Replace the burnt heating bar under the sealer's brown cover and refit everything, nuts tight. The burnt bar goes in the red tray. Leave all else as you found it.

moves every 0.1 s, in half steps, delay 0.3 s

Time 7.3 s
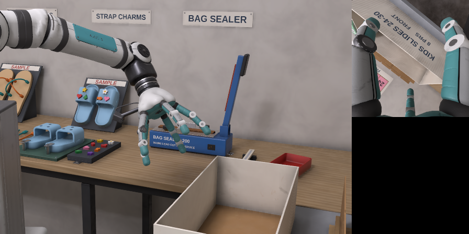C513 R500578505542577452573503569158t500410647i585472647m553573647r447573647l415472647e404510464

hold
R500496500
R500490500e500490500
R500480500e500478500
R500470498e500470500
R500464498e500464500
R500454500e500460500
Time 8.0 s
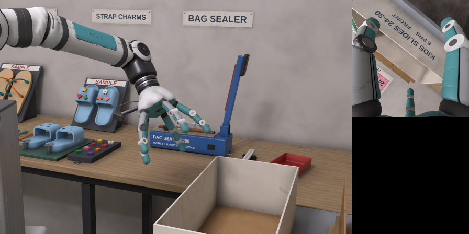C513 R500577505542577452573503569158t500410647i585472647m553573647r447573647l415472647e404509464

R500446500e498458498
R500452500e500458500
R500456498e500458500
R500458498e500458500
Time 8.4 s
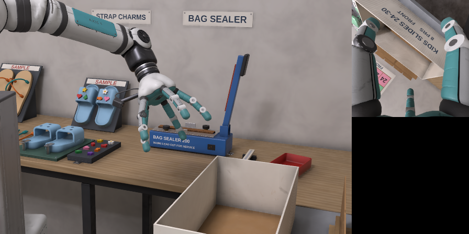C513 R500568505542577452572503569158t500410647i585472647m553573647r447573647l415472647e404502464

R500458500e500458500
R500458500e500458500
R500460500e500458500
R500458498e500458500
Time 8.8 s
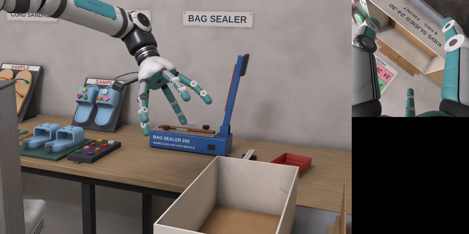C513 R500558505542577452572503569158t500410647i585472647m553573647r447573647l415472647e404492464

R500456498e500458500
R500458500e500458500
R500460500e500458500
R500458500e500458500
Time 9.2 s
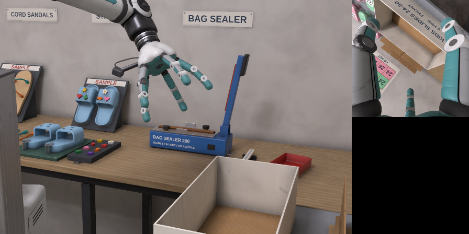C513 R500549505542577452573503569158t500410647i585472647m553573647r447573647l415472647e404483464

R500456498e500458500
R500458498e500458500
R500460498e500458500
R500458500e500458500
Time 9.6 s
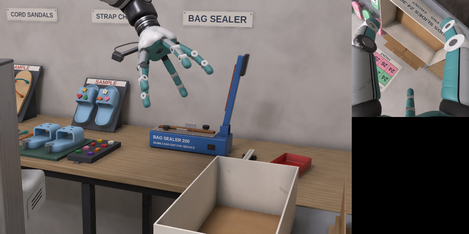C513 R500539505542577452573503569158t500410647i585472647m553573647r447573647l415472647e404474464

R500456500e500458500
R500458500e500458500
R500458498e500458500
R500458498e500458500
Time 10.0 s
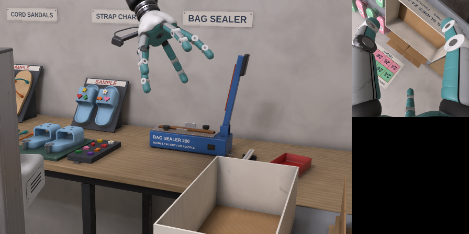C513 R500530505542577452573503569158t500410647i585472647m553573647r447573647l415472647e404465464

R500462500e500458500
R500472500e502458502
R500480500e502472502
Re500488500
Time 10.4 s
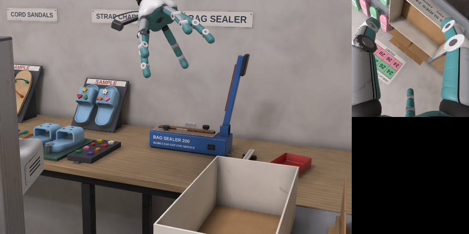C513 R500521505542577452573503569158t500410647i585472647m553573647r447573647l415472647e404455464

hold
hold
hold
B503499500
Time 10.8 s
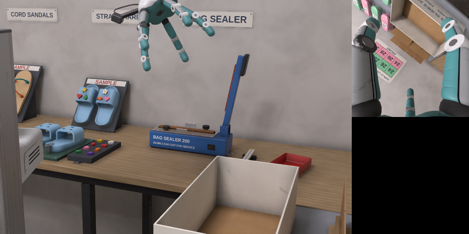C513 R500518505542577452573503569158t500410647i585472647m553573647r447573647l415472647e404449464

B510496500
B520491500
B530487500
B538484500
B544482500
B548480500
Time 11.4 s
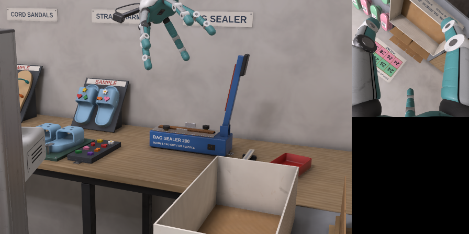C513 R501518508542577453572503569158t500410647i585472647m553573647r447573647l415472647e406449468

B552478500
B554477501
B554477501
B552478500
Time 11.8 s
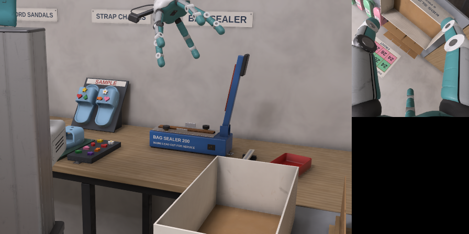C513 R509518528542577452572503569158t500410647i585472647m553573647r447573647l415472647e413449487

B548480500
B543482500
B537485500
B529488500
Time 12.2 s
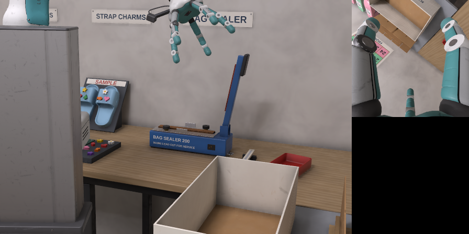C513 R519518552542577452572503569158t500410647i585472647m553573647r447573647l415472647e423449511

B521491500
B512495500
hold
hold
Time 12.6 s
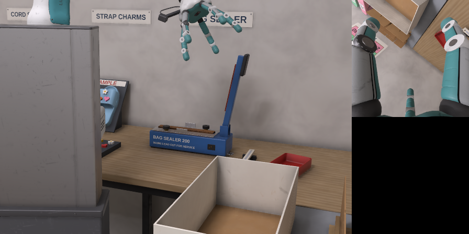C513 R526518569542577452572503569158t500410647i585472647m553573647r447573647l415472647e429449528

hold
hold
hold
hold
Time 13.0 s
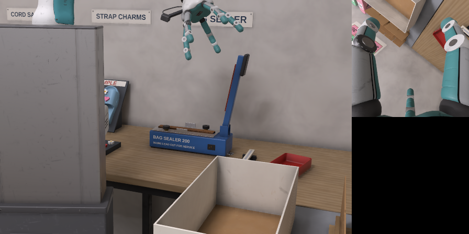C513 R527518572542577452572503569158t500410647i585472647m553573647r447573647l415472647e430449530

hold
hold
R498504504502502498500t500503500i497501500m498498500r502498500l503501500
R495508512506506498500t500506500i494502500m496495500r504495500l506502500
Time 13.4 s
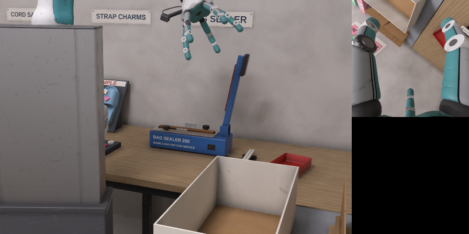C513 R527518572542577452572503569158t500410647i585472647m553573647r447573647l415472647e431449531

R491516522512512497500t500509500i491503500m495492500r505492500l509503500
R488526531516516495500t500510500i490503500m494491500r506491500l510503500
R484534541520522493500t500509500i490503500m494491500r506491500l510503500
R481538549525526491500t500507500i490503500m494492500r506492500l510503500
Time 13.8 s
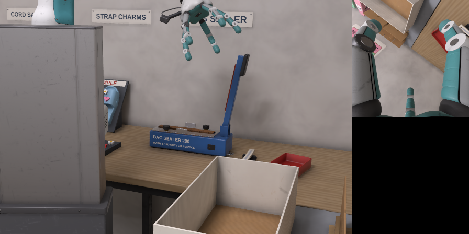C513 R526519574541578454575500567155t500415647i581474647m550569647r450569647l419474647e431449531

R479542553527528491500t500505500i490503500m494491500r506491500l510504500
R479542551526530493500t500505500i490504500m493491500r507491500l510504500
R479542551524530493500t500506500i490504500m493491500r507491500l510504500
R479542551524532495500t500508500i490504500m493491500r507491500l510503500
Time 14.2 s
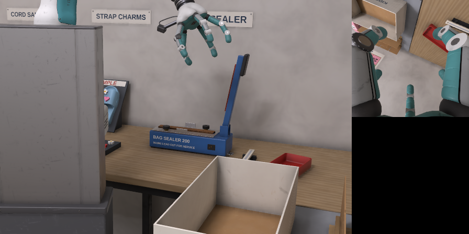C513 R522527584539583460585486551130t500426647i569477647m543558647r457558647l431477647e433450534

R479542553524532495500t500508500i489503500m494491500r506491500l511503500
R481540553524532495500t500509500i489503500m493491500r507491500l511503500
R479542551524534497500t500509500i489503500m493491500r507491500l511503500
R479542551522534497500t500509500i489504500m493490500r507490500l511504500
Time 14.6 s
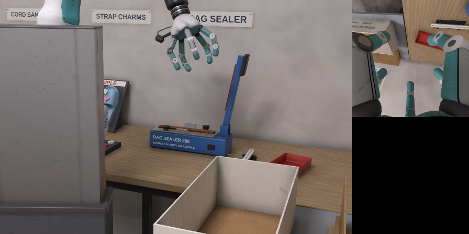C513 R517537596533588467593474526107t500434647i557482647m535548647r465548647l443482647e436451539

R481542551522534497500t500509500i489504500m493490500r507490500l511504500
R479542551522536499500t500509500i488504500m493490500r507490500l512504500
R479542551520536501500t500510500i488504500m493490500r507490500l512504500
R479542551520536501500t500511500i488504500m493490500r507490500l512504500
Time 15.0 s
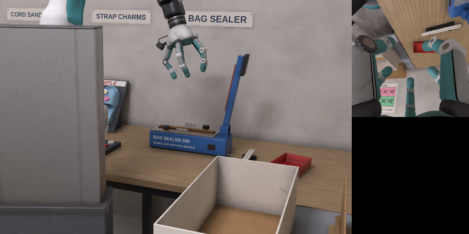C513 R513545606529592473595470500085t500443647i546485647m528539647r472539647l454485647e440452545

R479542551518538501500t500511499i494502499m496495499r504495499l506502499
R479542551518538501500t500511499i494502499m497496499r503496499l506502499
R481542551518538501500t500511500
R481540551518540503500t500503500i498500500l502500500
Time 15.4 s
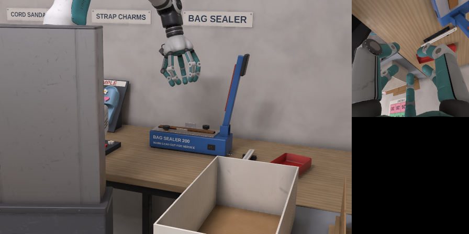C513 R508556620522596481590473465055t500457647i531490647m519526647r481526647l469490647e443455553

R479540551516540503500t500508497i486504494m491488494r509488494l514504494
R479542551514540503500t500501500i500500501m500499500r500499500l500500501
R479542551514540505500t500504501i502500501m501501501r499501501l498500501
R479542551514542505500
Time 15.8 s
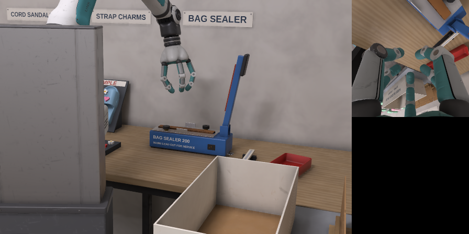C513 R503566632515598487575480437044t500467647i527491646m517523646r483523646l473491646e447458560

R479542551514542505500t500506497i492503496m495494497r505494497l508503496
R479542551512542507500t500501499i501499500m501501500r499501500l499499500
R479540551510542507500t500500501i502499501m501502501r499502501l498499501
R479540549510542507500t500498502
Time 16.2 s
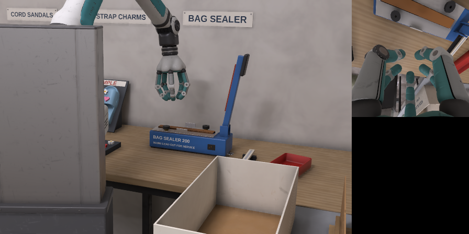C513 R498576644509599492552489415039t500471647i526492646m516522646r484522646l474492646e450463569

R482534543508536506500
R486528535508530504500
R491518524506520502500
R493510512504512502500
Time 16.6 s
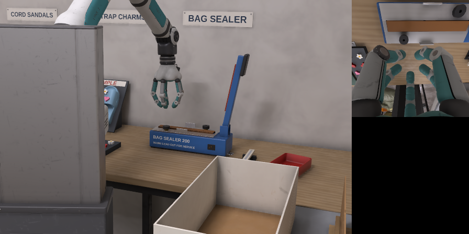C513 R494585655502600497523497403039t500472647i526492647m516522646r484522646l474492647e452470577

R498504504502506502500
hold
hold
hold
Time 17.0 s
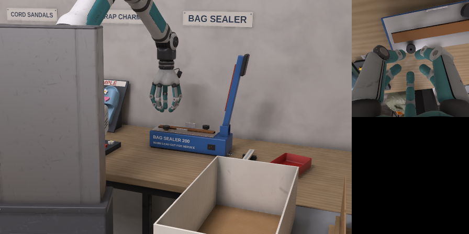C513 R492589660500600500509500400040t500472647i526491647m516522647r484522647l474491647e453474582

hold
hold
R498496496
hold
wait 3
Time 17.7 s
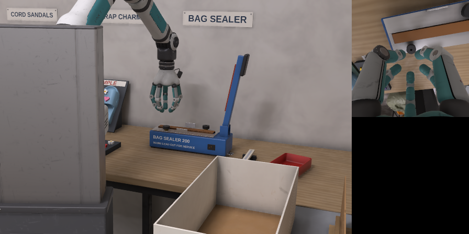C513 R492589660500600500509500400040t500472647i526491647m516522647r484522647l474491647e454474582

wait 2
R500504498t500501500i499500500m500499500r500499500l501500500
R500514498
R502530500
R504542500
R502552498
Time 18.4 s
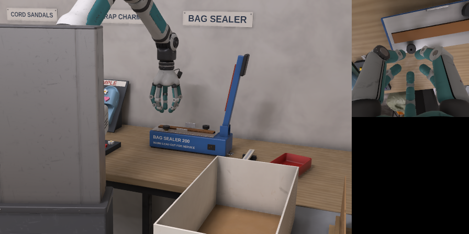C513 R492590660500600500509500400039t500472647i526491647m516522647r484522647l474491647e454474582

R502552498500502498500
R500544498
R498530498
R498516498
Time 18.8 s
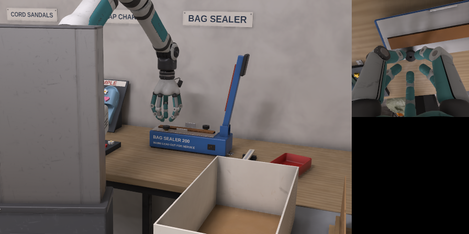C513 R492600660500600500509500400038t500473647i525492647m516522647r484522647l475491647e455478585

R500506498
R500502498
hold
Rt500502500i498501500m499499500r501499500l502501500
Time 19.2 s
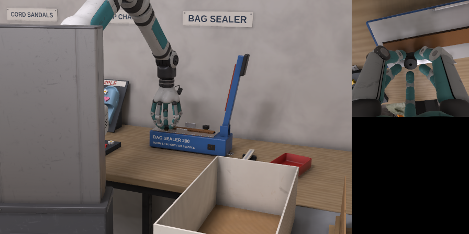C513 R492606660500600500508500400038t500473647i525492647m516522647r484522647l475491647e457481588

Rt500505500i495502500m497496500r503496500l505502500
Rt500505500
Rt500505500i495502500m497496500r503496500l505502500
Rt500505500i495502500m497496500r503496500l505502500
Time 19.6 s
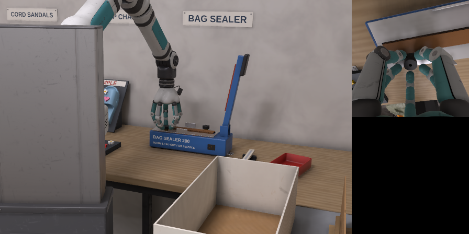C513 R493606660500600500508500400037t500474647i525492647m516521647r484521647l475492647e457481588

Rt500505500i495501500m497496500r503496500l505502500
Rt500503499i496501498m497497498r503497498l504501498
Rt500506496i490503494m494492494r506493494l510503494
Rt500510493i485505490m491487490r509488490l515504490
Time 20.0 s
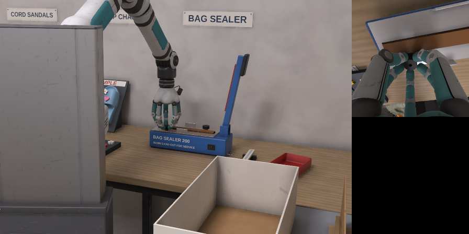C513 R493606660500600500508500400026t500480647i520494647m513517647r487517647l480494647e457481588

Rt500511494i485505491m491487491r509488492
Ri485505491l515504491
Rt500510494m490488492r509488492
Rt500511494i485505491l516504491
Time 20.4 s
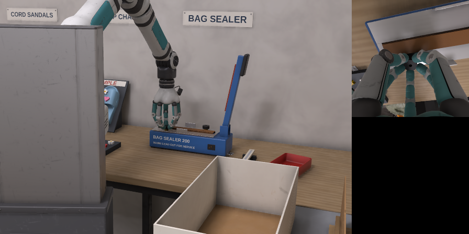C513 R493607660500600500508500400023t500481646i518494646m512515646r488515645l482494646e457481588

hold
Ri484505491m490488491r510488492
R498494498
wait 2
R498494498500460500500
R498494498500422500500
R498494498500404500500
R498494498500400502500
R498494498500398502500
R498494498500396500500
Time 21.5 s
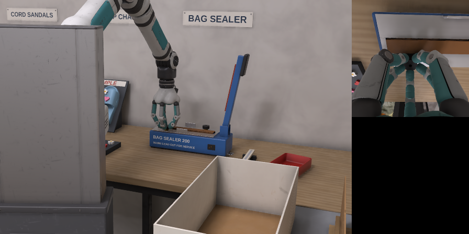C513 R493607660500600500536500407023t500481646i518495646m512516646r488515646l482494646e457481588

R498494498500396500500
R498494498500396500500
R500494498500396500500
R500494498500396500500
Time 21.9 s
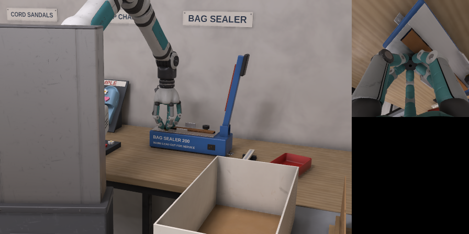C513 R492607660500600500586500449023t500481646i518495646m511516646r488515646l482494646e457481588

R498494498500398500500
R498494498500398500500
R500494498500396500500
R500494498500396500500
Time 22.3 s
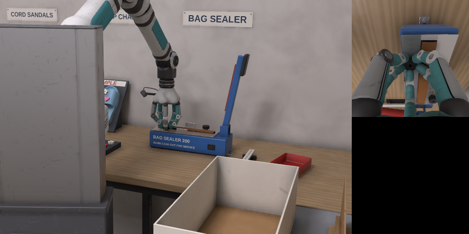C513 R492607660500600500594500535023t500481646i518495646m511516645r488515646l482494646e457481588

R498494500500396500500i484503490r511488491l516506490
R498494500500396500500
R498494500500398500500
R500494498500398500500
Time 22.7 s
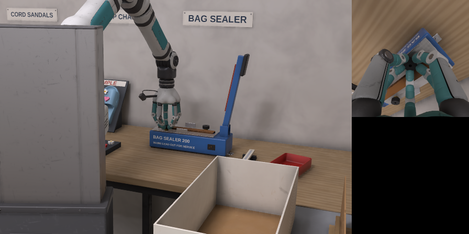C513 R492606660500600500542500591023t500481646i518495646m511516645r488515646l482494646e457481588

R500494498500396500500
R498494500500396500500
R498494500500396500500
R498494500500396500500
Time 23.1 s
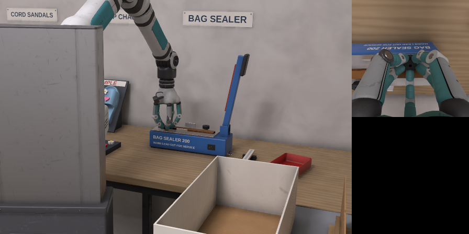C513 R493606660500600500467500594022t500481646i518494645m512515645r488515646l482494646e457481588

R498494500500396500500
R498494498500398500500
R498494498500398500500
R498496498500402500500i484505491m490488492l517504491
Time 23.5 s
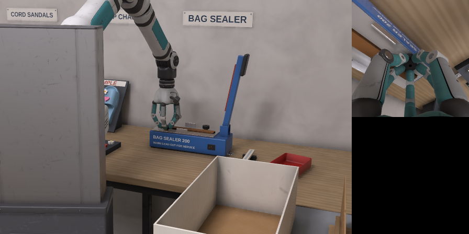C513 R493606660500600500414500552022t500481646i518494645m512515645r488515645l482494646e457481588

R498496498500412500500
R498494498500446500500
R498496498500480500500
hold
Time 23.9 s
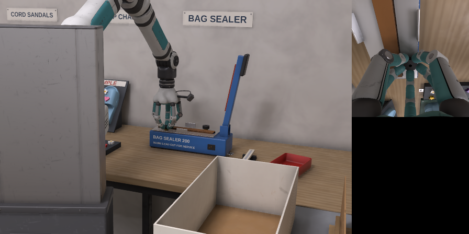C513 R493606660500600500405500469022t500481646i518494645m512515645r488515645l482494646e457481588

hold
R498494498500506500500t500509495i488503493m493491494r508491494l512504493
R498494498500508500500t500503499i496501498m497497498r503497498l504501498
R498494498500508500500t500499500i501500500m500501500r499500500l500499500
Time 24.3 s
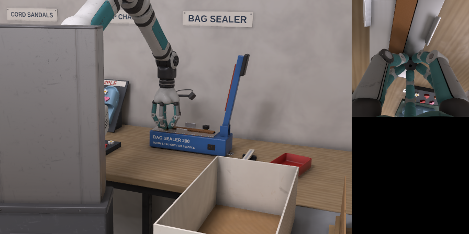C513 R493606660500600500416500446023t500481646i518494646m512515646r488515645l482494646e457481588

R498494498500514500500r499500500l500499500
R498496498500538500500m500501500r499501500l500499500
R498496498500566500500t500500499i500500499l499500499
R500498498500586500500t500497499i502500499m502502499r498502499l497499499
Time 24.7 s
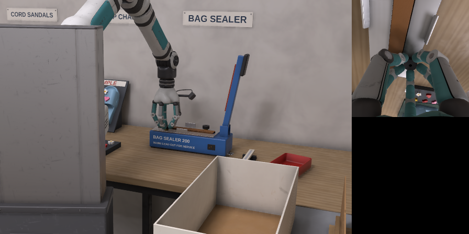C513 R493606660500600500413500450025t500480646i519493646m513516646r488516646l481494646e457481588

R500498498500598500500t500496499i504500499m502503499r498503499l496499499
R498498498500604500500m502502500r498502500l497499500
R498498498500604500500t500498501i503499501m501502501r499503501l497499501
R500500498500602498500t500499501m501502501r499502501
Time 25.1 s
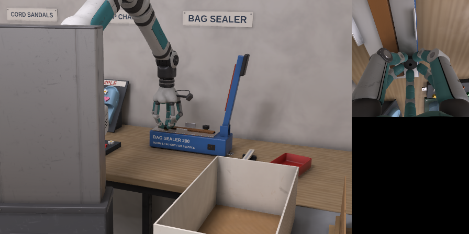C513 R492606660500600500401500484027t500479646i520492646m513517646r487517646l480494646e457481588

R500500498500602498500t500499501r499502501
R498498498500604500500i501500501
R500496498500604500500
R500498498500604500500l499500500
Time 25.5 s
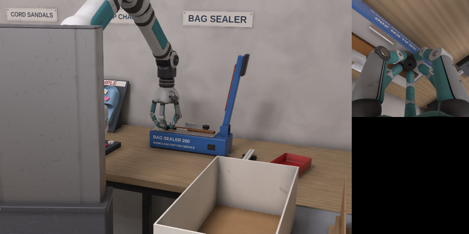C513 R492606660500600500424500565034t500474646i524492646m515520646r485520646l476492646e457481588

R500498498502602500500
R500498498502602500500
R500498498500604500500
R500498498500604500500
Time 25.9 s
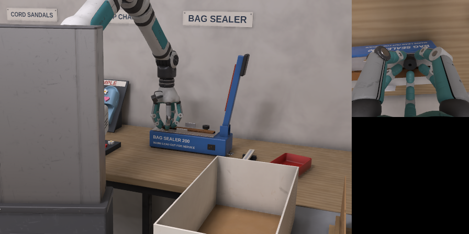C513 R492606660500600500492500600036t500474646i525492647m515521646r485521646l475492646e457481588

R498498498500602500500
R498498498500602500500
R500498498500604500500
R500498498500604500500
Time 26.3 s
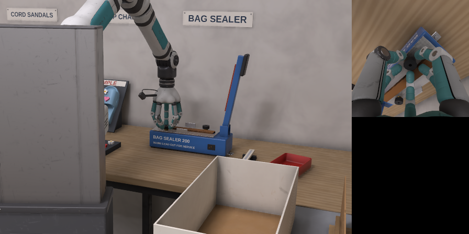C513 R493606660500600500565500576036t500474646i525492647m515521646r485521646l475492646e457481588

R500498498500604500500
R500498498500602498500
R500498498500602498500
R498498498502604500500
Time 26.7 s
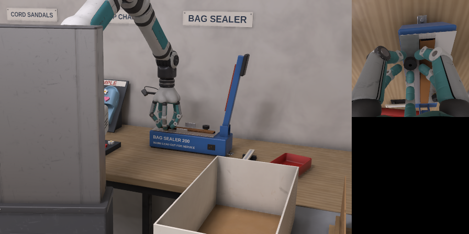C513 R492606660500600500600500509036t500474646i525492647m515521646r485521646l475492646e457481588

R498498498502604500500
R500498498500602500500t500501500i497501499r501500500l501500500
R500498498500592500500t500504500i494502499m498497500r503497500l504501500
R500498498500578500500l508502500
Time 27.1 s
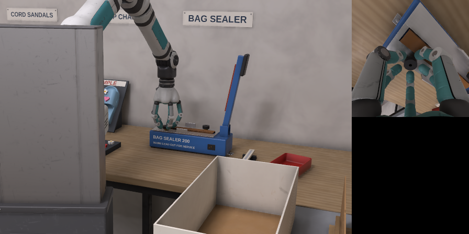C513 R492606660500600500577500436036t500474646i525492647m515521646r485521646l475492646e457481588

R498498498500550500500t500505500i496501500m498497500r502496500l504501500
R498498498500522500500t500505500i496501500m497497500r502496500l505501500
R498498498500504500500i498500500m497497500r502496500l504501500
R500498498500490500500t500499500i501500500m497497500r503497500
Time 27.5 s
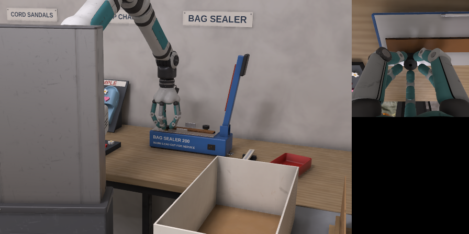C513 R492606660500600500519500402031t500477646i521493646m514519646r487519646l478493647e457481588

R500500498500458500500t500503498i496502498m498497498r502497498l503501498
R500500498500426500500t500508496i489504495m495492495r506492495l509504495
R500500500500408500500t500511495i484504492m493489493r509490492l513506492
R500498498500400500500m493489493
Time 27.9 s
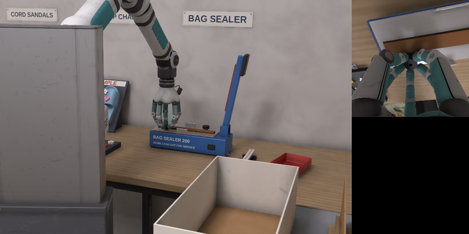C513 R492606660500600500512500401025t500480647i520493647m512517647r488516647l482494647e457481588

R500498498500398500500t500510495i484503491m492487492r511488491l514505491
R500498498500396500500t500512494i482504490m491486491r512487490l516506490
R500498498500396500500
R500498500500396500500m491486491
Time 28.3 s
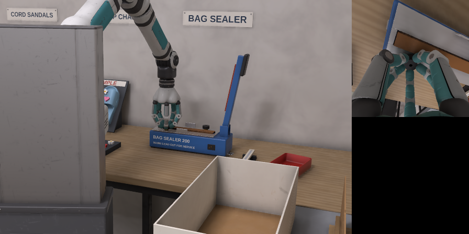C513 R492606660500600500569500428023t500481646i519495646m511516646r488515646l483494646e457481588

R500498500500396500500
R500498500500398502500
R500498500500398502500
R500498500500396500500
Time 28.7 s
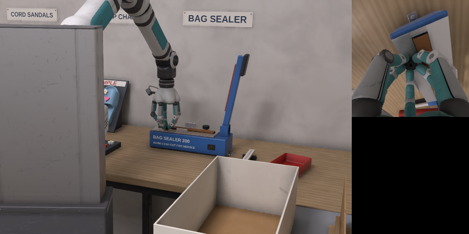C513 R492606660500600500600499498022t500482646i519495646m511516646r488515646l483494646e457481588

R498498500500396500500
R498498500500396500500
R498498500500396500500i482503490r513488491
R498498500500398500500
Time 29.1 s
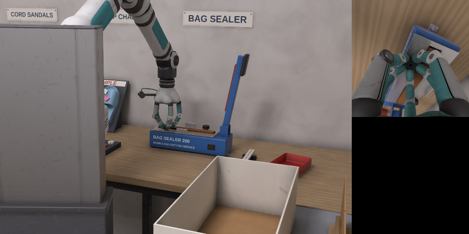C513 R493606660500600500573500569022t500482646i519495646m511516646r488515646l483494646e457481588

R498498500500398500500
R498498500500396500500
R496498500500396500500
R496498498500396502500
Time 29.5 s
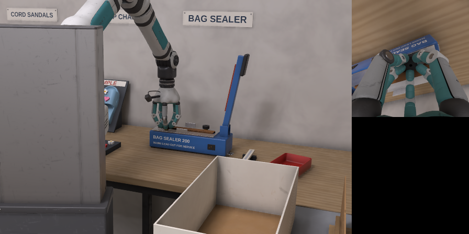C513 R493606660500600500513500599022t500482646i519494646m511516646r488515646l483494646e457481588

R496498498500396502500
R496498498500398500500
R496498498500398500500
R496498498500396500500
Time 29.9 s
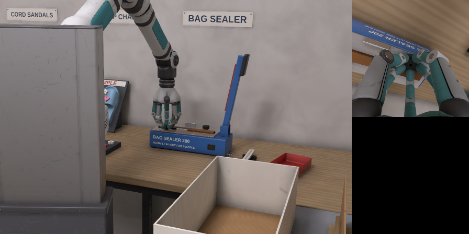C513 R493606660500600500432500573022t500481646i519494646m512516646r489515646l483494646e457481588

R498498498500396500500
R498498498500402500500
R498498498500416500500
R498498496500448500500
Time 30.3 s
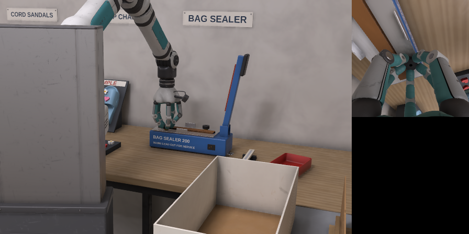C513 R493606661500600500400500504022t500481646i519494646m512516646r489515646l483494646e457481588

hold
Rt500511494i483502491m492488492r511490492l513505492
Rt500512493i482503490m491487491r512488491l515505491
Rt500509495i486502493m493490494r509491493l511504494
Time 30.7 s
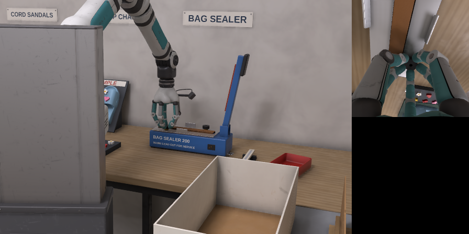C513 R493606661501600500415501448022t500481646i519494646m512516646r489515646l483494646e456481588

R498498498500504502500t500503499i495501498m497497498r503497498l504501498
R498498498500508502500t500499500i500501500m500501500r499500500l499500500
R500498498500510500500i501500500r499501500
R500498496500514500500m500501500
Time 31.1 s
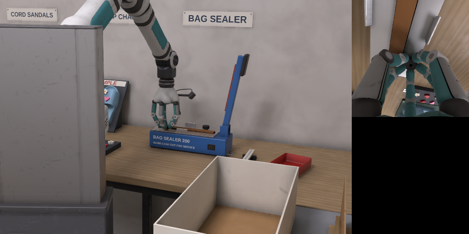C513 R492606661501600500415501447022t500481646i519493646m512515646r489515646l483494646e456481588

R498498498500538500500t500499500i501500500r500501500l500500499
R498498498500566500500t500497500i503499500m502502500r499502500l498499500
R500498498500588500500t500494500i505499500m503505500r497504500l495498500
R500498498500598500500l493497500
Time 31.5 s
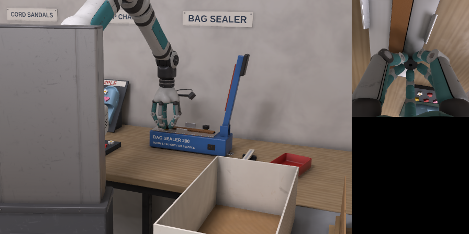C513 R492606660500600500412500453026t500479647i520493647m513517646r488517646l481494646e457481588

R500498498500602498500t500497500m501503500l495498500
R500498498500604498500i501500500r499502501l498499501
R498498498500604500500
R500498498500602500500m500500501
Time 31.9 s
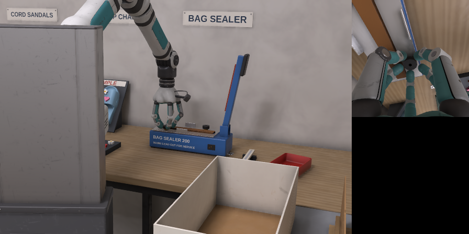C513 R492606660500600500400500503033t500475647i523492647m515520646r486519646l478493646e457481588

R500498498500602500500
R500498498502604500500
R500498498502604500500
R500498498500602500500
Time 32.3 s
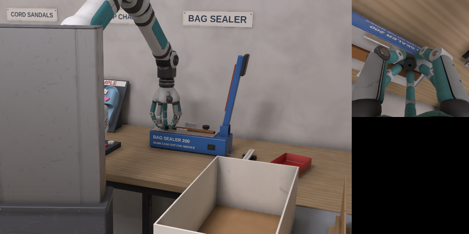C513 R492606660500600500431500572037t500473647i525492647m516521646r485521647l475492647e457481588

R498498498500602500500
R498498500500604500500
R500498498500604500500
R500498498500604500500
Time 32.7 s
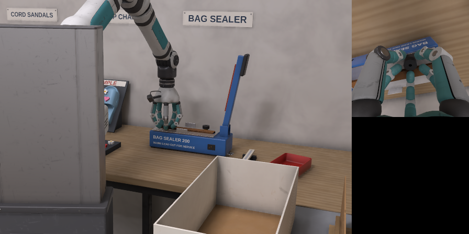C513 R493606660500600500511500599038t500473647i525492647m516522647r485521647l475492647e457481588

R500498498500602500500
R498498498500602500500
R498498498500604500500
R500498498500604498500
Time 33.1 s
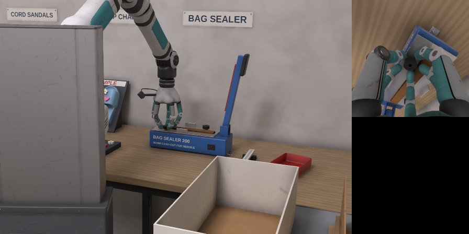C513 R492606660500600500578500562038t500473647i525492647m516522647r485521647l475492647e457481588

R500498498500602498500
R500498498500602500500
R500498498502604500500
R500498498502604500500
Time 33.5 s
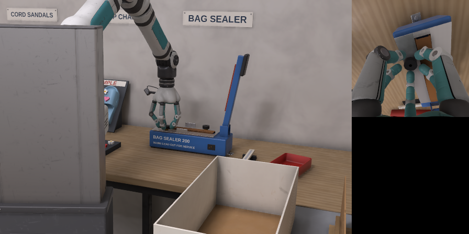C513 R492606660500600500599500489038t500473647i525492647m516522647r485521647l475492647e457481588

R498498498500602500500t500502500i498501500m498498500r501498500l502501500
R498498498500592500500t500505500i495502500m497495500r503495500l505502500
R500500498500578498500t500505500m497495500l505502500
R500498498500550500500t500505500i495501500m496495500r504495500l506502500
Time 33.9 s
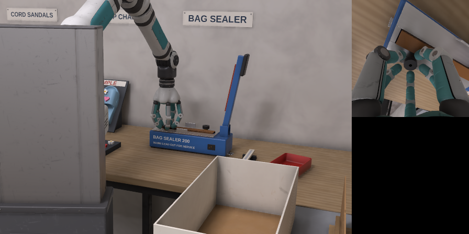C513 R492606660500600500563500422037t500473647i525492647m516522647r485521647l475492647e457481588

R498498498500522500500t500505500i495501500m497496500r503496500l506502500
R500498498500504500500t500501500i498500499m498498499r502498499l502501499
R500498498500490500500t500504498i493503496m495494496r505494496l507502496
R500500498500458500500t500507496i488504493m492490493r507490493l511504493
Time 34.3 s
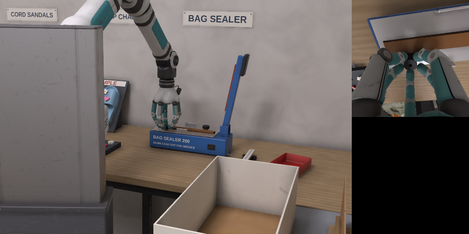C513 R492606660500600500512500401027t500478647i521493647m513517647r487517647l480493647e457481588

R498498500500426500500t500509495i487504493m492489492r508489492l513504492
R498496500500408500500m493489492
R498496498500400500500t500509495i485504492m491487491r509488491l514506492
R500496498500398500500t500510494i484505490m490485490r510486490l515507490
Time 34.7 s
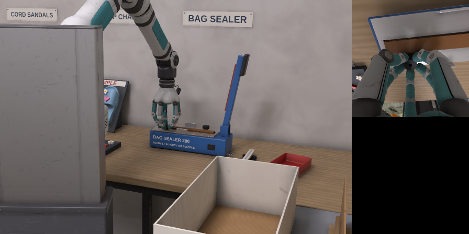C513 R493606660500600500523500403023t500480646i519494646m511516647r488516647l482493647e457481588

R500496498500398500500i483505490
R498496498500396500500l515507491
R498496498500396502500i484504491m491485490
R498496500500396502500
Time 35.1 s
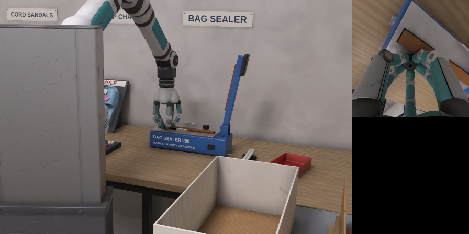C513 R493606660500600500582499442022t500481646i519494646m511516646r489515646l482494646e457481588

R498496500500396500500
R498496498500396500500
R498496498500398500500
R498496498500398500500
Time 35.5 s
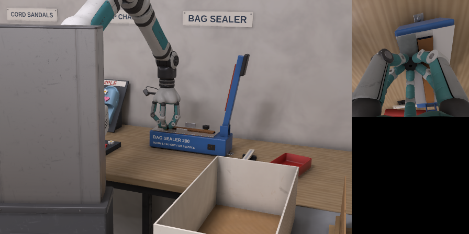C513 R493606660500600500600500507022t500481645i518494646m511516646r489515646l482494646e457481588

R498496498500396500500
R498496498500396502500
R498496498500396502500
R498496498500396500500m492485491r511486491l515508491
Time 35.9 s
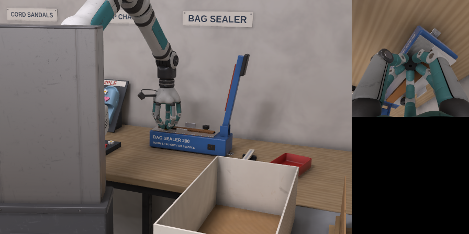C513 R493606660501600500558500581022t500481645i518494646m511516646r489515646l482494646e457481588

R498496498500398500500
R498496498500398500500
R498496498500396500500
R498496498500396500500
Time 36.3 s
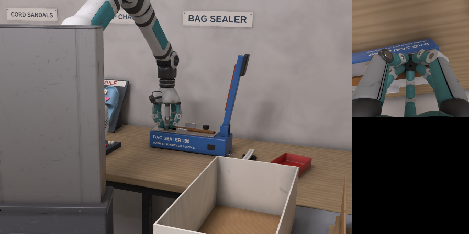C513 R493606660500600500484500599022t500481645i518494646m511515646r489515646l482494646e457481588

R498496498500396500500
R498496498500396500500
R498496498500398500500
R498496498500398500500
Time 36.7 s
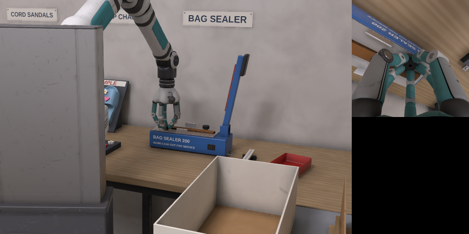C513 R493606660500600500425500566022t500481645i518494646m511515646r489515646l482494646e457481588

R498496498500402500500
R498498498500414500500
R500498498500448500500
Ri484506491r509486491
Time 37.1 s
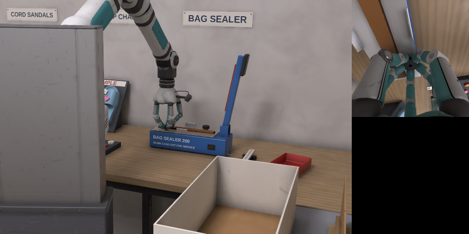C513 R492606660500600500401500485022t500481645i519493646m511515646r489515646l482494646e457481588

hold
hold
hold
hold
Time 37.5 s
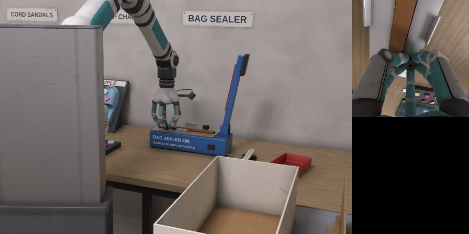C513 R492606660500600500415500447022t500481645i519493646m512515646r489515646l482494646e457481588

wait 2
R500498498500504500500t500505497i492503496m495493496r504492496l508504496
R500498498500508500500t500499500i499500500m500499500r500499500l501500500
R500498498500508500500i501500500m500501500r500501500l499500500
R500498498500514500500m500501500
R500500498500538500500t500500499i501500499m500501499r499500499l499500499
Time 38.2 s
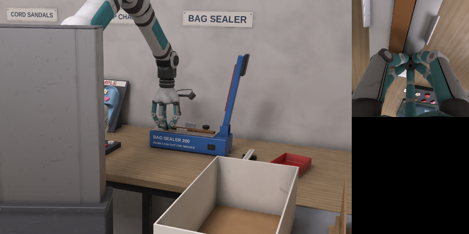C513 R492606660500600500414500449023t500480645i519494646m512515646r489516646l482494646e457481588

R500500498500566498500t500499499m500501499r499500499
R500498498500586498500t500496500i504499500m502503500r497502500l496498500
R498498498502596500500t500495500i503499500m502503500r497502500
R500498498502602500500t500498500
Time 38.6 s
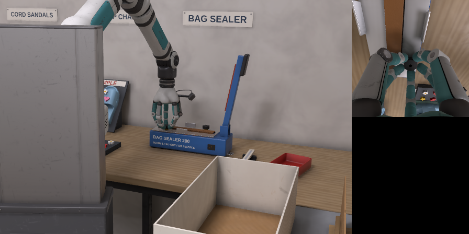C513 R493606660500600500405500469026t500479645i521493646m513517646r489518646l480494646e457481588

R500498498500604500500t500499501i502500500m501502500r498503500l498499500
R500498498500604500500t500499501m501502500
R498498498500604500500i501500501l499500500
R498498498500602500500i501500501l499500501
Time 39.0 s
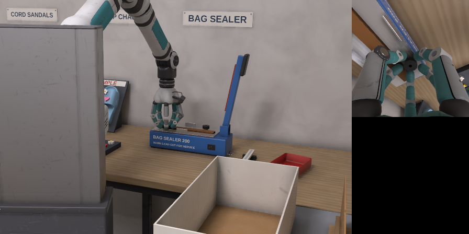C513 R493606660500600500408500540033t500475645i523492646m515519646r486519646l477492646e457481588

R500498500500602500500
R500498498500604500500
R500498498500604500500
R500498498500602500500
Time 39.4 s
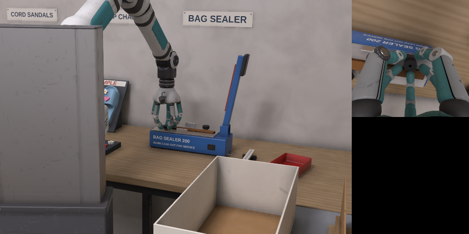C513 R493606660500600500454500589036t500474646i525492646m516521646r485521646l476492646e457481588

R500498498500602500500
R498498498500604500500
R498498498500604500500
R500498498500604498500
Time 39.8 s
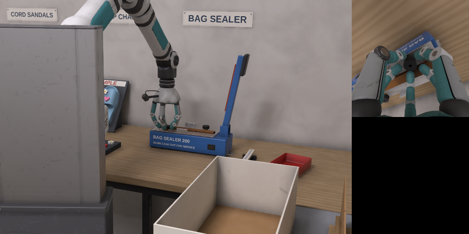C513 R493606660500600500539500592037t500474646i525492647m516521646r485521646l475492647e457481588

R500498498500604498500
R498498498502602500500
R500498498502602500500
R500498498500604500500
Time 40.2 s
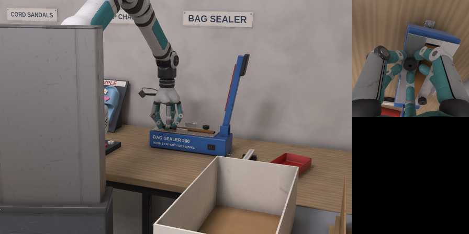C513 R493606660500600499593500537037t500474646i525492647m516521646r485521646l475492647e457481588

R500498498500604500500
R498498498500602500500
R498498498500602498500
R500498498500602498500t500501501i498500500m499500501r500499501l502501500
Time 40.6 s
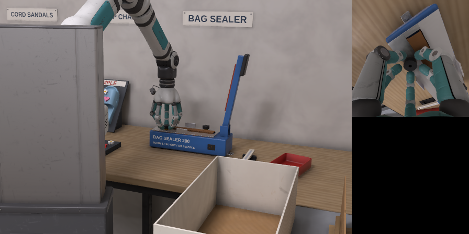C513 R493606660500600500592500461037t500474646i525492647m516521646r485521646l475492647e457481588

R500498498500592500500t500504501i495501500m497497501r502496501l505502500
R500498498500578500500m495494500r503496500l505502500
R500498498500550500500t500506500i495502500m497495500r504495500l506502500
R498498498502522500500t500506500i495502500m497495500r504495500l505501500
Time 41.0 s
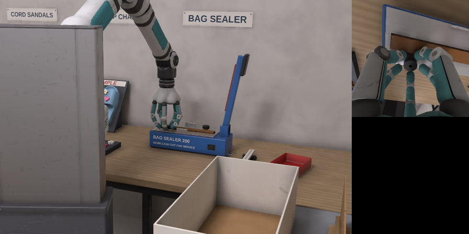C513 R493606660500600500539500408036t500474647i524492647m516521647r485521647l476492647e457481588

R498498498502504500500t500502498i497501498m498498498r502497498l503501498
R500498498500490500500t500505496i492502495m494493495r504493495l509502495
R500500498500458500500t500509494i487504492m491488491r507489492l514504491
R500498500500428500500t500510495i486505493m491488492r508489493l515504492
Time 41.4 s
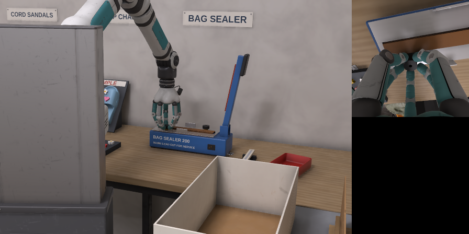C513 R493606660500600500509500400025t500480648i520494647m513517648r488517648l480494648e457481588

R500496500500408500500i487504493m492488492r509490493l514505492
R498496498500400500500t500511495i485504492m491486491r510488492l516506491
R498496498500398500500r511488491l517505490
R500496498500396500500
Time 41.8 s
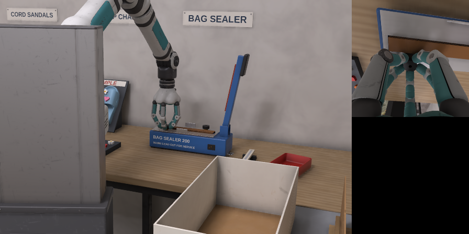C513 R493607660500600500546500411023t500481646i518495646m511516646r488515646l482494646e457482588

R500496498500396500500
R500496498500396500500
R500496498500396500500
R500496498500398500500
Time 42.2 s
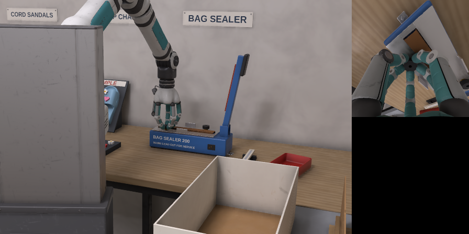C513 R493607660500600500591500460022t500481646i518494646m511516646r489515646l482495646e457481588

R500496498500398500500
R500496498500396502500
R500496498500396502500
R500496498500396500500
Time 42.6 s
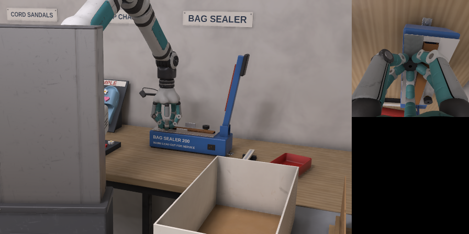C513 R493607660501600500590500544022t500481646i518494646m511516646r489515645l482495646e457481588

R498496498500396500500
R498496500500396500500
R500496498500398500500
R500496498500398500500
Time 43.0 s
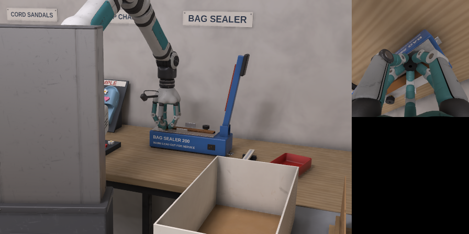C513 R493607660500600500532500595022t500481646i518494646m511516646r489515645l482495646e457481588

R500496498500396500500
R500496498500396500500
R500496498500396500500
R498498498500396500500
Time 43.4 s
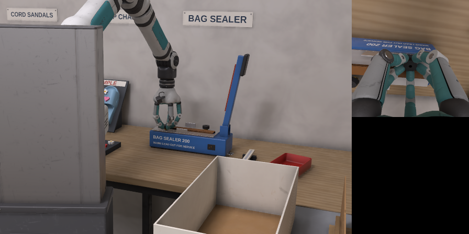C513 R493606660500600500456500590022t500481646i518494646m511516646r489515645l482495646e457481588

R498498498500396500500t500511494i485505491r509488492l516504491
R500496498500398500500
R500496498500398500500
R500498498500402502500
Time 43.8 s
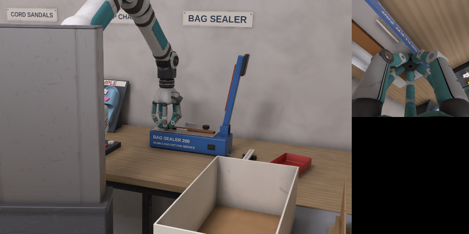C513 R493607660500600500409500542022t500481646i518494646m511516646r489515645l482495646e457481588

R500498498500414502500
R500496498500448500500
hold
hold
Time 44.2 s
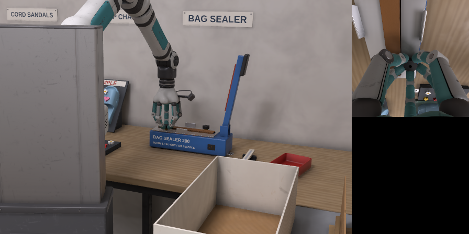C513 R493606660500600499408500460022t500481646i518494645m511516646r489515645l482495646e457482588

hold
R498496498502504500500t500506497i492502496m495492496r505494496l508502496
R498496498502508500500t500499500i499500500m500499500r500499500l501500500
R500496498500510500500i501500500m500501500r499500500l499500500
R500498500500514500500m500501500r499501500
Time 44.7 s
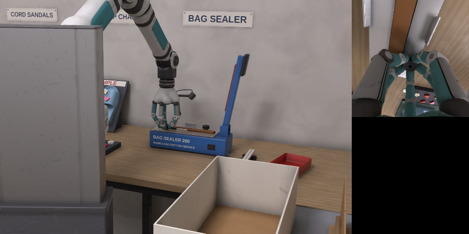C513 R493606660500600499415500447022t500481646i518494645m511516646r489515645l482495646e457481588

R500498500500538500500t500500499i501500499m500501499l500500499
R500498498500566500500t500499499m500501499r499501499l499499499
R498498498500586500500t500496500i504500499m502503499r498503499l496498500
R498498498500598500500r497503499
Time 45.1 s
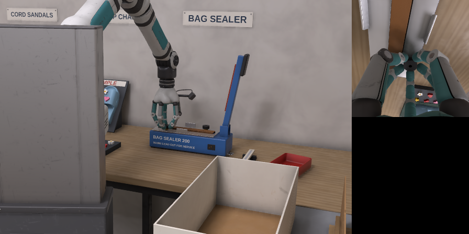C513 R493606660500600500411500454026t500479646i520493646m513517647r488517646l480495646e457481588

R498498498500602500500r498502500
R500498498500602500500t500498500i502499501m501502501r499501501l498499500
R500498498500602500500r500501501
R500498498500604500500t500498501i501499501r500501501l499499500
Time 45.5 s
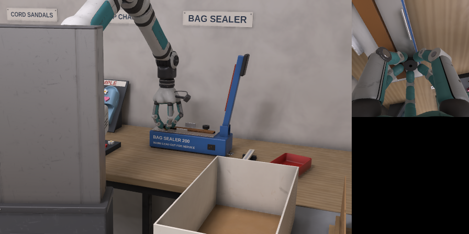C513 R493606660500600500401500512032t500476646i522493645m514519645r486519645l477493646e457481588

R500498498500604500500
R500498498500604500500
R498498498500604500500
R498498498500602500500
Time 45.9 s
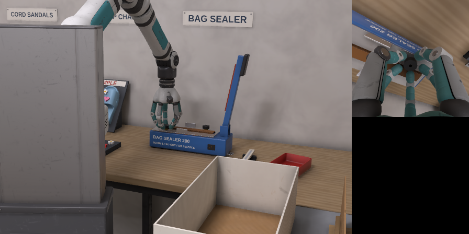C513 R493606660500600500438500579036t500474646i524492646m515521646r485521646l476492646e457481588

R500498498500602498500
R500498498500604498500
R498498498500604500500
R500498498502602500500
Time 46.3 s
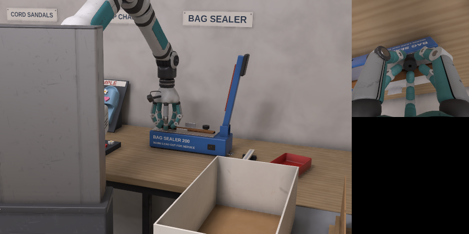C513 R492606660500600500511500599037t500473647i525492646m515521646r485521646l475492646e457481588

R500498498502602500500
R500498498500604500500
R500498498500604500500
R498498498500602500500
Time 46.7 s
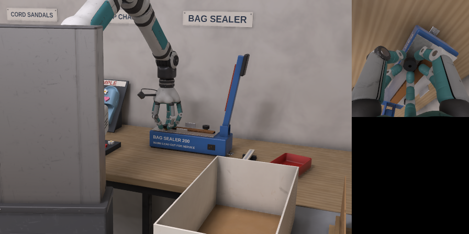C513 R493606660500600500578500563037t500473647i525492646m515521646r485521646l475492646e457481588

R498498498500602500500
R500498498500604500500
R500498498500604498500
R500498498500604498500
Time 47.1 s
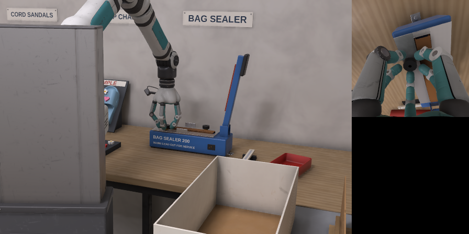C513 R493606660500600500600500499037t500473647i525492646m515521646r485521646l475492646e457481588

R498498498502602500500t500502499i499500500m499499500r501499500l501500500
R500498498502592500500t500506499i496501500m497496500r503497500l504501500
R500498498500578500500t500505500l507502500
R500500498500550500500t500504500i496501500m497496500r502496500l504501500
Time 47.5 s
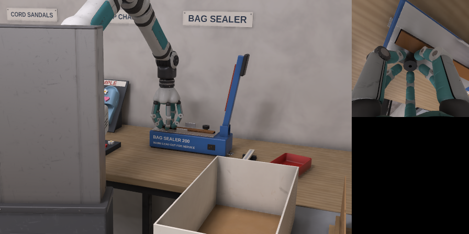C513 R493606660500600500563499422037t500473647i525492646m515521646r485521646l475492646e457481588

R498500498500522500500t500504500i496502500m497496500r502496500l504502500
Rt500504500i496502500m497496500r502496500l499500500
Rt500499500i496502500m500500499r502497500
R500498498500500500500t500504498i495502497m495494496r504495497l506502497
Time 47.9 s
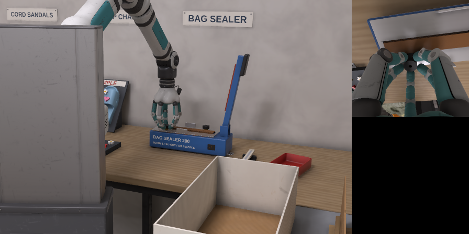C513 R493606660500600500511500401028t500479646i521493646m513518647r487518646l480493646e457481588

Rt500509495i489504493m491488492r508489492l513504493
R498498498500494500500i489503493m492489493l513504494
R498498498500462500500r507490493
R500496498500426500500r507491494l511503495
R500496498500406500500
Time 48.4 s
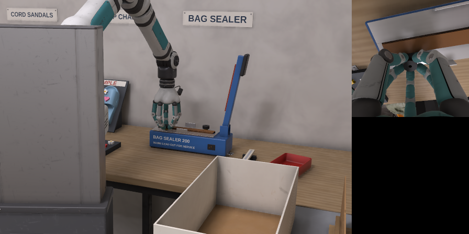C513 R493606660500600500509500400024t500480646i518494646m512516646r488516646l481494646e457481588

R498496498500400500500t500510495i488504493m491489493r509490493l513505493
R498496498500396500500t500511494i486504492m490487491r510488491l515505492
R500498498500396500500t500512493i485504491m489486490r511487490l516506491
R500496498500396500500
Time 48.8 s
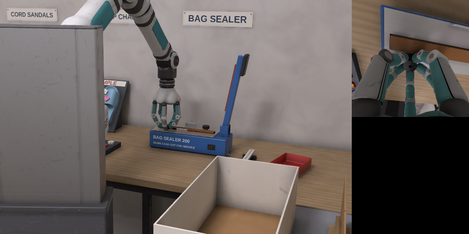C513 R493606660500600500553500415023t500480646i518494646m512515646r488515646l482494646e457481588

R500496498500396500500i485504492r511487491
R500496498500398500500m489487491l516505491
R500496498500398502500
R500496498500396502500
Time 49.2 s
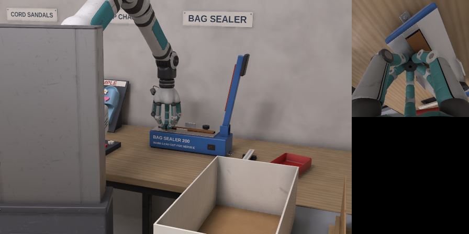C513 R493607660500600500595500467022t500481646i518494645m511515646r489515646l482494646e457481588

R500496498500396500500
R500498498500396500500
R500498498500396500500
R500496498500398500500
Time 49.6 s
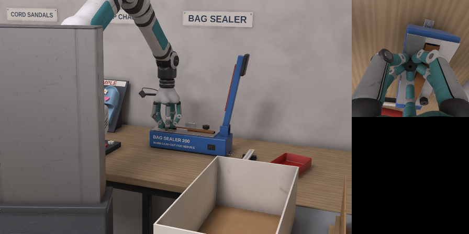C513 R493606660500600500585500552022t500481646i518494645m512515646r489515646l482494646e457481588

R500496498500398500500
R500498498500396500500
R500498498500396500500
R500498500500396500500
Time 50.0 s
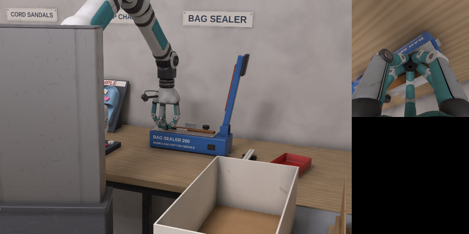C513 R493606660500600500524500597022t500481646i518494645m512515646r489515646l482494646e457481588

R500498500500396500500
R500498498500396500500
R500498498500398500500
R500498500500398500500
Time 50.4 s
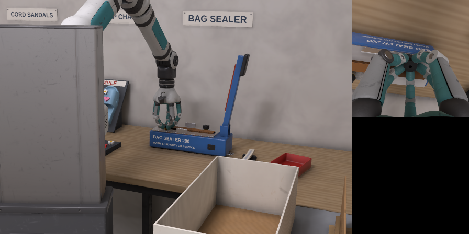C513 R493606660500600500449500586022t500481646i518494645m512515646r489515646l482494646e457481588

R500498500500396500500
R500496498500396500500
R500496498500402500500
R500494498500412500500
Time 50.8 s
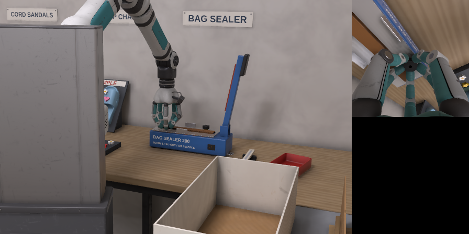C513 R493606660500600500403500525022t500481646i518494646m512515646r489515646l482494646e457481588

R498494498500446500500
R498496498500482500500m488488491l516503491
hold
hold
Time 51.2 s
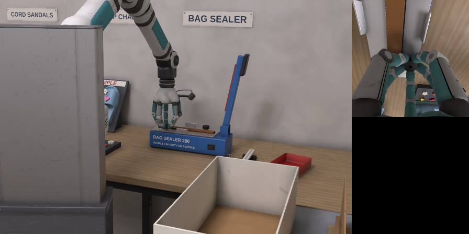C513 R493606660500600500411500454022t500481646i518494645m512515646r489516646l482495646e457481588

R500492498
R500486498
R500482498
R500480498
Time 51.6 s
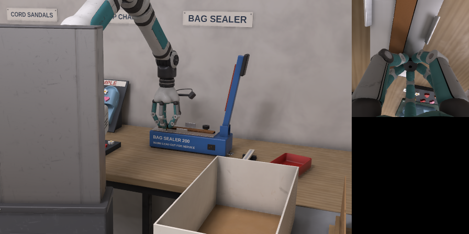C513 R493606660500600500415500447022t500481646i518494645m512515646r489515646l482494646e457481588

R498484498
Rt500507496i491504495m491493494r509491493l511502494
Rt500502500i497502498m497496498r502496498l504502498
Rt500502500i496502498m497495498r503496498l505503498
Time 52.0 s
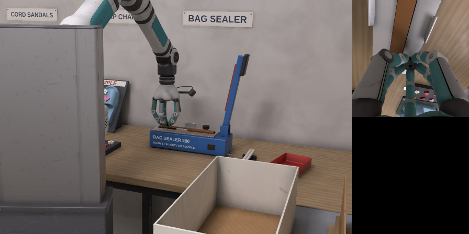C513 R493603660500600500415500447022t500481645i517493645m512515646r489515646l482494646e456480587

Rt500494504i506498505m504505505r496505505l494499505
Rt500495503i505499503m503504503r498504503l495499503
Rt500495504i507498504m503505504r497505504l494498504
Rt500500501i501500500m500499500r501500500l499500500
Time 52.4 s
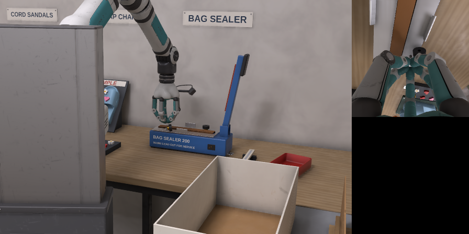C513 R492602660500600500415500447006t500488643i510496642m506509642r493508642l490496642e456479586

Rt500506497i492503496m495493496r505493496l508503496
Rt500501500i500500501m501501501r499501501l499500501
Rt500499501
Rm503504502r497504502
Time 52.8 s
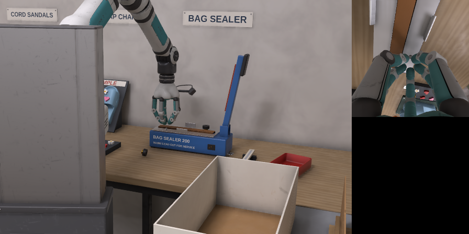C513 R492602660500600500415500447017t500482647i516495646m509513646r491513646l485495646e456479586

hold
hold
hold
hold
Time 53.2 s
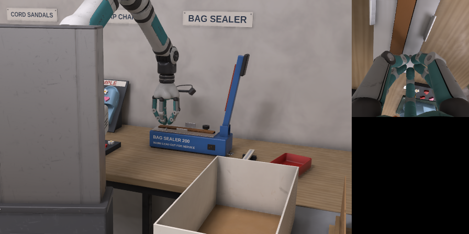C513 R492602660500600500415500447017t500484646i515495646m510513647r491513646l485495646e456479586

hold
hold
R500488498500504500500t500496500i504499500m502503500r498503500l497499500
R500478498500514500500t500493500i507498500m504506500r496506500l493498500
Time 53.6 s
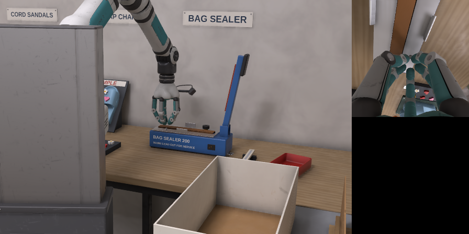C513 R492602660500600500415500447018t500483647i516495647m510513646r490514646l484495647e456479586

R504474498500540500500t500490500i510497500m506508500r494508500l491497500
R510478499500568500500t500492500m505507500r495507500l492497500
R516484501500582500500
R518488501500588500500i503499500l497499500
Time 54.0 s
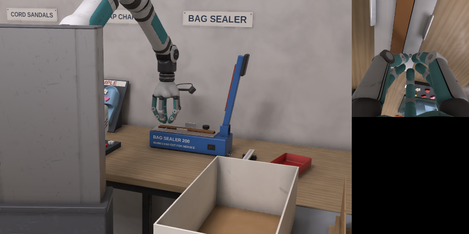C513 R492600660500600500413500451023t500480647i518494646m511515646r489516646l482494646e456478586

R520492499500590500500
R522492499500590498500
R522494499500590498500
R522496501500590500500
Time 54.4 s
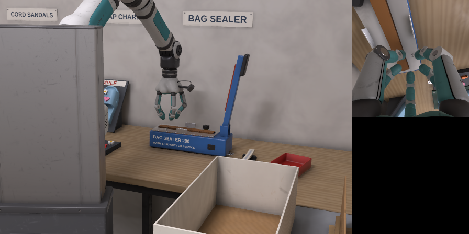C513 R495596661500600500400500507039t500472647i526492646m516522646r484522646l474491646e456478585

R522498501500590500500
R522498499500590500500
R522496499502590500500
R522498501500590500500
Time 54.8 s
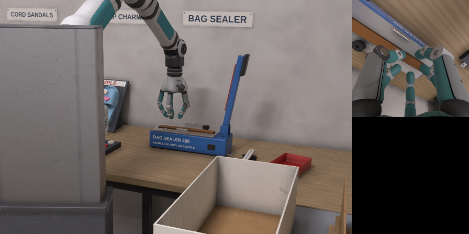C513 R500595661500600500427500568040t500472647i527491646m516522646r484522646l474491646e459479585

R522498501500590500500
R522500501500590498500
R522498499500590498500
R522498499500590500500
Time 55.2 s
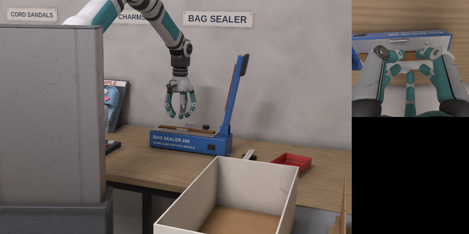C513 R505595662500600500487500599040t500472647i527491646m516522646r484522646l474491646e461481586

R522500499500590500500
R522500501500590500500
R522500501502590498500
R522500501502590498500
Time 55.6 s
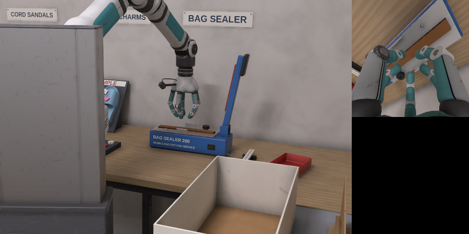C513 R511595662500600500552500585040t500472647i527491646m516522646r484522646l474491646e463484586

R520500499500590500500
R520500499500590500500
R522500499500590500500
R522500501500590500500
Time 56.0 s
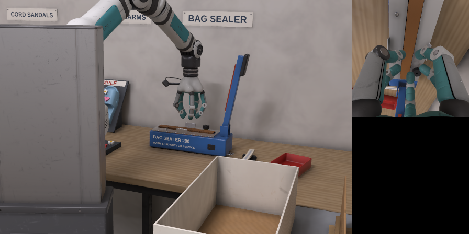C513 R516596663500600500594500533040t500472647i527491646m516522646r484522646l474491646e466486587

R522500501500590498500
R522500501500590498500
R520500499502590500500
R520500499502590500500
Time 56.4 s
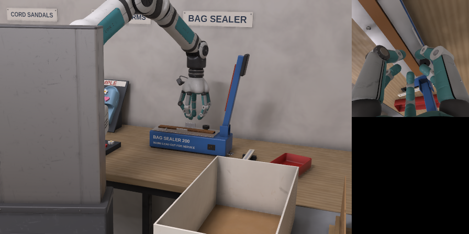C513 R520596663500600500597500474040t500472647i527491646m516522646r484522646l474491646e469489588

R522500501500590498500
R522500501500588498500
R520500499500586500500
R518500499500580500500
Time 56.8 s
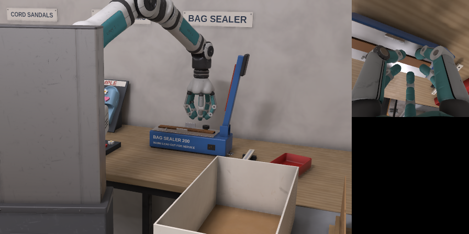C513 R526597664500600500551500414040t500472647i527491646m516522646r484522646l474491646e471492588

R512500501500560500500
R506498500500538500500
R502498498500518498500
hold
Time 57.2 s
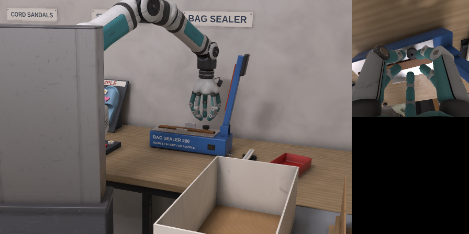C513 R530598664500600500489500401040t500472647i527491646m516522646r484522646l474491646e474496589

hold
hold
hold
hold
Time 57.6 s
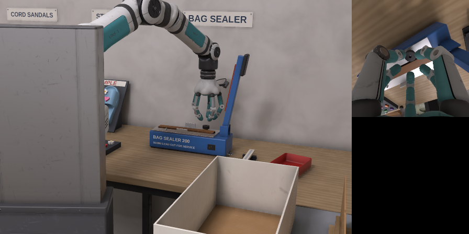C513 R532598664500600500472500404040t500472647i527491646m516522646r484522646l474491646e474497589

R496496498
hold
hold
hold
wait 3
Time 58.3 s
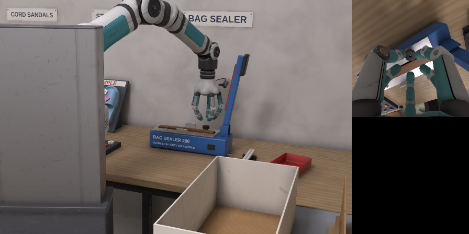C513 R531598664500600500472500404040t500472647i527491646m516522646r484522646l474491646e474496589

R498508498t500501500i499500500r500499500l501500500
R498520498
R498532498
R498538498
R498528498
R498512498
R498502498
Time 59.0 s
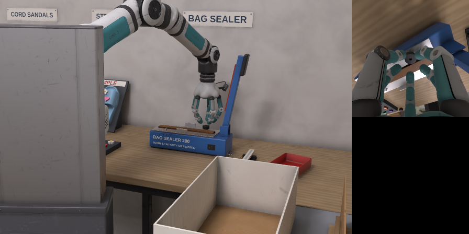C513 R531602664500600500472500404039t500473647i526491646m516522646r484522646l474491646e475499590

R498500498
Rt500502500i499501500m499499500r501500500l501501500
Rt500505500i496502500m497496500r503497500l504502500
Rt500505500i492503500m495494500r505494500l508503500
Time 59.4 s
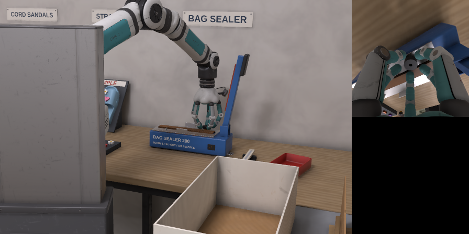C513 R531606664500600500472500404039t500473647i526491646m516522646r484522646l474491646e475501591

Rt500505500i496501500m494492500r505492500l505501500
Rt500505500i495501500m497496500r502496500l505501500
Rt500503500i499500500r501498500l502501500
Rt500504497i492503496m496495496r504495496l507503496
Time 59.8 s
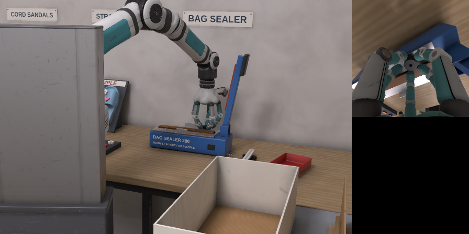C513 R531607664500600500472500404032t500477647i523493647m514519647r486520646l477493647e475501591

Rt500508495i487504493m493490493r508490493l512504493
Rt500508495i487504493m492489493
Ri488504494
Rm493490494l510503495
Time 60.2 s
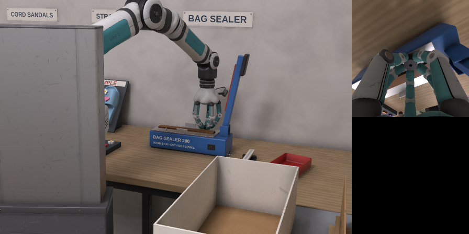C513 R531607664500600500472500404024t500480646i520494646m512516647r488516646l482494646e475501591

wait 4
R498494498
hold
hold
R498494498502476502500
R498494498502448502500
R498494498500424500500
R498494500500406498500r508492495l510504495
R498494500500398500500t500509496i486504493m492489493r510491494l512505494
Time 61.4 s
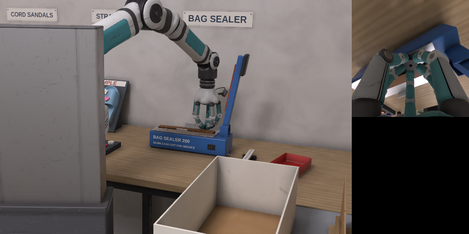C513 R531607664500600500479500402023t500481646i519494646m511516646r488515646l482494646e475501591

R498494498500396500500t500510495i485504492m491487492r511489492l513505493
R498494498502396500500t500511494i483504490m490486490r512487490l515505491
R498494500502396500500
R498494500500396500500
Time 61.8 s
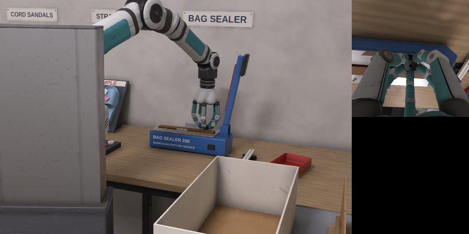C513 R531607664500600500535500406023t500481646i519495646m511516646r488515646l482494646e475501591

R498494500500396500500l515506491
R498494500500396500500
R498494500500394500500
R498494500500394500500
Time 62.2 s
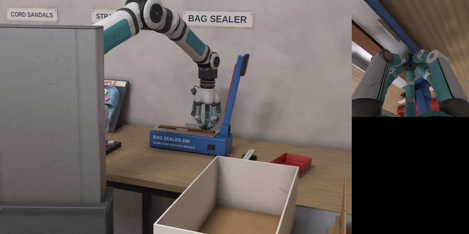C513 R531607664500600500591500458022t500481646i519495646m511516646r489515646l483494646e475501591

R498494500500396500500
R498494500502396500500
R496494500502396500500
R496494500500396500500
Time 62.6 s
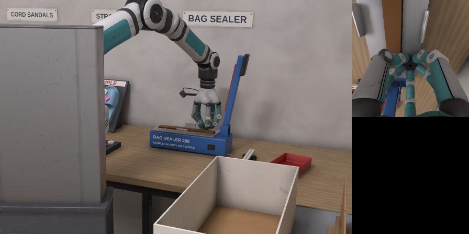C513 R532607664500600500590500544022t500481646i519495646m511516646r489515646l482494646e475501591

R496494500500396500500
R496494500500396500500
R496496498500396500500
R496496498500396500500
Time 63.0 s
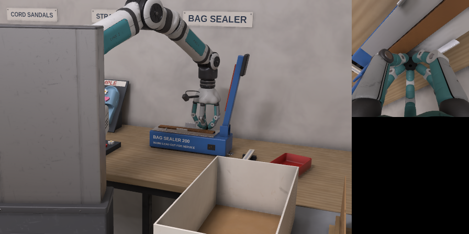C513 R532607664500600500541500591022t500481646i519494646m511516646r489515646l482494646e475501591

R496494498500402500500
R496496498500418500500
R496496498500442500500
R496496498500470500500
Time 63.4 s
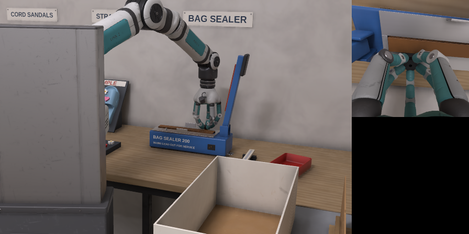C513 R532607664500600500456500590022t500481646i519494646m511516646r489515646l483494646e475500591

Rm491487492r512488491
hold
hold
R496494498500504500500t500507496i489503494m494491494r508492494l510504494
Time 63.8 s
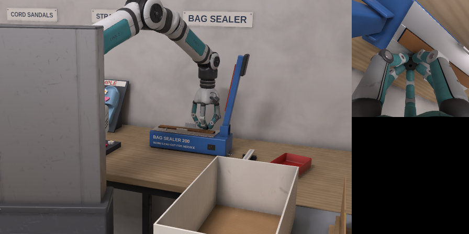C513 R532607664500600500421500561022t500481646i519494646m511516646r489515646l483494646e475500591

R496494498500508500500t500502499i497501499m498498499r502498499l502501499
R496494498500510500500t500499500i501500500m500501500r499500500l499500500
R496494498500516500500m500501500r499501500
R498496498500542500500
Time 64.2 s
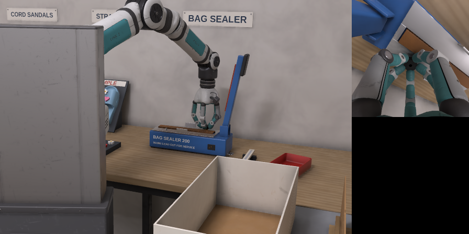C513 R532607664500600500422500562023t500480646i519494646m511516646r489515646l482494646e475500591

R498496498500570500500t500500499i501500499m500501499r500501499l500500499
R498498498500590500500t500497499i503499499m502503499r498503499l497498499
R498498498500600500500t500496500i504499500r498503500
R498498498500602500500m502503500l497498499
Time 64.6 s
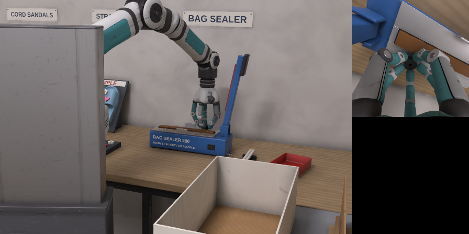C513 R531606665500600500439500579026t500478646i520493646m512517646r488516646l480494646e475500591

R498498498500602500500m502502501r498502501l497499501
R498498498500604500500r499502501
R498498498500604500500m501501501r499502501l498500501
R498498498500604500500t500499501
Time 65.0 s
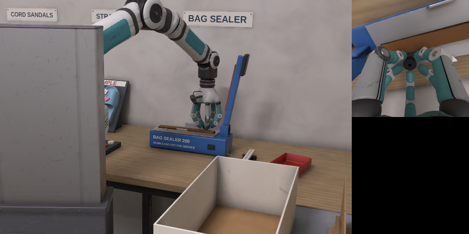C513 R531606665500600500509500600033t500475646i524492646m514520645r486519646l477492645e475501591

R498498498500602500500
R498496498500602500500t500499500
R500496498500604500500i501500501
R500496498500604498500
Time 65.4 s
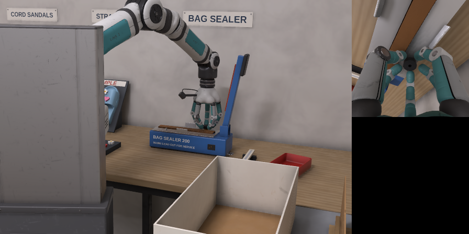C513 R531606664500600500577500564036t500474647i524492646m515521646r485521647l475492646e475501591

R498498498500602498500
R498498498502602500500
R498498498502604500500
R498496498500604500500
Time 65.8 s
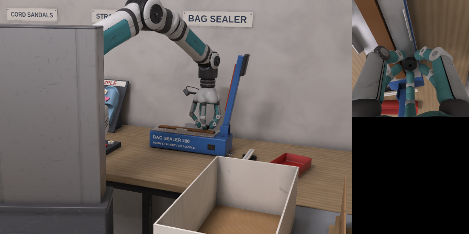C513 R531606664500600500600500492036t500473646i525492647m515521646r485521647l475492646e475501591

R498496498500604500500
R498498498500602500500
R498498498500602500500i499500500
R498498498500598500500t500503500i496501500m498497500r502497500l503501500
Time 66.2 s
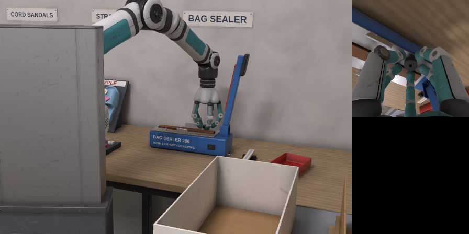C513 R531606665500600500565500424036t500473646i525492647m515521646r485521647l475492646e475501591

R498498498500590500500t500507500i494501500r503496500l504501500
R498498498498566500500t500504500i494502500m497496500r503496500l504501500
R498498498498534500500t500505500i494502500m497496500r503496500l504501500
Rt500505500m497496500r503496500l504501500
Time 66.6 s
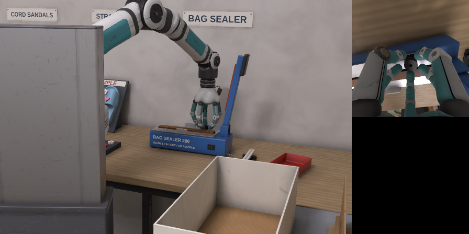C513 R531606665499600500504501400035t500474646i524492647m515520646r485521647l475492646e475501591

R498498498502498498500i499500499m500501500l504501500
R498498498502480498500t500502498i493502496m497496497r503495497l504501498
R498498498500460500500t500507495i487505492m493490493r508490492l510503494
R498498498500436500500t500508495i485505492m492487493r509488492l511504494
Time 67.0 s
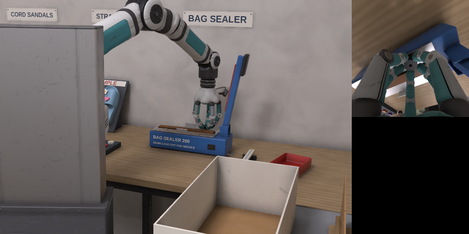C513 R531606664499600500473500404026t500480647i519493648m512517647r488517647l480493647e475501591

R498496498500412500500m493489494r509490493l509504495
R498496498500400500500t500508496i485504493m493489494r510490493l510505495
R498496498500396500500t500510495i484505491m492487492r511488491l512505493
R498496498500396500500t500511494i481505490m491485491r513486490l514506492
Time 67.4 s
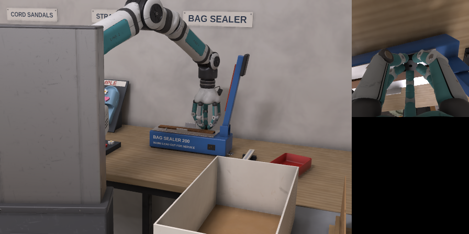C513 R531606664500600500510500401023t500481646i518494646m511516646r488515646l482494646e475501591

R498496498500396500500m490485491
R498496498500396500500
R498496498500396500500
R498496498500396500500
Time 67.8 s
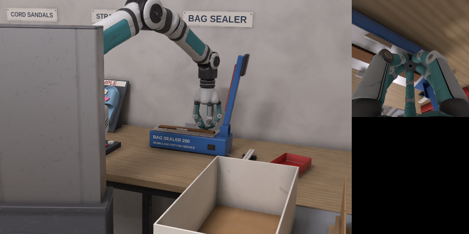C513 R531606664500600500577500437023t500481646i518494647m511516646r488515646l482494646e475501591

R498496498500396502500
R498496498500398502500
R498496498500398500500r514487489l515506491
R498496498500396500500
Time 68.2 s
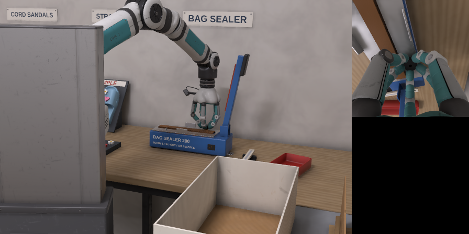C513 R531606664500600500600500510022t500481646i518494647m511515646r488515646l482494646e475501591

R498496500500396500500
R498496500502396500500
R498496498502396500500
R498496498500396500500
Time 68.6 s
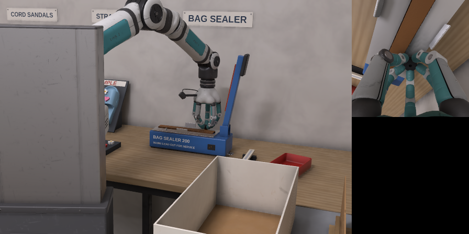C513 R531606664500600500564500577022t500481646i518494647m511515646r488515646l482494646e475501591

R498498500500396500500
R496498500500396500500
R496496498500398498500
R498498498500412498500
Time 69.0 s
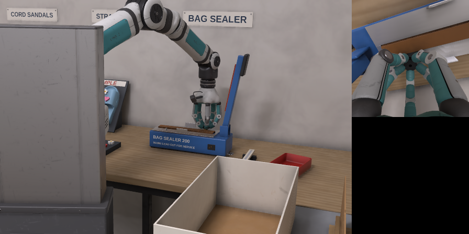C513 R532606664499600500491500600022t500481646i518493647m512515646r489515646l482494646e475501591

R498498498500432500500t500512494i482507489m490487491r513487490l514505492
R498496498500460500500t500511495i484506491m490488492r512489492l513504493
Rt500508496i487505493m493491494r510492494l509503495
hold
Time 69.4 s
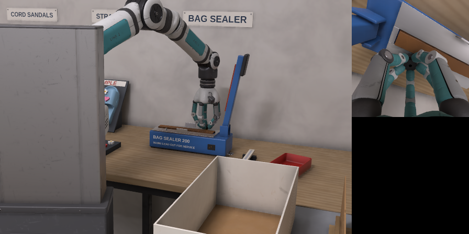C513 R532606664500600500429500570022t500481646i518493647m512515646r489515646l482494646e475501591

hold
R496498500500504500500t500505497i492503496m495494496r507495496l506502497
R496496500500508500500t500501500i499501500m499499500r501499500l501500500
R498496498502508500500t500499500i501500500m500501500r500501500l499500500
R498498498502514500500m500501500r499501500
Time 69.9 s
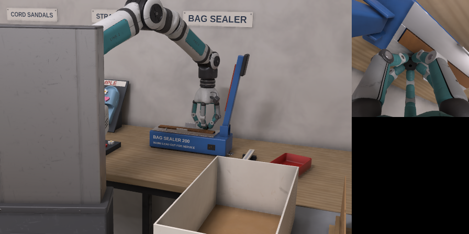C513 R532606664500600500421500562023t500481646i518494647m512515646r489516646l482494646e475501591

R498498498500542500500t500500499i500500499m500501499
R498498498500570500500t500499499i501500499r499501499l499499499
R498498498500590500500t500496500i504499500m502504500r498503500l497498500
R498496498500598500500t500494500i507499499m503504500r497504500l494497500
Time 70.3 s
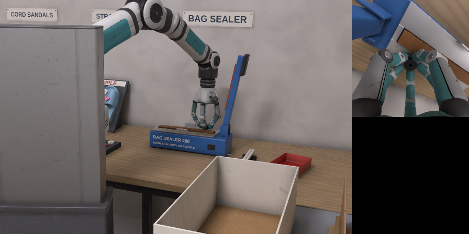C513 R532606664500600500426500567026t500479647i519493647m513516647r488517647l480494646e475500590

R498498498500602500500t500496501i506499500l495498501
R498498498500604500500i503500499l498499500
R498498498500604500500i501500500
R498496498500602500500
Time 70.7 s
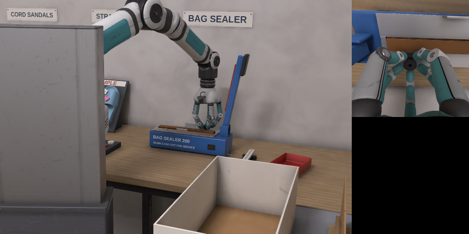C513 R531606664500600500480500598032t500475646i523492647m514519646r486519646l477492646e475501591

R498496498500602500500m500501501l500500501
R498498498500604500500
R498498498500604500500
R498498498500604500500
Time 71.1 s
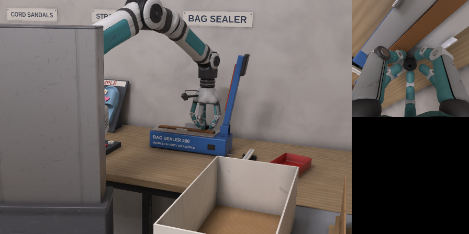C513 R531606664500600500554500584036t500473647i526492646m515521646r485521647l475491646e475501591

R498496498500604500500
R498498498500602500500
R498498498500602500500
R498498498500604498500
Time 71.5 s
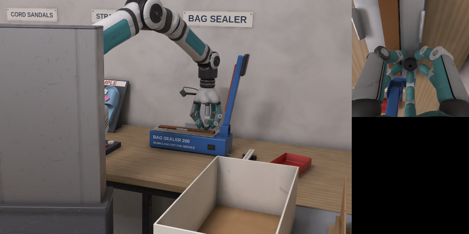C513 R531606664500600500598500521037t500473647i526492646m516522647r485521647l475491647e475501591

R500496498500604498500
R498496498500602500500
R498498498500602500500
R498498498500604500500t500501500m499499500l501501500
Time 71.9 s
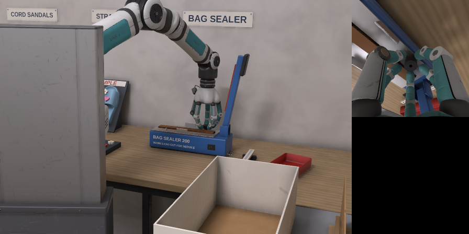C513 R531606664500600500584500446037t500473647i526492646m516522647r485521647l475491647e475501591

R498498498500598500500t500505500i497501500m497496500r502497500l504502500
R498498498500590500500t500506500i494502500m497495500r503496500l506502500
R498498498500566500500t500506499i491503500m497495499
R498498498500534498500t500506500i496502500m496495499r503496500l506502499
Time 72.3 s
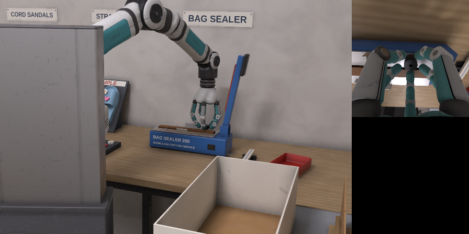C513 R531606664500600500522500402037t500473647i526492646m515522647r485521647l475491647e475501591

Rt500501500i495502500m498498500r503496500
R498496498500498500500t500504498i496502497m496495497r503496497l506502497
R498498498500480500500t500508495i489504494m492490493r506491494l511503494
R498498498500460500500t500509495i488504493m491488492r507491493l513504493
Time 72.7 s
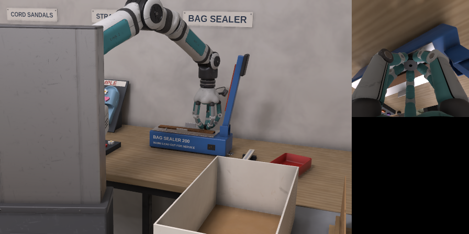C513 R531606664500600500473500404026t500480647i520493647m513517647r487517647l480494647e475501591

R498496498500434500500m493489493
R498496498500412500500
R498496498500400500500t500509495m493488493r508492494l512504493
R498496498500396500500t500510495i486504493m492487492r509490494l514505492
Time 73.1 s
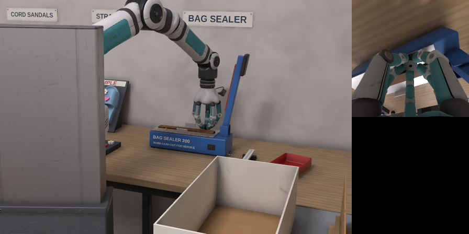C513 R531607664500600500487500401023t500481646i519494646m511516646r488515646l482494646e475501591

R498496498502396500500t500512494i484504491m490485490r510488492l516506490
R498496498502396500500
R498496498500396500500r510488491l517505490
R498496500500396500500
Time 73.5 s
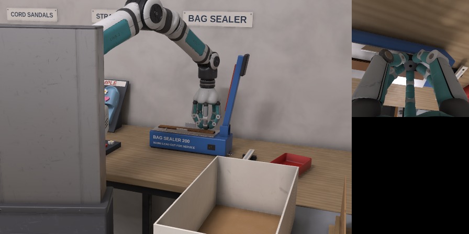C513 R531607664500600500556500417023t500481646i519494646m512516646r488515646l482494646e475501591

R498496500500398500500
R498496500500398500500
R498496500500396500500
R498496500500396500500
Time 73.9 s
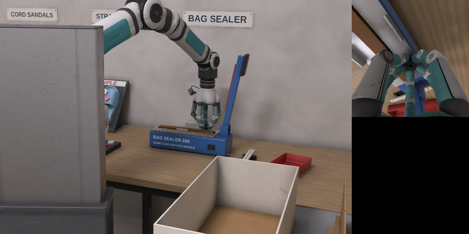C513 R531607664500600500598500481023t500481646i518494646m511516646r488515646l482495646e475500591

R498496500500396500500
R498496500500396500500
R498496500500396500500
R496496500500396500500
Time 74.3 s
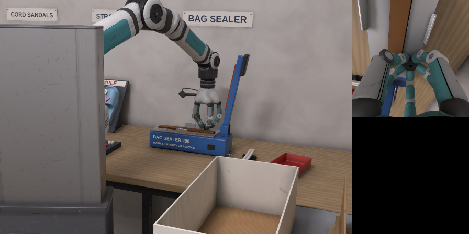C513 R532607664500600500583500555022t500481646i518494646m511516646r489515646l482494646e475501591

R496496500502396500500
R496496498502396500500
R496496498500396500500t500512493i485505491m491485490r511489492l517504490
R496496500500398500500
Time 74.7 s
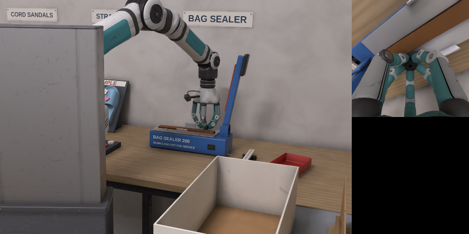C513 R532606664500600500520500598022t500481646i518494646m511516646r489515646l482494646e475501591

R496496498500412500500
R496496498500432500500
R496496498500460500500
hold
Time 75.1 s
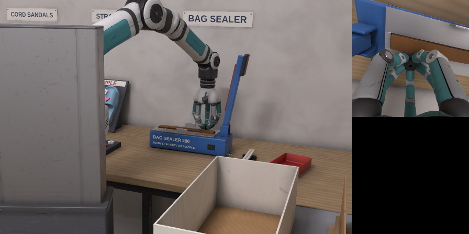C513 R532606664500600500445500584022t500481646i518494646m512515646r489515645l482494646e475501591

hold
R498496498500504500500t500510494i487505492m492488492r509491493l514504492
R498496498500508500500t500504498i494502497m496495497r504496498l506502497
R496496498500510500500t500499500i500500501m499500500r499500500l500499500
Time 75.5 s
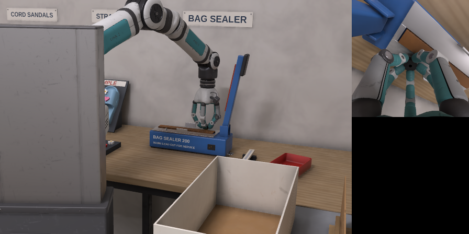C513 R532606664500600500421500561022t500481646i518494646m512515646r489515646l482494646e475501591

R496496498500516500500i501500500m500501500r499500500l500499500
R498496498500542500500m500501500r499501500l500499500
R498496498500570500500t500500499i501500499m501501499l500500499
R498498498500590500500t500498499i502500499m501502499r499502499l498499499
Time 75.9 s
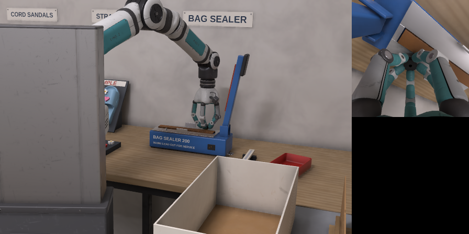C513 R531606664500600500424500565024t500480646i519493646m512516646r489516646l481494646e475501591

R498498498500600500500t500495500i504499500m503503500r498503500l496498500
R498498498500602500500r498503500l496498500
R498496498500602500500
R498496498500604500500i502500500m501502500r499502500l498500500
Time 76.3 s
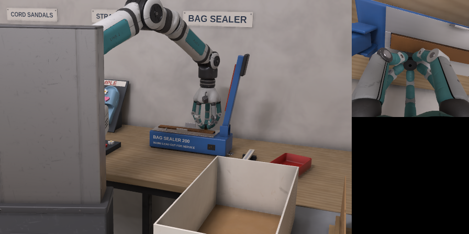C513 R531606664500600500462500592027t500478646i520492646m513517646r487517646l480493646e475501591

R498498498500604498500
R498498498500602498500i501500500
R498498498500602500500
R498498498500604500500
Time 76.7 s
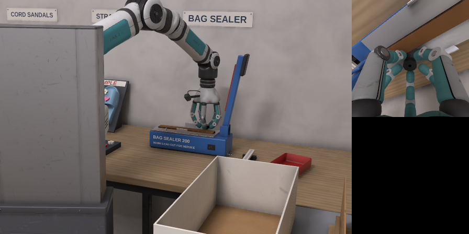C513 R531606664499600500537500593035t500474646i524492646m515520646r486520646l476492646e475501591

R498498498500604500500
R498496498500604500500
R498496498500604500500
R498498498500602498500
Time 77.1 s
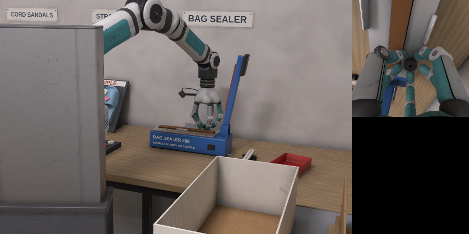C513 R531606664500600500587500548036t500474646i525492646m516521646r485521646l475492646e475501591

R500498498500602498500
R498496498500604500500
R498496498500604500500
R498498498500602498500
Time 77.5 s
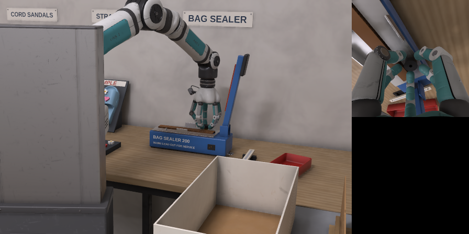C513 R531606664500600500593500463036t500474646i525492646m516521646r485521646l475492646e475501591

R498498498500602498500m500501500r499501500
R498498498502598500500t500503500i498501500m498498500r501498500l503501500
R498498498502590500500t500506500i494502500m496495500r503495500l504501500
R498498498500566500500t500504500i496502500m495493500r505493500l504501500
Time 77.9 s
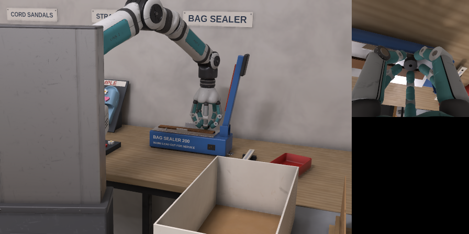C513 R531606664500600500540500408036t500474646i525492646m516521646r485521646l475492646e475501591

R498498498498534500500t500504500i496502500m498497500r502497500l505501500
Rt500504500i496502500m499499500r503497500l505502500
R498498500500498500500t500499500m500501500r500501500
R498498498502480500500t500503498i496501497m496495497r503495497l504502497
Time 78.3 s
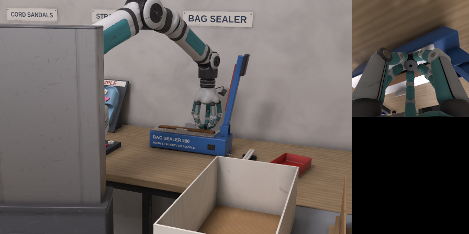C513 R531606664500600501481500402030t500478646i522493646m514519646r486518646l478493647e475500590

R498498498502460500500t500507495i489503493m491489493r507489493l510503493
R498498498500434500500t500512494i483505490m488484490r511485490l516505490
R498496500500412500500t500509496i486504493m491488493r510489493l513505493
R498496500500400500500t500508497i488503494m493490494r509491494l510505494
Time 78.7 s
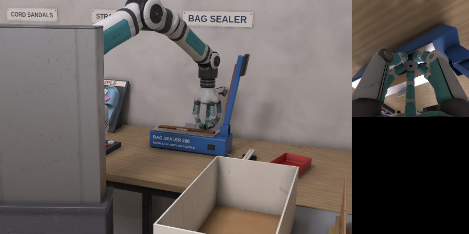C513 R531606664500600500479500402026t500479646i520494647m513517647r488516646l481494647e475501591

R498496498502398500500t500508496i486502493m492488493r511490493l512506493
R498496498502396500500t500510495i484503492m491485491r512488491l514507492
R498496500500396500500i484503491l515507491
R498496500500396500500
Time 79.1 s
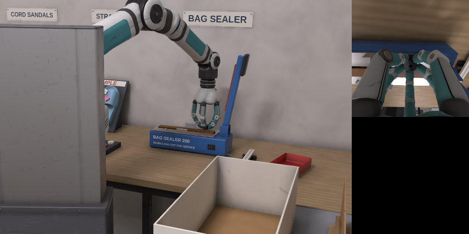C513 R531606664500600500538500408023t500481646i519495646m511516646r488514646l482493645e475501591

R498496500502396500500r512487490
R498496500502396500500
R498496500500396500500
R498496500500396500500
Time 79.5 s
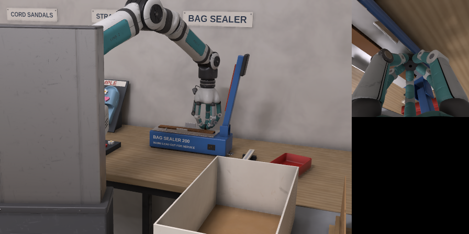C513 R531606664500600500592500462022t500481646i518495645m511516646r488515646l482494645e475501591

R496496500500398500500
R496496500500398500500i485503492r513488491
R496496500500396500500
R496496498500396500500
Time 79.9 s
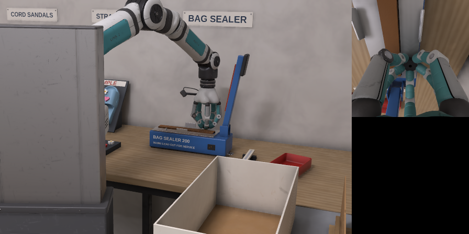C513 R532606664500600500592500538022t500481646i518495645m511515646r488514646l482494645e475501591

R496498498500396500500
R496498498500396500500
R496498498500396502500t500511494m490486491l514506492
R496498498500396502500
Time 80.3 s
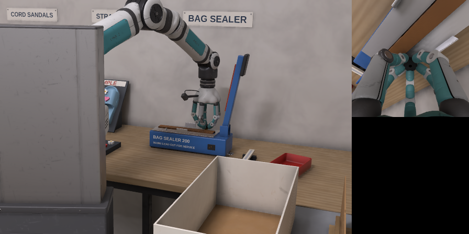C513 R532606664500600500539500592022t500481646i518494646m511515646r488515646l482494645e475501591

R496498498500398500500
R496498498500412500500
R496498498500432500500
R496498498500460500500
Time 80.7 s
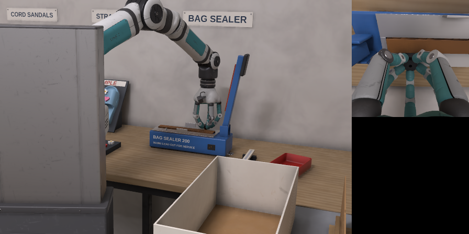C513 R532606664500600500462500593022t500481646i518494646m512515646r489515646l482494645e475501591

hold
R498498498500498500500
hold
Rt500510495i487503493m491488492r511490492l512504493
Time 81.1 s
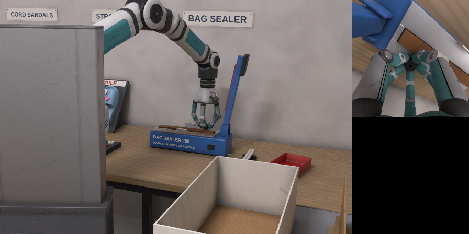C513 R532606664500600500422500562022t500480646i518494646m512515646r489515646l482494645e475501591

R496496498500504500500t500504498i494501497m496495497r505496497l505502497
R496496498500508500500t500499500i501500500m500500501r499500500l499500500
R498496498500508500500m500501500
R498498498500510500500m500501500r500501500
R498498498500536500500t500500499i501500499m500501499r500501499l500500499
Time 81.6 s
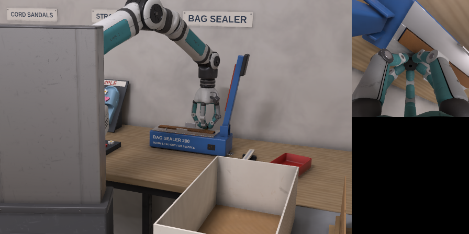C513 R532606664500600500421500562022t500480646i519494646m512515646r489515646l482494645e475501591

R498498498500566500500t500498500i502500500m501502500r499502500l498499500
R498498498500586500500t500496500i504499500m502503500r497503500l497498500
R498496498500598500500r498502500l497498500
R498496498500602498500t500498500m502503500r498503500
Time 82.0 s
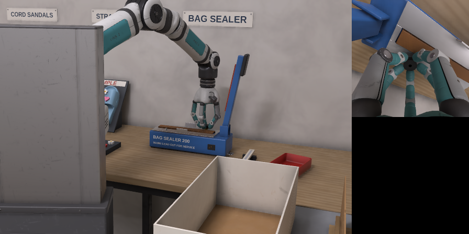C513 R531606664500600500432500573026t500478646i520493646m513516646r488516646l480494646e475501591

R498496498500602498500t500499500l498499500
R498498498500604500500i501500500m501502500
R498498498500604500500r499502501l499500501
R498498498500604500500i501500501l499500501
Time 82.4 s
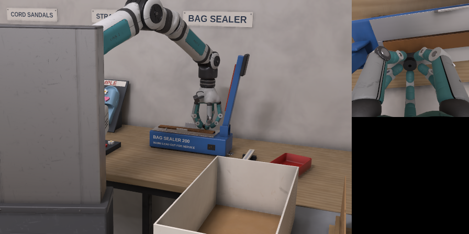C513 R531606664500600500486500599032t500475646i523493646m514519646r486519646l477492646e475501591

R498498498500602500500t500499501
R500498498500602500500
R498498498500604498500
R498496498500604498500
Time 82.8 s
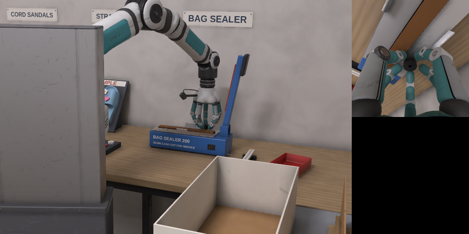C513 R531606664500600500567500574036t500474646i524492646m516521646r484521646l475492647e475501591

R498496498500602500500
R498498498500602500500
R498498498500604500500
R498496498502604498500
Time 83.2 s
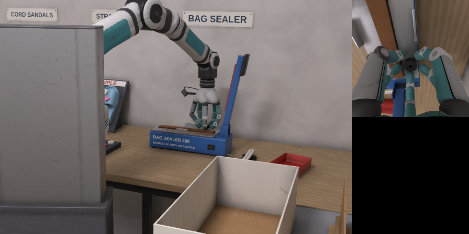C513 R531606664500600500600500505037t500473647i525492647m516521646r484521647l475492647e475501591

R498496498500604498500
R498498498500602500500
R498500498500602500500
R498498498500600500500t500504500i496501500m498498500r502497500l503501500
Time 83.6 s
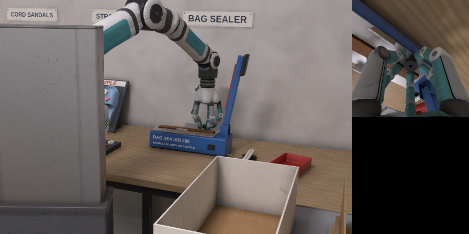C513 R531606664500600500575500433037t500473647i525492647m516521646r484521647l475492647e475500591

R498498498500592500500t500506500i494501500m497497500r503496500l505502500
R498498498500572500500t500506500r503496500l505502500
R498498498500540500500t500506500i494502500m497496501r503496500l505502500
R498496498500514498500r503496500l505502500
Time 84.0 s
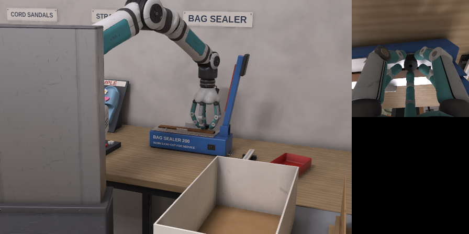C513 R531606664500600500516500401037t500473647i525492647m516521646r484521647l475492647e475501591

R498498498500500498500t500501499i499501499m497496500r503496500
R498498498500484500500t500505497i493503496m497495497r504495497l506502497
R498498498500464500500t500509495i488504493m494491493r506492494l510503494
R498498498500440500500t500511495i486505493m493490493r507491493l511504493
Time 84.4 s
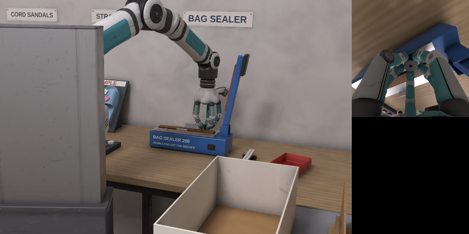C513 R531606664500600500473500404026t500480648i520493648m513518647r488517647l480494647e475501591

R498496498500416500500m493489493l511504493
R498496498500402500500t500510495i486504492r508491493
R498496498502398500500t500511494i484504491m493487492r509489492l513504492
R498496498502396500500t500512493i482505490m492485490r511488491l515505491
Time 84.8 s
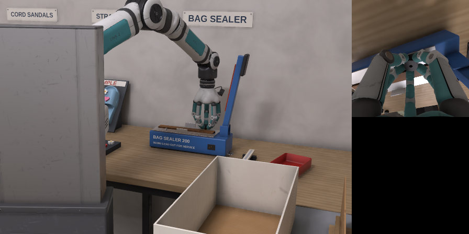C513 R531607664500600500499500400023t500481647i519494647m511517646r488515646l483494646e475501591

R498496498500396500500t500513493i482505490m491484490r511487491l516505491
R500496498500396500500
R500496498500396500500
R498496500500396500500
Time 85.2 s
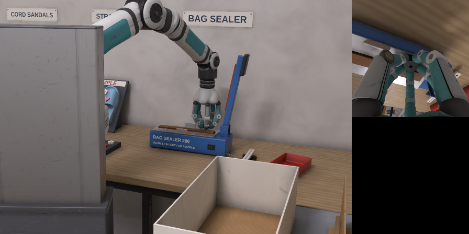C513 R531607664500600501568500426023t500482646i518494646m511517646r488515646l483495646e475500590

R498496500500396500500
R498496500500396500500
R498496500500396500500
R498496500500396500500
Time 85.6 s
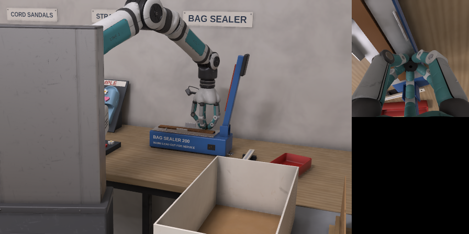C513 R531607664500600500600500496023t500482646i518494646m511517646r488515646l482495646e475501591

R498496500500398500500
R498496500502398500500
R498496500502396500500
R498496500500396500500
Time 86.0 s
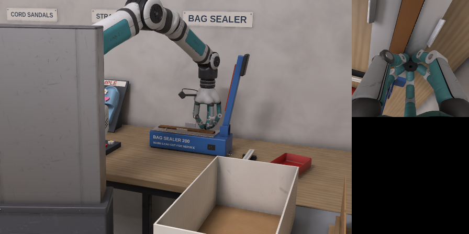C513 R531607664500600500574500568023t500482646i518494646m511517646r488515646l482495646e475501591

R496496500500396500500
R496496500500396500500
R496496500500396500500m492484490r512487490l517504490
R496496500502408500500
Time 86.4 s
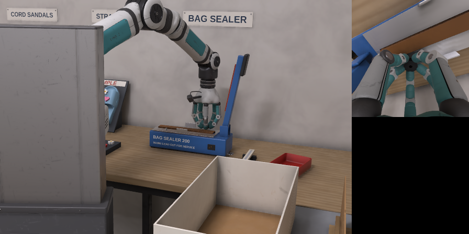C513 R532607664500600500505500600023t500482646i518494646m511517646r488515646l482495646e475501591

R496496500502428500500
R496496500500454500500
hold
hold
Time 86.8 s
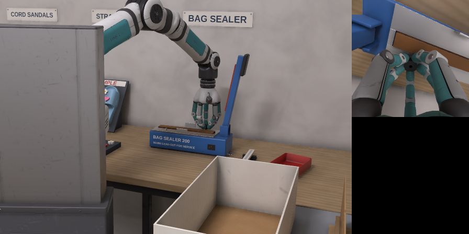C513 R532606664500600500435500576022t500481646i518493646m511516646r489515646l482495646e475501591

Rt500512494m492485491r511488492l516503492
R496496498500504500500t500506497i492503496m496493496r505494496l508502496
R496496498500508500500t500500499i499500500m499500500r500499500l500501500
R496496498502510500500t500499500i501500500m500501500r500501500l499500500
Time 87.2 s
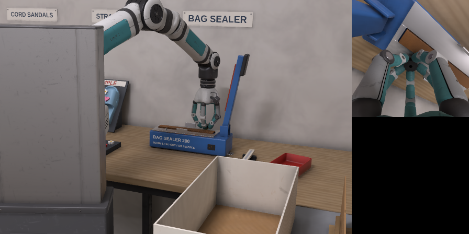C513 R532606664500600500421500562022t500481646i518493646m512516646r489515646l482495646e475501591

R496496498502516500500m500501500r500501500
R496496498500542500500t500500499i501501499m501501499r500501499l500500499
R496498498500570500500t500499499i501500499r499501499l499499499
R498498498500590500500t500495499i506499499m503504500r497504499l496498499
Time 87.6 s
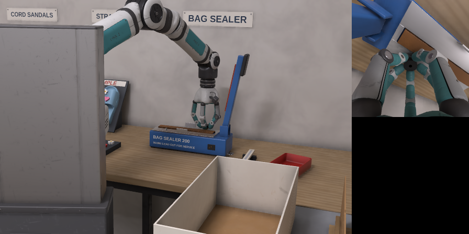C513 R532606664500600500425500566026t500479647i519492647m512517646r488516646l480494647e475501591

R498498498500600500500t500494500i506499500m503504501r496504501l495497500
R498498498500602500500i505500500m502503501
R498498498500602500500t500498501
R498496498500604500500
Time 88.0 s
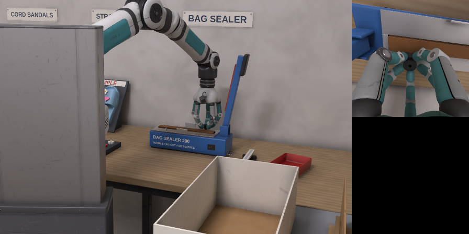C513 R531606664500600500471500596031t500476646i522492646m514519646r487519645l478494646e475500591

R498496498500604500500t500501500
R498498498500602500500
R500498498500602500500
R500498498500604500500
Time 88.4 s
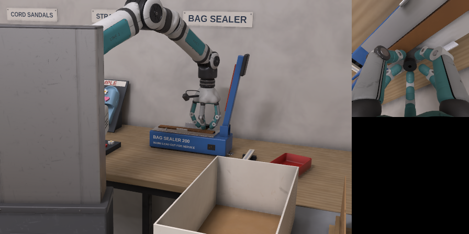C513 R531606664500600500547500589037t500473647i526492646m515521646r484521646l474492646e475501591

R498496498500604500500
R498496498500604500500
R498496498500602498500
R498498498500602498500
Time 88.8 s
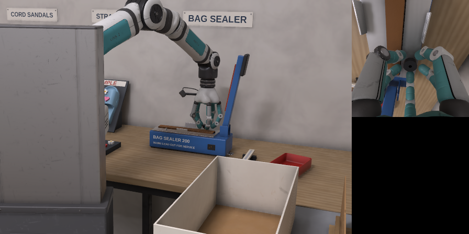C513 R531606664500600500595501530037t500473647i526492646m515521646r484521647l474492646e475501591

R498498498500604500500
R498498498500604500500
R498498498500602500500
R498496498500602498500
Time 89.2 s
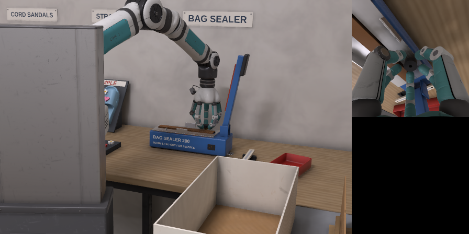C513 R531606664500600500589500455037t500473647i526492646m515521646r484521647l474492646e475501591

R498496498500604498500
R498498500500598500500t500504500i497501500m498497500r502497500l503501500
R498500498500590500500t500505500i494502500m498496500r503496500l507502500
R498498498500566500500t500505500i491503500m497496500r503496500l509503500
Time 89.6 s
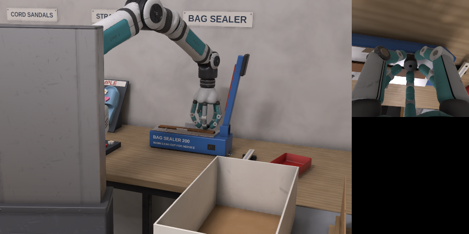C513 R531606664500600500531500405037t500473647i526492646m515521646r484521647l474492646e475501591

R498496498500534500500t500505500i496501500m497496500r503496500l505501500
R498498498500512500500t500505500i495501500m497496500r503496500l504501500
R498498498t500501499i497501499m499498499r502498499l503501499
Rt500505497i490504495m495493495r505493495l510503495
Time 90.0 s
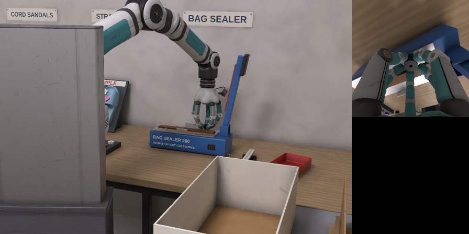C513 R531606664499600500475500403028t500479647i520494647m513518647r487517647l481494647e475501591

Rt500510494i484506491m491487491r509488491l516505491
Rt500512493i482507489m489486490r510486490l518506489
Rt500507496i488505493m493491494r506492494l512504493
R498496498502494498500
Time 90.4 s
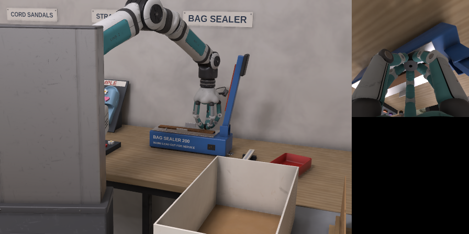C513 R531606664499600500472500404024t500480646i519493647m512516646r489515646l482494647e475501591

R498496498502474498500r506491495l512503494
R498496498500450500500m494490494
R498496498500424500500
R498496498500404500500
R498496498500396500500t500508496i486504492m494488493r508490493l514505492
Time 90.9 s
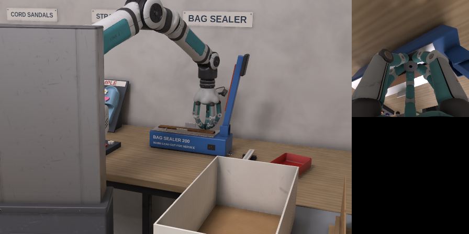C513 R531606664500600500476500403023t500481646i519494646m511516646r488515645l482494646e475500590

R498496498500396500500t500510495i484505491m492486492r510488492l516506490
R498496498500396500500i483505490m492485491r510488491l517506490
R498496500500396500500
R498496500500396500500
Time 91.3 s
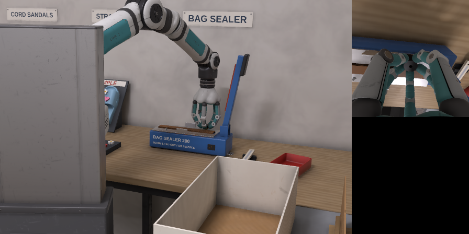C513 R531606664500600500545500411023t500481646i519494646m511516646r488515646l482494646e475501591

R498496500502396500500
R498496500502396500500
R498496500500396500500
R498496500500396500500
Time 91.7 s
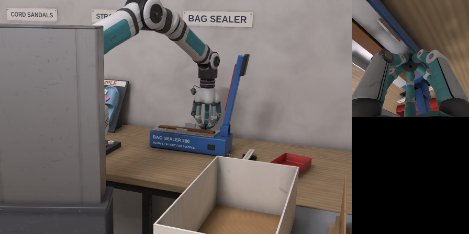C513 R531606664500600500595500469022t500481646i518494646m511516646r488515645l482494646e475501591

R498496500500394500500
R498496500500394500500
R496496500500396500500
R496496500500396500500
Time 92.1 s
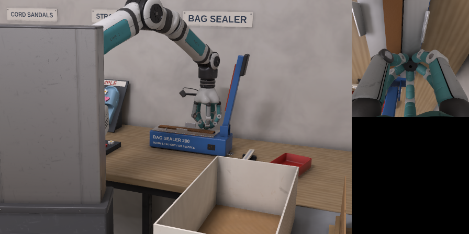C513 R532606664500600500589500545022t500481646i518494646m511516646r488515645l482494646e475501591

R496496500500396500500
R496496500500396500500
R496496498500396500500
R496496498500396502500
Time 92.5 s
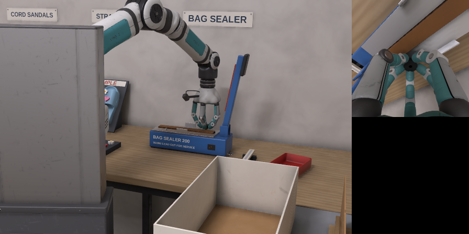C513 R532606664500600500530500595022t500481646i518494646m511516646r489515645l482494646e475501591

R496496498500402502500
R496494498502420500500
R496492498502446500500
R498494498500474500500
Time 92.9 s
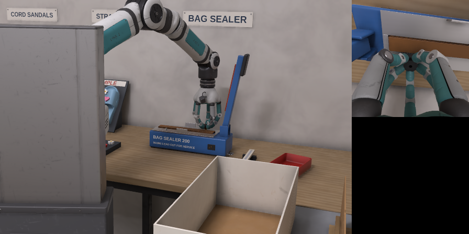C513 R532606664500600500454500589022t500481646i518494646m511516646r489515645l482494646e475501591

R498498498t500511494i483507490m492486491r509488492l518505489
Rt500509495i485507491m493487492r508490493l516504490
Rt500507497i489506494m496490495r505493496l513503493
hold
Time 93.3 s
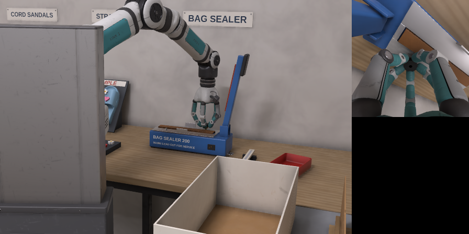C513 R531606664500600500421500562022t500481646i518493646m512515646r489515645l482494646e475500590

hold
Ri488506493m495490494
R498500498
hold
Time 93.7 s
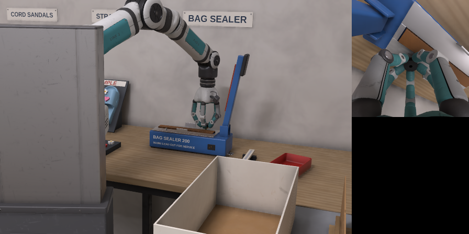C513 R531606664500600500421500562023t500481646i519493646m512516646r489515645l482494646e475500590

hold
hold
R496492498
R496486498
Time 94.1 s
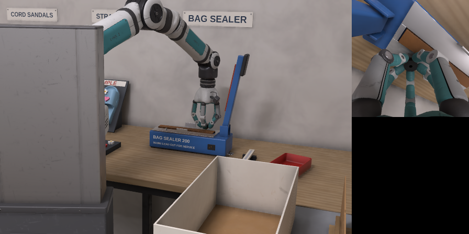C513 R532606664500600500421500562023t500481646i519494646m512516646r489515645l482494646e475501591

R496480498t500508496i487506493m494489494r506491495
R498478498t500507496m494490495r505492496l512503494
R500484498
hold
R498496498
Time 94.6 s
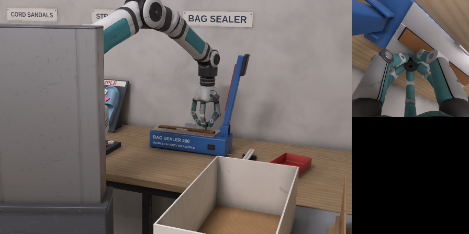C513 R531604664500600500421500562023t500481646i519494646m512516646r489515646l482494646e475499590

hold
hold
hold
hold
hold
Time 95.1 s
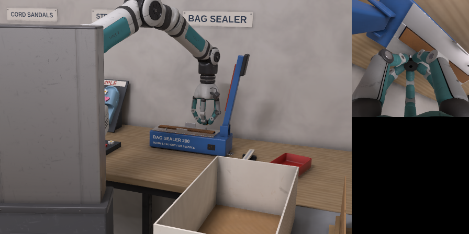C513 R531602664500600500421500562023t500481645i519494646m512516646r488515646l482494646e475499590

R484492501
R464486504500502500500
R435478510500506500500
R413476515500508500500
R399478520500508500500
R393484520500510500500i487505493m494489494r506492495l512504494
R391496520500510500500
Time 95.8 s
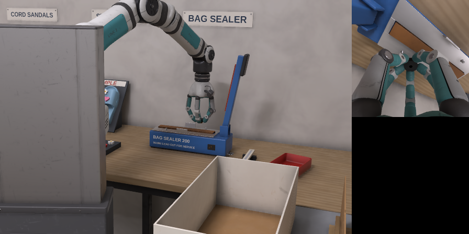C513 R524600666500600500423500563023t500481645i519494646m512516646r488515646l482494646e471494590

R391506520500508500500
R393516520500508500500
R395524518500508502500
R399534518500510502500
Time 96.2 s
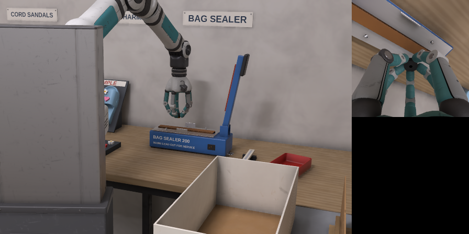C513 R501597670500600500427500569023t500481645i519494646m512516646r489515646l482494646e460486591

R403544519500510500500
R409554517500508500500
R417564513502508500500
R439570511502508500500m494488493r506491495l513504493
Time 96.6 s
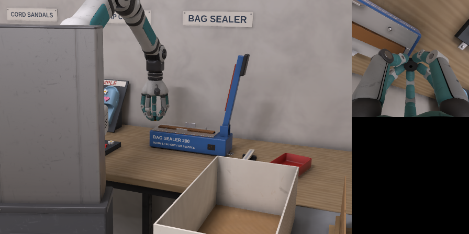C513 R478603675500600500432500573023t500481645i519494646m512516646r489515646l482494646e450485594

R462568506500506502500
R482552501500504502500t500508496i485506491m492487492r507489493l515505492
R494534500t500506497i487505493m494490494r505492495l512504494
R500518498
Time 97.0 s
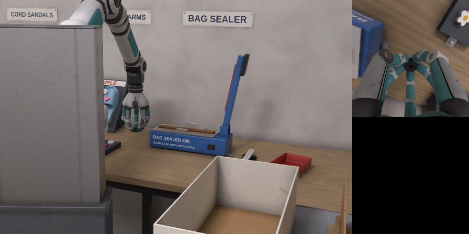C513 R460617679501600500437501578023t500481645i519494646m512516646r489515646l482494646e443491600

R502508498
hold
hold
R500498498
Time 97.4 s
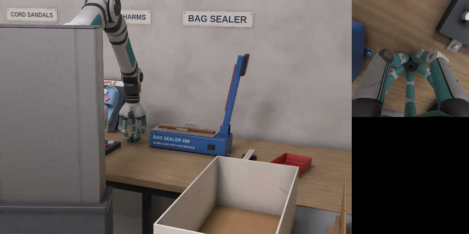C513 R458626679500600500438500579023t500481646i519494646m512516646r488515646l482494646e442496603

hold
hold
hold
R502498498i488506493l513503493
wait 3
Rt500503499i494503497m497495498r503496498l507502497
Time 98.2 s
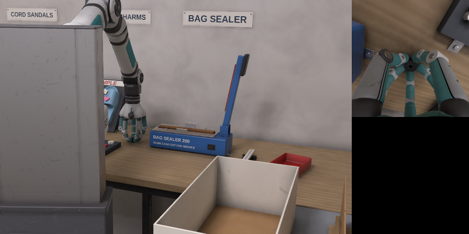C513 R458626679500600500438500579023t500481646i519494646m512516646r488515646l482494646e442497603

Rt500501500i499500500m500499500r501500500l500501500
Rt500499500i501500500m500501500r500501500l499500500
Rm500501500r499501500
Rt500499499i501500499m501501499l499499499
Rt500499499r499501499
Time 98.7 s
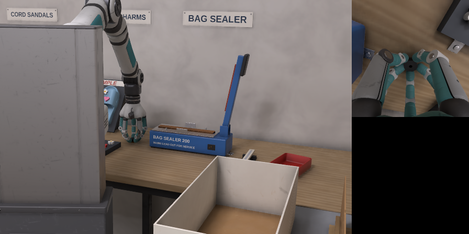C513 R458626679500600500438500579024t500480646i519494647m512516646r488515646l482494647e442497603

Rt500495500i505499500m503504500r497504500l495498500
Rl494498500
Rt500496501r498504501
hold
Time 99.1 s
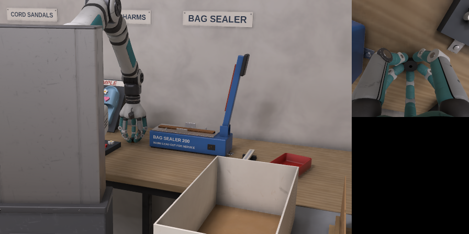C513 R458626679500600500438500579027t500479646i521493646m513518646r487517646l480493646e442497603

Ri501499500
Rt500499500r499501500
hold
hold
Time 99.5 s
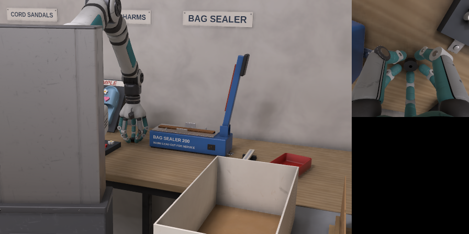C513 R458626679500600500438500579037t500474646i525492646m516521646r484521646l474491646e442497603

R502482500
R504464498
R521440491
R541424484500502500500
R563420480500508500500
R576426474500516500500
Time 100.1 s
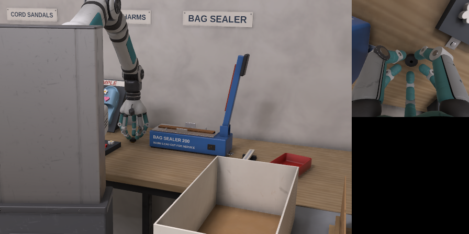C513 R459621679500600500438500579038t500473646i526491646m516521646r484522646l474491646e442494602

R584434473500530500500
R590442471500544500500
R596456469498552500500
R600468468498554500500
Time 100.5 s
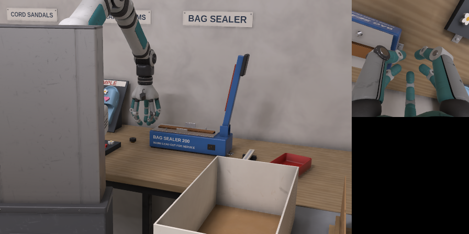C513 R473604675500600501446500584038t500473646i526491646m516521646r484522646l474491646e447485595

R598486469500552500500
R592498471500546500500
R569506478500534498500
R543506484500522498500
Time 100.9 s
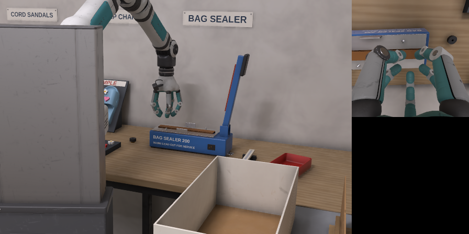C513 R491596669500600500477500597038t500473646i526491646m516521646r484522646l474491646e455482589

R519502491
R504498496500502500500
hold
hold
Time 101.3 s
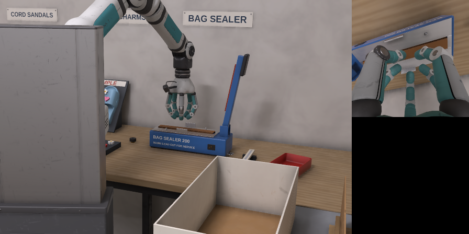C513 R508597664500600500505500600038t500473646i526491646m515521646r484522646l474491646e462484588

hold
hold
R498498498
R496498498
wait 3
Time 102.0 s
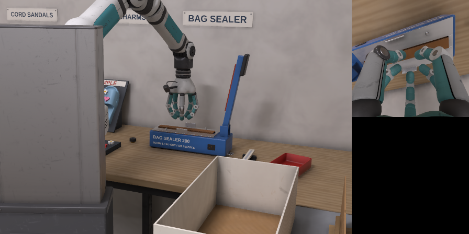C513 R508597664500600500505500600038t500473646i526491646m515521646r484522646l474491646e463485588

Rt500497502i505499502m502503502r498503502l496499502
Rt500482505i520494505m511515505r490515505l477493506
Rt500459505i558481500m524533505r476533505l452485504
Rt500448500i576475485m530541500r471541500l432478491
Rt500454495i565479479m528538495r472538495l439480482
Rl457486479
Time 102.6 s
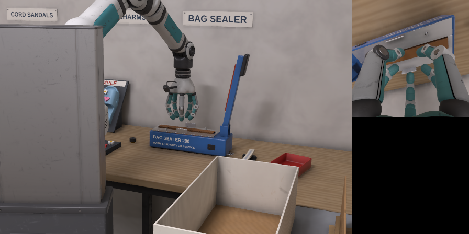C513 R507597664500600500505500600057t500463650i537488650m521529650r479529650l462488650e463484588

Ri516495488
Rl490497492
Rl496499496
Rt500501500i502499498
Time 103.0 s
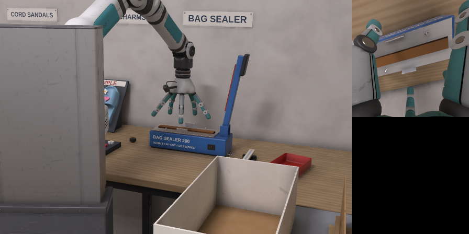C513 R507597664500600500505500600158t500411647i609465633m551570647r449571647l394466635e463484588

Rt500501500l498499498
Rl496499496
Rl496499496
Rl498499498
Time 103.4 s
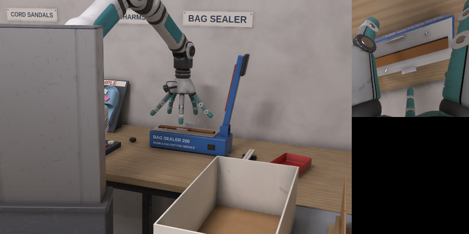C513 R507597664500600500505500600158t500410647i612464630m553573647r447573647l390465632e463484588

Rl498499498
hold
Rl499500499
R500500498t500504500m498497500r502497500
R500502498t500507500m496494500r504494500
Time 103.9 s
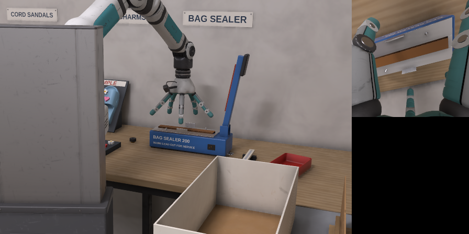C513 R507597664500600500505500600158t500410647i613463629m553573646r447573647l388463630e463484588

R500508498t500510500m494492500r506492500
R498514498t500511500m494492500r506492500
R498520498t500509500m494491500r506492500
R498526498500502498500t500507500m494492500r506492500
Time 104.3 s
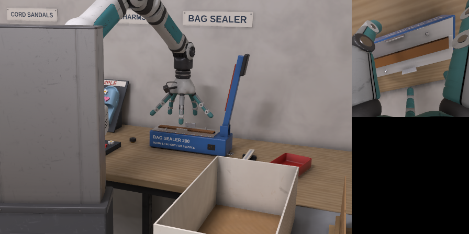C513 R508598664500600500505500600153t500416647i613463629m550568647r450568647l389464631e463485588

R500528498t500505500m497496500r503497500
R500522498m500501500r500501500
R500516498t500498500i499500501m498497500r502497500l499499499
R498510498t500496500i500501500m499499500r500499500l498499498
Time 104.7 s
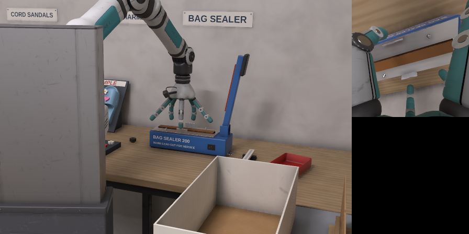C513 R507603664500600500506500600129t500427647i613463629m542558647r457559647l389464631e463487589

R498506498t500500499i500501500r501498500
Rt500503500m499499500r501499500
R500500498t500509500i500499500m496495500r504494500l501501501
Rt500503500i502499497m499499500r501498500l500500499
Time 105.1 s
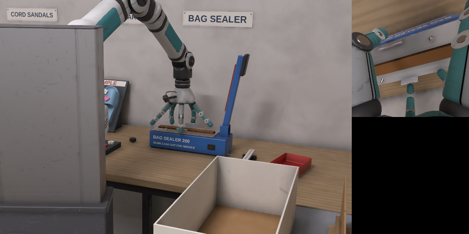C513 R508607664500600500506500600127t500426647i612464630m541557647r458557647l388464630e464489590

Rt500504500m498497500r503497500
Rt500505500m497496500r503496500l499499499
Rt500509500i503499497m495493500r505493500
Rt500509500m497496500r503496500
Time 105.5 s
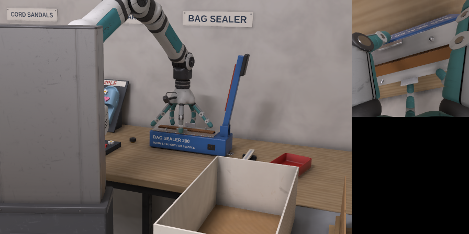C513 R508608664500600500506500600119t500432647i610464632m539554647r460554647l389464630e464489590

Rt500507500m497496500r503496500
Rt500496500m500499500r500499500
Rt500501500i502499498m497496500r503494500l501501501
Rt500507499i499500501m494492499r506490499l504502504
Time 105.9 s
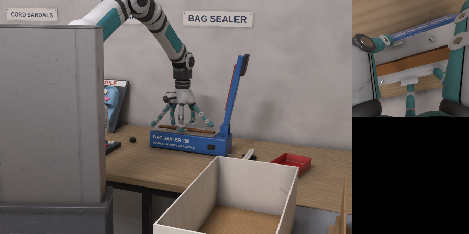C513 R508608664500600500506500600105t500440647i609465633m535549647r464550647l387463629e464489590

Rt500512499i496501504m493490499r508489499l506502506
Ri494502505l506502505
Rt500515499i494502505m494492499r510485498l506502505
Rt500515498i495502504r509484498l506502505
Rt500513498i496501503m498497499r508485498l506502505
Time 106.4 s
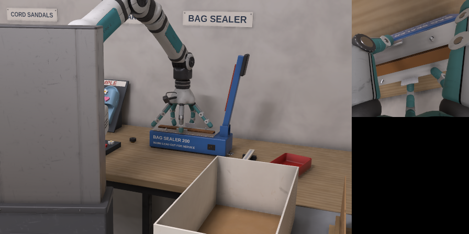C513 R508608664500600500506500600098t500440646i608465634m530542646r466548647l390464632e464489590

Rt500509499m501501500r506487499l506502504
Rt500506500m503504501r504489500l503501502
Rt500505500i500500499m503505501r503490499l500500499
Rt500504500i502499498m503505501r503491500l500500499
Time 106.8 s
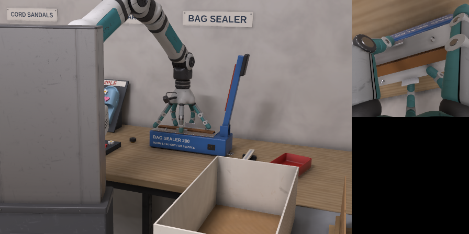C513 R508608664500600500506500600091t500442646i601467639m525535645r467549647l397467638e464489590

Ri504499497l499500499
Rt500508499m500499500r506489499l502501501
R498494498t500512499i504499497m497495499r508486498l505501503
R498492498t500515499i501500499m496493499r509484498l507502504
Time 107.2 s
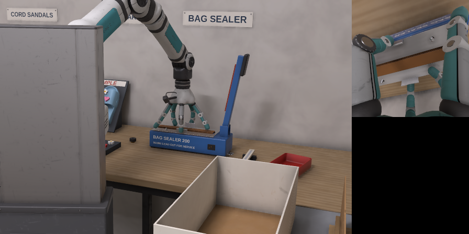C513 R508608664500600500506500600096t500440647i599468641m528539646r466549647l401468640e464489590

R498484498t500513499m497496499r508485498l507502504
R498476498t500510499i501500500m499500500r507487499l505502503
R498476498t500507499i502499499m502503500r505488499l504501502
R498482498t500505500i503499498m503505501r504490499l501500500
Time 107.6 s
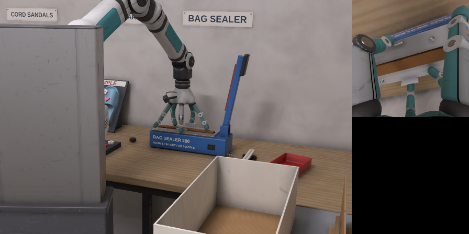C513 R508607664500600500506500600093t500441647i600468640m527536646r466549647l404469642e464489590

R500488498t500504500i503499498m504505501r503490499l497499498
R500492498t500504500i504499497r503491499l493498496
Rt500507499m501500500r504489499
Rt500512498i502499499m497496499r507487498l498500499
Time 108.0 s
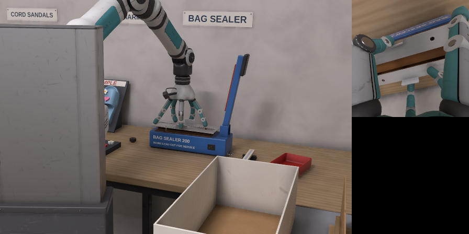C513 R507603664500600500506500600094t500441647i600468640m527537646r466549647l410470645e463487589

Rt500516498i500500499m495493499r509484498l502501501
Ri499500501m495494499l505501503
Rt500511499i496501502m499498500r506485498l505501503
Rt500508500i493502504m502503501r504487499l504501502
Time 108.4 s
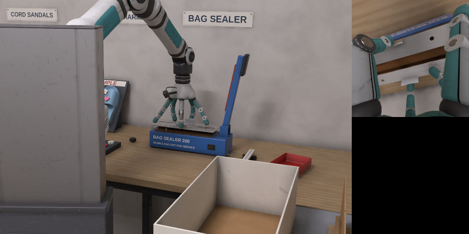C513 R508603664500600500506500600096t500440647i602467638m529539646r466548647l404469641e463487589

Rt500505500i495502503m503505501r502488499
Rt500504500i496501502m504505501r502489500l499500499
Ri499500500m503504500r502491499l494498497
R498496498i502499499m501502500r504491499l492498496
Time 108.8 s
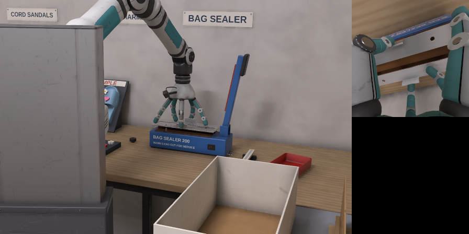C513 R508603664500600500506500600092t500441647i598468641m525535646r467549647l409470644e463487589

R493490488t500509499i502500499m499498499r506488498l495499498
R483482473498498502500t500514499i499501501m496495499r509485498l501500500
R471482446496500504500t500516498i496501502m495494499r509484498l504501502
R462488422496500502500t500514498i496501502m497496499r508485498l505501503
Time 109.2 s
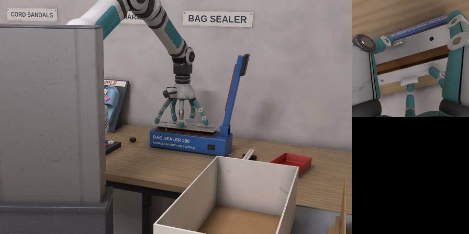C513 R508603664500600500506500600097t500440647i595469642m529540646r465548647l405469642e463487589

R459498406502498498500t500510499i496501502m501500500r505486499l505502502
R460508400510496495500t500507500i496501502m503503501r503487499
R462520400513496491500t500505500i498501501m504505501r502489499l501501501
R463532402513498491500t500504500i502500499m503505501l496499498
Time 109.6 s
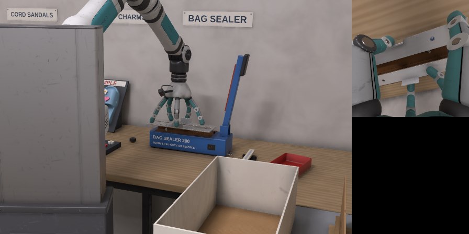C513 R502600653499600498505502600091t500442647i594469643m525535645r467549647l406469643e460478583

R467542404513498491500i506498497r503491499l493498497
R471546406508500492500t500507499m499500500r506489499
R471548408500502498500t500512498i502499499m497496499r508487498l498499499
R471550412492504506500t500516498i498501501m495493499r510484498l502501501
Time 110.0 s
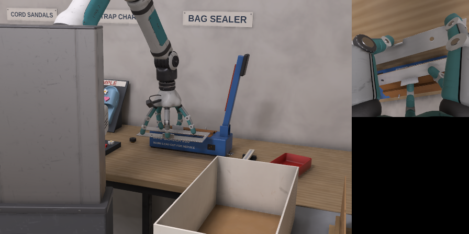C513 R494605632505600507503493600096t500440647i591470644m528538646r465548647l408471644e455466571

R474548424485504511500t500515498m496495499r509484498l504501502
R479544441483504511500t500511499i496501502m500499500r506485499l504501502
R490536467490504507500t500507499i496501502m503503500r503487499l504501502
R497528488t500505500m504505501r502488499
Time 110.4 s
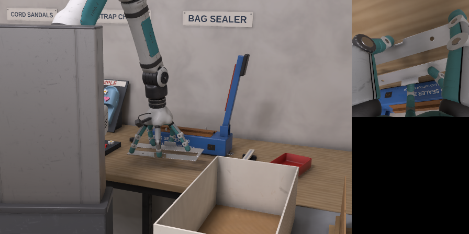C513 R488616612506599509504491600093t500441646i596469642m526536646r466549647l405469642e455464567

R500516498t500504500i501500499m504505501r502490499l499499499
Rt500504500i505498497m503504501r503491499l495498497
R498500500t500506500i507498496m501501500r505490499l493498496
Rt500510499i504499498m498497499r507488499l496499498
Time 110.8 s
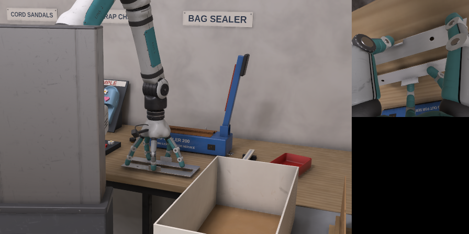C513 R485625604501600501506499600094t500441646i591470644m527537646r465548647l409470644e460469571

R500498498t500515498i499500501m495494498r509485498l501501501
Ri495501503l504501503
Rt500513499i495502503m498497500r508485498l506502503
Rt500509500m501502501r505487499l504501502
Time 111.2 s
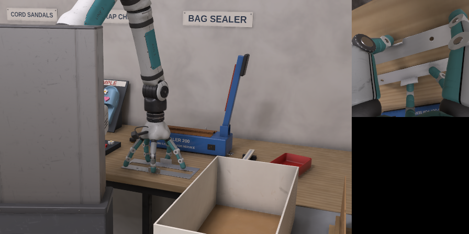C513 R485625604501600501506499600096t500440647i597469641m529539646r465548647l404469641e460469572

Rt500504500i500501500m501502501r502493500l501500500
Rt500500499i502499499m500500499r500499500l496499498
Rt500500499m500500499r499500500
Rt500499500i502499499r499500500
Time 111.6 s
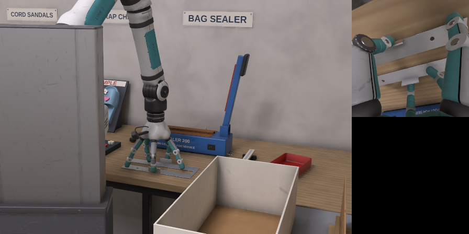C513 R485625604501600501506499600093t500441647i592470644m526536646r466549647l409470644e460469572

Rm501501500r499501500
Rt500499500m501502500
Rt500496500i502499499m504505500r497504500l499500499
Rt500492500i510497494m508511501r495506500l491497494
Ri512496492m510514502l487496491
Rt500497500i510497493m509513501r497502499l486495490
Rt500501500i505498495
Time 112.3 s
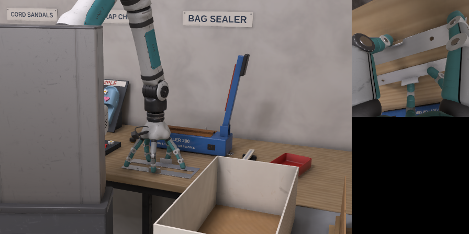C513 R485625604501600501506499600098t500438646i595469643m527537645r464551647l405469642e460469572

Rt500502500i504499497m503504500r501498500l494498495
Ri504499497r501498500
Ri505498496l498499498
hold
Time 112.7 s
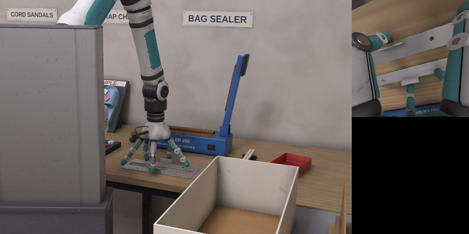C513 R485625604501600501506499600117t500432646i606465635m537552646r460555646l391465633e460469572

Ri504499496l499500499
Rl499500499
R500496498
R500488498i504499496
R500474500502500498500t500504500i503499497m498497500r502497500
R502462506504502496500t500507500m496494500r504494500
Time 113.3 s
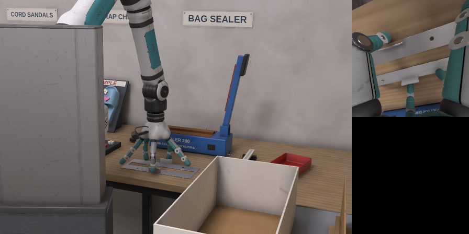C513 R485625604501600501506499600117t500433646i609465632m538553646r461554646l388464630e460469572

R507456518504504496500t500510500m494491500r506492500
R518454539504506498500t500510500m493490500r507491500
R525456555502508500500m493490500r507490500
R529460562500508500500t500506500m493490500r507490500
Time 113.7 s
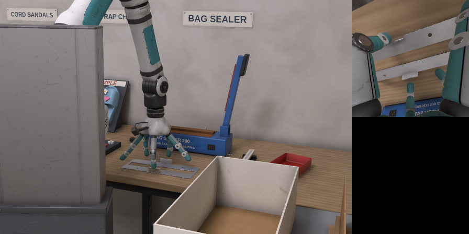C513 R485621605502600502507497600111t500437646i609465632m537551646r462551646l387463629e458466568

R529464562500508500500t500507500m493490500r507490500
R528466564500508502500t500509500m493490500r507491500
R528468564500508502500t500511500m493490500r507491500
R530470564500510500500t500511500m493491500r507491500
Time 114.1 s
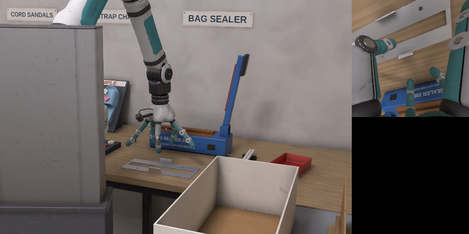C513 R490611616503600504512496599086t500447646i609465632m529540647r470541646l387463629e455464567

R530472564500510500500t500511500m494492500r507490500
R530472566500510502500t500511500m497496500r503496500
R530474566500510502500t500510500m498497500r503496500
R530476566500510500500t500504500
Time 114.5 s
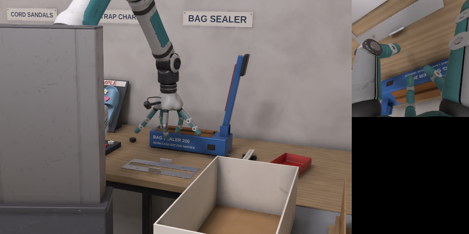C513 R497604630503600503519497598060t500459646i609465632m521528647r478530647l387463629e456467571

R530482568500510500500r501499500
R532488568500510502500t500503498i502499498m497496498r503496498l502500502
R533496562500510502500t500501500i503499497m499499500r501499500l500499500
R529504552500508500500t500502499m499498499r501498499l501500501
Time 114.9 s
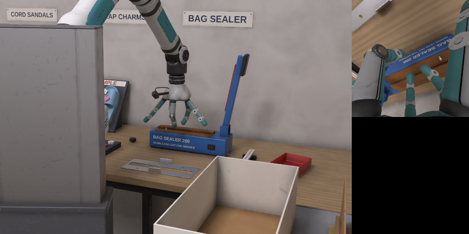C513 R503599645502600502527498596043t500471646i609465632m517524647r483524647l387463629e459473577

R522508539500506500500t500506498i501500499m497496498r503496498l502501502
R515508525500504500500t500511495i498501502m494492496r506491496l506502505
R507506510500502500500t500510496i495501504m494492496l506502505
R502502502500502500500t500495503i504498496m503504502r497504502l498499498
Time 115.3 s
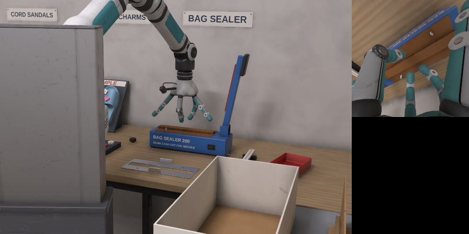C513 R510598659501600501533499594039t500472646i609465633m516522646r484522646l388463629e463482585

Ri504498496
R498496498i506498494
Ri504499496
Rl499500499
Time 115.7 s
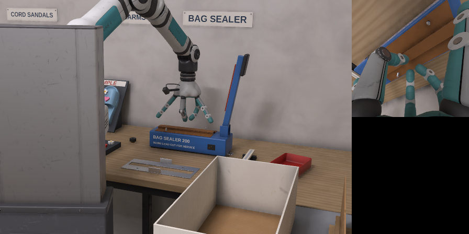C513 R512600663500600500536500593023t500480642i606465635m511515643r489516643l392465634e465487588

hold
hold
hold
R498508498
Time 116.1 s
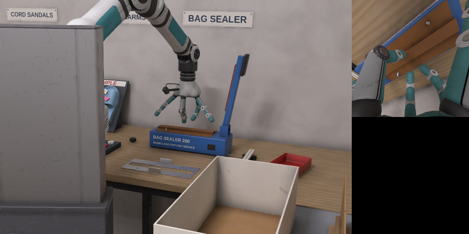C513 R512600663500600500536500593039t500472647i612463629m516522646r484522646l388463630e465487588

R498520498
R500534498
R500538498
R498528498
R498512498
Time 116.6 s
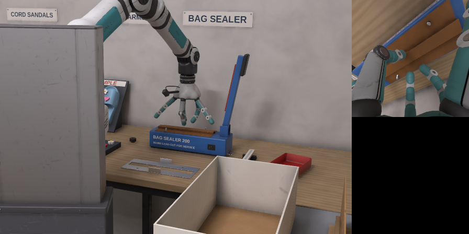C513 R512603663500600500536500593040t500472647i613463629m516522646r484522646l387463629e465488588

hold
hold
R500498498t500502500m500499500r501500500
Rt500505500m498497500r503497500
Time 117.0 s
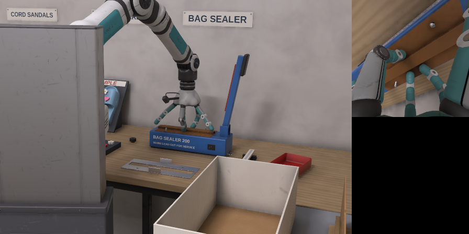C513 R512609663500600500536500593040t500472647i613463629m516522646r484522646l387463629e466491590

Rt500508500m495494500r504494500
Rt500510500m494492500r506491500
Rt500505500m494492500r506492500
Rt500504497i499500501m499498498r501498498
Rt500511492i497501503m496493494r504493494l505502504
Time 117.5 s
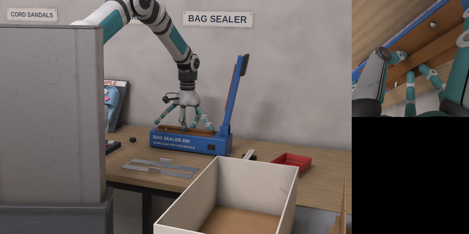C513 R512609663500600500536500593035t500475647i613463629m515521646r485521646l387463629e467491590

R498500498t500519488i494502505m493489491r507489491l506502505
Ri494502505m492487492r507488492l506502505
Rt500518490i494502505m494487493r506487493l506502505
Rt500514493i494502505m498490496r502490496l506502505
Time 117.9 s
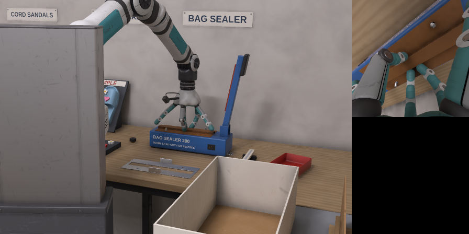C513 R512609663500600500536500593027t500479646i612464630m512518646r488518646l388464630e467491590

Rt500511494i494502504m496491495r504491495l506502504
Rt500512493i494502504m496490494l506502504
Rt500513493i494502504m495490494r505490494l506502504
R498500498i493502504l507502504
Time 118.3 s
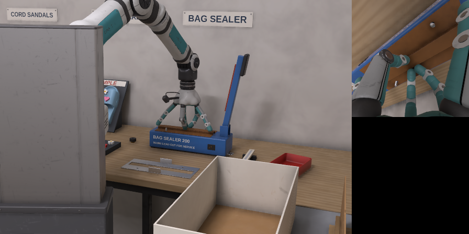C513 R512608663500600500536500593018t500484643i606466635m508515644r492516644l395466636e466491590

R498496498i493502504l507502504
R498484498i493502504l506502504
R498474498i495502503l505502503
R500474498
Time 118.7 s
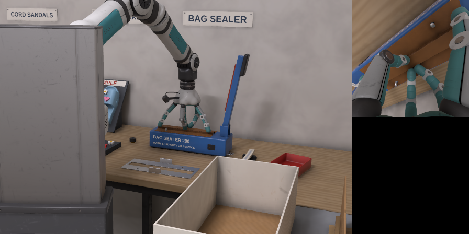C513 R512608663500600500536500593018t500485644i598468640m508516644r492516644l403468641e466491590

R500480498i497501501m496490494l501501500
Rl501500500
hold
R498498498
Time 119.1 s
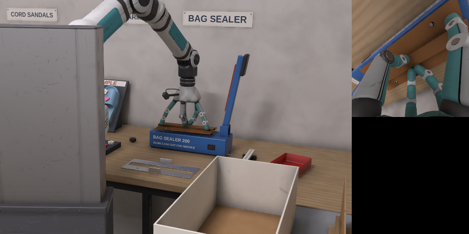C513 R512605663500600500536500593017t500484644i591470644m507515644r493515644l409470645e466489589

hold
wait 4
R497494488
R491490473
R485486451
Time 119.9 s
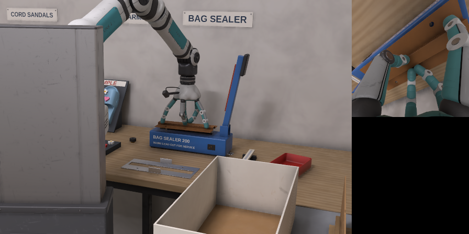C513 R512603663500600500536500593017t500484644i589471645m507515644r493515644l410471645e466488589

R480484433
R474490422498500502500
R470500420
R472522426
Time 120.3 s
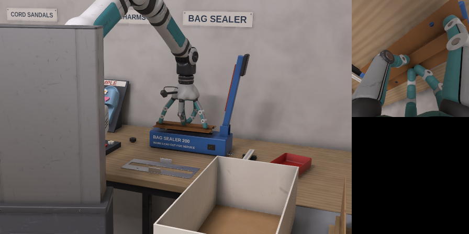C513 R510601656500600500536500593017t500484644i589471645m507515644r493515644l410471645e464483585

R476542435
R479560449498500502500
R484570463
R485572475498500500500
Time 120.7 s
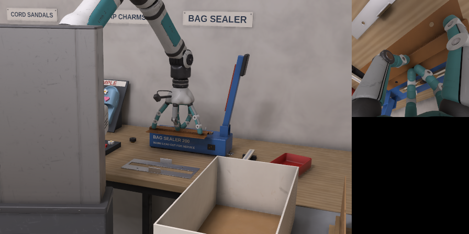C513 R504604639499600500536501593017t500484644i589471645m507515644r493515644l410471645e461474577

R489562483
R492544492
R496528496
R498514498
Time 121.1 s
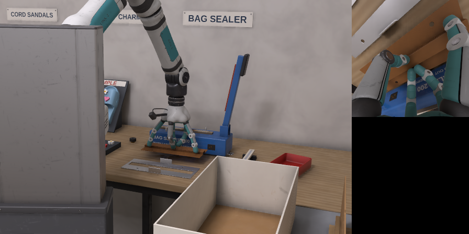C513 R501618632499600498536502593017t500484644i589471645m507515644r493515644l411471645e464477580

R500506498
hold
hold
R498498498t500511493i503499499m497491495r503492495l498500499
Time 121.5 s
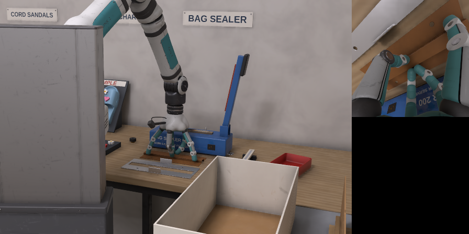C513 R500625632499600498536502593017t500484644i589471645m507515644r493515644l411471645e466481582

Rt500502497i510497495m502497499r498497499l489497494
R500494500t500493501i517495490m507504502r493504502l481494488
R500492500t500489502i517495489m509507503r492507503
Rt500489503i512496491m508508503r492508503l488496491
Rt500494502i509497492m504505502r496505502l492497493
Ri506498495
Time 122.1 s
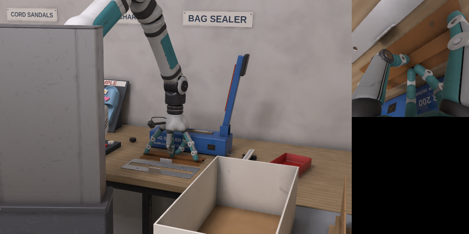C513 R500625632499600498536502593019t500483644i597468641m509515644r491515644l401468640e466481582

Rl497499497
R500496498
R500486498
R500470498t500503500m498498500r501498500
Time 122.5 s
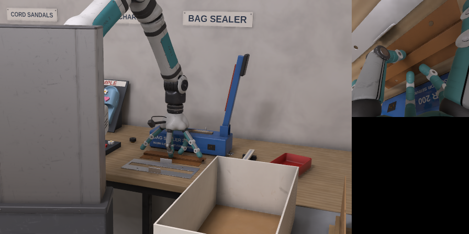C513 R501625632499600498536502593039t500473647i611464630m516522647r484522647l388464630e466481582

R502446504t500504499m498497499r502498499
R505426514t500509496i497501503m495493497r505493497l504501504
R514426539t500502499i499500500m498498499r501498499l500500501
R523438561502500500500t500499501m500501501r500500501
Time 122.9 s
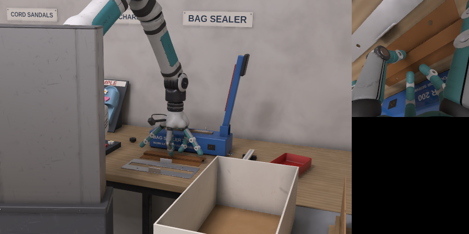C513 R501623632499600498536502593039t500473647i613463629m516522647r484522647l387463629e465479581

R530456578t500496502i501499499l499500499
R531470584i504499496
R531482584502500498500i504499496m501501500l498500498
R528488576
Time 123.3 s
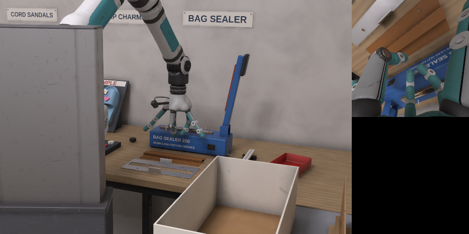C513 R504607640499600499536501593029t500478645i610464632m513518646r486518646l388464630e462475579

R521492553i503499497l497499497
R512494533i502499498
R505496514
Ri503499497
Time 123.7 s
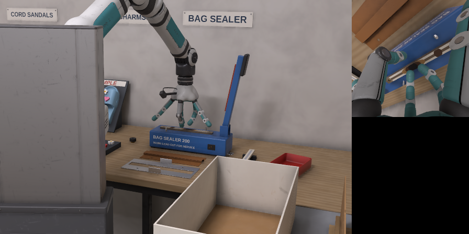C513 R510602658500600499536501593033t500475646i610464632m514520647r486520647l389464631e465484586

hold
hold
hold
hold
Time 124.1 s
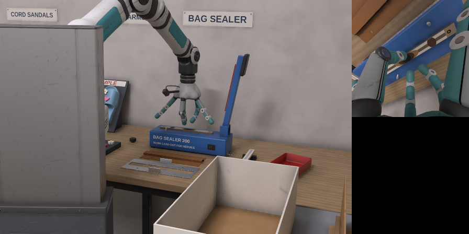C513 R512602663500600500536500593033t500475646i611464631m514520647r486520647l388464630e465488589

hold
R500508498
R500518498
R498528498
R498530498
R498522498
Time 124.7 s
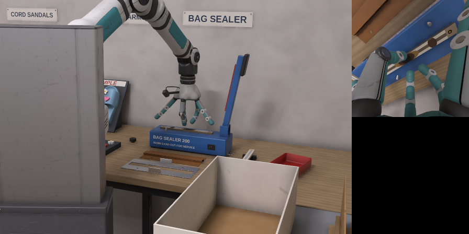C513 R512603663500600500536500593033t500475646i611464631m514520647r486520647l388464630e466488589

R500512498
hold
hold
Rt500501500i501500499m499499500r501499500l499500499
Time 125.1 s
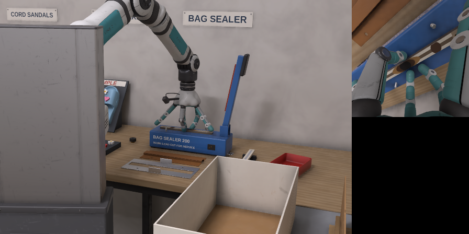C513 R512609663500600500536500593033t500475646i611464631m514520647r486520647l388464630e467491590

Rt500505500m497496500r503496500
Rt500508500m495493500r505493500
Rt500511500i502499498m494491500r506491500l498499498
Rt500507498m497496498r503496498l498499498
Rt500516489i499500500m492489491r508488491l501500500
Rt500527478i496501503m486481482r514480481l504501504
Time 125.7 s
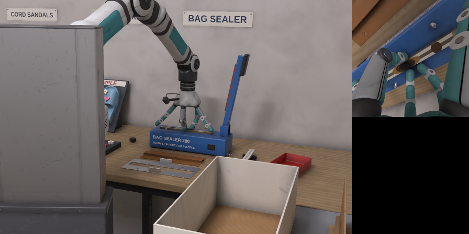C513 R512609663500600500536500593025t500480647i610464632m512517647r488516647l389464631e467491590

Rt500529475i494502505m485478480r516477479l507502506
Rt500530477i495502504m487479484r515477481l506502505
Rt500525481i497501502m488480484r513479483l506502504
Ri498501501m488479484l505502503
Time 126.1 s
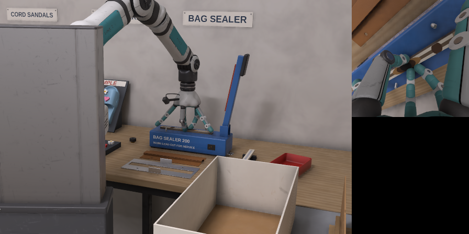C513 R512610663500600500536500593015t500484645i608465634m508513644r492513645l391465633e467491591

Rl503501502
Rl506502504
hold
R498500498
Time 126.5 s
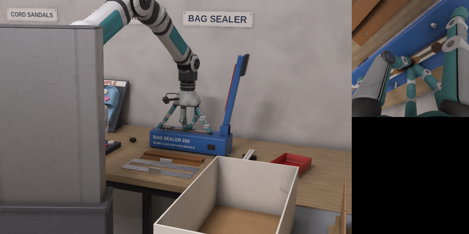C513 R512609663500600500536500593010t500488642i598468641m506512643r494512644l399467639e467491590

R498496498
R498488498
R498478498i504499497l502500501
R498476498
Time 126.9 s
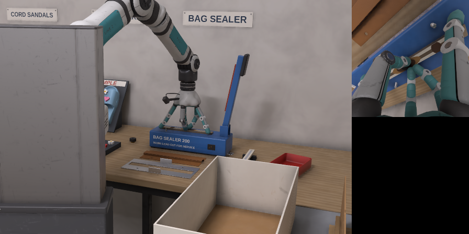C513 R512609663500600500536500593010t500488643i596469643m506512643r494512644l404469642e467491590

R498480498
R500488498
hold
hold
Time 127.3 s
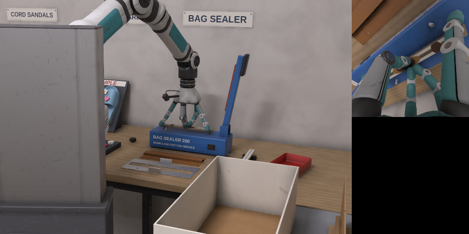C513 R512606663500600500536500593010t500487643i595469643m506512643r494512644l406469643e466489590

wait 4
R501490484500506500500
R504484466500516500500
R514480437500528500500
R523480413500540500500
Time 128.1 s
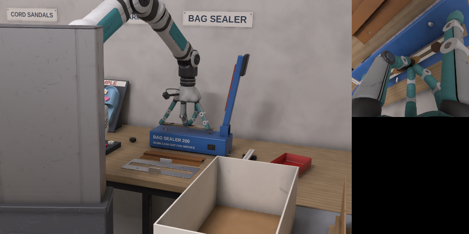C513 R512605663500600500536500593010t500487643i595469643m506512643r494511644l406469643e466489589

R536484402500548500500
R546492402500550500500
R555496407500550500500
R561498409498550500500
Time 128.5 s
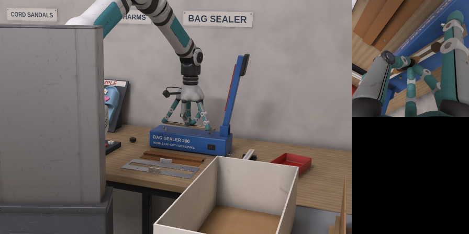C513 R516601651500600500554500584010t500487643i595469643m506512643r494511644l406469643e466481582

R569500414498550500500
R573502418500550500500
R576504422500550500500
R582506428498550500500
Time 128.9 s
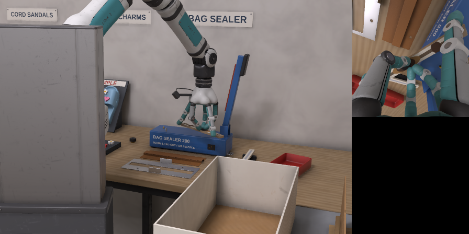C513 R527601630500600500582500558010t500487643i595469643m506512643r494511644l406469643e471476572

R586508435498550498500
R590512439500550498500
R591516445500550500500
R595520451500550500500
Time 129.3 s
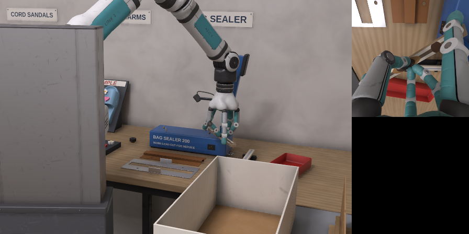C513 R545602613499600500597501523010t500487643i595469643m506511643r494511644l406469643e480478565

R596524459500550498500
R596526463498550498500
R592528465498548498500
R586526469500544498500
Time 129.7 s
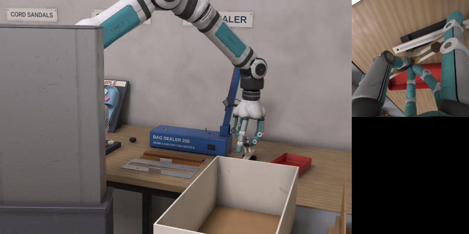C513 R566606602499600500599501484010t500487643i595469643m506511643r494511644l406469643e491488561

R564518474500534498500
R539508480500522498500
R517500491
R502498496
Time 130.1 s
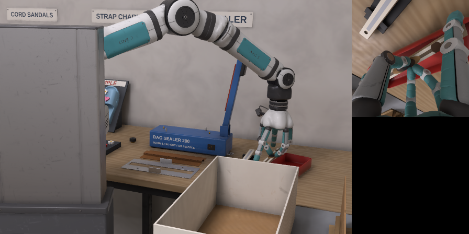C513 R586612594499600500587501450010t500487643i595469643m506511643r494511644l406469643e502505559

hold
hold
hold
hold
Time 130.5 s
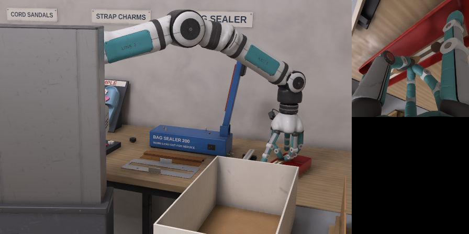C513 R592614592499600500581500442010t500487643i595469643m506511643r494511644l406469643e505510558

hold
R500504498502502498500
R500516496
R500532496
R500544498
R498540498
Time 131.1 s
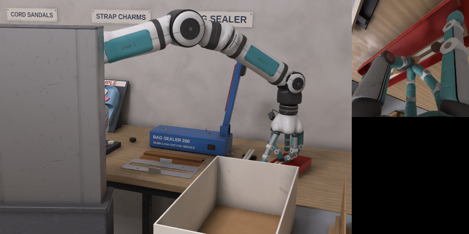C513 R592614592500600500581500441010t500487643i595469643m506511643r494511644l406469643e505510557

R498528498
R498514500
R498506500
R498500500
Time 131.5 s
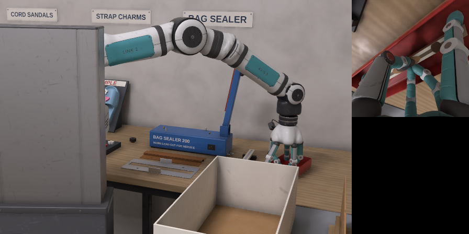C513 R592624591500600501581500441010t500487643i595469643m506511643r494511644l406469643e506515558

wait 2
Rt500523483i502499498m490482486r511481485l499500499
Rt500511493i510496493m496491494r504490494l491498494
Rt500497501i516494488m504502501r496502501l488496492
Rt500491504i515495489m507506503r493506503l487496491
Rt500489504i508498494m508507504r493507503l489496491
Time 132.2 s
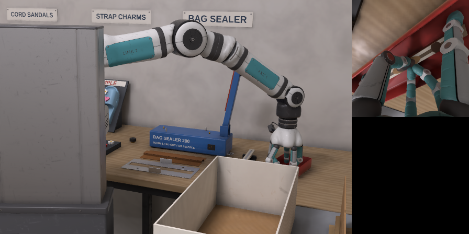C513 R592625591500600501581500441010t500487643i595470643m506512643r494511644l406469643e507517558

Rt500488505i504499496m505506503l492497493
Rt500490504i504499496m502502501
Rt500493503r499501500
Rt500497501l499500499
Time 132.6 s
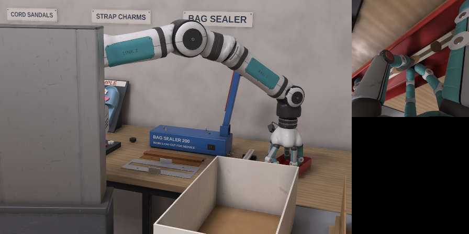C513 R592625591500600501581500441021t500483644i608465633m511516646r489515646l393465634e507517558

Rt500498501
Rt500499500i502499498
R498490498t500501500
R498476498
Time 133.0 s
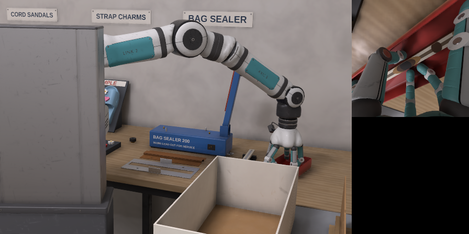C513 R592625591500600501581500441031t500474648i609465633m513518647r487518646l388463630e507517558

R498458500500490500500t500501499i504499496m501502500r499502500
R494444502500472500500
R488448505500448500500
R479466513500426500500
R471484516500412500500i506498494
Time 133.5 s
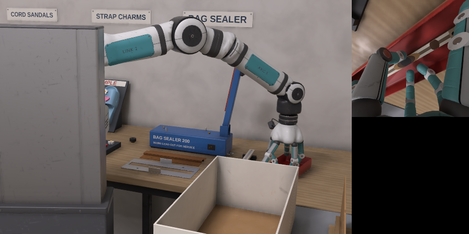C513 R592621591500600501583500443031t500475648i608465634m513518647r487518646l387463629e506514558

R469490518500408500500
R469494520500408500500i504499496
R469496520500408500500i504499496
R469498518500408500500
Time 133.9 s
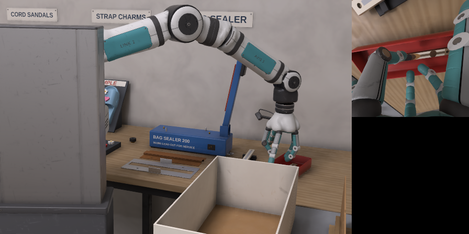C513 R588613594500600501600500492033t500475647i608465633m514520647r486520646l387463629e503506558

R469498518500408500500i504498496
R469500520500408500500
R469500520500408500500
R469502518500408500500
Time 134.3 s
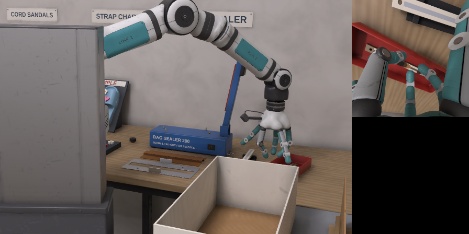C513 R582613598500600501582500558033t500475647i610465632m514520647r486520646l387463629e500502560

R469502518500408500500
R469500518500408500500
R469502520500408498500
R467502518500408500500
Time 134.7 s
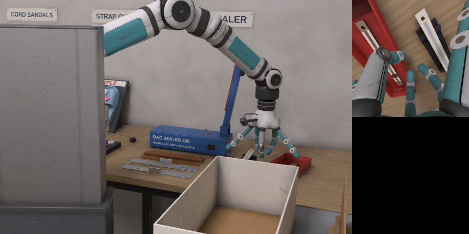C513 R575614603500600500525500597033t500475647i611464631m514520647r486520646l387463629e497499563

R469502518500410500500
R471502518500410500500
R469502518500412500500
R475502515500428500500
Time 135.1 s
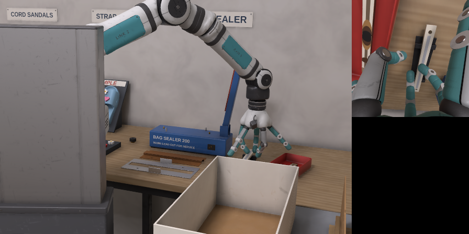C513 R569614607500600500457500590033t500475647i611463630m514520647r486520646l387463629e494496565

R481500509500450500500
R490498503500472500500
hold
R498498498502498500500
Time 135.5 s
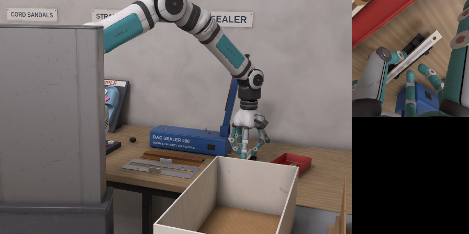C513 R563615612500600500412500547033t500475647i611463630m514520647r486520646l387463629e492494567

hold
hold
hold
hold
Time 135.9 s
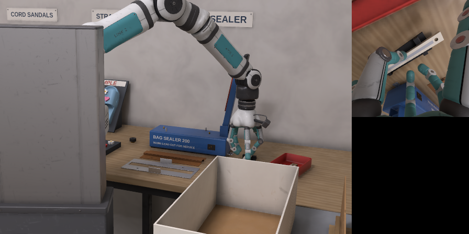C513 R562616612500600500407500535033t500475647i611463630m514520647r486520646l387463629e491494568

hold
R498508498
R500518498
R500526498498500500500
R498530496
R496524498
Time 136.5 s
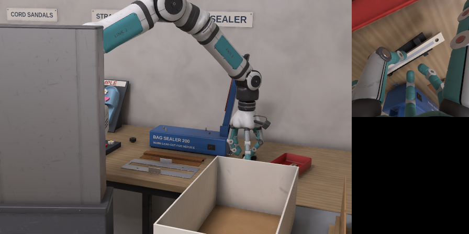C513 R562617612500600500407500536033t500475647i611463630m514520647r486520646l387463629e492494568

R498510498
R498502498
hold
hold
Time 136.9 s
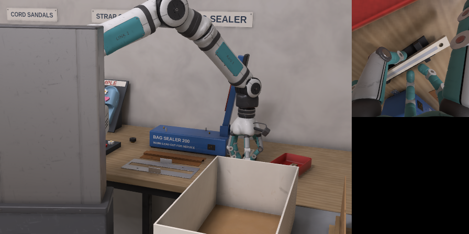C513 R562623612500600499407500536033t500475647i611463630m514520647r486520646l387463629e493498569

Rt500503500i501500499m499498500r501499500
Rt500506500m497495500r503496500
Rt500509500m495493500r505493500
Rt500511500m493491500r506491500
Rt500506500m496495500r503496500
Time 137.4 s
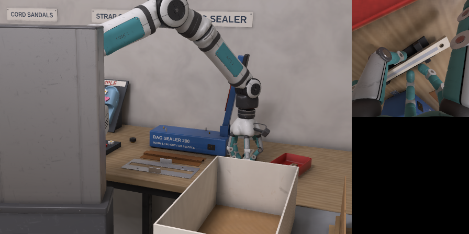C513 R562623612500600499407500536031t500477647i611464631m514519647r486519646l387463629e493498569

Rt500507496m496494496r503495497
Rt500520486i499500500m490484488r510486489l505502504
Rt500530477i497501503m484477480r515478482l506502505
Rt500532476i494502505m484476480r515477481l506502505
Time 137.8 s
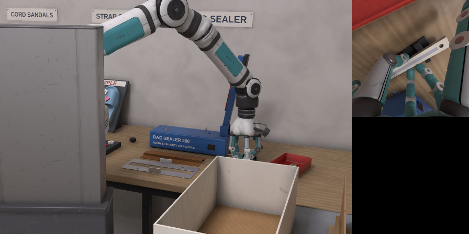C513 R562623612500600499407500536020t500482649i610464632m510515649r490515648l387463629e493498569

Rt500532474i495502504m484475478r515476480l506502505
Ri495502504m486474479l506502505
Ri495502503l506502504
Ri496501503r514475480l506502504
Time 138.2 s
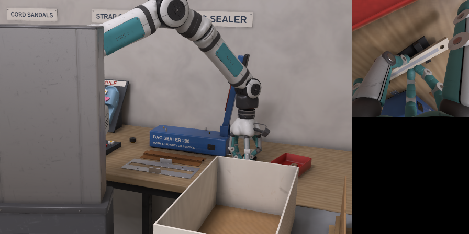C513 R562623612500600499407500536016t500484646i606465635m508514646r492514646l392465633e493498569

Rt500531475i497501502m487473479l506502504
R498496498i496501503r513475480l507502504
R498492498i498501501l507502504
R498486498l506502503
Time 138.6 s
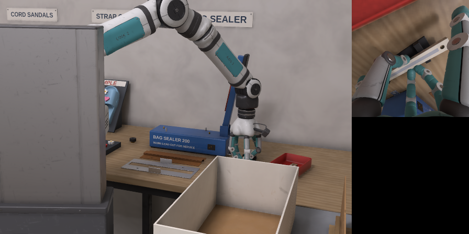C513 R562623612500600499407500536016t500485646i600467640m507514646r492514646l400468639e493498569

R498480500i501500499m487473479l506502503
R498480500
R500484498
R500490498m488473479r512474480
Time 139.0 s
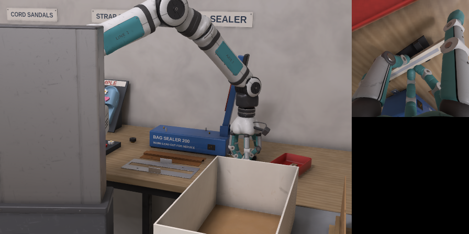C513 R562621612500600499407500536016t500485646i595469643m508514646r492514645l408470644e493497569

hold
hold
hold
hold
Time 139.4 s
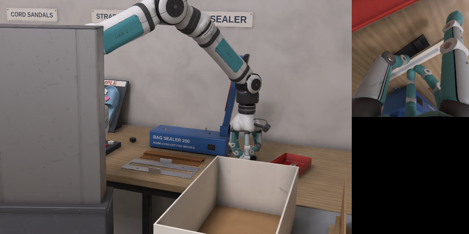C513 R562619612500600499407500536016t500484646i595470643m508514646r492514645l411471645e492496568

Rm489472479r511474480
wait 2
R486492503502510500500
R469486510502522500500
R447472519500540498500
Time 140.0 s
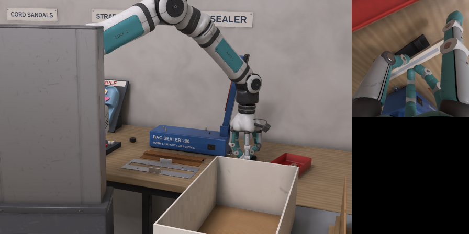C513 R562619612500600499407500536015t500484646i595470643m508513646r492513645l411471645e492496568

R428462528500556498500m489472479r510474481
R418454533500564500500
R416450535500568500500
R414452537500570500500
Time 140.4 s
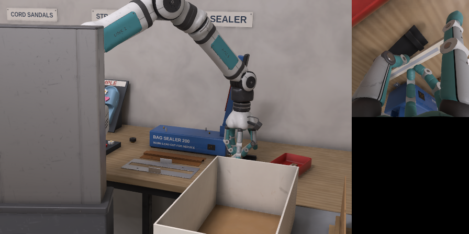C513 R556616615500600500414500551015t500484646i595470643m508513646r492513645l411471645e489491569

R412458539500570500500
R411466543500570500500m490472480r509474482
R413472549502570500500
R417482555502570500500
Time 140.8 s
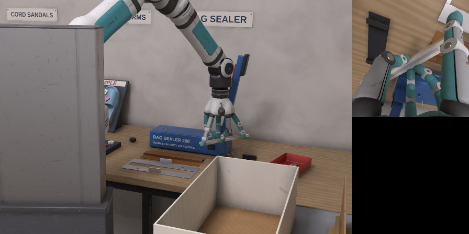C513 R538607623501600500450501586015t500484646i595470643m508513646r492513645l411471645e477480571

R420490564500568500500
R432498574500560500500
R443502585502548500500
R461506592502528502500
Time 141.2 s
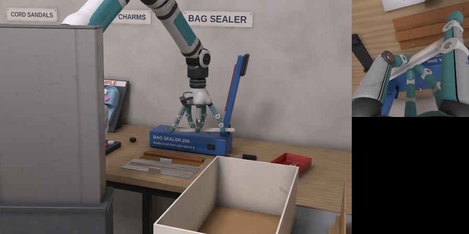C513 R519601634502600500500500600015t500484646i595470643m508513646r492513645l411471645e467474574

R477506593t500533474m491472480
R490512578
R499518558
R502516530
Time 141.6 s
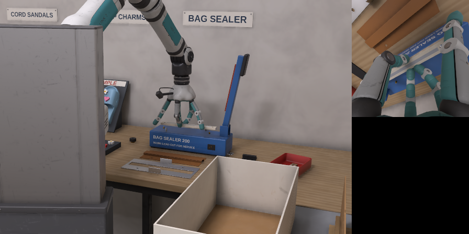C513 R506602652501600499535500594015t500484646i595470643m508513646r492513645l411471645e462479583

R502512508m492472480r508474482
R500504498
hold
hold
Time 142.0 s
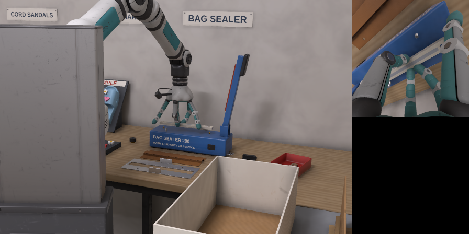C513 R505605666501600499535501594016t500484646i595470643m509513646r492513645l411471645e463488591

hold
hold
Rr507474483
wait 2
R500500496500502498500
R500504494
R498510496500502498500
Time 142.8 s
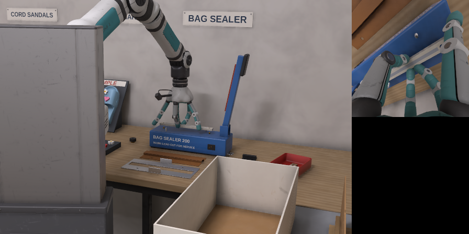C513 R505606666501600500535500594016t500484646i595470643m509513646r491513645l411471645e463489591

R500514498
R500510498m493472481r507474483
R500504498
hold
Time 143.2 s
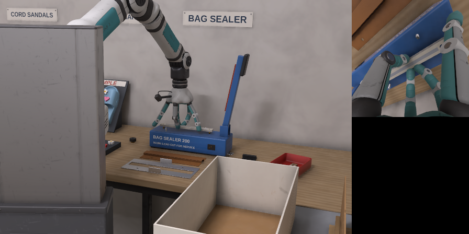C513 R506607665501600500536500593016t500484646i595470643m509513646r491513645l411471645e463489591

hold
hold
hold
Rm494472481r506474484
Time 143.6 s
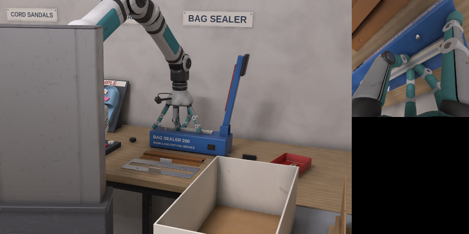C513 R506609665502600500536500593016t500484646i595470643m509513646r491513645l411471645e463490592

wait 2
Rt500518489i503499498m494486492r505488493
Rt500499500i501500500m499500500r500499500
R498498498m501500500r499500500
Rm501500500r499500500
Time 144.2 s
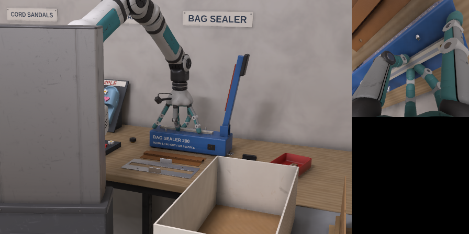C513 R506609665502600500536500593016t500484646i595470643m509513646r491513646l411471645e463490592

Rt500500499m501500499r499500499
Rt500499499m501501499r499500499l498499499
Rt500495500i504498497m504504500r496504500l494498497
Rt500494500i510496493m506505500r495505500l487496493
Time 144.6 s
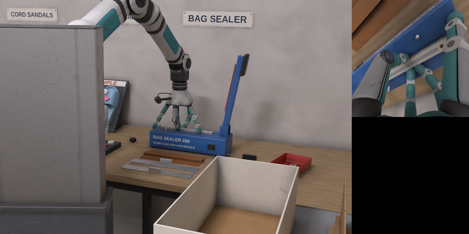C513 R506609665502600500536500593020t500481647i595470643m509514647r491515646l411471645e463490592

Rt500494500i512496491m506506500l487496492
Rt500495501i512496491m503503501r498502501l487496491
R500496498i508497493m500501501l488496491
Rt500501500i507498494m499500500r500499500l490497492
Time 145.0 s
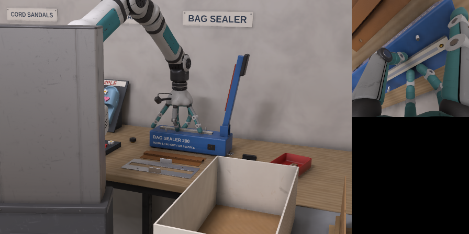C513 R505609665502600500536500593027t500478646i599468641m512517646r488518646l406469643e463490592

R500496498t500510496i502499498m495494497r505494497l497499498
Rt500516492i497501502m492489493r508489493l503501503
R498496498t500499501i501500498m501500501r499501501l498499498
Ri503499497m503504503l497499497
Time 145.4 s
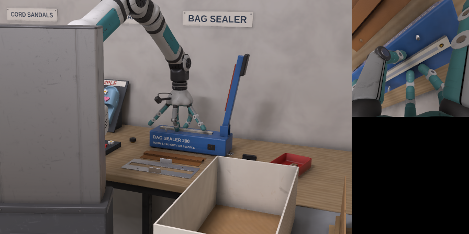C513 R506609665502600500536500593035t500474647i610464631m515520647r486520647l389464631e463490591

Rr495507504
Rr498503501
hold
R500490498
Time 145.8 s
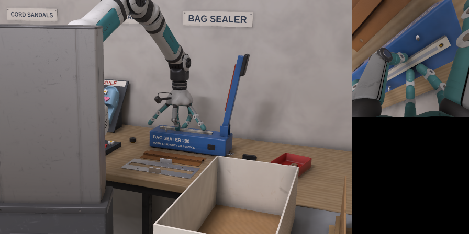C513 R505609665502600500536500593025t500479645i611464631m512516645r488517645l389464631e463489591

R500478498
R497464484t500497500m502503500r498503500
R492452461t500496500m503504500
R490460435500500502500r498503500
R487484415
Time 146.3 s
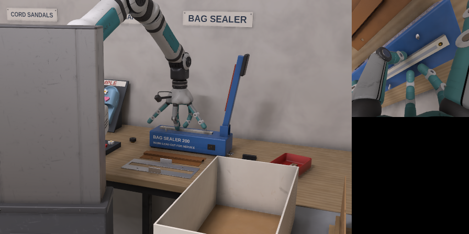C513 R506607665502600500536500593032t500476647i613463629m514519647r486519646l387463629e463488591

R485516407
R485540413
R486556425500498502500
R490564435
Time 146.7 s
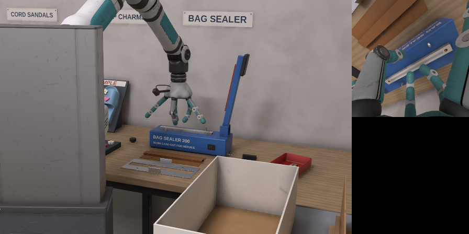C513 R504600652501600500536500593040t500472647i613463629m516523647r484522646l387463629e460477582

R493556450
R494538468
R497520482
R498508492
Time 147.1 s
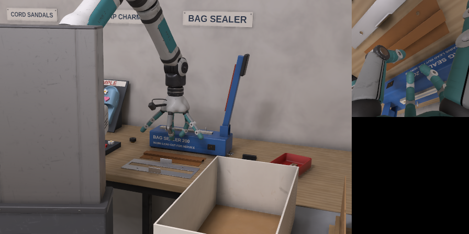C513 R501612636500600500536500593041t500472647i613463629m517523647r484523646l387463629e461475578

hold
hold
hold
hold
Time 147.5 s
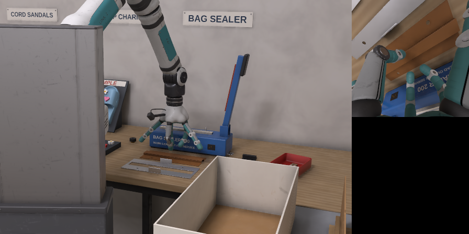C513 R500618631500600500536500593041t500472647i613463629m517523647r484523646l387463629e463476579

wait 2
R498508498
R498520498
R498532498
R500538498
R500528498
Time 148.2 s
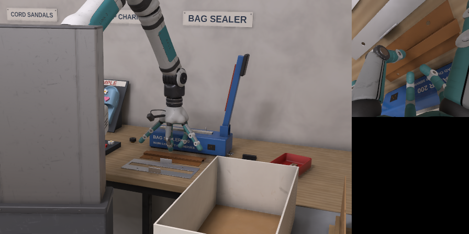C513 R500619631500600500536500593041t500472647i613463629m517523647r484523646l387463629e463476579

R500514498
hold
hold
R498498498t500502500m499498500r501499500
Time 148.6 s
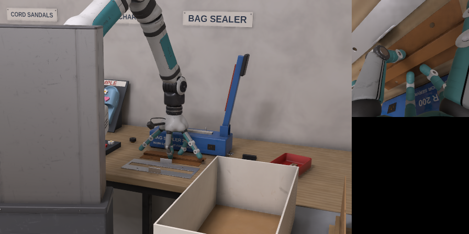C513 R500626631500600500536500593041t500472647i613463629m517523647r484523646l387463629e465481582

Rt500506500m497495500r503496500
Rt500509500m495493500r505493500
Rt500511500m493491500r506491500
Rt500506500m496495500r503496500
Rt500505497i499500501m498497498r502497498
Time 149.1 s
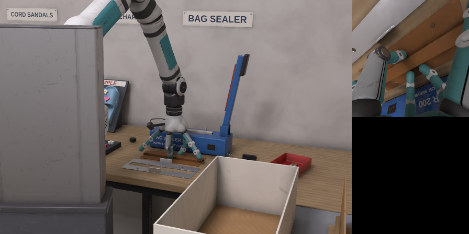C513 R500626631500600500536500593035t500475647i613463629m515521647r485521647l387463629e466481582

Rt500512492i495502504m495491493r505492494l504502504
Rt500519488i494502505m491486490r509487491l506502505
Rt500520488i494502505m491485490r509486491l506502505
Ri494502505r507485492l506502505
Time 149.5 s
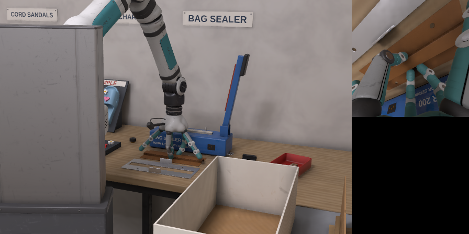C513 R500626631500600500536500593028t500479648i613463629m512518648r488518648l387463629e465481582

Rt500517490i494502505m497487494r502488494l506502505
Rt500512493i494502504m496489494r504490494l506502505
Ri494502504m495489494r504489494l506502504
Rt500513492i494502504m495488493l505501503
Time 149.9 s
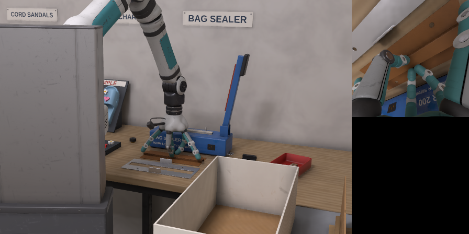C513 R500625631500600500536500593017t500485644i605466635m508515644r493515645l394466635e465481582

R498502498t500514492i493502504r505488493
R498498498i493502504l505501503
R498490498i493502504l505502503
R500482498
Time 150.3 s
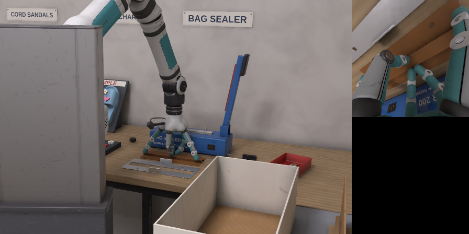C513 R500625631500600500536500593017t500485644i598468640m508515644r493515644l401468640e465481582

R500480498i496501502
R500486498l502501501
hold
R498496498
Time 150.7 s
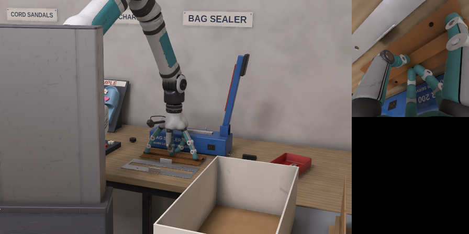C513 R500623631500600500536500593017t500484645i591470644m507515644r493515644l406469643e465480581

Rl502501501
hold
R500498498
hold
Rl502500501
hold
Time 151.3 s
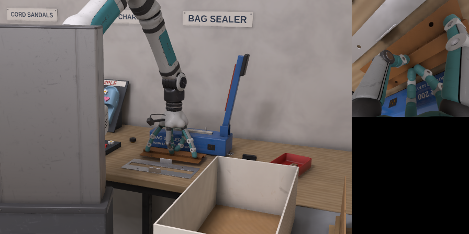C513 R500622631500600500536500593016t500484645i589471645m507515644r493515644l409471645e464478581

hold
R498488498
R498474498
R498454498
R500438500498500502500
R507428512
R514432531
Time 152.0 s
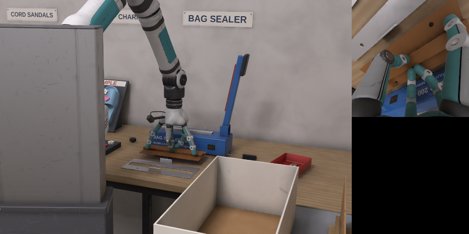C513 R500620631500600500536500593016t500484645i589471645m507515644r493515644l410471645e464477579

R519446549
R524460563498500500500
R528472570
R528482572498500502500
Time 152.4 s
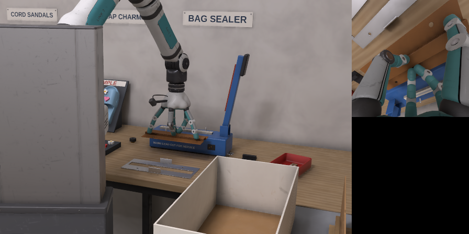C513 R502604636500600499536501593016t500484645i589471645m507514644r493514644l411471645e460472575

R528490572
R528496570
R523508555
R516518539500502500500
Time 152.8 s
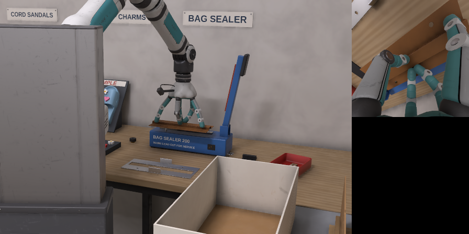C513 R507599650499600497536503593016t500484645i589471645m507514644r493514644l411471645e462478581

R507518518
R502512504
hold
R498500498
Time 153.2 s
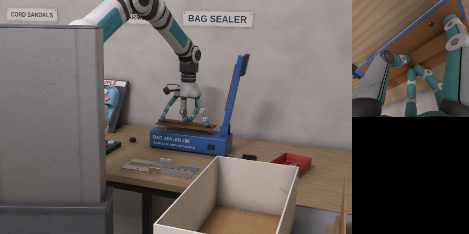C513 R513602663498600496536504593016t500484645i589471645m507514644r493514644l411471645e466489589

hold
hold
hold
hold
hold
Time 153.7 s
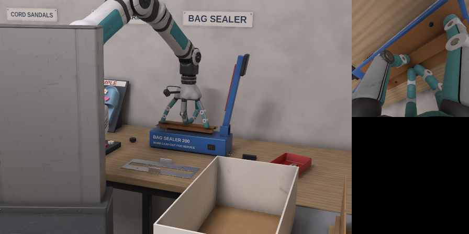C513 R513603663498600497536504593016t500484645i589471645m507514644r493514644l411471645e466490590

R498500498500498498500
R498504498502498498500
R496510498
R498514498
R498516500
R498514500
R498508498
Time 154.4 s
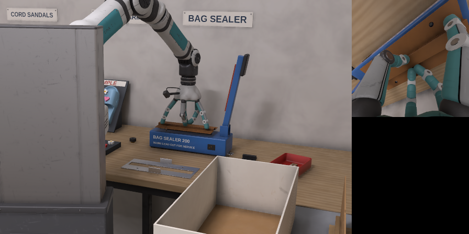C513 R512605663499600498535503593016t500484645i589471645m507514644r493514644l411471645e466490590

R500502498
R500502498
hold
hold
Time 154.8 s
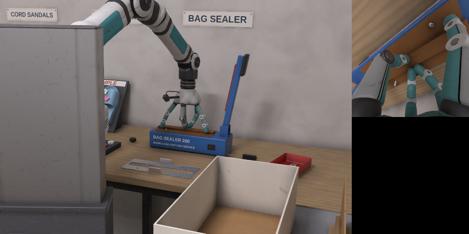C513 R512608663499600497535503593017t500484645i589471645m507515644r493515644l411471645e467492591

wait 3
R498500498t500513492i502500499m496490494r503491494l498499499
R498498498t500504497i511497494m501497498r498497498l489497494
R500496498t500493501i517495490m507504502r493504502l483495489
R500492498t500489502m509507503r491507503l484495490
Rt500488502i512496491m509508503r491508503l488496491
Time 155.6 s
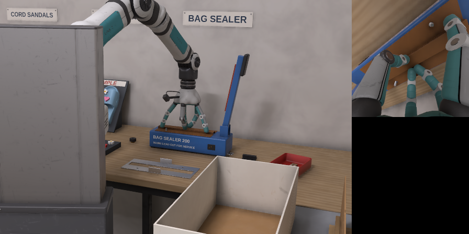C513 R512608663499600497536503593017t500484645i590471645m507515644r493515644l410471645e467492591

R498496496t500494501i509497492m504505501r496505501l491497492
hold
hold
R500488500l498499498
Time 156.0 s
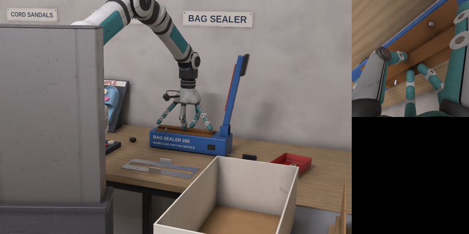C513 R512607663499600497535503593034t500474646i606466635m515520646r486520646l393465634e467492591

R498480496t500498500m501502500r499502500
R491472481500496500500t500494500m503505500r496505500
R484472463500494500500t500491500m505508500r495508500
R475480445502492500500t500489500m507509500r493509500
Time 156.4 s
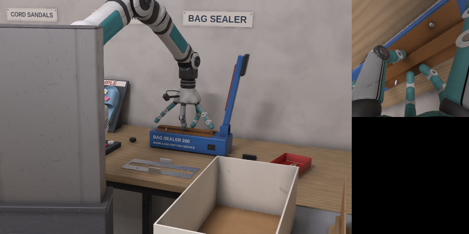C513 R512607663499600497535503593038t500473646i612464629m516522646r484522646l388464629e467491591

R470492430502490500500t500489500m507510500r493510500
R466500424500490500500t500489500m507510500r493510500
R466506424500490500500t500489500m507510500r493510500
R466508424500490500500t500489500m507510500r493510500
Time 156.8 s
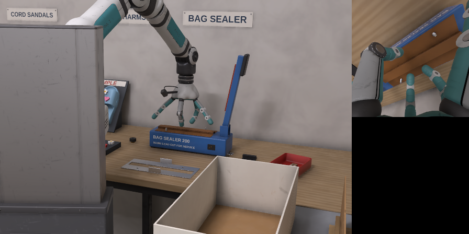C513 R509602656499600498532502595055t500464646i613464629m520528646r479528646l387463629e464483585

R466508424500488500500t500489500m507510500r493510500
R466510424500488500500t500489500m507510500r493510500
R466514424500490500500t500488500m507510500r493510500
R466516426500490500500t500488500m507510500r493509500
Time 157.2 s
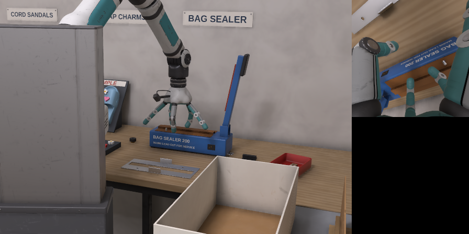C513 R503603642500600499525501597079t500452646i613464629m528538646r472538646l387463629e460473577

R466516428500490500500t500490500m506508500r494508500
R466518428500490500500
R466522428500490500500
R467526438500490500500
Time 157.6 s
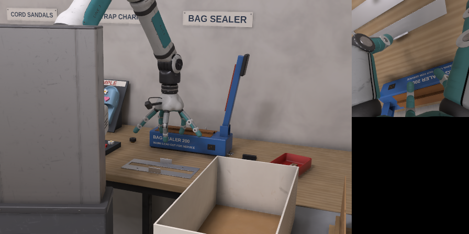C513 R495606624500600500516500599111t500436647i613464629m537551647r463551646l387463629e457466570

R473528450500492500500
R482524467500494500500
R489516483
R494508494
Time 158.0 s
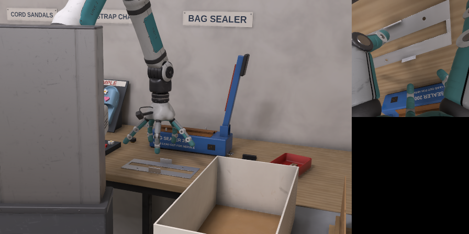C513 R488611609500600500508500600123t500430647i613463629m540556647r459556646l387463629e455463565

hold
hold
hold
R500498498
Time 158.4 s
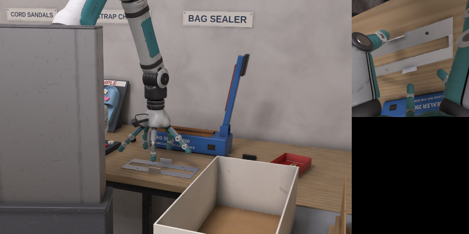C513 R485615604501600500505500600123t500430647i613464629m540556647r459556646l387463629e455463565

hold
hold
R502500498
hold
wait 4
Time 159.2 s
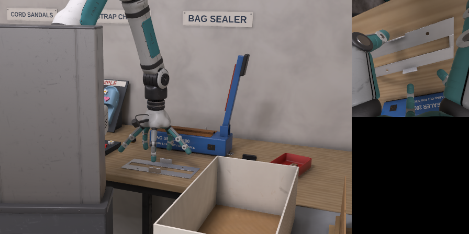C513 R485616604500600500505500600123t500430647i613464629m540556647r459556646l387463629e456464565

hold
R498504498
R498514498
R498526498
R500536500
R500534500
R500528498
R498516498
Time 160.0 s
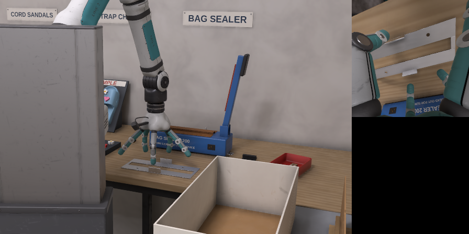C513 R485619604500600500505500600123t500430647i613464629m540556647r459556646l387463629e457465568

R500506498
hold
R500500498
Rt500504500m499498500r501498500
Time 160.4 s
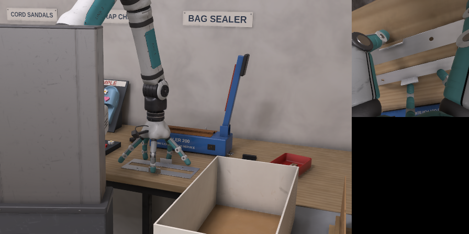C513 R485625604500600500505500600123t500430647i613463629m540556647r459556646l387463629e460469572

Rt500508500m497495500r503495500
Rt500511500m495493500r505493500
Rt500510500m494491500r506491500
Rm497496500r503496500
Rt500492500m497496500r501500500
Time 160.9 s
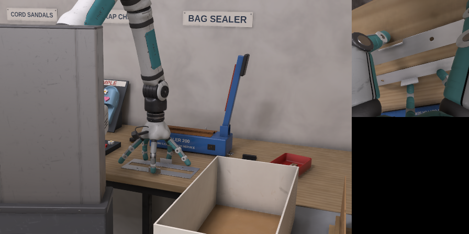C513 R485626604500600500505500600121t500432647i613463629m540556647r460556646l387463629e460469572

Rt500496500i499500501r502497500l501500501
Rt500503500i496501504m496494500r505493500l504501503
Rt500514499i494502505m493490499r509487499l506502505
Rt500514499i494502505m493491499l506502505
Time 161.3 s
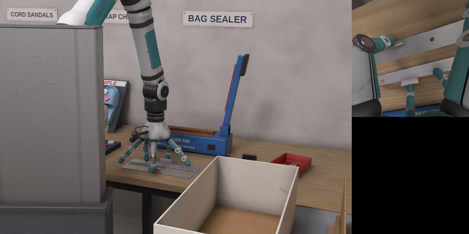C513 R485625604500600500505500600105t500439647i613464629m535548647r464550646l387463629e460469572

Rt500515498i494502505m493491498r509486498l506502505
Rt500515498i494502505m495493499r509484498l506502505
Rt500512499i494502504m498497500r507485499l506502504
Rt500508500i494502504m501501501r504487499l506502504
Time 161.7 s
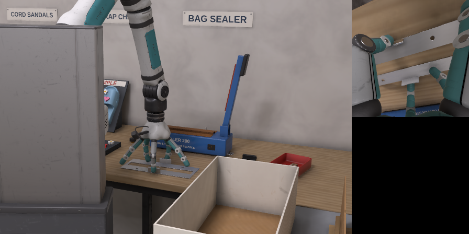C513 R485626604500600500505500600096t500440647i607465634m529539646r467548646l392465633e460469572

Rt500506500i494502504m503504501r502488499l506502504
Rt500504500i493502504m504505501r502489500l505502504
Rt500504500i496501502m503505501r502491500
Rt500504500i501500499m503504501r502492500l499500500
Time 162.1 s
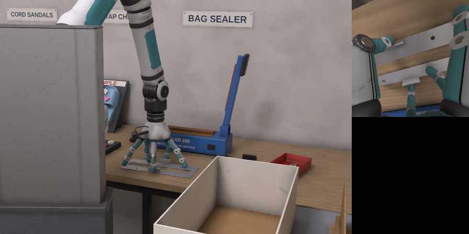C513 R485626604500600500505500600091t500441646i601467638m525534645r468549647l398467638e460469572

R500498498500500502500t500506500i504499497m500501500r504490499l497499498
Rt500510499i502500499m498497499r506487499l500500499
R500498498500500500500t500514498i497501502m495493498r508484498l502501501
Rt500515498l505502503
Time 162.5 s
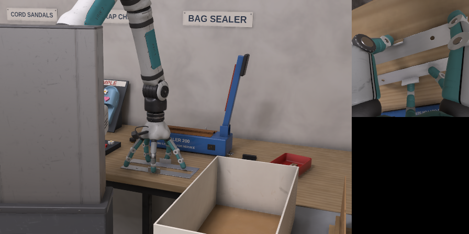C513 R485625604500600500505500600096t500440647i595469642m528539646r466548647l403468642e460469572

Rt500512499i494502503m498497499r507485498l506502503
Rt500507500i494502503m502502501r504488499l506502503
Rt500505500i497501502m504505501r503489499l503501502
R498494500t500504500i502499499m504505501r502490499l498499499
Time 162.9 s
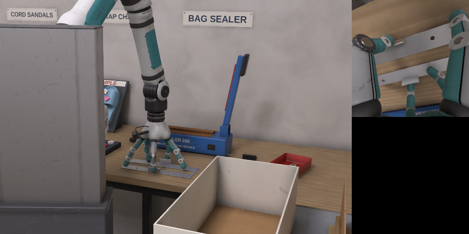C513 R485625604500600500505500600091t500441646i596469642m525535645r467548647l404469641e461469572

R498486498i506498497m503504501r502491500l494498497
R500480498t500506499i507498496m501501500r504490499l493498496
R500482498t500511499i503499498m498497499r506488498l497499498
R500484498t500515498i499500501m495494498r509485497l501500501
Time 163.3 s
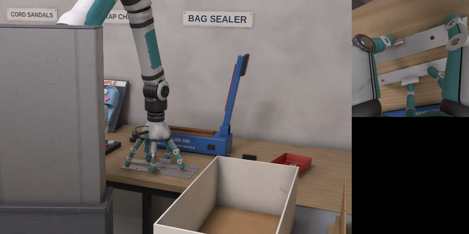C513 R485625604500600500505500600095t500439647i592470644m527538646r466548647l408470644e460469572

Ri495501503r509485498l505502503
Rt500513499i494502503m498498500r507486498l505502503
Rt500509500i496501502m502502501r504487499
R500496500t500506500i497501501m503504501r502488499l503501501
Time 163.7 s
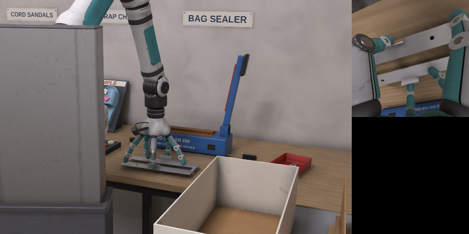C513 R485622604500600500505500600093t500440646i597469641m527537645r466548647l403469641e459467569

Rt500505500i501500499m504505501r501490499l500500499
Rt500504500i505498497m503504501r502492500l495498497
Rt500505500i508498496r503491500l492497496
Rt500509499i505498498m499498500r506488499l495498498
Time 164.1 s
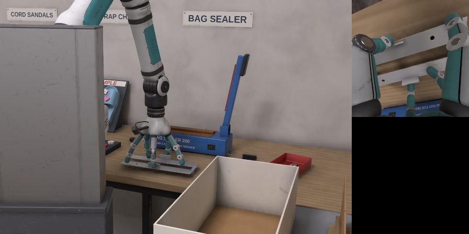C513 R485622604500600500505500600093t500440647i591470644m526536645r467548647l408470644e459467569

Rt500513499i500500501m496495499r509485498l501500500
Rt500516498i495501503m495493498r510484497l504501502
Rt500514499i496501502m497496499r508485498l504501502
R500498500t500508499m501501500r505487498l505502503
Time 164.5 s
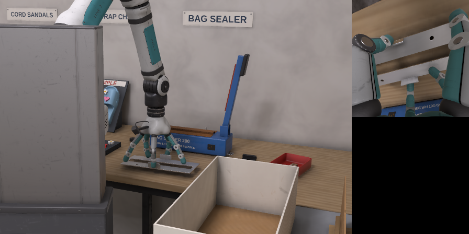C513 R485621604500600500505500600096t500439647i597468641m528539646r465547647l402468641e459467569

R501492510t500506500i498501501m503504501r503488499
R507482526t500505500i499501500m504505501r502489499l501501500
R513466551t500504500i502500499m503505501r502491499l496499498
R520454571i505498497m502503500r503491499l493498496
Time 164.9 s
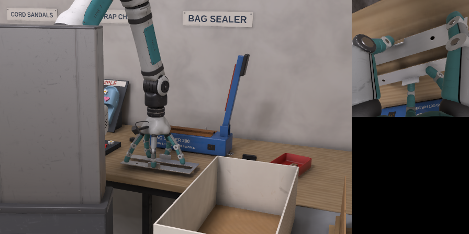C513 R485621605500600500505500600091t500441647i593469643m525534645r467549647l407469643e459467569

R525444582t500509499m499499500r506489499
R529442584502500500500t500513499i501500499m497495499r508486498l499500500
R531446586t500516498i497501502m495493498r510484497l503501502
R531452590t500514499i495502503m497495499r508484498l506502503
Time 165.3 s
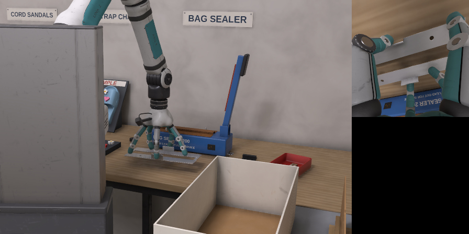C513 R488615615500600500505500600096t500439647i594469643m528539646r465548647l406470643e457467570

R535462592502500500500t500510499i495502503m500499500r506486498l504501502
R539470594t500507499m502503501r503487499l504501502
R543480593502498500500t500505500m503505501r502489499l502500501
R547490591t500505500i502499499m503505501r502490499l498499499
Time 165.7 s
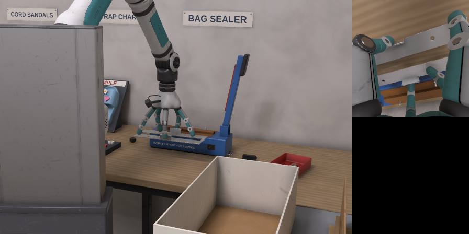C513 R494604635500600500505500600091t500441647i594469643m525534645r467549647l406470643e456469574

R542504576t500504500i506498497m503504501r503492499l494498497
R531512558t500506499i507497496m501502500r504491499l493498496
R516514531t500510500i504499498m499498500r507488499l496499498
R506510508t500514499i499500500m496495499r508485498l501500501
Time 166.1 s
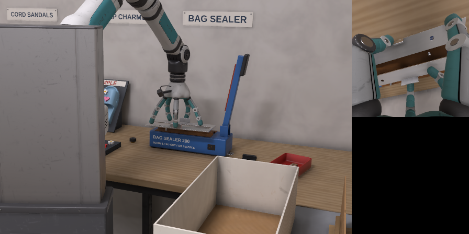C513 R504600656499600501505499600095t500439647i591471644m527538646r466548647l409470644e461479583

R500504498i497501501l504501502
Rt500512499i497501502m498497500r507486499l503501502
Rt500508499i495502502m501501500r505488499l502501501
Rt500506499m503503500r504489499l502501501
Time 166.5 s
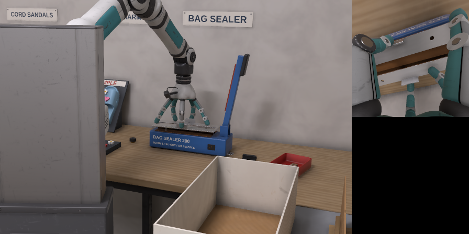C513 R508603664499600501505499600094t500440647i597469642m527538646r466548647l403469641e464487589

Rt500504500i499500500m504505501r503491500l500500499
Rt500504500i506498497l497499498
Rt500505500i508497496r503491499l494498496
Rt500509499i505498497m499498499r506488498l496499498
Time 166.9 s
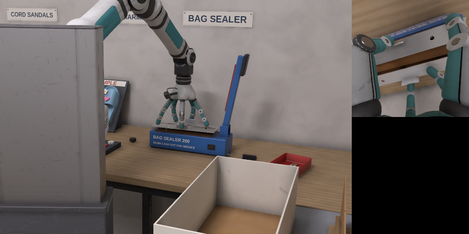C513 R508603664499600501505499600093t500440647i591471644m526536646r466548647l407470643e464487589

Rt500514499i500499500m496495499r508485498l500499500
Rt500516498i496501502m495493498r509484497l504501502
Rt500514499i494502503m497496499r507485498l506502503
Rt500509499i494502503m501501500r504487498l506502503
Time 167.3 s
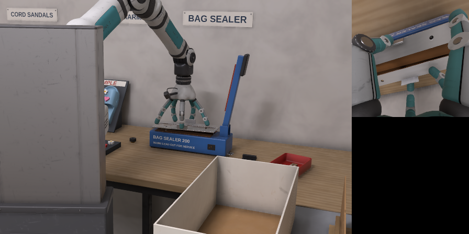C513 R508603664499600502505499600096t500439647i597468641m529539646r466548647l403469641e464487589

R500500498500502500500t500506500m503504501r503488499
R500502498500502502500t500505500i501500500m504505501r502490499l499500500
R500508498500502502500t500504500i505499498m503505501r503491499l495499498
R498512500t500505500i507498496m502502501l493498496
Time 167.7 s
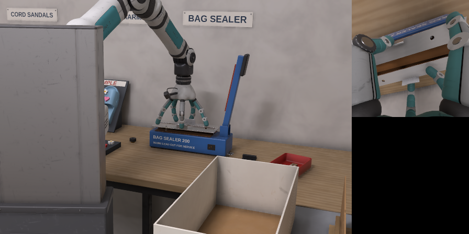C513 R508603664499600502505499600091t500441647i592470643m525534645r467549647l408470643e464487589

R498512500t500509499i504499498m499499500r506488499l496499498
R498510498t500514499i499500500m496495499r508485498l501500500
R498506496t500516498i496501502m495493498r509484498l504501502
R498502498t500514498i495502503m497496499r508485498l505502503
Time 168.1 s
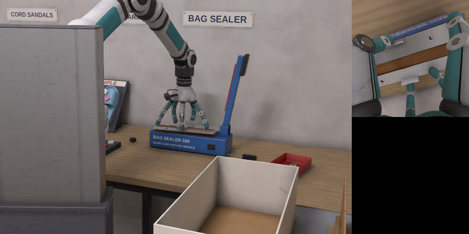C513 R508605664498600501506499600096t500439647i595469642m529539646r466548647l405469642e464488589

Rt500510499i495502502m500501500r505486499l505501502
Rt500506500i496501502m503504501r504488499l504501502
Rt500505500i499500500m504505501r503489499l501500501
Rt500504500i504499498m503504501r502490499l497499499
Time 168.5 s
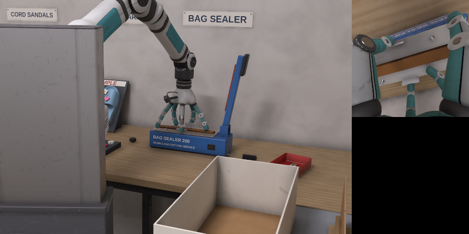C513 R508607664498600501506499600091t500441647i593469643m525534645r467549647l407470643e465489590

Rt500504500i507498496m503504501r502491500l494498497
Rt500506500i507498496m500501500r504489499
Rt500510499i502499499m498497499r506487498l498500499
Rt500514499i498501502m496494499r508485498l502501501
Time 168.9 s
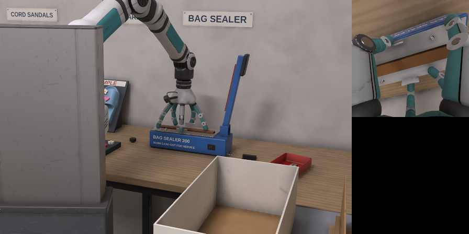C513 R508607664499600501506499600094t500440647i590470644m527538646r466548647l408470644e465489590

Ri496501503r508484498l503501502
Rt500512499i495502503m498498500r507486499l504501502
Rt500508499m501501500r505488499l504501502
Rt500505499r503491499l502501501
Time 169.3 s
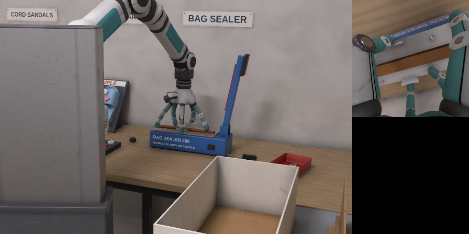C513 R508607664498600501506499600094t500440647i596469641m527537646r466548647l404469642e465489590

Rt500502500i501500499m501501500r501497500l499500500
Rt500500501i502499499m500499500r500501500l498500499
Rm500499500
Rt500499500m500501500r499500500
Rr499500500
Rt500497499m502503500r498502500
Rt500494500i507498496m506507501r496505500l494498496
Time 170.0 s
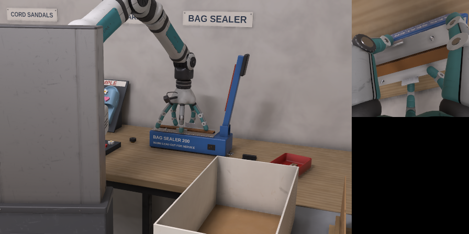C513 R508607664499600501506499600095t500439647i593470643m526535645r466550647l406470643e465489590

R500498498t500493500i512496492m509512501r494506500l488496492
Ri513496491m510514501r496504500l487496491
Rt500499500i512496491m508511500r499501500l489496491
Rt500502500i509497493r501499500l492497493
Ri506498495r501498500l494498495
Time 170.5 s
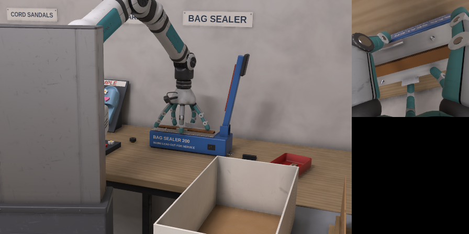C513 R508607664498600501506499600111t500432647i601467639m533544647r461555647l398467638e465489590

Rt500502500
hold
Ri501500499m500501500
hold
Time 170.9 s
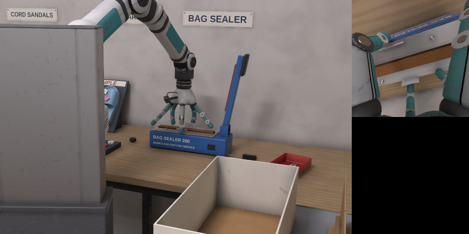C513 R508607664498600501506499600116t500434647i612464630m539553646r461554647l387463629e465489590

R498496498
R498484498i502499498
R500470498
R500464498
R498466498
R498478498
hold
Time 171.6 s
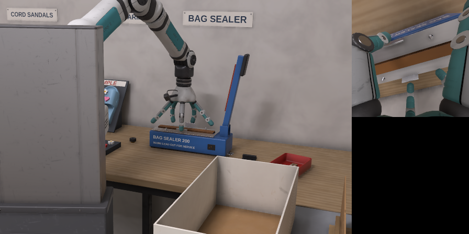C513 R508604664499600501506499600116t500434647i612464630m538553646r461554647l387464629e464488589

hold
hold
hold
Rt500497501i496501503m503503501r498503501l504501503
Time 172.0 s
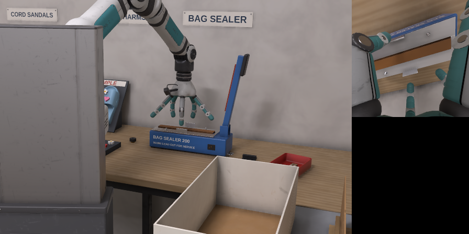C513 R508600664499600501506499600116t500434647i613463629m538553646r461554647l387464629e463485588

Rt500489502i488504510m507509502r493509502l512504510
Rt500484501i479507514m511515501r489515501l521507514
Rt500481499i479507512m511516499r489515499l523507514
Rr492510498
Rt500491499m504505499l509503504
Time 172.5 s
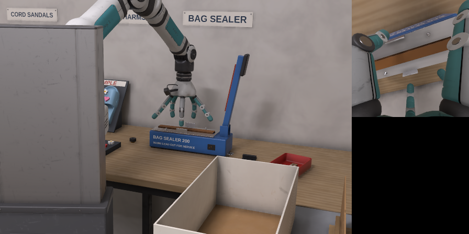C513 R508600664498600501506499600131t500427648i604466637m543559648r457560648l394466635e464486588

Rt500497499
hold
R498496498t500503500i498501500m499499500r501499500l502501500
R492496494500496500500t500506500i495502500m497496500r503496500l505502500
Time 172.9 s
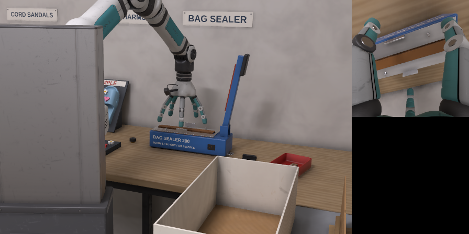C513 R508600664498600501506499600158t500409647i586472647m553573647r447572647l414472646e464486588

R485496487500492500500t500509500i492503500m495493500r505493500l508502500
R473492478500486500500t500510500i491503500m494492500r506492500l509503500
R462490470500480500500t500510500i490503500m494491500r507492500l510503500
R448490461500472500500t500507500i490503500m494491500r507491500l510503500
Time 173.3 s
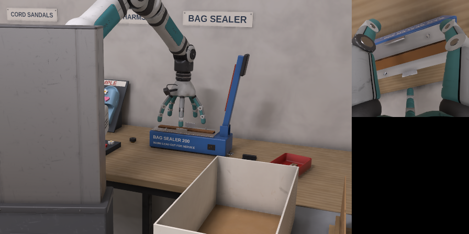C513 R507600664498600501505499600158t500412647i583473647m552571647r448571647l417473647e463485588

R440490455500468498500t500506500i489503500m494491500r507491500l510503500
R437490452502466498500t500505500i489503500m494492500r506491500l511504500
R439492452502466498500t500506500i489504500m493491500r506491500l511504500
R439494452500464498500t500507500i489504500m493491500r507491500l511504500
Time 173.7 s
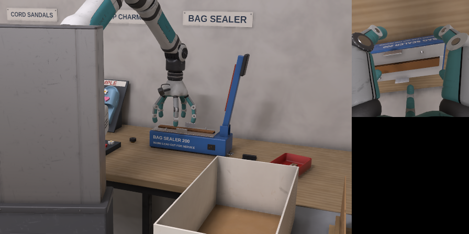C513 R498598657499600501486499599131t500425647i570477647m543559647r457559647l430477647e459478584

R438496454500464500500t500508500i489504500m493491500r507491500l511503500
R438500454500464500500t500508500i489504500m494491500r507491500l511503500
R439504452500464498500t500509500i489504500m493491500r507491500l511503500
R439506452500464498500t500509500i489504500m493491500r507490500l511504500
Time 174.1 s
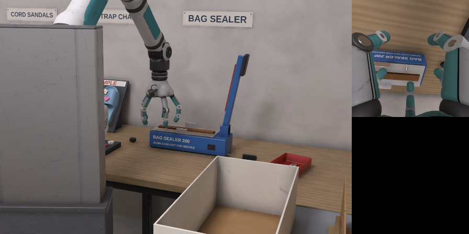C513 R484597646500600502460498592109t500433647i557482647m535549647r465548647l443482647e451469577

R439508452500464500500t500509500i489503500m493491500r507490500l511504500
R439510452500462500500t500509500i488503500m493490500r507490500l512504500
R440514455500462500500t500510500i488504500m493490500r507490500l512504500
R440518455500462500500t500511500i488504500m493490500r507490500l512504500
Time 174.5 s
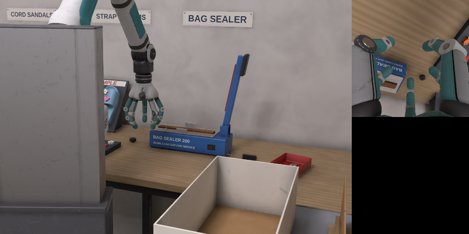C513 R471598637501600503437498578084t500444647i544486647m528538647r473538647l456485647e445463570

R440520455500460500500t500511500i489504500m493490500r506491500l511503500
R442520455500458500500t500511500i494502500m496495500r504495500l506502500
R442524455498458500500t500511499i496501499m497496499r503496499l504501499
R444526455498460500500t500511499
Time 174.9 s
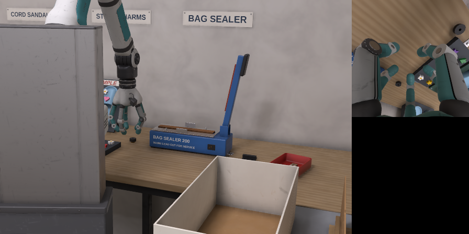C513 R457602627501600503417499556057t500456647i531490647m520527647r481526647l469490647e439459566

R444528457498458500500t500502499i495501498m497495498r503496498l505502498
R444528457498456500500t500504498i490503496m494491496r506492496l510503496
R446528457498458500500t500501500i500500501m500500501r500501500l500500501
R454526463498462502500t500503501m501502501
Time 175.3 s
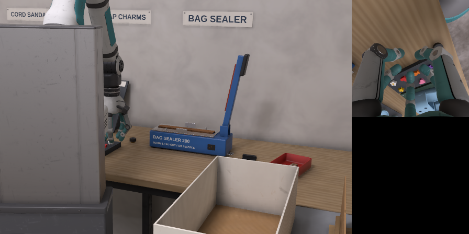C513 R445608617501600502404500527040t500470646i526492646m516522647r484521646l474491646e435458564

R462522470498466502500i505499502m503504502r497504502
R473516478498476500500t500499501i501500500m500501500r499500501l499500500
R483510485500486500500t500502500i501500500m501501500r499501501l499500500
R494504492500494502500
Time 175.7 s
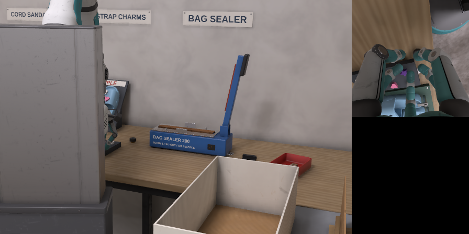C513 R434614609500600501400500496036t500471646i523492646m515520646r486520646l476492646e430459566

hold
hold
R500498500
hold
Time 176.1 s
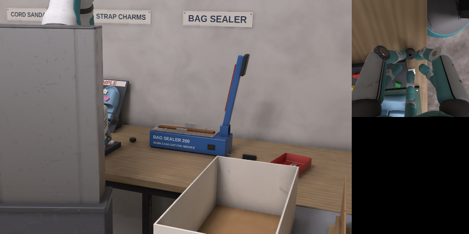C513 R430616606500600500401500487037t500473646i524492646m516521646r485521647l475492647e428459568

hold
R502498498
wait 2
R502504498
R504512496
R506526496
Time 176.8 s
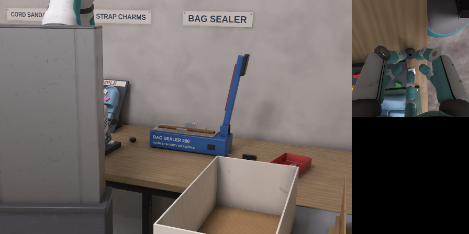C513 R430616606500600500401500487037t500474646i525492646m516521646r485521647l475492647e429459568

R506536496
R504536496
R502528496
R502516498
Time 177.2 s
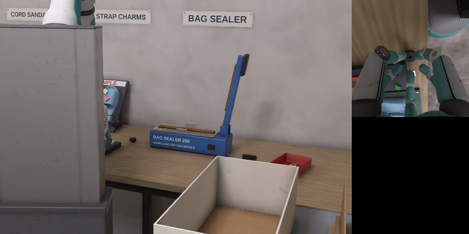C513 R431619606500600500401500487037t500474646i525492646m516521646r485522647l475492647e429461571

R502508498
hold
hold
Rt500501500i499500500m499499500r501498500l502500500
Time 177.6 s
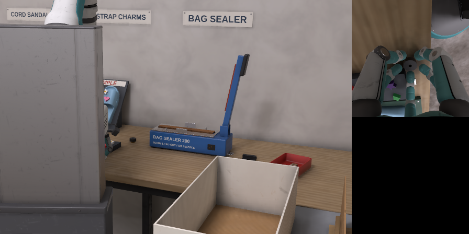C513 R431626606500600500401500487037t500474646i525492646m516521646r485522647l475492647e430465578

Rt500504500i495501500m497496500r503496500l505502500
Rt500504500
Rt500504500i495502500m497496500r503495500l505502500
Rt500504500i495502500m497496500r503495500l505502500
Rt500504500m497496500r503496500l504501500
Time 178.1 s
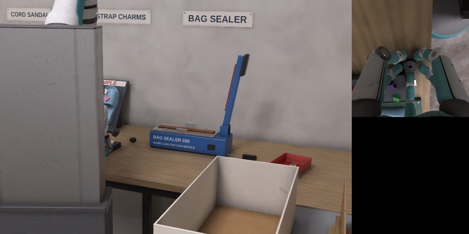C513 R431626606500600500401500487035t500475646i524492647m515520646r485520647l477492647e430466578

Rt500501500i499501499m499499499r501498499l502500499
Rt500504497i492503495m495494495r505493495l508503495
Rt500509495i486505491m491488492r509487491l515505491
Rt500512493i482506489m489485490r512485489l518506489
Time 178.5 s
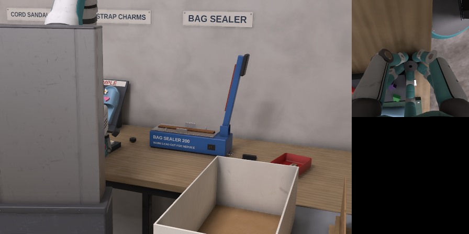C513 R431626606500600500401500487025t500480647i519493647m512517647r488516648l481494648e430466578

Rt500511494i483506490
Rm490487491
hold
hold
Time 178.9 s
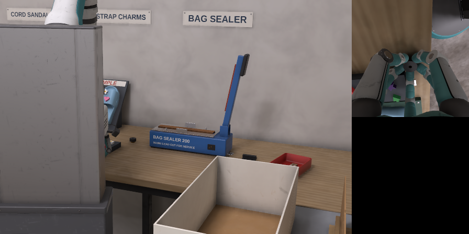C513 R431626606500600500401500487022t500481645i518494646m512515646r488515646l482494646e430466578

R500496498
R500492498
R502486498
R502480498
R500480498
R500484498
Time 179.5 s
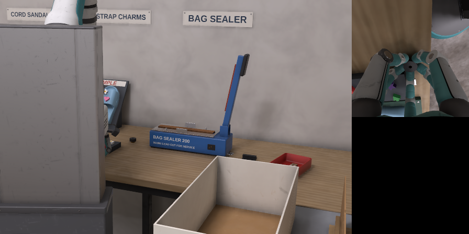C513 R431626606500600500401500487022t500481645i518494646m512515646r489515646l482494646e430465577

hold
hold
hold
hold
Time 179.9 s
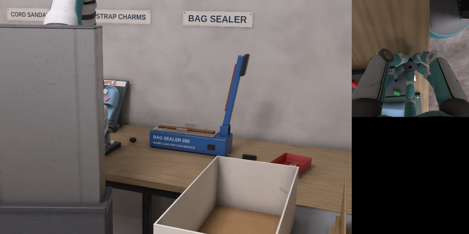C513 R431622606500600500401500487022t500481645i518494646m512515646r489515646l482494646e429463574

hold
hold
Ri484505491m489488491l518505490
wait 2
R514490501
R528482506500498500500
R549470515502496500500
R569462524502494500500
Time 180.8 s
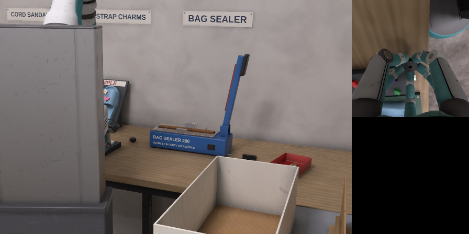C513 R431622606500600500401500487022t500481645i518494646m512515646r489515646l482494646e429463574

R578460536500490498500
R579462549500486498500
R577466556502482498500
R575468562502480498500
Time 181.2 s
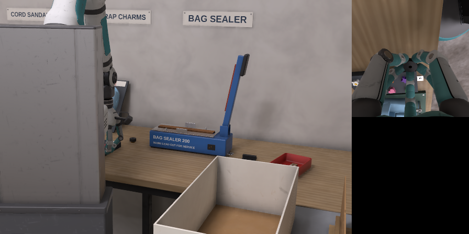C513 R441616609500600501401500484022t500481645i518494646m512515646r489515646l482494646e434460569

R573470564500478498500
R572474568500478498500
R570476570500476500500
R568478572500474500500
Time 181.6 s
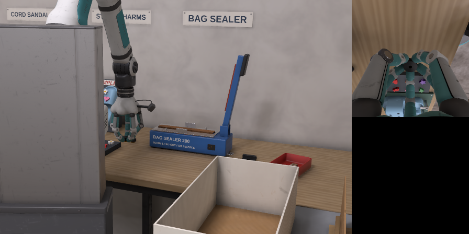C513 R460608624500600501405501469022t500481645i518494646m512515646r489515646l482494646e440461568

R568478572500472498500
R566480574502472498500
R566484574502472498500
R564490574500472498500
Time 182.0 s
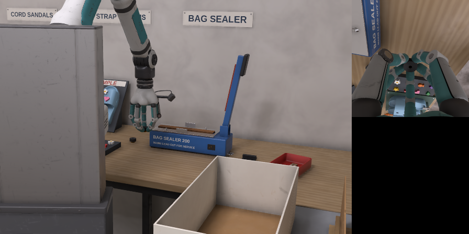C513 R475603640500600501412501452022t500481645i518494646m512515646r489515646l482494646e446465574

R553502561498476500500
R536512542498482502500
R519514521500490500500
R506510506
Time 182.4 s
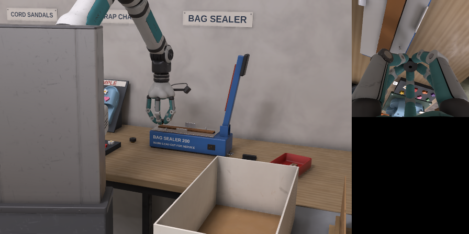C513 R489600656501600501425501434022t500481645i518494646m512515646r489515646l482494646e453474582

R498504498
hold
hold
hold
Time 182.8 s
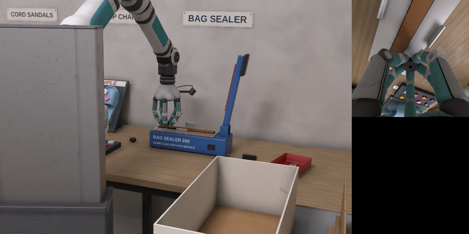C513 R493603660500600500429500430022t500481645i518494646m512515646r489515646l482494646e456480587

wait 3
R500502500
R500506500500498502500
R498512498
R498514498500500500500
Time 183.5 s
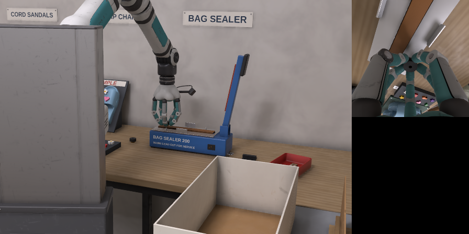C513 R493603660500600500429500430022t500481645i518494646m512515646r489515646l482494646e456480587

R500510498
R500504498
hold
hold
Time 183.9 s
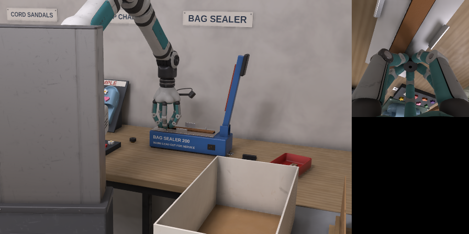C513 R493606660500600500429500429022t500481645i518494646m512515646r489515646l482494646e457481588

R500498498500538500500
R500498498500578500500
R500498498500596500500
R500498498500600498500i485506492l518504490
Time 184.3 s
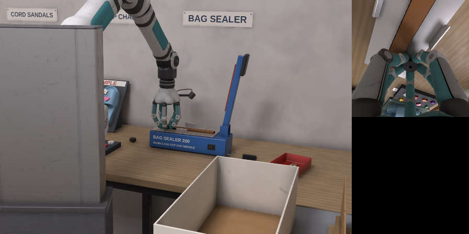C513 R493607660500600500427500432022t500481645i518494646m512516646r489515646l482495646e457482588

R500498498500602498500
R500498500500604500500
R500498498500604500500
R500498498500604500500
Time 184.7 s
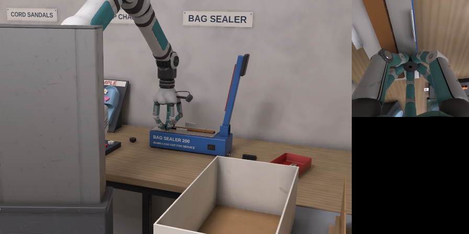C513 R493607660500600500400500497022t500481645i518494646m512516646r489515646l482495646e457481588

R500498498500604500500
R500498498500604500500
R500498498500602500500
R500498498500602500500
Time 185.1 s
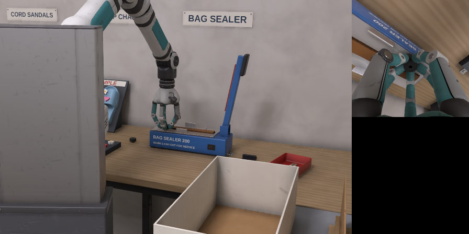C513 R493607660500600500427500569022t500481645i518494646m512516646r489515646l482495646e457481588

R500498500500604500500
R500498500500604500500
R500498498500604500500
R500498498500604500500i484507491m488488491l518504490
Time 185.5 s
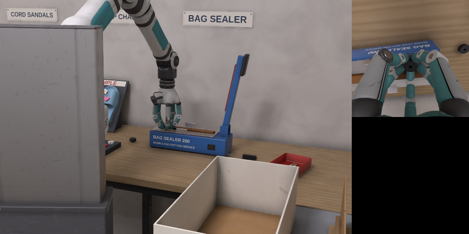C513 R493607660500600500497500600022t500481645i518493646m512515646r489515646l482495646e457482588

R500498500500602500500
R500498500500602500500
R500498500500604498500
R500498500500604498500
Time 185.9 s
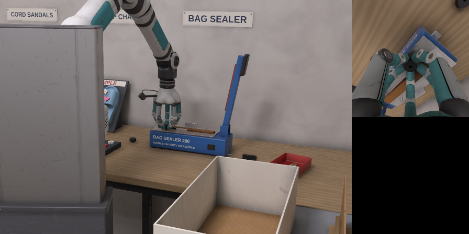C513 R493607660500600500568500573022t500481645i518493646m512515646r489515646l482494646e457482588

R500496500502604500500
R500496500502604500500
R500498500500604500500
R500498500500602498500
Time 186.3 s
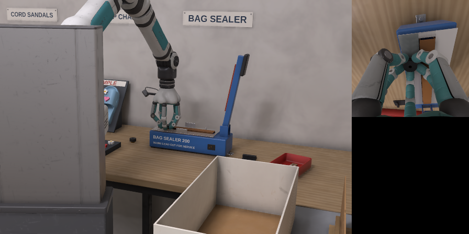C513 R493607660500600500600500504022t500481645i518494646m511516646r489515646l482494646e457482588

R500496500500602498500
R500496500500604500500m490488492
R500498500500604500500
R500496500502600498500
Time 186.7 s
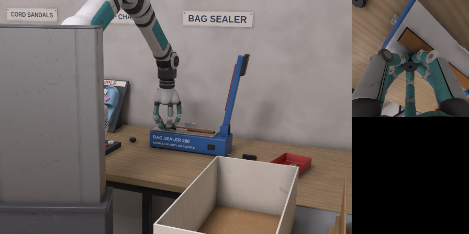C513 R493607660500600500574500433022t500481645i518494646m511516646r489515646l482494646e457482588

R500496500502594498500
R502496500500564500500
R502496500500526500500
hold
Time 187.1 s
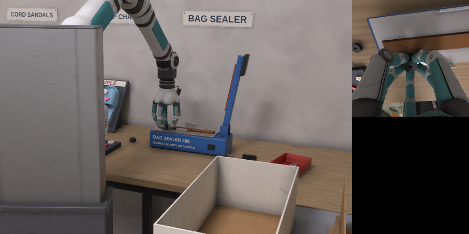C513 R493607660500600500507500400022t500481645i518494646m511516646r489515646l482494646e457482588

hold
R500496498500496500500t500507497i490504495m493491495r507490494l512503494
R500496498500492500500t500502499i497501499m498498499r502498499l503501499
R502496500500490500500t500499500i501500500m500501500r500501500l499500500
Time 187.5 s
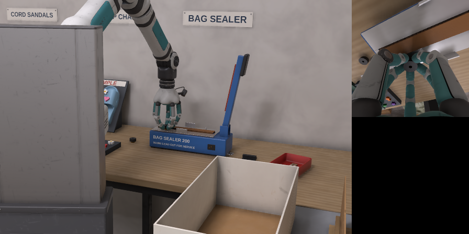C513 R493607660500600500486500401023t500481645i518494646m511516646r489515646l482494646e457482588

R500496498500486500500
R500496498502462500500m501500499r500500499l500500499
R500498498502434500500t500499499i501499499m501500499r500500499l500500499
R500498498500414500500t500496499i503498499m503502499r499503499l497499499
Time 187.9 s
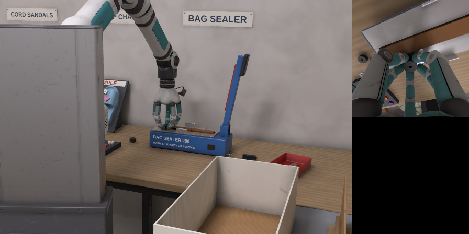C513 R493607660500600499492499400026t500480646i519494646m512517647r487517647l480494647e457482588

R500498498500402500500t500496500i504498500l496499500
R500498498500398500500t500498501
R500498498500396500500t500499501i503499501m501502501r499503500l497499500
R498498498500396500500t500499501
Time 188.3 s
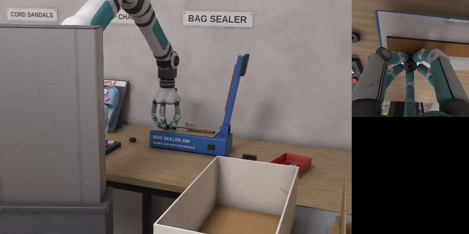C513 R493606661500600500543500410030t500477645i521493645m513518645r486518646l479493646e457482588

R498498498500396500500
R500498498500396500500t500498500i501500500
R500498498500398502500t500499500m501501500
R500500498500398502500i501500500
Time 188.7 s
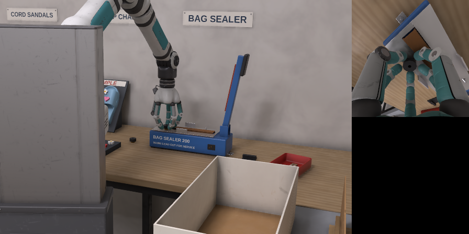C513 R493606661500600500591500458034t500476646i524492646m515520646r485521646l476492646e457482588

R500500498500396500500
R498498498500396500500
R498496498500398500500
R500498498500398500500
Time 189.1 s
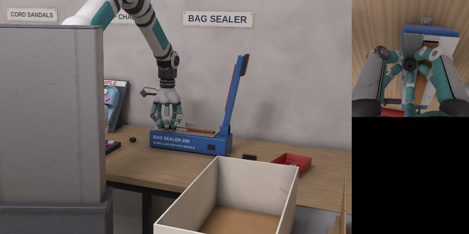C513 R493607661500600500590500543036t500474646i525492646m516521646r485521646l475492646e457482588

R500498498500396500500
R500498498500396500500
R498498498500396502500
R498498498500398502500
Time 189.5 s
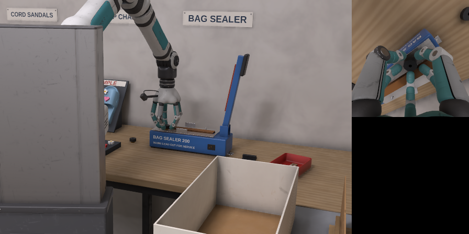C513 R493607660500600500534500594037t500474646i525492646m516521646r485521646l475492646e457482588

R500498498502398500500
R500498498502396500500
R500498498500396500500
R500498498500398500500
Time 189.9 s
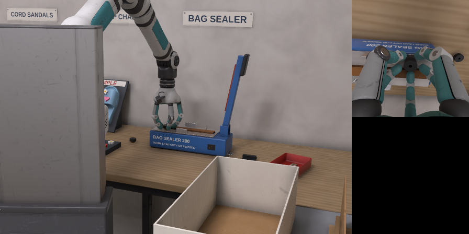C513 R493606660500600500458500591037t500474646i525492646m516521646r485521646l475492646e457482588

R498498498500398500500
R498498498500396500500
R500498498500396500500
R500498498500398500500
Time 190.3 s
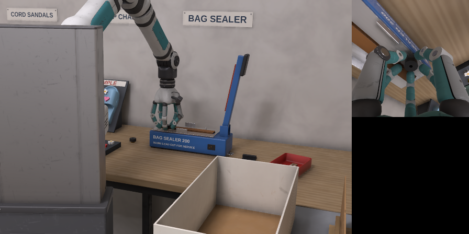C513 R493606660500600500406500535037t500474646i525492646m516521646r485521646l475492646e457482588

R500498498502404500500t500503500i496501500m498498500r502497500l503501500
R500498498502416500500t500506500m496495500r504495500l506502500
R500498498500442500500t500504500i496501500m494493500r502497500
R498500498500470500500t500504500i495502500m497497500r502496500
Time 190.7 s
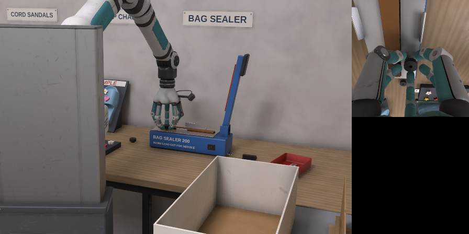C513 R493606660500600500408500460037t500474646i525492646m516521646r485521646l475492646e457482588

R498500498500492500500t500504500i495502500m497496500r499500500l504502500
R500498498500504500500i495502500m501500500l499500500
R500498498500530500500t500502498i495502497m496494497r504496497l505502497
R500500498500564500500t500506496i489503493m492488492r508489494l512504493
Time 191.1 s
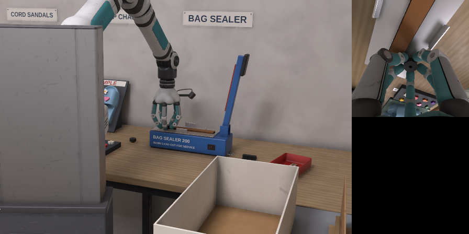C513 R493607660500600500429500429026t500480646i520493647m512517647r487517646l480493646e457482588

R498498498500588500500t500507496i489504493m491488492r508489494l513504493
R500496500500600500500t500507496i489505493m491488492l513504493
R500496500500602498500t500509495i487506492m489487491r507489493l514505492
R500496500500604498500t500510494i485507490m488486490r508487492l516505491
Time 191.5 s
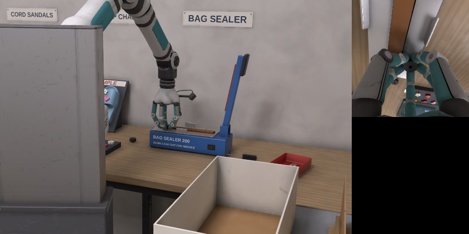C513 R493607660500600500410500456023t500481645i518493646m512516646r488517646l482494645e457482588

R500496500500604500500t500510495
R500496500500604500500
R500496500500604498500
R500496500500602498500l515505492
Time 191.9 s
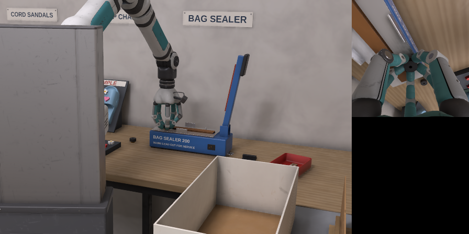C513 R493607660500600500405500532022t500482645i518493646m512515646r489516645l482494645e457482588

R500496500502602500500
R500496500502604500500
R502496500500604500500
R502496500500604500500
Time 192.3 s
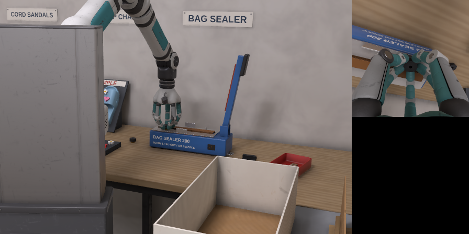C513 R493607660500600500455500589022t500481645i518493646m511515646r489516645l482493645e457482588

R502496500500604500500
R502496500500602500500
R502496500500602498500
R502496500500604498500
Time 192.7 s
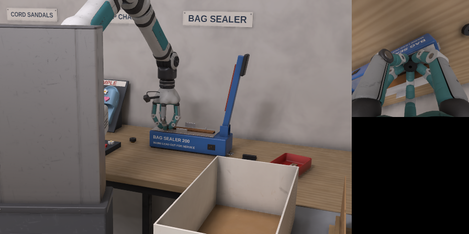C513 R493607660500600500531500595022t500481645i518493646m511515646r488516645l482493645e457482588

R502496498500604500500
R502496498500604500500
R502496498500604500500
R500496498502602498500i486506492m490486491r508488493l516507491
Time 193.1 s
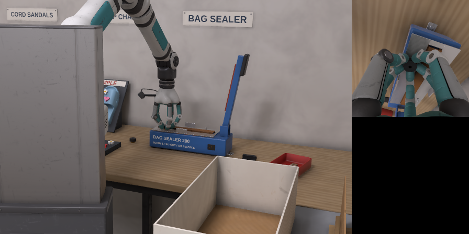C513 R493607660500600500589500546022t500481645i518494645m511515646r488515645l482493646e457482588

R500496498502602498500
R500496498500604500500
R502496498500604500500
R502496498500604500500
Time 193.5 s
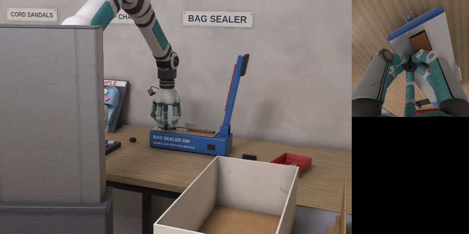C513 R493607660500600500596500470022t500481645i518493645m511515646r488515645l482493646e457482588

R500496498500604500500
R500496498500600498500
R500496498500594498500
R500496498500574500500
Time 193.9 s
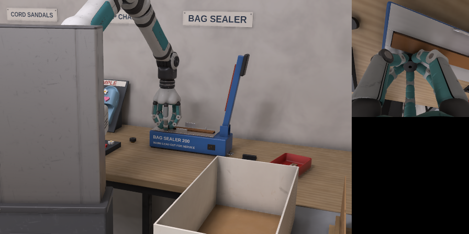C513 R493607660499600500547500411022t500481645i518493645m511515646r488516646l482493646e457482588

R500496498500536500500
hold
hold
hold
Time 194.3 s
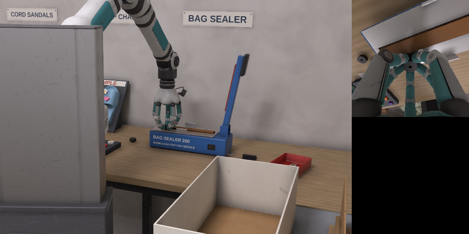C513 R493607660500600500491500400022t500481645i518493645m511515646r488516646l482493646e457482588

hold
R500494498
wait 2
R500492498502498500500t500506497i492504496m494491495r504493496l509503495
R500492498502494500500t500501500i499500500m499499500r500499500l501500500
R500492498500492500500t500499500i501500500m500501500r500501500l499500500
R500494500500486500500r500501500
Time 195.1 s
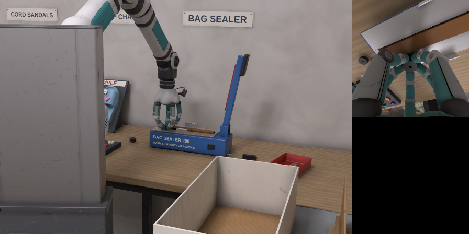C513 R493607660500600500487500401022t500481645i518493646m511515646r488516646l482493646e457482588

R500496500500462500500t500499499i501500499m501500499l500500499
R498498498500434500500m501500499r500500499l500500499
R498498498500414500500t500496500i504498500m503502499r498503499l497499499
R500498498500402500500l496500499
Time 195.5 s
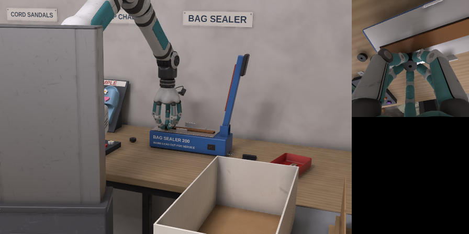C513 R493606661500600500498500400027t500480646i519493646m512518647r486518647l480492646e457481588

R500498498500398500500i503499500l497500500
R498500496500396500500t500498501i502500501m502502501l497500501
R498500498500396500500t500498501i502500501r500501501
R500498498500398500500i502500501
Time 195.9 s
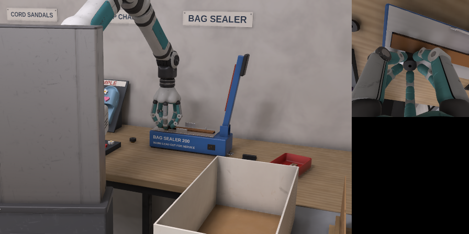C513 R493606661500600500560500420032t500476646i522492646m514519646r485520646l478492645e457481588

R500498498500398502500
R500498498500396502500t500499500m500501500
R500498498500396500500i501500500
R500498498502398500500
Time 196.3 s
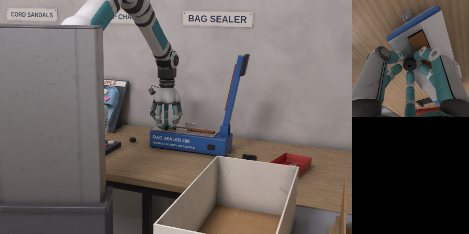C513 R493606661500600500599500485036t500474646i524492646m515521647r484521646l476492646e457481588

R498498498500398500500
R498498498500396500500
R500498498500396500500
R500498498500396500500
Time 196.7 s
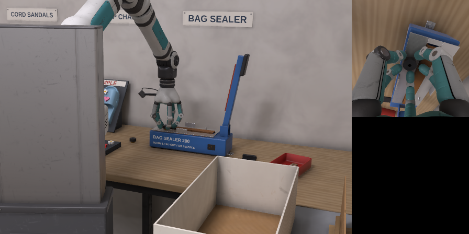C513 R493606661500600500581500559037t500474646i525492647m515521647r485521647l476492646e457481588

R500498498500398500500
R498498498500398502500l499500500
R500498498500396500500
R500498498500396500500
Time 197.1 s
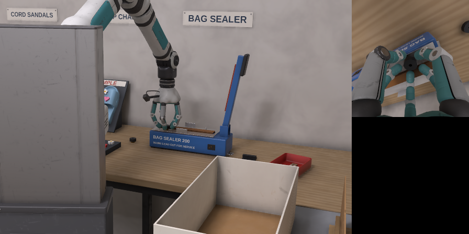C513 R493606661500600500515500599037t500474646i525492647m515521647r485521647l476492646e457481588

R498498498500398500500
R498498498500398500500
R500498498500396500500
R500498498500396500500
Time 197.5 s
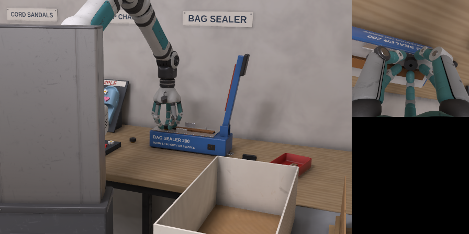C513 R493606660500600500441500581037t500474646i525492647m515521647r485521647l475492646e457481588

R500498498500396500500
R498498498500396500500
R498498498500398500500m500499500
R500498498500406500500t500504500i496501500m498496500r502497500l503501500
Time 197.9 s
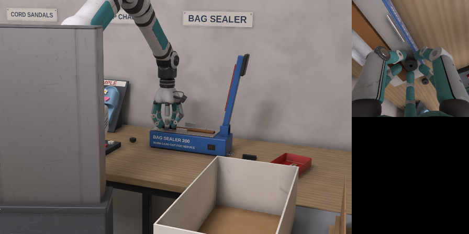C513 R493606660500600500401500516037t500474646i525492647m515521647r485521647l475492646e457481588

R500498498502416502500t500505500m497496500r503496500l506502500
R500498498502442502500i495502500m497496500r503496500l509503500
R500498498500470500500t500505500i495502500m497496500r503496500l504502500
Rt500505500i495502500m497496500r503496500l504502500
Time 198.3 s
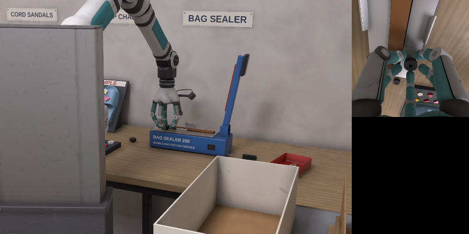C513 R493606660500600500412500452035t500474646i525492647m515521647r485521647l475492646e457481588

R500498498500504500500t500501500i498501499m498498499r502498499l502501499
R500500498500532500500t500503497i493502496m495493495r505494495l508503496
R500500498500566500500t500508495i488504493m492488492r508489492l513505493
R500498498500588498500t500510494i486505491m490487490r510486491l516505491
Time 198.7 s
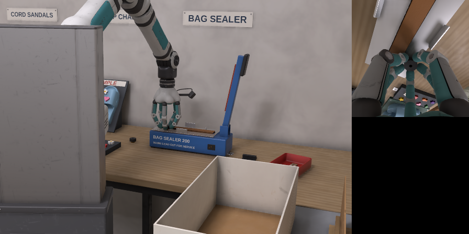C513 R493606660500600500429500430025t500480647i519494647m512517648r487517648l481494647e457482588

R500496498500598498500t500510494i485506491m489487490r510486491l517505490
R500496498500602500500m488487490
R500496498500604500500t500510495
R500496498500604500500
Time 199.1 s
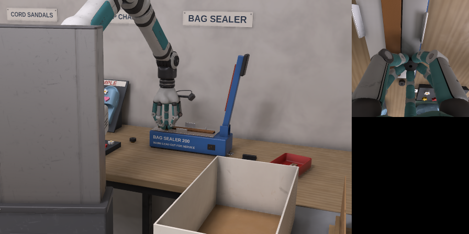C513 R493606660500600500403500474023t500481645i518494646m512515646r489516646l482495646e457482588

R500496500500602500500
R500496500500602500500
R500496500500604498500
R500496500500604498500
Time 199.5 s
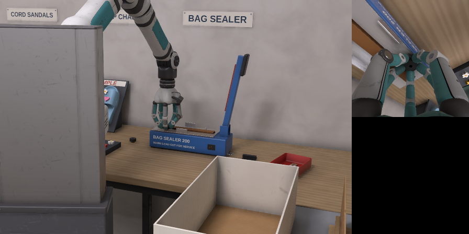C513 R493607660500600500409500541023t500481645i518494646m512515646r489516646l483494646e457482588

R500496500500604500500
R500496500500604500500
R500496500500604500500
R500496500500602498500
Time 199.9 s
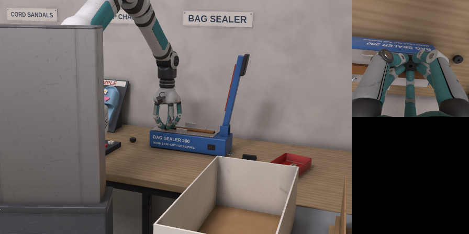C513 R493607660500600500473500596022t500481646i518494646m512515646r489515646l483494646e457482588

R500496500500602498500
R500496500502604500500
R500496500502604500500
R500496500500604500500m488488491r509488492l517505490
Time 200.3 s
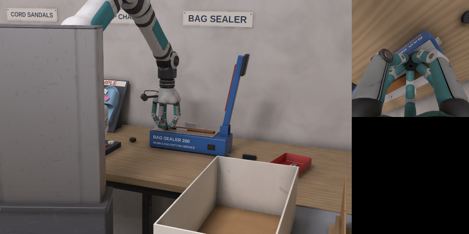C513 R493607660500600499548501588022t500481646i518494646m512515646r489515646l483494646e457482588

R500496500500604498500
R500496500500602498500
R500496500502602500500
R502496500502604500500
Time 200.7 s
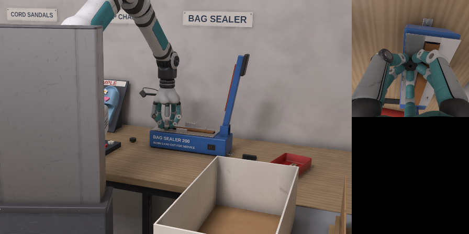C513 R493607660500600499596501527022t500481646i518494646m512515646r488515646l483493646e457482588

R502496500500604500500
R502496500500604498500
R502496500500604498500
R500494500500602500500
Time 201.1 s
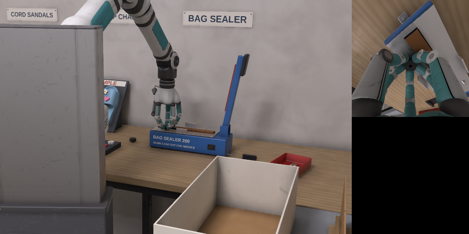C513 R493607660499600500588500452022t500481646i518494646m511515646r488515646l483493646e457482588

R500494500500600500500
R502496498500594498500i484504491r511488491l517506490
R502496498500574498500
R500494498500538500500
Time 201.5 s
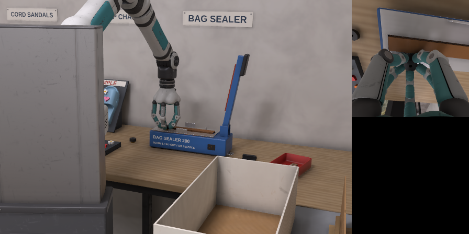C513 R493607660499600500529500404023t500481645i518494646m511516646r488515646l483493646e457482588

hold
hold
R500494498502496498500t500508495i488504493m491490493r509490493l514504492
R500494498502492500500t500503499i495501498m497496498r503496498l505502498
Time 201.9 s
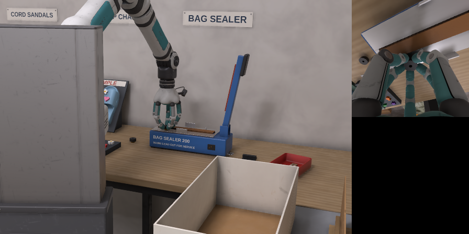C513 R493607660500600500486499401023t500481645i518494646m511516646r488515646l483494646e457482588

R500494498500490500500t500499500i500499500m501500500r500501500l499500500
R502494498500486500500
R500496498500462500500i501500499m501500499r500501499
R500498498500434500500t500499499i501500499m500501499l500500499
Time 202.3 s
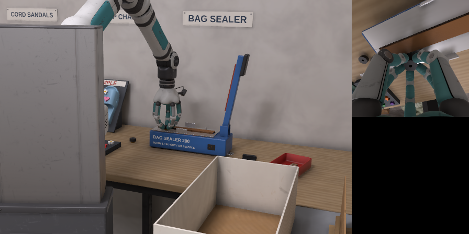C513 R493607660500600500490500401024t500480646i519494646m512516646r487516646l482493646e457481588

R500498498500414500500t500497500i503499500m501502500r500501499l498500499
R500498498500402500500t500496500i504499500m503504500r499503500l497500499
R500498498500398500500m502503500r498503500l497500499
R498500498500396500500t500499500r499502500l498500500
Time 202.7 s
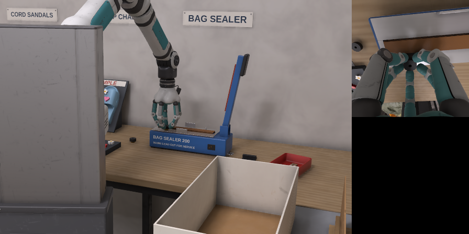C513 R493606661500600500526500403027t500479645i520494645m513517646r486517646l480492647e457481588

R498500498500396500500
R498498498500396500500t500499501i501499501l498500501
R500498498500396500500t500498501i501499501m501501501r500501501
R500498498500398502500i502499501
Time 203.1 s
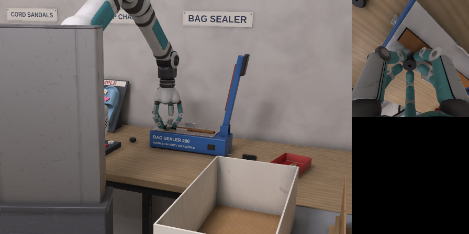C513 R493606661500600500586500449034t500476646i523493645m515520646r485520646l477492646e457481588

R500498498500398502500
R500498498500396500500t500499500l499500500
R498498498500396500500
R498498498500398500500
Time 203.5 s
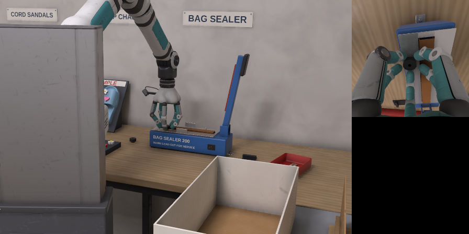C513 R493606661500600500599500515036t500474646i524492646m515521646r485521647l476492646e457482588

R500498498500398500500
R500498498500396500500
R500498498500396500500
R498498498500398500500
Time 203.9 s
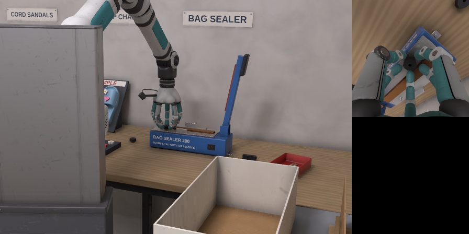C513 R493606661500600500560500580037t500474646i525492646m515521647r485521647l475492646e457481588

R498498498500398502500
R500498498500396502500
R500498498500396500500
R500498498502396500500
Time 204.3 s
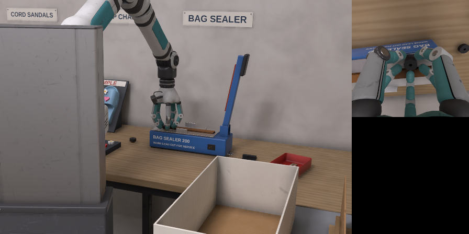C513 R493606660500600500486500599037t500474646i525492646m515521647r485521647l475492646e457481588

R498498498502396500500
R500498498500398500500
R500498498500398500500
R500498498500396500500
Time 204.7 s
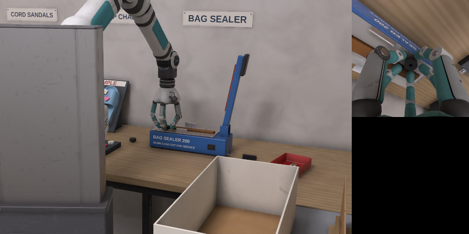C513 R493606660500600500415500552037t500474646i525492646m515521647r485521647l475492646e457481588

R498498498500396500500m499499500r501499500
R498498498500406500500t500504500i496501500m497496500r503496500l504501500
R500498498500416500500t500505500i496502500r503495500
R500498498502442500500i496502500m497495500r503495500l504501500
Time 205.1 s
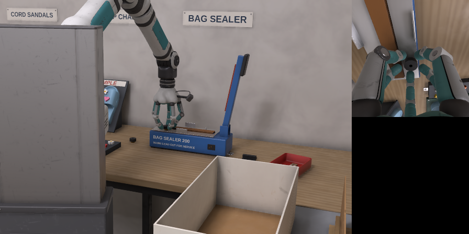C513 R493606660500600500403500477037t500474646i525492646m515521647r485521647l475492646e457482588

R500498498502472500500t500505500i495502500m497495500r503495500l505502500
Rt500505500i495501500m499499499r501499499
R500498498500502500500i495501500m500500499r501500499l505502500
R500500498500530500500t500503498i495502497m495493496r506494496l505502497
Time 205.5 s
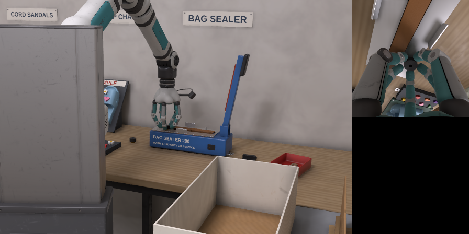C513 R493606660500600500427500431027t500478646i521493647m513518647r487517647l479493647e457481588

R500500498500566500500t500507495i489504493m491486492r510487492l511503493
R500498498500588500500t500511493i484506489m487482488r513482488l517504489
R500498498500598500500m488484489r512483489
R500496498500602500500m488485490l516504491
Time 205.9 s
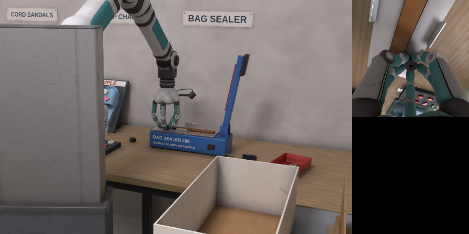C513 R493606660500600500418500442024t500481646i519494647m512517647r488516647l481495647e457481588

R500496498500604500500i485507491r511484490
R500496498500604500500i485508491
R500496498500604500500l515503491
R500496498500602500500
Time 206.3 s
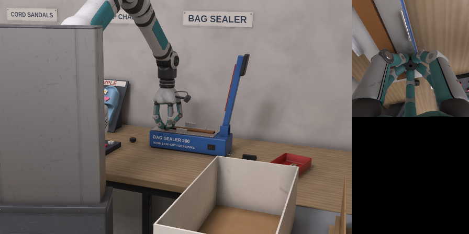C513 R493606660500600500400500503022t500481646i518493646m511516646r489515646l482495646e457481588

R500496500500602500500
R500496500500604500500
R500496498500604500500
R500496498498604500500
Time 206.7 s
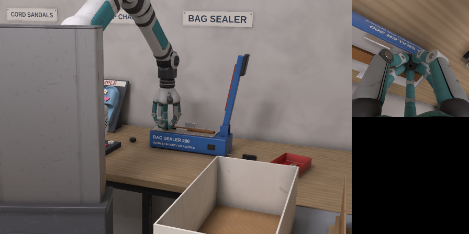C513 R493607660500600500438499579022t500481646i518493646m511516646r489515647l482494645e457481588

R500496500498604500500
R500496500500602498500
R500496498500602498500
R500496498500604500500i485509491m490486491r510485490
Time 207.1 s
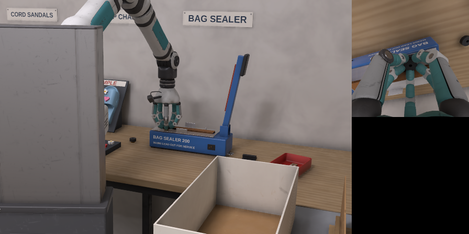C513 R493607660499600500512500599022t500481646i518493646m511515646r489514647l482494645e457482588

R500496498500604500500
R500496498500604500500
R500496500500604500500
R500496500500604498500
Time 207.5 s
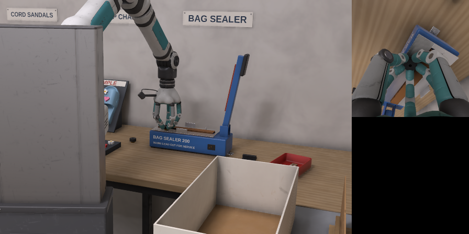C513 R493607660500600500578500562022t500481646i518493646m511515646r488514647l482494646e457482588

R500496498500602498500
R500496498502602500500
R500496500502604500500
R500496500500604500500
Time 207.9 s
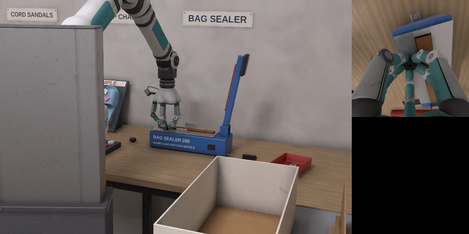C513 R493607660500600499599500489022t500481646i518494646m511515646r488514647l482494646e457482588

R500496500500604500500
R500496500500604500500
R500496500500600498500
R500496500500594498500i486508491m491485491r512486489
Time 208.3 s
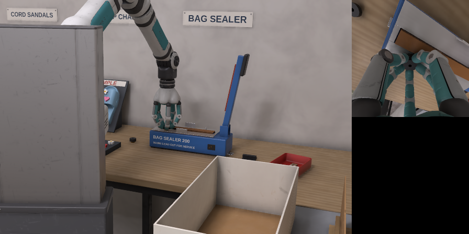C513 R493607660500600500563500422022t500481646i518494646m510516646r487514647l481494646e457482588

R500496500500572500500
R500496500500536500500
hold
hold
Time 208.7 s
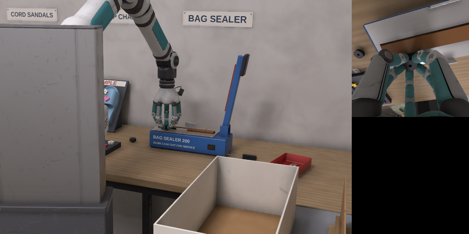C513 R493607660500600500496500400022t500481646i518494646m511516646r488514647l482494646e457482588

R500494498502496500500t500509495i488506493m493487493r510488492l513503494
R500494498502492500500t500504499i495502498m497495498r504495498l505501498
R500494500500490500500t500499500i501500500m500501500r500501500l499500500
R500496500500486500500
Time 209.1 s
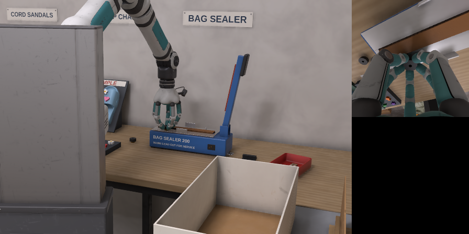C513 R493607660500600499487499401022t500481646i518494646m511516647r488514647l482494645e457482588

R500496498500462500500t500499499m501500499r500501499
R500496498500434500500i501499499m501500499l500500499
R500498498500412500500t500497499i502499499m502501499r500501499l498499499
R500500498500402500500t500495500i505498500m504504500r498505499l495498500
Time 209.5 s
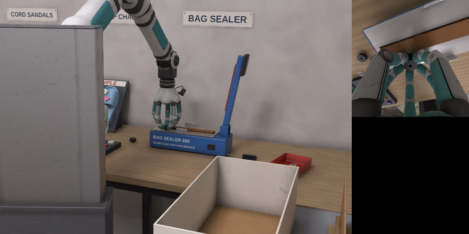C513 R493606661500600500497500400026t500480646i519494646m511518647r486516647l480493646e457482588

R498500496500398500500t500495501i505498501r498506499l493499500
R498498498500396502500r499504500l495499501
R500498498500396502500l499500501
R500498498500398500500
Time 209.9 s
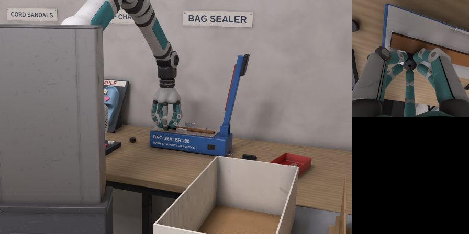C513 R493606661500600500560500420032t500476645i522493645m514520646r485519646l477492646e457482588

R500498498502398500500
R498498498500396500500
R500498496500396500500
R500498498500398502500
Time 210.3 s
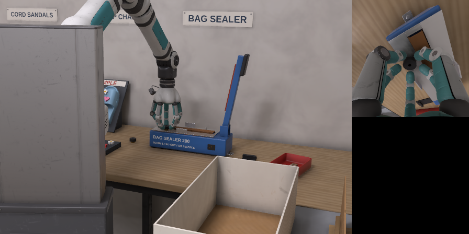C513 R493606660500600500597500476037t500474646i524492646m516522647r484522646l474492647e457482588

R500498498500398502500
R498498498500396500500
R498498498500396500500
R500498498500396500500
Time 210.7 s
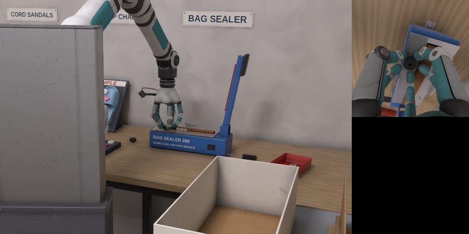C513 R493606660500600500586500551037t500474646i525492646m516522647r484522646l475492647e457481588

R500498498500398500500
R500498498500398500500
R498498498500396500500
R498498498500396500500
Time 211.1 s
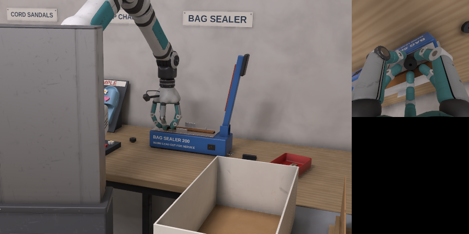C513 R493606660500600500515500599037t500474646i525492646m516522647r484522646l475492647e457481588

R500498500500398500500
R500498500500398500500
R500498498500396502500
R498498496500396502500
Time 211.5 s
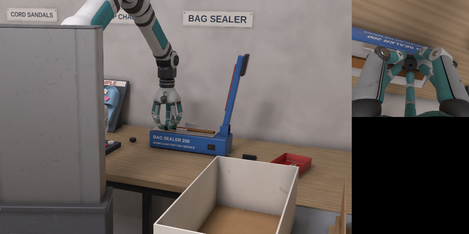C513 R493606660500600500449500586037t500474646i525492646m516522647r484522646l475492647e457481588

R500498498502398500500
R500498498502398500500
R500498498500396500500m500499500
R498498498500404500500t500503500i497501500m497496500r502497500l504501500
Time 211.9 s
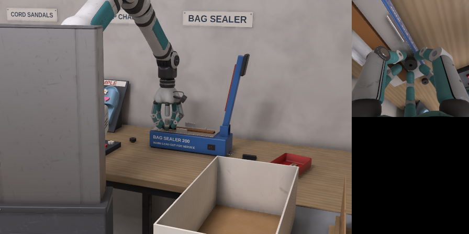C513 R493606660500600500401500516037t500474646i525492646m516522647r484522646l475492647e457482588

R498498498500416500500t500504500i496501500r504494500l505502500
R500498498500442500500t500504500m497496500r503496500
R500498498500470500500t500504500i496501500m497496500r503496500l505502500
Rt500504500i496501500m497496500r503496500l505502500
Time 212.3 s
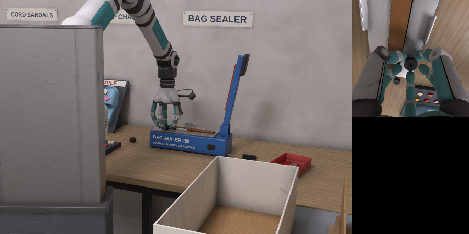C513 R493606660500600500416500446034t500475646i524492646m515520647r485521647l476492647e457481588

R500498498502504500500t500504501i496501501m499499500
R500500498502532500500t500501499i497501499m497496498r503497498l504501498
R500500498500566500500t500505497i491503495m493490494r507491494l510503494
R500500498498588500500t500510494i485506490m489485490r510485490l516505490
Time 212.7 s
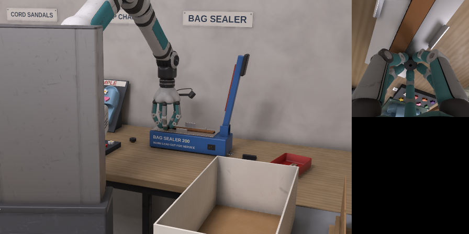C513 R493606660500600500429500430025t500480647i520493647m512517648r488517647l481494647e457481588

R500498498500598500500t500511493i484507489m488485489r510485489l517505489
R500498498500602500500i485507490
R500498498500604500500t500510494r509485490
R500496500500604498500t500510495l516506491
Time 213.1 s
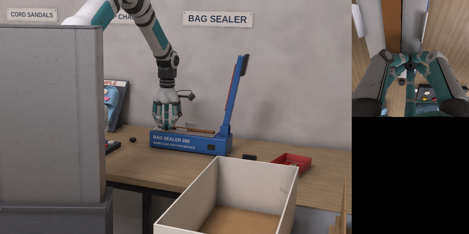C513 R493606660500600500403500474023t500481646i518493646m512515647r489516646l482494646e457482588

R500496500500602498500
R500496500500602500500
R500496500500604500500
R500496500500604500500
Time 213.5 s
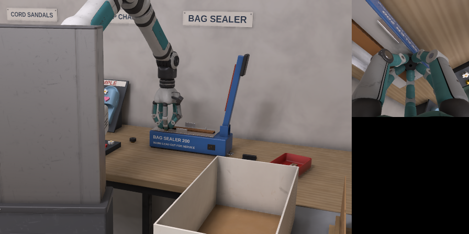C513 R493607660500600500413500549022t500481645i518493646m511515646r489516646l482494646e457482588

R500496500500604498500
R500496500500604498500
R500496500500604500500
R500496498502602500500
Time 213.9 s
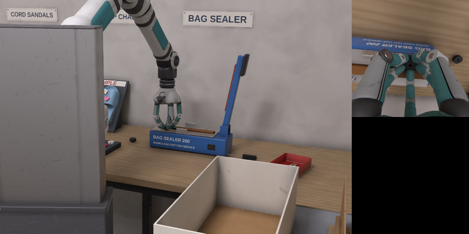C513 R493607660500600500464500593022t500481645i518493646m511515646r489515646l482494646e457482588

R500496498500602500500
R500496500500604500500
R500496500500604500500
R500496498500604498500
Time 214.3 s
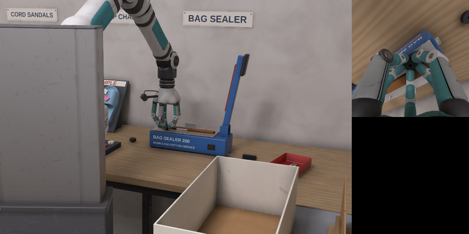C513 R493607660500600500548500588022t500481645i518493646m511515646r489515646l482494646e457481588

R500496500500604498500i486508491r508486491
R500496500502604500500
R500496498502604500500
R500496498500602500500
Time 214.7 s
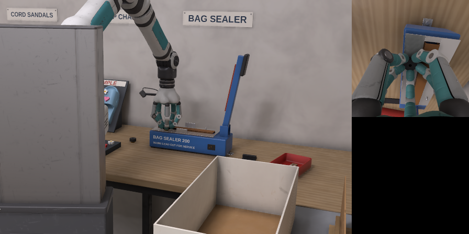C513 R493607660500600499596500528022t500481646i518493645m511515646r489515646l482494646e457482588

R500496500500602500500
R500496500500604500500t500510495i487508492m489488492r506486492l515505492
R500496500500606498500t500511494i486509491m488488491r507484491l517504491
R502496500500606498500m486489491r506483491l517502491
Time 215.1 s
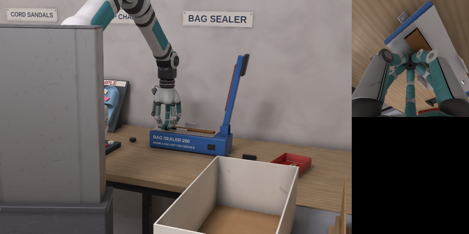C513 R493607660500600500588500453022t500481645i518493645m512514646r489516646l482495646e457482588

R502496498500602500500i487511491l517500491
R500496498500596500500i489513492m483491491r504481491l519496491
R500496498500574498500i490514492m482493491r503481491l519494491
R500496498502538498500i490515492m481494491r501480490l520492490
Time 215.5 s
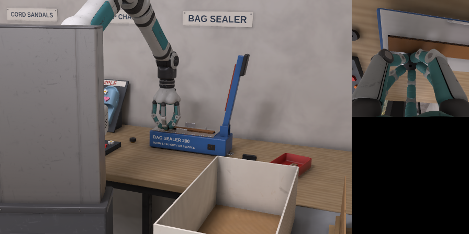C513 R493607660500600500529500404022t500482645i516491645m515512646r491518646l481499646e457482588

R500496498502512500500
Ri491516492m480494491r501479490l520491490
Ri491517492m480495490l521490490
Rt500506497i494508496m489496495r502489495l512496495
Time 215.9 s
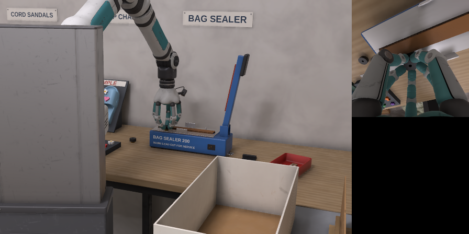C513 R493607660500600500487500401022t500482645i516491645m515512646r492517646l481499646e457482588

Rt500501500i499500500m499499500r500499500l501500500
Rt500499500i500499500m501500500r500501500l500501500
Ri501499500m500501500l500499500
Rt500499499r499500499l500498499
Ri501500499m500502499l500498499
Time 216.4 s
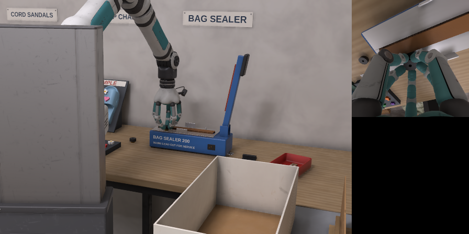C513 R493607660500600500488500401023t500481646i516491645m515512646r491518646l480499646e457481588

Rt500495500i504499500m502504500r497502500l496497500
Rt500494501i506500501m502509500r494503500l495494500
Ri506501501m501508500l495494500
Ri505502501m499505500r496501500l498496500
Rm499502501
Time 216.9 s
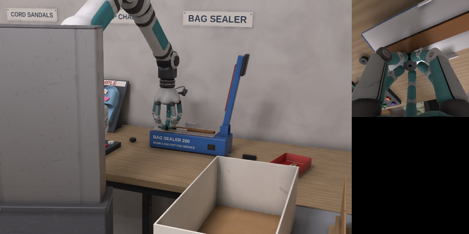C513 R493606660500600500487500401030t500477645i519490645m517515646r489521646l477497646e457481588

Rl501499501
hold
hold
hold
hold
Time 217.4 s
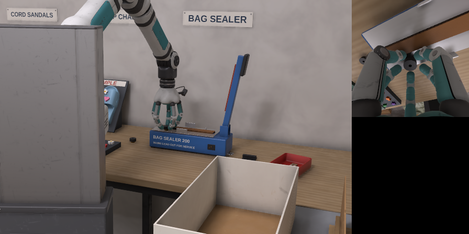C513 R493606660500600500486500401038t500474646i525492646m517521647r485522646l474492647e457481588

hold
R498500498
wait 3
R500482498
R498468500500496500500t500497501i503500501m500502500r498501501l498499500
R488456505500470500500
R475454513500442500500t500498500
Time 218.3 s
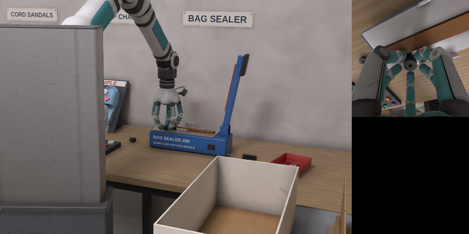C513 R493607660500600500486500401038t500474646i525492646m517521647r485522646l474492647e457481588

R461466520500424500500
R449482523500414500500r500501500
R444496527500412500500
R444504527500412500500
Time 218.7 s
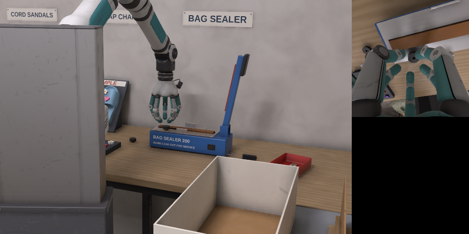C513 R490599662500600500509500400041t500471647i527492647m516523647r483523647l473491647e454478586

R446514527500410500500
R448522527500410502500
R453530523500412502500
R457536522502412500500
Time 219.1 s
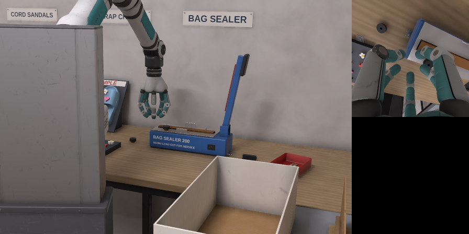C513 R478597668500600500568500427042t500471646i527492647m517523647r483523647l473491647e449478588

R459538522502410500500
R461542520500412502500
R463544516500416502500
R469540514500422500500
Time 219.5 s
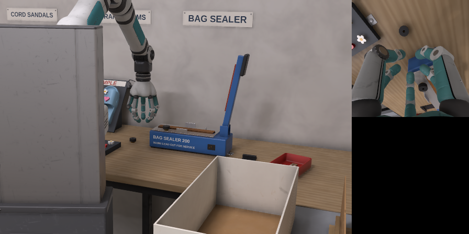C513 R468604674500600500599500485042t500471646i527492647m517523647r483524647l473491647e445482593

R477530511502440500500
R486518505502462500500
R494506502500482500500
hold
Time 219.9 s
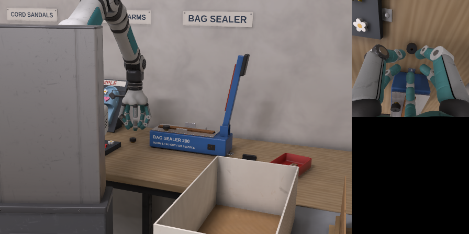C513 R460613678500600499588500547042t500471646i527492647m517523647r483524647l473491647e442489599

hold
hold
hold
hold
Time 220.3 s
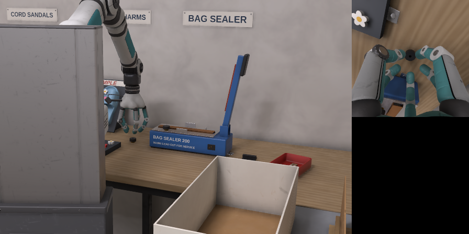C513 R458616679500600500578500562042t500471646i527492647m517523647r483524647l473491647e442491600

hold
R500506498
R500514498
R500526498
R502536498
R502536496
R500526498502500500500
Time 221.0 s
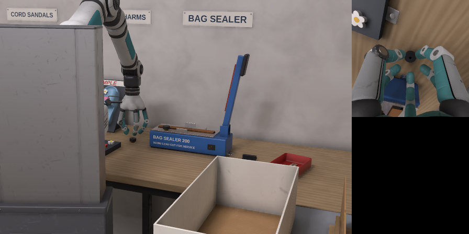C513 R458618679500600500578500562042t500471646i527492647m517523647r483524647l473491647e442492601

R500514498
R500506498
hold
hold
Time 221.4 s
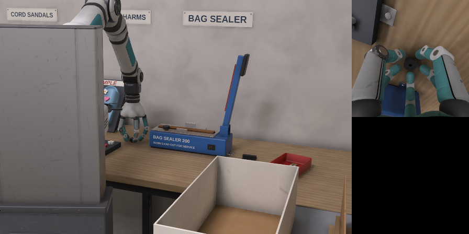C513 R458625679500600500578500562042t500471646i527492647m517523647r483524647l473491647e442496603

R500498498t500501501i497500500m499498500r501498500l503501500
Rt500505501i494502500m497495500r503495500l506502500
Rt500508500i491503500m495492500r505492500l509503500
Ri494502499m496495499r504495499l506502499
Rt500506499i494502499m496495499r504495499l506502499
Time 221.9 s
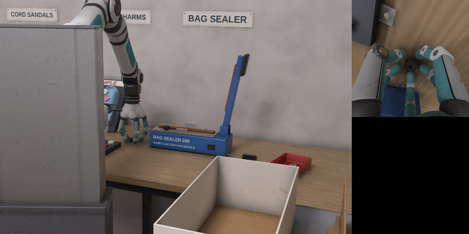C513 R458626679500600500578500562041t500472647i526492647m516523647r483523647l474491647e442496603

Rt500502500i498500499m499498499r501499499l502501499
Rt500504498i493502497m496494497r504494497l507502497
Rt500508495i487504492m492489492r508489493l514504492
Rt500512493i482506489m488485489r511485490l519506489
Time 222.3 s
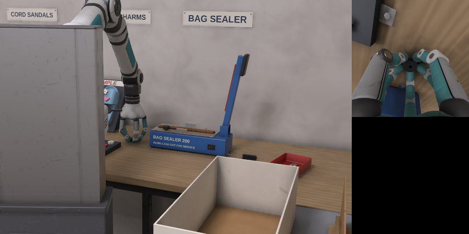C513 R458626679500600500578500562026t500479647i520494647m512517647r488517647l480494647e442496603

hold
Ri484506491m490486491
Rm491486491
hold
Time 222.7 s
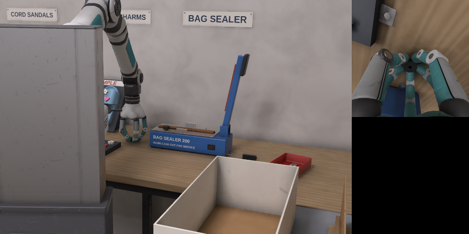C513 R458626679500600500578500562022t500481645i518494646m511516645r489515646l481494646e442496603

hold
R500496498
R500492498
R500486498
R500482498
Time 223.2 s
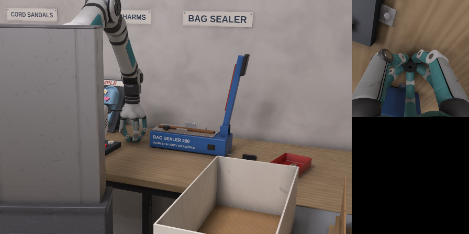C513 R458626679500600500578500562022t500481645i518494646m511515646r489515646l482494646e442496603

R500482498
R500486498
hold
hold
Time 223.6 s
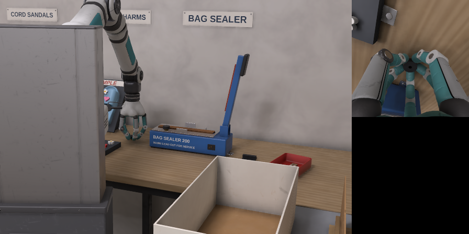C513 R458623679500600500578500562022t500481645i518494646m511515646r489515646l482494646e442495603

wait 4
R504484500500494500500
R508466502500484500500
R520444505500468500500
R536428504500456500500
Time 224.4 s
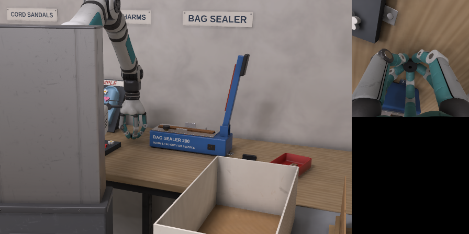C513 R458622679500600500578500563022t500481645i518494646m511515646r489515646l482494646e442494602

R558426497500450502500
R577438490500446502500t500510495i484507491m492486492r509486491l518504490
R589454485500444500500
R595464479500444498500
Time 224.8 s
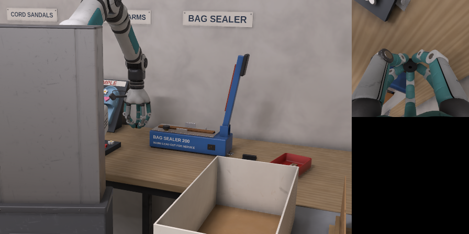C513 R464609680500600500559500581022t500481645i518494646m511515646r489515646l482494646e443489599

R598474475500444500500
R598482473500444500500
R598488473500444500500
R600490474500444498500
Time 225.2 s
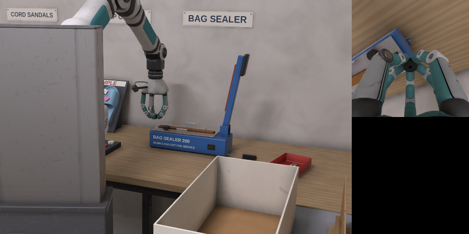C513 R483600677500600500521500598022t500481646i518494646m511515646r489515646l482493646e451486594

R600494472500444498500
R598500471500444500500
R598504471500444500500
R594510471500444498500
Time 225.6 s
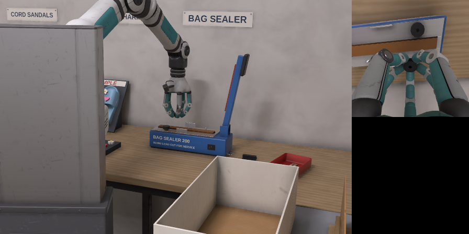C513 R505598671500600500479500598022t500481646i518494646m511515646r489515646l482493646e461488592

R575516476500454498500
R553522483500466500500
R527520489500480500500
R506512496l518506489
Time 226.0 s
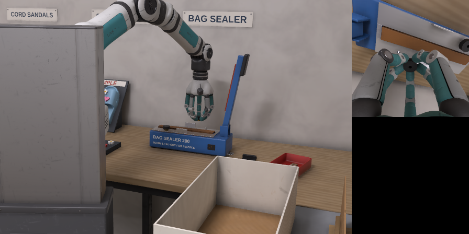C513 R526600666499600500441500581022t500481646i518494646m511515646r489515646l482493646e471494590

R498504498
hold
hold
hold
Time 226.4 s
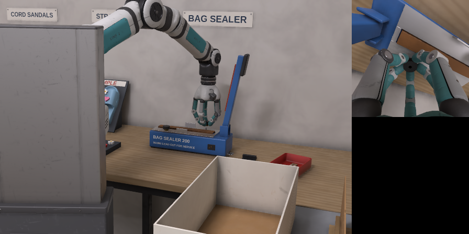C513 R532604664499600500431500573022t500481646i518494646m511515646r489515646l482494646e475500590

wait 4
R496500500500500498500
R496502502
R496508500
R498512498
R498508498
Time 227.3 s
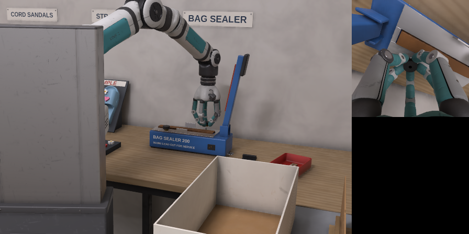C513 R532604664500600500432500573022t500481646i518494646m511515646r489515646l482494646e475500590

R498504498
hold
hold
hold
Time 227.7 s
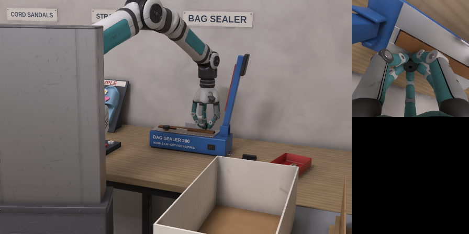C513 R531606664500600500432500573022t500481646i518494646m511515646r489515646l482494646e475501591

hold
R498496498502524500500m492485491r510487491l518505490
R498496498502552500500
R498496498500576500500
R498496498500594500500
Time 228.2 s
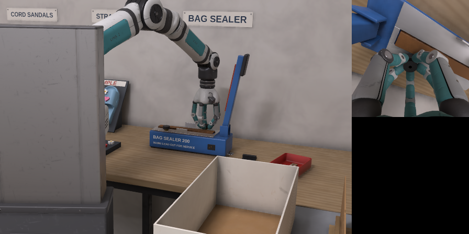C513 R531607664500600500432500573022t500481646i518494646m511515646r489515646l482494646e475501591

R496496498500602500500
R496496498500604500500
R496496498500602500500
R496496498500602500500
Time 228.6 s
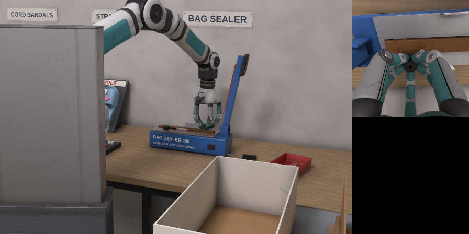C513 R532607664500600500488500599022t500481646i518493646m512515646r489515646l482494646e475501591

R496496498500604500500
R496496498500604500500i484509490m490486491r508486491l518504490
R496496498500602500500
R496496498500602500500
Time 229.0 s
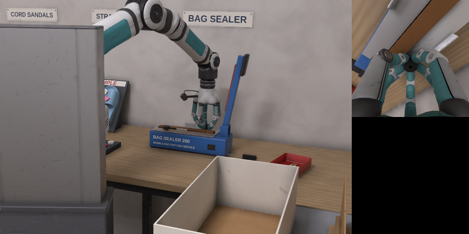C513 R532607664500600500561500579022t500481646i518494646m512515646r490515646l482494646e475501591

R498496500500604498500
R498496500500604498500
R496496498502602500500
R498496498502602500500
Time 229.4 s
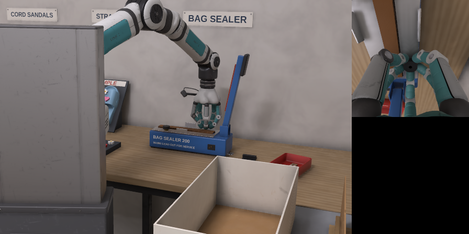C513 R532607664500600500599500513022t500481645i518494646m511515646r489515646l482494646e475501591

R498496498500604500500
R496496500500604500500
R496496500500602500500
R498496498500602498500
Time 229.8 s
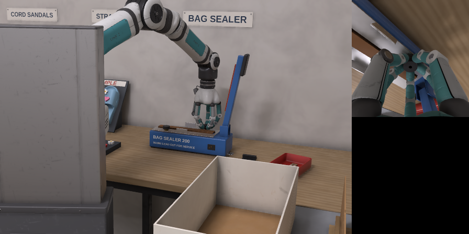C513 R532607664500600500585500448022t500481645i518494646m511515646r489515646l482494646e475501591

R498496498500592498500
R498494498500574500500
R498494498502548500500
hold
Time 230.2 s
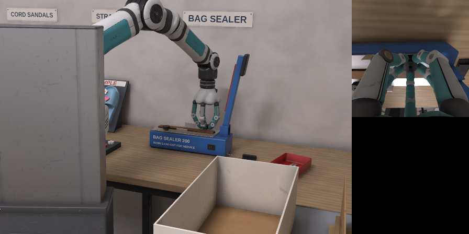C513 R531607664500600500524500403022t500481645i518495646m511516646r489515646l482494646e475501591

R496494498500504500500
Ri483507490m491485490l517505490
Ri484507491m492485491r508487492l516505491
R498494498500496500500t500505498i492503496m496493496r504494497l508503496
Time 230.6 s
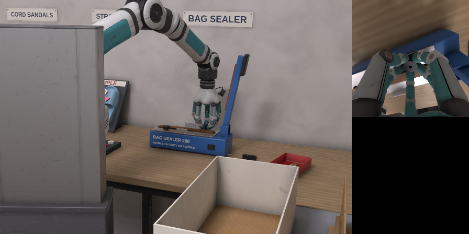C513 R531607664500600500487500401022t500481646i518494646m511515646r489515646l482494646e475500591

R498494498500494500500t500499500i500501500m499500500r500500501l500499500
R498494498500492500500i501500500m500501500r500501500
R498496498500490500500l499500500
R498496500500478500500t500500499i500500499m501500499r500501499
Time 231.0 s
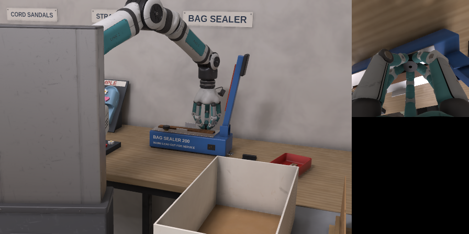C513 R531607664500600500488500401023t500481646i519494646m512516646r489515646l481494646e475501591

R498496498500458500500t500499499i501500499m501501499r499501499l499500499
R498498498500434500500t500496499i504498499m503503499r498503499l497499499
R498498498502412500500t500496500
R498498498502400500500t500498500l497499500
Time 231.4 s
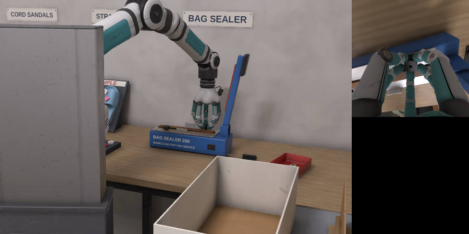C513 R531606664500600500502500400027t500479646i520494646m513518647r488517646l480493646e475501591

R498496498500396500500t500499501i502499501m501501501r499502501l497499501
R498498498500394500500t500499501m501501501r499502501
R498498498500394500500t500498501
R498498498500396500500
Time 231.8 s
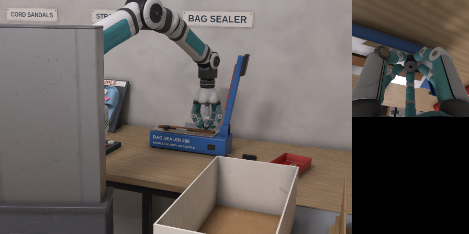C513 R531606664500600500564500423033t500476645i524492646m515520646r486519645l477492646e475500591

R498498498500396500500l499500500
R498498498500396500500
R498498498500396500500
R498496498500394500500
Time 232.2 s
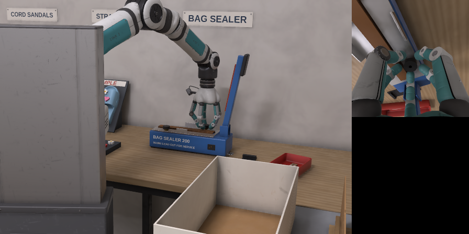C513 R531606664500600500600500492036t500474646i525492647m516521647r485521646l476492646e475501591

R498496498500394500500
R498498498500396500500
R498498498500396500500
R498498498500396500500
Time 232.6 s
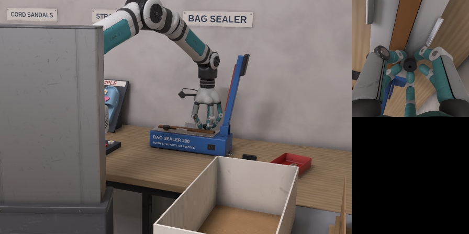C513 R531606664500600500575500566036t500474646i525492647m516521647r485521646l475492646e475501591

R498496498500396500500
R498498498500394500500
R498498498500398500500t500501500i498500500m499499500r500499500l501501500
R498498498500416500500t500505500i495501500m497496500r502497500l504502500
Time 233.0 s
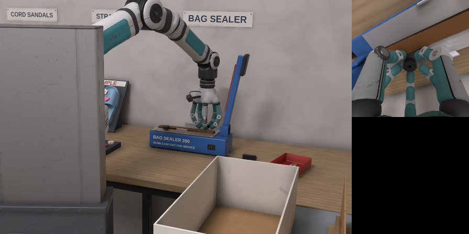C513 R531606664500600500507500600036t500474646i525492647m516521647r485521646l475492646e475501591

R498498498500436500500t500504500
R498498498500460500500t500504500i495502500m497496500r502497500l504501500
R498498498500482498500t500504500i495502500m497496500r503496500l505501500
R500498498502498498500t500504500m497496500
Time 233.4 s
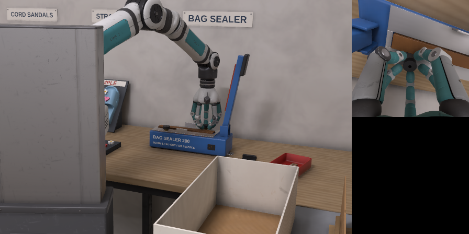C513 R531607664500600500442500581032t500476646i522492647m514519647r486520646l477493646e475501591

R498496500502508500500t500501500i500500499r503496500l501500500
R498498498500528500500t500504497i493502496m496495496r503495497l506502496
R498498498500552500500t500509495i486504492m492489492r507490493l513504493
R498498498500576500500t500513493i481507489m489486489r510486489l518506489
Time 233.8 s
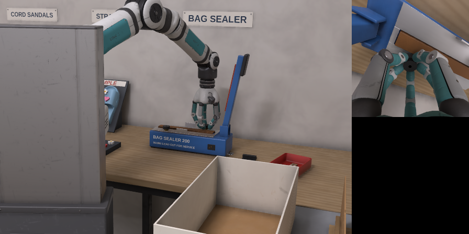C513 R531606664500600500433500574025t500479647i519494647m512516647r488517647l480494647e475500591

R498496498500594500500i482506490l517505490
R498496498500600500500r508486491
R498496498500602500500
R498496498500602500500
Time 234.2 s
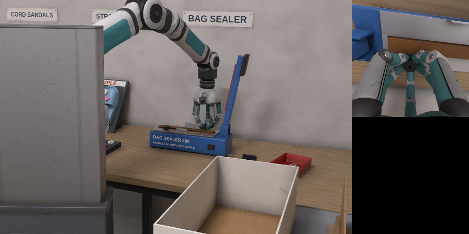C513 R531607664500600500472500596022t500480646i518494646m511514646r490516646l481494646e475501591

R498496498500602500500
R498496498502602500500
R498496498502604498500
R498494498500604498500
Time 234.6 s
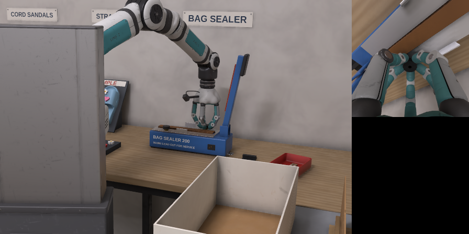C513 R531607664500600500546500589022t500481646i518495646m511514646r489516646l481494646e475501591

R496494498500602500500
R496496498500602500500
R496496498500602500500
R496494498500602500500
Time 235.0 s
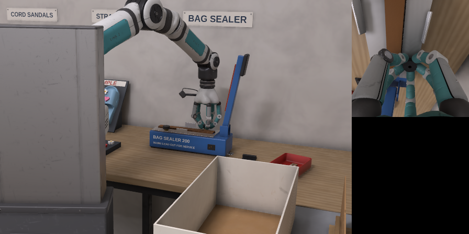C513 R532607665500600500592500540022t500481646i518495646m511514646r489516646l481494646e475501591

R496494498500602500500
R496496498502602500500
R496494498502602498500
R496494498500602500500
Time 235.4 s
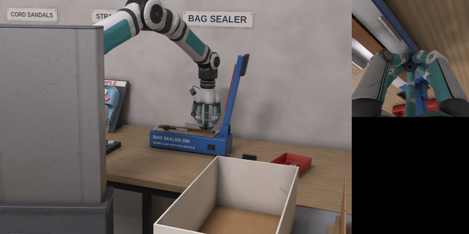C513 R532607664500600500590500456022t500481646i518495646m511515646r489516646l481494646e475501591

R496494498500602500500
R496494498500592500500i482504490r507485491l516505491
R496494500500574500500
R496494500500546500500
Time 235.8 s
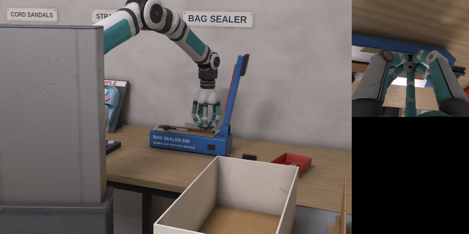C513 R532607664500600500533500406022t500481646i518495646m511515646r489516646l481494646e475501591

R496494500500520500500
hold
hold
R496494500500494500500t500508496i487503494m493490494r505489494l512503494
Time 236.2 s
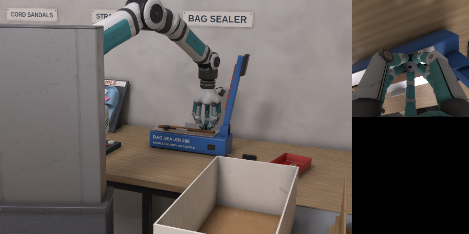C513 R532607664500600500487500401022t500481646i518495646m511515646r489516646l481494646e475501591

R496494500500490500500t500502499i496501499m498497499r502497499l503501499
R496494500502490500500t500499500i501500500m500501500r500501500l499500500
R496494500502486500500
R496496500500468500500i500499499m500500499r500500499l499500499
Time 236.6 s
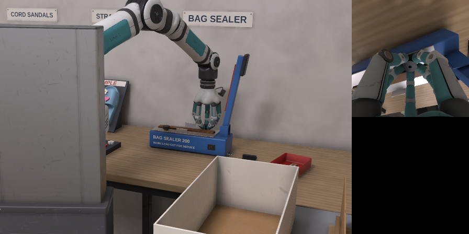C513 R532607664500600500488500401022t500481646i518495646m511515646r489516646l481494646e475501591

R498496500500448500500t500499499i500499499m500500499r499500499
R498496498500424500500t500497500i502498499m502501499r498503500l497499500
R498496498500404500500t500496500i503498499m503501499r497504500
R498498498500396500500m503501499r498503500l497499500
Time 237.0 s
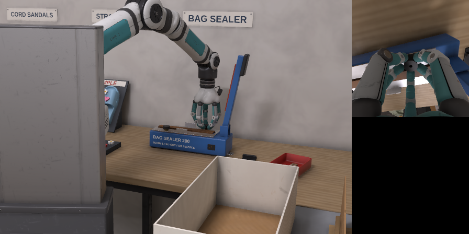C513 R531607664500600500507500400026t500479646i521495647m512518647r488517646l480493646e475501591

R498498498500396500500t500499500i501499500m501501500r499501500
R498498498500396500500t500499500i502499500m501502500
R498498498500396500500i502499501m501502501r499501501l498500501
R498498498500396500500t500499501
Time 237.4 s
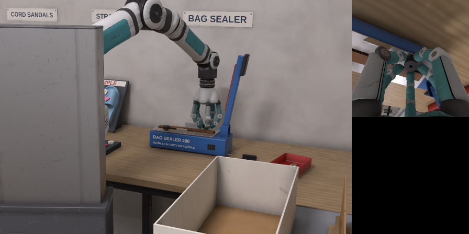C513 R531606664500600500570500429033t500475646i523493646m514519646r486520646l477493646e475501591

R498498498500394500500t500499501
R498496498500394500500l499499500
R498496498500396500500t500499500m500501500
R498498498500396500500
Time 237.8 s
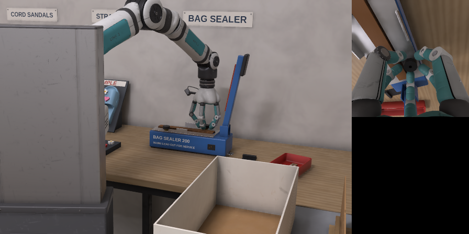C513 R531606664500600500599500490035t500475646i525492646m515520646r485521646l476492646e475501591

R498498498500396500500
R498498498500396500500
R500498498500394500500
R500498498500394500500
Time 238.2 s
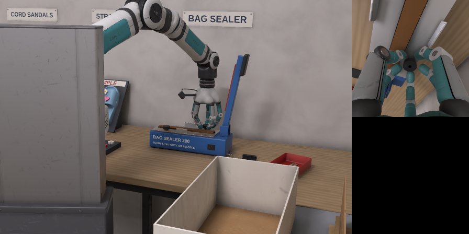C513 R531606664500600500577500564037t500474647i525492647m515521647r485521647l475492646e475500591

R498498498500396500500
R498496498500396500500
R498496498500404500500t500503500i497501500m498497500r502497500l502501500
R498498498500424500500t500505500i495502500m497496500r503496500l505502500
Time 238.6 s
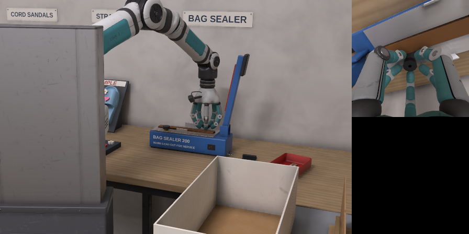C513 R531607665500600500498500600037t500473647i525492647m515521647r485521647l475492646e475501591

R498500498500446500500m497496500r503496500l508503500
R498498498500470498500t500505500i495502500m497496500r503495500l504501500
Rt500505500i495501500m497496500r503496500l504501500
R498498498500500500500t500501500i499500500m499499500r501499500l501500500
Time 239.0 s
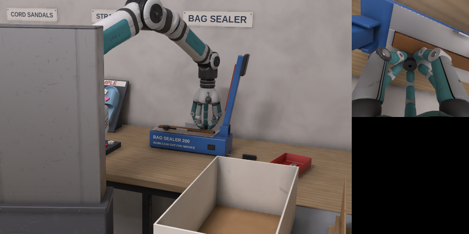C513 R531607664500600500439500579031t500477647i522493647m514519647r487519647l477493646e475501591

R498498498500514500500t500505497i493502496m496494496r504494496l508503496
R498498498500538500500t500509494i487504492m492489492r508489491l514505492
R498498498500562500500i488504493m493490493r507489493l513504493
R498496498500584500500t500508496
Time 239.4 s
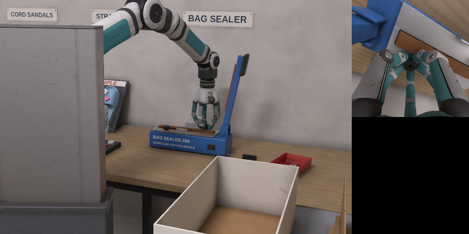C513 R531606664500600500433500574025t500479647i520494647m512517647r488517647l480493647e475501591

R498496498500598500500m493491494l513503493
R498496498500602500500t500509496i487505493m491490493r508488493l515503492
R498496498500602500500t500511494i485506491m490488491r509486491l518504490
R498496498502602498500
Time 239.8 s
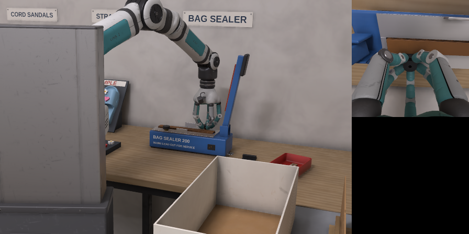C513 R531607664500600500479500598023t500480646i518494646m511515646r489516646l481495646e475501591

R498496498502602498500
R496494498500602500500l518503490
R498494498500602500500
R498496498500602500500
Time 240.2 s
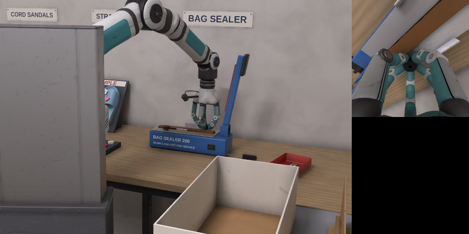C513 R532607664501600500553499585022t500481646i518494646m511515646r489515646l482495646e475501591

R496494498502602500500
R496494498502604500500
R496494498500604500500
R496494498500602500500
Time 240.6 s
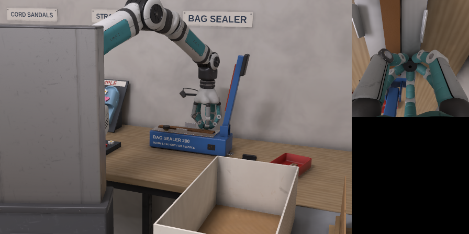C513 R532607664500600500597500524022t500481645i518494646m511515646r489515646l482494646e475501591

R496494498500602500500
R496494498500602500500
R496494498500602500500
R496494500500602498500
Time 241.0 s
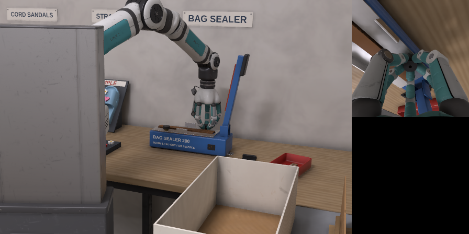C513 R532607664500600500590500457022t500481645i518494646m511515646r489515646l482494646e475501591

R496494500500600498500
R496494498502584500500
R498494498502564500500
R498494500500536500500
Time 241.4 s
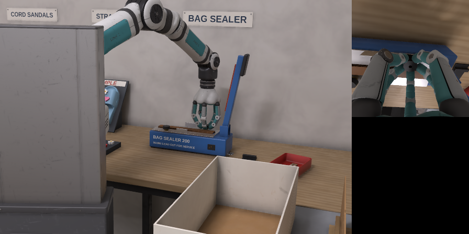C513 R532607664500600500535500406022t500481645i518494646m511516646r489515646l482495646e475501591

Ri485506491m489488491l518502490
Rt500509495i487506492m490489492r508487491l516502491
Rt500510494i485506491m489488491r509485490l518502490
Rt500508496i488505494m492491494r507489493l514502493
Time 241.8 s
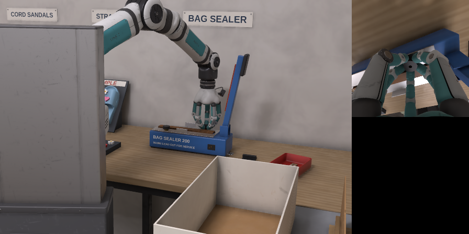C513 R532607664500600500487500401022t500481645i518494646m511515646r489515646l482495646e475501591

R496494500500496500500t500503499i496501498m497497498r502496498l505501498
R496494500500492500500t500499500i500499500m501500500r500501500l499500500
R498494500502490498500
R498494498502486498500i500500499m500500499r500501500l499500500
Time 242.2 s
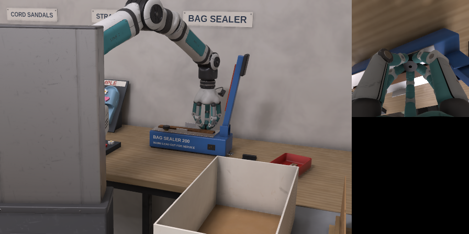C513 R531607664500600500487500401023t500480646i518495646m511516646r489515646l482494646e475501591

R498496498500470500500t500499499i501500499m500500499r500500499
R498498498500448500500t500497499i502499499m501502499r499502499l497499499
R498498498500424500500t500496500i503498499m502503499r498503499
R498496498500406500500t500498501i503498500m502502500l497499500
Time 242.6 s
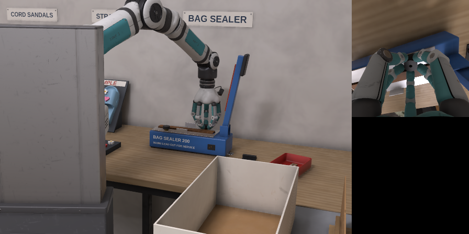C513 R531606664501600500494501400027t500479646i520494646m512518646r488517647l480494646e475500591

R498498498500396500500t500499501m502502501r498503501l497499501
R498498498500394500500t500499501i502499501
R498498498500396500500t500498501l498499501
R498498498500396500500
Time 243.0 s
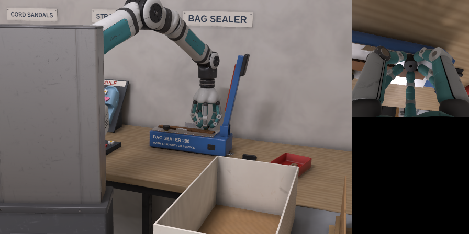C513 R531606665500600500546500411032t500476645i523493645m514520645r486519646l478493645e475500591

R498498498500396500500
R498498498500396500500
R498496498500394500500r499500500l499500500
R498496498500394500500
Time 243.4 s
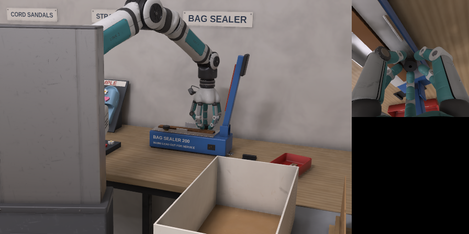C513 R531606665500600501598500480036t500474647i524492646m515521646r485521647l476492647e475500591

R498498498500396500500
R498498498500396500500
R498498498500396500500
R498498498500396498500
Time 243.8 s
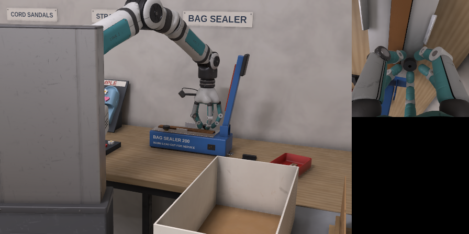C513 R531606665500600500583500556036t500474647i524492646m515521646r484521647l475492647e475500591

R498498498500394498500
R498496498500394500500
R500498498500396500500
R500498498500406500500t500503500i498501501m499498501r502498500l503501500
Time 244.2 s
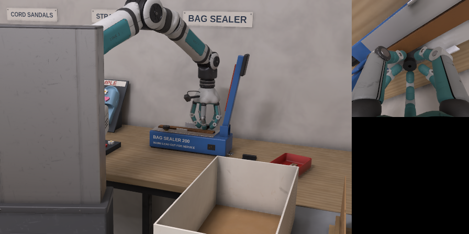C513 R531606664500600500519500598036t500474647i524492646m515521646r484521647l475492647e475500591

R498498498500422500500t500505500i496501501m498497501r503496500l505501500
R498498498500446500500t500505500m497496500
R498498498500470500500t500505500i495502500m497495500r503496500l505501500
Rt500505500i495502500m497495500r503496500l505502500
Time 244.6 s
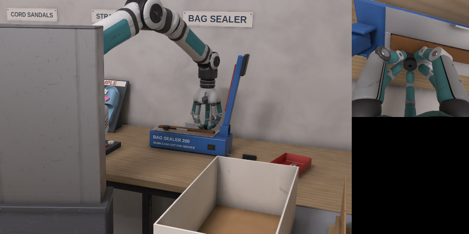C513 R531606664500600500454500589035t500474647i524492646m515521646r484521647l475492647e475501591

R498498498500500498500t500502499i497501499m498497499r502498499l503501499
R498498498500516498500t500507496i491503494m494492494r505493495l509503494
R498498498500538500500t500511493i484504490m490487490r509487491l516505490
R498498498500562500500t500513493i483505490m490486490r510486490l517505490
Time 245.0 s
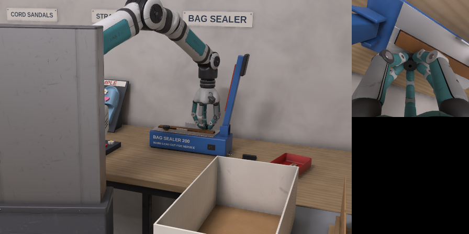C513 R531606664500600500432500573025t500480647i520494648m512516648r488516647l480493647e475501591

R498496498500584500500t500508496i489503494m493491494r506491494l511503494
R498496498502596500500t500508496i489504494r506490494l512503494
R498496498502602500500t500509495i487505493m492489493r506488493l514504493
R498496498500602500500t500511494i484506491m490487491r508486492l516505491
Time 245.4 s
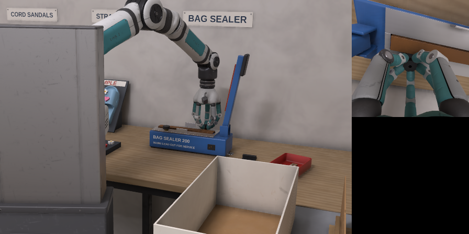C513 R531607664500600500461500592022t500481646i518494646m511515646r489516646l481494646e475501591

R498496498500602500500r508486491
R498496498500602500500
R498496498500602500500
R498496498500604500500
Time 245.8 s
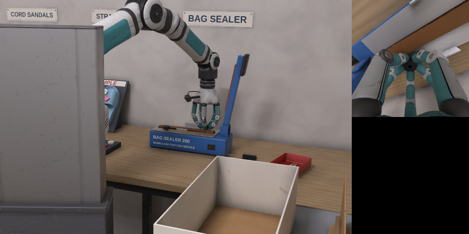C513 R531607664500600500536500593022t500481646i518494646m511515646r489516646l481494646e475501591

R498496498500604500500
R498496498500602500500
R496494498500602498500
R496494498500602498500
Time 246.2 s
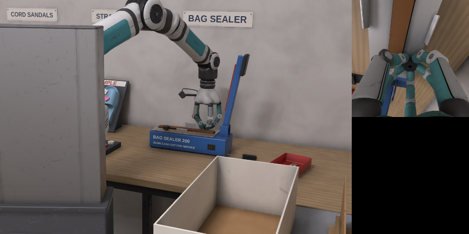C513 R531607664500600500591500541022t500481646i518494646m511515646r489516646l481494646e475501591

R496496498502602500500
R498496498502602500500
R498494498500602500500
R496494498500602500500
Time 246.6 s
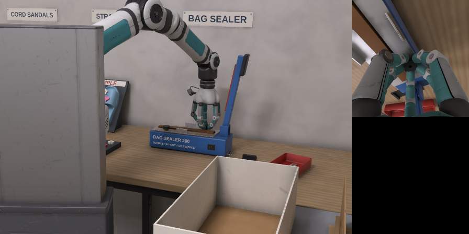C513 R532607664500600500594500466022t500481646i518494646m511515646r489516646l481494646e475501591

R496496498500602500500
R496494498500600500500m490487490r507485491
R496494498500584500500
R496494498500564500500
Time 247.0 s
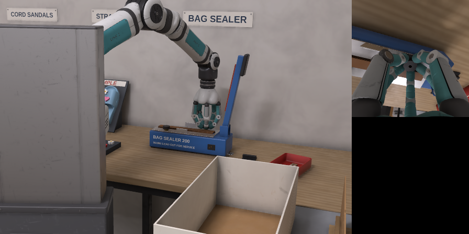C513 R532607664500600500544500410022t500481646i518494646m511515646r489516646l482494646e475501591

R496494500500536500500
hold
hold
R496494498500496498500t500508496i488504494m492490494r505489494l512504494
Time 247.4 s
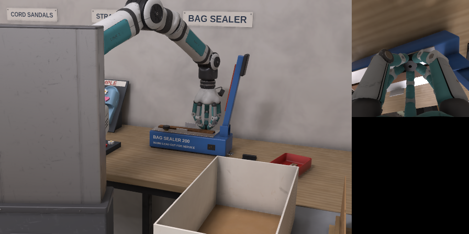C513 R532607664500600500489500401022t500481646i518494646m511515646r489515646l482494646e475501591

R496494498500492498500t500503499i496501498m497496498r502496498l504501498
R496494500500490500500t500499500i501500500m501500500r500501500l499500500
R496494500500486500500
R498496498500468500500t500499499m500500499r500501499
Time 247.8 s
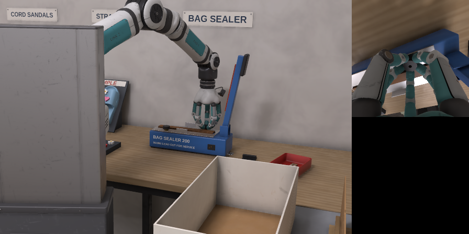C513 R532607664501600500488500401022t500481646i519494646m511515646r489515646l481494646e475501591

R498496498500448500500i500499499m500500499r499500499l499500499
R498496498500424500500t500497500i502499499m501501499r498502500l497499500
R498496498500404500500t500496500i504498499m503503499r497503500l496499500
R498498498500396500500r498503500
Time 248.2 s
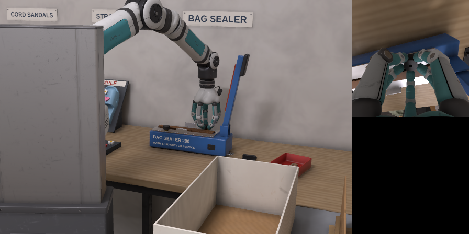C513 R531607664500600500506500400026t500479646i521494646m512518646r488517646l480493646e475500591

R498498498500396502500i502499500m502502500r499502500
R498498498500396502500i501499501m501501501r499501501
R498498498500396500500t500499501i501499501m501501501r499501501l499500501
R498498498500394500500l499500501
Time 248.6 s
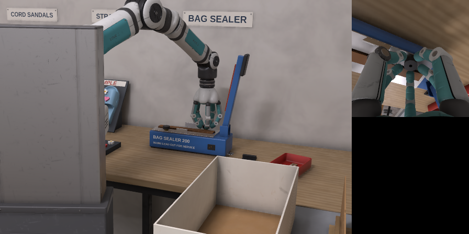C513 R531606664500600500570500429033t500475646i524493645m514520645r485520645l477492646e475500591

R498498498500394500500r500501500
R498498498500396500500l499500500
R498496498500396500500
R498498498500396500500
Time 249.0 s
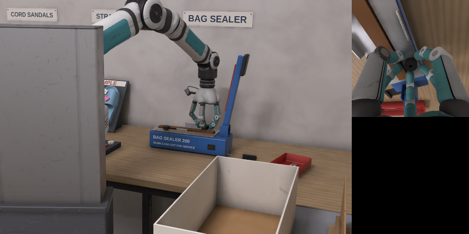C513 R531606664500600500600500500036t500474647i525492646m515521646r485521646l475492647e475501591

R498498498500396500500
R498498498500394500500
R498498498500394500500
R500496498500396500500t500499500
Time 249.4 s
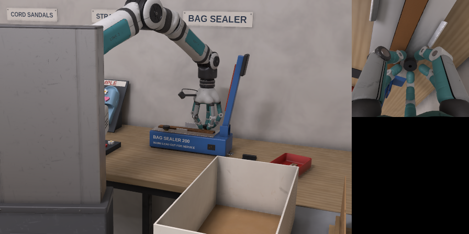C513 R531606664500600500571500571036t500474647i525492646m515521646r485521646l475492647e475501591

R500496498500396500500
R498498498500396500500
R498498498500404500500t500504500i498501500m499498500r501498500l503501500
R498498498500422500500t500505500i496501500m498497500r503495500l505501500
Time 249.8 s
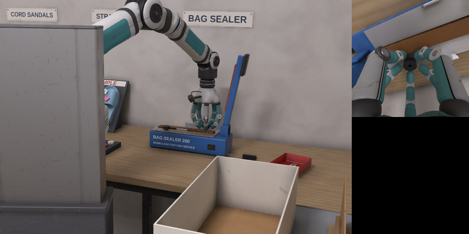C513 R531606664500600500499500600037t500474647i525492646m515521646r485521646l475492647e475501591

R498498498500446500500t500506500r502497500
R498498498500470500500t500506500i496501500m497497500r503496500l505501500
Rt500505500i496502500m497497500r503496500l505502500
R498498500500502500500t500500499i496502500m497497500
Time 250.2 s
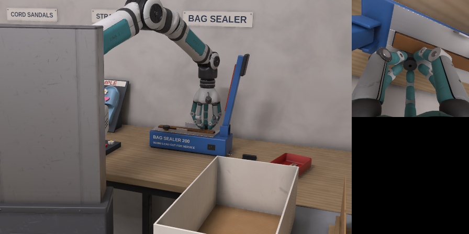C513 R531606664500600500438500579031t500477647i523492646m514519646r486519646l478493647e475501591

R498498500500516500500t500502499i498501500m499498500r500499500l501501499
R496498498500538500500t500507497i494502497m497495497r504494496l507502496
R498498498500562498500t500513494i488504493m493491493r507489493l514504492
R498498498500584498500
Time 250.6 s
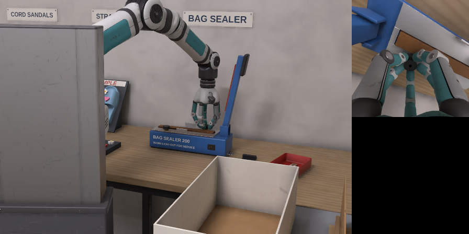C513 R532606664500600500432500574026t500480648i520494647m512517647r488517647l481494647e475501591

R498496500502596500500t500512494i488505493m491490493r508488492l515503492
R498496500502600500500t500513493i487505492m490489492r509487491l516503491
R498496500500602500500t500514493i485506491m489488491r510485490l518504490
R496496500500604500500
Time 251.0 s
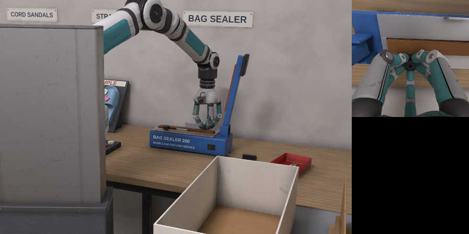C513 R531607664500600500479500598023t500481647i518494646m512515645r489516646l481495646e475501591

R498496500502602500500l517503490
R498496500502602500500i485505491l518503490
R498496500500604500500
R498496500500602498500
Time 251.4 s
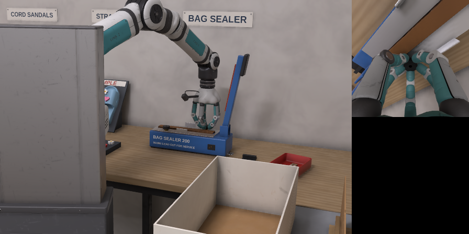C513 R531607664500600500553500585022t500482646i518494646m512515645r489516646l482495646e475501591

R498496498500602498500
R498496498502602500500
R498496498502602500500
R498496498500602500500
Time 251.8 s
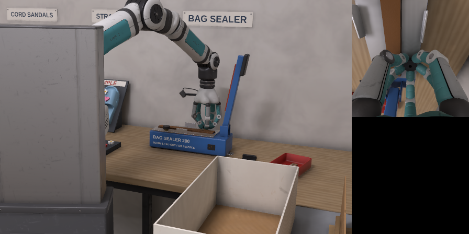C513 R531607664500600500594500533022t500481647i518494645m512515645r489516646l482495646e475501591

R498496498500602500500m488489491l518502490
R498496498500604498500
R498496498500604498500
R498496498500602500500
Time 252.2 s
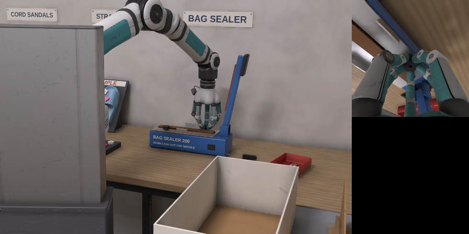C513 R531607664500600500591500458022t500481647i518494645m512515645r489516646l482495646e475501591

R498496498500598500500
R496494498500584498500
R496494498500564498500i484503491m490488492l517505490
R496496498500536500500
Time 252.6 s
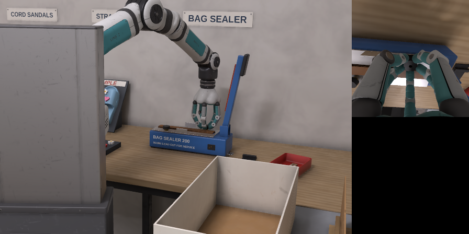C513 R532607664500600500526500403022t500481647i518495645m511516645r488515646l482493646e475501591

Ri484502491
Rr511486490
hold
Rt500510495i488502494m492491494r508489493l513503493
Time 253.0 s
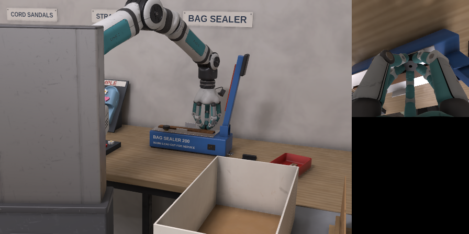C513 R532607664500600500487500401023t500481647i518495645m511516646r488515646l482494646e475501591

R498494498500496500500t500504498i496501498m497497498r503496498l504501498
R498494498500492500500t500499500i501500500m500501500r499500500l499500500
R498494498500490500500
R498496498500486500500t500499500m500501500r500501500
R498496498500470500500i500499499m500500499r500501499l499500499
R498496498500450500500t500497499i502498499m502502499r499502499l497499499
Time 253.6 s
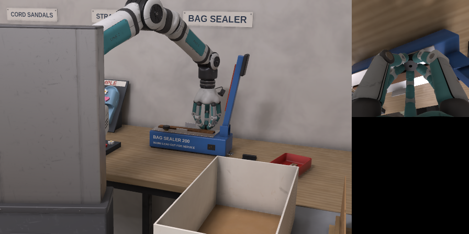C513 R531607664500600500488500401024t500481647i519495646m512517646r488516646l482494646e475501591

R498496498500424500500t500494500i505497500m504504500r497505500l494498500
R498498498500404500500t500495500i506497501m504504501
R498498498502396500500i504499501r499503501
R498498498502396500500i501500501m501501501
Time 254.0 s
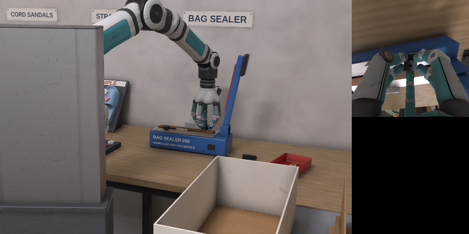C513 R531606664500600500506500400027t500479647i521494646m512518646r487517646l480493646e475501591

R498498498500396500500
R498498498500396500500
R498498498500396500500
R498498498500394500500
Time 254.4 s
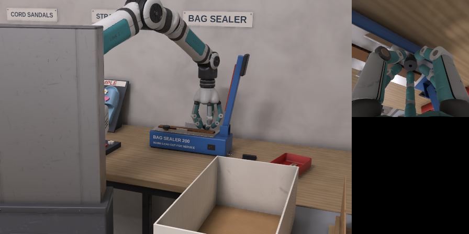C513 R531606664500600501577500436037t500474647i526492646m516522646r485522647l475491646e475500591

R498498498500394500500
R498498498500396500500
R498496498500396500500
R498498498500396500500
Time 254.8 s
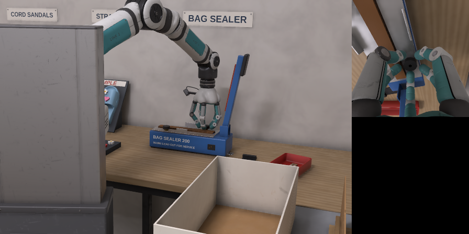C513 R531606664500600500600500510037t500474647i525492647m516522647r485522647l475491646e475501591

R498498498500396500500
R498498498500394500500
R498498498500394500500
R498496498500396500500
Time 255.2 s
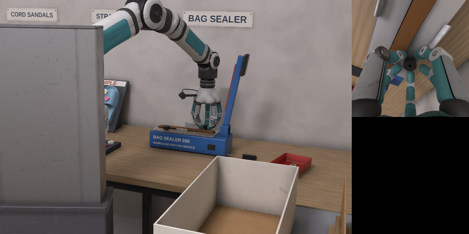C513 R531606664500600500563500578037t500474647i525492647m516522647r485522647l475491646e475501591

R498496498500396498500t500499500
R498498498500404498500t500504500i496501500m498497500r502497500l502501500
R498498498500422500500t500506500i495502500m497496500r503495500l506502500
R498498498500446500500i495502500m497496500l509503500
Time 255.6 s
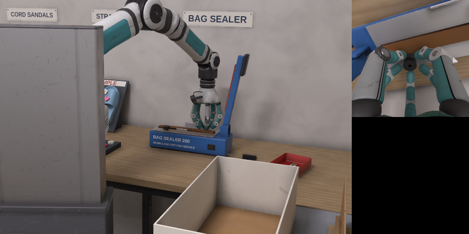C513 R531606664500600500489500599037t500474647i525492647m516522647r485522647l475491646e475501591

R498498498500472500500t500506500i494502500m497495500r503495500l504502500
R498498498500490500500t500501500i495501500m497495500r503496500l505502500
R498498498500500500500t500503498i497500498m498498498r502498498l503501498
R498498500500516500500t500507496i491502495m495493495r506492495l511504495
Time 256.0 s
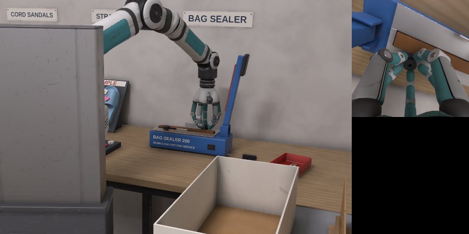C513 R531606664500600500435500576029t500479647i521494647m514519647r487518647l479493647e475500591

R498500498500538500500t500512494i485505491m491488492r509487491l517505491
R498498498502560500500t500510495i488504493m493491494r507489493l514504492
R498496498502584500500i489505494r506490494l513503493
R498496498500598500500
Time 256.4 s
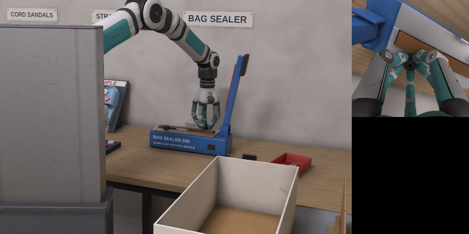C513 R531607664500600500436500577024t500480647i519494647m512516646r489516646l481494647e475501591

R498496498500602500500t500510495i487505493m492490494r507488493l515503492
R498496498500602500500t500512494i485506491m491488492r508486491l518504490
R498496498500602500500i484506490m490487491r509485490
R498496498500602500500
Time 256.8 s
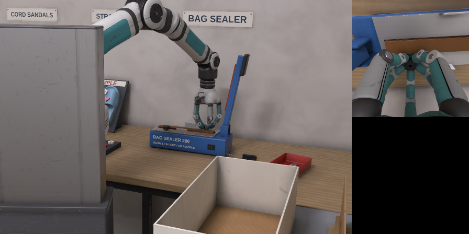C513 R531607664500600500489500599023t500481646i518494646m512516646r489516646l481494646e475501591

R498496498500602500500
R498496498500602500500
R498496498502602498500
R496496498502602498500i485507491l519503490
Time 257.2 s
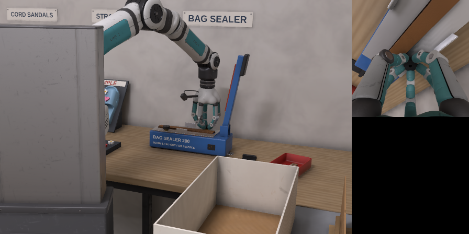C513 R531607664500600500553500585022t500481646i518494646m511516646r489516646l481494646e475501591

R496496498500602500500
R498496498500602500500
R498496498500604500500r508484491
R498496498500604500500
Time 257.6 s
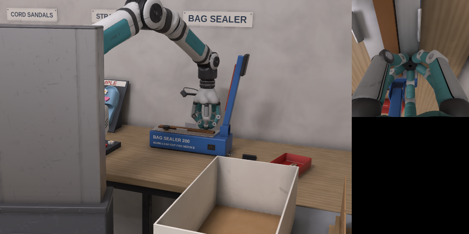C513 R531607664501600500599499514022t500481646i518494646m511516646r489516646l482494646e475500591

R498496498500602500500
R496496498502602498500
R496496498502602498500
R496496498500598500500
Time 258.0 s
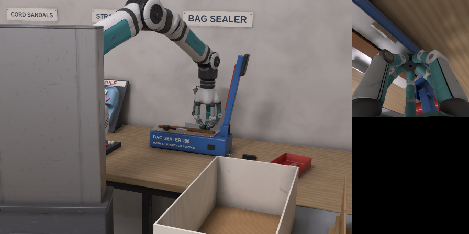C513 R532607664500600500580500441022t500481646i518495646m511516646r489515646l482494646e475501591

R498496498500584500500t500512493i484506491m492487492r508485490l518504489
R498496498500564500500
R496496498500536500500
Rt500508496i489504494m495492495r505489494l513502493
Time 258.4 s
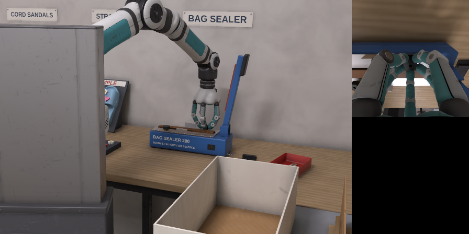C513 R532607664500600500517500402022t500481646i518495646m511516646r489515646l482494646e475501591

hold
Rt500510495i487505493m493490494r506488493l515503492
Rt500508496i490504494m494492495r505490494l512503494
R498494500500496500500t500503498i496502498m498497498r502497498l504501498
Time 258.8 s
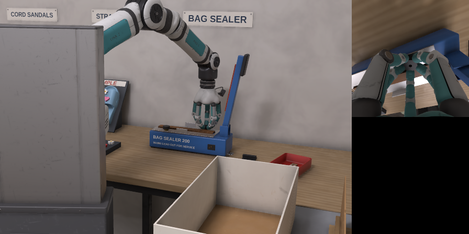C513 R531607664500600500487500401022t500481646i518494646m511516646r489515646l482494646e475501591

R498494500500492500500t500499500i501500500m500501500r499500500l499500500
R498494498500490500500
R498496498500488500500t500499500m501500500r500500499l499500500
R498496498500472500500t500499500i500499500m501500500r500500499l499500500
R498496498500450500500t500497500i502499500m502502500r499502500l497499500
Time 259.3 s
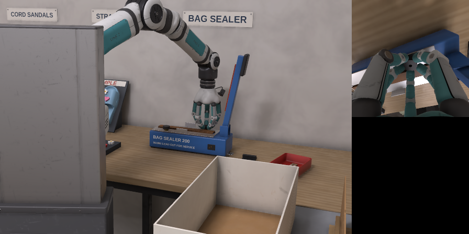C513 R532607664500600500490500401025t500480646i519495646m512517646r488516646l481494647e475501591

R498498498500424500500t500495500i505497500m503504500r497505500l495498500
R498498498500404500500r497505500
R498498498502396500500l497499500
R498498498502396500500i501500500
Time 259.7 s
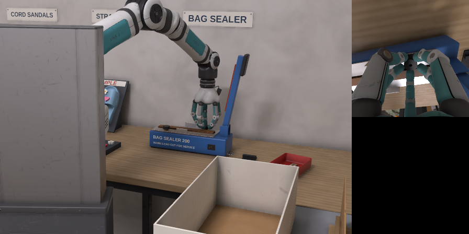C513 R531606664500600500512500401028t500478646i521494647m513518646r487517646l479493647e475501591

R498498498500396500500r500500501
R498498498500396500500
R498498498500396500500
R498496498500394500500
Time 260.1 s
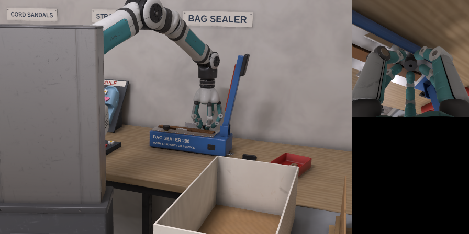C513 R531606664500600500577500436037t500474646i525492647m516521646r484522646l475492647e475500591

R498496498500394500500
R498498498500396500500
R498498498500396500500
R498498498500396500500
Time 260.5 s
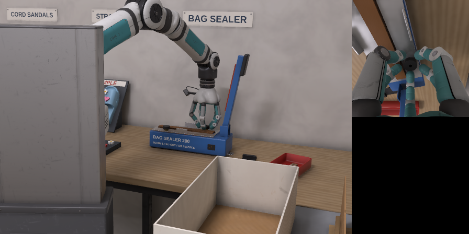C513 R531606664500600500600500510037t500474646i525492647m516522646r485521647l475492646e475500591

R498498498500396500500
R498498498500394500500
R498496498500394500500
R498496498500396500500
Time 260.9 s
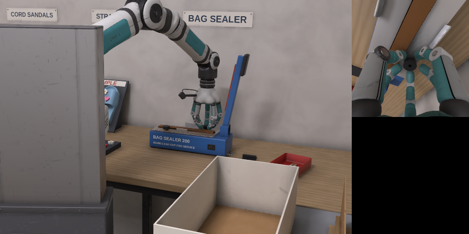C513 R531606664500600500563500578037t500474646i525492647m516522646r485521647l475492646e475501591

R500498498500396500500
R498498498500404500500t500503500i497501500m498498500r502497500l503501500
R498498498500422498500t500505500i495501500m497496500r503495500l504502500
R498498498500446498500i495501500r503495500l504502500
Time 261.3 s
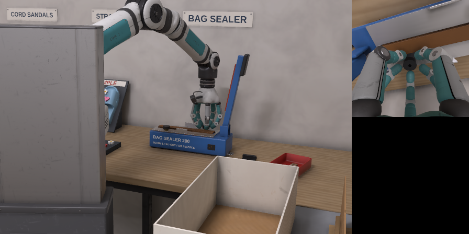C513 R531606664500600500489500599037t500474646i525492647m516522646r485521647l475492646e475501591

R498498498500472500500t500505500i495502500m497496500r504495499l505502500
R498498498500490500500t500505500i495502500m497496500l505501500
R498498498500500500500t500500499m497496500r501499500l505501500
R498498498500516500500t500504498i494502497m497496498r504494497l506502497
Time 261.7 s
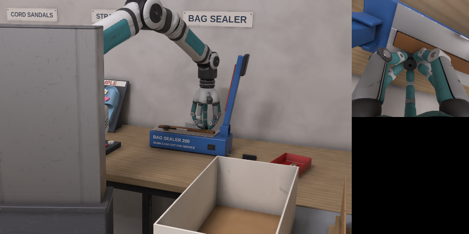C513 R531606664500600500435500576029t500478647i521493647m514519647r487518647l478493647e475501591

R498498498500538500500t500508495i488503492m494491493r509488492l512504492
R498498498502560500500t500509495i487504492m493491493r509487492l512504492
R498498498502584500500r508488493
R498496498500598500500t500508496i488504494m493493495r506488493l511503494
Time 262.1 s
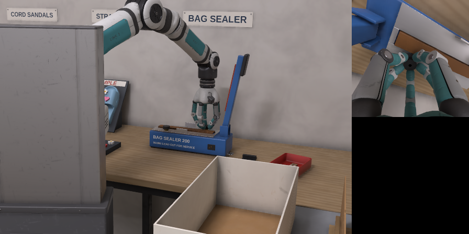C513 R531606664500600500436500576025t500479646i519494647m512516647r488517647l480494648e475501591

R498496498500602500500t500509496i487504493m492491494r507487492l513503493
R498496498500602500500t500511495i484505491m491489492r509484490l516504491
R498496498500602500500
R498496498500602500500m491488492l516505491
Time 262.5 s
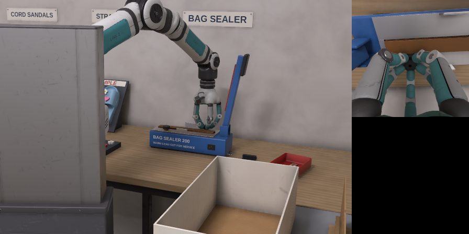C513 R531607664500600500489500599023t500480646i518494646m511515646r489516646l481494646e475501591

R496496498500602500500t500511494i483505490
R496496498500602500500
R496496498500602500500
R498494498500602498500r509483490
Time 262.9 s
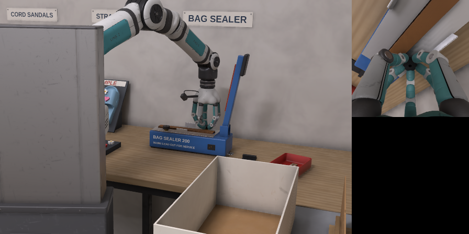C513 R532607664500600500561500579022t500481646i518494646m511515645r489516646l481494646e475501591

R498494498500604498500
R496496498502604500500
R496496498502602500500t500510495i485504492m491491493r508484490l515504492
R496494498500602500500t500511494i484505490m489489492r508482489l516504491
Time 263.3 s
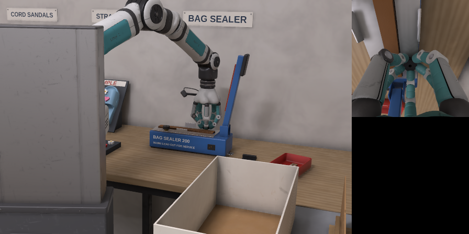C513 R532607664500600500599500514022t500481646i518494646m511515645r489516646l481494646e475501591

R496494498500602500500l516502491
R498496498500602500500i484507490
R498494498500604500500i485509490m486491491r506481489l517499491
R496494500500602498500i486511491m485493492l517497492
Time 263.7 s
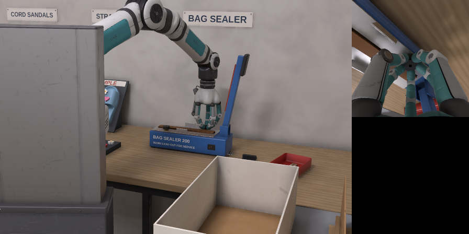C513 R531607664500600500581500441023t500481646i518493646m513514646r490516646l482496646e475501591

R496494500500586498500i486512491m483494492r504480489l518496491
R496494500502564500500i487513491m483495492l518494491
R498494498502538500500i487514491m482495492r502479489l518493491
hold
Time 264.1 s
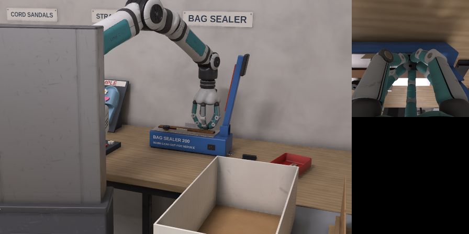C513 R532607664500600500518500402022t500481645i516490645m515512645r492517646l481498645e475501591

Ri488516491m481496492r501478490l519491491
hold
Rt500509496i489509493m487494494r504485492l515496493
Rt500503499i497504498m495499498r501494498l505498498
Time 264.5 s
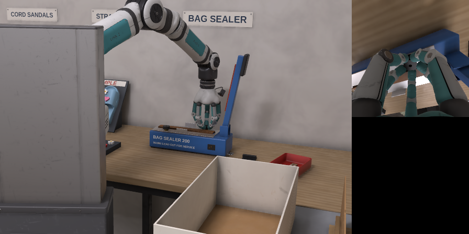C513 R531607664500600500488500401022t500481646i516490646m515512645r492517646l481498645e475500591

Rt500499500i501500500m501500500r500501500l499500500
Rm500501500
Rl499499500
Rt500499499i501500499m499501499r499500499
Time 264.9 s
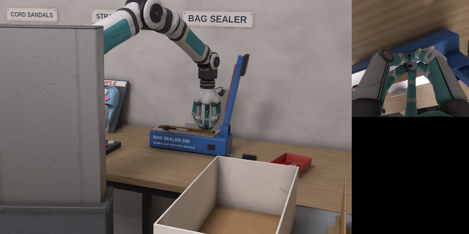C513 R531607664500600500488500401022t500481646i516490646m515512646r492517646l481498645e475500591

Rt500497499i503500499m501503499r498501499l498498499
Rt500495500i506500500m501506500r494504499l495496500
Ri506501501m500508501r493503500l495495501
Rt500497501i505502501m499506501l497496501
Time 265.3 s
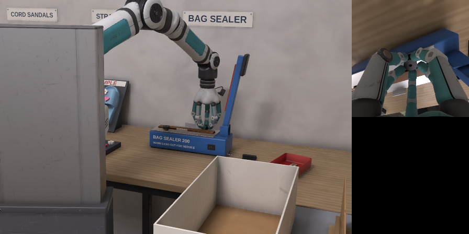C513 R531607664500600500487500401027t500479646i518489646m517514646r492519646l479498646e475500591

Rl499497501
Rt500499501r499500501
hold
hold
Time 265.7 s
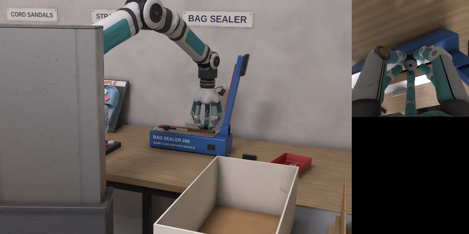C513 R531606664500600500487500401037t500474646i524491646m516521646r485522646l475493646e475500591

R498484498
R496468498500498498500t500498500i502500500m501502500r499501500l498499500
R492452498499488486500t500495500i506499500m503505500r497504500l495498500
R484444495497478474500t500491500i509498500m505507500r495507500l492497500
R476440493496468468500t500490500i510497500m506509500r493509500l490496500
R473442488494462466500t500489500i511496501m507509501r493509500l489496500
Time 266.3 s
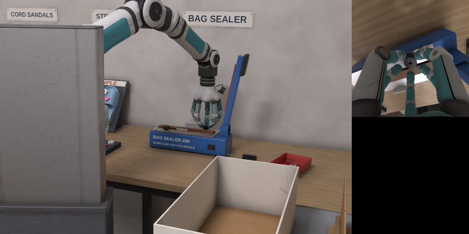C513 R531604664501600500488500401038t500473647i525491646m516522646r484522647l474492647e475499590

R469442486494460466500t500489500i511496501m507510501r493509500l488496500
R467444486496458468500t500489500i512496500m507510500r493510500l488496500
R467444486496458470500t500489500i512496500m507510500r493510500l488496500
R467444484496456470500
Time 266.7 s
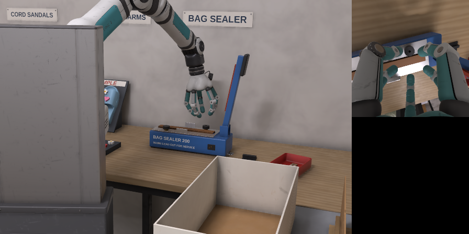C513 R529593663520598500506499400056t500463647i534489646m521529646r479529647l466489646e465484586

R467444484498456472500
R467444484500456472500t500498500
R467444482499454474500
R467444482499452476500
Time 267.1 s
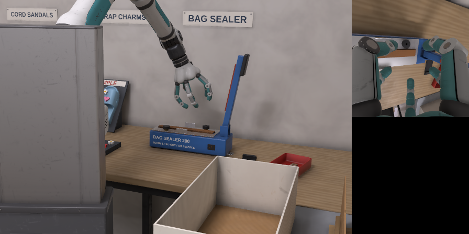C513 R521579660544589509540489409086t500449647i549484647m530541647r470541647l451484647e453470578

R467442482501454476500
R467442482501454476500
R467444482501454478500
R469448484501458480500
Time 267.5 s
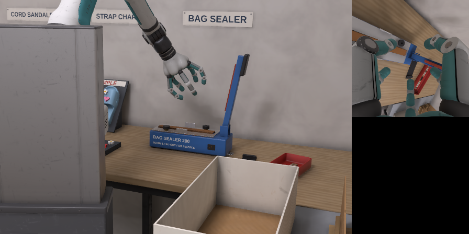C513 R514567658555579527566478428090t500447647i550484647m531543647r469543647l450483646e444460565

R477460487501468486500
R486476491500480492500
R494488496500492496500
R500496498
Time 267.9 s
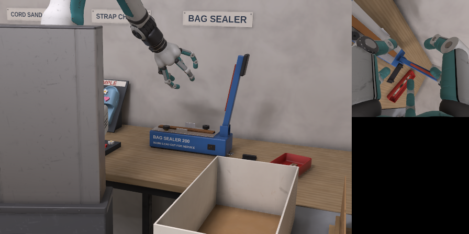C513 R507555655555569547582466453090t500447647i551484647m531543647r469543647l450483646e437453550

R502500498500500500500
hold
hold
R500498498
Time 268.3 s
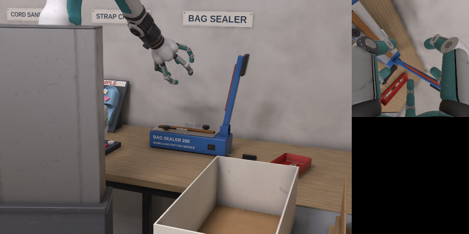C513 R505551654554567552584462461090t500447647i551484647m531543647r469543647l450483646e436452546

hold
hold
hold
hold
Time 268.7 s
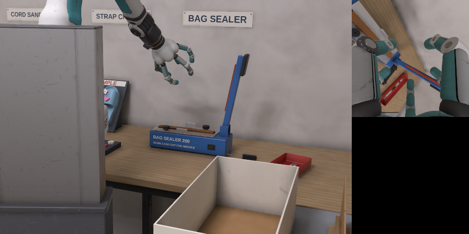C513 R505551654554567552584463461090t500447647i551484647m531543647r469543647l450483646e436452546

hold
hold
hold
hold
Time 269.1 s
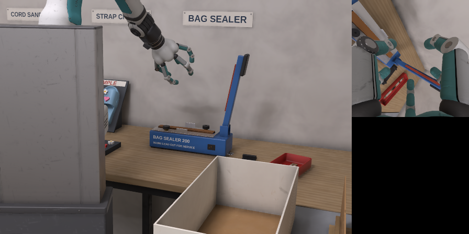C513 R505551654554567552584463461090t500447647i551484647m531543647r469543647l450483646e436452546

done
